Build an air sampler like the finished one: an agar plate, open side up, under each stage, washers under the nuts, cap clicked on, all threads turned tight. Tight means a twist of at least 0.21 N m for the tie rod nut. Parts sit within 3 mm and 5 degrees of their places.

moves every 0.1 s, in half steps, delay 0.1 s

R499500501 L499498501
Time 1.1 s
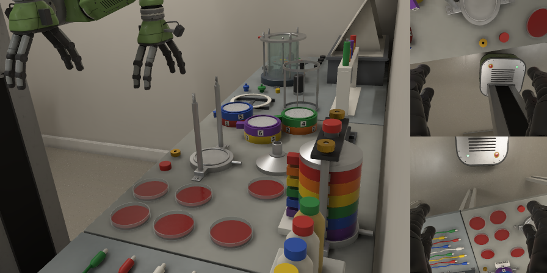C524 R411551460500600500556500583126t518426647i518574647m482574647r482426647e338513460 L466571510500600500444500417126t518574647i518426647m482426647r482574647e397525541

R497506500 L499504501
R497520500e500520500 L497520500e500520500
R499534501e500536500 L497536500e500536500
R499546501e500546500 L499546501e499544501
R500544500e500544500 L500544500e500544500
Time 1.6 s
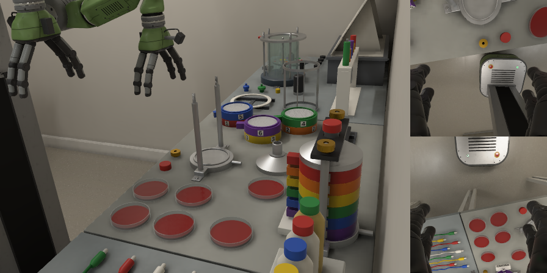C524 R411558461500600500556500583126t518426647i518574647m482574647r482426647e338520460 L466578510500600500444500417126t518574647i518426647m482426647r482574647e397531541

R499536499e500538500 L499536499e500542500
R497520500e500524500 L497520500e500528500
hold
hold
hold
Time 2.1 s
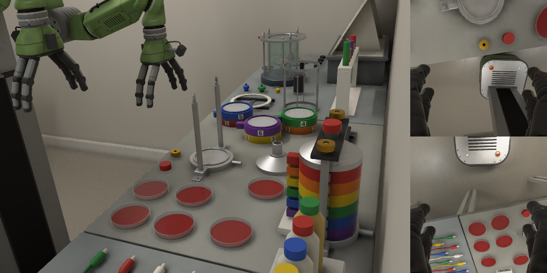C524 R411563460500600500556500583126t518426647i518574647m482574647r482426647e338525460 L465583510500600500444500417126t518574647i518426647m482426647r482574647e397537541

hold
hold
hold
Le504514499
hold
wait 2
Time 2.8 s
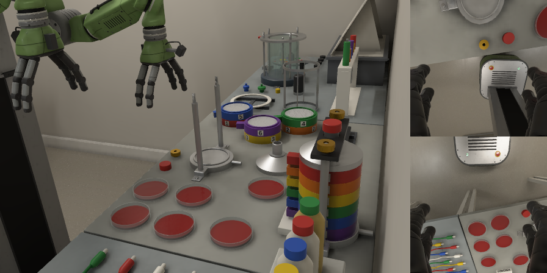C524 R411563460500600500556500583126t518426647i518574647m482574647r482426647e338526460 L466583510500600500444500417126t518574647i518426647m482426647r482574647e397538541

hold
B501501501
B506509508
B513522518
B521535529
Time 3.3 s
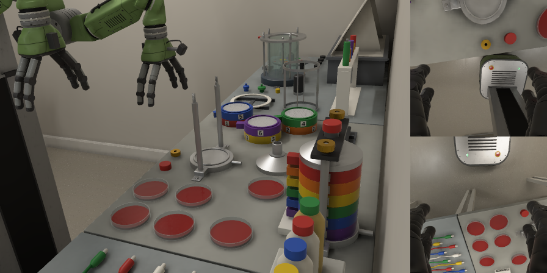C524 R415563463501600501554499584126t518426647i518574647m482574647r482426647e344526462 L468582514501600501446501416126t518574647i518426647m482426647r482574647e401538544

B526543536
B528546539
B526542536
B520532528
B511518516
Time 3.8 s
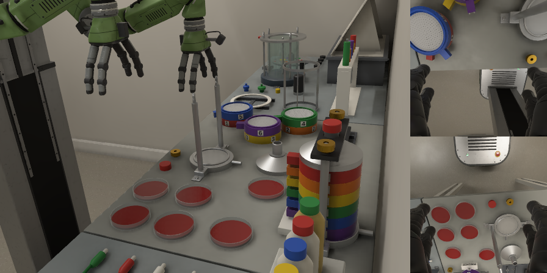C524 R448564485499600500543501590126t518426647i518574647m482574647r482426647e373526473 L494585543499600500457499410126t518574647i518426647m482426647r482574647e419538561

hold
hold
hold
hold
hold
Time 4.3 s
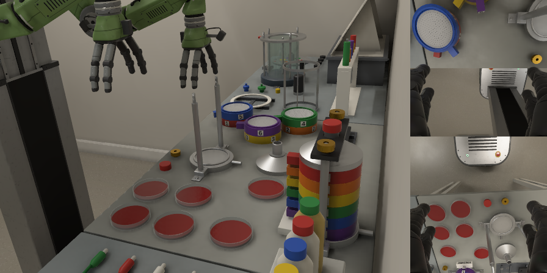C524 R445563484500600500542499591126t518426647i518574647m482574647r482426647e375526473 L491583542500600500458501409126t518574647i518426647m482426647r482574647e420538563

hold
L504502504
hold
hold
hold
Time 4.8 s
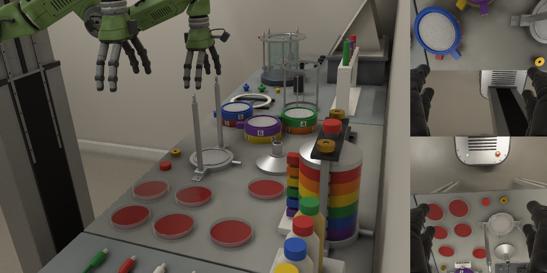C524 R447563486500600500542500591126t518426647i518574647m482574647r482426647e375526473 L493584544500600500458500409126t518574647i518426647m482426647r482574647e420538563

R510500485500504500500t500502501i500497501m500497501r500503501 L510490493500516500500
R531500468500510500500t500508503i500489504m500489504r500511504e528510504 L530482488500534500500t500499500i500501500m500501500r500499500e516496496
R555500448500518500500t500504500i500496500m500496500r500504500e521508502 L556474478500560500500t500496501i500507502m500507502r500493502e559496483
R574500427500524500500t500502499i500498499m500498499r500502499e565502499 L577472468500582500500t500498500i500502500m500502500r500498500e581488476
R586498414500528500500t500500498 L593478462500596500500t500496501i500506502m500506502r500494502
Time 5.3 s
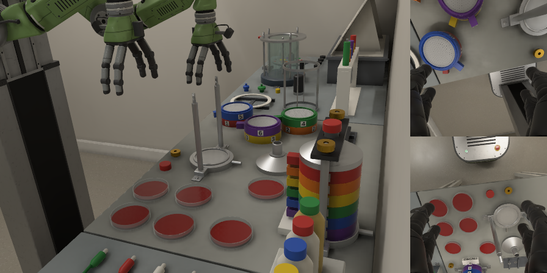C524 R459563472500600500555500584120t518431647i518567648m482567648r482433648e384526474 L506578538500600500419500441125t518571647i518430647m482430647r482570647e432537559

R588500409499530499500t500504499i500499499m500499499r500501499 L598490458500602500500t500491502i500513503m500513503r500487503
R579516415499532499500i500497499m500497499r500503499e578500478 L593506459499604499500t500499500i500501500m500501500r500499500e559496481
R570534426499532499500t500504499i500497499m500497499r500503499 L585524464499606499500t500496501i500506501m500506501r500494501
R548564446497532497500t500503500i500496500m500496500r500504500 L565550472499606499500t500504498i500493497m500493497r500507497
R534594463497532497500t500503500i500496500m500496500r500504500 L549574479499604499500
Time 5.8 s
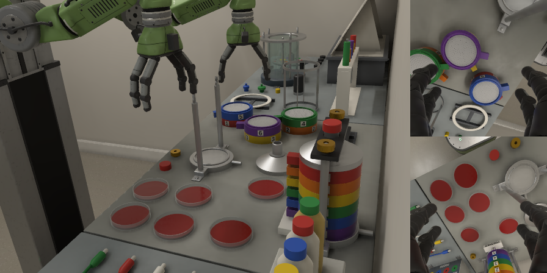C524 R477571454499600500575501567111t518437646i518564647m482564647r482436647e404529468 L527583529499600500403499524113t518566648i518436649m482436649r482564649e455535552

R523614475500530497500t500503500 L534594487500600497500
R519622479500530497500t500504501i500491501m500491501r500509501 L527598488499594496500r500503499
R515626481497530497500t500499500i500499500m500499500r500501500e506530495 L519584491499574496500
R515622483497528497500t500503501i500494501m500494501r500506501 L511562495500550497500
R510602488500524497500t500500499i500503499m500503499r500497499 L504536499500526497500
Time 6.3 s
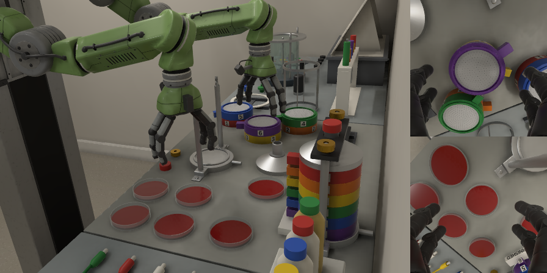C524 R483603448499600500590501544102t518440647i518558647m482558647r482442647e408540466 L534605525499600500445499584123t518570646i518430647m482430647r482570647e461540549

R506576492500516497500 L499516501
R501544499500508497500
R499520501t500499500 L496500501
hold
hold
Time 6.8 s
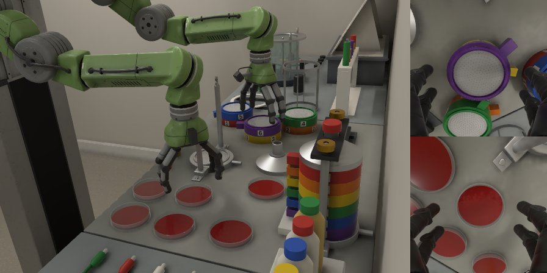C524 R484614447500600500593500537104t518440646i518560646m482560646r482440646e410543465 L534608525500600500448500586123t518570646i518430647m482430646r482570647e461541549

hold
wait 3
L496496501
R496498501
Le506512500
hold
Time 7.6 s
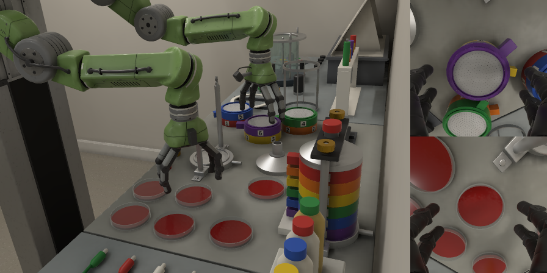C524 R484614447500600500593500537104t518440646i518560646m482560646r482440646e409543465 L534607525500600500448500586123t518570646i518430647m482430647r482570647e461542549

R500498500
R500502500 L499504501
R503520500 L499522501
R506538500499502499500t500502501i500498501m500498501r500502501 L501540501t500498500i500501500m500501500r500499500
R503540500t500506501i500492501m500492501r500508501 L503540500500498500500i500502500m500502500r500498500
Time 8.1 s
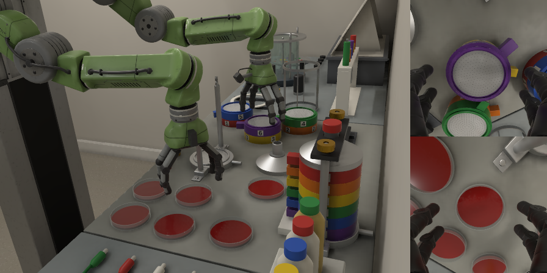C524 R485617447500600500593500537104t518440646i518560646m482560646r482440646e411544465 L534611526500600500448500586123t518570646i518430647m482430646r482570647e461542549

R500530500t500503500i500497500m500497500r500503500 L500532500t500497500i500503500m500503500r500497500
R497520500t500502500i500497500m500497500r500503500 L497520500t500497501i500504501m500504501r500496501
R497510500t500506501i500492501m500492501r500508501 L496510501t500493502i500510503m500510503r500490503
Rt500498500i500499500m500499500r500501500 Lt500500501i500502501m500502501r500498501
R497500500t500499499i500502499m500502499r500498499 Lt500497501i500507501m500507501r500493501
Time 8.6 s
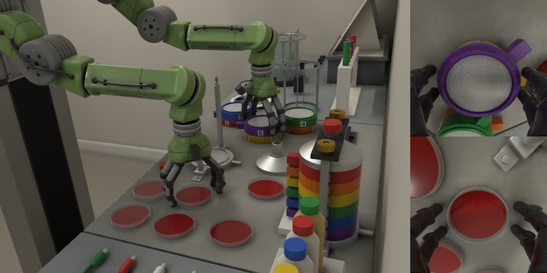C524 R485624447500600500593500536089t518447648i518552647m482552647r482448647e411545465 L535617526500600500447500585109t518563648i518438648m482438648r482562648e462542549

Rt500500499i500500499m500500499r500500499 L499498499t500502499i500497498m500497498r500503498
Rt500508500i500492500m500492500r500508500 Lt500495499i500502498m500502498r500498498
Rt500511500i500495500m500495500r500505500 Lt500491498i500506498m500506498r500494498
Rt500505500i500495500m500495500r500505500 Lt500496500i500505501m500505501r500496501
Ri500496500m500496500r500504500 Lt500493501i500511502m500511502r500489502
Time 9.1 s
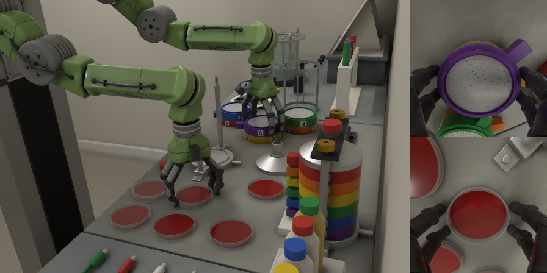C524 R485624447500600500593500536079t518453647i518548647m482548647r482452647e411545465 L535618526500600500447500585100t518558647i518442646m482442646r482558647e462542549

Rt500497500 Lt500489502i500518502m500518502r500482502
Rt500503500i500490500m500490500r500510500
Rt500509500i500483499m500484499r500517499
Rt500510500i500483499m500483499r500519499
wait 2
R499494501 L499496501
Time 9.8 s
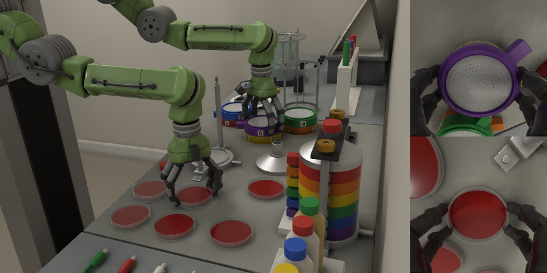C524 R485624447500600499593500536076t519452647i518545647m482544647r482454647e411545465 L535617526500600500447500585098t519557648i518443648m482444648r482557648e462542549

R499488501 L499490501
R500478503500496500500 L497478500
R501464504500492500500 L497466500
R508442512500478500500 L497458500
R515418519500464500500 L499456501
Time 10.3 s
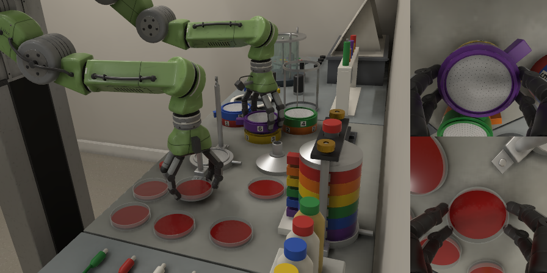C524 R487614448501600499588500547076t519452647i518545647m482544647r482454647e411543466 L535610526500600500447500585098t519557648i518443648m482444648r482557648e461542549

R523398528500448500500 L497466500
R529384533501438501500 L499480499
R531378536501436501500
R533378538501434501500
R531378536500432500500e541428508 Le506498497
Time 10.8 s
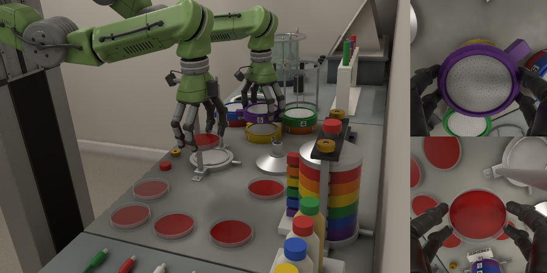C524 R494586456501600500555500584076t519452647i518545647m482544647r482454647e417533468 L535607525500600500447500585098t519557648i518443648m482444648r482557648e461541549

R528380539500432500500
R525398553500434500500
R520424571501436501500
R508452591501434501500
R493482603500436500500
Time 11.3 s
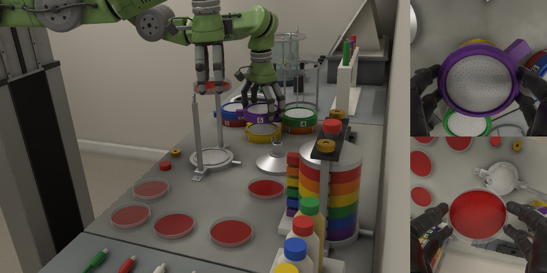C524 R501563473500600501496499600076t519452647i518545647m482544647r482454647e425517473 L535607525500600500447500585098t519557648i518443648m482444648r482557648e461541549

R477518595500446500500
R471546574500460500500 L496496501
R477580543500476500500
R488606517501488499500
R494624503
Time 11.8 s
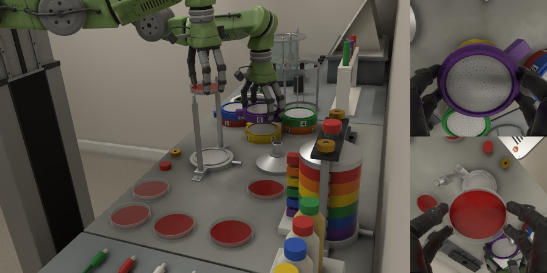C524 R496579490500600500463500593076t519452647i518545647m482544647r482454647e420525480 L535607526500600500447500585098t519557648i518443648m482444648r482557648e461541549

R497628497e497544497
R497624497
R497616497
R497592497
R497562497
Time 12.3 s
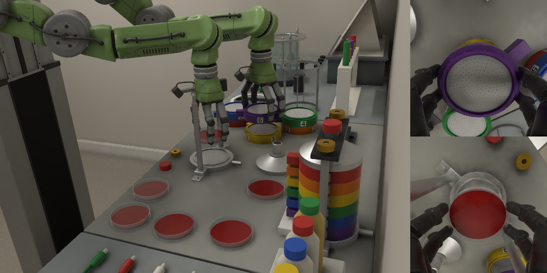C524 R496610490500600500463500593076t519452647i518545647m482544647r482454647e420535480 L535607526500600500447500585098t519557648i518443648m482444648r482557648e461542549

R497532497
R497512497
R499500499
hold
hold
hold
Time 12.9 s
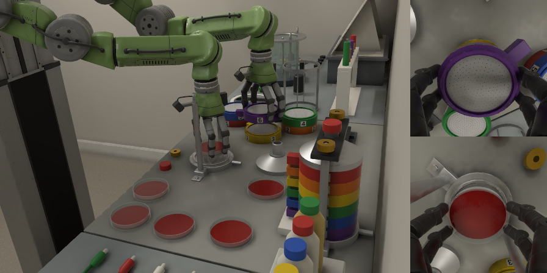C524 R496614490501600500463500593076t519452647i518545647m482544647r482454647e421536480 L535607526500600500447500585098t519557648i518443648m482444648r482557648e461542549

hold
hold
R497498497
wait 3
R496510501
R493520501
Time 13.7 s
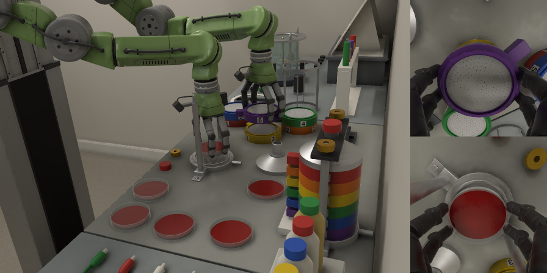C524 R496615490500600500464500593076t519452647i518545647m482544647r482454647e421536480 L535607526500600500447500585098t519557648i518443648m482444648r482557648e461542549

R494520500
R497516500500500500500
R497510500
R497506500t500507500i500488499m500489499r500514499
R497500500500500500500t500502500i500496500m500496500r500505500
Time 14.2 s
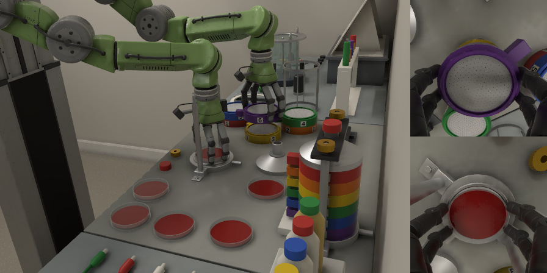C524 R496619490500600500464500593076t519452647i518545647m482544647r482454647e421537480 L535607526500600500447500585098t519557648i518443648m482444648r482557648e461542549

R497498500t500499500i500501500m500501500r500499500
Rt500499500i500501500m500501500r500499500
Rt500498500i500502500m500502500r500498500
Rt500498500i500502500m500502500r500498500
Rt500495500i500507500m500507500r500495500
Rt500494500i500509500m500509500r500493500
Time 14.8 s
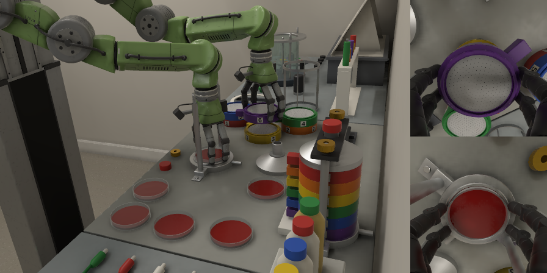C524 R496619490500600500463500593084t519448647i518549647m482548647r482450647e421537480 L535607526500600500447500585098t519557648i518443648m482444648r482557648e461542549

hold
hold
hold
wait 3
R499492499 L493484496
R499484499 L489468491500502500500
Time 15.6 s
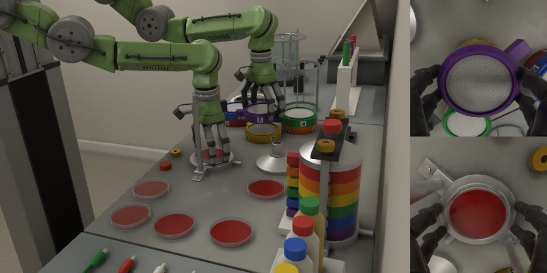C524 R496619490500600500463500593096t519444647i518556647m482555647r482444647e421537480 L535607526500600500447500585098t519557648i518443648m482444648r482557648e461542549

R496468498 L482448484e495500494
R494454497m500501500 L475432479500502500500e493500493
R497430491500496500500 L472420476500504500500
R499408487500494500500t500499500i500501500m500501500r500499500 L473414474
R499388484500494500500 L471414472501504501500
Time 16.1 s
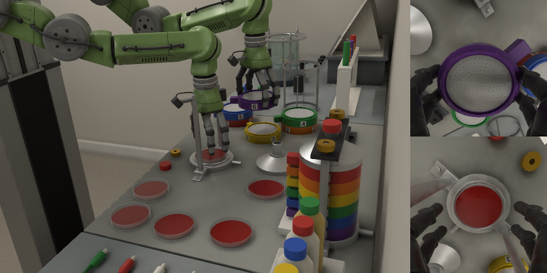C524 R496607489500600500462500592096t519444647i518556647m482556647r482444647e419534479 L530591521500600500450500586098t519558648i518444648m482444648r482557648e458541548

R499376482499492501500m500501500r500499500 L471414472
R498374477500490503500r500499500 L471416475500504503500
R494380473500490503500t500499500i500501500m500502500r500498500 L471414475499504501500
R480410464499492501500 L470418474500504500500
R466446452500492500500t500499500i500502500 L466424469
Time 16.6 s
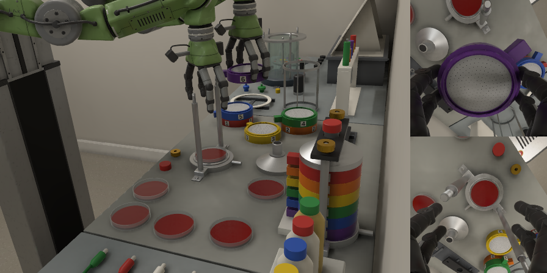C524 R495576483501600500455500589098t519443647i518557647m482557647r482443647e418524477 L523569515501600500452501588098t519558648i518444648m482444648r482557648e456531545

R447502443501492501500 L456442462501502501500
R431548441500490503500t500499500m500501500r500499500 L446460452500504503500
R424580445499490501500e428536485 L435480440500504503500
R424592451499492501500t500499500i500501500m500501500r500499500 L430494434500504500500
R422598455500492500500 L426508433500504500500
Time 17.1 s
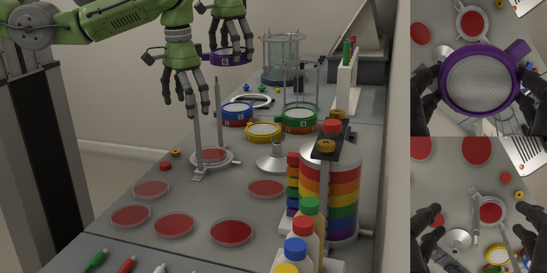C524 R480584469500600501448499585101t519442647i518558647m482558647r482441647e401530472 L509558502500600500455500589098t519557648i518444648m482444648r482557648e448523542

R424596457500492500500t500499500m500501500r500499500 L430524437499504501500
R429594460500492500500 L448550453499504501500
R436590461497492500500 L468582472500506500500
R451572472497494500500 L486608488499506501500
R467552482 L496622498499506501500
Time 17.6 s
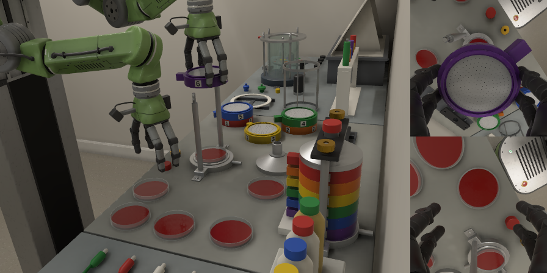C524 R461609458500600501442499581102t519441647i518559647m482559647r482441647e385539472 L496572489500600501459500591098t519557648i518443648m482444648r482557648e442534540

R485528492500498500500 L500628503
R493510498 L498628504499504499500
L498616504499506499500
L500600503
L500570503499502499500
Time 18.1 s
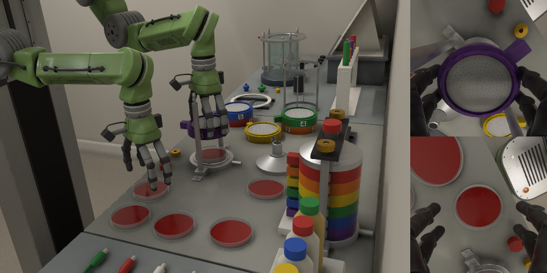C524 R458614456500600501441499580102t519441647i518559647m482559647r482441647e383541472 L495606489499600501463499593098t519557648i518444648m482444648r482557648e440545542

L500540503
L501516501t500489501i501516501m501516501
hold
hold
hold
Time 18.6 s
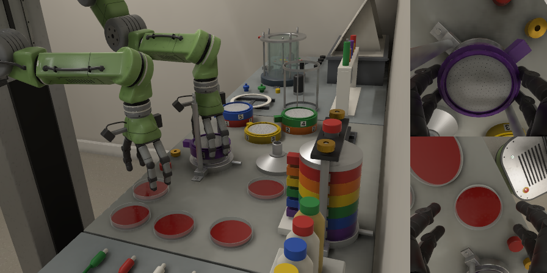C524 R458614456500600501441499580102t519441647i518559647m482559647r482441647e383541472 L496614489500600500464500593098t519557648i518443648m482443648r482557648e440546542

hold
hold
R500500503
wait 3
R499520501 L497508503
R500540503t500501500i500499500m500499500r500501500 L498520504500502500500
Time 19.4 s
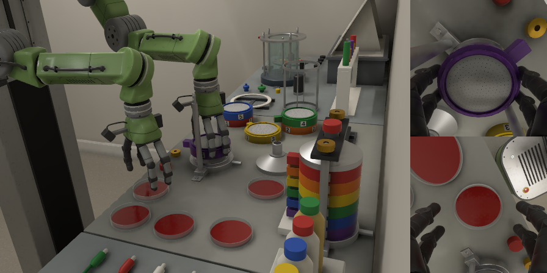C524 R458615457500600500441499580102t519441647i518559647m482559647r482441647e384541472 L496614489500600500464500593098t519557648i518443648m482443648r482557648e440546542

R501540501t500504500i500496500m500496500r500504500 L500522503
R500528500t500502500i500499500m500499500r500501500 L501514501
R500518500t500501500i500499500m500499500r500502500 L500508500
R497510500t500505500i500492501m500492501r500508501 L499504501
R499504501t500499500i500499500m500499500r500501500
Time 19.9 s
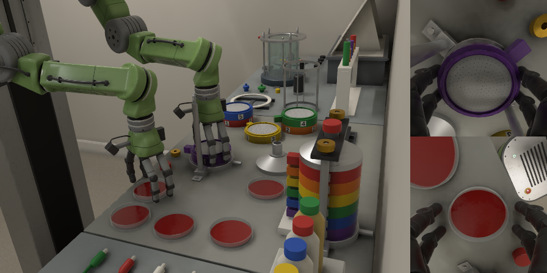C524 R459623457499600501441499580097t519443647i518557647m482557647r482443647e385543472 L496619490499600500464500593098t519557648i518443648m482443648r482557648e440547542

R499500501t500505500i500492500m500492500r500507500
Rt500499499i500503499m500503499r500497499
Rt500501499i500500499m500501499r500500499 L499498501t499492501i501512501m501512501r501487501
Rt500505499i500497499m500497499r500504499 Lt500497500i500504500m500504500r500496500
Rt500510500i500496500m500492500r500505500 Lt500501500i500499500m500499500r500501500
Rt500505500i500495500m500495500r500505500 Lt500501500i500499500m500499500r500501500
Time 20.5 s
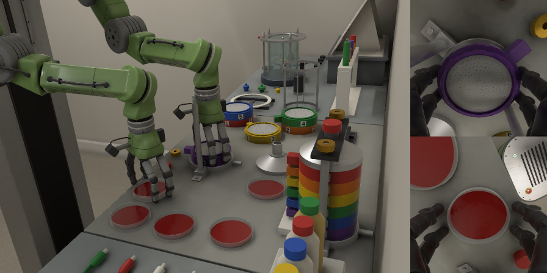C524 R459624457500600501441499580085t519449646i518551646m482551646r482449646e385543472 L496619490499600500464500593099t518558647i518443647m482443647r482558647e440547542

Rt500502500i500495500m500495500r500506500 Lt500502500i500498500m500498500r500502500
Ri500495500m500496500 Lt500502500i500498500m500498500r500502500
Rt500501500 Lt500506500i500494500m500494500r500506500
Rt500503500i500499500m500500501r500501500 Lt500507500i500494500m500494500r500507500
Rt500501500i500495500m500496500r500505500 Lt500505499i500495499m500495499r500504499
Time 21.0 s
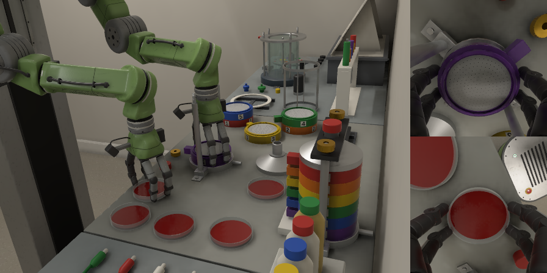C524 R459624457500600501441499580077t519453646i518546647m482546647r482454646e385543472 L496619490500600500464500593110t519564647i518437648m482437647r482563647e440547542

Rt500506500i500488499m500488499r500512499 Li500497499m500497499r500502499
Rt500510500i500481499m500481498r500519499
Rt500511499i500482498m500482498r500520498
Rt500510500i500484499m500484499r500518499
Rt500508500i500486499m500486499r500516499
Rt500507500i500488499m500488499r500514499
Rt500506500i500490500m500490500r500512500
Rt500505500
Rr500511500
R499496501t500507500i500488499m500488499r500514499 L497492500
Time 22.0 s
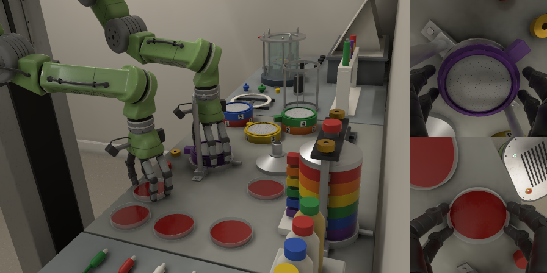C524 R459624457500600500441499580074t519454647i518545647m482544647r482454647e385543472 L496619490499600500464500593117t519567647i518434647m482434647r482567647e440547542

R499490501t499508500i500487499m500487499r500515499 L497484500
R500478503i500486499m500486499r500516499 L500470500
R503464503499502499500 L499454501
R508440509m500487499 L499430501
R516418517500504500500 L499410501
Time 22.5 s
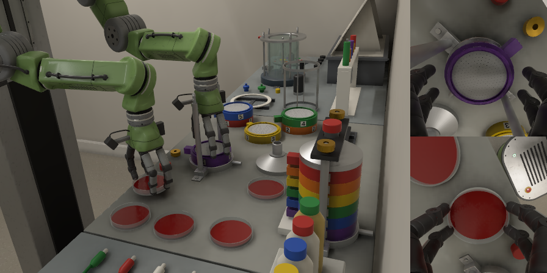C524 R460616457500600500441500581074t518454647i518545647m482544647r482455647e384541472 L496609490500600500464500593117t519567647i518434647m482434647r482567646e439545543

R523396525501506501500 L499388501
R529384528500506500500 L499374501
R532376531500508500500 L503372503
R532376531501508501500 L508380509501504501500
R532376531501508501500 L525404526501510501500
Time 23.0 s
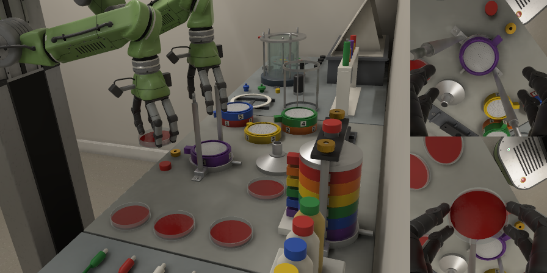C524 R467585464501600500447500585074t518454647i518545647m482544647r482455647e391532472 L497577491500600500465500594117t519567646i518434647m482434647r482567646e442535541

R534382534500506503500 L542430545501520501500t500501500i500499500m500499500r500501500
R545402542499506501500e558440506 L559464571500530500500
R559424554500508500500 L568490593500536500500i500499500m500498500r500501500
R573456569500508500500 L559514604500538500500i500499500m500499500
R582484579500508500500i500487499r500514499 L543530607501540499500t500501500i500499500m500499500r500501500
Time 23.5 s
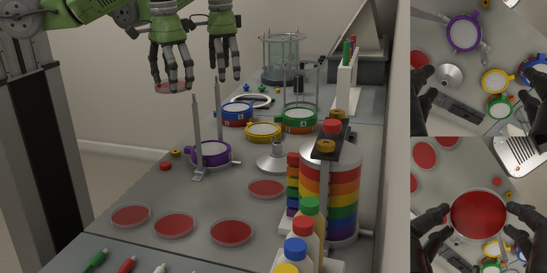C524 R482563477500600500453500588074t518454647i518545647m482544647r482455647e407520475 L512569510500600499492501600120t519568646i518432646m482432646r482568646e448532546

R577514573500506500500 L525552605501540499500
R560540558501506499500 L512568604501540499500i500499500
R536576535503508497500 L505576602501542499500
R515604516503508497500 L501576600501542499500m500499500r500501500
R503624503500506497500 L501578600501542499500
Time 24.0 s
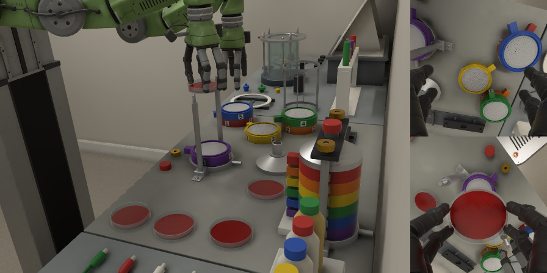C524 R496577490499600500459499591074t518454647i518545647m482544647r482455647e421525480 L516588538499600499530501595122t519569646i518431646m482431646r482569646e444545557

R497628497500506497500 L503578596501540499500t500501500i500499500
R494622497500508497500 L503574588501536499500
R497604497 L502566572503530497500
R496576498503504497500 L503548547503520497500
R494546497 L499530523501510499500
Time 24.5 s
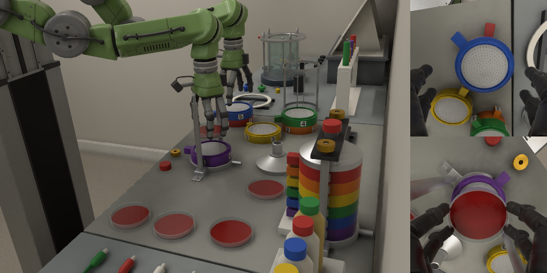C524 R496605490499600500463500593074t518454647i518545647m482544647r482455647e420535480 L518606559499600499556501583124t519570646i518430646m482430646r482570646e441551562

R496520496 L498510507501504499500
hold
R496500498499500499500
hold
hold
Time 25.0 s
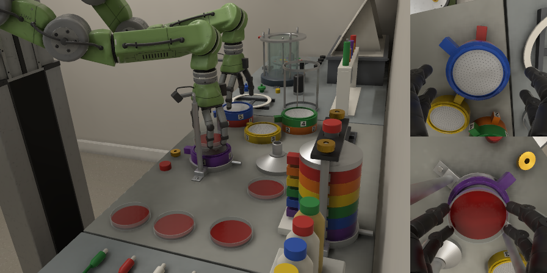C524 R496608490500600500464500593074t518454647i518545647m482544647r482455647e420536480 L518608560500600500558500582124t519570646i518430646m482430646r482570646e441551563

hold
hold
R497498497
hold
hold
hold
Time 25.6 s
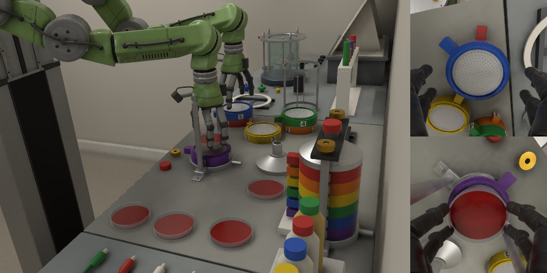C524 R496608490500600500464500593074t518454647i518545647m482544647r482455647e420536480 L518608560500600500558500582124t519570646i518430646m482430646r482570646e441551563

R496510498 L496520498500498500500
R496520498 L497540497500496500500t500499500i500501500m500501500r500498500
R496522498 L497542497t500495501i500507502m500507502r500492502
R497516500 L497530497t500497500i500503500m500503500r500497500
R497510500 L497518500t500498501i500503501m500503501r500497501
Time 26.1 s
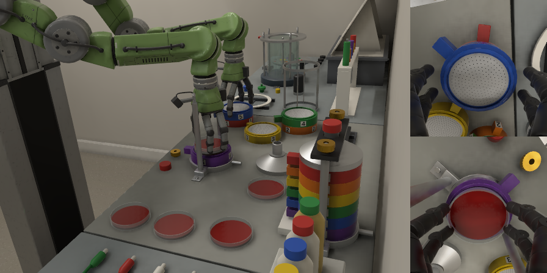C524 R496613490500600500464500593074t518454647i518545647m482544647r482455647e420537480 L518616560499600500556500583117t519567647i518434647m482434647r482565647e441551562

R499504499 L497510500t500495502i500509502m500509502r500492502
Lt500501500i500501500m500501500r500499500
Lt500496501i500507501m500507501r500493501
Lt500502498i500496498m500495498r500505498
Rt500504500i500493500m500493500r500508500 Lt500497499i500501499m500501499r500499499
Rt500499500i500500501m500500501r500500501 Lt500492499i500506499m500506499r500499499
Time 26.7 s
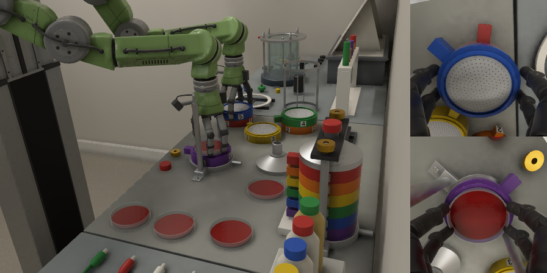C524 R496613490500600500464500593074t518454647i518545647m482544647r482455647e420537479 L518617560500600500556500583110t519564647i518438648m482438648r482562648e440552563

Ri500501500m500501500r500499500 Lt500494499i500503499m500503499
Rt500498500i500501500m500501500r500499500 Lt500496500i500504500m500503500r500496500
Rt500498500i500502500m500502500r500498500 Lt500502500i500499500m500498500
R497498500t500497500i500503500m500503500r500497500 Lr500501500
Rt500492500i500509500m500509500r500492500 Lt500497501i500507501m500508501r500494501
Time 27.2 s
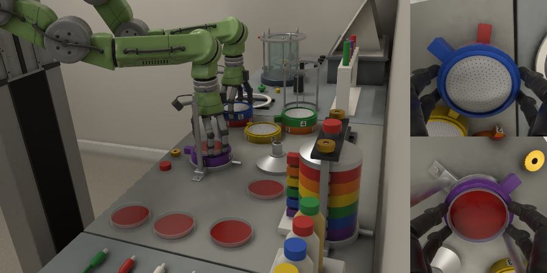C524 R496613490500600500464500593080t518451647i518547647m482547647r482452647e420537480 L518617560500600500556500583103t519560647i518441647m482441647r482559647e440552563

Lt500491501i500515501m500516501r500487501
Lt500487501i500521501m500521501r500481501
Rm500503499 Li500519501m500518501r500481501
Li500518501r500481501
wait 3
R497492500 L499494499
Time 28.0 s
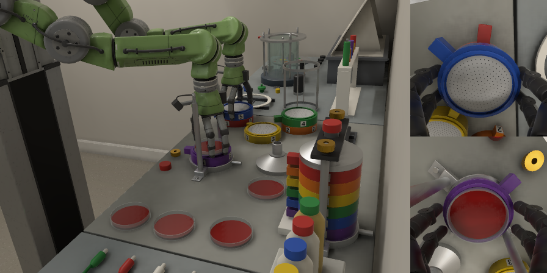C524 R496613490500600500464500593095t518444647i518555647m482556646r482445647e420537480 L518617560500600500556500583097t519558647i518444647m482444647r482558647e440552563

R497484500 L497488497
R497468500 L496478496
R497452500 L495466491500502500500
R496430498 L489444474500506500500
R499408499 L484426454500508500500
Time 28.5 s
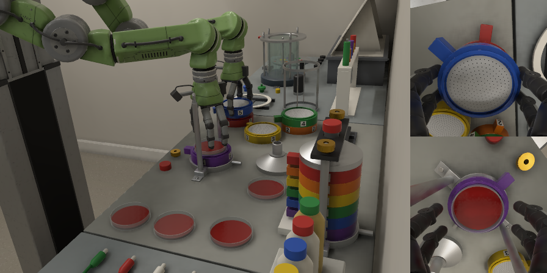C524 R496603490500600500464500593095t518444647i518555647m482556646r482445647e419536479 L517610558500600500558500582097t519558647i518444647m482444647r482558647e440551562

R497388497 L479410437500512500500
R497378497 L476402424500514500500
R496380487 L474396420500516500500
R494396473501502501500i500501500r500499500 L474396420499516501500
R486428442500504503500 L476396419499516501500
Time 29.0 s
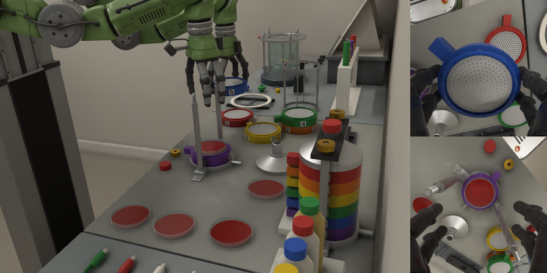C524 R495574487501600500464500593096t518444647i518556647m482556646r482445647e419526478 L511585539501600500567499574097t519558647i518444647m482444647r482558647e439546558

R479460413499508501500t500499500i500502500m500501501r500498500 L474398417500516503500
R464490397499510501500m500501501 L473400416500516503500
R450514394500510500500t500499500m500501500 L470406413499516501500
R438540405500510500500t500499500 L466428403499516501500
R429560419499510501500t500499500i500501500m500501500r500499500e437532480 L464452394499516501500
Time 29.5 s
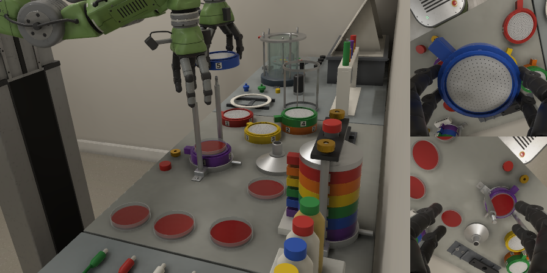C524 R485573462501600501472500596098t518443647i518557647m482557647r482443647e410528470 L504561516500600500578500563097t519558647i518444647m482444647r482558647e441527550

R426576427499510501500t500499500m500501500e435534487 L462480390500516500500
R426582433499510501500t500499500i500502500m500501500r500498500 L467502391500516500500
R426584435499512501500 L472538414499516501500
R427584434500512500500t500498500m500501500 L481564439497516500500
R426584435500510500500 L488596470497516500500
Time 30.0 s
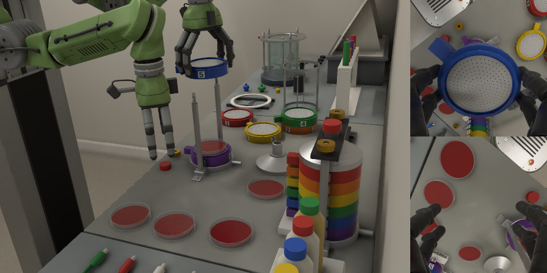C524 R465594443500600501482499598101t518441647i518559647m482558647r482441647e392538468 L496566491500600501586500551097t519558647i518444647m482444647r482558647e443529540

R427582437497510500500m500502500r500499500 L495616491497516500500
R437574447497508500500 L497628503497516500500
R450564459499506501500 L500628506499514499500
R470544476499504501500 L501614504499512499500
R486524488 L501594504499510499500
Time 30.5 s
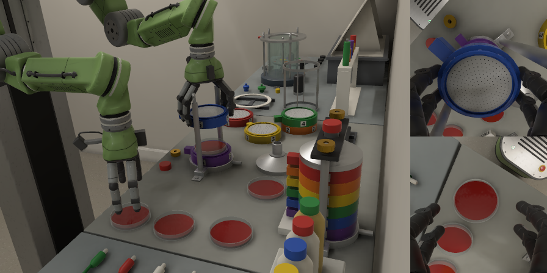C524 R451613431500600501488499599103t518440647i518559647m482560647r482441647e384543469 L495598489499600501592501539097t519558647i518444647m482444647r482558647e440544542

R494508497 L500562506499506499500
R499500501499500499500 L498532504
L498512504499502499500
hold
hold
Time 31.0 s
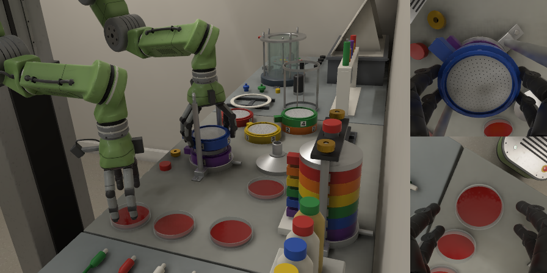C524 R450614430500600500489500599103t518440647i518559647m482560647r482441647e384544469 L495608490500600500594500535097t519558647i518444647m482444647r482558647e440546543

Le500466503
hold
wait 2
R500498503 L500498503
hold
hold
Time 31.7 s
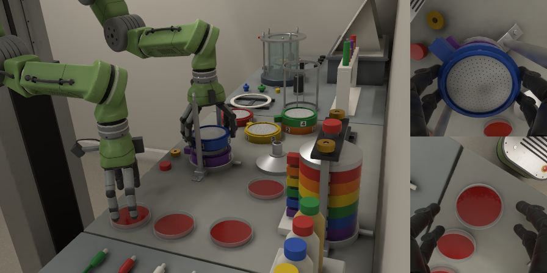C524 R451614430500600500489500599103t518440647i518559647m482560647r482441647e384544469 L496608490500600500593500536097t519558647i518444647m482444647r482558647e440546543

L499498501
hold
R499510501 L499504501
R499532501 L499514501
R500542503t500502500m500499500 L499520501500498500500
R499536501t500506501i500494501m500493501r500506501 L499518501
R499524501t500503500i500499500m500499500r500500499 L500512500
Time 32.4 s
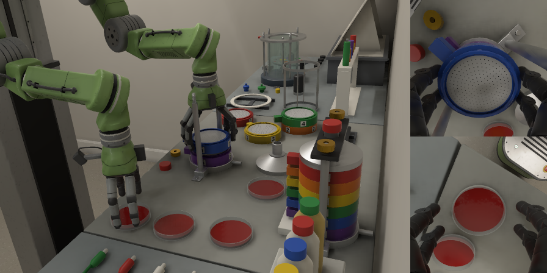C524 R451621430500600500489500599101t518441647i518559647m482559647r482441647e385545469 L496611490500600500593500536097t519558647i518444647m482444647r482558647e440546543

R497514503i500498499m500498499r500502499 L499508501
R497506503t500502500i500497500m500496500r500503500
R499502501t500499500i500500499m500500499r500501500
Rt500502500i500496500m500496500r500505500
Rt500499500i500501500m500501500r500499500
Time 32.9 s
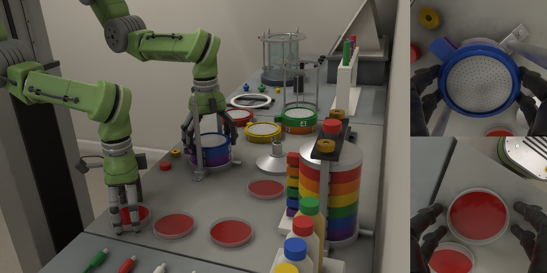C524 R451624430500600500489500599093t518445647i518554647m482554647r482446647e385546469 L496613490500600500593500536097t519558647i518444647m482444647r482558647e440547543

Rt500504500i500496500m500495500r500504500 L499500501t500494501i500509501m500509501r500490501
Rt500509500i500491500m500490500r500508500 Lt500499500i500500501m500500501r500500501
Rt500502500i500497500m500497500r500503500 L499498501t500501500i500499500m500499500r500501500
Rt500505500i500492500m500492500r500508500 Lt500502500i500499500m500499500r500502500
Rt500500499i500497500m500496500r500503500 Lt500502500i500499500m500499500r500502500
Rt500502500i500496500r500504500 Lt500503500i500498500m500498500r500503500
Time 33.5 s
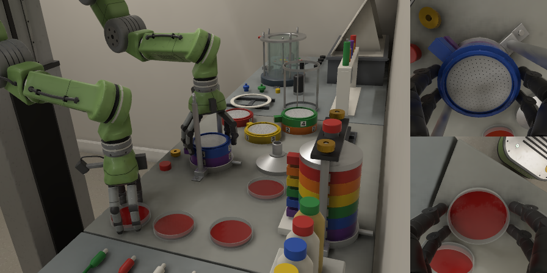C524 R451624430500600500489500599079t518451647i518547647m482546647r482453647e385546469 L496613490500600500593500536102t519560647i518442647m482442647r482560647e440547543

Rt500502500i500501500m500501500r500499500 Lt500507500i500492500m500492500r500507500
Rt500504500 Lr500505500
Rt500501500i500498500m500498500r500501500
Rt500504500i500491500m500490500r500509500 Li500498499m500498499
Rt500509500i500483499m500482499r500516499
Rt500512499i500482498m500481498r500518498
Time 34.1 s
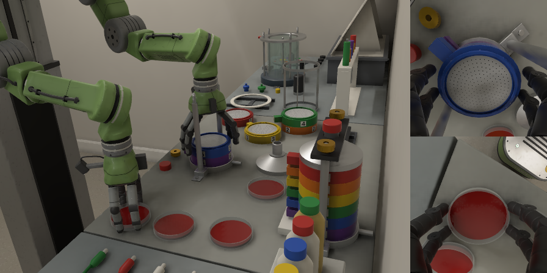C524 R451624430500600500489500599075t518453647i518544647m482544647r482454647e385546469 L496613490500600500593500536117t519567647i518434647m482434647r482567647e440547543

Rr500518498
Rm500483498
Ri500485498
Rt500510499m500484498r500516498
Ri500486499m500485499r500516499
R499496501t500509500r500515499 L499496501
R499490501i500487499m500486499r500514499 L499490501
R499470501 L499468501
R499442501 L499436501
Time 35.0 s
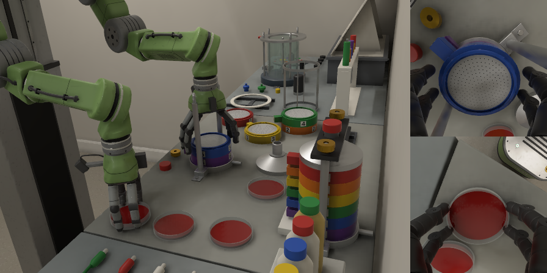C524 R451621430500600500489500599074t519454647i518544647m482544647r482454647e385545469 L496610490500600500593500536118t519567647i518433646m482433646r482567647e440546543

R499436501r500515499 L499406501
R499454501m500485498 L499386501
R499476501 L499372501
L500368500
L500380500
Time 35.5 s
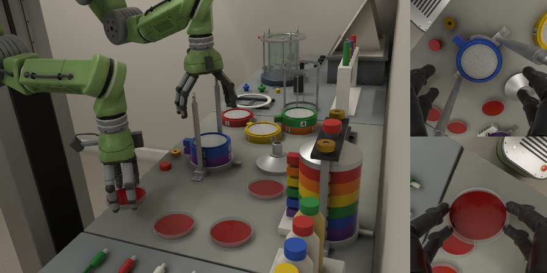C524 R451611430500600500489500599074t519454647i518544647m482544647r482454647e384543469 L496580490500600499593500536118t519567647i518433646m482433646r482566647e441538541

L499400501
L499432501
Re501502499 L499468501e501462499
hold
L499498501
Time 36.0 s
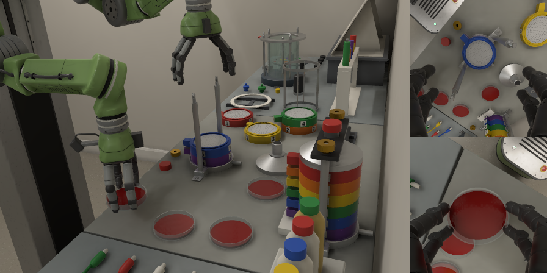C524 R450611430500600500489500599074t519454647i518544647m482544647r482454647e384543469 L496566490500600500593500536118t519567647i518433646m482433646r482567647e442527540

hold
hold
B504500500
B513499502
L501500501 B526498503
L507504499500500500500 B537498505
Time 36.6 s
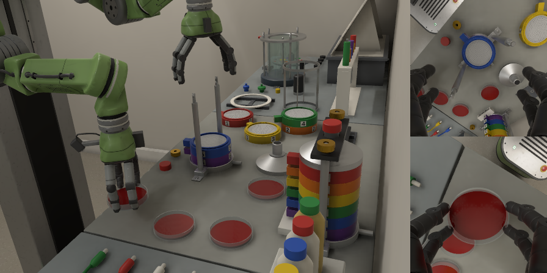C524 R453611429501600500488500599074t519454647i518544647m482544647r482454647e389544467 L498565489500600500593500537118t519567647i518433646m482433646r482566647e447527538

B543498505
Rm501486499 L510506496 B543497505
B538497504
B528498503
B514499502
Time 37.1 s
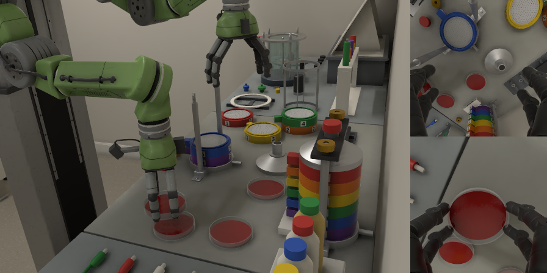C524 R476612419499600500487500599074t519454647i518544647m482544647r482454647e408544457 L520567480499600500592501538118t519567647i518433646m482433646r482567647e465527529

hold
hold
hold
hold
hold
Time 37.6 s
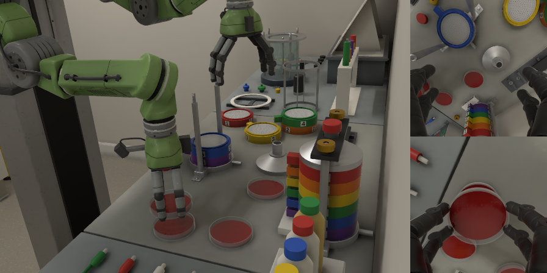C524 R475611420501600500486500599074t519454647i518544647m482544647r482454647e408544457 L518565480500600500592500538118t519567647i518433646m482433646r482567647e465527529

hold
hold
hold
hold
R500482514 L505506517500486500500
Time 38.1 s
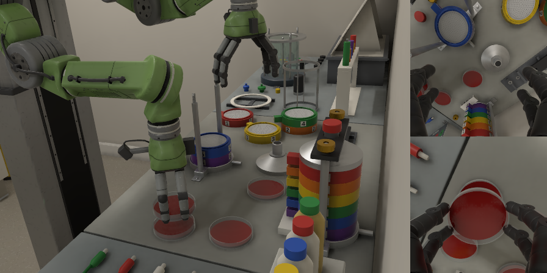C524 R476611419500600500486500599074t519454647i518544647m482544647r482454647e409544457 L520566480500600500592500539118t519567647i518433646m482433646r482566647e465527529

R508466529500498500500e503498500 L522520532500470500500i500499500m500499500r500501499e504502513
R514444550500496500500e496490507 L542536554500448500500e505510523
R518424568500494500500e497492506 L556548574499430499500t500501499i500499500e509516527
R520410580500494500500 L564556588499416499500t500501500r500501500
R520404586501494501500 L564560594500410500500i500499500m500499500r500501500
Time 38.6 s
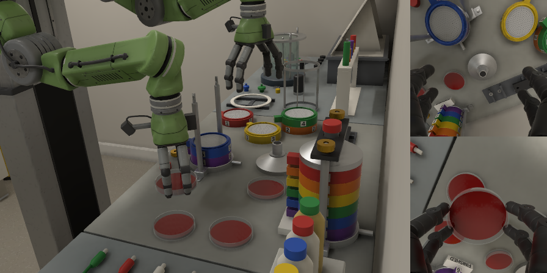C524 R480598431501600499483501599074t519454647i518544647m482544647r482454647e407542459 L530575492500600500567500574119t519568646i518432646m482432646r482567646e468530535

R520400586501492501500 L566558594501410499500r500501500
R520400586501492501500 L566562594501410499500t500501500r500501500
R520404586501494501500 L566562591500408497500
R521408587501494501500 L568560593502408496500i500499500m500499500r500501500
R524424596501492501500e531442512 L568560593501410499500e521504513
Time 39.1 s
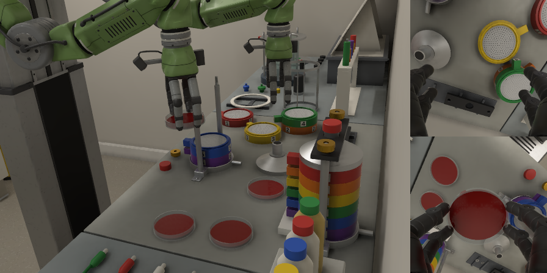C524 R486572454500600499477501597074t519454647i518544647m482544647r482454647e413531460 L548591517499600500489500599122t519569647i518431646m482431646r482569646e476532541

R526444604503492500500e535452517 L565558590501412499500e552502523
R526470613501494499500 L556554577501424499500
R526494615501494499500e543490528 L542548559500442497500
R524522601501492501500e535494525 L524532535502464496500
R516548575503492500500 L508518514501484499500
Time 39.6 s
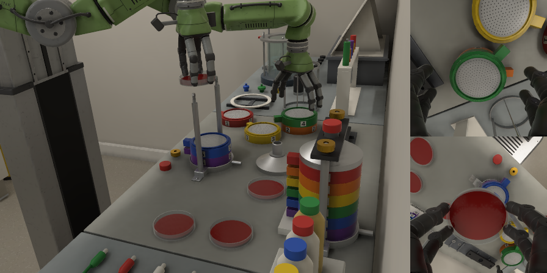C524 R493563482500600499471501596074t519454647i518544647m482544647r482454647e422524467 L563606537499600500430499571123t519569647i518430646m482430646r482570646e488532546

R507582543501494499500t499509499i501487498m501486498r501514499 L501504501501496499500
R502610517501494499500i501487498m501486498r501514499 L499498499
R500622503503494497500i501487499m501486499r501514500
R499620499503494497500i501487499m501486499r501514499
R497600497501496499500t500508500i501488499m501487499r501514499
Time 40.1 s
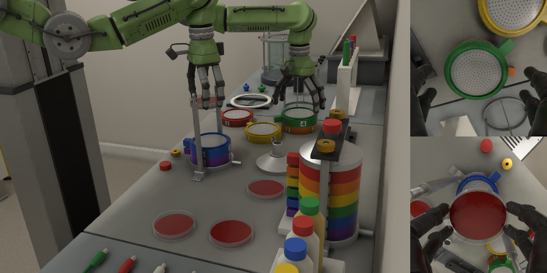C524 R496588491500600499465501594074t518454647i518544646m482544646r482454647e423537468 L564608538500600501427499568123t519569647i518430646m482430646r482570646e488532546

R497572497501496499500i501488499m501487499r501513499
R497540497i501489499m501487499r501513499
R497516500i501488499m501487499r501513499
Ri501488499m501487499r501513499
R497500497i501488499m501487499r501513499
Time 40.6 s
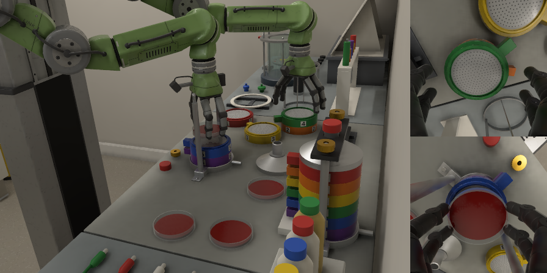C524 R496602491500600500463500593074t518454647i518544646m482544646r482454647e422541468 L564608538500600501427499568123t519569647i518430646m482430646r482570646e488532546

R497500497i501488499m501487499r501513499
Ri501488499m501487499r501513499
Ri501488499m501487499r501513499
Ri501488499m501487499r501513499
R496498498i501488499m501487499r501513499 L497498497
R496498496i501488499m501487499r501513499 L496496496
Ri501488499m501487499r501513499
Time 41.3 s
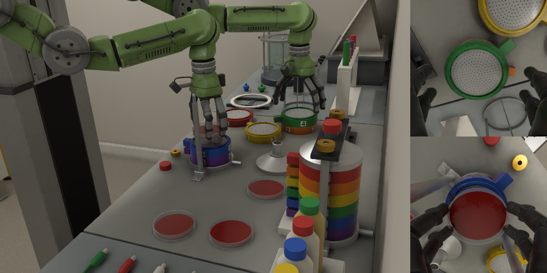C524 R495602490500600500463500593074t518454647i518544646m482544646r482454647e421541467 L564608537500600501427499568123t519569647i518430646m482430646r482570646e488532546

Ri501488499m501487499r501513499
Ri501488499m501487499r501513499
Ri501488499m501487499r501513499
Ri501488499m501487499r501513499
Ri501488499m501487499r501513499 L500498500499500499500
R499500499i501488499m501487499r501513499 L501498499
R500500500i501488499m501487499r501513499 L501500499
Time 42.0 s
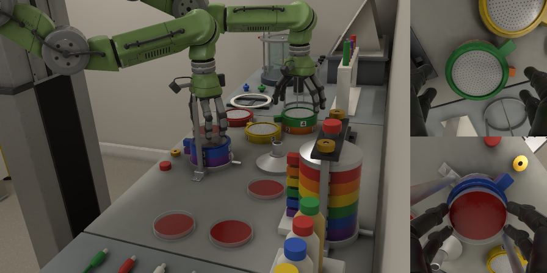C524 R495602490500600500463500593074t518454647i518544646m482544646r482454647e421541467 L564608537500600500427500568123t519569647i518430646m482430646r482570646e488532546

R500500500i501488499m501487499r501513499
R499500499i501488499m501487499r501513499
Ri501488499m501487499r501513499
Ri501488499m501487499r501513499 L497498500500498500500
Ri501488499m501487499r501513499
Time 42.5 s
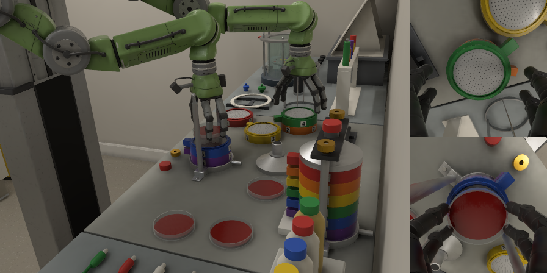C524 R496602490500600500463500593074t518454647i518544646m482544646r482454647e422541467 L565608537500600500427500568123t519569647i518430646m482430646r482570646e489532546

Ri501488499m501487499r501513499
R497506500i501488499m501487499r501513499 L497510497500502500500
R499516499i501488499m501487499r501513499 L497530497500504500500
R497520497i501488499m501487499r501513499 L497538497t500499500i500502500m500502500r500498500
R499518499i501488499m501487499r501513499 L499532499
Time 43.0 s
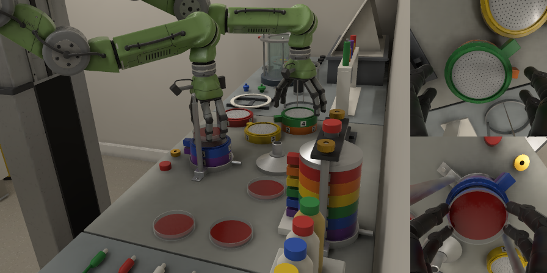C524 R496605490500600500463500593074t518454647i518544646m482544646r482454647e422542467 L565612537500600500428500569123t519569647i518430646m482430646r482570646e490533546

R497514500i501488499m501487499r501513499 L497524500t500498500i500503501m500503501r500497501
R497508500i501488499m501487499r501513499 L497514500t500494501i500509502m500509502r500491502
Ri501488499m501487499r501513499 L497506500t500499500i500502500m500502500r500498500
Ri501488499m501487499r501513499 Lt500496501i500508501m500508501r500492501
Ri501488499m501487499r501514499 Lt500501499i500497499m500497499r500503499
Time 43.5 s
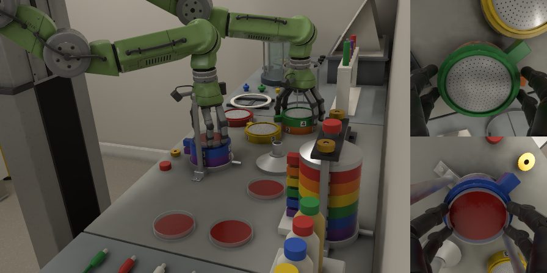C524 R496608490500600500463500593074t518454647i518544646m482544646r482454647e422542467 L565617537500600500428500569110t519564647i518439647m482439647r482561648e491533546

Rt500506500i501491500m501490500r501510500 Lt500500499i500500499m500500499r500500499
Rt500502500i500497500m500497500r500503500 Lt500495499i500502499m500502499r500498499
Rt500499500i500501500m500501500r500499500
Rt500499500i500501500m500501500r500499500 Lt500495500i500505500m500505500r500495500
Rt500498500i500502500m500502500r500498500 Lt500497500i500505500m500505500r500495500
Rt500498500i500502500m500502500r500498500 Li500505500m500505500
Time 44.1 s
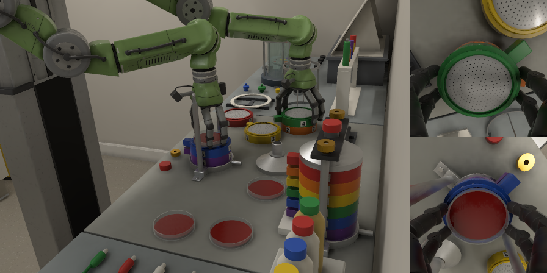C524 R496608490500600500463500593078t518452647i518546646m482546646r482452647e422542467 L565617537500600500428500569102t519559646i518441646m482441646r482559647e491533546

Rt500494500i500507500m500507500r500494500 Lt500501500i500501500m500501500r500499500
Rt500493500i500510500m500510500r500492500 Lt500497501i500508501m500508501r500492501
Ri500508500m500508500r500494500 Lt500491501i500515501m500515501r500484501
Lt500488501i500520501m500520501r500479501
Lr500479501
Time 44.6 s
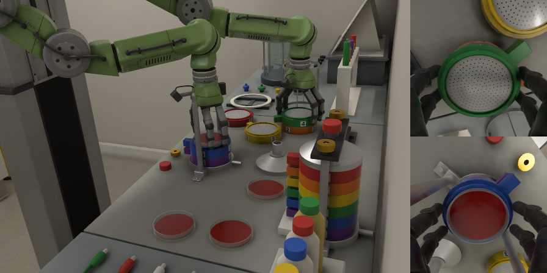C524 R496608490500600500463500593095t518444647i518556647m482556647r482444647e422542467 L565617537500600500428500569098t519558647i518444647m482444647r482558646e491533546

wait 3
R499494499 L497494500
R499484499 L496488498
R497470497 L494476497
R499454493 L489466491500502500500
R501432483 L475446482500504500500
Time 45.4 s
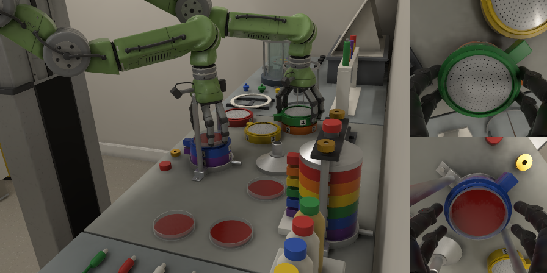C524 R496603490500600500463500593096t518444647i518556647m482556647r482444647e421541467 L564614537500600500428500569097t519558647i518444647m482444647r482558646e489533546

R504414475t500499500i500501500m500501500r500499500 L456430470500506500500
R507394463 L440414460500508500500
R507384455t500499500i500501500m500501500 L429406451500510500500
R509384448m500501500 L427402448501512501500
R509394442t500499500i500501500m500501500r500499500 L425402447500512503500
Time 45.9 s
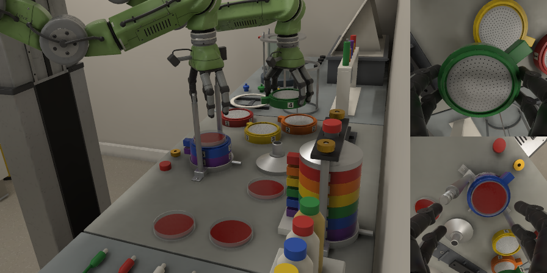C524 R498577481501600500463500593097t518443647i518557647m482556647r482443647e424531465 L550594527501600500433501574097t519558647i518444647m482444647r482558646e473533544

R502424426m500501500 L427402448500510503500
R496458411t500499500i500501500m500501500r500499500 L425402450500510503500
R483504403i500501500m500501500r500499500 L424404448500510503500
R470544404t500499500m500501500r500499500e467516479 L424408445500510503500e482470495
R459574410i500501500m500501500 L417422441500512503500e465470495
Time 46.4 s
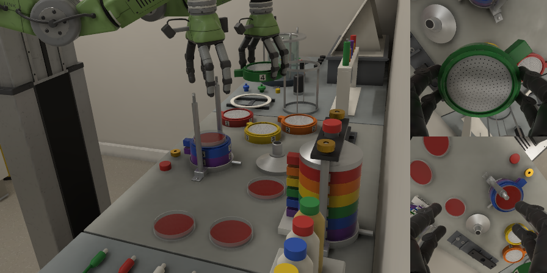C524 R497567459500600501463500593099t518442647i518558647m482558647r482443647e421526460 L531569514501600500440501580097t519558647i518444647m482444647r482558646e461524543

R457586417t500499500i500501500m500501500r500499500 L411442438499512501500e459470500
R456592421i500501500m500501500e476524495 L402466433500510503500e458488501
R454596422t500499500i500501500m500501500r500498500 L396490430500510503500
R454594422i500501500m500501500 L404510433500510503500
R456594424t500499500i500501500m500501500 L417532444500510503500
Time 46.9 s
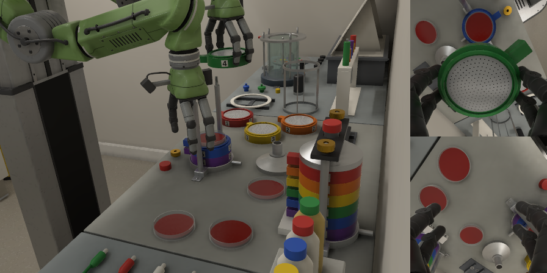C524 R485591437499600501463499593102t518441647i518559647m482559647r482441647e411534458 L506559497501600500449501586097t519558647i518444647m482444647r482558646e449522544

R458590427i500501500m500501500 L443566460500512503500
R464584435 L468596478500512503500
R472566452 L488614493499510501500
R481548471e496526498 L494622500497510500500e493536507
R492524488 L497616503499510499500
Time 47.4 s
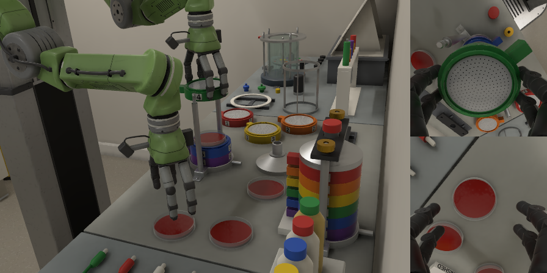C524 R476612420500600501463499593103t518440647i518559647m482559647r482440647e409541457 L496581489500600500457499590097t519558647i518444647m482444647r482558646e446534546

R496508498 L498602504499508499500
L499570501
L499540501499502499500
R500498500 L499516501
hold
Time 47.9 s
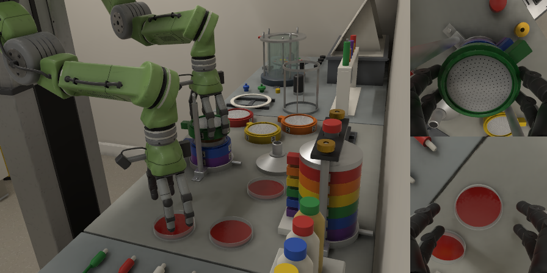C524 R475614419500600500463500593103t518440647i518559647m482559647r482440647e408542457 L496601489500600500462500593097t519558647i518444647m482444647r482558646e445539547

hold
L499498501
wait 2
L499498501
R500498503 L500498503
hold
L499498501
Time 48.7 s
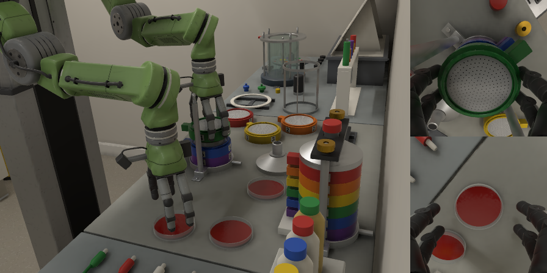C524 R475614420500600500463500593103t518440647i518559647m482559647r482440647e408542457 L496602490500600500462500592097t519558647i518444647m482444647r482558646e444539547

hold
R499500501
R499512501 L499504501
R499532501 L499516501500502500500
R499540501500502500500t500502500i500498500m500499500r500501500 L499522501
R499536501t500507501i500492501m500492501r500507501 L497518503
R499524501t500503500i500497500m500497500r500503500 L499512501
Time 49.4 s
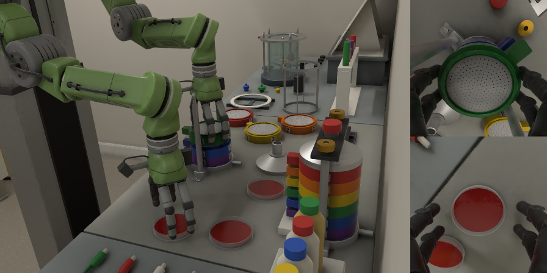C524 R475621419500600500464500593101t518441647i518558647m482559647r482441647e409544456 L496605489500600500463500593097t519558647i518444647m482444647r482558646e444540547

R499514501t500503500i500496500m500496500r500504500 L499508501
R499506501t500498499i500501499m500501499r500499499
Rt500501500i500497500m500497500r500503500 L499498501
R499500501t500499500i500502500m500502500r500499500 L499498501
Rt500502500i500498500m500498500r500501500 L499500501t499492501i500514501m500514501r500484501
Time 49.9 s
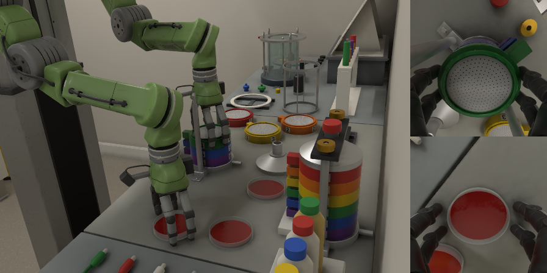C524 R475624420500600500464500593094t518444647i518554647m482554647r482445647e410544456 L496607490500600500463500593097t519558647i518444647m482444647r482558646e444540547

Rt500508500i500493500m500493500r500506500 Lt500497501i500505501m500505501r500495501
Rt500511500i500490500m500490500r500510500 Lt500501500i500499500m500499500r500501500
Rt500502500i500498500m500498500r500502500 Lt500501500i500499500m500499500r500501500
Rt500504500i500493500m500493500r500507500 Lt500502500i500498500m500498500r500502500
Rt500509499i500486499m500487499r500513499 Lt500502500i500498500m500498500r500502500
Rt500512499i500483499m500483499r500517499 Lt500505500i500494500m500494500r500505500
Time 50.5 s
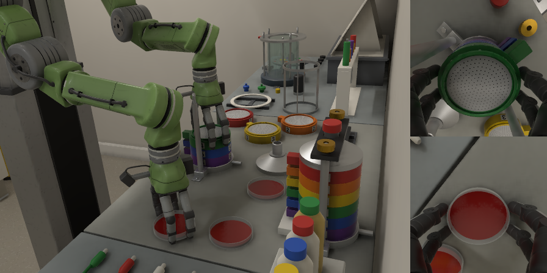C524 R475624420500600500464500593076t518453647i518546647m482546647r482453647e410544456 L496607490500600500463500593103t519561647i518441647m482441647r482561646e444540547

Lt500507500i500492500m500492500r500507500
Lt500505500
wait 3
Lr500499500
hold
hold
R499494501 L499492501
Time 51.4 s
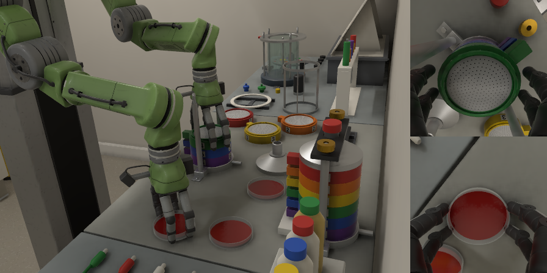C524 R475624420500600500464500593075t519454647i518545647m482545647r482454647e410544456 L496607490500600500463500593118t519567647i518433647m482433647r482567646e444540547

R499488501 L499484501
R501478504 L499470501
R502468511 L499454501
R512450524 L499430501
R520432542 L499410501
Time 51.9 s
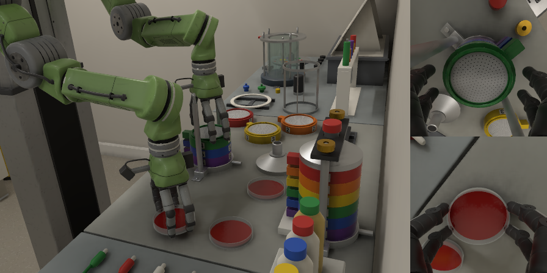C524 R476618421500600500464500593075t519454647i518545647m482545647r482454647e409543457 L496599490501600500463500593118t519567647i518433647m482433647r482567646e444537547

R531414559 L499390501
R535404569 L503382506501502501500
R539398573 L519398520501508501500
R542398573 L538424538501516501500i500499500m500499500r500501500
R540400575 L560464558501524501500
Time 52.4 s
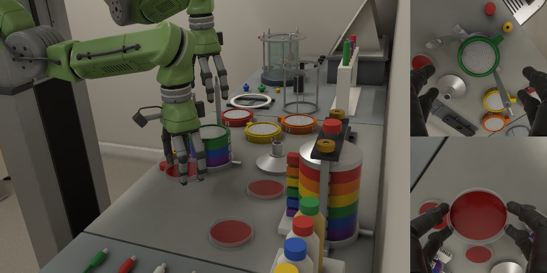C524 R485594437500600499464501593075t519454647i518545647m482545647r482454647e412536458 L499572492501600500467500594118t519567647i518433647m482433647r482567646e446526546

R540398575 L573500572500530500500t500501500i500499500m500499500r500502500
R540400575 L574540573500534500500i500499500
R539404576 L569568567500536500500t500501500i500499500m500499500
R531420586 L560588561501536499500
R524438598 L556600557501536499500t500501500i500499500m500499500r500501500
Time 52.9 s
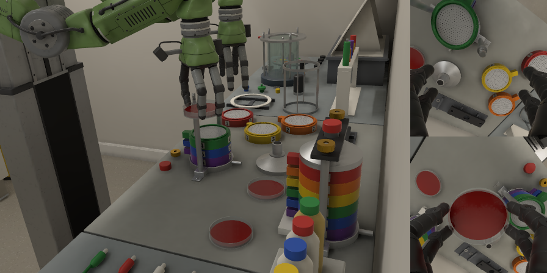C524 R496568457500600499464501593075t519454647i518545647m482545647r482454647e423526461 L518579510499600499496501600121t519569647i518431647m482431647r482569646e452534546

R509466609 L553604554500536497500
R495490614 L552604553500534497500t500501500i500499500
R484518603 L547598547502530496500
R482544580 L540588539502526496500
R486582546e497524508 L526564525502518496500e516526502
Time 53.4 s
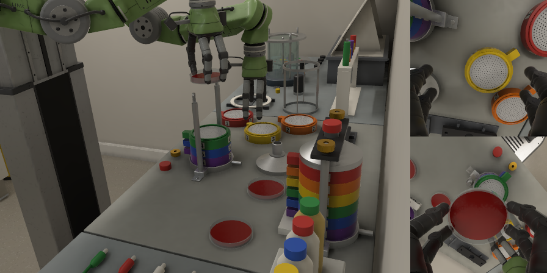C524 R497565485500600499464501593075t519454647i518545647m482545647r482454647e426527468 L532606523498600500526501597124t519570647i518430646m482430646r482570646e460544546

R494606520 L512540513500510497500
R496614504 L504518504500504497500
R496604498
R497580497
R497550497
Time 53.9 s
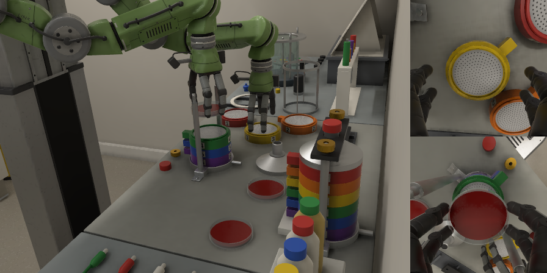C524 R496592490499600499464500593075t519454647i518545647m482545647r482454647e423537468 L535614526500600500532500595124t519570647i518430646m482430646r482570646e461546546

R497522497
hold
hold
hold
hold
hold
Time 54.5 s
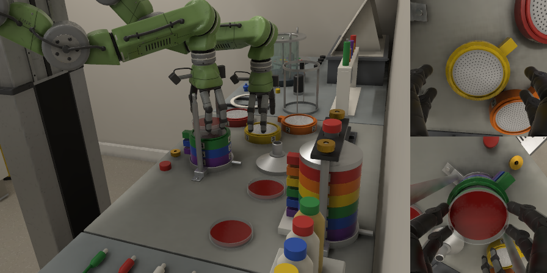C524 R496597490500600500464500593075t519454647i518545647m482545647r482454647e422538467 L535614526500600500532500595124t519570647i518430646m482430646r482570646e460546546

R497500497 L497498497
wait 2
R499498499
hold
R497504500 L497510500
R499514501 L499532501500498500500
R499520501 L500540500t500497500i500504501m500504501r500495501
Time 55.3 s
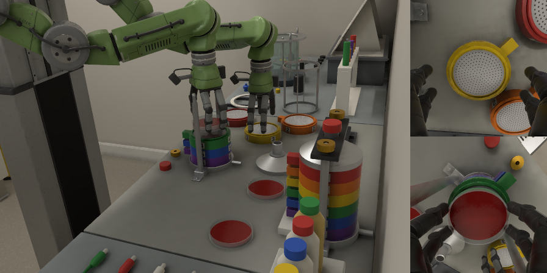C524 R496598490500600500464500593075t519454647i518545647m482545647r482454647e422539467 L535616526500600500532500595124t519570647i518430646m482430646r482570646e461547546

R499518501 L499534499t500493502i500510503m500510503r500489503
R497514500 L499524499t500498500i500501500m500501500r500499500
R497508500 L499514499t500497501i500505501m500504501r500496501
Re497514500 L497506500t500502499i500498499m500498499r500503499
Lt500499500i500503500m500503500r500496500
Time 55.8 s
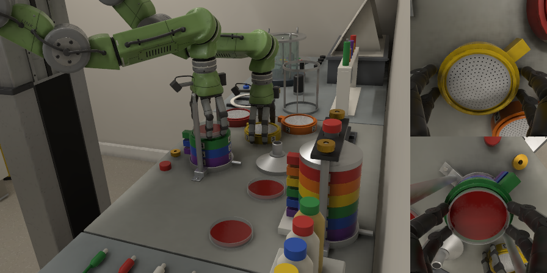C524 R496602490500600500464500593075t519454647i518545647m482545647r482454647e422540467 L535623526500600500531500595113t519565648i518436648m482436648r482564648e462548546

Lt500493501i500510501m500511501r500489501
Lt500500499i500498499m500498499r500502499
R499500499t500505500i500492500m500493500r500507500 Lt500497499i500500499m500499499r500501499
Rt500499500i500500501m500500501r500500501 Lt500493499i500500499m500496499r500504499
Ri500501500m500501500r500499500 Lt500496500i500508499m500498499
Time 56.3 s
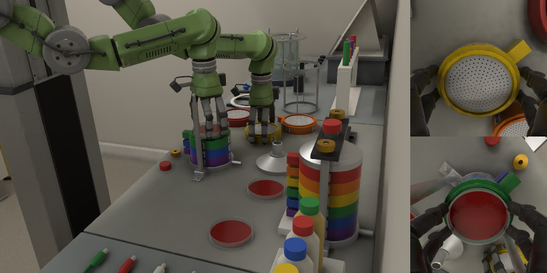C524 R496602490500600500464500593076t519453647i518546647m482546647r482453647e422541467 L535623526500600500531500595107t519562647i518438647m482438647r482562647e461548546

Rt500499500i500501500m500501500r500499500 Lt500497500i500503500
Rt500498500i500502500m500502500r500498500 Lt500501500i500499500m500499500r500499500
Rt500497500i500503500m500503500r500497500 Lt500495500i500505501m500508501r500492501
Rt500492500i500510500m500510500r500492500 Lt500491501i500514501m500516502r500485502
Ri500508499m500508499 Lt500488501i500519501m500519502r500482502
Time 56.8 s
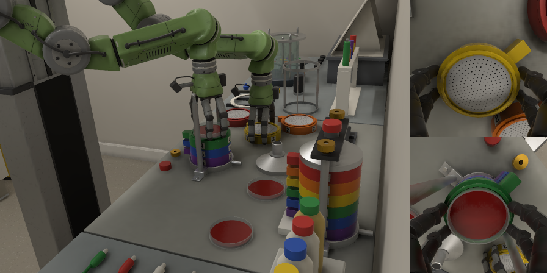C524 R496602490500600500464500593087t519448647i518551647m482551647r482449647e422541467 L535623526500600500531500595099t519557647i518442647m482442648r482558648e461548546

Rt500496500 Lm500514501
Lr500486501
Rr500500499
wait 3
R497492500 L497496500
R499484499 L497490500
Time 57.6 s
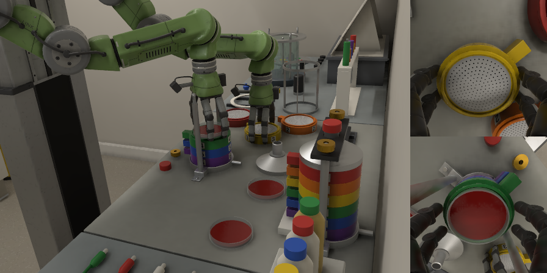C524 R496602490500600500464500593096t519444647i518556646m482556646r482444646e422541467 L535623526500600500531500595097t519557647i518443647m482443648r482557648e461548546

R502472496500496500500 L497478497
R506462489500494500500t500499500r500499500 L496462493500498500500
R519456471500484500500 L491440481500492500500
R536456447500472500500t500498500i500501500m500501500r500498500 L483418470500488500500
R553472428500462500500t500499500 L477400458500484500500
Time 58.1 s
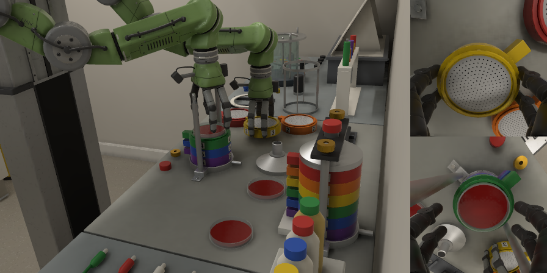C524 R499593485500600500456500590097t519443647i518556646m482556646r482444646e426537467 L533614523500600500528500596097t519557647i518443647m482443648r482557648e459546546

R565498414500456500500t500498500i500502500m500502500r500498500 L475388450500482500500
R568530409500452500500 L473382445500480500500
R565554411499452499500i500502500m500502500r500498500 L471380445500480503500
R562568417500452497500t500499500i500502500 L472380447500480503500
R559572423500454497500t500499500m500502500r500498500 L472382447500480503500
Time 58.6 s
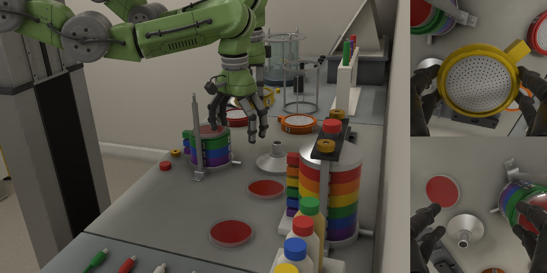C524 R517599463499600500423499564101t519441647i518558646m482558646r482441647e442533461 L527584510501600500511500599097t519557647i518443647m482443648r482557648e458535543

R549568432499462496500 L463390446499480501500
R536558450499470496500i500501500 L452402446500480500500
R519538471500482497500 L431428447500480503500e480450494
R507520488500492497500 L411456449500480503500e469474502
R500508500 L402492457500480503500e457496513
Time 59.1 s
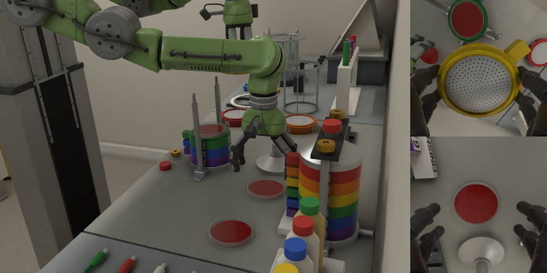C524 R527613449499600501409499541103t519440647i518560646m482560646r482440647e453531456 L514560496501600500492500600097t519557647i518443647m482443648r482557648e454522541

R497502503 L405522469500480503500
R499498501499500499500 L430558481499480501500
L458590490499480501500
L482614495500480503500
L494620500500482500500
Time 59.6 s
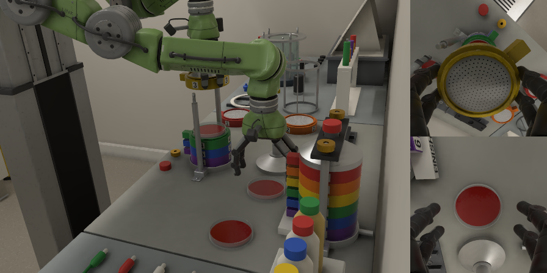C524 R527614449500600500408500540103t519440647i518560646m482560646r482440647e453531456 L496574490500600500474500596097t519557647i518443647m482443648r482557648e446531546

L499604501500486500500
L497578500499490499500
L497546500499494499500
L496520501
hold
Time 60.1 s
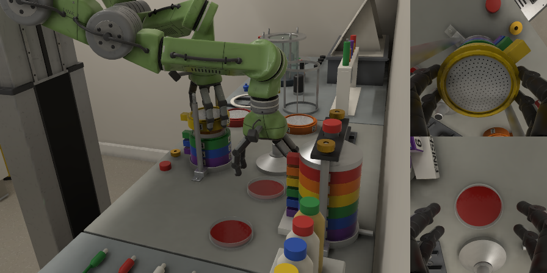C524 R527614449500600500408500540103t519440647i518560646m482560646r482440647e452531456 L496595490500600500464500593097t519557647i518443647m482443648r482557648e444538547

hold
L500498500
hold
hold
hold
R497498503
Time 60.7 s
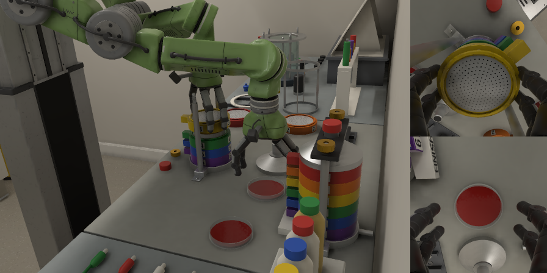C524 R527614449500600500408500540103t519440647i518560646m482560646r482440647e452531456 L496596490500600500464500593097t519557647i518443647m482443648r482557648e444538547

hold
hold
hold
R499520501 L497510500
R500540500t500501500i500499500m500499500r500501500 L497520500
R497542500t500505500i500493501m500493501r500507501 L499522501
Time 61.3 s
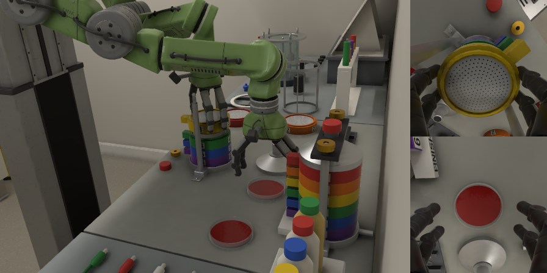C524 R527617449500600500408500540103t519440647i518560646m482560646r482440647e454532456 L496597490500600500464500593097t519557647i518443647m482443648r482557648e444538547

R497530500t500502500i500497500m500497500r500502500 L499514501
R497518500t500501500i500497500m500497500r500503500 L496510501
R497510500t500505501i500491501m500491501r500508501 L497504500
Rt500499500i500499500m500499500r500501500
Rt500500499i500502500m500502500r500498500
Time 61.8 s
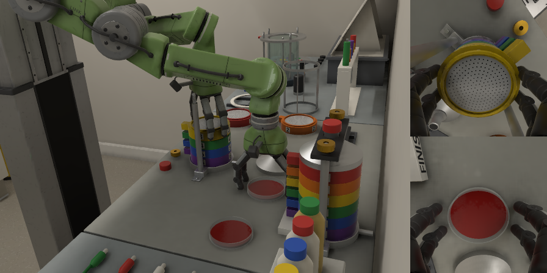C524 R527624449500600500408500540090t519446647i518552647m482552647r482447647e456532456 L496601490500600500464500593097t519557647i518443647m482443648r482557648e444539547

Rr500496499
Rt500505500i500495500m500494500r500505500 L497500500t500495501i500509501m500507501r500493501
Rt500510500i500489499m500489499r500511499 Lt500501500i500500501m500500501r500500501
Rt500506501r500510500 Li500499500m500499500r500501500
Rt500502500i500496500m500496500r500504500 L499498501t500501500i500499500m500499500r500501500
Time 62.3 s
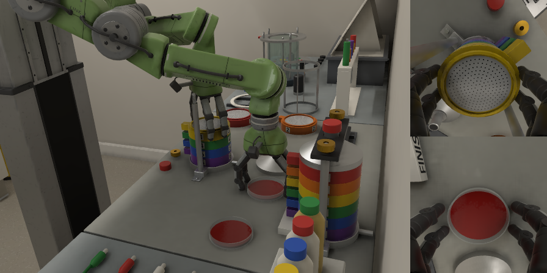C524 R527624449500600500408500540078t519452647i518546646m482546646r482453646e455532456 L496601490500600500464500593100t519558647i518441647m482441648r482559648e444539547

Rm500500501r500501500 Lt500502500i500498500m500498500r500502500
Rt500501499r500501500 Lt500503500i500497500m500497500r500503500
Rt500504500r500501500 Lt500508500i500493500m500492500r500507500
Rt500501500i500497500m500498500r500503500 Lm500494499r500506499
Rt500505500i500490500m500490499r500510500 Lm500497499
Rt500510500i500483499m500483498r500517499 Lm500499499
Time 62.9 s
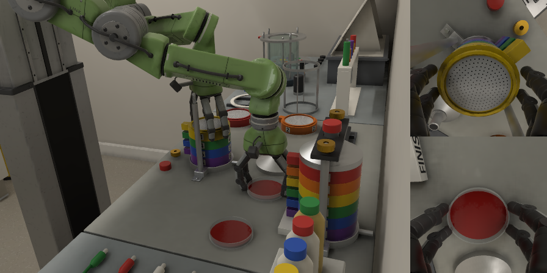C524 R527624449500600500408500540076t519453647i518545647m482545647r482454647e456532456 L496601490500600500464500593117t519567647i518434647m482434647r482566647e444539547

Rt500512499i500482498m500482498r500519498 Li500499499
Rm500484498
Lt499500500
Rt500509500i500485499m500486499r500516499
Rt500508500i500487499m500488499r500514499
Rt500506500i500489499m500490500r500512500 L497496500
R499494501r500511500 L497490500
R499490501r500512499 L497478500
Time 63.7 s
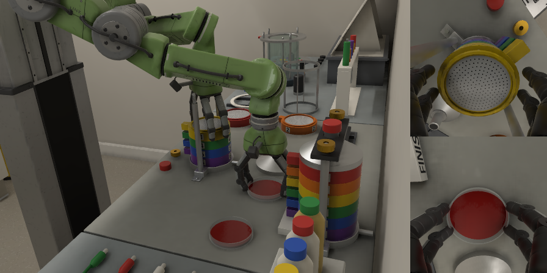C524 R527623449500600500408500540074t519454647i518544647m482544647r482454647e455532456 L496600490500600500464500593118t518567647i518433646m482433647r482566647e444539547

R499484501t499508500i500487499m500487499r500515499 L499462501
R496478501500502500500t499509500i500485499m500486499r500516499 L499442501
R493470507500506500500 L500418500
R485456517500512500500 L500400500500502500500
R478440526500520500500 L503388503500504500500
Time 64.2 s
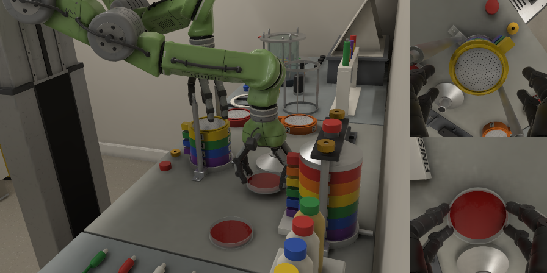C524 R526616451500600500410500544074t518454647i518544647m482544647r482454647e451533457 L496583490500600500465501594118t518567647i518433646m482433647r482567647e445532547

R469428534500526500500 L518396516501514501500
R466418540500530500500 L541420532501530501500e525472482
R465418544499534501500 L568452549500548500500m500499500r500501500
R466420546500534503500 L590480564501562499500
R459430552501534501500e488496508 L600504571501570499500t500501500i500499501r500501500e546502490
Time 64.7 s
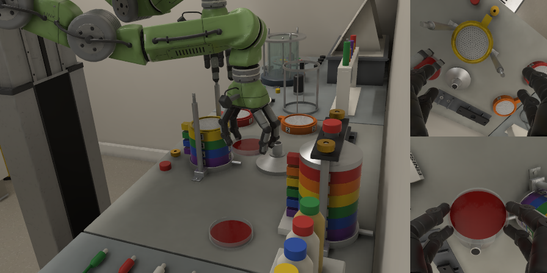C524 R517596461501600500426501567074t518454647i518544647m482544647r482454647e440533461 L510565500500600499498501600118t518567647i518433646m482432647r482567647e451527544

R450444566501536501500 L600520571501574499500e547502494
R437466581501540501500 L591542568501574499500i500499500m500499500r500501500e547514497
R425486592500542503500 L583562562501574499500
R426500588500538503500 L579578558500574497500t500501500
R441508575501532501500 L577584556500574497500
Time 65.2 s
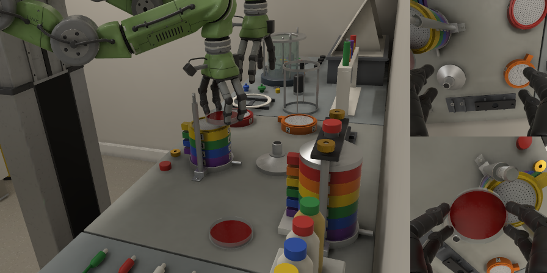C524 R502588482501600500454501589074t518454647i518544647m482544647r482454647e426536467 L534578517498600500561501579121t518569647i518431647m482431647r482569647e465533543

R459512552501522501500 L576588555500574497500i500499500r500501500
R476512528501512501500 L578590553502574496500
R490508510 L578590553500574494500m500499500
R496504501 L575588553500572494500
L565582549502564496500
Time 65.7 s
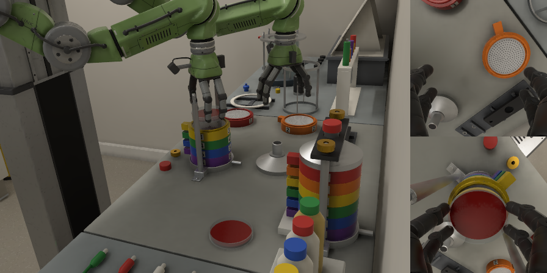C524 R496590490500600500464500593074t518454647i518544647m482544647r482454647e423539468 L556602531498600499597502523123t518569647i518430646m482430647r482570647e480540545

L553570538502552496500
L533550524500536494500
L517530512502518496500
L503514503500506497500
hold
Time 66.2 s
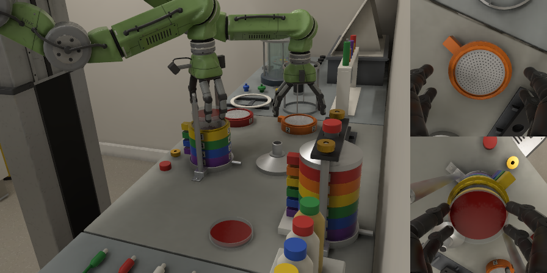C524 R496590490500600500464500593074t518454647i518544647m482544647r482454647e423539468 L564614537499600500600501495123t518569647i518430647m482430647r482570647e489538546

hold
L499498499501500499500
hold
hold
hold
R496510498 L499518499
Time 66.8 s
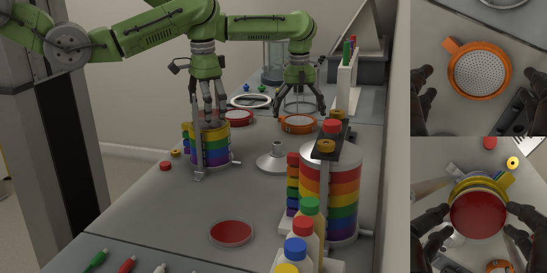C524 R496590490500600500464500593074t518454647i518544647m482544647r482454647e423539468 L564614537500600500600500495123t518569647i518430647m482430647r482570647e488538546

R494520500 L500538497t500499500i500502500m500502500r500498500
R497522500 L499540499500502500500t500496501i500506502m500506502r500495502
R499516499 L499530499t500498500i500502500m500502500r500499500
R499510499 L496520498i500502500m500502500r500499500
R496506498 L499508499t500496501i500508502m500508502r500492502
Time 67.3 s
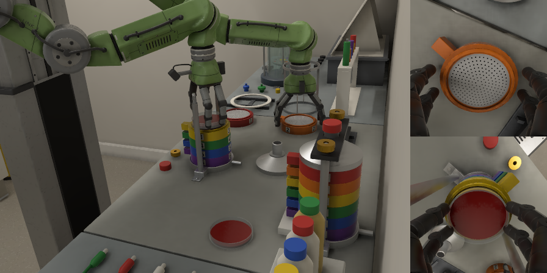C524 R496595490500600500464500593074t518454647i518544647m482544647r482454647e422540467 L565622537499600500600501494116t518567647i518434647m482434647r482567648e491538546

Lt501500500i500499500m500499500r500501500
L497498500t500496501i500506501m500506501r500495501
Lt500501499i500496498m500497498r500503498
Rt500504500i500493500m500493500r500508500 Lt500496499i500502498m500503498r500497498
Rt501500500i500500501m500500501r500500501 Lt500491499i500507499m500507499r500493499
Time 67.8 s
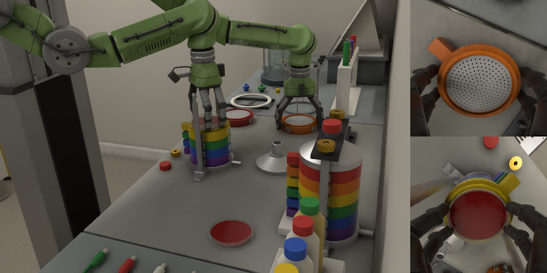C524 R496595490500600500464500593074t518454647i518544647m482544647r482454647e422541467 L564623537500600500600500494111t518564647i518437647m482437647r482564648e491538546

Rt500499500i500501500m500501500r500499500 Lt500495500i500501500m500501500r500500499
Rt500498500i500501500m500501500r500499500 Lt500496500i500507501m500507501r500494501
Rt499498500i500502500m500502500r500498500 Lt500492501i500513502m500514502r500488502
Rt500497500i500502500m500503500r500497500 Lt500488501i500519501m500519501r500482502
Rt500492500i500509500m500509500r500492500 Li500516501m500517501
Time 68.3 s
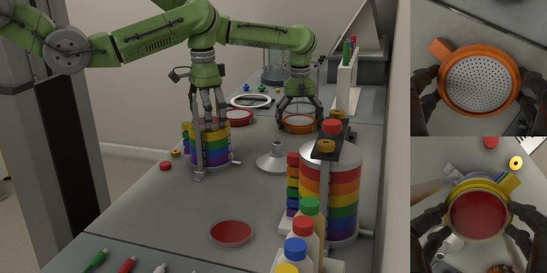C524 R496595490500600500464500593079t518451647i518547647m482547647r482452647e422541467 L565623537500600500600500494098t518558647i518443647m482443647r482558647e491538546

hold
Rm500506499 Lm500516501
Ri500503499
hold
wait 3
R497492500 L496494498
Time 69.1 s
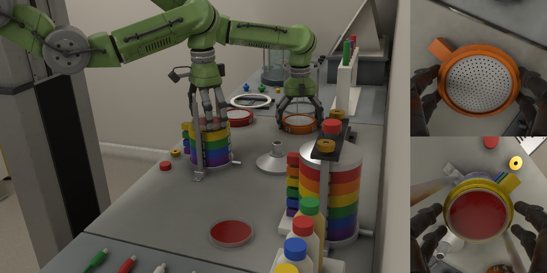C524 R496595490500600500464500593096t519444647i518556646m482556646r482444647e422541467 L565623537500600500600500494098t519557647i518443647m482443647r482557648e491538546

R499484499 L496488498
R500472497 L494476497
R502460490m500501500 L490464493500498500500
R511442473 L476444484500496500500
R521428455i500501500r500499499 L460428472500494500500
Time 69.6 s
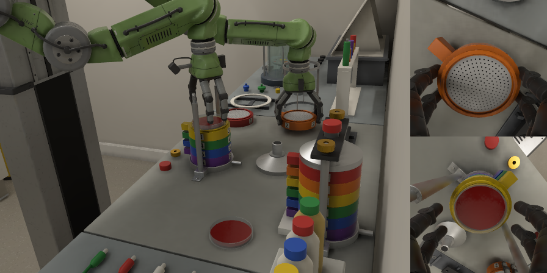C524 R497587487500600500464500593096t519444647i518556646m482556646r482444647e423537467 L562616536500600500600500495098t519557647i518443647m482443647r482557648e487540545

R532418437m500501500e534450490 L445412461500490500500e473508495
R538420421t500499500r500498500 L435402454500488500500
R541438406i500501500m500501500 L429398451500488500500
R536464398t500498500m500501500 L427400451500490503500
R525498392i500501500m500501500 L431396450500490503500
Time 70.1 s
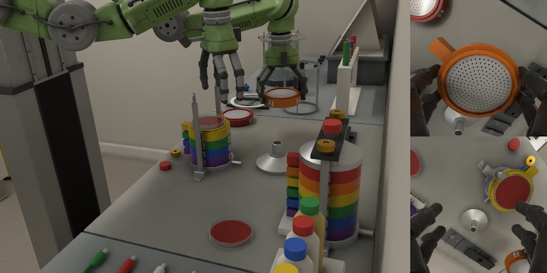C524 R507570466500600501464499593098t519443647i518557647m482557647r482442647e432526462 L546591524501600500600499505098t519557647i518443647m482443647r482557648e471541543

R512532393i500501500m500501500r500499500 L429398451500488503500
R499562397i500501500m500501500 L429398451500488503500
R492578401t500499500i500501500m500502500 L429398451500488503500
R487586405i500501500 L425410447500488503500
R486590406i500502500r500499500 L420426444500488503500
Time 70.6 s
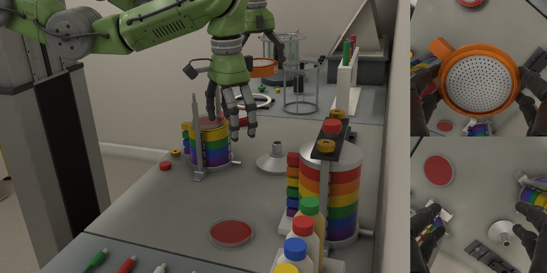C524 R508585438499600501463499593101t519441647i518558647m482559647r482442647e433532454 L527565511501600500599499516098t519557647i518443647m482443647r482557648e461529542

R487590408 L409450438500490503500
R487590410t500499500m500501500r500499500 L400474432500490503500
R487586416 L399496430500488503500
R488580426 L406514435500488503500
R493562449e505506485 L427546451498488504500e477530505
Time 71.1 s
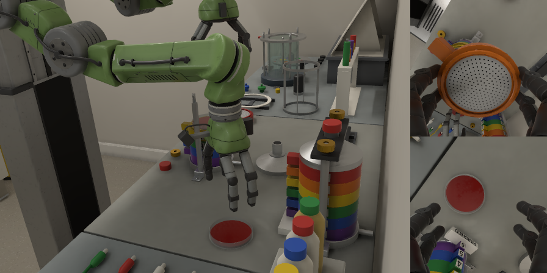C524 R504610413499600501463499593103t519440647i518560647m482560647r482441647e435537446 L500561492501600501596499527098t519557647i518443647m482443647r482557648e449522544

R495542472 L451576469497488503500
R499520490 L475600485499488501500
R499506499 L492610497499490501500
L499596501499494501500
L499570501500496500500
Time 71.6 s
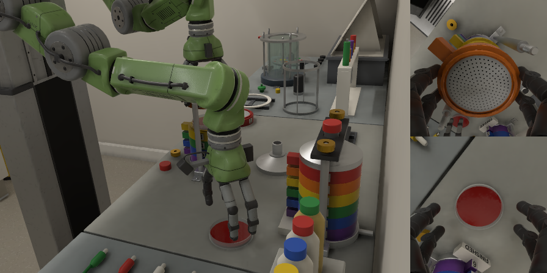C524 R504614410500600500464500593103t519440647i518560647m482560647r482441647e436538444 L496584489500600500594500535098t519557647i518443647m482443647r482557648e446537546

L499538501
L499514501499498499500
hold
hold
hold
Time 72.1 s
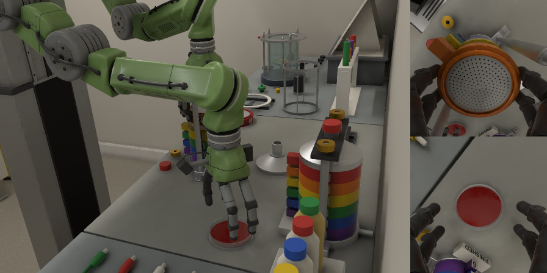C524 R504614410500600500464500593103t519440647i518560647m482560647r482441647e436538444 L496590489500600500593500536098t519557647i518443647m482443647r482557648e445539546

hold
L497498503
L498498504
R499498501
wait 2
R500520503 L497510500
R500538503t500502500i500498500m500498500r500501500 L497522500
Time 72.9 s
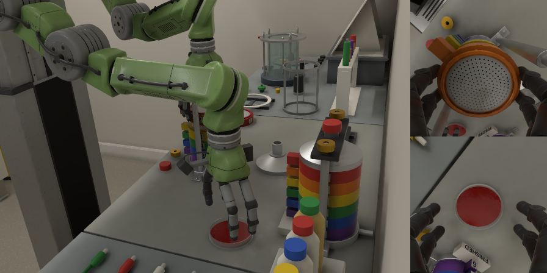C524 R504615410500600500464500593103t519440647i518560647m482560647r482441647e436538444 L496590490500600500593500536098t519557647i518443647m482443647r482557648e445539547

R500540503t500505500i500494501m500494501r500505501 L497522500
R500528500t500502500i500498500m500498500r500501500 L497514500
R499520501i500498500m500498500r500502500 L497510500
R499510501t500505500i500492500m500492500r500508500 L499504501
R499502501t500499500i500499500m500499500r500500499 L499500501
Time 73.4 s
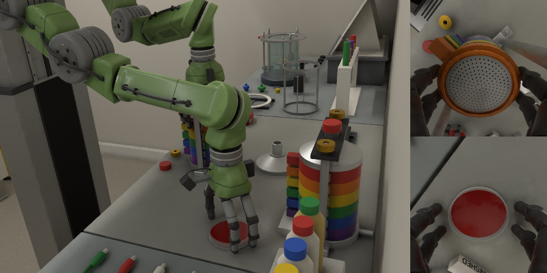C524 R505623411500600500464500593096t519443647i518556647m482556647r482444647e438539443 L496595490500600500593500536098t519557647i518443647m482443647r482557648e445541547

Rt500505500i500493500m500493500r500506500
Rt500500499i500498500m500498500r500501500 L499500501t500492501i500512501m500512501r500489501
Rt500506500i500496500m500496500r500504500 Lt500497500i500504500m500504500r500496500
Rt500509500i500496500m500496500r500504500 Lt500501500i500499500m500499500r500501500
Rt500504500 Lt500501500i500499500m500499500r500501500
Rt500502500i500496500m500496500r500504500 Lt500502500i500498500m500498500r500502500
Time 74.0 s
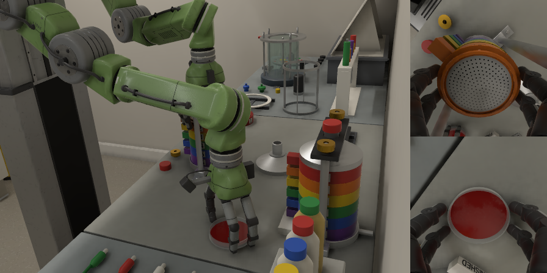C524 R505624411500600500464500593079t519453647i518548647m482548647r482451647e438539443 L496595490500600500593500536101t519559647i518442647m482442647r482559647e445541547

Rt500496500r500504500 Lt500502500i500498500m500498500r500502500
Rt500501500i500496500m500497500 Lt500506500i500494500m500494500r500506500
Rt500506499i500490499m500490499r500510499 Lt500507500i500493500m500493500r500507500
Rt500512499i500483498m500483498r500517498 Lr500504500
Ri500483498m500483498r500518498
Rr500517499 Lr500500499
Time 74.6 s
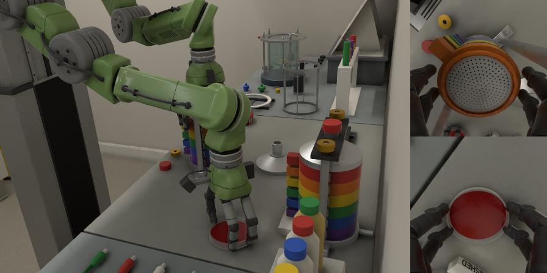C524 R505624411500600500464500593074t519454646i518544646m482543646r482454646e438539443 L496595490500600500593500536117t519567647i518434647m482434647r482566647e445541547

Rt500509500i500485499m500486499r500515499 Li500499500
Rt500508500i500487499m500487499r500514499 Lm500499500
Rt500507500i500488499m500489499r500512499 Lr500501500
Rt500506500i500489500r500512500
Rm500490500r500511500
hold
Ri500489499m500489499r500513499 L499498501
R499494501 L499492501
R497490503t500507500i500487499m500488499r500514499 L499484501
R498480504 L499470501
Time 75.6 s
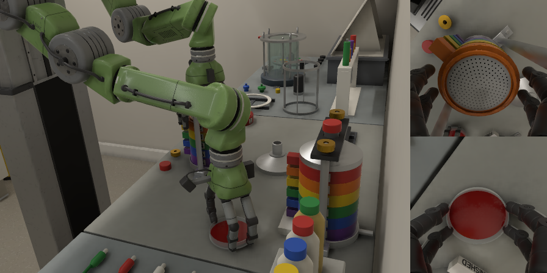C524 R504623411500600500464500593074t519453647i518544647m482543647r482454646e437539443 L496594490500600500593500536118t519567647i518433647m482433647r482567647e445540547

R500466511 L501458501
R503448530 L518452505500504500500
R504434551499500501500i500489499m500489499r500513499 L542454510500506500500r500501500
R508418570 L576466517500508500500
R509408582 L603480524500508500500t500501500i500499500m500499500
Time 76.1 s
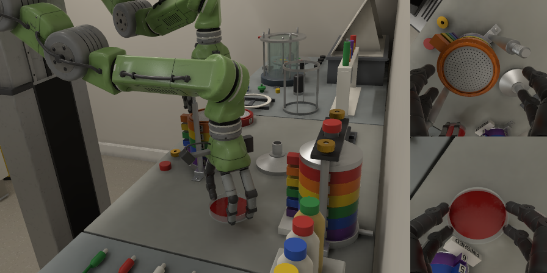C524 R506608421500600499464501593074t519453647i518544647m482543647r482454646e434538449 L505583491500600500595500533118t519567647i518433647m482433647r482568647e450536543

R510404589 L615492535500510500500
R510404589 L612498546500510500500
R510402589 L591506565501510499500
R507402589 L565516581500510497500r500501500
R504406592 L527530596500510497500
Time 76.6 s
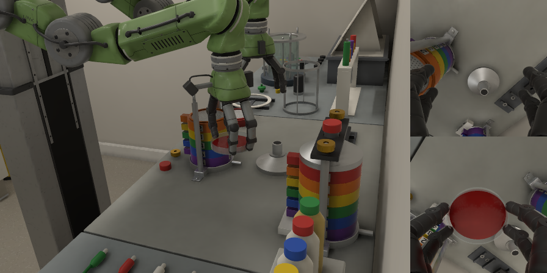C524 R509583444500600499464501593074t519453647i518544647m482543647r482454646e433532456 L531584505499600500597501524120t519568647i518432647m482432647r482568647e464536540

R500414596 L492544606500508497500t500501500i500499500m500499500
R490436603 L471554609500508497500
R477458610 L463556609501510499500
R462480615 L460558609501510499500
R453496613 L460558609501510499500t500501500r500501500
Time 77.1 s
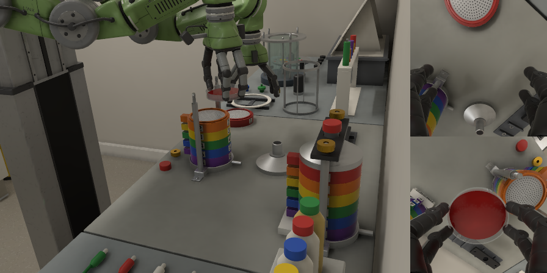C524 R505568472500600499464501593074t519453647i518544647m482543647r482454646e431527464 L526598534500600499599501515122t519569647i518431647m482430647r482569647e451544550

R450518599 L461558608501510499500
R455538578e470524515 L463558601501508499500e473514506
R470560550 L469552581503506500500
R484570524 L477542557504506499500
R494556505e493520498 L488526531e489518500
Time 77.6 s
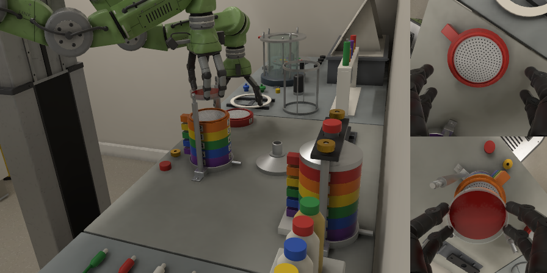C524 R496579490499600499464501593074t519453647i518544647m482543647r482454646e425534468 L518612558500600499600500508123t519570647i518431647m482430647r482570646e441548552

R497534500 L494512511
R497514500501500499500
L497498500500500500500
hold
L499498499
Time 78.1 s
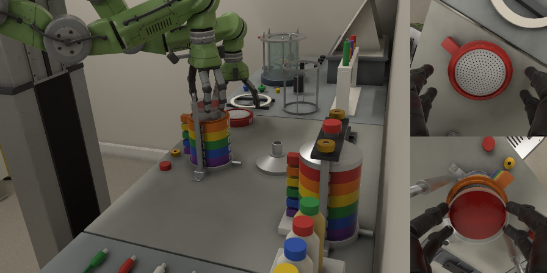C524 R496584490500600500464500593074t519453647i518544647m482543647r482454646e424535468 L517614560500600500600500508123t519570647i518431647m482430647r482570646e441550552

hold
hold
R499500496
L497498497
hold
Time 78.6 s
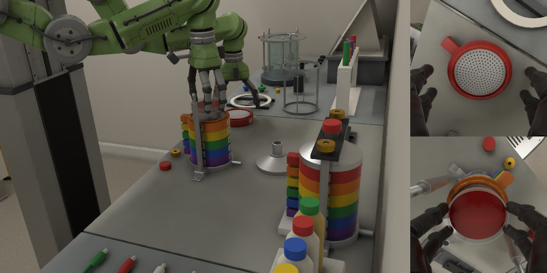C524 R496584490500600500464500593074t519453647i518544647m482543647r482454646e424535468 L517614560500600500600500508123t519570647i518431647m482430647r482570646e441550552

hold
L499498499
hold
R497504500 L500510500500498500500
R496516501 L501530501500496500500
R496522501t499507500i501489499m501489499r501512500 L500540503500496500500t500497501i500502501m500502501r500497501
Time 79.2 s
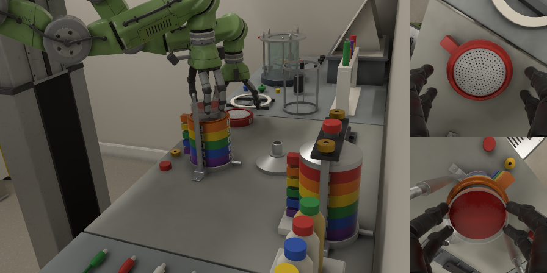C524 R496586490500600500464500593074t519453647i518544647m482543647r482454646e423536468 L518617559499600500600501509123t519570647i518431647m482430647r482570646e441550552

R497518500 L500534503t500493501i500509502m500509502r500490502
R497512500 L497524500t500496500i500503500m500503500r500496500
R499506499i501489499m501489499r501513499 L499514499t500498500i500503501m500503501r500496501
R499504499i501488499m501489499r501514499 L497508500t500502499i500497498m500498498r500502499
Lt500499500i500502500m500503500r500496500
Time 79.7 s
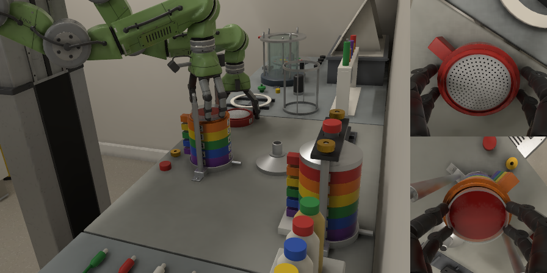C524 R496589490500600500464500593074t518453647i518544647m482543647r482454647e423537468 L518623560499600500600501510114t519565647i518435648m482435648r482564648e442551552

Lt500493501i500511501m500511501r500489501
R497498500t500506500i501491500m501491500r501510500 Lt500497499i500500499m500500499r500500499
Rt500502500i500497500m500497500r500503500 L499498499t500494499i500503499m500503499r500498499
Rt500499500i500501500m500501500r500499500 Lt500499499i500498499m500498499r500501499
Rt500498500i500501500m500501500r500499500 Lt500497501i500507501m500507501r500492501
Rt500498500i500502500m500502500r500498500 Lt500492501i500515501m500515501r500484501
Rt500498500i500502500m500502500r500498500 Lt500488501i500520501m500520501r500480501
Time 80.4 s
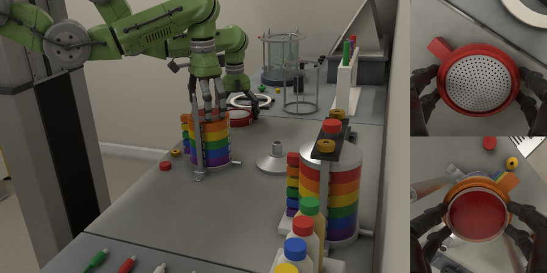C524 R496589490500600500464500593078t518451647i518546647m482545647r482452647e423537468 L518623560499600500600500510101t519558647i518442648m482442647r482558647e442551552

Rt500495500i500507500m500507500r500494500 Li500518501
Rt500493500i500510500m500510500r500492500 Lr500481501
Rt500495500i500508500r500494500
hold
hold
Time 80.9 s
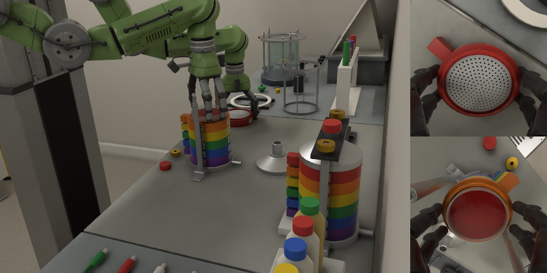C524 R496589490500600500464500593095t518444647i518556647m482555647r482444647e423537468 L518623560500600500600500510098t519557647i518443647m482443647r482557647e442551552

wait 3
R497492500 L497494500
R499484499 L499488499
R500476494 L500476497
R505470485 L500464492499498499500
R518470461 L505444476499496499500
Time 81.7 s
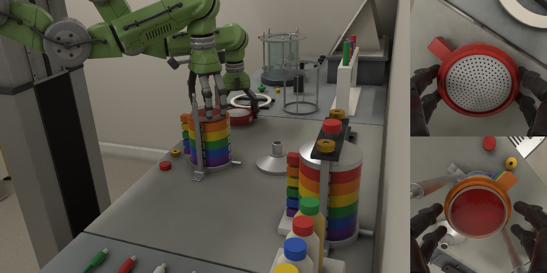C524 R496586490500600500464500593095t518444647i518556647m482556647r482444647e424536468 L518620560500600500599500510098t519557647i518443647m482443647r482557647e441550552

R533476436 L510424461500496500500
R544484409 L516404447501494501500
R550488390 L518392437501494501500
R545492378 L522386433500494500500
R534492375 L521386431499494501500
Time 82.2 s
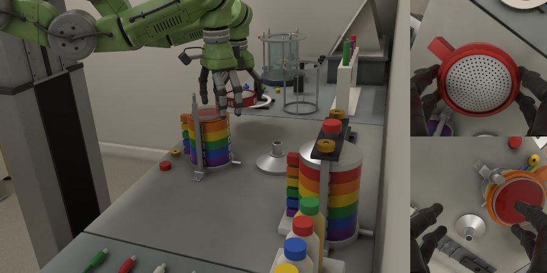C524 R507581468499600500464499593095t518444647i518556647m482556647r482444647e432532462 L522597547500600501599500515098t519557647i518443647m482443647r482557647e446544551

R515490373 L519386433499492501500
R498490373 L518388431499492501500
R483490376 L516390430500494500500
R474490382 L511396427500494500500
R473492404 L497418418499494501500
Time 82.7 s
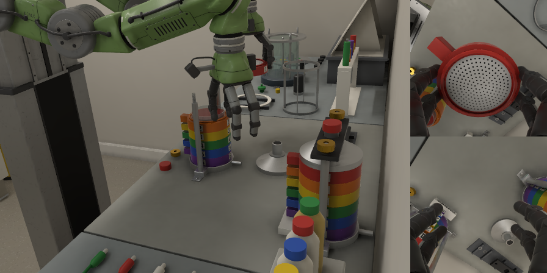C524 R508579434500600501464499593095t518444647i518556647m482556647r482444647e434529452 L527569529501600501598499521098t519557647i518443647m482443647r482557647e457528547

R477494431 L482442407499492501500
R486496464 L459470401499492501500
R493498487 L438488399499494499500
L417496408499494499500
L405500422499494501500
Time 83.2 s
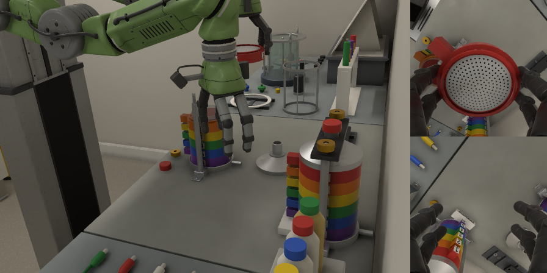C524 R505578421500600500464500593095t518444647i518556647m482556647r482444647e433528449 L518558503501600501596499528098t519557647i518443647m482443647r482557647e454520542

L403514438499494501500
L414532452499492501500
L440564468499492501500
L468590483497494503500
L487594495499496501500
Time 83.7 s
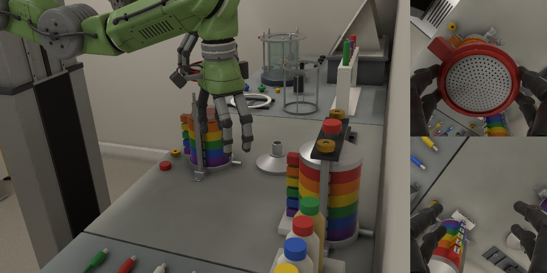C524 R504578422500600500464500593095t518444647i518556647m482556647r482444647e433528449 L497568490501600501594499534098t519557647i518443647m482443647r482557647e447527545

L496582501499496501500
L499552501
L499524501
hold
L497500503
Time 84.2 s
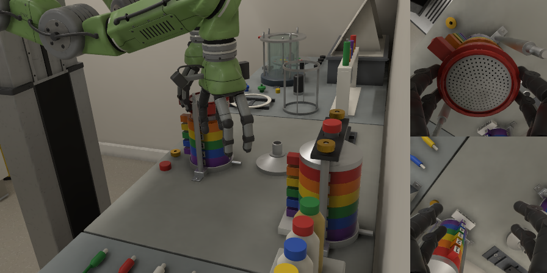C524 R505578422500600500464500593095t518444647i518556647m482556647r482444647e433528449 L496584489500600500593500536098t519557647i518443647m482443647r482557647e445533546

hold
hold
hold
hold
R497498503 L499498501
L497498503
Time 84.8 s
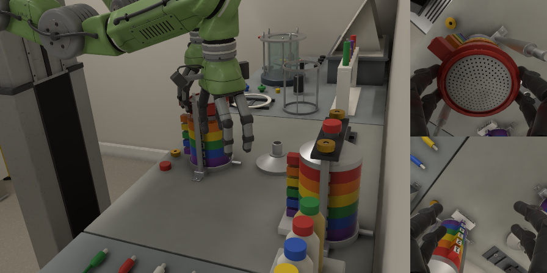C524 R505578422500600500464500593095t518444647i518556647m482556647r482444647e433528449 L496584489500600500593500536098t519557647i518443647m482443647r482557647e445533546

hold
hold
hold
R499498501 L500510500
L500522500
L499524501
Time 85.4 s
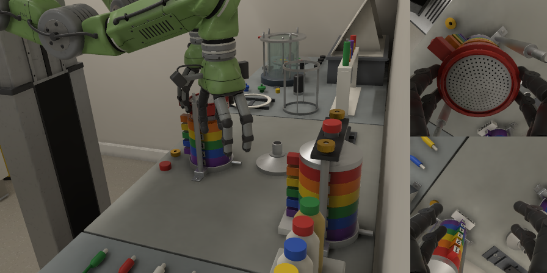C524 R504578422500600500464500593095t518444647i518556647m482556647r482444647e433528449 L496586489500600500593500536098t519557647i518443647m482443647r482557647e445535546

L499516501
L499508501
L499506501t500493501i500513501m500513501r500486501
Lt500498500i500504500m500504500r500495500
Lt500501500i500499500m500499500r500501500
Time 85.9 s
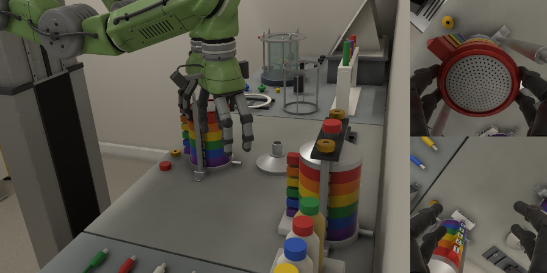C524 R504578422500600500464500593095t518444647i518556647m482556647r482444647e433528449 L496589489500600500593500536098t519557647i518443647m482443647r482557647e445536546

Lt500501500i500499500m500499500r500501500
Lt500502500i500498500m500498500r500502500
Lt500502500i500498500m500498500r500502500
Lt500506500i500494500m500494500r500506500
Lt500507500i500493500m500493500r500507500
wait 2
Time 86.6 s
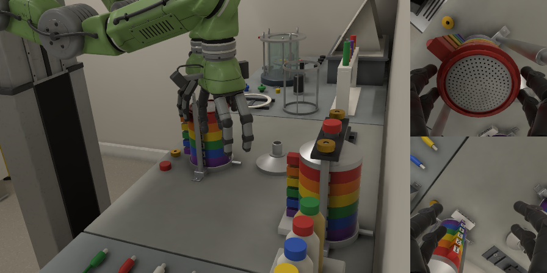C524 R504578422500600500464500593095t518444647i518556647m482556647r482444647e433528449 L496589490500600500593500536118t519567647i518433647m482433647r482567647e445536547

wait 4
R496498501
R493498501 L493498501 B502501500
R490498501 L487498501 B504502500
R487500501 L487500501 B506502500
R484500501 L484500501 B508503500
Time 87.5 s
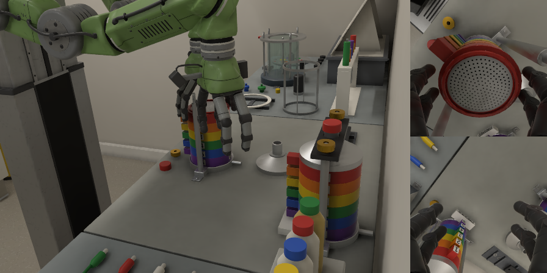C524 R504578422500600500464500593095t518444647i518556647m482556647r482444647e433529449 L496589490500600500593500536118t519567647i518433647m482433647r482567647e446536547

R479500501 L479500501 B510504500
R474500502 L476500501 B511505500
R472498502 L473500501 B512505501
R469498502 L469498502 B513505501
R469498502 L467498500 B514506500
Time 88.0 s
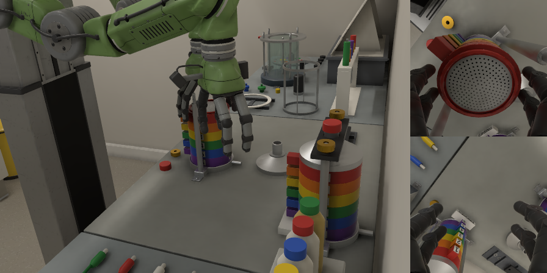C524 R504578422500600500464500593095t518444647i518556647m482556647r482444647e434530451 L496589489500600500593500536118t519567647i518433647m482433647r482567647e449535550

R467500500 L467500500 B514506500
R467498500 L467500500 B515506500
R466500502 L467500503 B515506500
R467498500 L467498500 B514507500
R467500500 L470498500 B514506501
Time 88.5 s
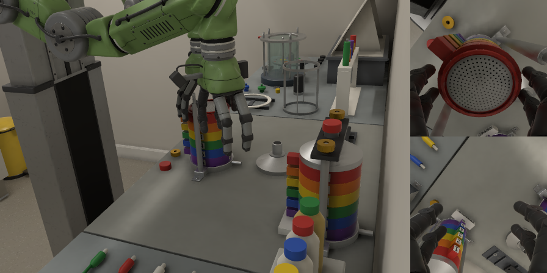C524 R504578422500600500464500593095t518444647i518556647m482556647r482444647e435531453 L496589489500600500593500536118t519567647i518433647m482433647r482567647e455535554

R469498502 L469500502 B513505501
R473498501 L472500502 B512505500
R475500499 L476500501 B510505500
R477500499 L477498499 B509504500
R482500501 L482498501 B508503500
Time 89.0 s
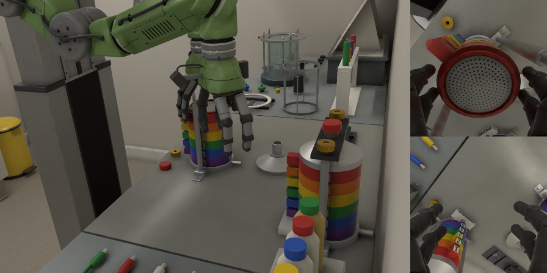C524 R504578422500600500463500593095t518444647i518556647m482556647r482444647e436531455 L496589490500600500593500536118t519567647i518433647m482433647r482567647e460534558

R487498501 L486500500 B506502500
R490498501 L492500500 B504502500
hold
L496498501
hold
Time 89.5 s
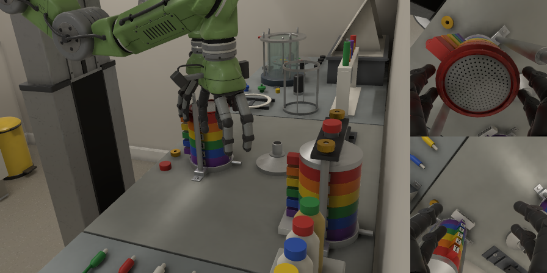C524 R505578422500600500463500593095t518444647i518556647m482556647r482444647e437531456 L496589490500600500593500536118t519567647i518433647m482433647r482567647e462534558

hold
hold
hold
R504506510m500501500 L499492501
R511512523t500498500i500502500m500502500r500498500 L499484501
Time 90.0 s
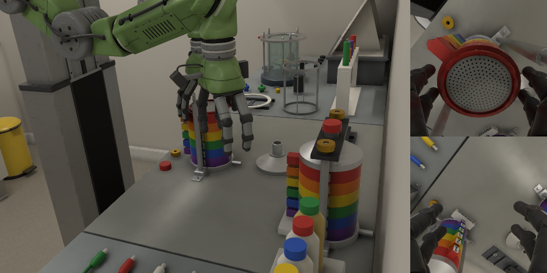C524 R505578422500600500463500593095t518444647i518556647m482556647r482444647e437531456 L496589490500600500593500536118t519567647i518433647m482433647r482567647e462533558

R520520539 L499470501
R529528552t500498500i500502500m500502500r500498500 L503458503500504500500t500497500i500501500m500502500r500498500
R533534562t500497500i500503500m500503500r500497500 L520452503500510500500t500495500i500504500m500504500r500496500
R536538565 L544454508500516500500t500493500i500506500m500506500r500493500
R536538565501500499500t500497500i500503500m500503500r500497500 L576468514500522500500t500490499i500510499m500510499r500490499
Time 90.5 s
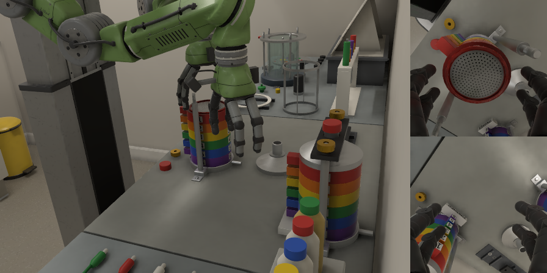C524 R512585435499600499463500593102t518441647i518559647m482559647r482441647e440536457 L499580490500600500595500532111t519563647i518436647m482437647r482563647e463530556

R538538566 L603482516501526499500t500499500i500501500m500501500r500499500
R540540569t500497500i500504500m500504500r500497500 L620494517501526499500t500498501i500507501m500507501r500493501
R542544573t500498500i500502500m500502500 L624506518501526499500t500502500i500503500m500503500r500496500
R546548581t500496500i500504500m500504500r500495500 L622522519501528499500t500495499i500509499m500509499r500490499
R550552588t500498500m500502500r500498500 L617536519500528497500t500490499i500509499m500509499r500490499
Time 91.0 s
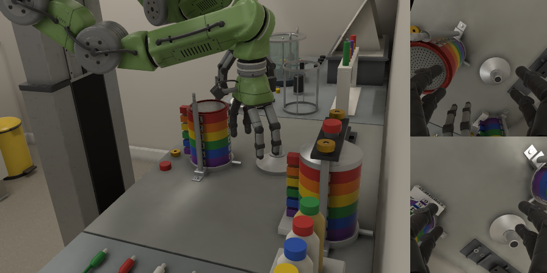C524 R523597453499600500463500593110t518437647i518563647m482563647r482437647e448540460 L528578494499600500600501509096t519558647i518445647m482446647r482553647e475532543

R552554594t500495500i500505500m500505500r500495500 L613552518500528497500t500489500i500511500m500510500r500491500
R551556592t500498500i500502500m500502500r500498500 L610564518500528497500t500492500i500505500m500505500
R543552581t500496500i500504500m500504500r500496500 L608568516499528496500t500494500i500505500m500505500r500495500
R533544562 L608568516499528496500t500494500i500505500m500505500r500496500
R519530535 L606568516499528496500t500502500i500505500m500505500r500495500
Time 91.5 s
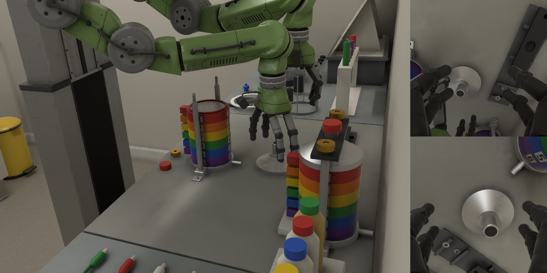C524 R537612476499600499463500593122t518431647i518569647m482569647r482431647e462541466 L559593499498600500598502482072t519544647i518456647m482456647r482542647e495537536

R505516514 L603566516499526496500t500496500i500513499m500513499r500487499
R498506504 L593564514499524496500i500502500m500502500r500498500
L578558510500520497500t500494500i500505500m500505500r500496500
L549542506502514496500t500498500i500496500m500496500r500505500
L527526502500508494500
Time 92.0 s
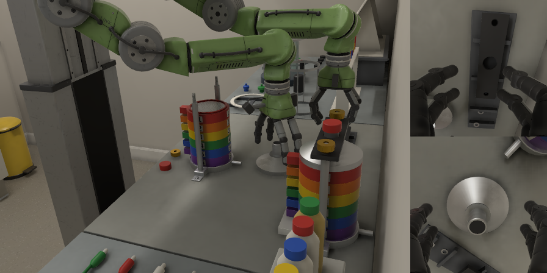C524 R539615479500600500463500593124t518430647i518570647m482570647r482430647e463542467 L583610502498600500592502462058t519539647i518464647m482465647r482535646e515533531

L507514499
L499504499
hold
R499500499 L497498500
hold
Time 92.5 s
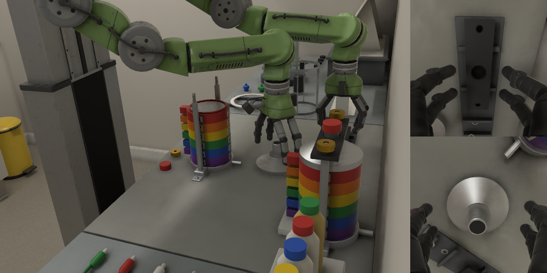C524 R538615479500600500463500593124t518430647i518570647m482570647r482430647e463542467 L586613502500600500592500460061t519539647i518461646m482461646r482539646e516533531

hold
hold
hold
hold
R497518497 L496518498
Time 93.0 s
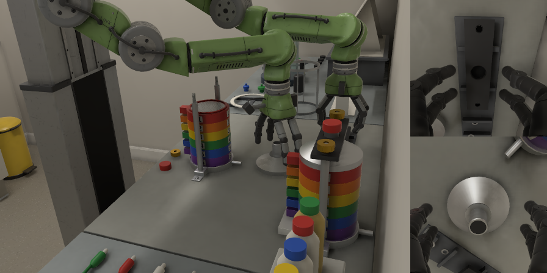C524 R539615479500600500463500593124t518430647i518570647m482570647r482430647e463542467 L586613502500600500592500460061t519539647i518461646m482461646r482539646e515533531

R497538497t500502500i500498500m500498500r500502500 L494536497t500498500i500502500m500502500r500498500
R497540497t500504501i500496501m500496501r500504501 L496538498t500496500i500506500m500506500r500494500
R499530499t500507502i500490503m500490503r500510503 L497528500t500498500i500502500m500502500r500498500
R497520500t500502499i500498499m500498499r500502499 L497520500t500497500i500503500m500503500r500497500
R497510500t500501500i500497500m500497500r500503500 L497510500t500499500i500501500m500500501r500499500
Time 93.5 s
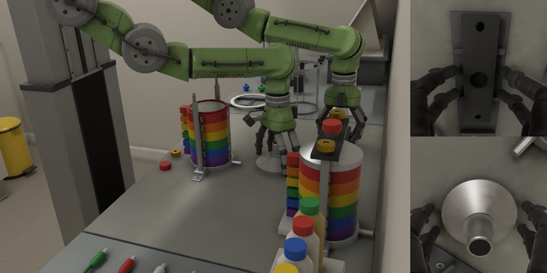C524 R539624479500600500463500593112t518435648i518563649m482563648r482437648e464543467 L586621502500600500592500460055t519536647i518465646m482465646r482535646e518533530

Rt500498499i500504498m500504498r500496498 L496502501500498500500
R497500500t500501500i500499500m500499500r500501500
Rt500500499i500502499m500502499r500498499
Rt500503499i500499499m500499499r500501499 L499498499t500497500i500503500m500503499r500498500
Rt500508499i500494499m500494499r500506499 Lt500491500i500508500m500509499r500492500
Rt500505500i500490500m500490500r500510500 Lt500498500i500502500m500503499r500498500
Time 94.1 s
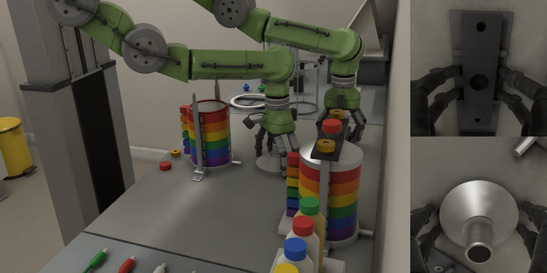C524 R539624479500600500463500593111t518437646i518564647m482564647r482436647e464543467 L586622502500600500592500461050t519533647i518467646m482466647r482534646e518533530

Rt500503500i500495500m500495500r500505500 Lt500495499i500508499m500509499r500492499
Rt500501500i500501500m500499500r500501500 Lt500495500i500504500m500503500r500497500
Rt500502500i500501500 Li500505500m500504500r500496500
Rt500503500 Lt500497499i500504499m500504499r500495499
Rt500501500i500499500m500498500r500502500 Lt500494497i500512497m500512497r500489497
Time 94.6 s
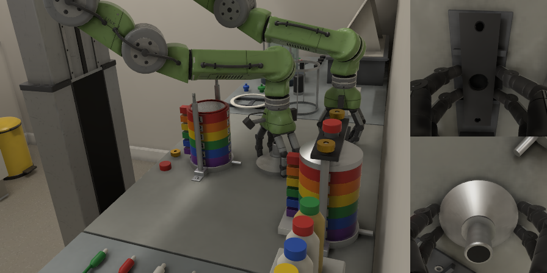C524 R539624479500600500463500593102t518442646i518560647m482559646r482441646e464543467 L586622502500600500592500461041t519528647i518471647m482471647r482529647e518533530

Rt500504501i500491501m500490501r500510501 Lt500489496i500518495m500518495r500483495
Rt500509501i500483501m500483501r500517501
Rt500512501i500480501m500479501r500521501
Lm500516496
Rt500512501i500482501
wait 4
R497498500 L496496498
hold
hold
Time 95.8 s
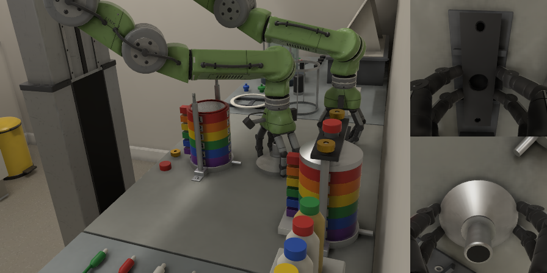C524 R538624479500600500463500593098t519443647i518557647m482556647r482442646e464543467 L585622502500600500592500461039t519528646i518473646m482473646r482528646e518533530

hold
R497494500 L497492500
R497488500 L497486500
R496476501 L496476501
R492464500 L496466501
R481440504 L497454500
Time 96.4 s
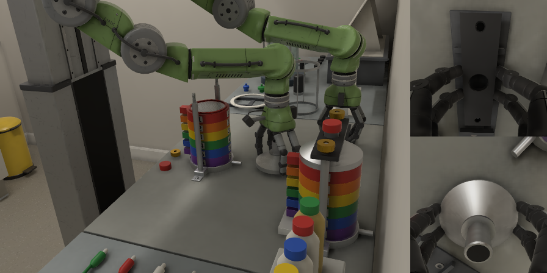C524 R538621479500600500463500593098t519443647i518557647m482556647r482442646e462543467 L585619502500600500592500461039t519528646i518473646m482473646r482528646e516534530

R470418506 L496450498
R459398509 L496458498
R450384511e462474497 L497472500e501496499
R447378514e480480499 L497486500e503502500
R449380513
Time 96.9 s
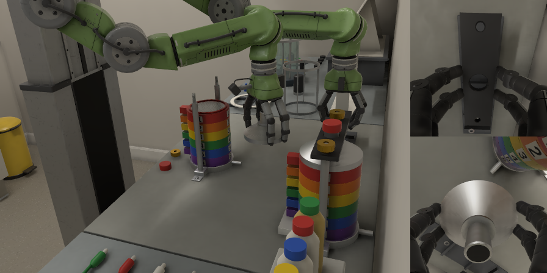C524 R529596481501600500463500593098t519443647i518557647m482556647r482442646e451540466 L585609502500600500592500461039t519528646i518473646m482473646r482528646e515533531

R449380513
R447380514 L500496500
R440390515
R433406516
R426452517e447452490 Le501500499
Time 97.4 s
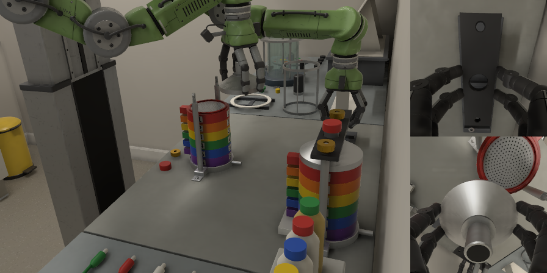C524 R514566485501600500463500593098t519443647i518557647m482556647r482442646e442528465 L585609502500600500592500461039t519528646i518473646m482473646r482528646e515534531

R423502517
R430550516
R443576512e451542483
R462570509e465532486 Le501498499
R477550505
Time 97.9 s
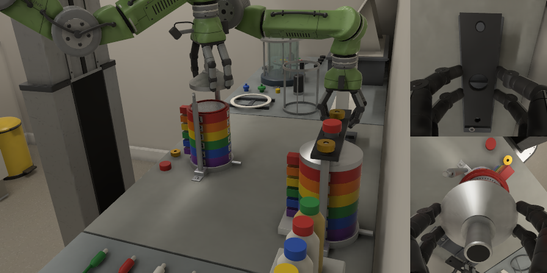C524 R497574489500600500463500593098t519443647i518557647m482556647r482442646e428533461 L585609502500600500592500461039t519528646i518473646m482473646r482528646e515534531

R490524504
R494508503
hold
hold
hold
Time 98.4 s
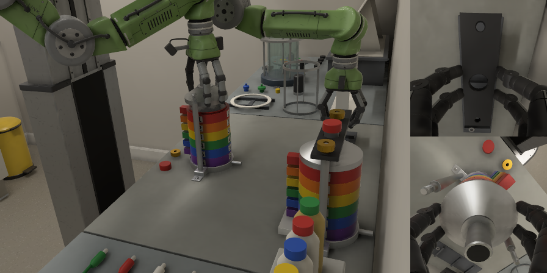C524 R496579490500600500463500593098t519443647i518557647m482556647r482442646e426535461 L585609502500600500592500461039t519528646i518473646m482473646r482528646e515534531

R499510499
R500520500
R499520501
R499516501
R497510500
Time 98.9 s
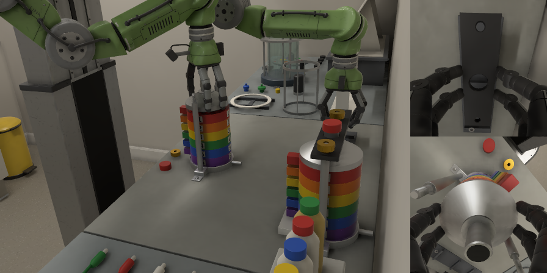C524 R496583490500600500463500593098t519443647i518557647m482556647r482442646e426537461 L585609502500600500592500461039t519528646i518473646m482473646r482528646e515534531

R497508500t500508500i500486501m500485501r500516501
R497502500t500503501i500495501m500495501r500505501
Rt500499500i500501500m500501500r500499500
Rt500499500i500501500m500501500r500499500
Rt500498500i500502500m500502500r500499500
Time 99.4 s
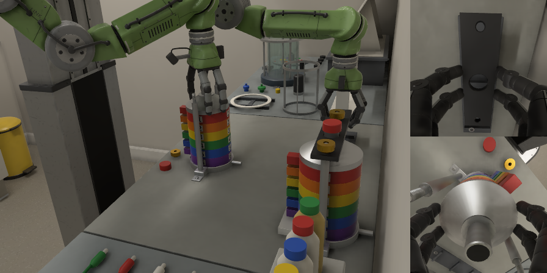C524 R496584490500600500463500593101t519442647i518559647m482558647r482440646e426537461 L585609502500600500592500461039t519528646i518473646m482473646r482528646e515534531

Rt500498500i500502500m500502500r500498500
Rt500495500i500505500m500506500r500495500
Rt500493500i500507500m500508500r500493500
hold
hold
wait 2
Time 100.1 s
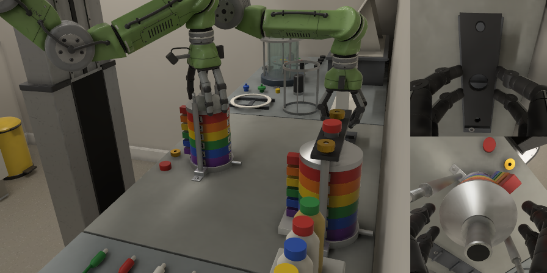C524 R496584490500600500463500593118t519433647i518567647m482567647r482433646e426537461 L585609502500600500592500461039t519528646i518473646m482473646r482528646e515534531

hold
hold
R497494500 L484484498
R497484500 L466468496
R497470500 L441448492
R499456499t500503500i500497500m500497500r500504500 L421430489
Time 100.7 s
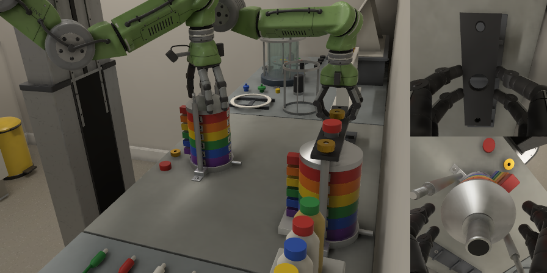C524 R496581490500600500463500593118t519433647i518567647m482567647r482433646e426536461 L579603501500600500592500461039t519528646i518473646m482473646r482528646e508536533

R500438492500502500500t500502500i500497501m500497501r500504501 L408416487
R503430480500506500500t500506501i500491502m500491502r500509502 L404412486
R513440452500508500500t500503500i500496500m500496500r500504500 L403410484
R522458421499508501500t500508499i500492499m500492499r500506499 L403412484
R529478396499508501500t500508499i500492499m500491499r500509499 L403412484
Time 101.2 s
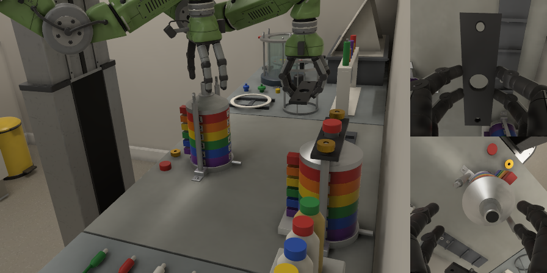C524 R498566480500600501468499595102t519440647i518559647m482559647r482441647e428527461 L554580498501600500592499461039t519528646i518473646m482473646r482528646e489535537

R535492382499510499500t500508500i500490500m500490500r500511500 L403412484
R536500375499510499500t500507500i500489500m500489500r500512500 L400418484500502503500
R535500374497508500500t500506500i500489500m500489500r500512500e541510491 L396430485
R535500374497508500500t500506500i500489500m500489500r500512500e549508485 L389452484e470470515
R536498375497510497500t500507500i500489500m500489500r500510500 L382476482
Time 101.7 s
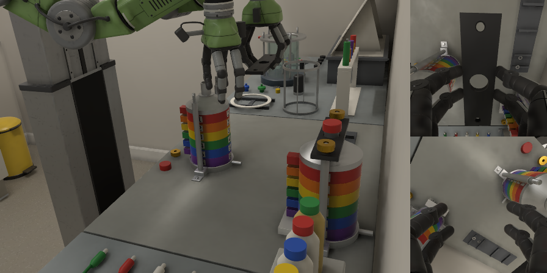C524 R508565447499600501476499597075t519452647i518543647m482542647r482459647e436526459 L527560493501600500592499460039t519528646i518473646m482473646r482528646e474525543

R538500374499510499500t500508500i500495500m500495500r500505500 L376504482
R538500374497508500500t500508500i500495500m500495500r500505500 L376520482
R536500375496508498500t500510500i500495500m500495500r500504500 L393532485
R536500375496510498500t500502500i500495499m500495499r500505499 L417536490
R536500375497510500500t500505499i500488498m500488498r500511498 L448530494
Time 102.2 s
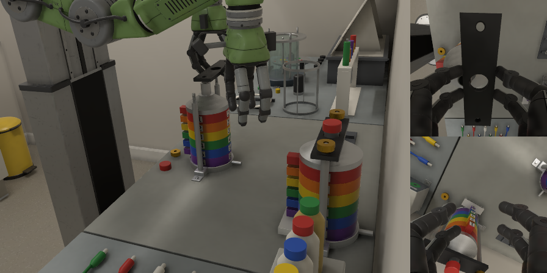C524 R517565413499600501485499599053t519464647i518534647m482533647r482467646e452524447 L499565490501600500592499460039t519528646i518473646m482473646r482528646e464528554

R536506381499508499500t500504500i500496500m500496500r500504500 L475518496
R529528402497508497500 L490508498
R521554428497510497500t500504501i500501501 L496502501
R510586461496510498500t500502499i500496499m500496499r500504499
R503610486496510498500t500506499i500490498m500490498r500510498
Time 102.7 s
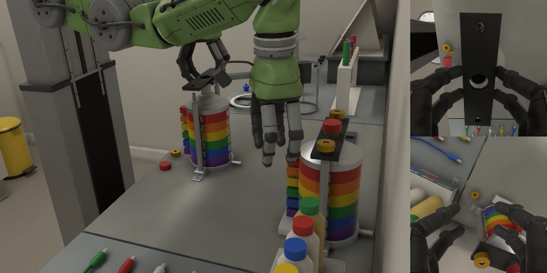C524 R524577390499600501493499600042t519470647i518528646m482528646r482472646e463526435 L496568489500600500592500460039t519528646i518473646m482473646r482528646e464529555

R500626500497508497500t500501500i500501500m500501500r500499500
R501628504497508497500r500496501
R503620503499508499500
R501608504499508499500
R501578504
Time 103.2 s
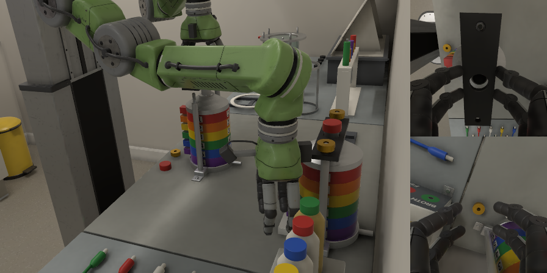C524 R524608390499600501500499600041t519471647i518529646m482528646r482472646e463536434 L496568489500600500592500460039t519528646i518473646m482473646r482528646e464529555

R501546504
R500520503
R498504504500502497500 Lt500490498i500516495m500517495r500484496
hold
R499498501499500499500
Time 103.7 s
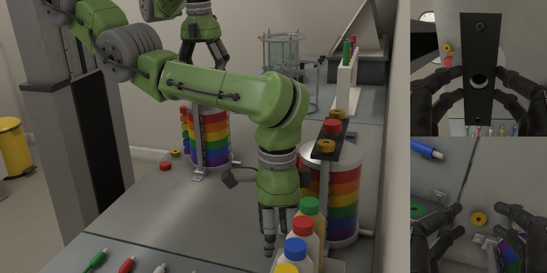C524 R524614390500600501502499600042t519471647i518529646m482529646r482472646e463538434 L495568489500600500592500460039t519528646i518473646m482473646r482528646e464529555

hold
hold
hold
R500498503 L500500503
R501498504
hold
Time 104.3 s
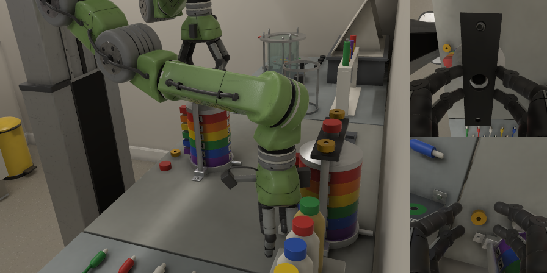C524 R524615390500600500502500600042t519471647i518529646m482529646r482472646e463538435 L496568489500600500592500460039t519528646i518473646m482473646r482528646e464530555

hold
hold
R497514500 L497504503
R497530500 L497508503
R497532500t500504499i500494499m500495499r500505499 L497510503
R497526500t500502500i500498500m500498500r500502500 L499508501
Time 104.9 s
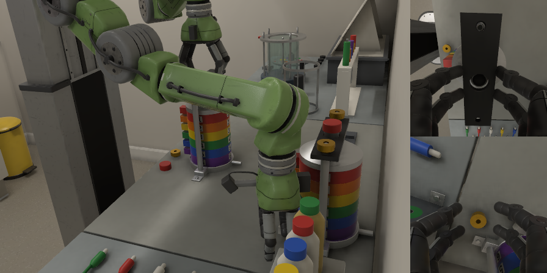C524 R524619390500600500502500600041t519471646i518529646m482529646r482472646e463539434 L495569489500600500592500460039t519528646i518473646m482473646r482528646e464531556

R499520501t500503500i500497500m500497500r500503500 L499508501
R497516503t500506499i500492498m500492498r500508498 L499508501
R499510501t500501500i500499500m500499500r500501500 L499508501
R499506501t500504499i500494499m500494499r500506499 L497508503
Rt500498501i500503502m500503502r500497502
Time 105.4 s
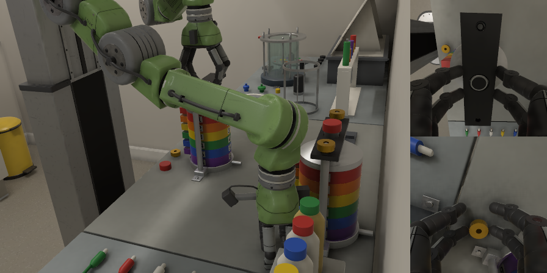C524 R524624390500600500502500600030t519476646i518522645m482523645r482478645e464539433 L495572489500600500592500460039t519528646i518473646m482473646r482528646e464532556

Ri500503501m500503501r500497501 L499500501
R499498501
hold
L499500501
L499508501
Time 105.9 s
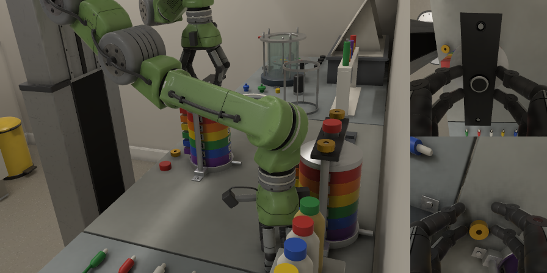C524 R524624390500600500502500600034t519475647i518525647m482525646r482475646e464539433 L495572489500600500592500460039t519528646i518473646m482473646r482528646e464532556

L499516501
L500518503
L499514501
L499510501
L497506503
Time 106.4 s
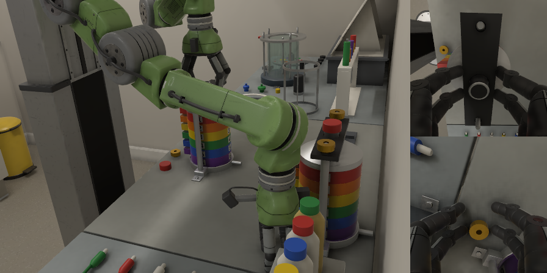C524 R524624390500600500502500600034t519475647i518525647m482525646r482475646e464539433 L496577489500600500592500460039t519528646i518473646m482473646r482528646e463535556

hold
hold
Rt500503500i500497500m500498500r500502500 L499500501t500492498i500512497m500512497r500488497
Rt500509500i500492500m500492500r500508500 Lt500497499i500504499m500504499r500496499
Rt500511500i500489500m500488500r500511500 Lt500501500i500499500m500499500r500501500
Rt500503499i500496499m500496499r500504499 Lt500501500i500499500m500499500r500501500
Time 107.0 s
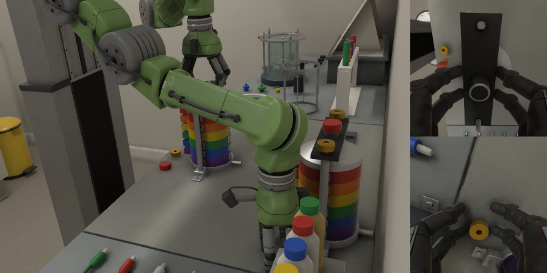C524 R524624390500600500502500600019t519483647i518518647m482520647r482480647e464539433 L495577489500600500592500460041t519529646i518472646m482472646r482529646e463535556

Rt500504498i500492497m500492497r500508497 Lt500502500i500498500m500498500r500502500
Rt500506496i500489495m500486494r500514494 Lt500502500i500498500m500498500r500502500
Rt500508497i500488495m500484494r500516494 Lt500505500i500494500m500494500r500505500
Lt500506500i500493500m500493500r500506500
hold
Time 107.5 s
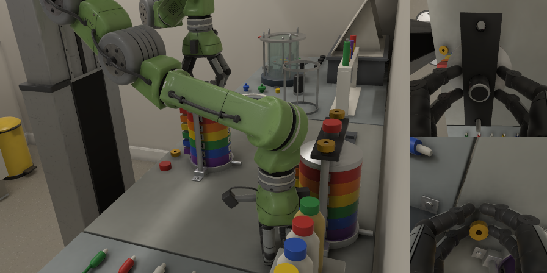C524 R524624390500600500502500600000t519491643i518506642m482519646r482481646e464539433 L495577489500600500592500460049t519533647i518468646m482468646r482533646e463535556

Ri500499500
hold
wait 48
R499492501 L499494501
R499482501 L499482501
R499462501 L499456501
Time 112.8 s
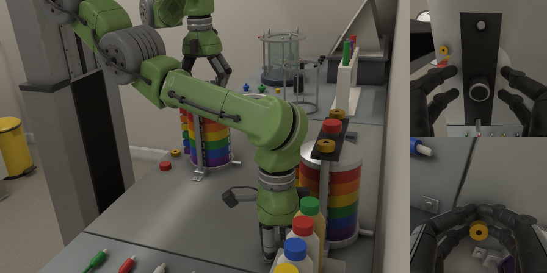C524 R524623390500600500502500600000t519491643i518505642m482519646r482482646e464539434 L496576489500600500592500460057t519537646i518464646m482464646r482536646e463534556

R497446503 L498436504
R499456501 L497444503
R499480501 L499468501
R499494501 L499488501
L500496500
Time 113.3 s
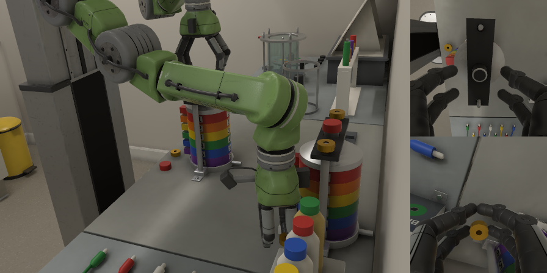C524 R524615390500600500502500600000t519491643i518505642m482519646r482482646e462538435 L495564489500600500592500460057t519537646i518464646m482464646r482536646e464527555

hold
hold
hold
hold
R499492501
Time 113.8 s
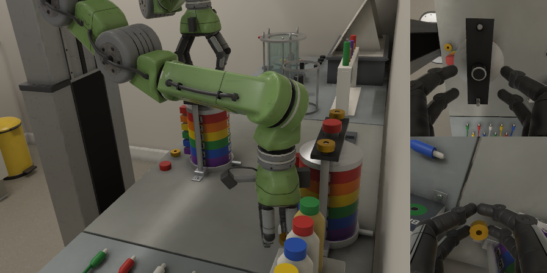C524 R524615390500600500502500600000t519491643i518505642m482519646r482482646e462538435 L495564489500600500592500460057t519537646i518464646m482464646r482536646e464527555

R499480501
R499452501
R500422503
R500392503
R499374501
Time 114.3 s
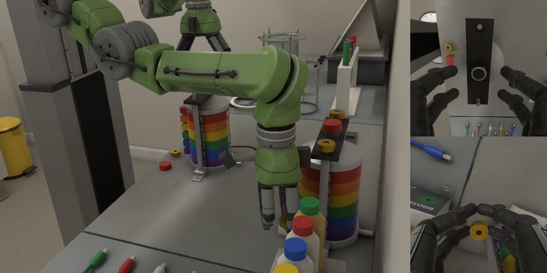C524 R524599390501600500502500600000t519491643i518505642m482519646r482482646e461536436 L495564489500600500592500460057t519537646i518464646m482464646r482536646e464527555

R499366501501500501500
R499370501
R501384501
R500406503
R499444501
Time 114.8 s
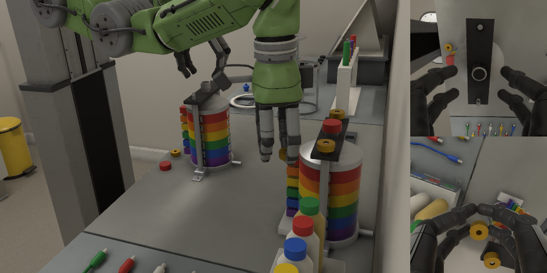C524 R524568390500600500502500600000t519491643i518505642m482519646r482482646e463524434 L495564489500600500592500460057t519537646i518464646m482464646r482536646e464527555

R499478501
R499496501
hold
hold
hold
hold
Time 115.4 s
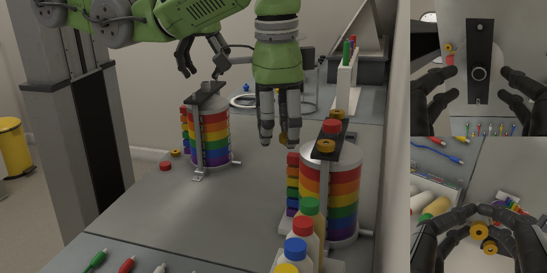C524 R524566390500600500502500600000t519491643i518505642m482519646r482482646e464522434 L495564489500600500592500460057t519537646i518464646m482464646r482536646e464527555

B501498500
B501496500
B502494500
B503493500
B503492499
B503491499
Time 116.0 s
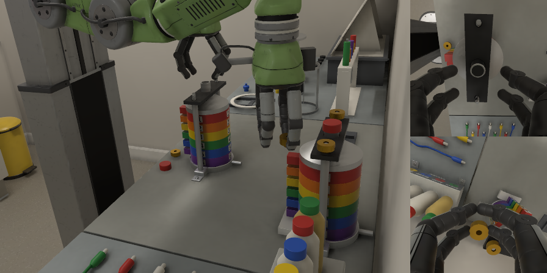C524 R524566387500600500502500600000t519491643i518505642m482519646r482482646e464522430 L495564486500600500592500460057t519537646i518464646m482464646r482536646e464527552

B503491500
B504491500
B503491500
B503491499
B503492500
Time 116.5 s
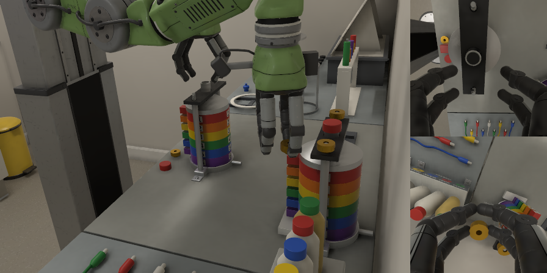C524 R523566382500600500502500600000t519491643i518505642m482519646r482482646e463522425 L495564481500600500592500460057t519537646i518464646m482464646r482536646e463527547

B503494500
B502495500
hold
hold
hold
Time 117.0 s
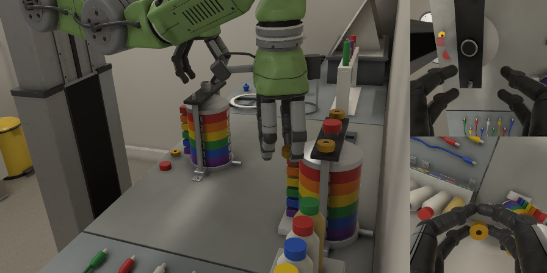C524 R523566378500600500502500600000t519491643i518505642m482519646r482482646e463522423 L495564478500600500592500460057t519537646i518464646m482464646r482536646e463527544

hold
Lm500499500
Lt500506502i500494502m500494502r500506502
Lt500518503i500482503m500482503r500518503
Lt500528502i500471502m500471502r500529502
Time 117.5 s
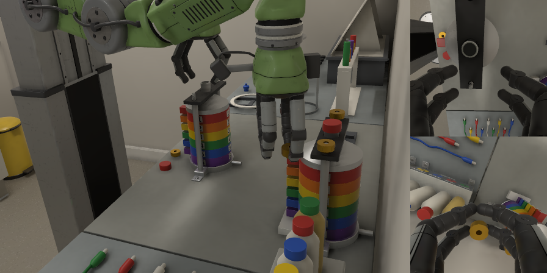C524 R523566379500600500502500600000t519491643i518505642m482519646r482482646e463522423 L495564478500600500591500460064t519541648i518460647m482460647r482540648e463527544

Lt500529498i500470498m500470498r500530498
Li500480497m500480497r500520497
Lt500509498
hold
hold
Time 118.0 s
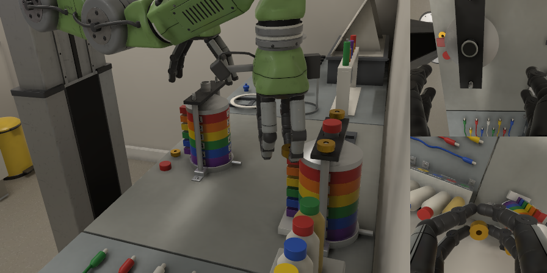C524 R523566379500600500502500600000t519491643i518505642m482519646r482482646e463522423 L495564478500600500591500460126t519574647i518427647m482427647r482573647e463527544

Li500499500
hold
R496500507500502500500 L506500500t500496500i500504500m500504500r500496500
R488504525500506500500 L523498495t500496501i500506502m500505502r500495502
R479510547499512499500 L547498489t500500499i500501500m500501500r500499500
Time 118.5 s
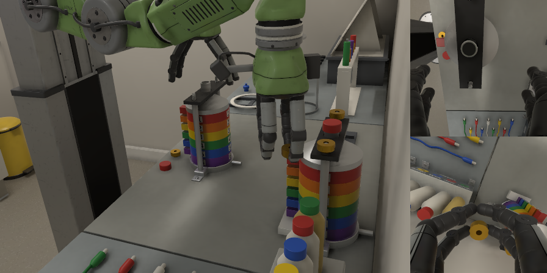C524 R523566380500600500503500600000t519491643i518505642m482519646r482482646e462523424 L496564478500600500592500460126t519572647i518429647m482429647r482571647e464527543

R466520575499518499500 L578498481t500496499i500504499m500504499r500496499
R456526599500524500500 L601504473t500491499i500509499m500509499r500491499
R450530610501528501500 L610518471t500489500i500510499m500510499r500490499
R451532614501530501500 L607536471t500490500i500511500m500511500r500489500e557510444
R451530612501530501500e430528554 L597560475t500493500i500512500m500511500r500489500e529506473
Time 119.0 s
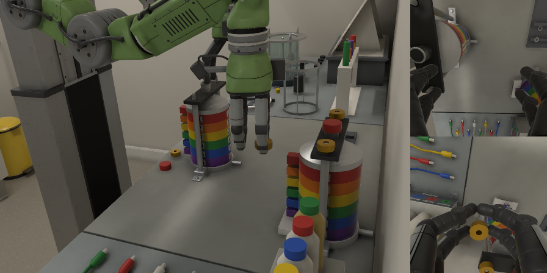C524 R513572403501600499523501597000t519491643i518505642m482519646r482482646e446534440 L520567471499600500591501460105t519561647i518440647m482440647r482560647e476528527

R456526599501526501500 L588580477t500494500i500512500m500512500r500488500
R467518573501518501500 L584592479t500495500i500512499m500512499r500489500
R479514545503510500500 L583596477t500493500i500512493m500512494r500488494
R491506520503506500500 L583598477t500492500i500512489m500512489r500488490
R497502506 L583598477t500491499i500512486m500512486r500488485
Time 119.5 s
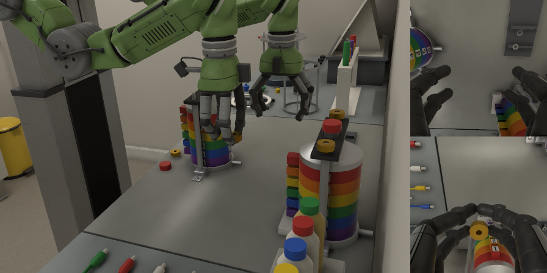C524 R504578422501600499540501592000t519491643i518505642m482519646r482482646e435538447 L543590465498600501591502460074t519550647i518460643m482459643r482541644e490533517

R499500501501500501500 L578598478t500491494i500511490m500511490r500489489
L570590481t500491491i500510495m500510495r500490494
L554574488t500491488i500509498m500509498r500490498
L534552493t500489489i500511499m500511499r500488499
L514530498t500491493i500505500m500506500r500495500
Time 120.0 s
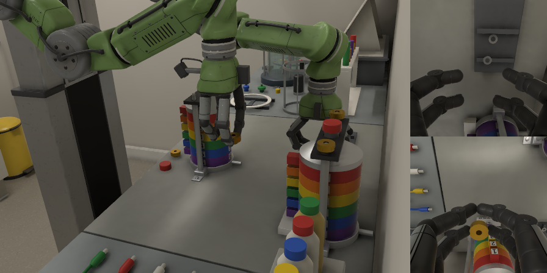C524 R504578422500600500540500592000t519491643i518505642m482519646r482482646e435538447 L561613459498600501591502460042t519534635i518476631m482476631r482524631e505532507

Re503498500 L503512500t500492497i500505500m500505500r500495500e500516500
R499498501 Lt500493499
Lt500494500
Lt500495500m500501500
Lt500495500
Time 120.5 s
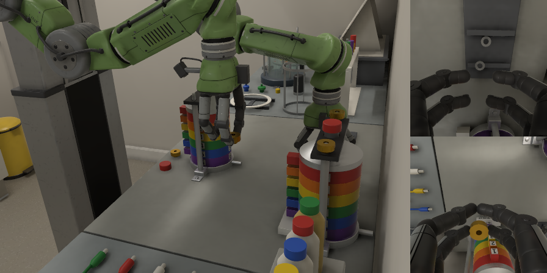C524 R504578422500600500540500592000t519491643i518505642m482519646r482482646e435538447 L563616459500600500592500460023t519522631i518483630m482482631r482517631e505534507

Lt500499499i500502499m500502499r500498499
Lt500498499i500505498m500505498r500495498
Lt500496498i500508496m500508496r500492496
L499502499500498500500t500499500i500500501m500501500r500500501
L499506496t500499501i500496502m500496502r500504502
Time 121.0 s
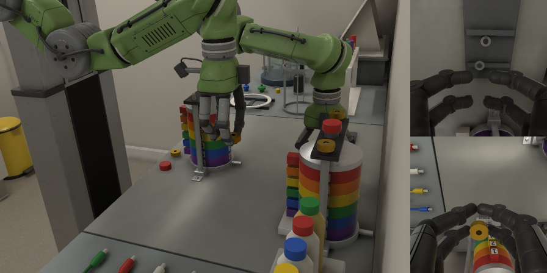C524 R504578422500600500540500592000t519491643i518505642m482519646r482482646e435538447 L563616459500600500592500460012t519517629i518488628m482488628r482512628e505534507

L500516497
L499528501
L499532501
L497528503
L499518501
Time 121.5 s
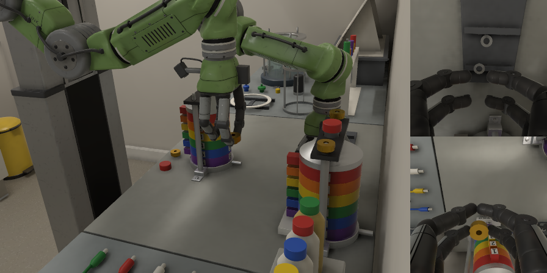C524 R504578422500600500540500592000t519491643i518505642m482519646r482482646e435538447 L563622458500600500592500460017t519517630i518483630m482483631r482516630e507534505

L499512501
L499506501
L497506503
L499502501
Lt500501501
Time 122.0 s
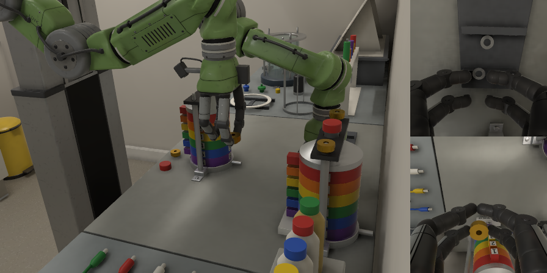C524 R504578422500600500540500592000t519491643i518505642m482519646r482482646e435538447 L563625458500600500592500460017t519516630i518483630m482483631r482517630e508534505

hold
Lt500496501i500503501m500503500r500497500
Li500504501m500505500r500495500
Lt500496500i500504500m500505500
Lt500497500i500505500m500505500r500495500
Lt500502500i500500501m500505500r500495500
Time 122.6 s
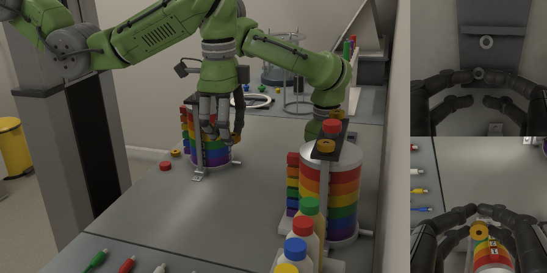C524 R504578422500600500540500592000t519491643i518505642m482519646r482482646e435538447 L563625458500600500592500460010t519513630i518486630m482488631r482512630e508534505

Lm500505500r500495500
Lm500505500r500495500
Lt500499500i500501500m500501499r500499499
Lt500497499i500504498m500503497r500497497
Lt500496499i500506498m500505497r500496497
hold
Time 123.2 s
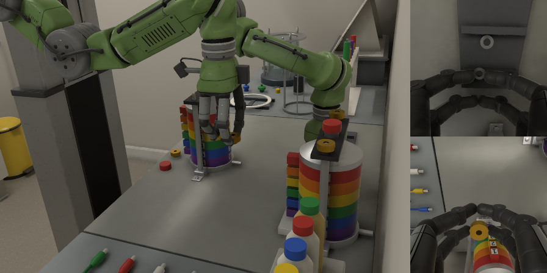C524 R504578422500600500540500592000t519491643i518505642m482519646r482482646e435538447 L563625458500600500592500460010t519513630i518487630m482494629r482507629e508534505

hold
hold
Lm500503498
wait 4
L497498503
L497492503
L494482503500498500500
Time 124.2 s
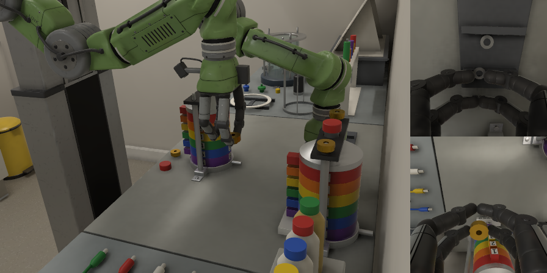C524 R504578422500600500540500592000t519491643i518505642m482519646r482482646e435538447 L563625458500600500592500460010t519513631i518487631m482494630r482507629e507534505

L489468502500492500500
L470448506500480500500
L452430510500466500500
L433414513500452500500
L422404516500442500500e437506538
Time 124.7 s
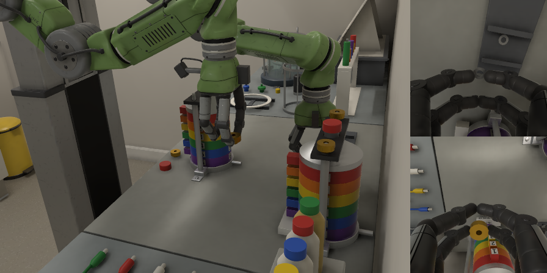C524 R504578422500600500540500592000t519491643i518505642m482519646r482482646e435538447 L553610460501600500599499484010t519514631i518487631m482494630r482507629e496537512

L416400516501438501500e441500536
L416400516500436503500
L417400514500436503500
L416402516501436504500
L412408517501436504500
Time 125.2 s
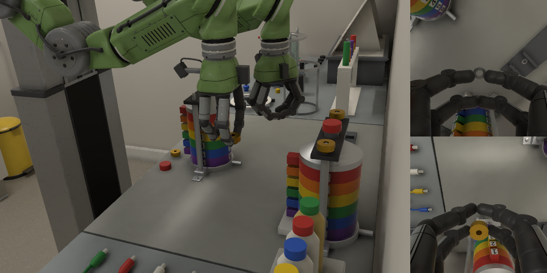C524 R504578422500600500540500592000t519491643i518505642m482519646r482482646e435537447 L531583464501600499591499541010t519514631i518487631m482494630r482507629e481533522

L406422517501438504500
L395446519501438501500
L385470520501438501500e452484551
L385490520501442504500e459504550
L399504518501450504500e469508546
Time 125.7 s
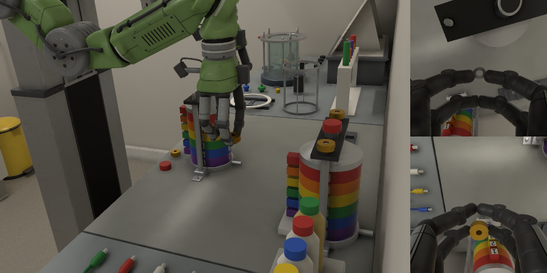C524 R504578422500600500540500592000t519491643i518505642m482519646r482482646e435537447 L504570469502600500556499583010t519514631i518487631m482494630r482507629e468527535

L429512515500464503500
L457514510500478503500
L479510504
L493504501501498501500
hold
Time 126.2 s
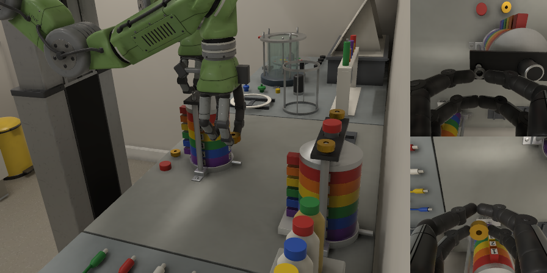C524 R504578422500600500540500592000t519491643i518505642m482519646r482482646e435537447 L493573472501600500540500592010t519514631i518487631m482494630r482507629e465528541

hold
hold
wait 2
L496502501
L494504500
L497504500
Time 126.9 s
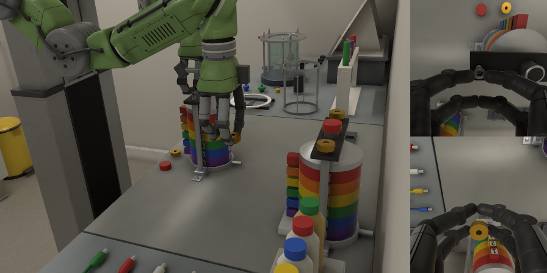C524 R504578422500600500540500592000t519491643i518505642m482519646r482482646e435537447 L493573471500600500540500592010t519514631i518487631m482494630r482507629e465528541

L499504501t500495497
L499504501
L499504501
L499506501
L499508501
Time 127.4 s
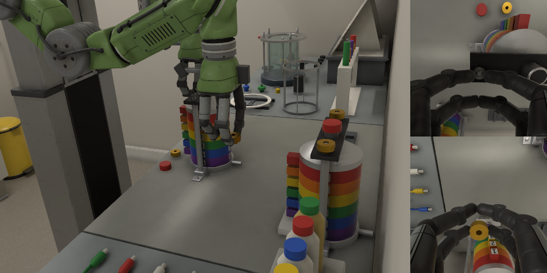C524 R504578422500600500540500592000t519491643i518505642m482519646r482482646e435537447 L493575471500600500540500592010t519513631i518487631m482494630r482507629e465529541

L497510500
L497512500
L499510501
L499506501t500497498i500504498r500497499
Lt500499499i500502499m500501499r500499499
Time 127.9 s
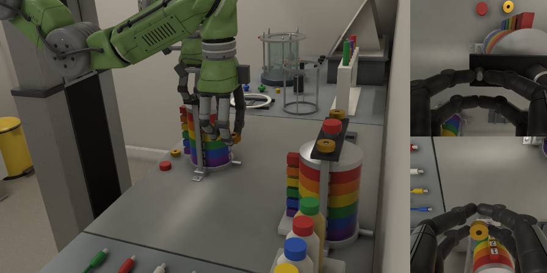C524 R504578422500600500540500592000t519491643i518505642m482519646r482482646e435537447 L493577471500600500540500592010t519513631i518487631m482494630r482507629e465530541

Lt500501500i500499500m500499500r500501500
Lt500502500m500499500
L499500501t500502500i500497500m500498500r500502500
Lt500505500i500495500m500491500r500508500
Lt500502500i500497500r500508501
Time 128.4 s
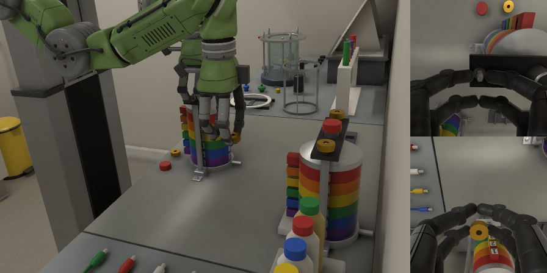C524 R504578422500600500540500592000t519491643i518505642m482519646r482482646e435537447 L493577471500600500540500592015t519516631i518485631m482491630r482510630e465530541

Lm500493501r500507501
hold
hold
Lm500499500
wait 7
L497494503
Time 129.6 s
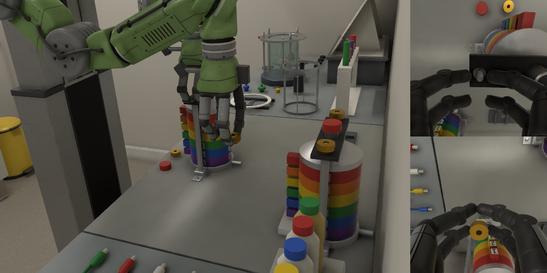C524 R504578422500600500540500592000t519491643i518505642m482519646r482482646e435537447 L493577471500600500540500592018t519517631i518483631m482483630r482517631e465530541

L499486501
R497498503 L503478500500498500500
R496496507 L513478502500492500500
R492494521 L535494503500478500500
R485490536 L562516505500464500500
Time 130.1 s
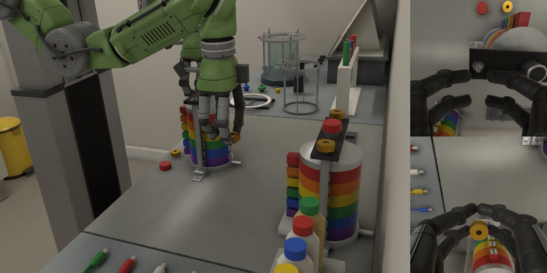C524 R504577424500600500540500592000t519491643i518505642m482519646r482482646e434537447 L497574471500600500533500595018t519517631i518483631m482483630r482517631e466528540

R477486554e467488512 L586540507500450500500
R472484567e460482513 L602556506499440499500
R471482574e460482510 L610564506499436499500
R471482577e464486506 L612566508499434499500
R469480581 L613564506500434497500
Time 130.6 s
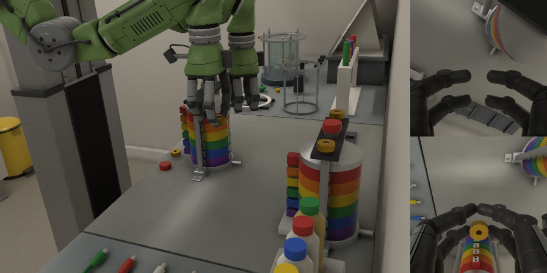C524 R497573442500600499540501592000t519491643i518505642m482519646r482482646e424534450 L524589473498600500480499598018t519517631i518483631m482483630r482517631e474533530

R466480587 L613564506500434497500
R463478598 L613564506499436496500
R460476603 L613564506499436496500
R460480601e488484487 L613562506499434496500
R465488588 L610562506499436496500
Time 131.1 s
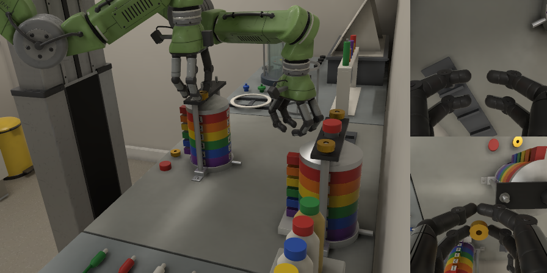C524 R488568467500600499540501592000t519491643i518505642m482519646r482482646e418531448 L554606474498600500428498569018t519517631i518483631m482483630r482517631e494534519

R474498560 L596560506499444496500
R485504533 L576552505500456497500
R492504515 L547536503500472497500
R497500506 L523522501499486496500
hold
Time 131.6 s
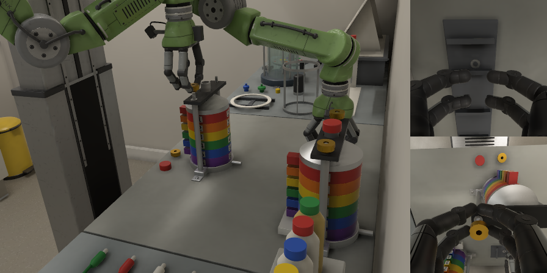C524 R485568475500600500540500592000t519491643i518505642m482519646r482482646e418531447 L572619475499600500408499540018t519517631i518483631m482483630r482517631e510530513

hold
hold
hold
hold
hold
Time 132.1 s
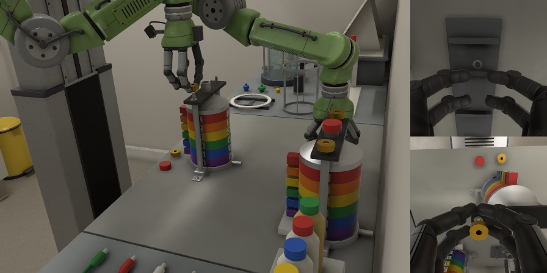C524 R485568475500600500540500592000t519491643i518505642m482519646r482482646e418531447 L572618475500600500408500540018t519517631i518483631m482483630r482517631e510531513

L499500499
R497500500 L499500499500498500500
hold
L499498501500500500500
hold
hold
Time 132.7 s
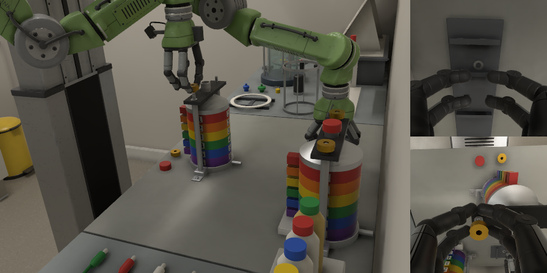C524 R485568475500600500540500592000t519491643i518505642m482519646r482482646e418532447 L572619475500600500408500540018t519517631i518483631m482483630r482517631e510530513

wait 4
R499500501t500499500i500500499m500486495r500514495 L497518500
R499502501t500498501i500502501m500488496r500512496 L499538499
R497504500t500498501i500503502m500490497r500510497 L500538500
R499506499t500498501i500504502m500491497r500509497 L500526500
R499506501t500498500 L499516501
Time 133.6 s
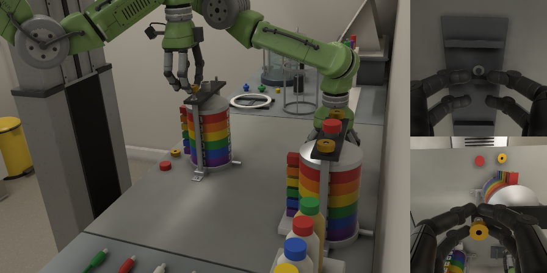C524 R485569475500600500540500592002t519489644i518508643m482519646r482481646e418532447 L572625474499600500408499540018t519517631i518483631m482483630r482517631e513531511

R499504501t500498500i500502500m500492497r500508497 L499508501
R497504500i500502500 L499504501
R497504500t500499501 L497502500
R499502501m500493498r500507498 L497502500
Ri500501501
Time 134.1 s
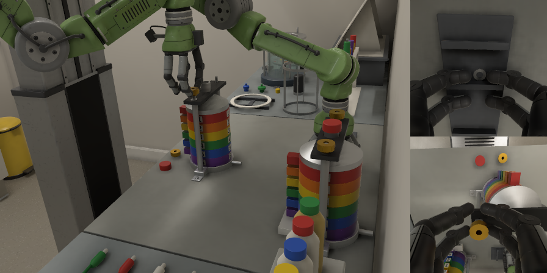C524 R485570475500600500540500592008t519487645i518511643m482519646r482481646e418533447 L572628474500600500408500540017t519517631i518483631m482483630r482517630e513531511

hold
Li500499500
Lt499500500
hold
R499500501t500499500
R499504501
R500506503500514500500
R501504507500550500500e504502502 Lm500499501
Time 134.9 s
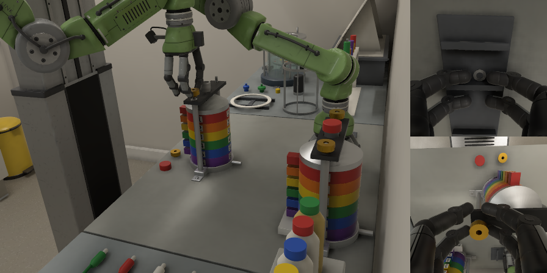C524 R485571475500600500543500590010t519486645i518512644m482519646r482481646e418534447 L572628474500600500408500540017t518517630i518483630m482483630r482517630e513530511

R505502511500580500500e507494502 Lr500501501
R508502512500592500500e510496505 Lt500501501i500499501e499502501
R508500509499580499500i500501500m500494498r500506498e510498505 Lt501496500i500504500m500504500r500496500
R504500504499544499500t500495501i500506501m500499499r500501499e504500502 Lm500505500r500495500
R500500503501514499500t500489501i500513502m500505500r500494500 L497502503t500496500i500505500m500505500r500495500
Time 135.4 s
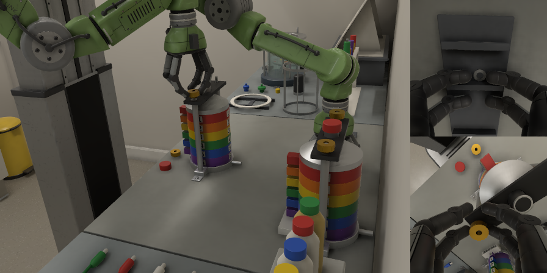C524 R487572477500600499589500545016t519483645i518515645m482520646r482480646e420533448 L572628474500600500408500540011t519513630i518486630m482487630r482513630e513530511

R499500501t500487501i500515502m500508500r500492500 Lt500497500i500505500m500505500r500495500
Rm500508501r500492501 Lt500502500i500500501m500505500r500495500
Li500499500m500505500r500495500
Rr500498500 Lm500505500r500495500
Lt500499500i500501500m500501500r500499500
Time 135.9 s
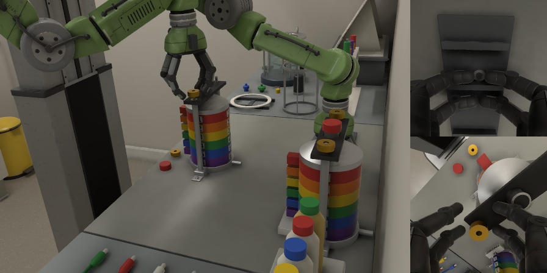C524 R487572478500600500589500545040t519472646i518528646m482528647r482472647e420534447 L572628474500600500408500540012t519515630i518487630m482493630r482507630e513531511

Lt500497499i500504498m500502498r500498498
Lt500495498i500507497m500504497r500496497
hold
hold
R499494501 L499494501
R499486501 L499486501
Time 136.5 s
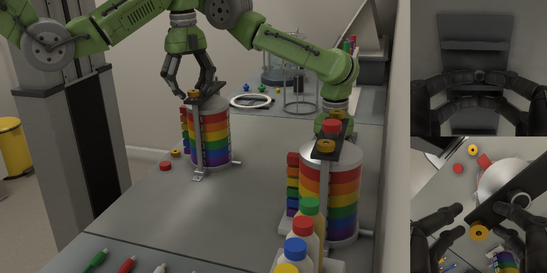C524 R487571478500600500589500545040t519472646i518528646m482528647r482472646e420533448 L572627474500600500408500540009t519513630i518488630m482494629r482506629e513531511

R497472500 L499472501
R497464500 L497462500
R499474501 L497472500
hold
L499498501
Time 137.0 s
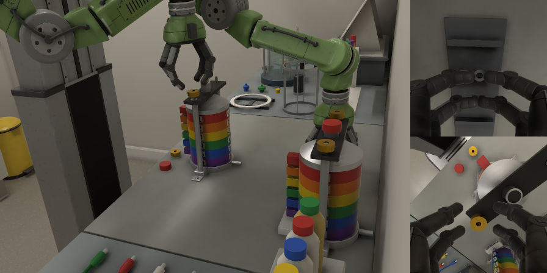C524 R487565478500600500589500545040t519472646i518528646m482528647r482472646e421529448 L572622474500600500408500540009t519513630i518488630m482494629r482506629e511531512

hold
B499500500
B492505500
R496498501 B479513501
B468520501
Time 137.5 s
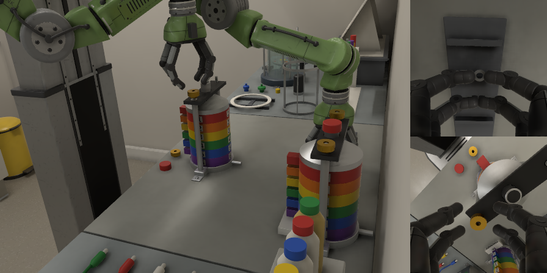C524 R486566478500600501589500545040t519472646i518528646m482528647r482472646e418529451 L571622476499600501408499540009t519513630i518488630m482494629r482506629e508531516

B465522501
B471519501
B485510500
hold
hold
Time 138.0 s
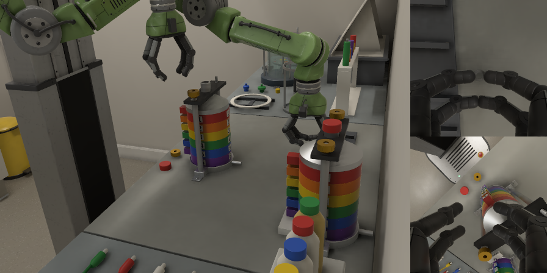C524 R474565496501600499589499545040t519472646i518528646m482528647r482472646e410529463 L560620493501600499408501539009t519513630i518488630m482494629r482506629e501530528

hold
hold
hold
hold
hold
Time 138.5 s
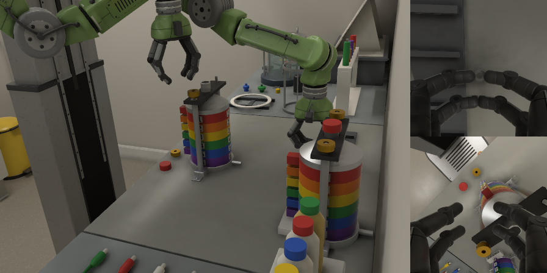C524 R477565492500600500589500545040t519472646i518528646m482528647r482472646e411529462 L562622489500600500408500540009t519513630i518488630m482494629r482506629e500531527

hold
hold
R487510498501490501500 L502498496
R466522507501476501500t500501500i500499500m500499500r500501500 L497490500
R450544525500460500500t500503500i500495499m500494499r500505499 L491476503500504500500
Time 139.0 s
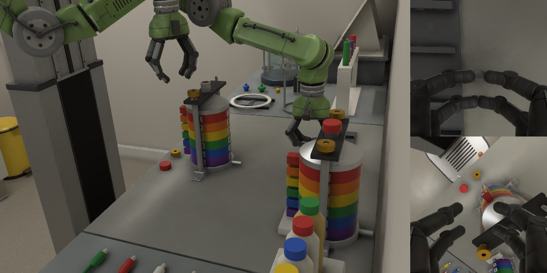C524 R475567493500600501587500550040t519472646i518528646m482528647r482472646e408530461 L562621489500600500408500540009t519513630i518488630m482494629r482506629e500531527

R444566539500448500500t500501500i500499500m500498500r500502500 L486464505500510500500
R453586544500434500500t500502500i500496500m500496499r500503500 L471446508500524500500
R469596534500426500500t500500501i500501501m500501501r500499501 L457430510500540500500
R484600504500416500500m500501500 L442412514500556500500
R494598470503408500500e465512483 L430400519501568501500e463502519
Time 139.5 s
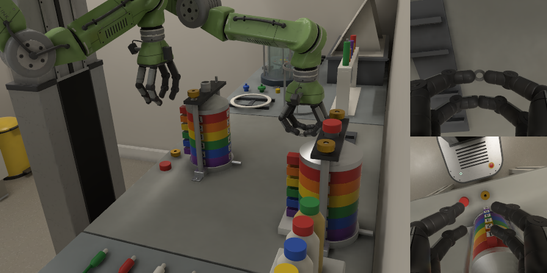C524 R464588501499600499546501589035t519474647i518525647m482525647r482475647e404541456 L555608491501600500419501559009t519513630i518488630m482494629r482506629e489532533

R500598442503406500500 L423394520501574501500
R504594428501410499500 L422394519500576500500
R503578436500426497500 L420398520501574501500
R504560455499448499500 L420404520503574503500
R502536476499472499500 L412424523503574503500
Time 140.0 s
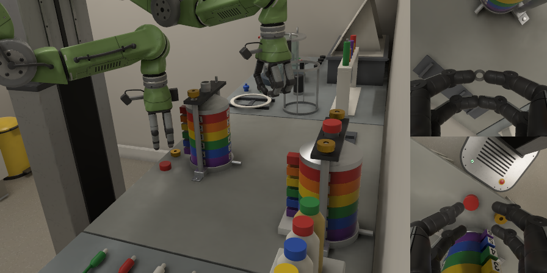C524 R465611487499600500471499596036t519474647i518526647m482526646r482474647e395542456 L535580496502600499474501596009t519513630i518488630m482494629r482506629e472529543

R502516490499490499500 L402448527503574503500
L399478527503568503500
L402498524503560503500
L429510518500542503500
L459514511500524503500
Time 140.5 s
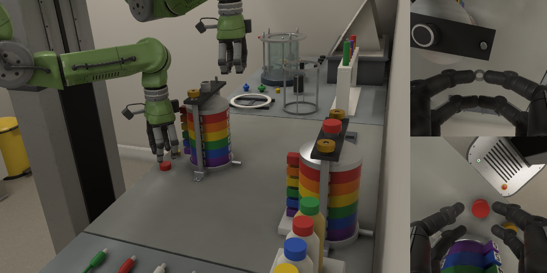C524 R465615485499600500463500593036t519474647i518526647m482526646r482474647e395543456 L510571503502600500533499594009t519513630i518488630m482494629r482506629e455529555

L481512504
hold
L500502500501500501500
hold
hold
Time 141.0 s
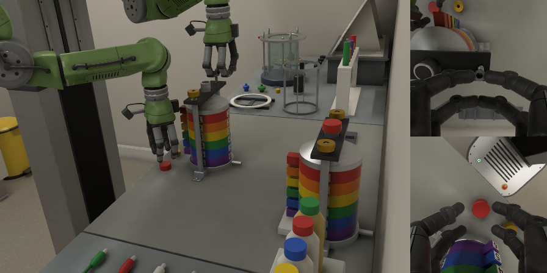C524 R465615485500600500464500593036t519474647i518526647m482526646r482474647e395543456 L507573504500600500540499592009t519513630i518488630m482494629r482506629e454529556

hold
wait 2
R499500501 L499500501
hold
hold
L499498501
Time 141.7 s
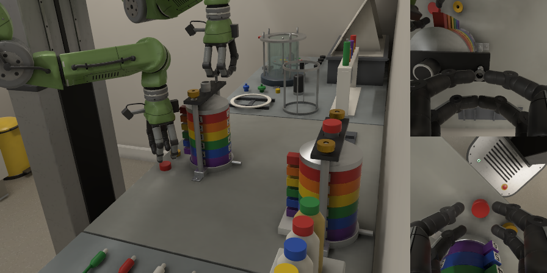C524 R465615485500600500464500593036t519474647i518526647m482526646r482474647e395543456 L507573504500600500540499592009t519513630i518488630m482494629r482506629e454529556

hold
R499500501
R500510503 L497500503
R498520504501498499500 L497502506499502501500
R498522504
R497522503t500501500i500499500r500501500 L499502501
R499520501 L499504499
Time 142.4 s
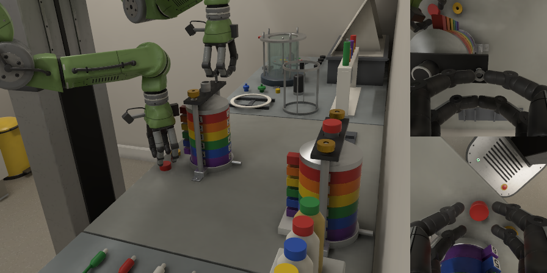C524 R465619485500600500463500593036t519474647i518526647m482526646r482474647e395544456 L507573504500600500540500592009t519513630i518488630m482494629r482506629e454529557

R499516501m500499501 L500506500
R499514501m500499501 L499508501
R499512501t500501500m500499500 L499508501
R500508500 L499510501
R500506500i500499500m500499500r500501500 L499512501
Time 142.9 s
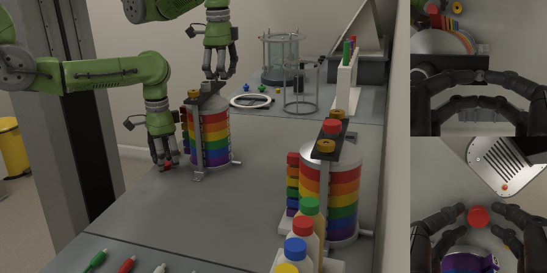C524 R465623486500600500463500593034t519475647i518525647m482525647r482475647e395545456 L507575504500600500540500591009t519513630i518488630m482494629r482506629e453530557

R500504500m500499500 L499510501
R499504501 L499508501
hold
hold
Rt500504500i500497500m500497500r500503500 Lt500497499i500504499m500503499r500497499
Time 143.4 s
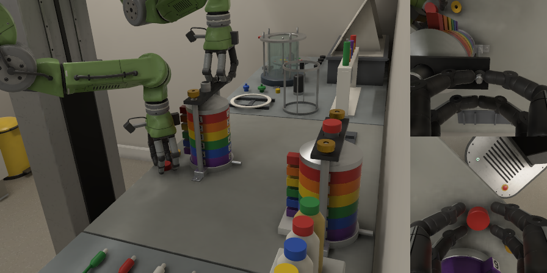C524 R465624486500600500463500593032t519476647i518524647m482524647r482476647e395545456 L507577504500600500540500591009t519513630i518488630m482494629r482506629e453531557

Rt500506500i500494500m500494500r500505500 Lt500499500i500501500m500501500r500499500
Rt500506500r500505500 Lt500501500i500499500m500499500r500501500
Rt500506500i500494500m500494500r500505500 Lt500502500m500499500r500501500
Rt500506500i500494500m500494500r500505500 Lt500503500i500498500m500498500r500502500
Rt500506500i500494500m500494500r500505500 Lt500504500i500495500m500491500r500509500
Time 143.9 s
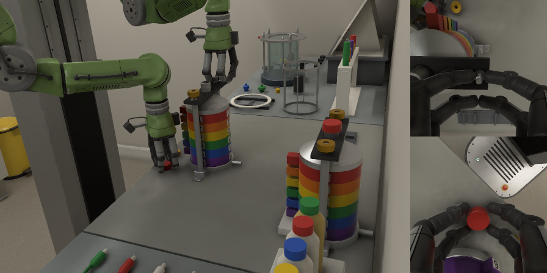C524 R465624486500600500463500593018t519484647i518517647m482517647r482482647e395545456 L506577504500600500540500591011t519514630i518487630m482492630r482508630e453531557

Rt500506500i500494500m500494500r500505500 Lt500502500i500496500
Rt500506500i500494500m500497500r500505500 Lm500493501r500507501
Rt500507500i500494500m500500499r500505500
Rt500507499i500499499r500501500
Rt500505497i500493497m500492497r500505498
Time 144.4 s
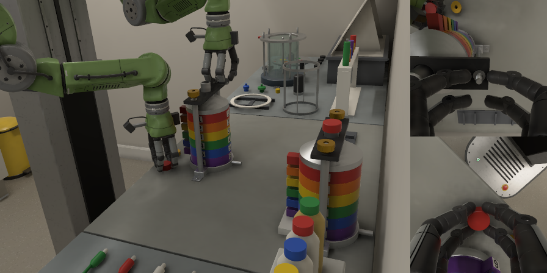C524 R465624486500600500463500593005t519490648i518512648m482514647r482487647e395545456 L506577504500600500540500591018t519517630i518483631m482484631r482516631e453531557

Rt500506496i500489495m500487496r500509496
Rt499504497i500492496m500490497r500506497
Ri500493497
hold
hold
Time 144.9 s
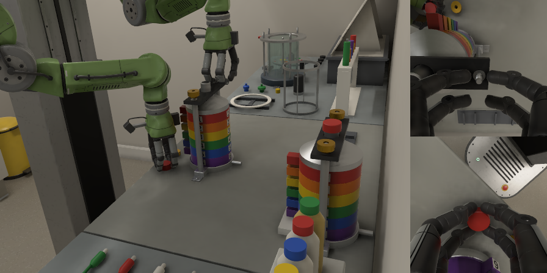C524 R465624486500600500463500593003t519491647i518510646m482512647r482488646e395545456 L506577504500600500540500591018t519517630i518483631m482483631r482517631e453531557

L500494500
Rt500505498i500493498 L500482500
Rr500507498 L500456500
Ri500493497m500492497 L499436501e506474495
Re500500500 L499446501e506480495
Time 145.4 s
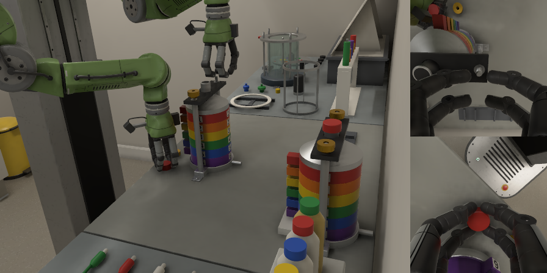C524 R465624486500600500463500593003t519491647i518510647m482512647r482488647e395545456 L506569504500600500540500591018t519517630i518483631m482483631r482517631e454527557

Rt499506498i500492497m500491497r500507497 L500468500e506490495
L500486500e503496497
Le501498499
hold
Rr500508497
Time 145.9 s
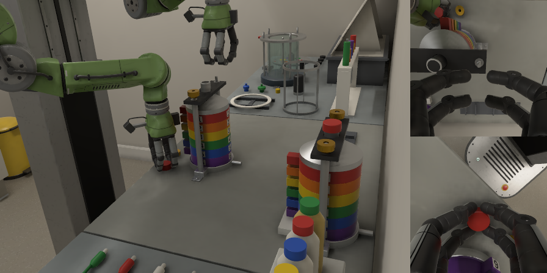C524 R465624486500600500463500593003t519491647i518510647m482512647r482488646e395545456 L507565504500600500540500591018t519517630i518483631m482483631r482517631e455526556

Lm500499500
Lt500507506i500493506m500493506r500507506
Lt500521515i500476516m500476516r500524516
Lt500541517i500456517m500456517r500544517
Lt500545509i500453508m500453508r500548508
Lt500533501i500468500m500468500
Lt500517497i500484497m500484497r500516497
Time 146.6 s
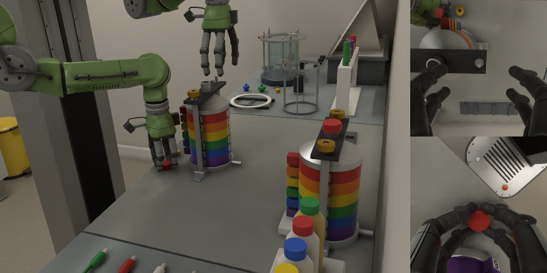C524 R465624486500600500463500593003t519491647i518510647m482512647r482488646e395545456 L507565504500600500540500591112t519563649i518435649m482436649r482565649e455526556

hold
hold
Lt500501500
R500498500t500508496i500489495m500488495r500510496
R500496500t500513494i500482491m500481491r500518492
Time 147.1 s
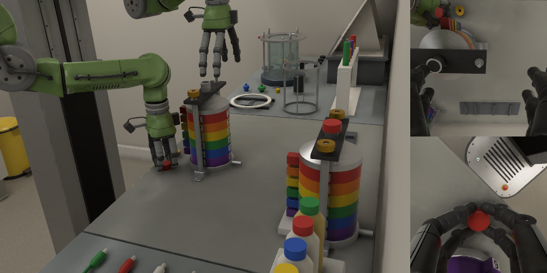C524 R465624486500600500463500593003t519491647i518510647m482512647r482488646e395545456 L507565504500600500540500591126t519574646i518426646m482426646r482574647e455526556

R500490500t499517491i500476487m500475487r500524488
R500480497500502500500
R503468492500506500500
R509448478500512500500t499515492
R514428462500520500500
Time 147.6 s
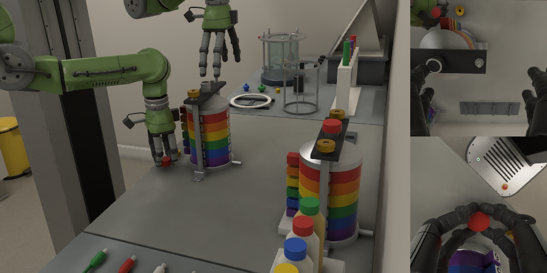C524 R465619484500600501466500594000t519494646i518508646m482509646r482490646e394543457 L507565504500600500540500591126t519574646i518426646m482426646r482574647e455526556

R519410447499528501500
R523398437499534501500
R526394431499538501500 L499500501
R529394432499538501500
R536398439499536501500 L497500500
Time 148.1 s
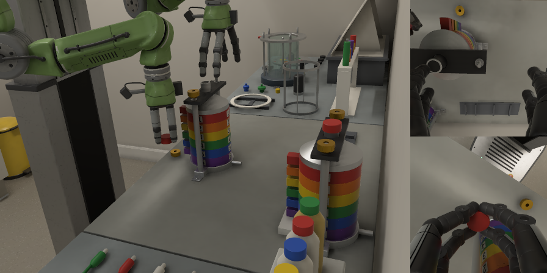C524 R471593469500600501494499600000t520494646i518508646m482509646r482490646e395537464 L506565504500600500540500591126t519574646i518426646m482426646r482574647e455526556

R550404451499536501500e534488510 L494500497500498500500t500497500i500503500m500503500r500497500e500508500
R572418471499534501500 L482500490500496500500t500494500i500506500m500505500r500495500
R594430492499530501500 L467500482501494499500t500492500i500507500m500507500r500493500
R607440506499526501500 L450500473500492500500t500489500i500510500m500511500r500490500
R609448508500524500500 L436498467500490500500t500490500i500512500m500512500r500488500e494504511
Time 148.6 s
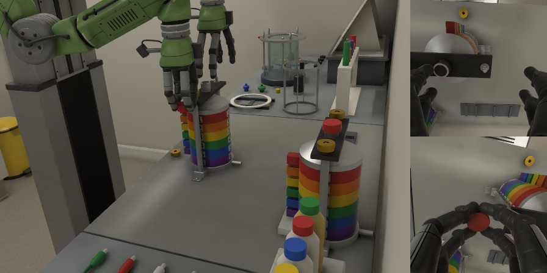C524 R489571460500600500524500597000t520494646i518508646m482509646r482490646e419531465 L501565501501600500537499593117t519567647i518433647m482433647r482567647e453526557

R591464492500520500500 L427498469500490500500t500493500i500512500m500511500r500489500e495508513
R566484465499516499500 L426502476499488501500t500495500i500512500m500511500r500489500e495504515
R532508429500510497500e530494485 L427510489499488501500t500495500i500512500m500512500r500489500e491506525
R506530401500504497500e505498479 L431522502500488503500t500494500i500512500m500512500r500489500
R491542385500502497500e499508476 L439546511500486503500t500493500i500512500m500512500r500489500e494502520
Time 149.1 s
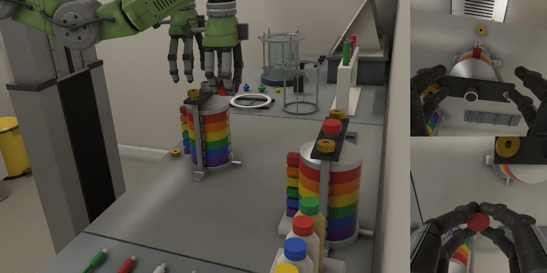C524 R507567450499600501538500593000t520494646i518508646m482509646r482490646e435527461 L483566496501600500527500596086t519554647i518452647m482452647r482549647e452528563

R488546382499502499500 L451572515500486500500t500492500i500512500m500512500r500488500
R488544396499502499500 L463594516499486499500t500491500i500505500m500505500r500490500
R490534416 L470606517499484501500t500491500i500505500m500505500r500495500
R492522447 L471608516499484501500t500491500i500505500m500505500r500495500
R495512474 L471608516499484501500t500489500i500505500m500505500r500495500
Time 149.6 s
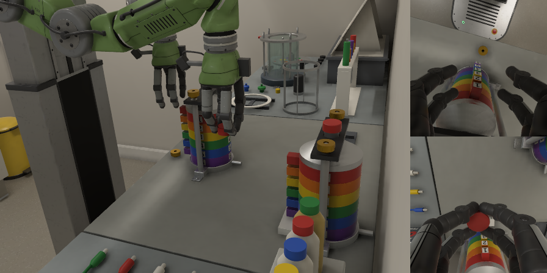C524 R505577424500600501539499592000t520494646i518508646m482509646r482490646e437530455 L472589500500600501513499599061t519541647i518464647m482464647r482536647e450536573

L473604515500486500500t500489500i500505500m500505500r500495500
L474594513499488499500t500495500i500504500m500505500r500496500
L481570509497490500500t500498499m500503499r500496499
L490546507t500493499i500511498m500511498r500489498
L497520503t500498500i500501500m500501500r500499500
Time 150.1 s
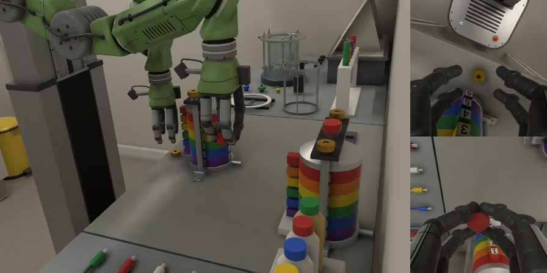C524 R505578422500600500539500592000t520494646i518508646m482509646r482490646e437530455 L466613503500600500502500600043t519530646i518471647m482471646r482529646e451541577

L497506503500500500500
Lm500496501
hold
hold
L499520499
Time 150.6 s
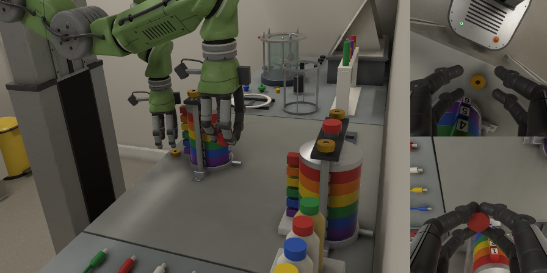C524 R505578422500600500539500592000t520494646i518508646m482509646r482490646e437530455 L466615503500600500502500600041t519528647i518472647m482472647r482528647e451541577

L499540499i500501500m500501500r500499500
L499540499t500496499i500506499m500506499r500494499
L499530501t500498500i500502500m500502500r500498500
L499520501t500497499i500503499m500503499r500497499
L499512501t500494499i500509498m500509498r500491498
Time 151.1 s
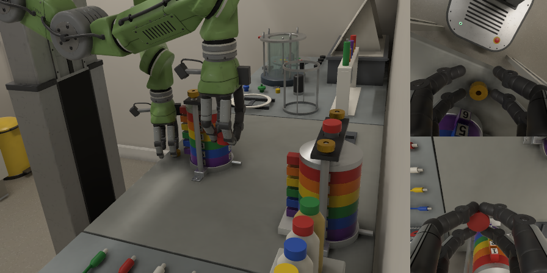C524 R505578422500600500539500592000t520494646i518508646m482509646r482490646e437530455 L466623503500600500502500600035t519526646i518475646m482475646r482525646e451543576

Lt500499500i500502500m500502500r500498500
Lt500496500i500506499m500506499r500494499
Lt500500501i500499501m500500501r500500501
Lt500494501i500505501m500505501r500495501
Lt500491501i500502501m500498501r500502501
Lt500495500i500504500
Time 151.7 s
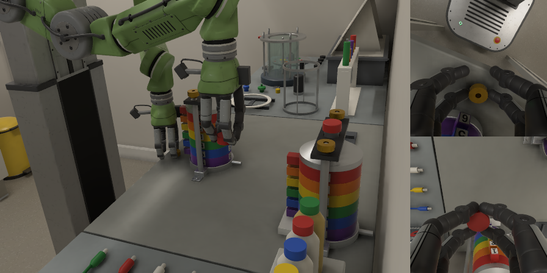C524 R505578422500600500539500592000t520494646i518508646m482509646r482490646e437530455 L466624503500600500502500600022t519519647i518481646m482480647r482520647e451543576

Lt500496500i500505500
Lt500498499i500502499m500504499r500497499
Lt500494498i500506498m500510498r500490498
Lt500499500i500502500m500504500r500495500
Lt500499500i500501500m500502499r500498499
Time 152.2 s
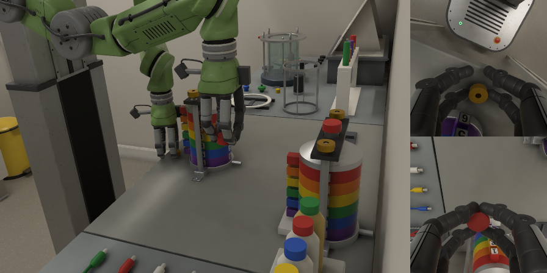C524 R505578422500600500539500592000t520494646i518508646m482509646r482490646e437530455 L466624503500600500502500600008t519511646i518487645m482481646r482519646e451543576

Lt500496498i500506498m500509497r500492497
Lt500491496i500512495m500515494r500485494
Lt500492496i500512495m500516494r500484494
hold
Lt500502501i500498501m500506498r500494498
Lt500504502i500495502m500503499r500497499
hold
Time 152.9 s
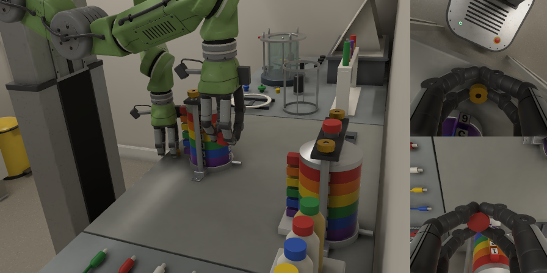C524 R505578422500600500539500592000t520494646i518508646m482509646r482490646e437530455 L466624503500600500502500600000t519508644i518493644m482481646r482519646e451543576

Lt500501500i500499500m500506498r500494498
Lt500495498i500507497m500513496r500488496
Lt500492496i500511495m500516494r500484494
Lt500494497i500509496
Lt500499499i500502499m500511496r500489496
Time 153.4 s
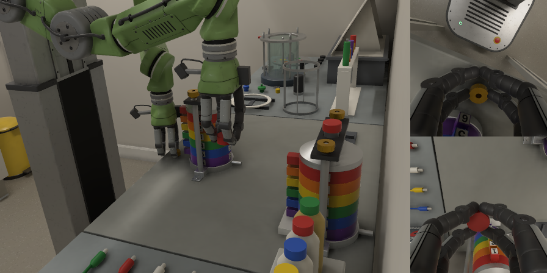C524 R505578422500600500539500592000t520494646i518508646m482509646r482490646e437530455 L466624503500600500502500600000t519507644i518494643m482482646r482519646e451543576

Lt500504502i500495502m500503499r500497499
hold
Lm500503499
Lt500497499i500503499m500509497r500491497
Lt500493497i500510496m500515495r500484495
Li500510495m500516494
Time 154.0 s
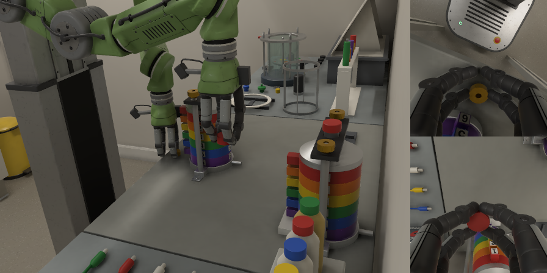C524 R505578422500600500539500592000t520494646i518508646m482509646r482490646e437530455 L466624503500600500502500600000t519507644i518493643m482482646r482519646e451543576

Li500507497r500485495
Lt500502501i500497501m500506498r500495498
Lt500504501i500495502m500503499r500497499
Li500495502r500497499
Lt500498499i500502499m500509497r500491497
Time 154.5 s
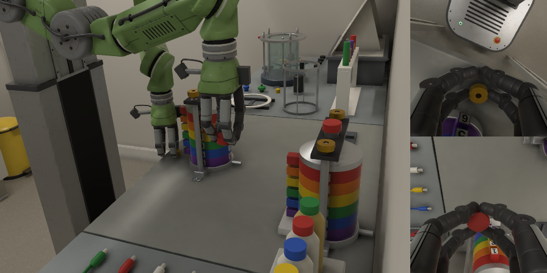C524 R505578422500600500539500592000t520494646i518508646m482509646r482490646e437530455 L466624503500600500502500600003t519510645i518490644m482481646r482520646e451543576

Lt500493497i500510496m500515495r500485495
Lt500493497i500510495m500516494r500484494
Li500507497
L500494500t500503502i500496502m500505499r500495499
L499488499t500504502i500494502m500503499r500497499
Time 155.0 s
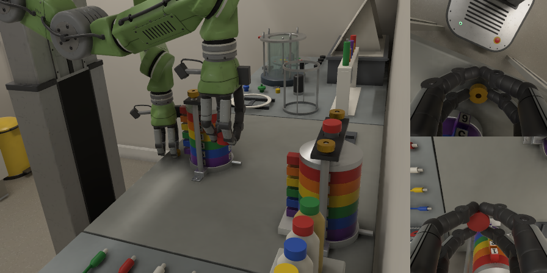C524 R505578422500600500539500592000t520494646i518508646m482509646r482490646e437530455 L466624503500600500502500600000t519507644i518494643m482482646r482519646e451543576

L497478500
L494462500500502500500t500497499i500503499m500510497r500490497
Re500498500 L490438498500506500500t500492496i500511495m500516494r500484494e503502509
L486414494500510500500
L482392492500512500500t500496498i500507497
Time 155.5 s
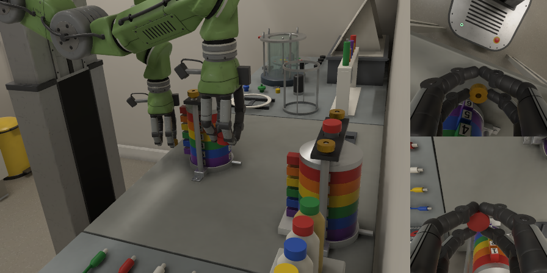C524 R505578422500600500539500592000t520494646i518508646m482509646r482490646e437530455 L464610502500600500506500600000t519506644i518494643m482482646r482519646e451542578

L480378491500514500500t500503502i500497502m500505499r500495499
L493382490503514500500t500504502i500495502m500503499r500497499
L514392492503514500500
L550410494500512500500t500498499i500503499m500510497r500490497
L582428500500512500500t500493496i500510495m500516494r500484494
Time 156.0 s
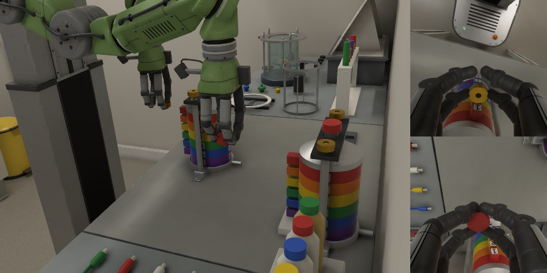C524 R505578422500600500539500592000t520494646i518508646m482509646r482490646e437530455 L467581500500600499518501598002t519509645i518491645m482481646r482519646e451534574

L603442505503516500500e489490447
L610448509501522499500i500507497e500492442
L605454522501526499500t500503502i500496502m500505499r500495499e504492452
L589464534501524499500t500504502i500495502m500503499r500497499
L562478537500514497500
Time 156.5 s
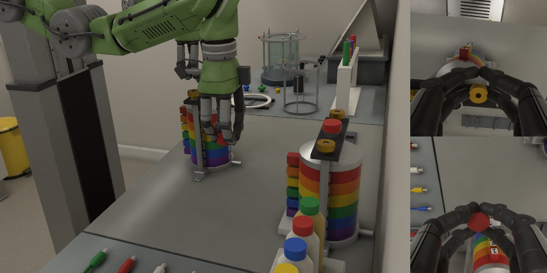C524 R505578422500600501539499592000t520494646i518508646m482509646r482490646e437530455 L494568504499600500537500593001t519509645i518492644m482481646r482519646e450531562

L536492532500506497500t500498499i500503499m500510497r500490497e494494497
L515498519t500492497i500510496m500516494r500484494
L501502507501502499500t500493497
R497500500500502500500
Lt500503501i500497501m500505498r500495498
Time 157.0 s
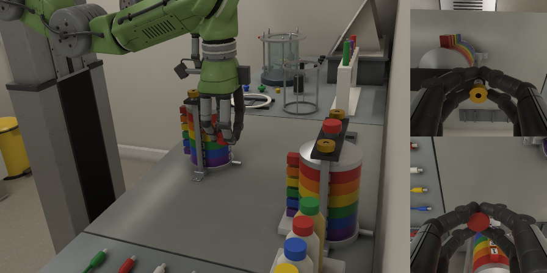C524 R505578422500600500539500592000t520494646i518508646m482509646r482490646e436529455 L499568508500600500540500592000t519506644i518494643m482482646r482519646e450530561

Lt500504501i500495502m500503499r500497499
R499498501
L499498501t500499500i500500499m500507498r500493498
Lt500494498i500508497m500513496r500487496
L499500501t500493497i500510495m500516494r500484494
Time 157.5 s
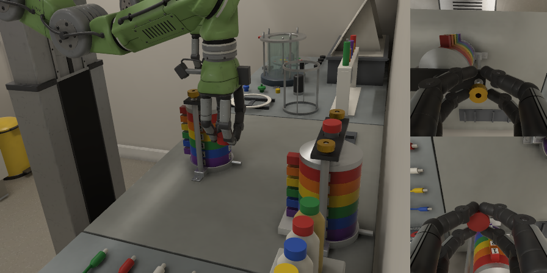C524 R505578422500600500540500592000t520494646i518508646m482509646r482490646e436529455 L499568508500600500540500592000t519507644i518493643m482481646r482519646e450530561

L499502501
L499504501t500499500i500502500m500510497r500490497
L499506501t500504501i500495502m500503499r500497499
Lt500504501i500495502
L497504500
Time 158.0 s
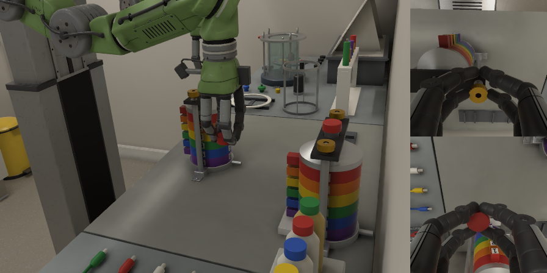C524 R505578422500600500540500592000t520494646i518508646m482509646r482490646e436529455 L499569508500600500540500592002t519510645i518491644m482481646r482519646e450531561

L497504500t500497499i500504499m500510497r500490497
L499504501t500492497i500511495m500516494r500484494
L499504501
Li500507497
Lt500503501i500496502m500505499r500496499
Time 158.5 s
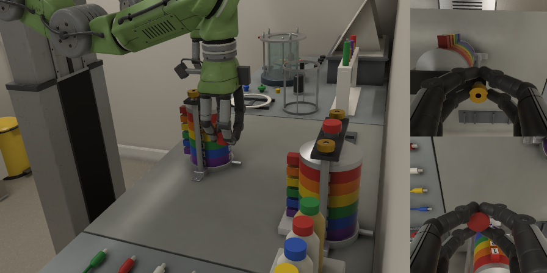C524 R505578422500600500540500592000t520494646i518508646m482509646r482490646e436529455 L499570508500600500540500592000t519506644i518494643m482482646r482518646e450532561

Lt500504501i500495502m500503499r500497499
Lt500503501r500497499
L499500501t500497499i500503498m500510496r500490497
L499504501t500492497i500510495m500516494r500484494
L500506506500524500500t500493497
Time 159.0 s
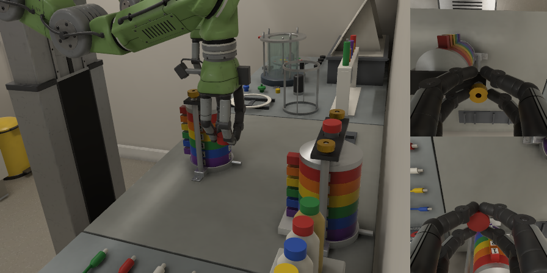C524 R505578422500600500540500592000t520494646i518508646m482509646r482490646e436529455 L499571508500600500540500592000t519507644i518494643m482482646r482519646e450532561

L503504509500562500500t500496498i500507497
Re500502500 L507502510500586500500t500503501i500497502m500505499r500496499e497504500
L510500510500592500500t500504501i500495502m500503499r500497499e497500500
L507500507500570500500t500506502i500493503m500502500r500499500e497500500
L503500503500532500500t500511502i500489502m500497500r500503500e499502501
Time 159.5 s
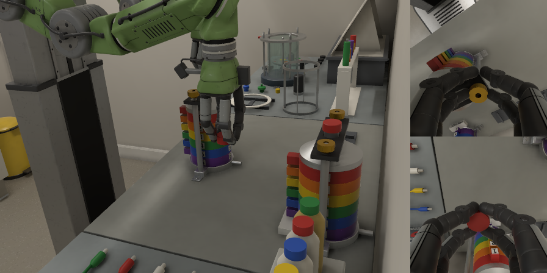C524 R505578422500600500540500592000t520494646i518508646m482509646r482490646e437530455 L501571510500600500588500548004t519510645i518490645m482481646r482519646e449534561

L499500501500508500500t500516502i500484502m500493501r500507501
L499500501t500514501i500485501m500492500r500508500
hold
Lr500503500
hold
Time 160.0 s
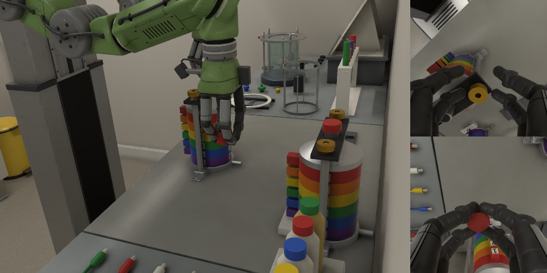C524 R505578422500600500540500592000t520494646i518508646m482509646r482490646e437530455 L501571510500600500589500545039t519527647i518472647m482472646r482528646e449534561

hold
hold
R495492518 L499494501
R492484541 L499484501
R488472572 L500472503
R484462597 L507464502
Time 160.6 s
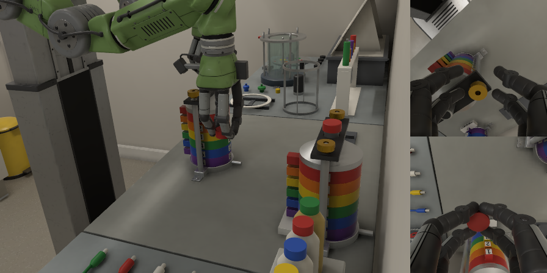C524 R504575430500600500540500592000t520494646i518508646m482509646r482490646e433529458 L501568510500600500589500545039t519528647i518472647m482472646r482528647e449531561

R482456613 L531464504
R483456620 L559470505
R483460623 L592482507
R483466623 L613494512
R483478625501500501500 L618510526e572506463
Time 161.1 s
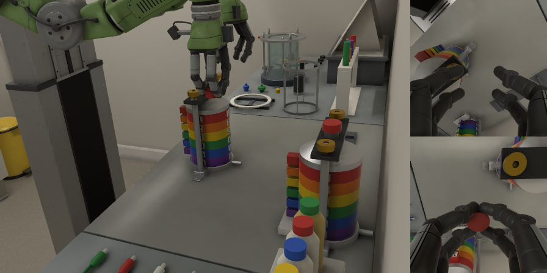C524 R499564461501600499540500592000t520494646i518508646m482509646r482490646e426526464 L520562512499600500589501545039t519528647i518472647m482472646r482528647e461527552

R482488627 L610524542e563506477
R482498615 L600540557e553508492
R484506597 L589552565
R488512566 L574554562
R493510534 L561546550
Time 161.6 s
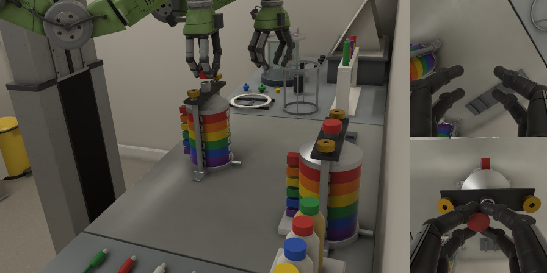C524 R496564488500600499540501592000t520494646i518508646m482509646r482490646e426528468 L546573525498600500589502545040t519528647i518472647m482472646r482528647e476530549

R497506511 L539530532
L518516516
L504506504
L499500501
hold
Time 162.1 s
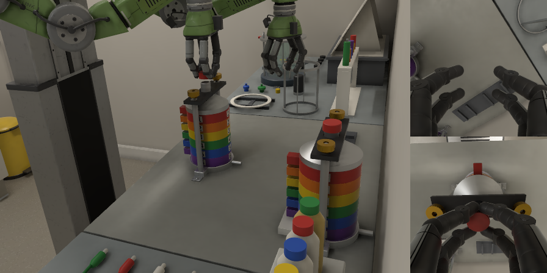C524 R496565490500600500540500592000t520494646i518508646m482509646r482490646e427529468 L552578530500600500589501545040t519528647i518472647m482472646r482528647e479533549

hold
R499506501e497498500
R497514503e496498498
R496516501
R496514498
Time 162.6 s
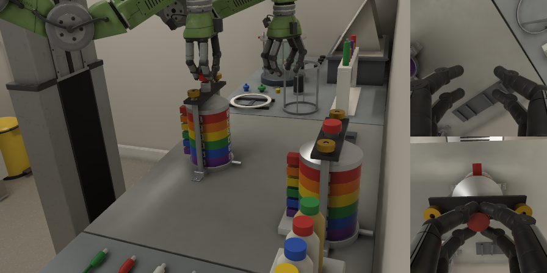C524 R496568490500600500540500592000t520494646i518508646m482509646r482490646e426529468 L552578530500600500589500545040t519528647i518472647m482472646r482528647e479533549

R497510500
R497510500e497500500
R497510500e496498498
R497510500e496500498
R497512500e499504499
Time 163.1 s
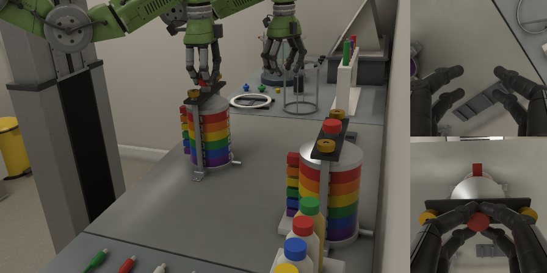C524 R496571490500600500540500592000t520494646i518508646m482509646r482490646e425530468 L552578530500600500589500545040t519528647i518472647m482472646r482528647e479533549

R497512500e499506499
R497512500e499506499
R497516500
R497520500
R496522498
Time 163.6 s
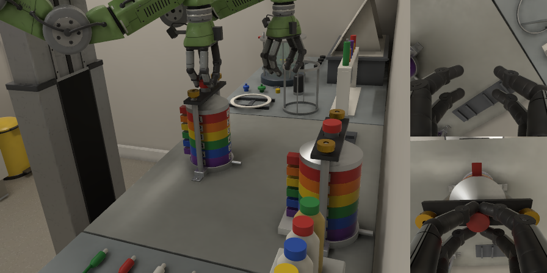C524 R496572490501600500540500592000t520494645i518508645m482508645r482490645e425530468 L551578530500600500589500545040t519528647i518472647m482472646r482528647e479533549

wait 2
R497516500
R496514498i500479490m500480490r500522489
Rt499509495i500485493m500486493r500516492
R497512500t499500499i500496499m500497499r500506498
Rt499488502i500510502m500510502r500493501
R496510498t499493502i500506502m500506502r500497502
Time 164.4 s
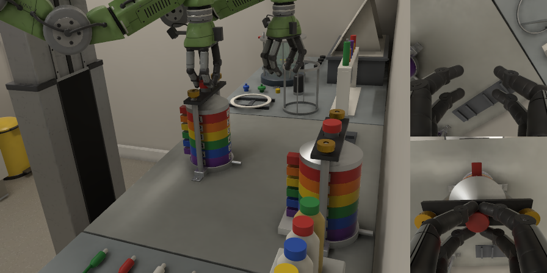C524 R496572490501600500540500592003t520490645i518509645m482509645r482488646e425530468 L551578530500600500589500545040t519528647i518472647m482472646r482528647e479533549

R496506498t498488501i500512502m500512502r500492501
Rt499488500i500513501m500515501r500487501
Rt499492500i500509500m500511500r500491500
Rm500504500
hold
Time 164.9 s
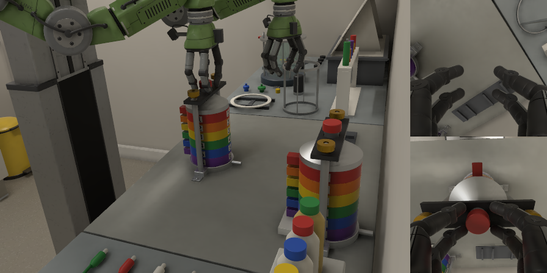C524 R496573490500600500540500592032t518476647i518524647m482525647r482476647e425530468 L552578530500600500589500545040t519528647i518472647m482472646r482528647e479533549

R497498500
Rr500501500
hold
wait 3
R496498498
hold
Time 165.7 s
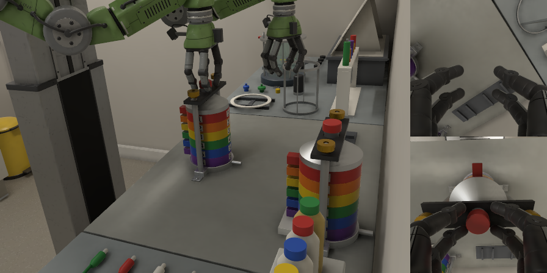C524 R496572490500600500540500592032t518476647i518524647m482524647r482476647e425530468 L552578530500600500589500545040t519528647i518472647m482472646r482528647e479533549

R497500500
hold
hold
R497492500
R497484500
R499476499500496500500
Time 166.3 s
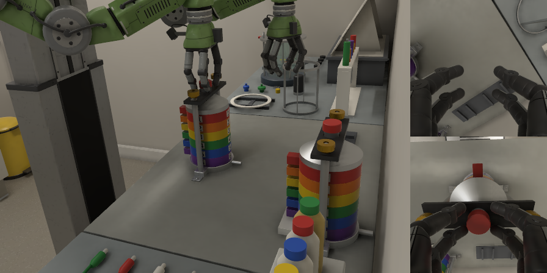C524 R495571490500600500540500592032t518476647i518524647m482524647r482476647e425530468 L552578530500600500589500545040t519528647i518472647m482472646r482528647e479533549

R497470497500486500500t500501500i500499500m500499500
R495474494500466500500
R495480491500442500500i500498500m500499500r500502500e497486497
R493488487500418500500t500501500i500499500m500499500r500501500e497496497
R493494484500402500500e493502496 L494496497501496499500t500499500i500501500m500501500r500499500
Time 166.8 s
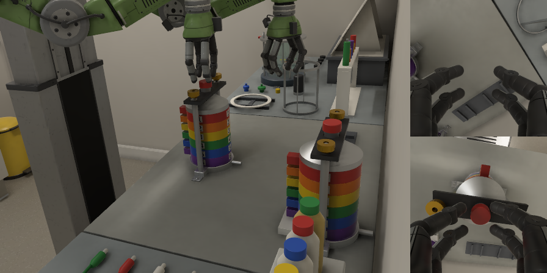C524 R495565489500600500508500600030t518477647i518523647m482523647r482477647e424526467 L552578530500600500589500545040t519528647i518472647m482472646r482528647e479533549

R492498483500396500500t500501500i500499500m500498500r500501500e492500497 L488490490501486499500
R491498484500396500500t500502500i500498500m500498500r500502500e492498497 L478484479500474500500t500497500i500503500m500502500r500497500e493494498
R491498484500394500500t500504499i500494499m500495499r500506499 L466476466499458499500t500497499i500504499m500504499r500496499
R491500484500394500500t500502500i500498500m500498500r500502500e492502497 L455470458500446500500t500492498i500511497m500511497r500489497e484492498
R491496484499394499500 L451464453500438500500t500498500i500503500m500503500r500497500
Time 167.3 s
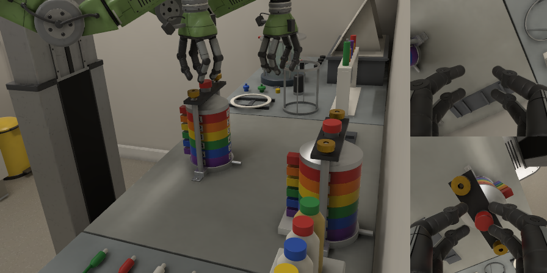C524 R493565484500600501423499564023t518480646i518519646m482520646r482481646e422525466 L546574525501600500576499565033t519524646i518475646m482475646r482524646e475531548

R491498484499394499500e493506498 L449464452499434501500t500496499i500505499m500504499r500495499
R492496483500394500500e494508497 L446464452499434501500t500501501i500498502m500498502r500502502e486476500
R492498483500396500500 L441468451499432501500t500498500i500502500m500502500r500498500
R492498486500394500500e492502497 L428476455500424500500t500493498i500510497m500510497r500490497
R491498484500394500500e493506498 L411482463499414501500t500500501i500501500m500501500r500499500e450484517
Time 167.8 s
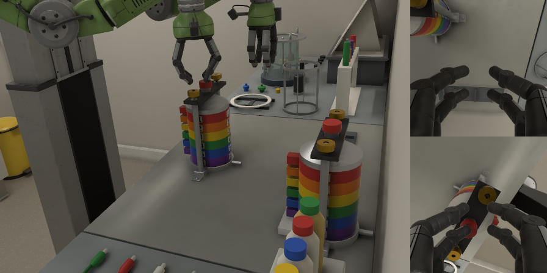C524 R491565480500600500404500472023t518480647i518520647m482520647r482480647e419526466 L532565512501600500524500597024t519520646i518480646m482480646r482520646e466525549

R491498484500394500500e493504498 L395492473499408501500t500496499i500507498m500507498r500493498e444504528
R491498484500394500500e492500497 L389502481499406501500t500503501i500495502m500495502r500505502e444510536
R492496486499394499500e492498497 L406508490500420503500t500502501m500496502e454508535
R492498486499396499500e490496498 L429512495500442503500e469508529
R493504487500408500500e490498498 L460512499500466503500e484508518
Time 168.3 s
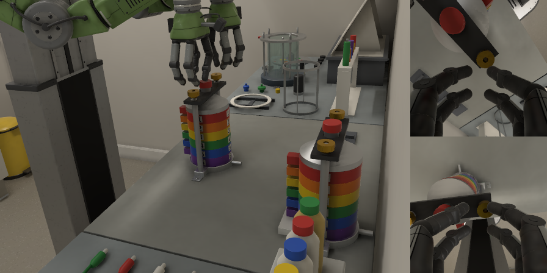C524 R489564476500600500469500405023t518480647i518520647m482520647r482480647e417526465 L506565506501600500449500586022t519519646i518481646m482481646r482518646e453527558

R495508489500426500500e493498498 L483508499
R497510491500452500500
R499510496500474500500 L499502499500500500500
hold
R499502501 L499500501
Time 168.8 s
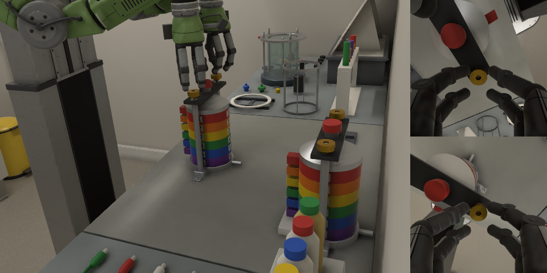C524 R489566473500600500518500402023t518480647i518520647m482520647r482480647e415526465 L503566506500600501440500580023t519520647i518480646m482480647r482520646e452527559

hold
hold
hold
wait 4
R501506501t500502499i500497499m500497499r500503499 L499508501t500498499i500502499m500503499r500498499
R501514501t500506498i500492497m500491497r500509497 L497516500t500494498i500507498m500508498r500493498
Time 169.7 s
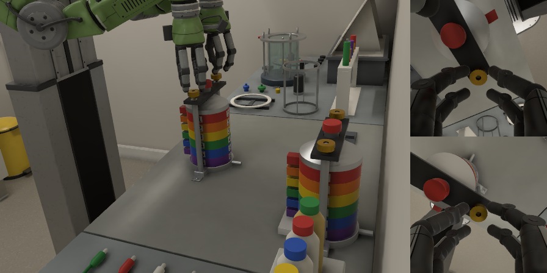C524 R489567473500600500518500402023t518480647i518520647m482520647r482481647e416526465 L503566506500600500441500580023t519520647i518480646m482480647r482520646e452528559

R500520500t500501500i500498500m500498500r500502500 L499520499t500499500i500501500m500501500r500499500
R500520500t500504499i500493498m500494498r500507498 L500520500t500496499i500506499m500506498r500494499
R499516501t500499501i500501501m500501501r500499501 L499516501t500500501i500499501m500500501r500501501
R499510501t500501500i500499500m500499500r500501500 L499510501i500500501m500501500r500500501
R499506501t500505499i500493498m500493498r500507498 Lt500495499i500507498m500507498r500493498
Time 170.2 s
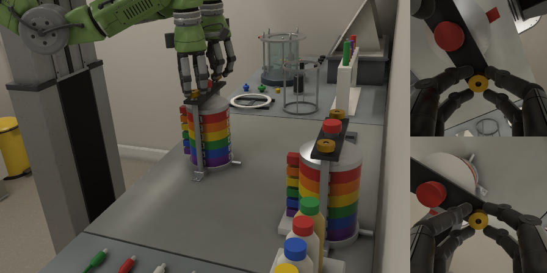C524 R489571473500600500518500402014t518484646i518514645m482514645r482487645e415529465 L503571506500600501440500580015t519516646i518485646m482486646r482515645e452531559

Rt500512495i500484493m500484493r500516493 Lt500497501i500503501m500503501r500497501
Rt500500501i500502502m500502502r500499502 L499500499t500496500i500503501r500497501
Rt500499503i500503504m500502503r500499503 Lt500497501i500502502m500496502r500498502
Rt500499503i500503504m500501503 Lt500495500i500504500r500496500
R500500500t500503501i500497501m500497501r500503501 Lt500496500i500505500r500495500
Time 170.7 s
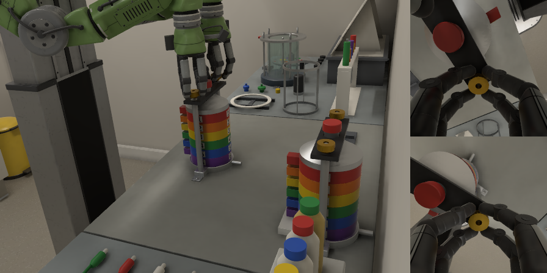C524 R489572473500600500518500402006t518488646i518510646m482511646r482490646e415529465 L503572506500600501441500580005t519510647i518489647m482487647r482511647e452531559

Rt500505500i500495500m500496500r500504500 Lt500495500i500506500r500497500
Rt500505500i500495500m500495500r500505500 Lt500498499i500503499m500504499r500497499
Rt500502499i500497499m500496499r500504499 Lt500494497i500510495m500512496r500490495
Rt500509496i500488494m500487494r500513494 Lt500489494i500517490m500519492r500482491
Rt500513494i500482491m500482491r500519491 Lt500490495m500515493r500484492
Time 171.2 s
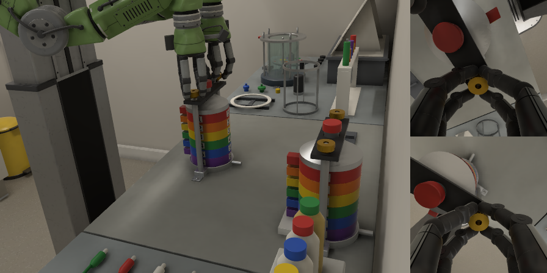C524 R489572473500600500518500402000t518493647i518506647m482508647r482493647e415529465 L503572506500600501440500580000t519506646i518493646m482491646r482507646e452531559

Rt500513494i500482491m500482491r500519490 L499498501499500501500t500492496i500514493
Rt500512494i500483491m500482491r500518490 Lm500510495r500487493
R500498500500506500500t500509495i500486493m500484492r500515492 L500498500500508500500
R500498500500546500500t499511494i500484491m500483491r500517491 L500498500500546500500
R500498503500588500500t499513493i500482489m500481489r500519489e503508500 L499498501500586500500e503504497
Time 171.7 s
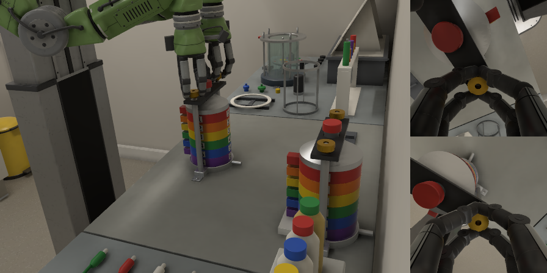C524 R489572473500600500513500401000t519496646i518502645m482504645r482497645e415530465 L503572506500600500446500584000t519505645i518494646m482494644r482506645e452532559

R501498501500608500500i500481489m500480489r500519489 L500498500500606500500t499491496i500515493m500511495r500486493
R501498501500612500500r500519489e503504500 L499498499499610499500t499490495i500517491m500513494r500484492e501504499
R501498501499614499500 L497498500499610499500t500488494i500519489m500515492r500482490
R501498501499614499500e500504500 L499498501500610500500t500488493i500520488m500516491r500480489e500502500
R500498500500612500500e500498500 L499498499500610500500e500496500
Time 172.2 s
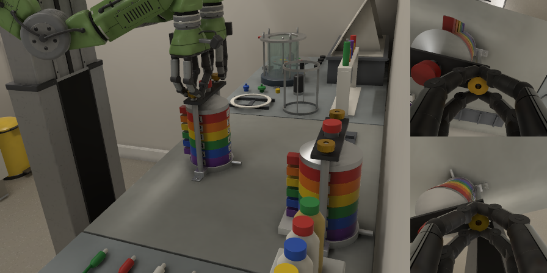C524 R489572473500600500424500435000t519496646i518502645m482505646r482498645e416532465 L503572506500600500539500592000t519505645i518494646m482494644r482506645e452533559

R500498500500612500500e500496500 L497498500500610500500i500520489
R500498500500614500500e503502500 L497498500500612500500m500515492e500500500
R500498500500614500500e501502501 L497498500500612500500e499496501
R500498500500614500500e500498500 L499498501501610499500e499494501
R500498500499612499500e500496500 L499498501500610500500
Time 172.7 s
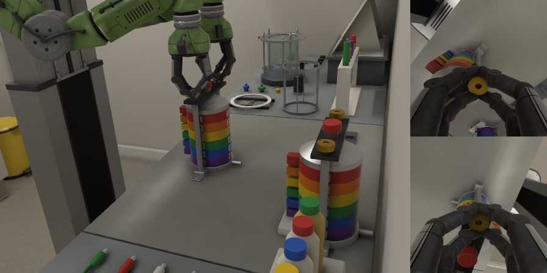C524 R489572473500600500405500532000t519496646i518502645m482505646r482499645e416532465 L503572506500600500599500515000t519505645i518494645m482494644r482506645e452533559

R500498500499612499500e500502500 L497498500500610500500e499500501
R500498500500612500500e503504500 L497498500499610499500e497496503
R500498500500612500500e503502500 L499498501500610500500e497496503
R500498500500614500500e500498500 L499498501500612500500e500500500
R500498500500614500500t499514492e500494500 L499498501500612500500
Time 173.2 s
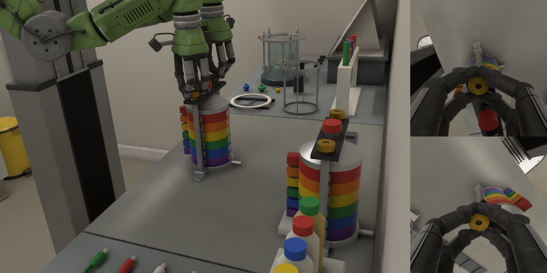C524 R489572473500600500479500598000t519496646i518502645m482505646r482499645e416532465 L503572506500600500565500424000t519505645i518494645m482494644r482506645e452533559

R500498500500614500500 L499498501500610500500r500481489
R500498500500612500500t499508495i500489493m500486492r500511493e500500500 L499498501500610500500t500494496i500513493m500509495r500488493
R500498500500596500500t499496499i500503499m500500498r500496499e499490499 L499498501500594500500t500504500i500499498m500498500r500501498
R500498500500520500500t499489501i500514502m500511501r500486502 L499498501500520500500t500511502i500490501m500490503r500510501
R500496500499438499500t499487502i500517503m500513502r500484503 L497496500500438500500t499511502i500489502m500489503r500511502
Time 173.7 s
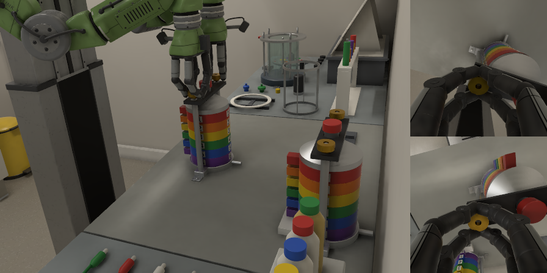C524 R489572473500600500564500576000t519493645i518502644m482505645r482497644e416531465 L503572506500600500480500402000t519507645i518493645m482493644r482508645e453537558

R500496500500396500500t499489502i500517503m500513502r500485503 L497498500500396500500i500489502m500489502r500511502
R497500500500388500500t500496500i500508501m500505500r500493501e497492500 L499500501500390500500i500495501m500495501r500505501
R497500500500388500500t500500499i500501500r500499500 L499500501500390500500i500499500r500501500
R499500501500388500500t500502500e499500499 L499500501500390500500
R499500501500388500500t500501500 L499500499500390500500m500501500
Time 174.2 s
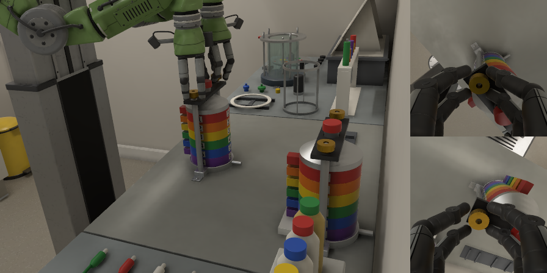C524 R489572473500600500476500597020t518482646i518519647m482517646r482482647e415528465 L503572506499600500567500426019t518517647i518482647m482482647r482518647e451530559

R499500501500390500500e500500500 L500498500501390499500r500499500e497486503
R497500500500390500500i500499500e500504500 L499498501501390499500e499498501
R497498500500388500500e500506500 L497500500500390500500
R500498500500388500500 L499500499499390499500e499500501
R500500500500388500500e500496500 L500498500500390500500e500506500
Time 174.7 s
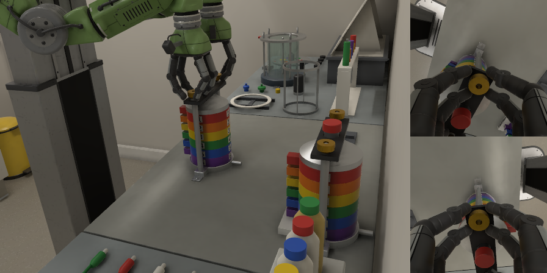C524 R489572473500600500404500529018t518483646i518517647m482517646r482482647e415528465 L503572506500600500598500519018t518517647i518483647m482483647r482517647e451528560

R499500501500388500500e500504500 L499498501500390500500e501504499
R499498501500388500500e500504500 L499498501500390500500e500498500
R499498501500388500500 L497500500500390500500e500502500
R497500500500388500500e497498500 L500500500500390500500e501502499
R497500500500388500500e500508500 L500500500500390500500e501502499
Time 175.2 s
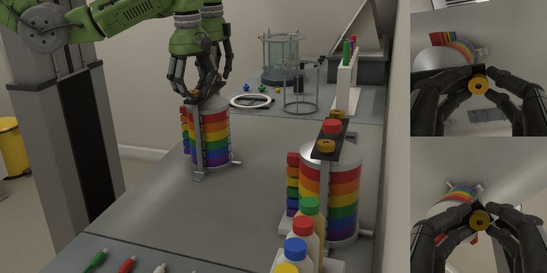C524 R489572474499600500426499433018t518483646i518517647m482517646r482482647e415527465 L503572506500600500536500593018t518517647i518483647m482483647r482517647e451529559

R500498500501388499500t500502500i500497500m500498500r500504500e503508503 L499500501500390500500t500497500i500503500m500503500r500497500e500498500
R500498500500388500500t500505500i500495500m500496500r500506500 L497498500500390500500t500495500i500505500m500505500r500495500e500500500
R497500500500396500500i500495500m500496500r500506500e497494500 L497500500500398500500t500495500i500505500m500505500r500495500
R497500500500434500500t500505500i500495500m500496500r500506499 L500498500500434500500t500495500i500505500m500506500r500495500e500502500
Rt500505500i500495500m500495500r500506499 L499498501t500495500i500505500m500506500r500495500
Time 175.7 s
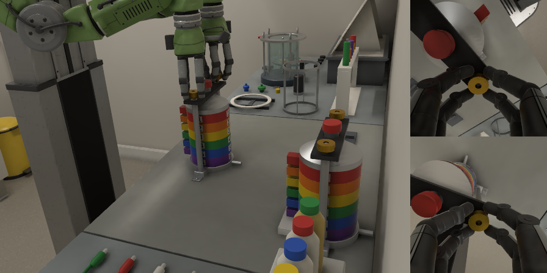C524 R489572473500600500514500401009t518488646i518513647m482514646r482488647e415528465 L503572506500600501444499583009t518512647i518487647m482488647r482512647e451528559

Rt500505500i500495500r500506500 Lt500495500i500505500m500506500r500495500
Rt500505500i500494500m500495500r500505500 Lt500495500i500506500m500506500r500495500
R499500501500508500500t500504500i500495500m500495500r500505500 L500500500499508499500t500498499i500502499m500503498r500498499
R500500500500546500500m500495500 L500500500500544500500t500492496i500511495m500512494r500489495
R500500500500588500500t500504498i500494497m500495498r500506497 L499500501500586500500t500486493i500520490m500520489r500480490
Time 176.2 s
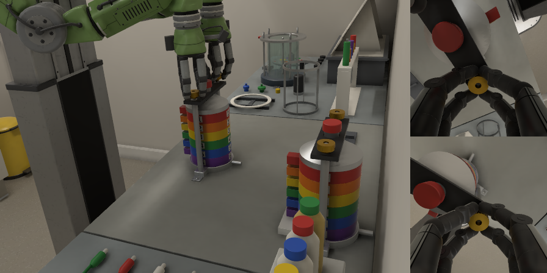C524 R489572474500600500512500401000t518493647i518507648m482509647r482493648e415528465 L503572506500600500445500584000t518507647i518492647m482493647r482508647e451530559

R500500500500608500500t500511495i500485492m500486493r500515492 L499500501500606500500t500486493i500521489m500521489r500479489
R500500500500610500500t500516492i500477488m500478489r500523488e504512502 L499500501500610500500t500486493i500522488m500522488r500478488
R500498500500610500500t500518491i500475486m500477487r500524487 L499500499500610500500t500486493i500523488m500523488r500478488e503506497
R500498500500612500500t500517491e503504500 L497498500500612500500e500494500
R500498500500612500500e500498500 L499498501500612500500e499492501
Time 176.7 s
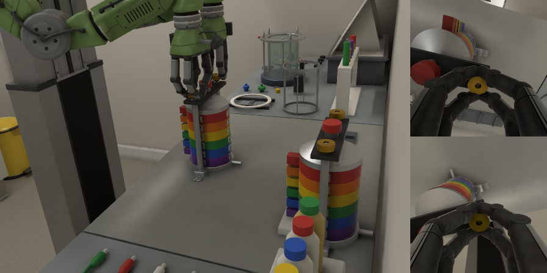C524 R489572474500600500424500435000t519497646i518502646m482505646r482499645e416532465 L503572506500600500539500592000t519501644i518495646m482498645r482504646e452532559

R500498500499612499500i500479488e499492499 L499500501500610500500r500479488
R500498500499612499500 L499498501500610500500e500502500
R499498501500612500500e501502501 L499498501501610499500e500494500
R499498501500612500500e500498500 L499500501501610499500e499492501
R499498501500612500500e500498500 L499500501500610500500i500522487e499494501
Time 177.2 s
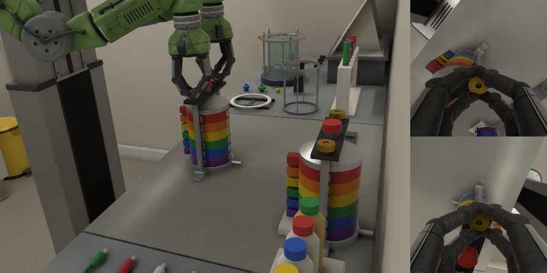C524 R489572473500600500405500532000t519496646i518503646m482506646r482500645e416532465 L503572506500600500599500515000t519501644i518494646m482499645r482505646e452532559

R499498501500612500500e500496500 L499498501500610500500
R499498501500612500500e500496500 L499498501500612500500e501508499
R499498501500612500500 L499498501500612500500
R499498501500612500500e500504500 L499498501500610500500e499504501
R500498503500612500500e500494500 L499498501499610499500
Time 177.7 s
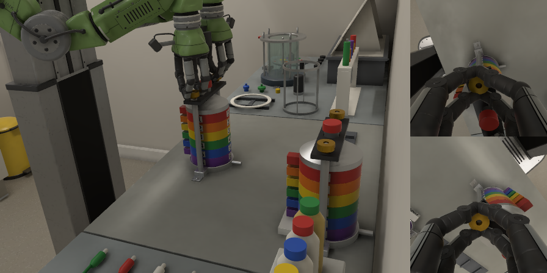C524 R489572473500600500479500598000t519496646i518502646m482506646r482500645e416533465 L503572506500600500564500423000t519501644i518494646m482499645r482505646e452533559

R500498503500612500500t499515492m500479488r500518489e500492500 L499500501500610500500i500522488m500518489e501508499
R499498501500612500500t499509494i500487492m500486492r500510493 L499498501500610500500t499496497i500514492m500511494r500485492
R501498501500598500500t499497498i500503498m500500498r500495499e500502500 L499500501500596500500t499507500i500500497m500496499r500500497
R501498501500520500500t499489500i500514501m500510501r500485502 L499500501500520500500t499515502i500490500m500485501r500510500
R500496500500436497500t499488502i500517503m500513502r500483503 L499498499500438500500t499516503i500487502m500483503r500513502
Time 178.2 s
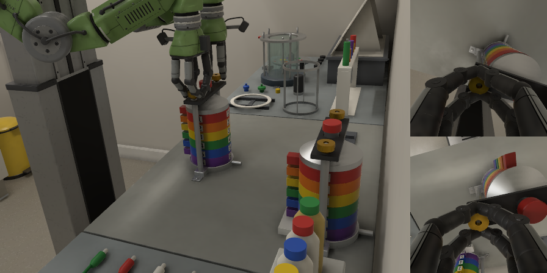C524 R489573474499600500565500576000t519493645i518502644m482506645r482497644e416532465 L503573506500600500480500402000t519504644i518495645m482498644r482506645e452536558

R499496499501396499500t499489502i500517503m500512502r500484503 L499498499500396500500t499513502i500487502m500484503r500513502
R497500500500388500500i500509501m500505501r500492501 L499498501500390500500t500504501i500494501m500493501r500506501
R497500500500388500500t500499500i500502500m500501500r500498500e497492500 L499498501500390500500i500499500m500499500r500501500
R499500501500388500500t500502500i500498500m500499500r500502500e500502500 L499500501500390500500t500498500m500502500e496484504
R500500500500388500500 L499500499499390499500
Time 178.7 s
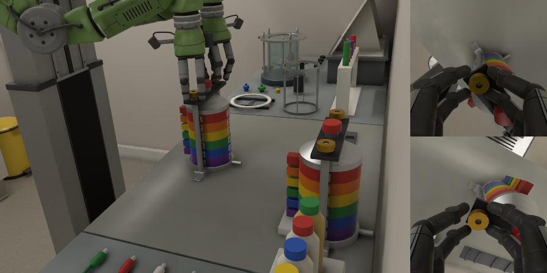C524 R489572473500600500476499597022t518481647i518520647m482518647r482481647e415529465 L503572506500600500567500426020t518518647i518482647m482482647r482518647e451530559

R499500501500388500500i500498500e500500500 L499500499499390499500r500499500e497490503
R497498500499388499500 L499498501500390500500e500498500
R497500500499388499500e497504500 L499500501500390500500
R499498501500388500500e501504501 L500498500500390500500e500498500
R500500500500388500500e503504500 L497500500500390500500e501502499
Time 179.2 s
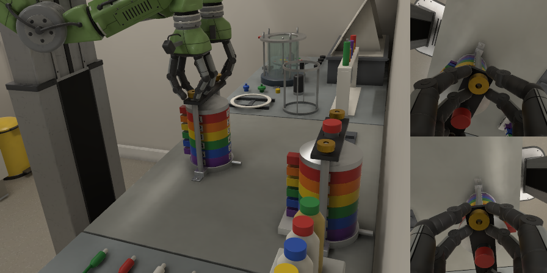C524 R489572473500600500404500529018t518483647i518517647m482517647r482483647e415528465 L503572506500600500598500518018t518517647i518483647m482483647r482517647e451529560

R500500500500390500500e500498500 L500498500500390500500e501502499
R499500501500390500500e500498500 L499500501500390500500e500500500
R497498500500388500500e500502500 L499500501500390500500e500498500
R497498500500386500500e500502500 L497498500500388500500e500500500
R499498501500388500500e500498500 L499498499500390500500e501502499
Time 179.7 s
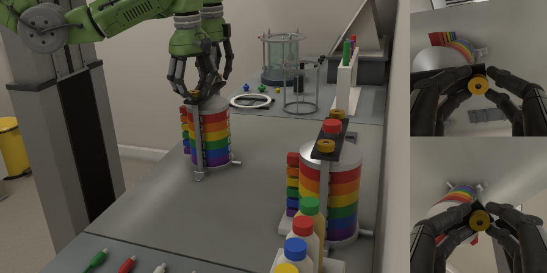C524 R489572473500600500426500433018t518483647i518517647m482517647r482483647e415528465 L503572506500600500536500593018t518517647i518483647m482483647r482517647e451529560

R499500501500388500500t500504500i500497500m500497500r500504500e500500500 L500500500500390500500t500497500i500503500m500503500r500497500e500500500
R499500499500388500500t500506500i500494500m500495500r500506500e500502500 L499500501500390500500t500495500i500505500m500505500r500495500e499498501
R499498499500396500500t500506500m500495500r500506500 L499498501500396500500t500495500i500505500m500506500r500495500e500502500
R499498501500434500500t500506500i500494500m500495500r500506500 L499498501500434500500t500495500i500505500m500506500r500495500
R499500501t500506500i500494500m500495500r500502500 Lt500495500i500505500m500506500r500495500
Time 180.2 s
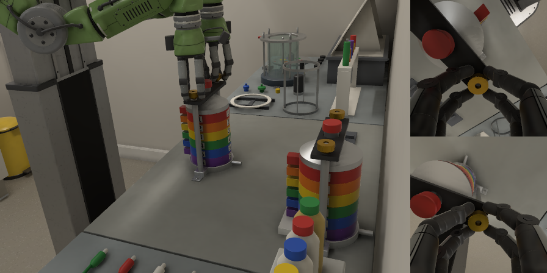C524 R489572473500600500514500401007t518489647i518512647m482512647r482488647e415527465 L503572506500600501444500583009t518512647i518487647m482488647r482513647e451529559

Rt500506500i500494500m500495500r500500499 Lt500495500i500505500m500506500r500495500
Ri500494499m500494499 L499500499t500495500i500505500m500506500r500495500
R500498500500508500500t500504498i500495498m500495498r500506498 L499500499500508500500t500497499m500502499
R499498501500546500500t500510495i500486494m500487494r500516495 L499500501500544500500t500493497i500510496m500511495r500490496
R499500501500588500500t500514493i500482491m500483491r500520492 L499500501500586500500t500488494i500517491m500518491r500483491
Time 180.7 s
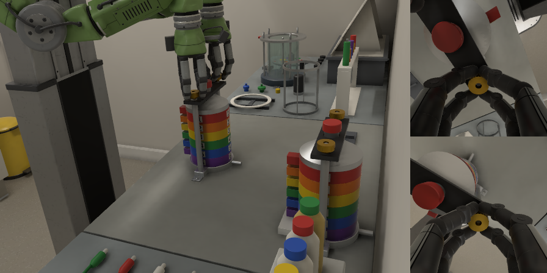C524 R489572473500600500512500401000t518494647i518507647m482508647r482491646e415528465 L503572506500600501445499584000t518507647i518492647m482493647r482508647e451529559

R500500500500608500500t500514493i500482490m500483491 L499500501500606500500i500518491m500518491r500483491
R500498500500610500500t500515492i500480489m500481490r500518490 L497498500500610500500t500488494i500519490m500520490r500481490
R500498500500612500500t500516491i500478488m500479489r500520489e503512500 L497498500500612500500t500487493i500521489m500521488r500479489
R500498500499612499500t500517491i500477487m500478488r500520488 L499498501500612500500t500485492i500523487m500523487r500477487e501504499
R500498500499612499500i500480489r500517490e500502500 L499498501500610500500e499496501
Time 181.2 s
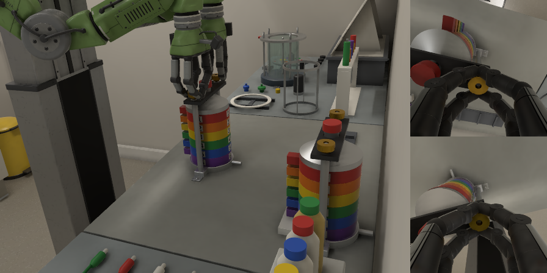C524 R489573474500600500424500435000t519497646i518503645m482505645r482499644e416532465 L503573506500600500539500592000t519504646i518493646m482495646r482506646e452534559

R500498500500612500500e500496500 L497498500500610500500e500496500
R500498500500612500500e500494500 L499498501500610500500t499489494e500500500
R499498501500612500500 L499498501500610500500e500494500
R499498501500612500500e500500500 L499498501500610500500
R499498501500612500500e500496500 L499498501500612500500e500502500
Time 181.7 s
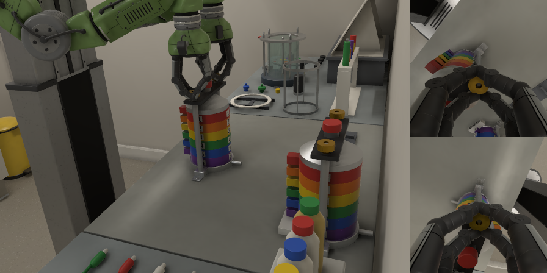C524 R489573473500600500405500532000t520497646i518503646m482505646r482499644e416532465 L503573506500600500599500515000t519501644i518495646m482499645r482505646e452533559

R499498501500612500500e500498500 L499498501500612500500r500478488e499498501
R499498501500612500500e500498500 L499498501500610500500e499498501
R499498501500612500500e500500500 L499498501499610499500e499500501
R499498501500612500500e500502500 L499498501499610499500e499498501
R500498503500612500500e500498500 L499498501500610500500
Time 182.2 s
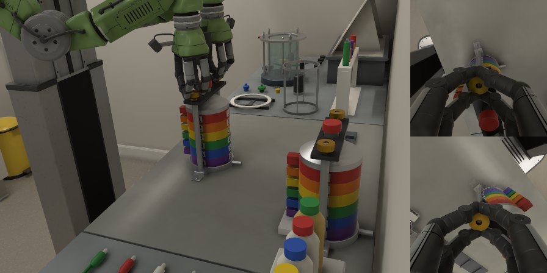C524 R489573473500600500479500598000t520497646i518504646m482505646r482499644e416532465 L503573506500600500564500423000t519501644i518495646m482499645r482506646e452533559

R500498503500612500500r500516491e500498500 L499498501501610499500i500521488m500519489r500478488e504506496
R499498501500612500500t499509495i500487493m500487493r500509495e500500500 L499498501500610500500t499495497i500514492m500511493r500485492e500500500
R500498500500596500500t499496498i500502498m500501498r500495500 L499498501500596500500t499507501i500500498m500496499r500500498
R501498501500520500500t499487500i500512501m500511501r500486502 L499498501499520499500t499515502i500490500m500485501r500510500e503514497
R500498500499438499500t499486501i500515502m500513502r500484503e494482500 L499498499499438499500t499516502i500487501m500483502r500512500e501514499
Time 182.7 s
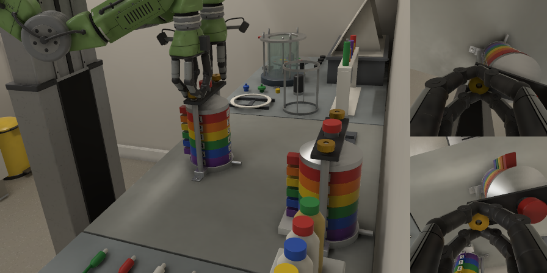C524 R489573473499600500565500576000t520494645i518503644m482505645r482497644e416533465 L503573506500600500480500402000t519504644i518494645m482497644r482506645e452535558

R497498500499396499500t499488501i500515502m500512502r500485503 L497498500500398500500t499513502i500487502m500484503r500513502
R497500500500388500500t499495501i500508501m500505501r500493501 L497500500500390500500t500504501i500494501m500493502r500506501
R497500500500388500500t499500500i500502500r500499500e497492500 L499502501500388500500i500499500m500499500r500501500
R499498501500388500500t500502500i500499500 L500500500500390500500t500498500i500501500m500502500r500499500
R499500501500388500500i500498500e500502500 L500498500500390500500e499488501
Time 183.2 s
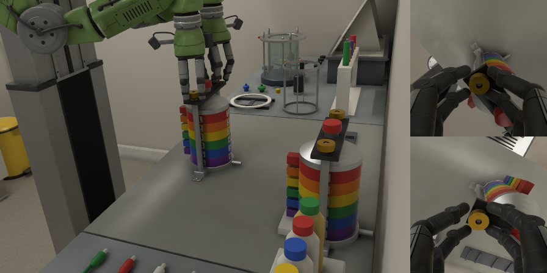C524 R489572473500600500477500597021t518482647i518519647m482518647r482482647e415528465 L503573506500600500567500426020t518518647i518482647m482481647r482518647e451531559

R499502501500388500500e503506500 L499500501500390500500
R500498500500388500500e500502500 L497500500500390500500e497492503
R499498499500388500500e500498500 L497498500500390500500e500498500
R497500500500388500500e500502500 L499500499500390500500e501506499
R499498501500388500500e500502500 L500498500500390500500e501504499
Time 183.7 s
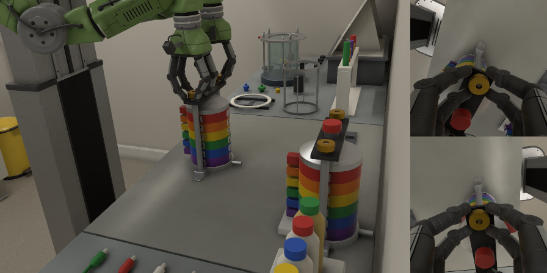C524 R489573473500600500404500529018t518483646i518517647m482518647r482483647e415528465 L503572506500600500598500518018t518517647i518483647m482483647r482517647e451530559

R499498501500388500500 L499500501500390500500
R500500500500388500500e500498500 L499500501500390500500e497488503
R497500500500388500500e500506500 L499498501500390500500e499492501
R497500500500390500500e500506500 L499498501500390500500e500500500
R500498500500390500500 L500498500500390500500e500504500
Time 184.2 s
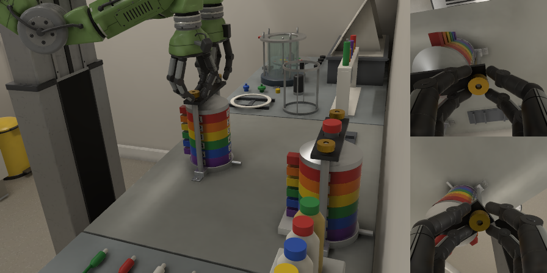C524 R489573473500600500426500433018t518483646i518517647m482518647r482483647e415529465 L503572506500600500536500593018t518517647i518483647m482483647r482517647e451529560

R500498500500388500500t500502500i500497500m500497500r500503500e500500500 L499500499500390500500t500496500i500503500m500503500r500497500
R499500501500388500500t500505500i500495500m500495500r500505500e500506500 L499500499500390500500t500494500i500505500m500506500r500495500e499498501
R499500501500396500500i500495500m500495500r500505500 L499500501500398500500t500494500i500505500r500495500e500508500
R497498500500434500500t500505500i500495500m500494500r500505500 L499498501499434499500t500494500i500505500m500506500r500495500
R497498500500474500500t500505500i500495500m500494500r500505500 Lt500494500i500505500m500506500r500495500
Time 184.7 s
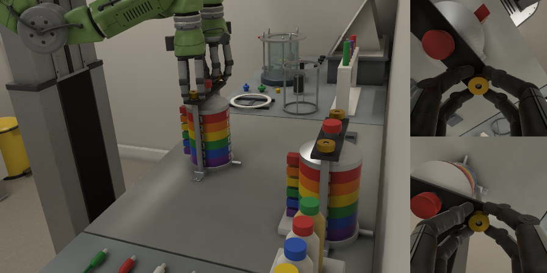C524 R489572474500600499514499401009t518487646i518512647m482513647r482487647e415527465 L503572506500600500444500583007t518511647i518487647m482488647r482513647e451529560

Rt500505500i500495500m500494500r500505500 L497500500500496500500t500494500i500505500m500506500r500495500
R500500500t500505500i500495500m500494500r500505500 Li500505500m500506500r500494500
R500500500t500505500i500495500r500505500 Lt500498499m500503499r500497500
R500500500501508499500t500504498i500493497m500492496r500507497 L499500501500508500500t500492496i500510495m500512494r500490495
R500500500501546499500t500509496i500486494m500485493r500514494 L499500501500546500500t500487493i500517491m500519490r500483491
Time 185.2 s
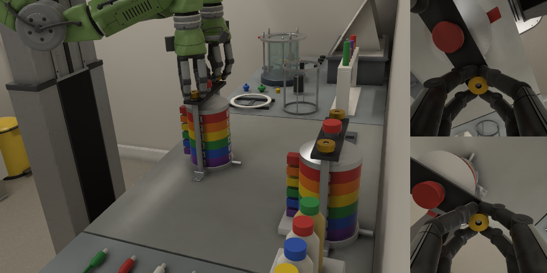C524 R489572473500600500518500402000t518494647i518507647m482508648r482492647e414527465 L503572506500600500441500581000t518506647i518492647m482493648r482508647e451529560

R500500500500588500500t500514493i500479489m500478489r500521489 L499500501500586500500t500482491i500524487m500525486r500477487
R500498500500608500500t500516492i500477488m500476487r500523488 L500498500500606500500
R500498500500614500500i500477487m500475486r500523487 L499498499500610500500
R501498501500614500500m500478487r500519489 L497498500500610500500m500520489
R501498501500614500500e506506500 L497498500500610500500e501504499
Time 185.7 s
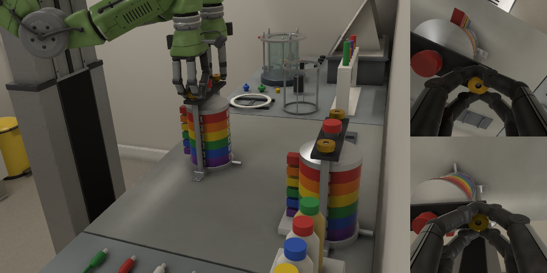C524 R489573473500600500439500421000t519496646i518503645m482504646r482498645e416532465 L503573506500600500519500598000t519500645i518494647m482498645r482505646e452533559

R501496501500614500500e503498500 L497498500500610500500m500519489e500498500
R500498500499612499500e503498500 L497500500500610500500e500498500
R500498500499612499500 L499498501500612500500e500500500
R500496500500614500500e503498500 L499498501500610500500e499496501
R501496501500614500500e503494500 L499498501501610499500
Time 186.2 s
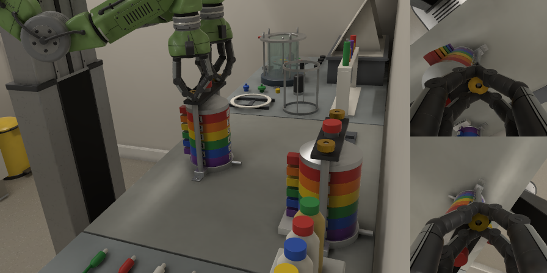C524 R489573473500600500402500522000t520496646i518503645m482504646r482498645e416533465 L503573506500600500597500525000t520500645i518493647m482499645r482506646e452533559

R501498501500612500500t499514492e501494501 L499498501501610499500e499500501
R500496500500612500500e503500500 L497498503500612500500e497496503
R500498500500614500500e500496500 L499500501500610500500e499496501
R500496500500612500500 L499500501500610500500e499502501
R500496500500612500500e503500500 L499498501500610500500e499498501
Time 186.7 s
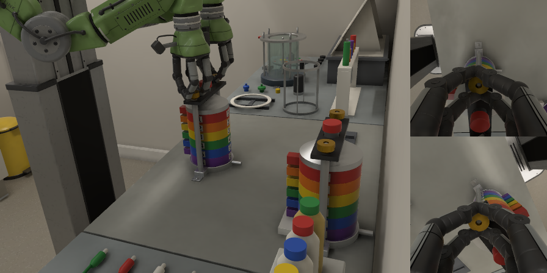C524 R489573473500600500460500592000t520496646i518503645m482504646r482498645e416533465 L503573506500600500579500438000t520499645i518493647m482499645r482506646e452533559

R500496500500612500500e500496500 L499498501500610500500
R500498500500612500500t499514493i500480489m500477487e500492500 L499500501500610500500i500523487
R500496500500612500500t499508495i500488492m500485491r500511493 L499498501500612500500t499495497i500516491m500510494r500485492
R500496500499598501500t499496499i500503498m500500497r500497499e500496500 L499498501500596500500t499508500i500502496m500496499r500499497
R500496500500520500500t499488501i500513501m500511500r500486502 L499498501500520500500t499516502i500491499m500485502r500509500
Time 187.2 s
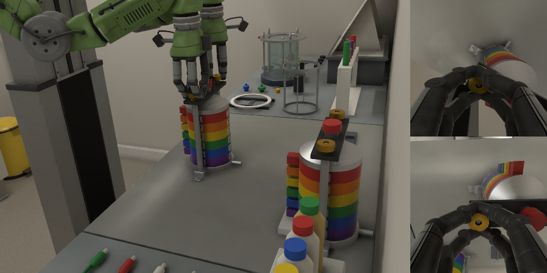C524 R489573473500600501557500582000t520496646i518502645m482504646r482498645e416533465 L503573506500600500489500401000t520500645i518493647m482499645r482507646e453537558

R500496500499438499500t499487501i500516502m500514501r500484502 L499498499497438500500t499517502i500488501m500483502r500511501
R497498500499396499500t499489502i500515503m500513502r500485503 L497498500500396500500t499514502i500488502m500484503r500512502
R497500500500388500500m500505501r500494501 L499500501500388500500t499505501i500495501m500493501r500505501
R499500501501388501500t500499500i500502500r500499500e497490500 L500500500500390500500t499500500m500499500r500501500e496490504
R499500501500388500500t500502500i500498500r500502500e500500500 L500500500500390500500t500498500i500501500
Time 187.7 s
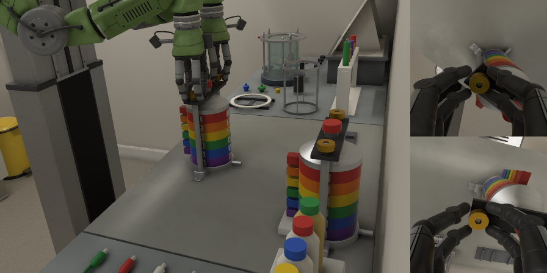C524 R489573473500600500487500599022t518481647i518520647m482518647r482481647e415528465 L503573506500600500559500419020t518518647i518482647m482482647r482518647e452533559

R499500501500388500500 L500500500500390500500
R499498501500388500500t500501500r500501500e500500500 L499498499500390500500e497488503
R497500500500388500500 L497498500500390500500
R499498499500388500500e500506500 L497498500500390500500
R497498500500388500500 L499498501500390500500e497490503
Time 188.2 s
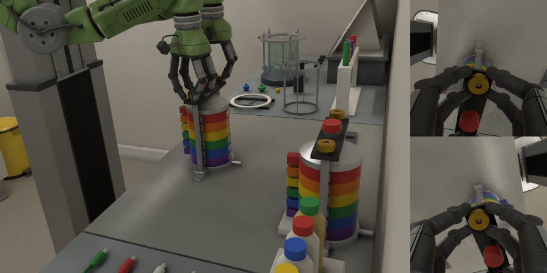C524 R489573473500600500412500548018t518483647i518517647m482517647r482483647e415528465 L503572506500600500600500498018t518517647i518483646m482483646r482518647e451529560

R499500501500388500500e500502500 L499500501500390500500e500500500
R499500501500388500500e500506500 L500500500500390500500e500500500
R500500500500390500500e500506500 L499500501500390500500e500498500
R500498500501388499500e500498500 L499498501500390500500e500500500
R499498501500388500500e497498500 L497500500500390500500e501502499
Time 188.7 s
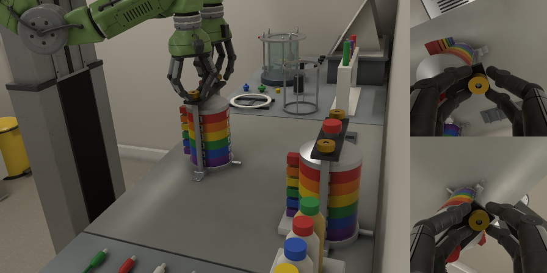C524 R489573473500600500414500450018t518483647i518517647m482517647r482483647e415528465 L503573506500600500554500584018t518517647i518483646m482483646r482518647e451528560

R497498500500388500500e500502500 L499500499500390500500e501504499
R497500500500388500500t500503500i500496500m500497500r500503500 L500498500500390500500t500497500i500502500m500502500r500497500e501502499
R500500500500388500500t500505500i500494500m500495500r500506500e500500500 L499498501500390500500t500495500i500505500m500505500r500495500e500498500
R500500500500396500500t500505500i500494500m500495500 L499498501500396500500t500495500r500495500e500502500
R499500501500434500500t500505500i500494500m500494500r500506500 L499500501500434500500t500495500i500505500m500505500r500495500
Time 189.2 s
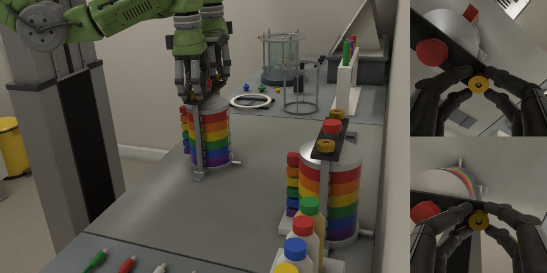C524 R489573473500600500499500400010t518487647i518513647m482514647r482487647e415528465 L503573506500600500457500590011t518513647i518486647m482485646r482514647e451529560

R497498500t500505500i500494500m500494500r500506500 L499498499500476500500t500495500i500505500m500505500r500495500
R499498501501496499500t500505500i500494500m500494500r500500499 Lt500494500i500505500m500505500r500495500
R500498500t500505500i500495500m500494500 Lt500494500i500505500m500505500r500495500
Rt500504498i500494497m500494497r500508497 Li500505500m500505500r500495500
R499500501500508500500t500508496i500487494m500487494r500516495 L499500501500508500500t500498499i500502499m500503499r500497499
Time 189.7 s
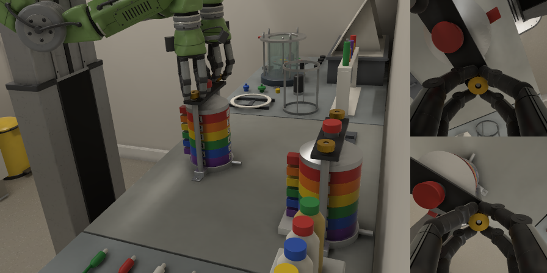C524 R489573473500600500519500402000t518493647i518507648m482508648r482489646e414527465 L503573506500600500440500580000t518506647i518492647m482491647r482508647e451529559

R499500501500546500500t500512494i500482490m500482490r500521492 L499500501500546500500t500491496i500512495m500512495r500488495
R500498500500588500500i500484492m500484492 L499500501500586500500t500485493i500520490m500520490r500480490
R500498500500608500500 L500500500500606500500t500485492i500522489m500521489r500479489
R501498501500612500500t499511494i500484491m500483491r500515492 L499498499500610500500t500484491i500524487m500521488r500478487
R500498500500612500500t499512494i500482490m500481490r500517491 L497498500500610500500m500522488r500477487
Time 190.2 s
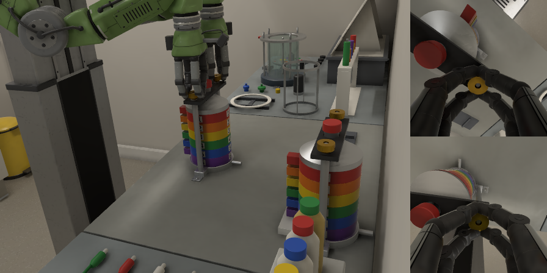C524 R489573473500600500457500410000t519496646i518502645m482505646r482498645e415531465 L503573506500600500499500600000t519504646i518493647m482495646r482506646e452532559

R500498500500612500500t499513493i500480488m500479488r500518489e503504500 L497498500500610500500e500502500
R500498500499614501500e501496501 L499498501500610500500
R500498500499612501500m500478488e503496500 L499498501500610500500i500523487m500521488e500496500
R500496500499612499500e500500500 L497498500500610500500
R500498500499612499500e500498500 L497498500500610500500e499496501
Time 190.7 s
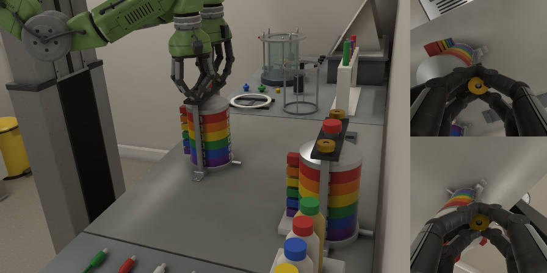C524 R489573473499600500400499491000t519496646i518502645m482506646r482499644e416532465 L503573506500600500585500553000t519501645i518494647m482495646r482506646e452534559

R499496501500612500500e500502500 L499498501500610500500e497496503
R499496501500612500500e501498501 L499498501500612500500e499494501
R499496501500612500500e500500500 L497498500500610500500
R499498501500612500500e500496500 L499498501500610500500e500502500
R499496501500612500500 L499498501499610499500e497496503
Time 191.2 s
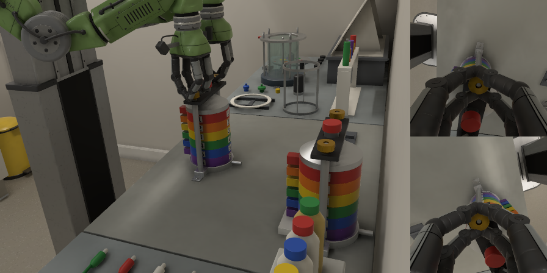C524 R489573473500600500442500581000t519496646i518502645m482506646r482499644e416532465 L503573506500600500590500456000t519500645i518494647m482495646r482506646e452534558

R500498503500612500500e504504502 L499498501499610499500e497496503
R500496503500612500500e500496500 L497498503500610500500
R500496500500612500500i500480489m500478488r500517490e500488500 L499498501500610500500t499488494i500523487r500478488
R500496500500612500500t499508495i500488493m500486492r500510494e500496500 L499498501500612500500t499495496i500516491m500513492r500485491e503510497
R501496501499598499500t499497499i500503499m500500498r500496500 L499498501500596500500t499507500i500501497m500499498r500500497
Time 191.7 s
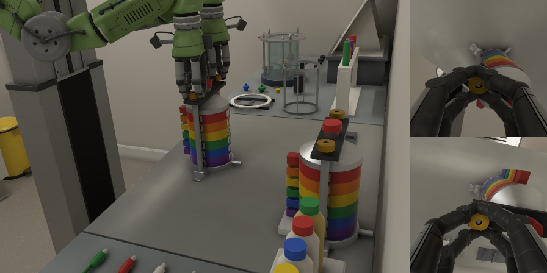C524 R489573473500600501540500592000t519495646i518502645m482506646r482499644e416532465 L503573506500600500509500400000t519500644i518493647m482495646r482506646e452536558

R501496501499520499500t499489501i500514501m500510500r500485502e500494500 L499498501500520500500t499516502i500491500m500489501r500510500e501504499
R500496500500438500500t499488501i500517502m500513501r500484502 L497496500500438500500t499516503i500487501m500488502r500510501
R497498500500396500500t499489501i500516502m500512501r500485502 L497498500500398500500t499513502i500487501m500489501r500510501
R497502500500388500500i500508501m500505501r500493501 L497502500500390500500t500504501i500495501m500495501r500505501
R497500500500388500500t500499500i500501500r500499500e497490500 L499500501500390500500i500499500r500501500e496490504
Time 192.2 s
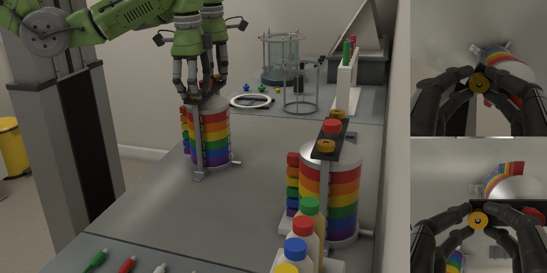C524 R489573474500600500517500598020t518482646i518518646m482517646r482482647e415529465 L503573506500600500532500405020t518518647i518482646m482483646r482517646e452533559

R497500500500388500500t500502500 L499500501500390500500t500498500
R499498501500388500500i500498500m500499500e500502500 L500498500500388500500m500501500
R500498500500388500500r500501500e503506500 L500498500500390500500e499486501
R500500500500388500500 L500500500500390500500
R497500500500388500500e500500500 L497500500500390500500
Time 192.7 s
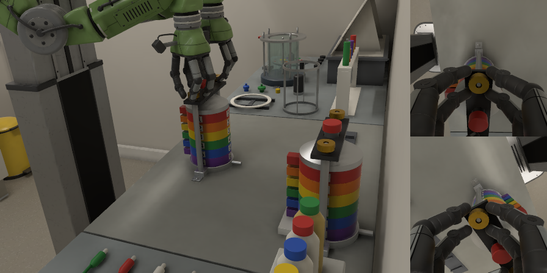C524 R489573473500600500424500565019t518483646i518517647m482517647r482483646e415528465 L503573506500600500597500478018t518517647i518483647m482483647r482517647e451529559

R497498500500390500500e500504500 L497498500500390500500e499494501
R499498501500388500500e500504500 L499498501500390500500e500506500
R499500501500388500500 L500500500500390500500e500504500
R500498500500388500500e497498500 L500498500500390500500e500500500
R499500499500388500500e500506500 L500498500500390500500e500500500
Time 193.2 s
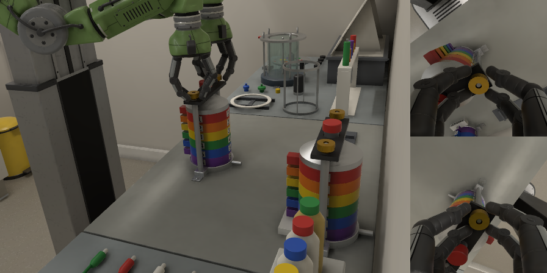C524 R489572474499600500405499468018t518483646i518517647m482517647r482483646e415528465 L503572506500600500570500572018t518517647i518483647m482483647r482517646e451529560

R497500500500390500500e500508500 L499500501500390500500e500500500
R499498501501388499500 L497498500500390500500e500498500
R499500501501388499500t500503500i500497500m500497500r500502500e499500499 L497500500500390500500t500496500i500503500m500504500r500497500e500500500
R499500501500388500500t500505500i500495500m500495500r500505500e500506500 L500500500500390500500t500494500i500505500m500506500r500495500e501500499
R500500500500396500500i500495500m500495500e503508500 L499500501500396500500t500494500i500505500m500506500e500500500
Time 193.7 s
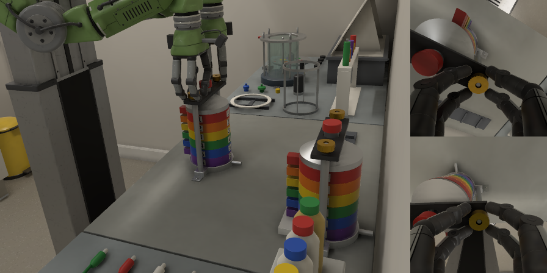C524 R489573474500600500479500402015t518484647i518516647m482516647r482484646e415529465 L503573506500600500476500597015t518515647i518484647m482485647r482516647e451529560

R500498500500434500500t500505500i500495500m500495500r500505500 L500498500500434500500t500494500i500505500m500506500r500495500
R499498499500476500500t500505500i500495500m500495500r500505500 L497500500500476500500t500494500i500505500m500506500r500495500
R497498500t500505500i500495500m500494500r500505500 Lt500494500i500505500m500506500r500495500
Rt500505500i500495500m500494500r500505500 Li500505500m500505499r500495500
R499500501500508500500t500505500i500495500m500495500r500506500 L499500501500508500500i500505500r500495500
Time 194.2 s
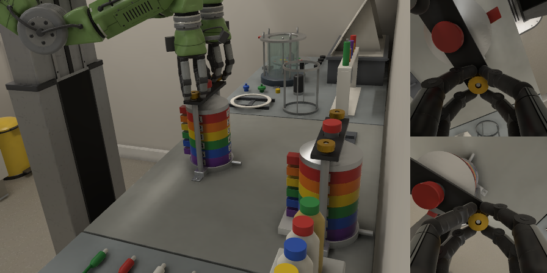C524 R489573473500600500518500402001t518492647i518508647m482509647r482490647e415528465 L503573506500600500440500580000t518506647i518491647m482492648r482509647e451528560

R500500500500546500500t500503499i500495498m500493497r500506498 L499500501500546500500t500492496i500509496m500512495r500491496
R500500500500588500500t500510495i500485493m500484492r500515493 L500500500500586500500t500488494i500516492m500518491r500485492
R500500500500608500500t500516492i500477488m500475487r500522488e504510502 L500498500500606500500t500487493i500518490m500520490r500483491e506526495
R500498500500612500500t500517491i500476487m500474486r500523487 L497498500500610500500t500486493i500520490m500521489r500482490
R499498501500612500500e503506500 L497498500500610500500t500485492i500521488m500522488r500480489e503512497
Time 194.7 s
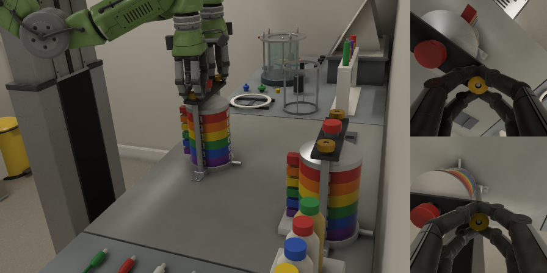C524 R489573473500600500456500410000t519496646i518502645m482504646r482497645e416531465 L503573506500600500499500600000t519504646i518493647m482495647r482506646e452533559

R501496501499612499500i500481489m500478487r500519489e500498500 L497498500500612500500t500484491i500523487m500524486r500477487e501500499
R500496500499610499500e500494500 L499498501500610500500e500498500
R500496500500612500500 L499498501500610500500
R500496500500612500500e504504502 L497498500500610500500e500500500
R500496500500612500500e503500500 L497498500501610499500e499494501
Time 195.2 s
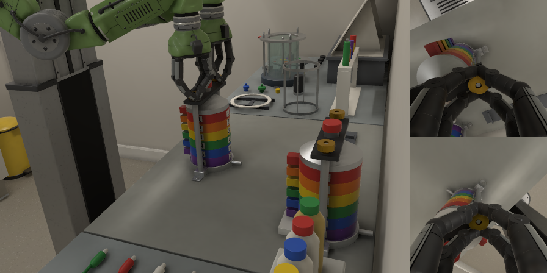C524 R489573473500600500400500492000t519496646i518502645m482504647r482498645e416532465 L503573506500600500585500553000t519503646i518493647m482496646r482506646e452534559

R500498500499612499500e501500501 L499498501501610499500t499487493m500523487e499494501
R500496500499612499500e501498501 L499498501500612500500
R500496500500612500500e503500500 L499498501500612500500e500500500
R500496500500612500500e503496500 L499498501500610500500
R500496500500612500500 L499498501500610500500e499492501
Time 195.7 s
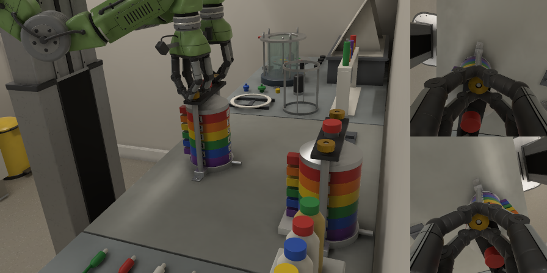C524 R489573473500600500442500581000t519496646i518502645m482504647r482498645e416532465 L503573506500600500589500455000t519500645i518494646m482496646r482507646e452534559

R500496500500612500500e501500501 L499498501500610500500
R500496500500612500500e500498500 L499498501500610500500e500498500
R500496500499612499500e500496500 L499498501499610499500i500522488r500478488
R501496501499612499500t499508495i500488493m500485491r500511493e500498500 L499498501500610500500t499495497i500515492m500515492r500485492e500508500
R500496500500598500500t499496499i500503499m500501497r500497499e500496500 L499498501500596500500t499507500i500501497m500499497r500499497e501500499
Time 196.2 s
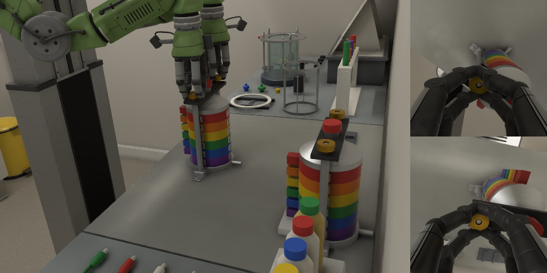C524 R489573473500600500540500592000t519496646i518502645m482504647r482498645e416532465 L503573506500600500509500400000t519500645i518493646m482496646r482507646e452535558

R500496500500526500500t499488501i500514502m500512500r500487502 L497498500500518500500t499516502i500491500m500488500r500509500e501504499
R500496500500446500500t499487501i500517502m500514501r500485502 L497496500500434500500t499517502i500488501m500487500r500509500
R499496501500408500500t499489501i500516502m500513502r500485502 L497496500500392500500t499515502i500487502m500488501r500509501
R497500500500400500500i500508501m500505501r500494501 L497500500500384500500t500505501i500494501m500494501r500504501
R497500500500400500500t500499500i500501500r500499500 L500500500500384500500t500499500i500499500m500498500
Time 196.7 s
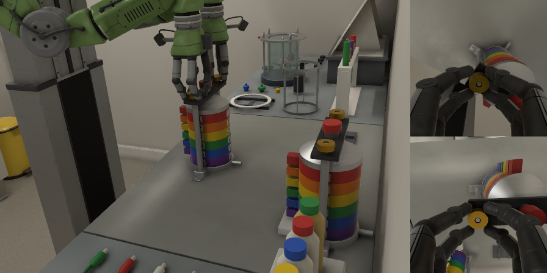C524 R489572474500600500525500597020t518482646i518518647m482518647r482482647e415529465 L503572506500600500535500406020t518519647i518482646m482483646r482516646e452532559

R497500500500400500500t500502500m500499500e497494500 L500500500500382500500i500501500
R499500501500400500500i500498500e500502500 L500500500499382499500m500501500e496486504
R499500501500402500500e500504500 L499500501501384499500e499498501
R499498501500402500500e500502500 L499498501500384500500e500502500
R500498500500402500500e500500500 L499498499500384500500e500500500
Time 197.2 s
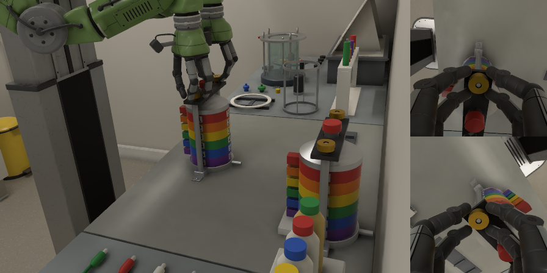C524 R489573474500600500438500578018t518483646i518517647m482517647r482482646e415528465 L503573506500600500599500487018t518517647i518483647m482483646r482517647e451528560

R499500499500402500500e500500500 L497500500500384500500e500500500
R497500500500400500500t500502500i500497500m500497500r500503500e500500500 L499500501500384500500t500497500i500503500m500502500r500497500e500498500
R499500501500400500500t500505500i500495500m500495500r500505500e500500500 L499498501500384500500t500495500i500505500m500504500r500495500e501500499
R499498501500408500500i500495500m500495500 L499498501500392500500t500495500i500505500m500504500r500495500e501502499
R499498501500442500500t500505500i500495500m500495500r500505500e500498500 L499500499500430500500t500495500i500505500m500504500r500494500
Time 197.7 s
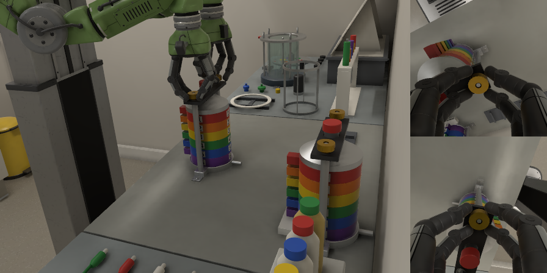C524 R489573474500600500400500499012t518486646i518514647m482514647r482486647e415527465 L503573506500600500559500581011t518513647i518486647m482486646r482514647e451529560

Rt500505500i500495500m500495500r500505500 Lt500495500i500505500m500505500r500494500
Rt500505500i500495500m500495500r500505500 L499500501500496500500t500495500i500505500r500494500
R499498499500500500500t500505500i500494500m500494500r500505500 Lt500501500i500505500m500505500r500499499
Rt500505500i500494500r500505500 Lt500497499i500504499m500504499r500495498
Rt500504498i500494497m500494497r500505498 Lt500491496i500512494m500512495r500486494
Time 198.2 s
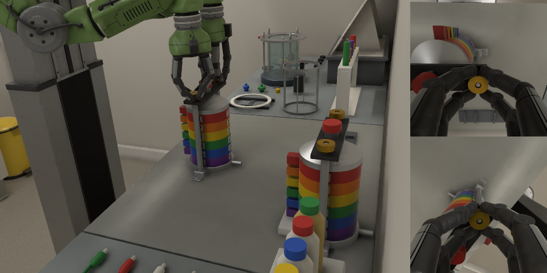C524 R489572473500600500402500481000t518493647i518508648m482508647r482492647e415528465 L503573506500600500541500591002t518509647i518491647m482490647r482510647e451529560

R499500501500506500500t500509496i500486494m500486494r500513495 L500498500500508500500t500485493i500518490m500519490r500478489
R499500501500534500500t500513494i500481490m500481490r500518491 L500498500500540500500t500490495i500514492m500515492r500483491
R500498500500562500500m500483492 L497498500500576500500t500490495i500516492m500516492r500483492
R500498500500576500500i500484491m500483491r500515492 L499498501500594500500t499489494i500518491m500517491r500483491
R500498500499580499500 L499498501500598500500t499488494i500519490m500518491r500482490
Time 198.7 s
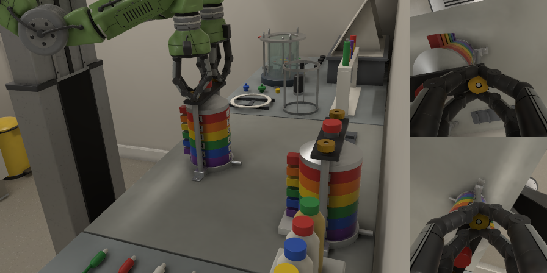C524 R489573473499600500401499512000t519498645i518503646m482503646r482497645e416530465 L503573506500600500572500570000t519505645i518494645m482493645r482505645e451531559

R500498500499580499500t499511494i500482490m500482490r500516491 L499498501500598500500t499487493i500521489m500520489r500480489
R500498500500580500500t499513493i500480489m500479489r500518490e503506500 L499498501500598500500e501506499
R500498500500580500500i500479488m500478488r500519489 L499498501500598500500
R500498500500580500500m500479488e500500500 L499498501500598500500i500520489e500502500
R499498501500580500500t499511494i500482490m500482490r500516491e497496500 L499498501500598500500e499500501
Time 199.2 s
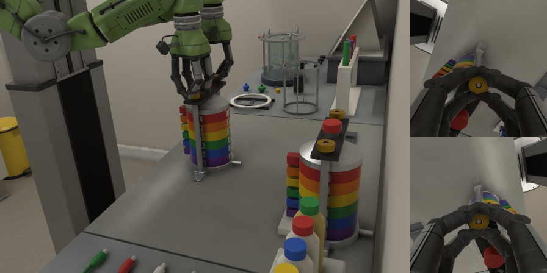C524 R489573473500600500435500576000t519498645i518503646m482504646r482498645e416533465 L503573506500600500599500486000t519505645i518494645m482494645r482504645e452534559

R499498501500576500500m500481490 L499498501500592500500m500519490
R500498500500550500500t499504497i500490494m500490494r500508495e503506500 L499498501500560500500t499495497i500511494m500508495r500492495e500500500
R500498500500522500500t499490500i500507499m500507499r500491500 L499498501500526500500t499509500i500495499m500492500r500508500
Rt499480501i500519501m500518500r500480501 L499496501499508499500t499520503i500481503m500481503r500520502
R501496501499506499500t499479501i500522502m500520501r500477502 L499496501499508499500t499521502i500479502m500478503r500521502
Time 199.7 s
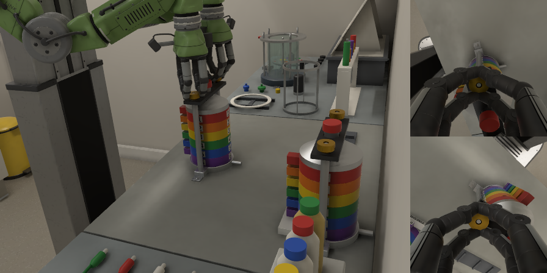C524 R489573473500600500475500597000t519492645i518505645m482507645r482495644e416533465 L503573506500600500577500436000t519508645i518493644m482494643r482506644e452534559

R504498502500524500500t500487501i500520502m500517501r500482502 L494500497500522500500t500513501i500483502m500483502r500518502
R510500502500538500500t500496500i500509500m500507500r500493500 L490500493500538500500t500504500i500493500m500493500r500507500
R514500500500536500500i500501500m500501500r500499500 L486498491500536500500i500499500m500499500r500501500
R516498499500524500500t500501500 L485500492500524500500
R513498499500512500500 L485500492500512500500
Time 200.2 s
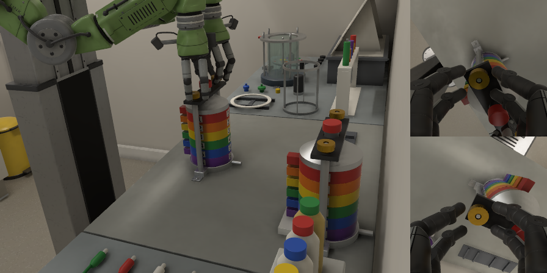C524 R492573473500600500499500600034t519475646i518526647m482525646r482475646e420535465 L501572505500600500560500420033t518525647i518475646m482475646r482525646e452535559

R508498500 L489498494
L494498497
R500500500 L496500498
L497500500
hold
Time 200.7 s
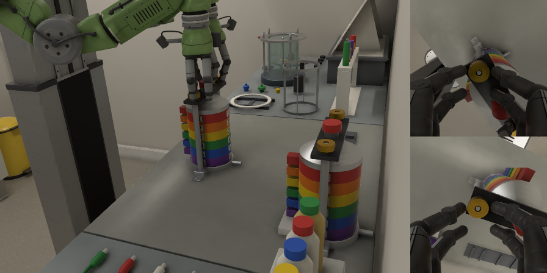C524 R494573473500600500502500600032t519476647i518524647m482524646r482476646e421535465 L499573503500600500557500418033t518524647i518476646m482476646r482524646e452535559

Rt500502500i500498500m500498500r500502500 Lt500498500i500502500m500502500r500498500
R499498501500498500500t500503499i500495499m500496499r500504499 L497498500500498500500t500497499i500504499m500504499r500496499
R497498500500496500500t500508498i500488497m500489497r500511497 Lt500491498i500512497m500512497r500488497
R497498500t500504500i500496500m500497500r500503500 L499498501500498500500t500484494i500523491m500523491r500477491
Rt500500501i500502501m500498501r500502501 Lt500502501i500498501m500501501r500499501
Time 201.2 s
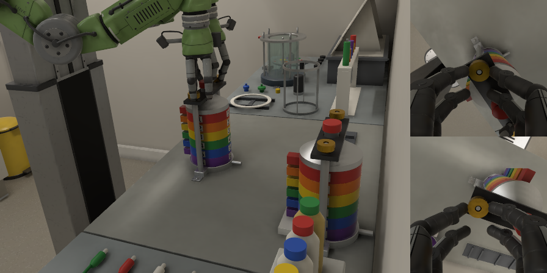C524 R494572473500600500501500600023t519481646i518520646m482517645r482483645e421534465 L499572503500600500558500419021t518519646i518482645m482488643r482512643e452534559

Rt500497501m500499502r500501502 Lm500497504r500503504
Rm500497501r500503501 Lm500495505r500505505
Rm500496500r500504500 Lm500501502r500499502
Rm500495500r500505500 Lm500504500r500495500
Rm500495500r500505500 Lm500505500r500495500
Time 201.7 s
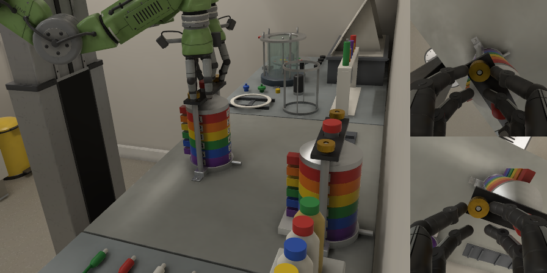C524 R494572473500600500501500600027t519478647i518521647m482514647r482486646e421534465 L499572504500600500558500419027t518522647i518479646m482487647r482513647e452534559

Rm500495500r500505500 Li500499500m500505500r500494500
Rm500495500r500505500 Lm500505500r500495500
Rm500495500r500505500 Lm500505500r500495500
Rm500495500r500505500 Lt500492498i500511497m500510495r500490495
Rt500505498i500493498m500494497r500506497 Lt500482493i500526490m500523486r500476486
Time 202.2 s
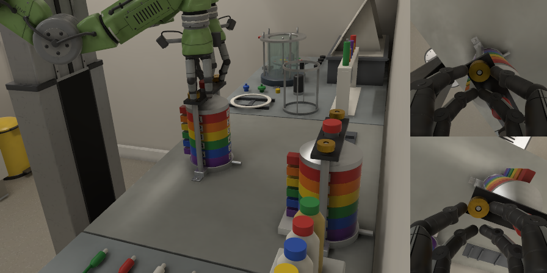C524 R494572473500600500501500600027t519478647i518521647m482507647r482493647e421534465 L499572504500600500558500419025t518521646i518480646m482494647r482506647e452534559

Rt500516494i500478491m500480489r500519489 Lt500501500i500502501m500502500r500498500
Rt500504500i500500501m500498500r500503500 Lt500492498i500510497m500512495r500487495
Rt500504499i500491497m500491496r500509496 Lt500482492i500524489m500526485r500474484
Rt500514494i500476490m500477487r500523487 L499500499t500473487i500535480m500536474r500464473
Rt500524488i500463480m500465476r500534476 Li500534481r500465474
R499498501500504500500t500524488i500464480m500465475r500534476 L497498500500502500500m500536475r500465475
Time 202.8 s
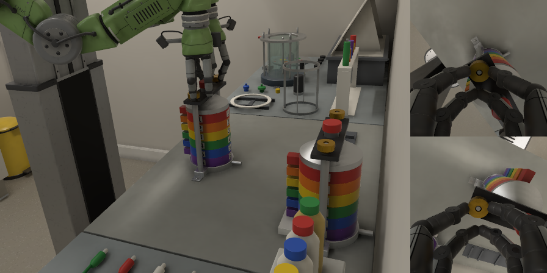C524 R494572473500600500501500600019t519482646i518518646m482505646r482495645e421534465 L499572503500600500558500419019t518518646i518483645m482495646r482504646e452534559

R497498497500520500500t500525488i500464480r500535476e496492498 L497498503500512500500i500535481e497492503
R497498494500536500500 L496498504500524500500t500475488
R497498494500542500500 L496498504500530500500
R497498494499544499500 L496498504500530500500
R496498493499544499500 L497498506500528500500
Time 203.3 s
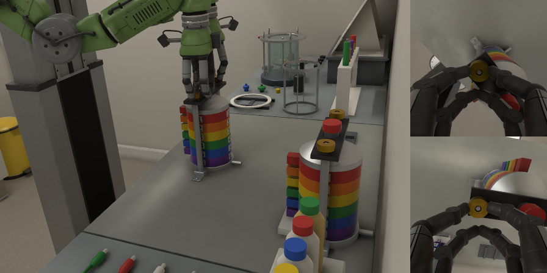C524 R493572472500600500530500595019t518482646i518517646m482505646r482495645e421535465 L499572504500600500541500409019t519518646i518483645m482495646r482504646e451534560

R495498494500542500500 L497498506499526499500
R496498496500542500500 L496498504499528499500
R495498494500542500500 L497498506501528499500
R495498494500542500500 L497498506501528499500
R495498494500542500500 L498498504500528500500
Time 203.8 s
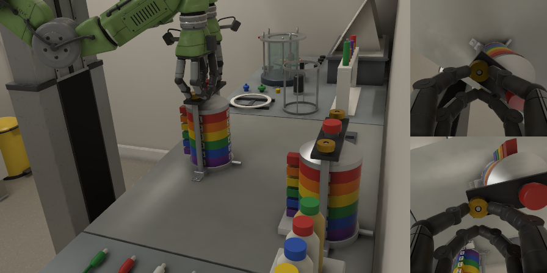C524 R492572470500600500564500577019t518482646i518518646m482505646r482495645e420537465 L498572505500600500517500401019t519518646i518483645m482495646r482504646e451535560

R493498496500544500500 L498498504500528500500
R494498497500540500500 L498498504500526500500
R496498498500526500500 L497498503500516500500
hold
hold
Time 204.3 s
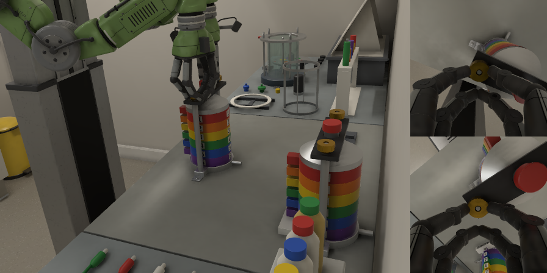C524 R492572470500600500582500557019t517482646i518518646m482505646r482495645e420538465 L498572506500600500500500400019t519518646i518483645m482495646r482504646e451536560

hold
hold
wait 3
R496498498500514500500t501527486i499461477m500463472r500537473 L497498503500516500500t499473487i501537478m500538472r500462472
R493498498500528500500i499461476m500462471r500538472 L497498506500530500500t499473486i501538477m500538471r500462471
R493498498500532500500i499460476 L497498506499534499500i501538477m500539471
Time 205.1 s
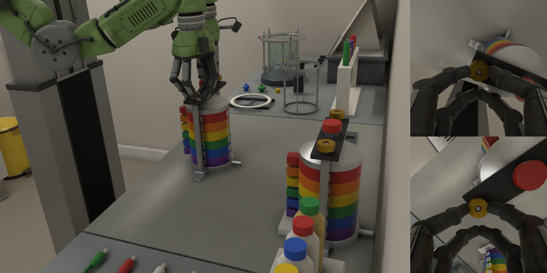C524 R491572469500600500587500550019t517482646i518518646m482505646r482495645e419538465 L498572507499600500490500401019t519518646i518483645m482495646r482504646e451536561

R493498498500530500500i499460476 L497498506499532499500i501538477
R496498498500520500500i498460476 L497498503500520500500i501538477
Ri498460476 L499498501
Ri498460476
Ri498460476
Ri498460476 Lt499479490i501530484m500531480r500469480
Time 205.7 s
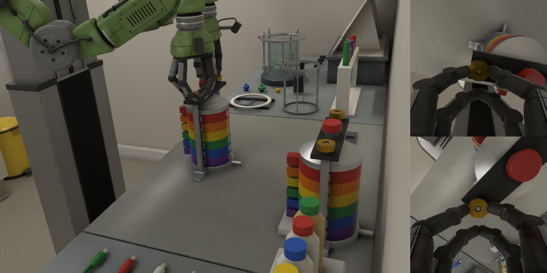C524 R491572469500600500592500538019t517482646i518518646m482505646r482495645e419538465 L498572507500600500476500403019t519518646i518483645m482495646r482504646e450537561

Ri498460476 Lt500493498i500511497m500512495r500488495
Ri498460476 Lt500501500i500500501m500499500r500501500
Ri497460476 Lt500501500i500499500
Ri497460476 Lt500501499i500499499m500499499r500501499
Ri497460476 Lt500501499i500498499m500499499r500501499
Ri497460476 Lt500505500i500495500m500494500r500506500
Ri497460476 Lt499509500i500492500m500486500r500514500
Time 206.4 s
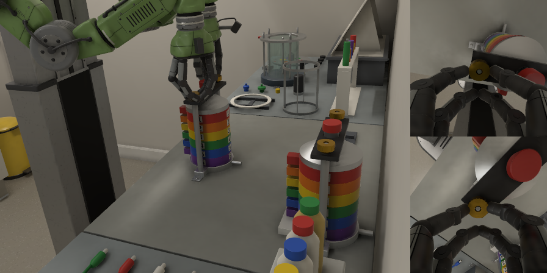C524 R491572469500600500592500538019t517482646i518518646m482505646r482495645e419538465 L498572507500600500475500403028t519522645i518479646m482491646r482508646e450537561

Ri497460476 Lt499506501i500494501m500485501r500516501
Ri497460476 Lt499502501i500498501
Ri496460476 L499498499500494500500t500498500i500502500r500506500
Ri496460476 L497498491500454500500t500496500
Rt502528485i496460476 L498500486500412500500i500502500
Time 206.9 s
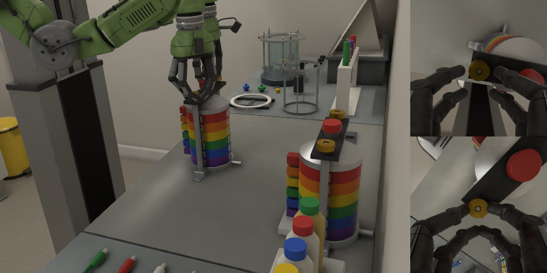C524 R491572469500600500592500538019t517482646i518518646m482505646r482495645e419538465 L498572506500600500489500401035t519526646i518475646m482477647r482524647e451536560

Ri496460476 L499500484501392499500m500499500
Ri496460476 L503498486501396499500
Ri496460476 L502500490500432500500r500505501
Ri496460476 Lr500506501
Ri495460476 L499500499
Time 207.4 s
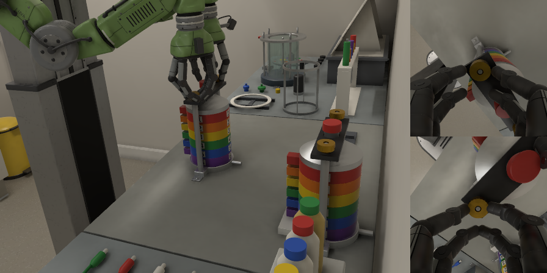C524 R491572469500600500592500538019t517482646i518518646m482505646r482495645e419538465 L499572504500600500556500417032t519524646i518476647m482476647r482524646e451532560

Ri495460476
Ri495460476 Lt500498501i500502500m500502500r500499501
Ri495460476 L499500499499498499500t500498500i500505499m500505499r500496499
Ri495460476 L500500497499496499500t500492498i500513496m500514496r500487496
Ri495460476 Lt500483493i500525490m500525490r500475490
Ri495460476 Lt500476489i500534483m500533483r500467484
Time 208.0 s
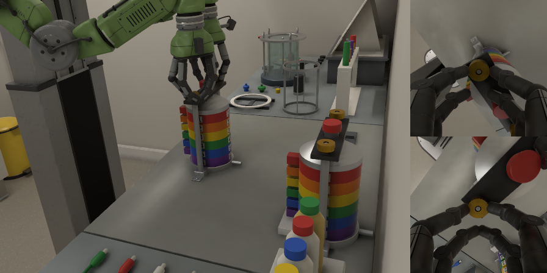C524 R491572469500600500592500538019t517482646i518518646m482505646r482495645e419538465 L499572503500600499557499418021t519519645i518482645m482490643r482511642e451532560

Ri495460476 Lt500477489i500535481m500526485r500474486
Ri494460476 L500498500501504499500t500475489i500536481m500521488r500479489
Ri494460476 L497498503501518499500
Ri494460476 L497498506500532500500
Ri494460476 L497498506500540500500r500479488
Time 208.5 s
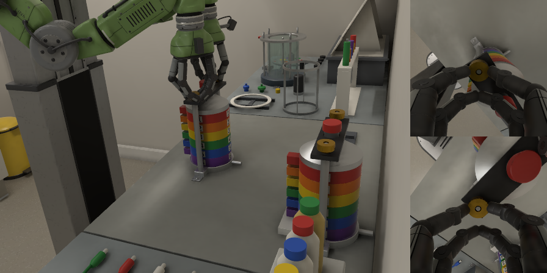C524 R491572469500600500592500538019t517482646i518518646m482505646r482495645e419538465 L499572504500600500547500412019t519518645i518482645m482495641r482505641e451533560

Ri494460476 L497498506500538500500
Ri494460476 L498498504500524500500
Ri494460476
Ri494460476
Ri493460476
Rt502527486i493460476 L500498500500504500500t498474487i501538478m500523486r500477486
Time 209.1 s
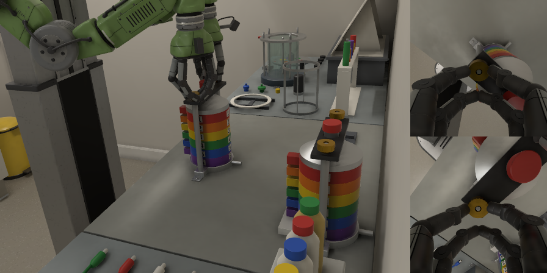C524 R491572469500600500592500538019t517482646i518518646m482505646r482495645e419538465 L498572505500600500531500405020t520518645i518482645m482495641r482505641e451534560

Ri493460476 L500498503500514500500t498473486i501540477m500525485r500476485
Ri493460476 L498498504500526500500i501540476
Ri493460476 L498498504501532499500i501540477m500525484
Ri493460476 L498498504501532499500i501540477
Ri493460476 L498498504500522500500
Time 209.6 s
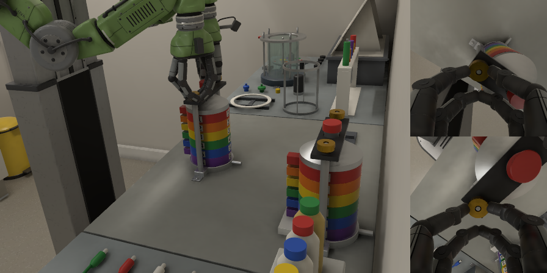C524 R491572469500600500592500538019t518482646i518518646m482505646r482495645e419538465 L498572505500600500512500401020t519518645i518482646m482495641r482505641e451535560

Ri493460476
Ri493460476
Ri493460476 Li501540477
Rt501521490i497468484m500470480r500530481 Lt499479490i501532484m500519488r500481489
Rt501508497i498488496m500489495r500511495 L500498500499502499500t500493497i500512496m500507497r500493497
Rt500499500i500500501m500501500r500499500 Lt500501500i500500501m500499500r500501500
R497496500500500500500t500499500i500501500e497492500 L500496500500500500500t500501500i500499500
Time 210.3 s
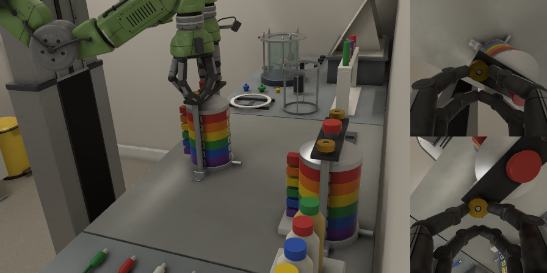C524 R491572469500600500593500538022t517481646i518519647m482506646r482494646e419537465 L498572506500600499509499400023t520520646i518481646m482494642r482506642e451535561

R499494501500498500500t500499500i500501500m500501500r500499500 L499494499500498500500t499501500i500499500m500499500r500501500
R500488500500496500500t500498500i500501499m500501500r500499500 L497488500500496500500t500501500i500499499m500499500r500501500
R499480499t500495500i500504499m500506500r500494500 L499480501t500505500i500495499m500492501r500508501
R497470497t501490500i500508500m500516500r500484500 L501470501500496500500t499506500i500494500m500486503r500513503
R500466489t501498500i500501500m500512500r500489500 L508466506500490500500t499502501i500498501m500488504r500512504
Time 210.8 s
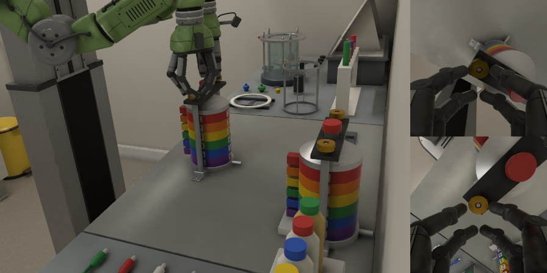C524 R491568469500600500592500540034t518474646i518524646m482513646r482487646e419533465 L499568506500600499512499401033t519525646i518476646m482486643r482514643e451531560

R508474459t501496500i500504500m500513500r500487500 L535474519500470500500t499503500i500497500m500487503r500512503
R516486430t500497500i500504500m500509500r500491500 L564488533500450500500t500502500i500498500m500491502r500509502
R524494409t500493500i500507500m500510500r500490500 L586494540500434500500t500504500i500496500m500492501r500508501
R527496398t500497500i500503500m500505500r500494500 L596496544501424499500
R526496399t500496500i500504500m500506500r500494500 L602496547501420499500t500504500i500496500m500495500r500505500
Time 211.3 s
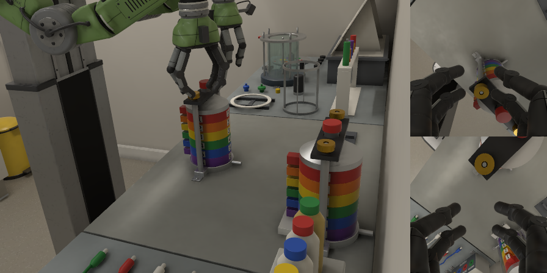C524 R495564450500600501592500540047t518467646i518530646m482529646r482471646e425529463 L516564514500600499557500418041t519529646i518472646m482472647r482528646e456527555

R521494412t500499500 L598494548501422499500
R513496444 L585494544501432499500t500503500i500496500m500496500r500504500
R505496476t500501500 L565496535500444497500
R500498494 L537496522500466497500
R497498500
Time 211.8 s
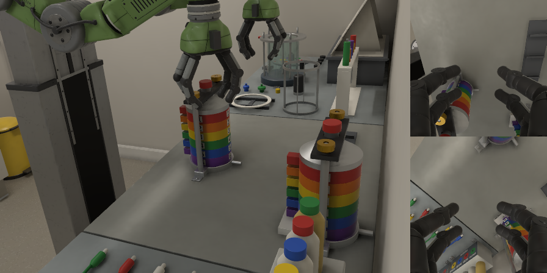C524 R499563437500600500592500540050t518467646i518533646m482533646r482467646e430527460 L536564524499600499591500460049t519533646i518467646m482467647r482533646e468524551

hold
L499498499
L499498499501500499500
L500500500
hold
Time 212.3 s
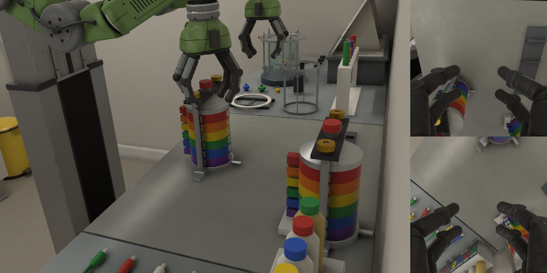C524 R499564437500600500592500540050t518467646i518533646m482533646r482467646e430527460 L537563524500600500592500460049t519533646i518467646m482467647r482533646e468524550

hold
hold
hold
L497498500
hold
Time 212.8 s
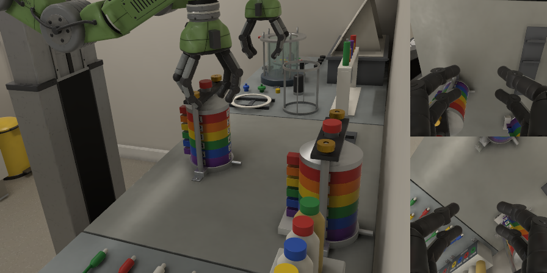C524 R499563437500600500592500540050t518467646i518533646m482533646r482467646e430527460 L537563524500600500592500460049t519533646i518467646m482467647r482533646e468524550

hold
hold
hold
hold
hold
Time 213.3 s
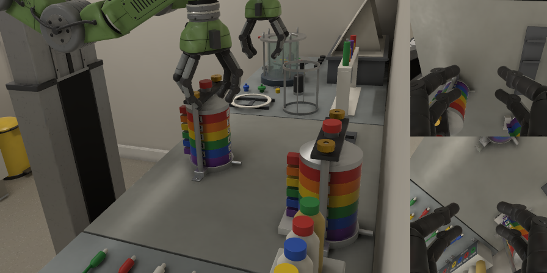C524 R499564437500600500592500540050t518467646i518533646m482533646r482467646e430527460 L537563524500600500592500460049t519533646i518467646m482467647r482533646e468524550

done
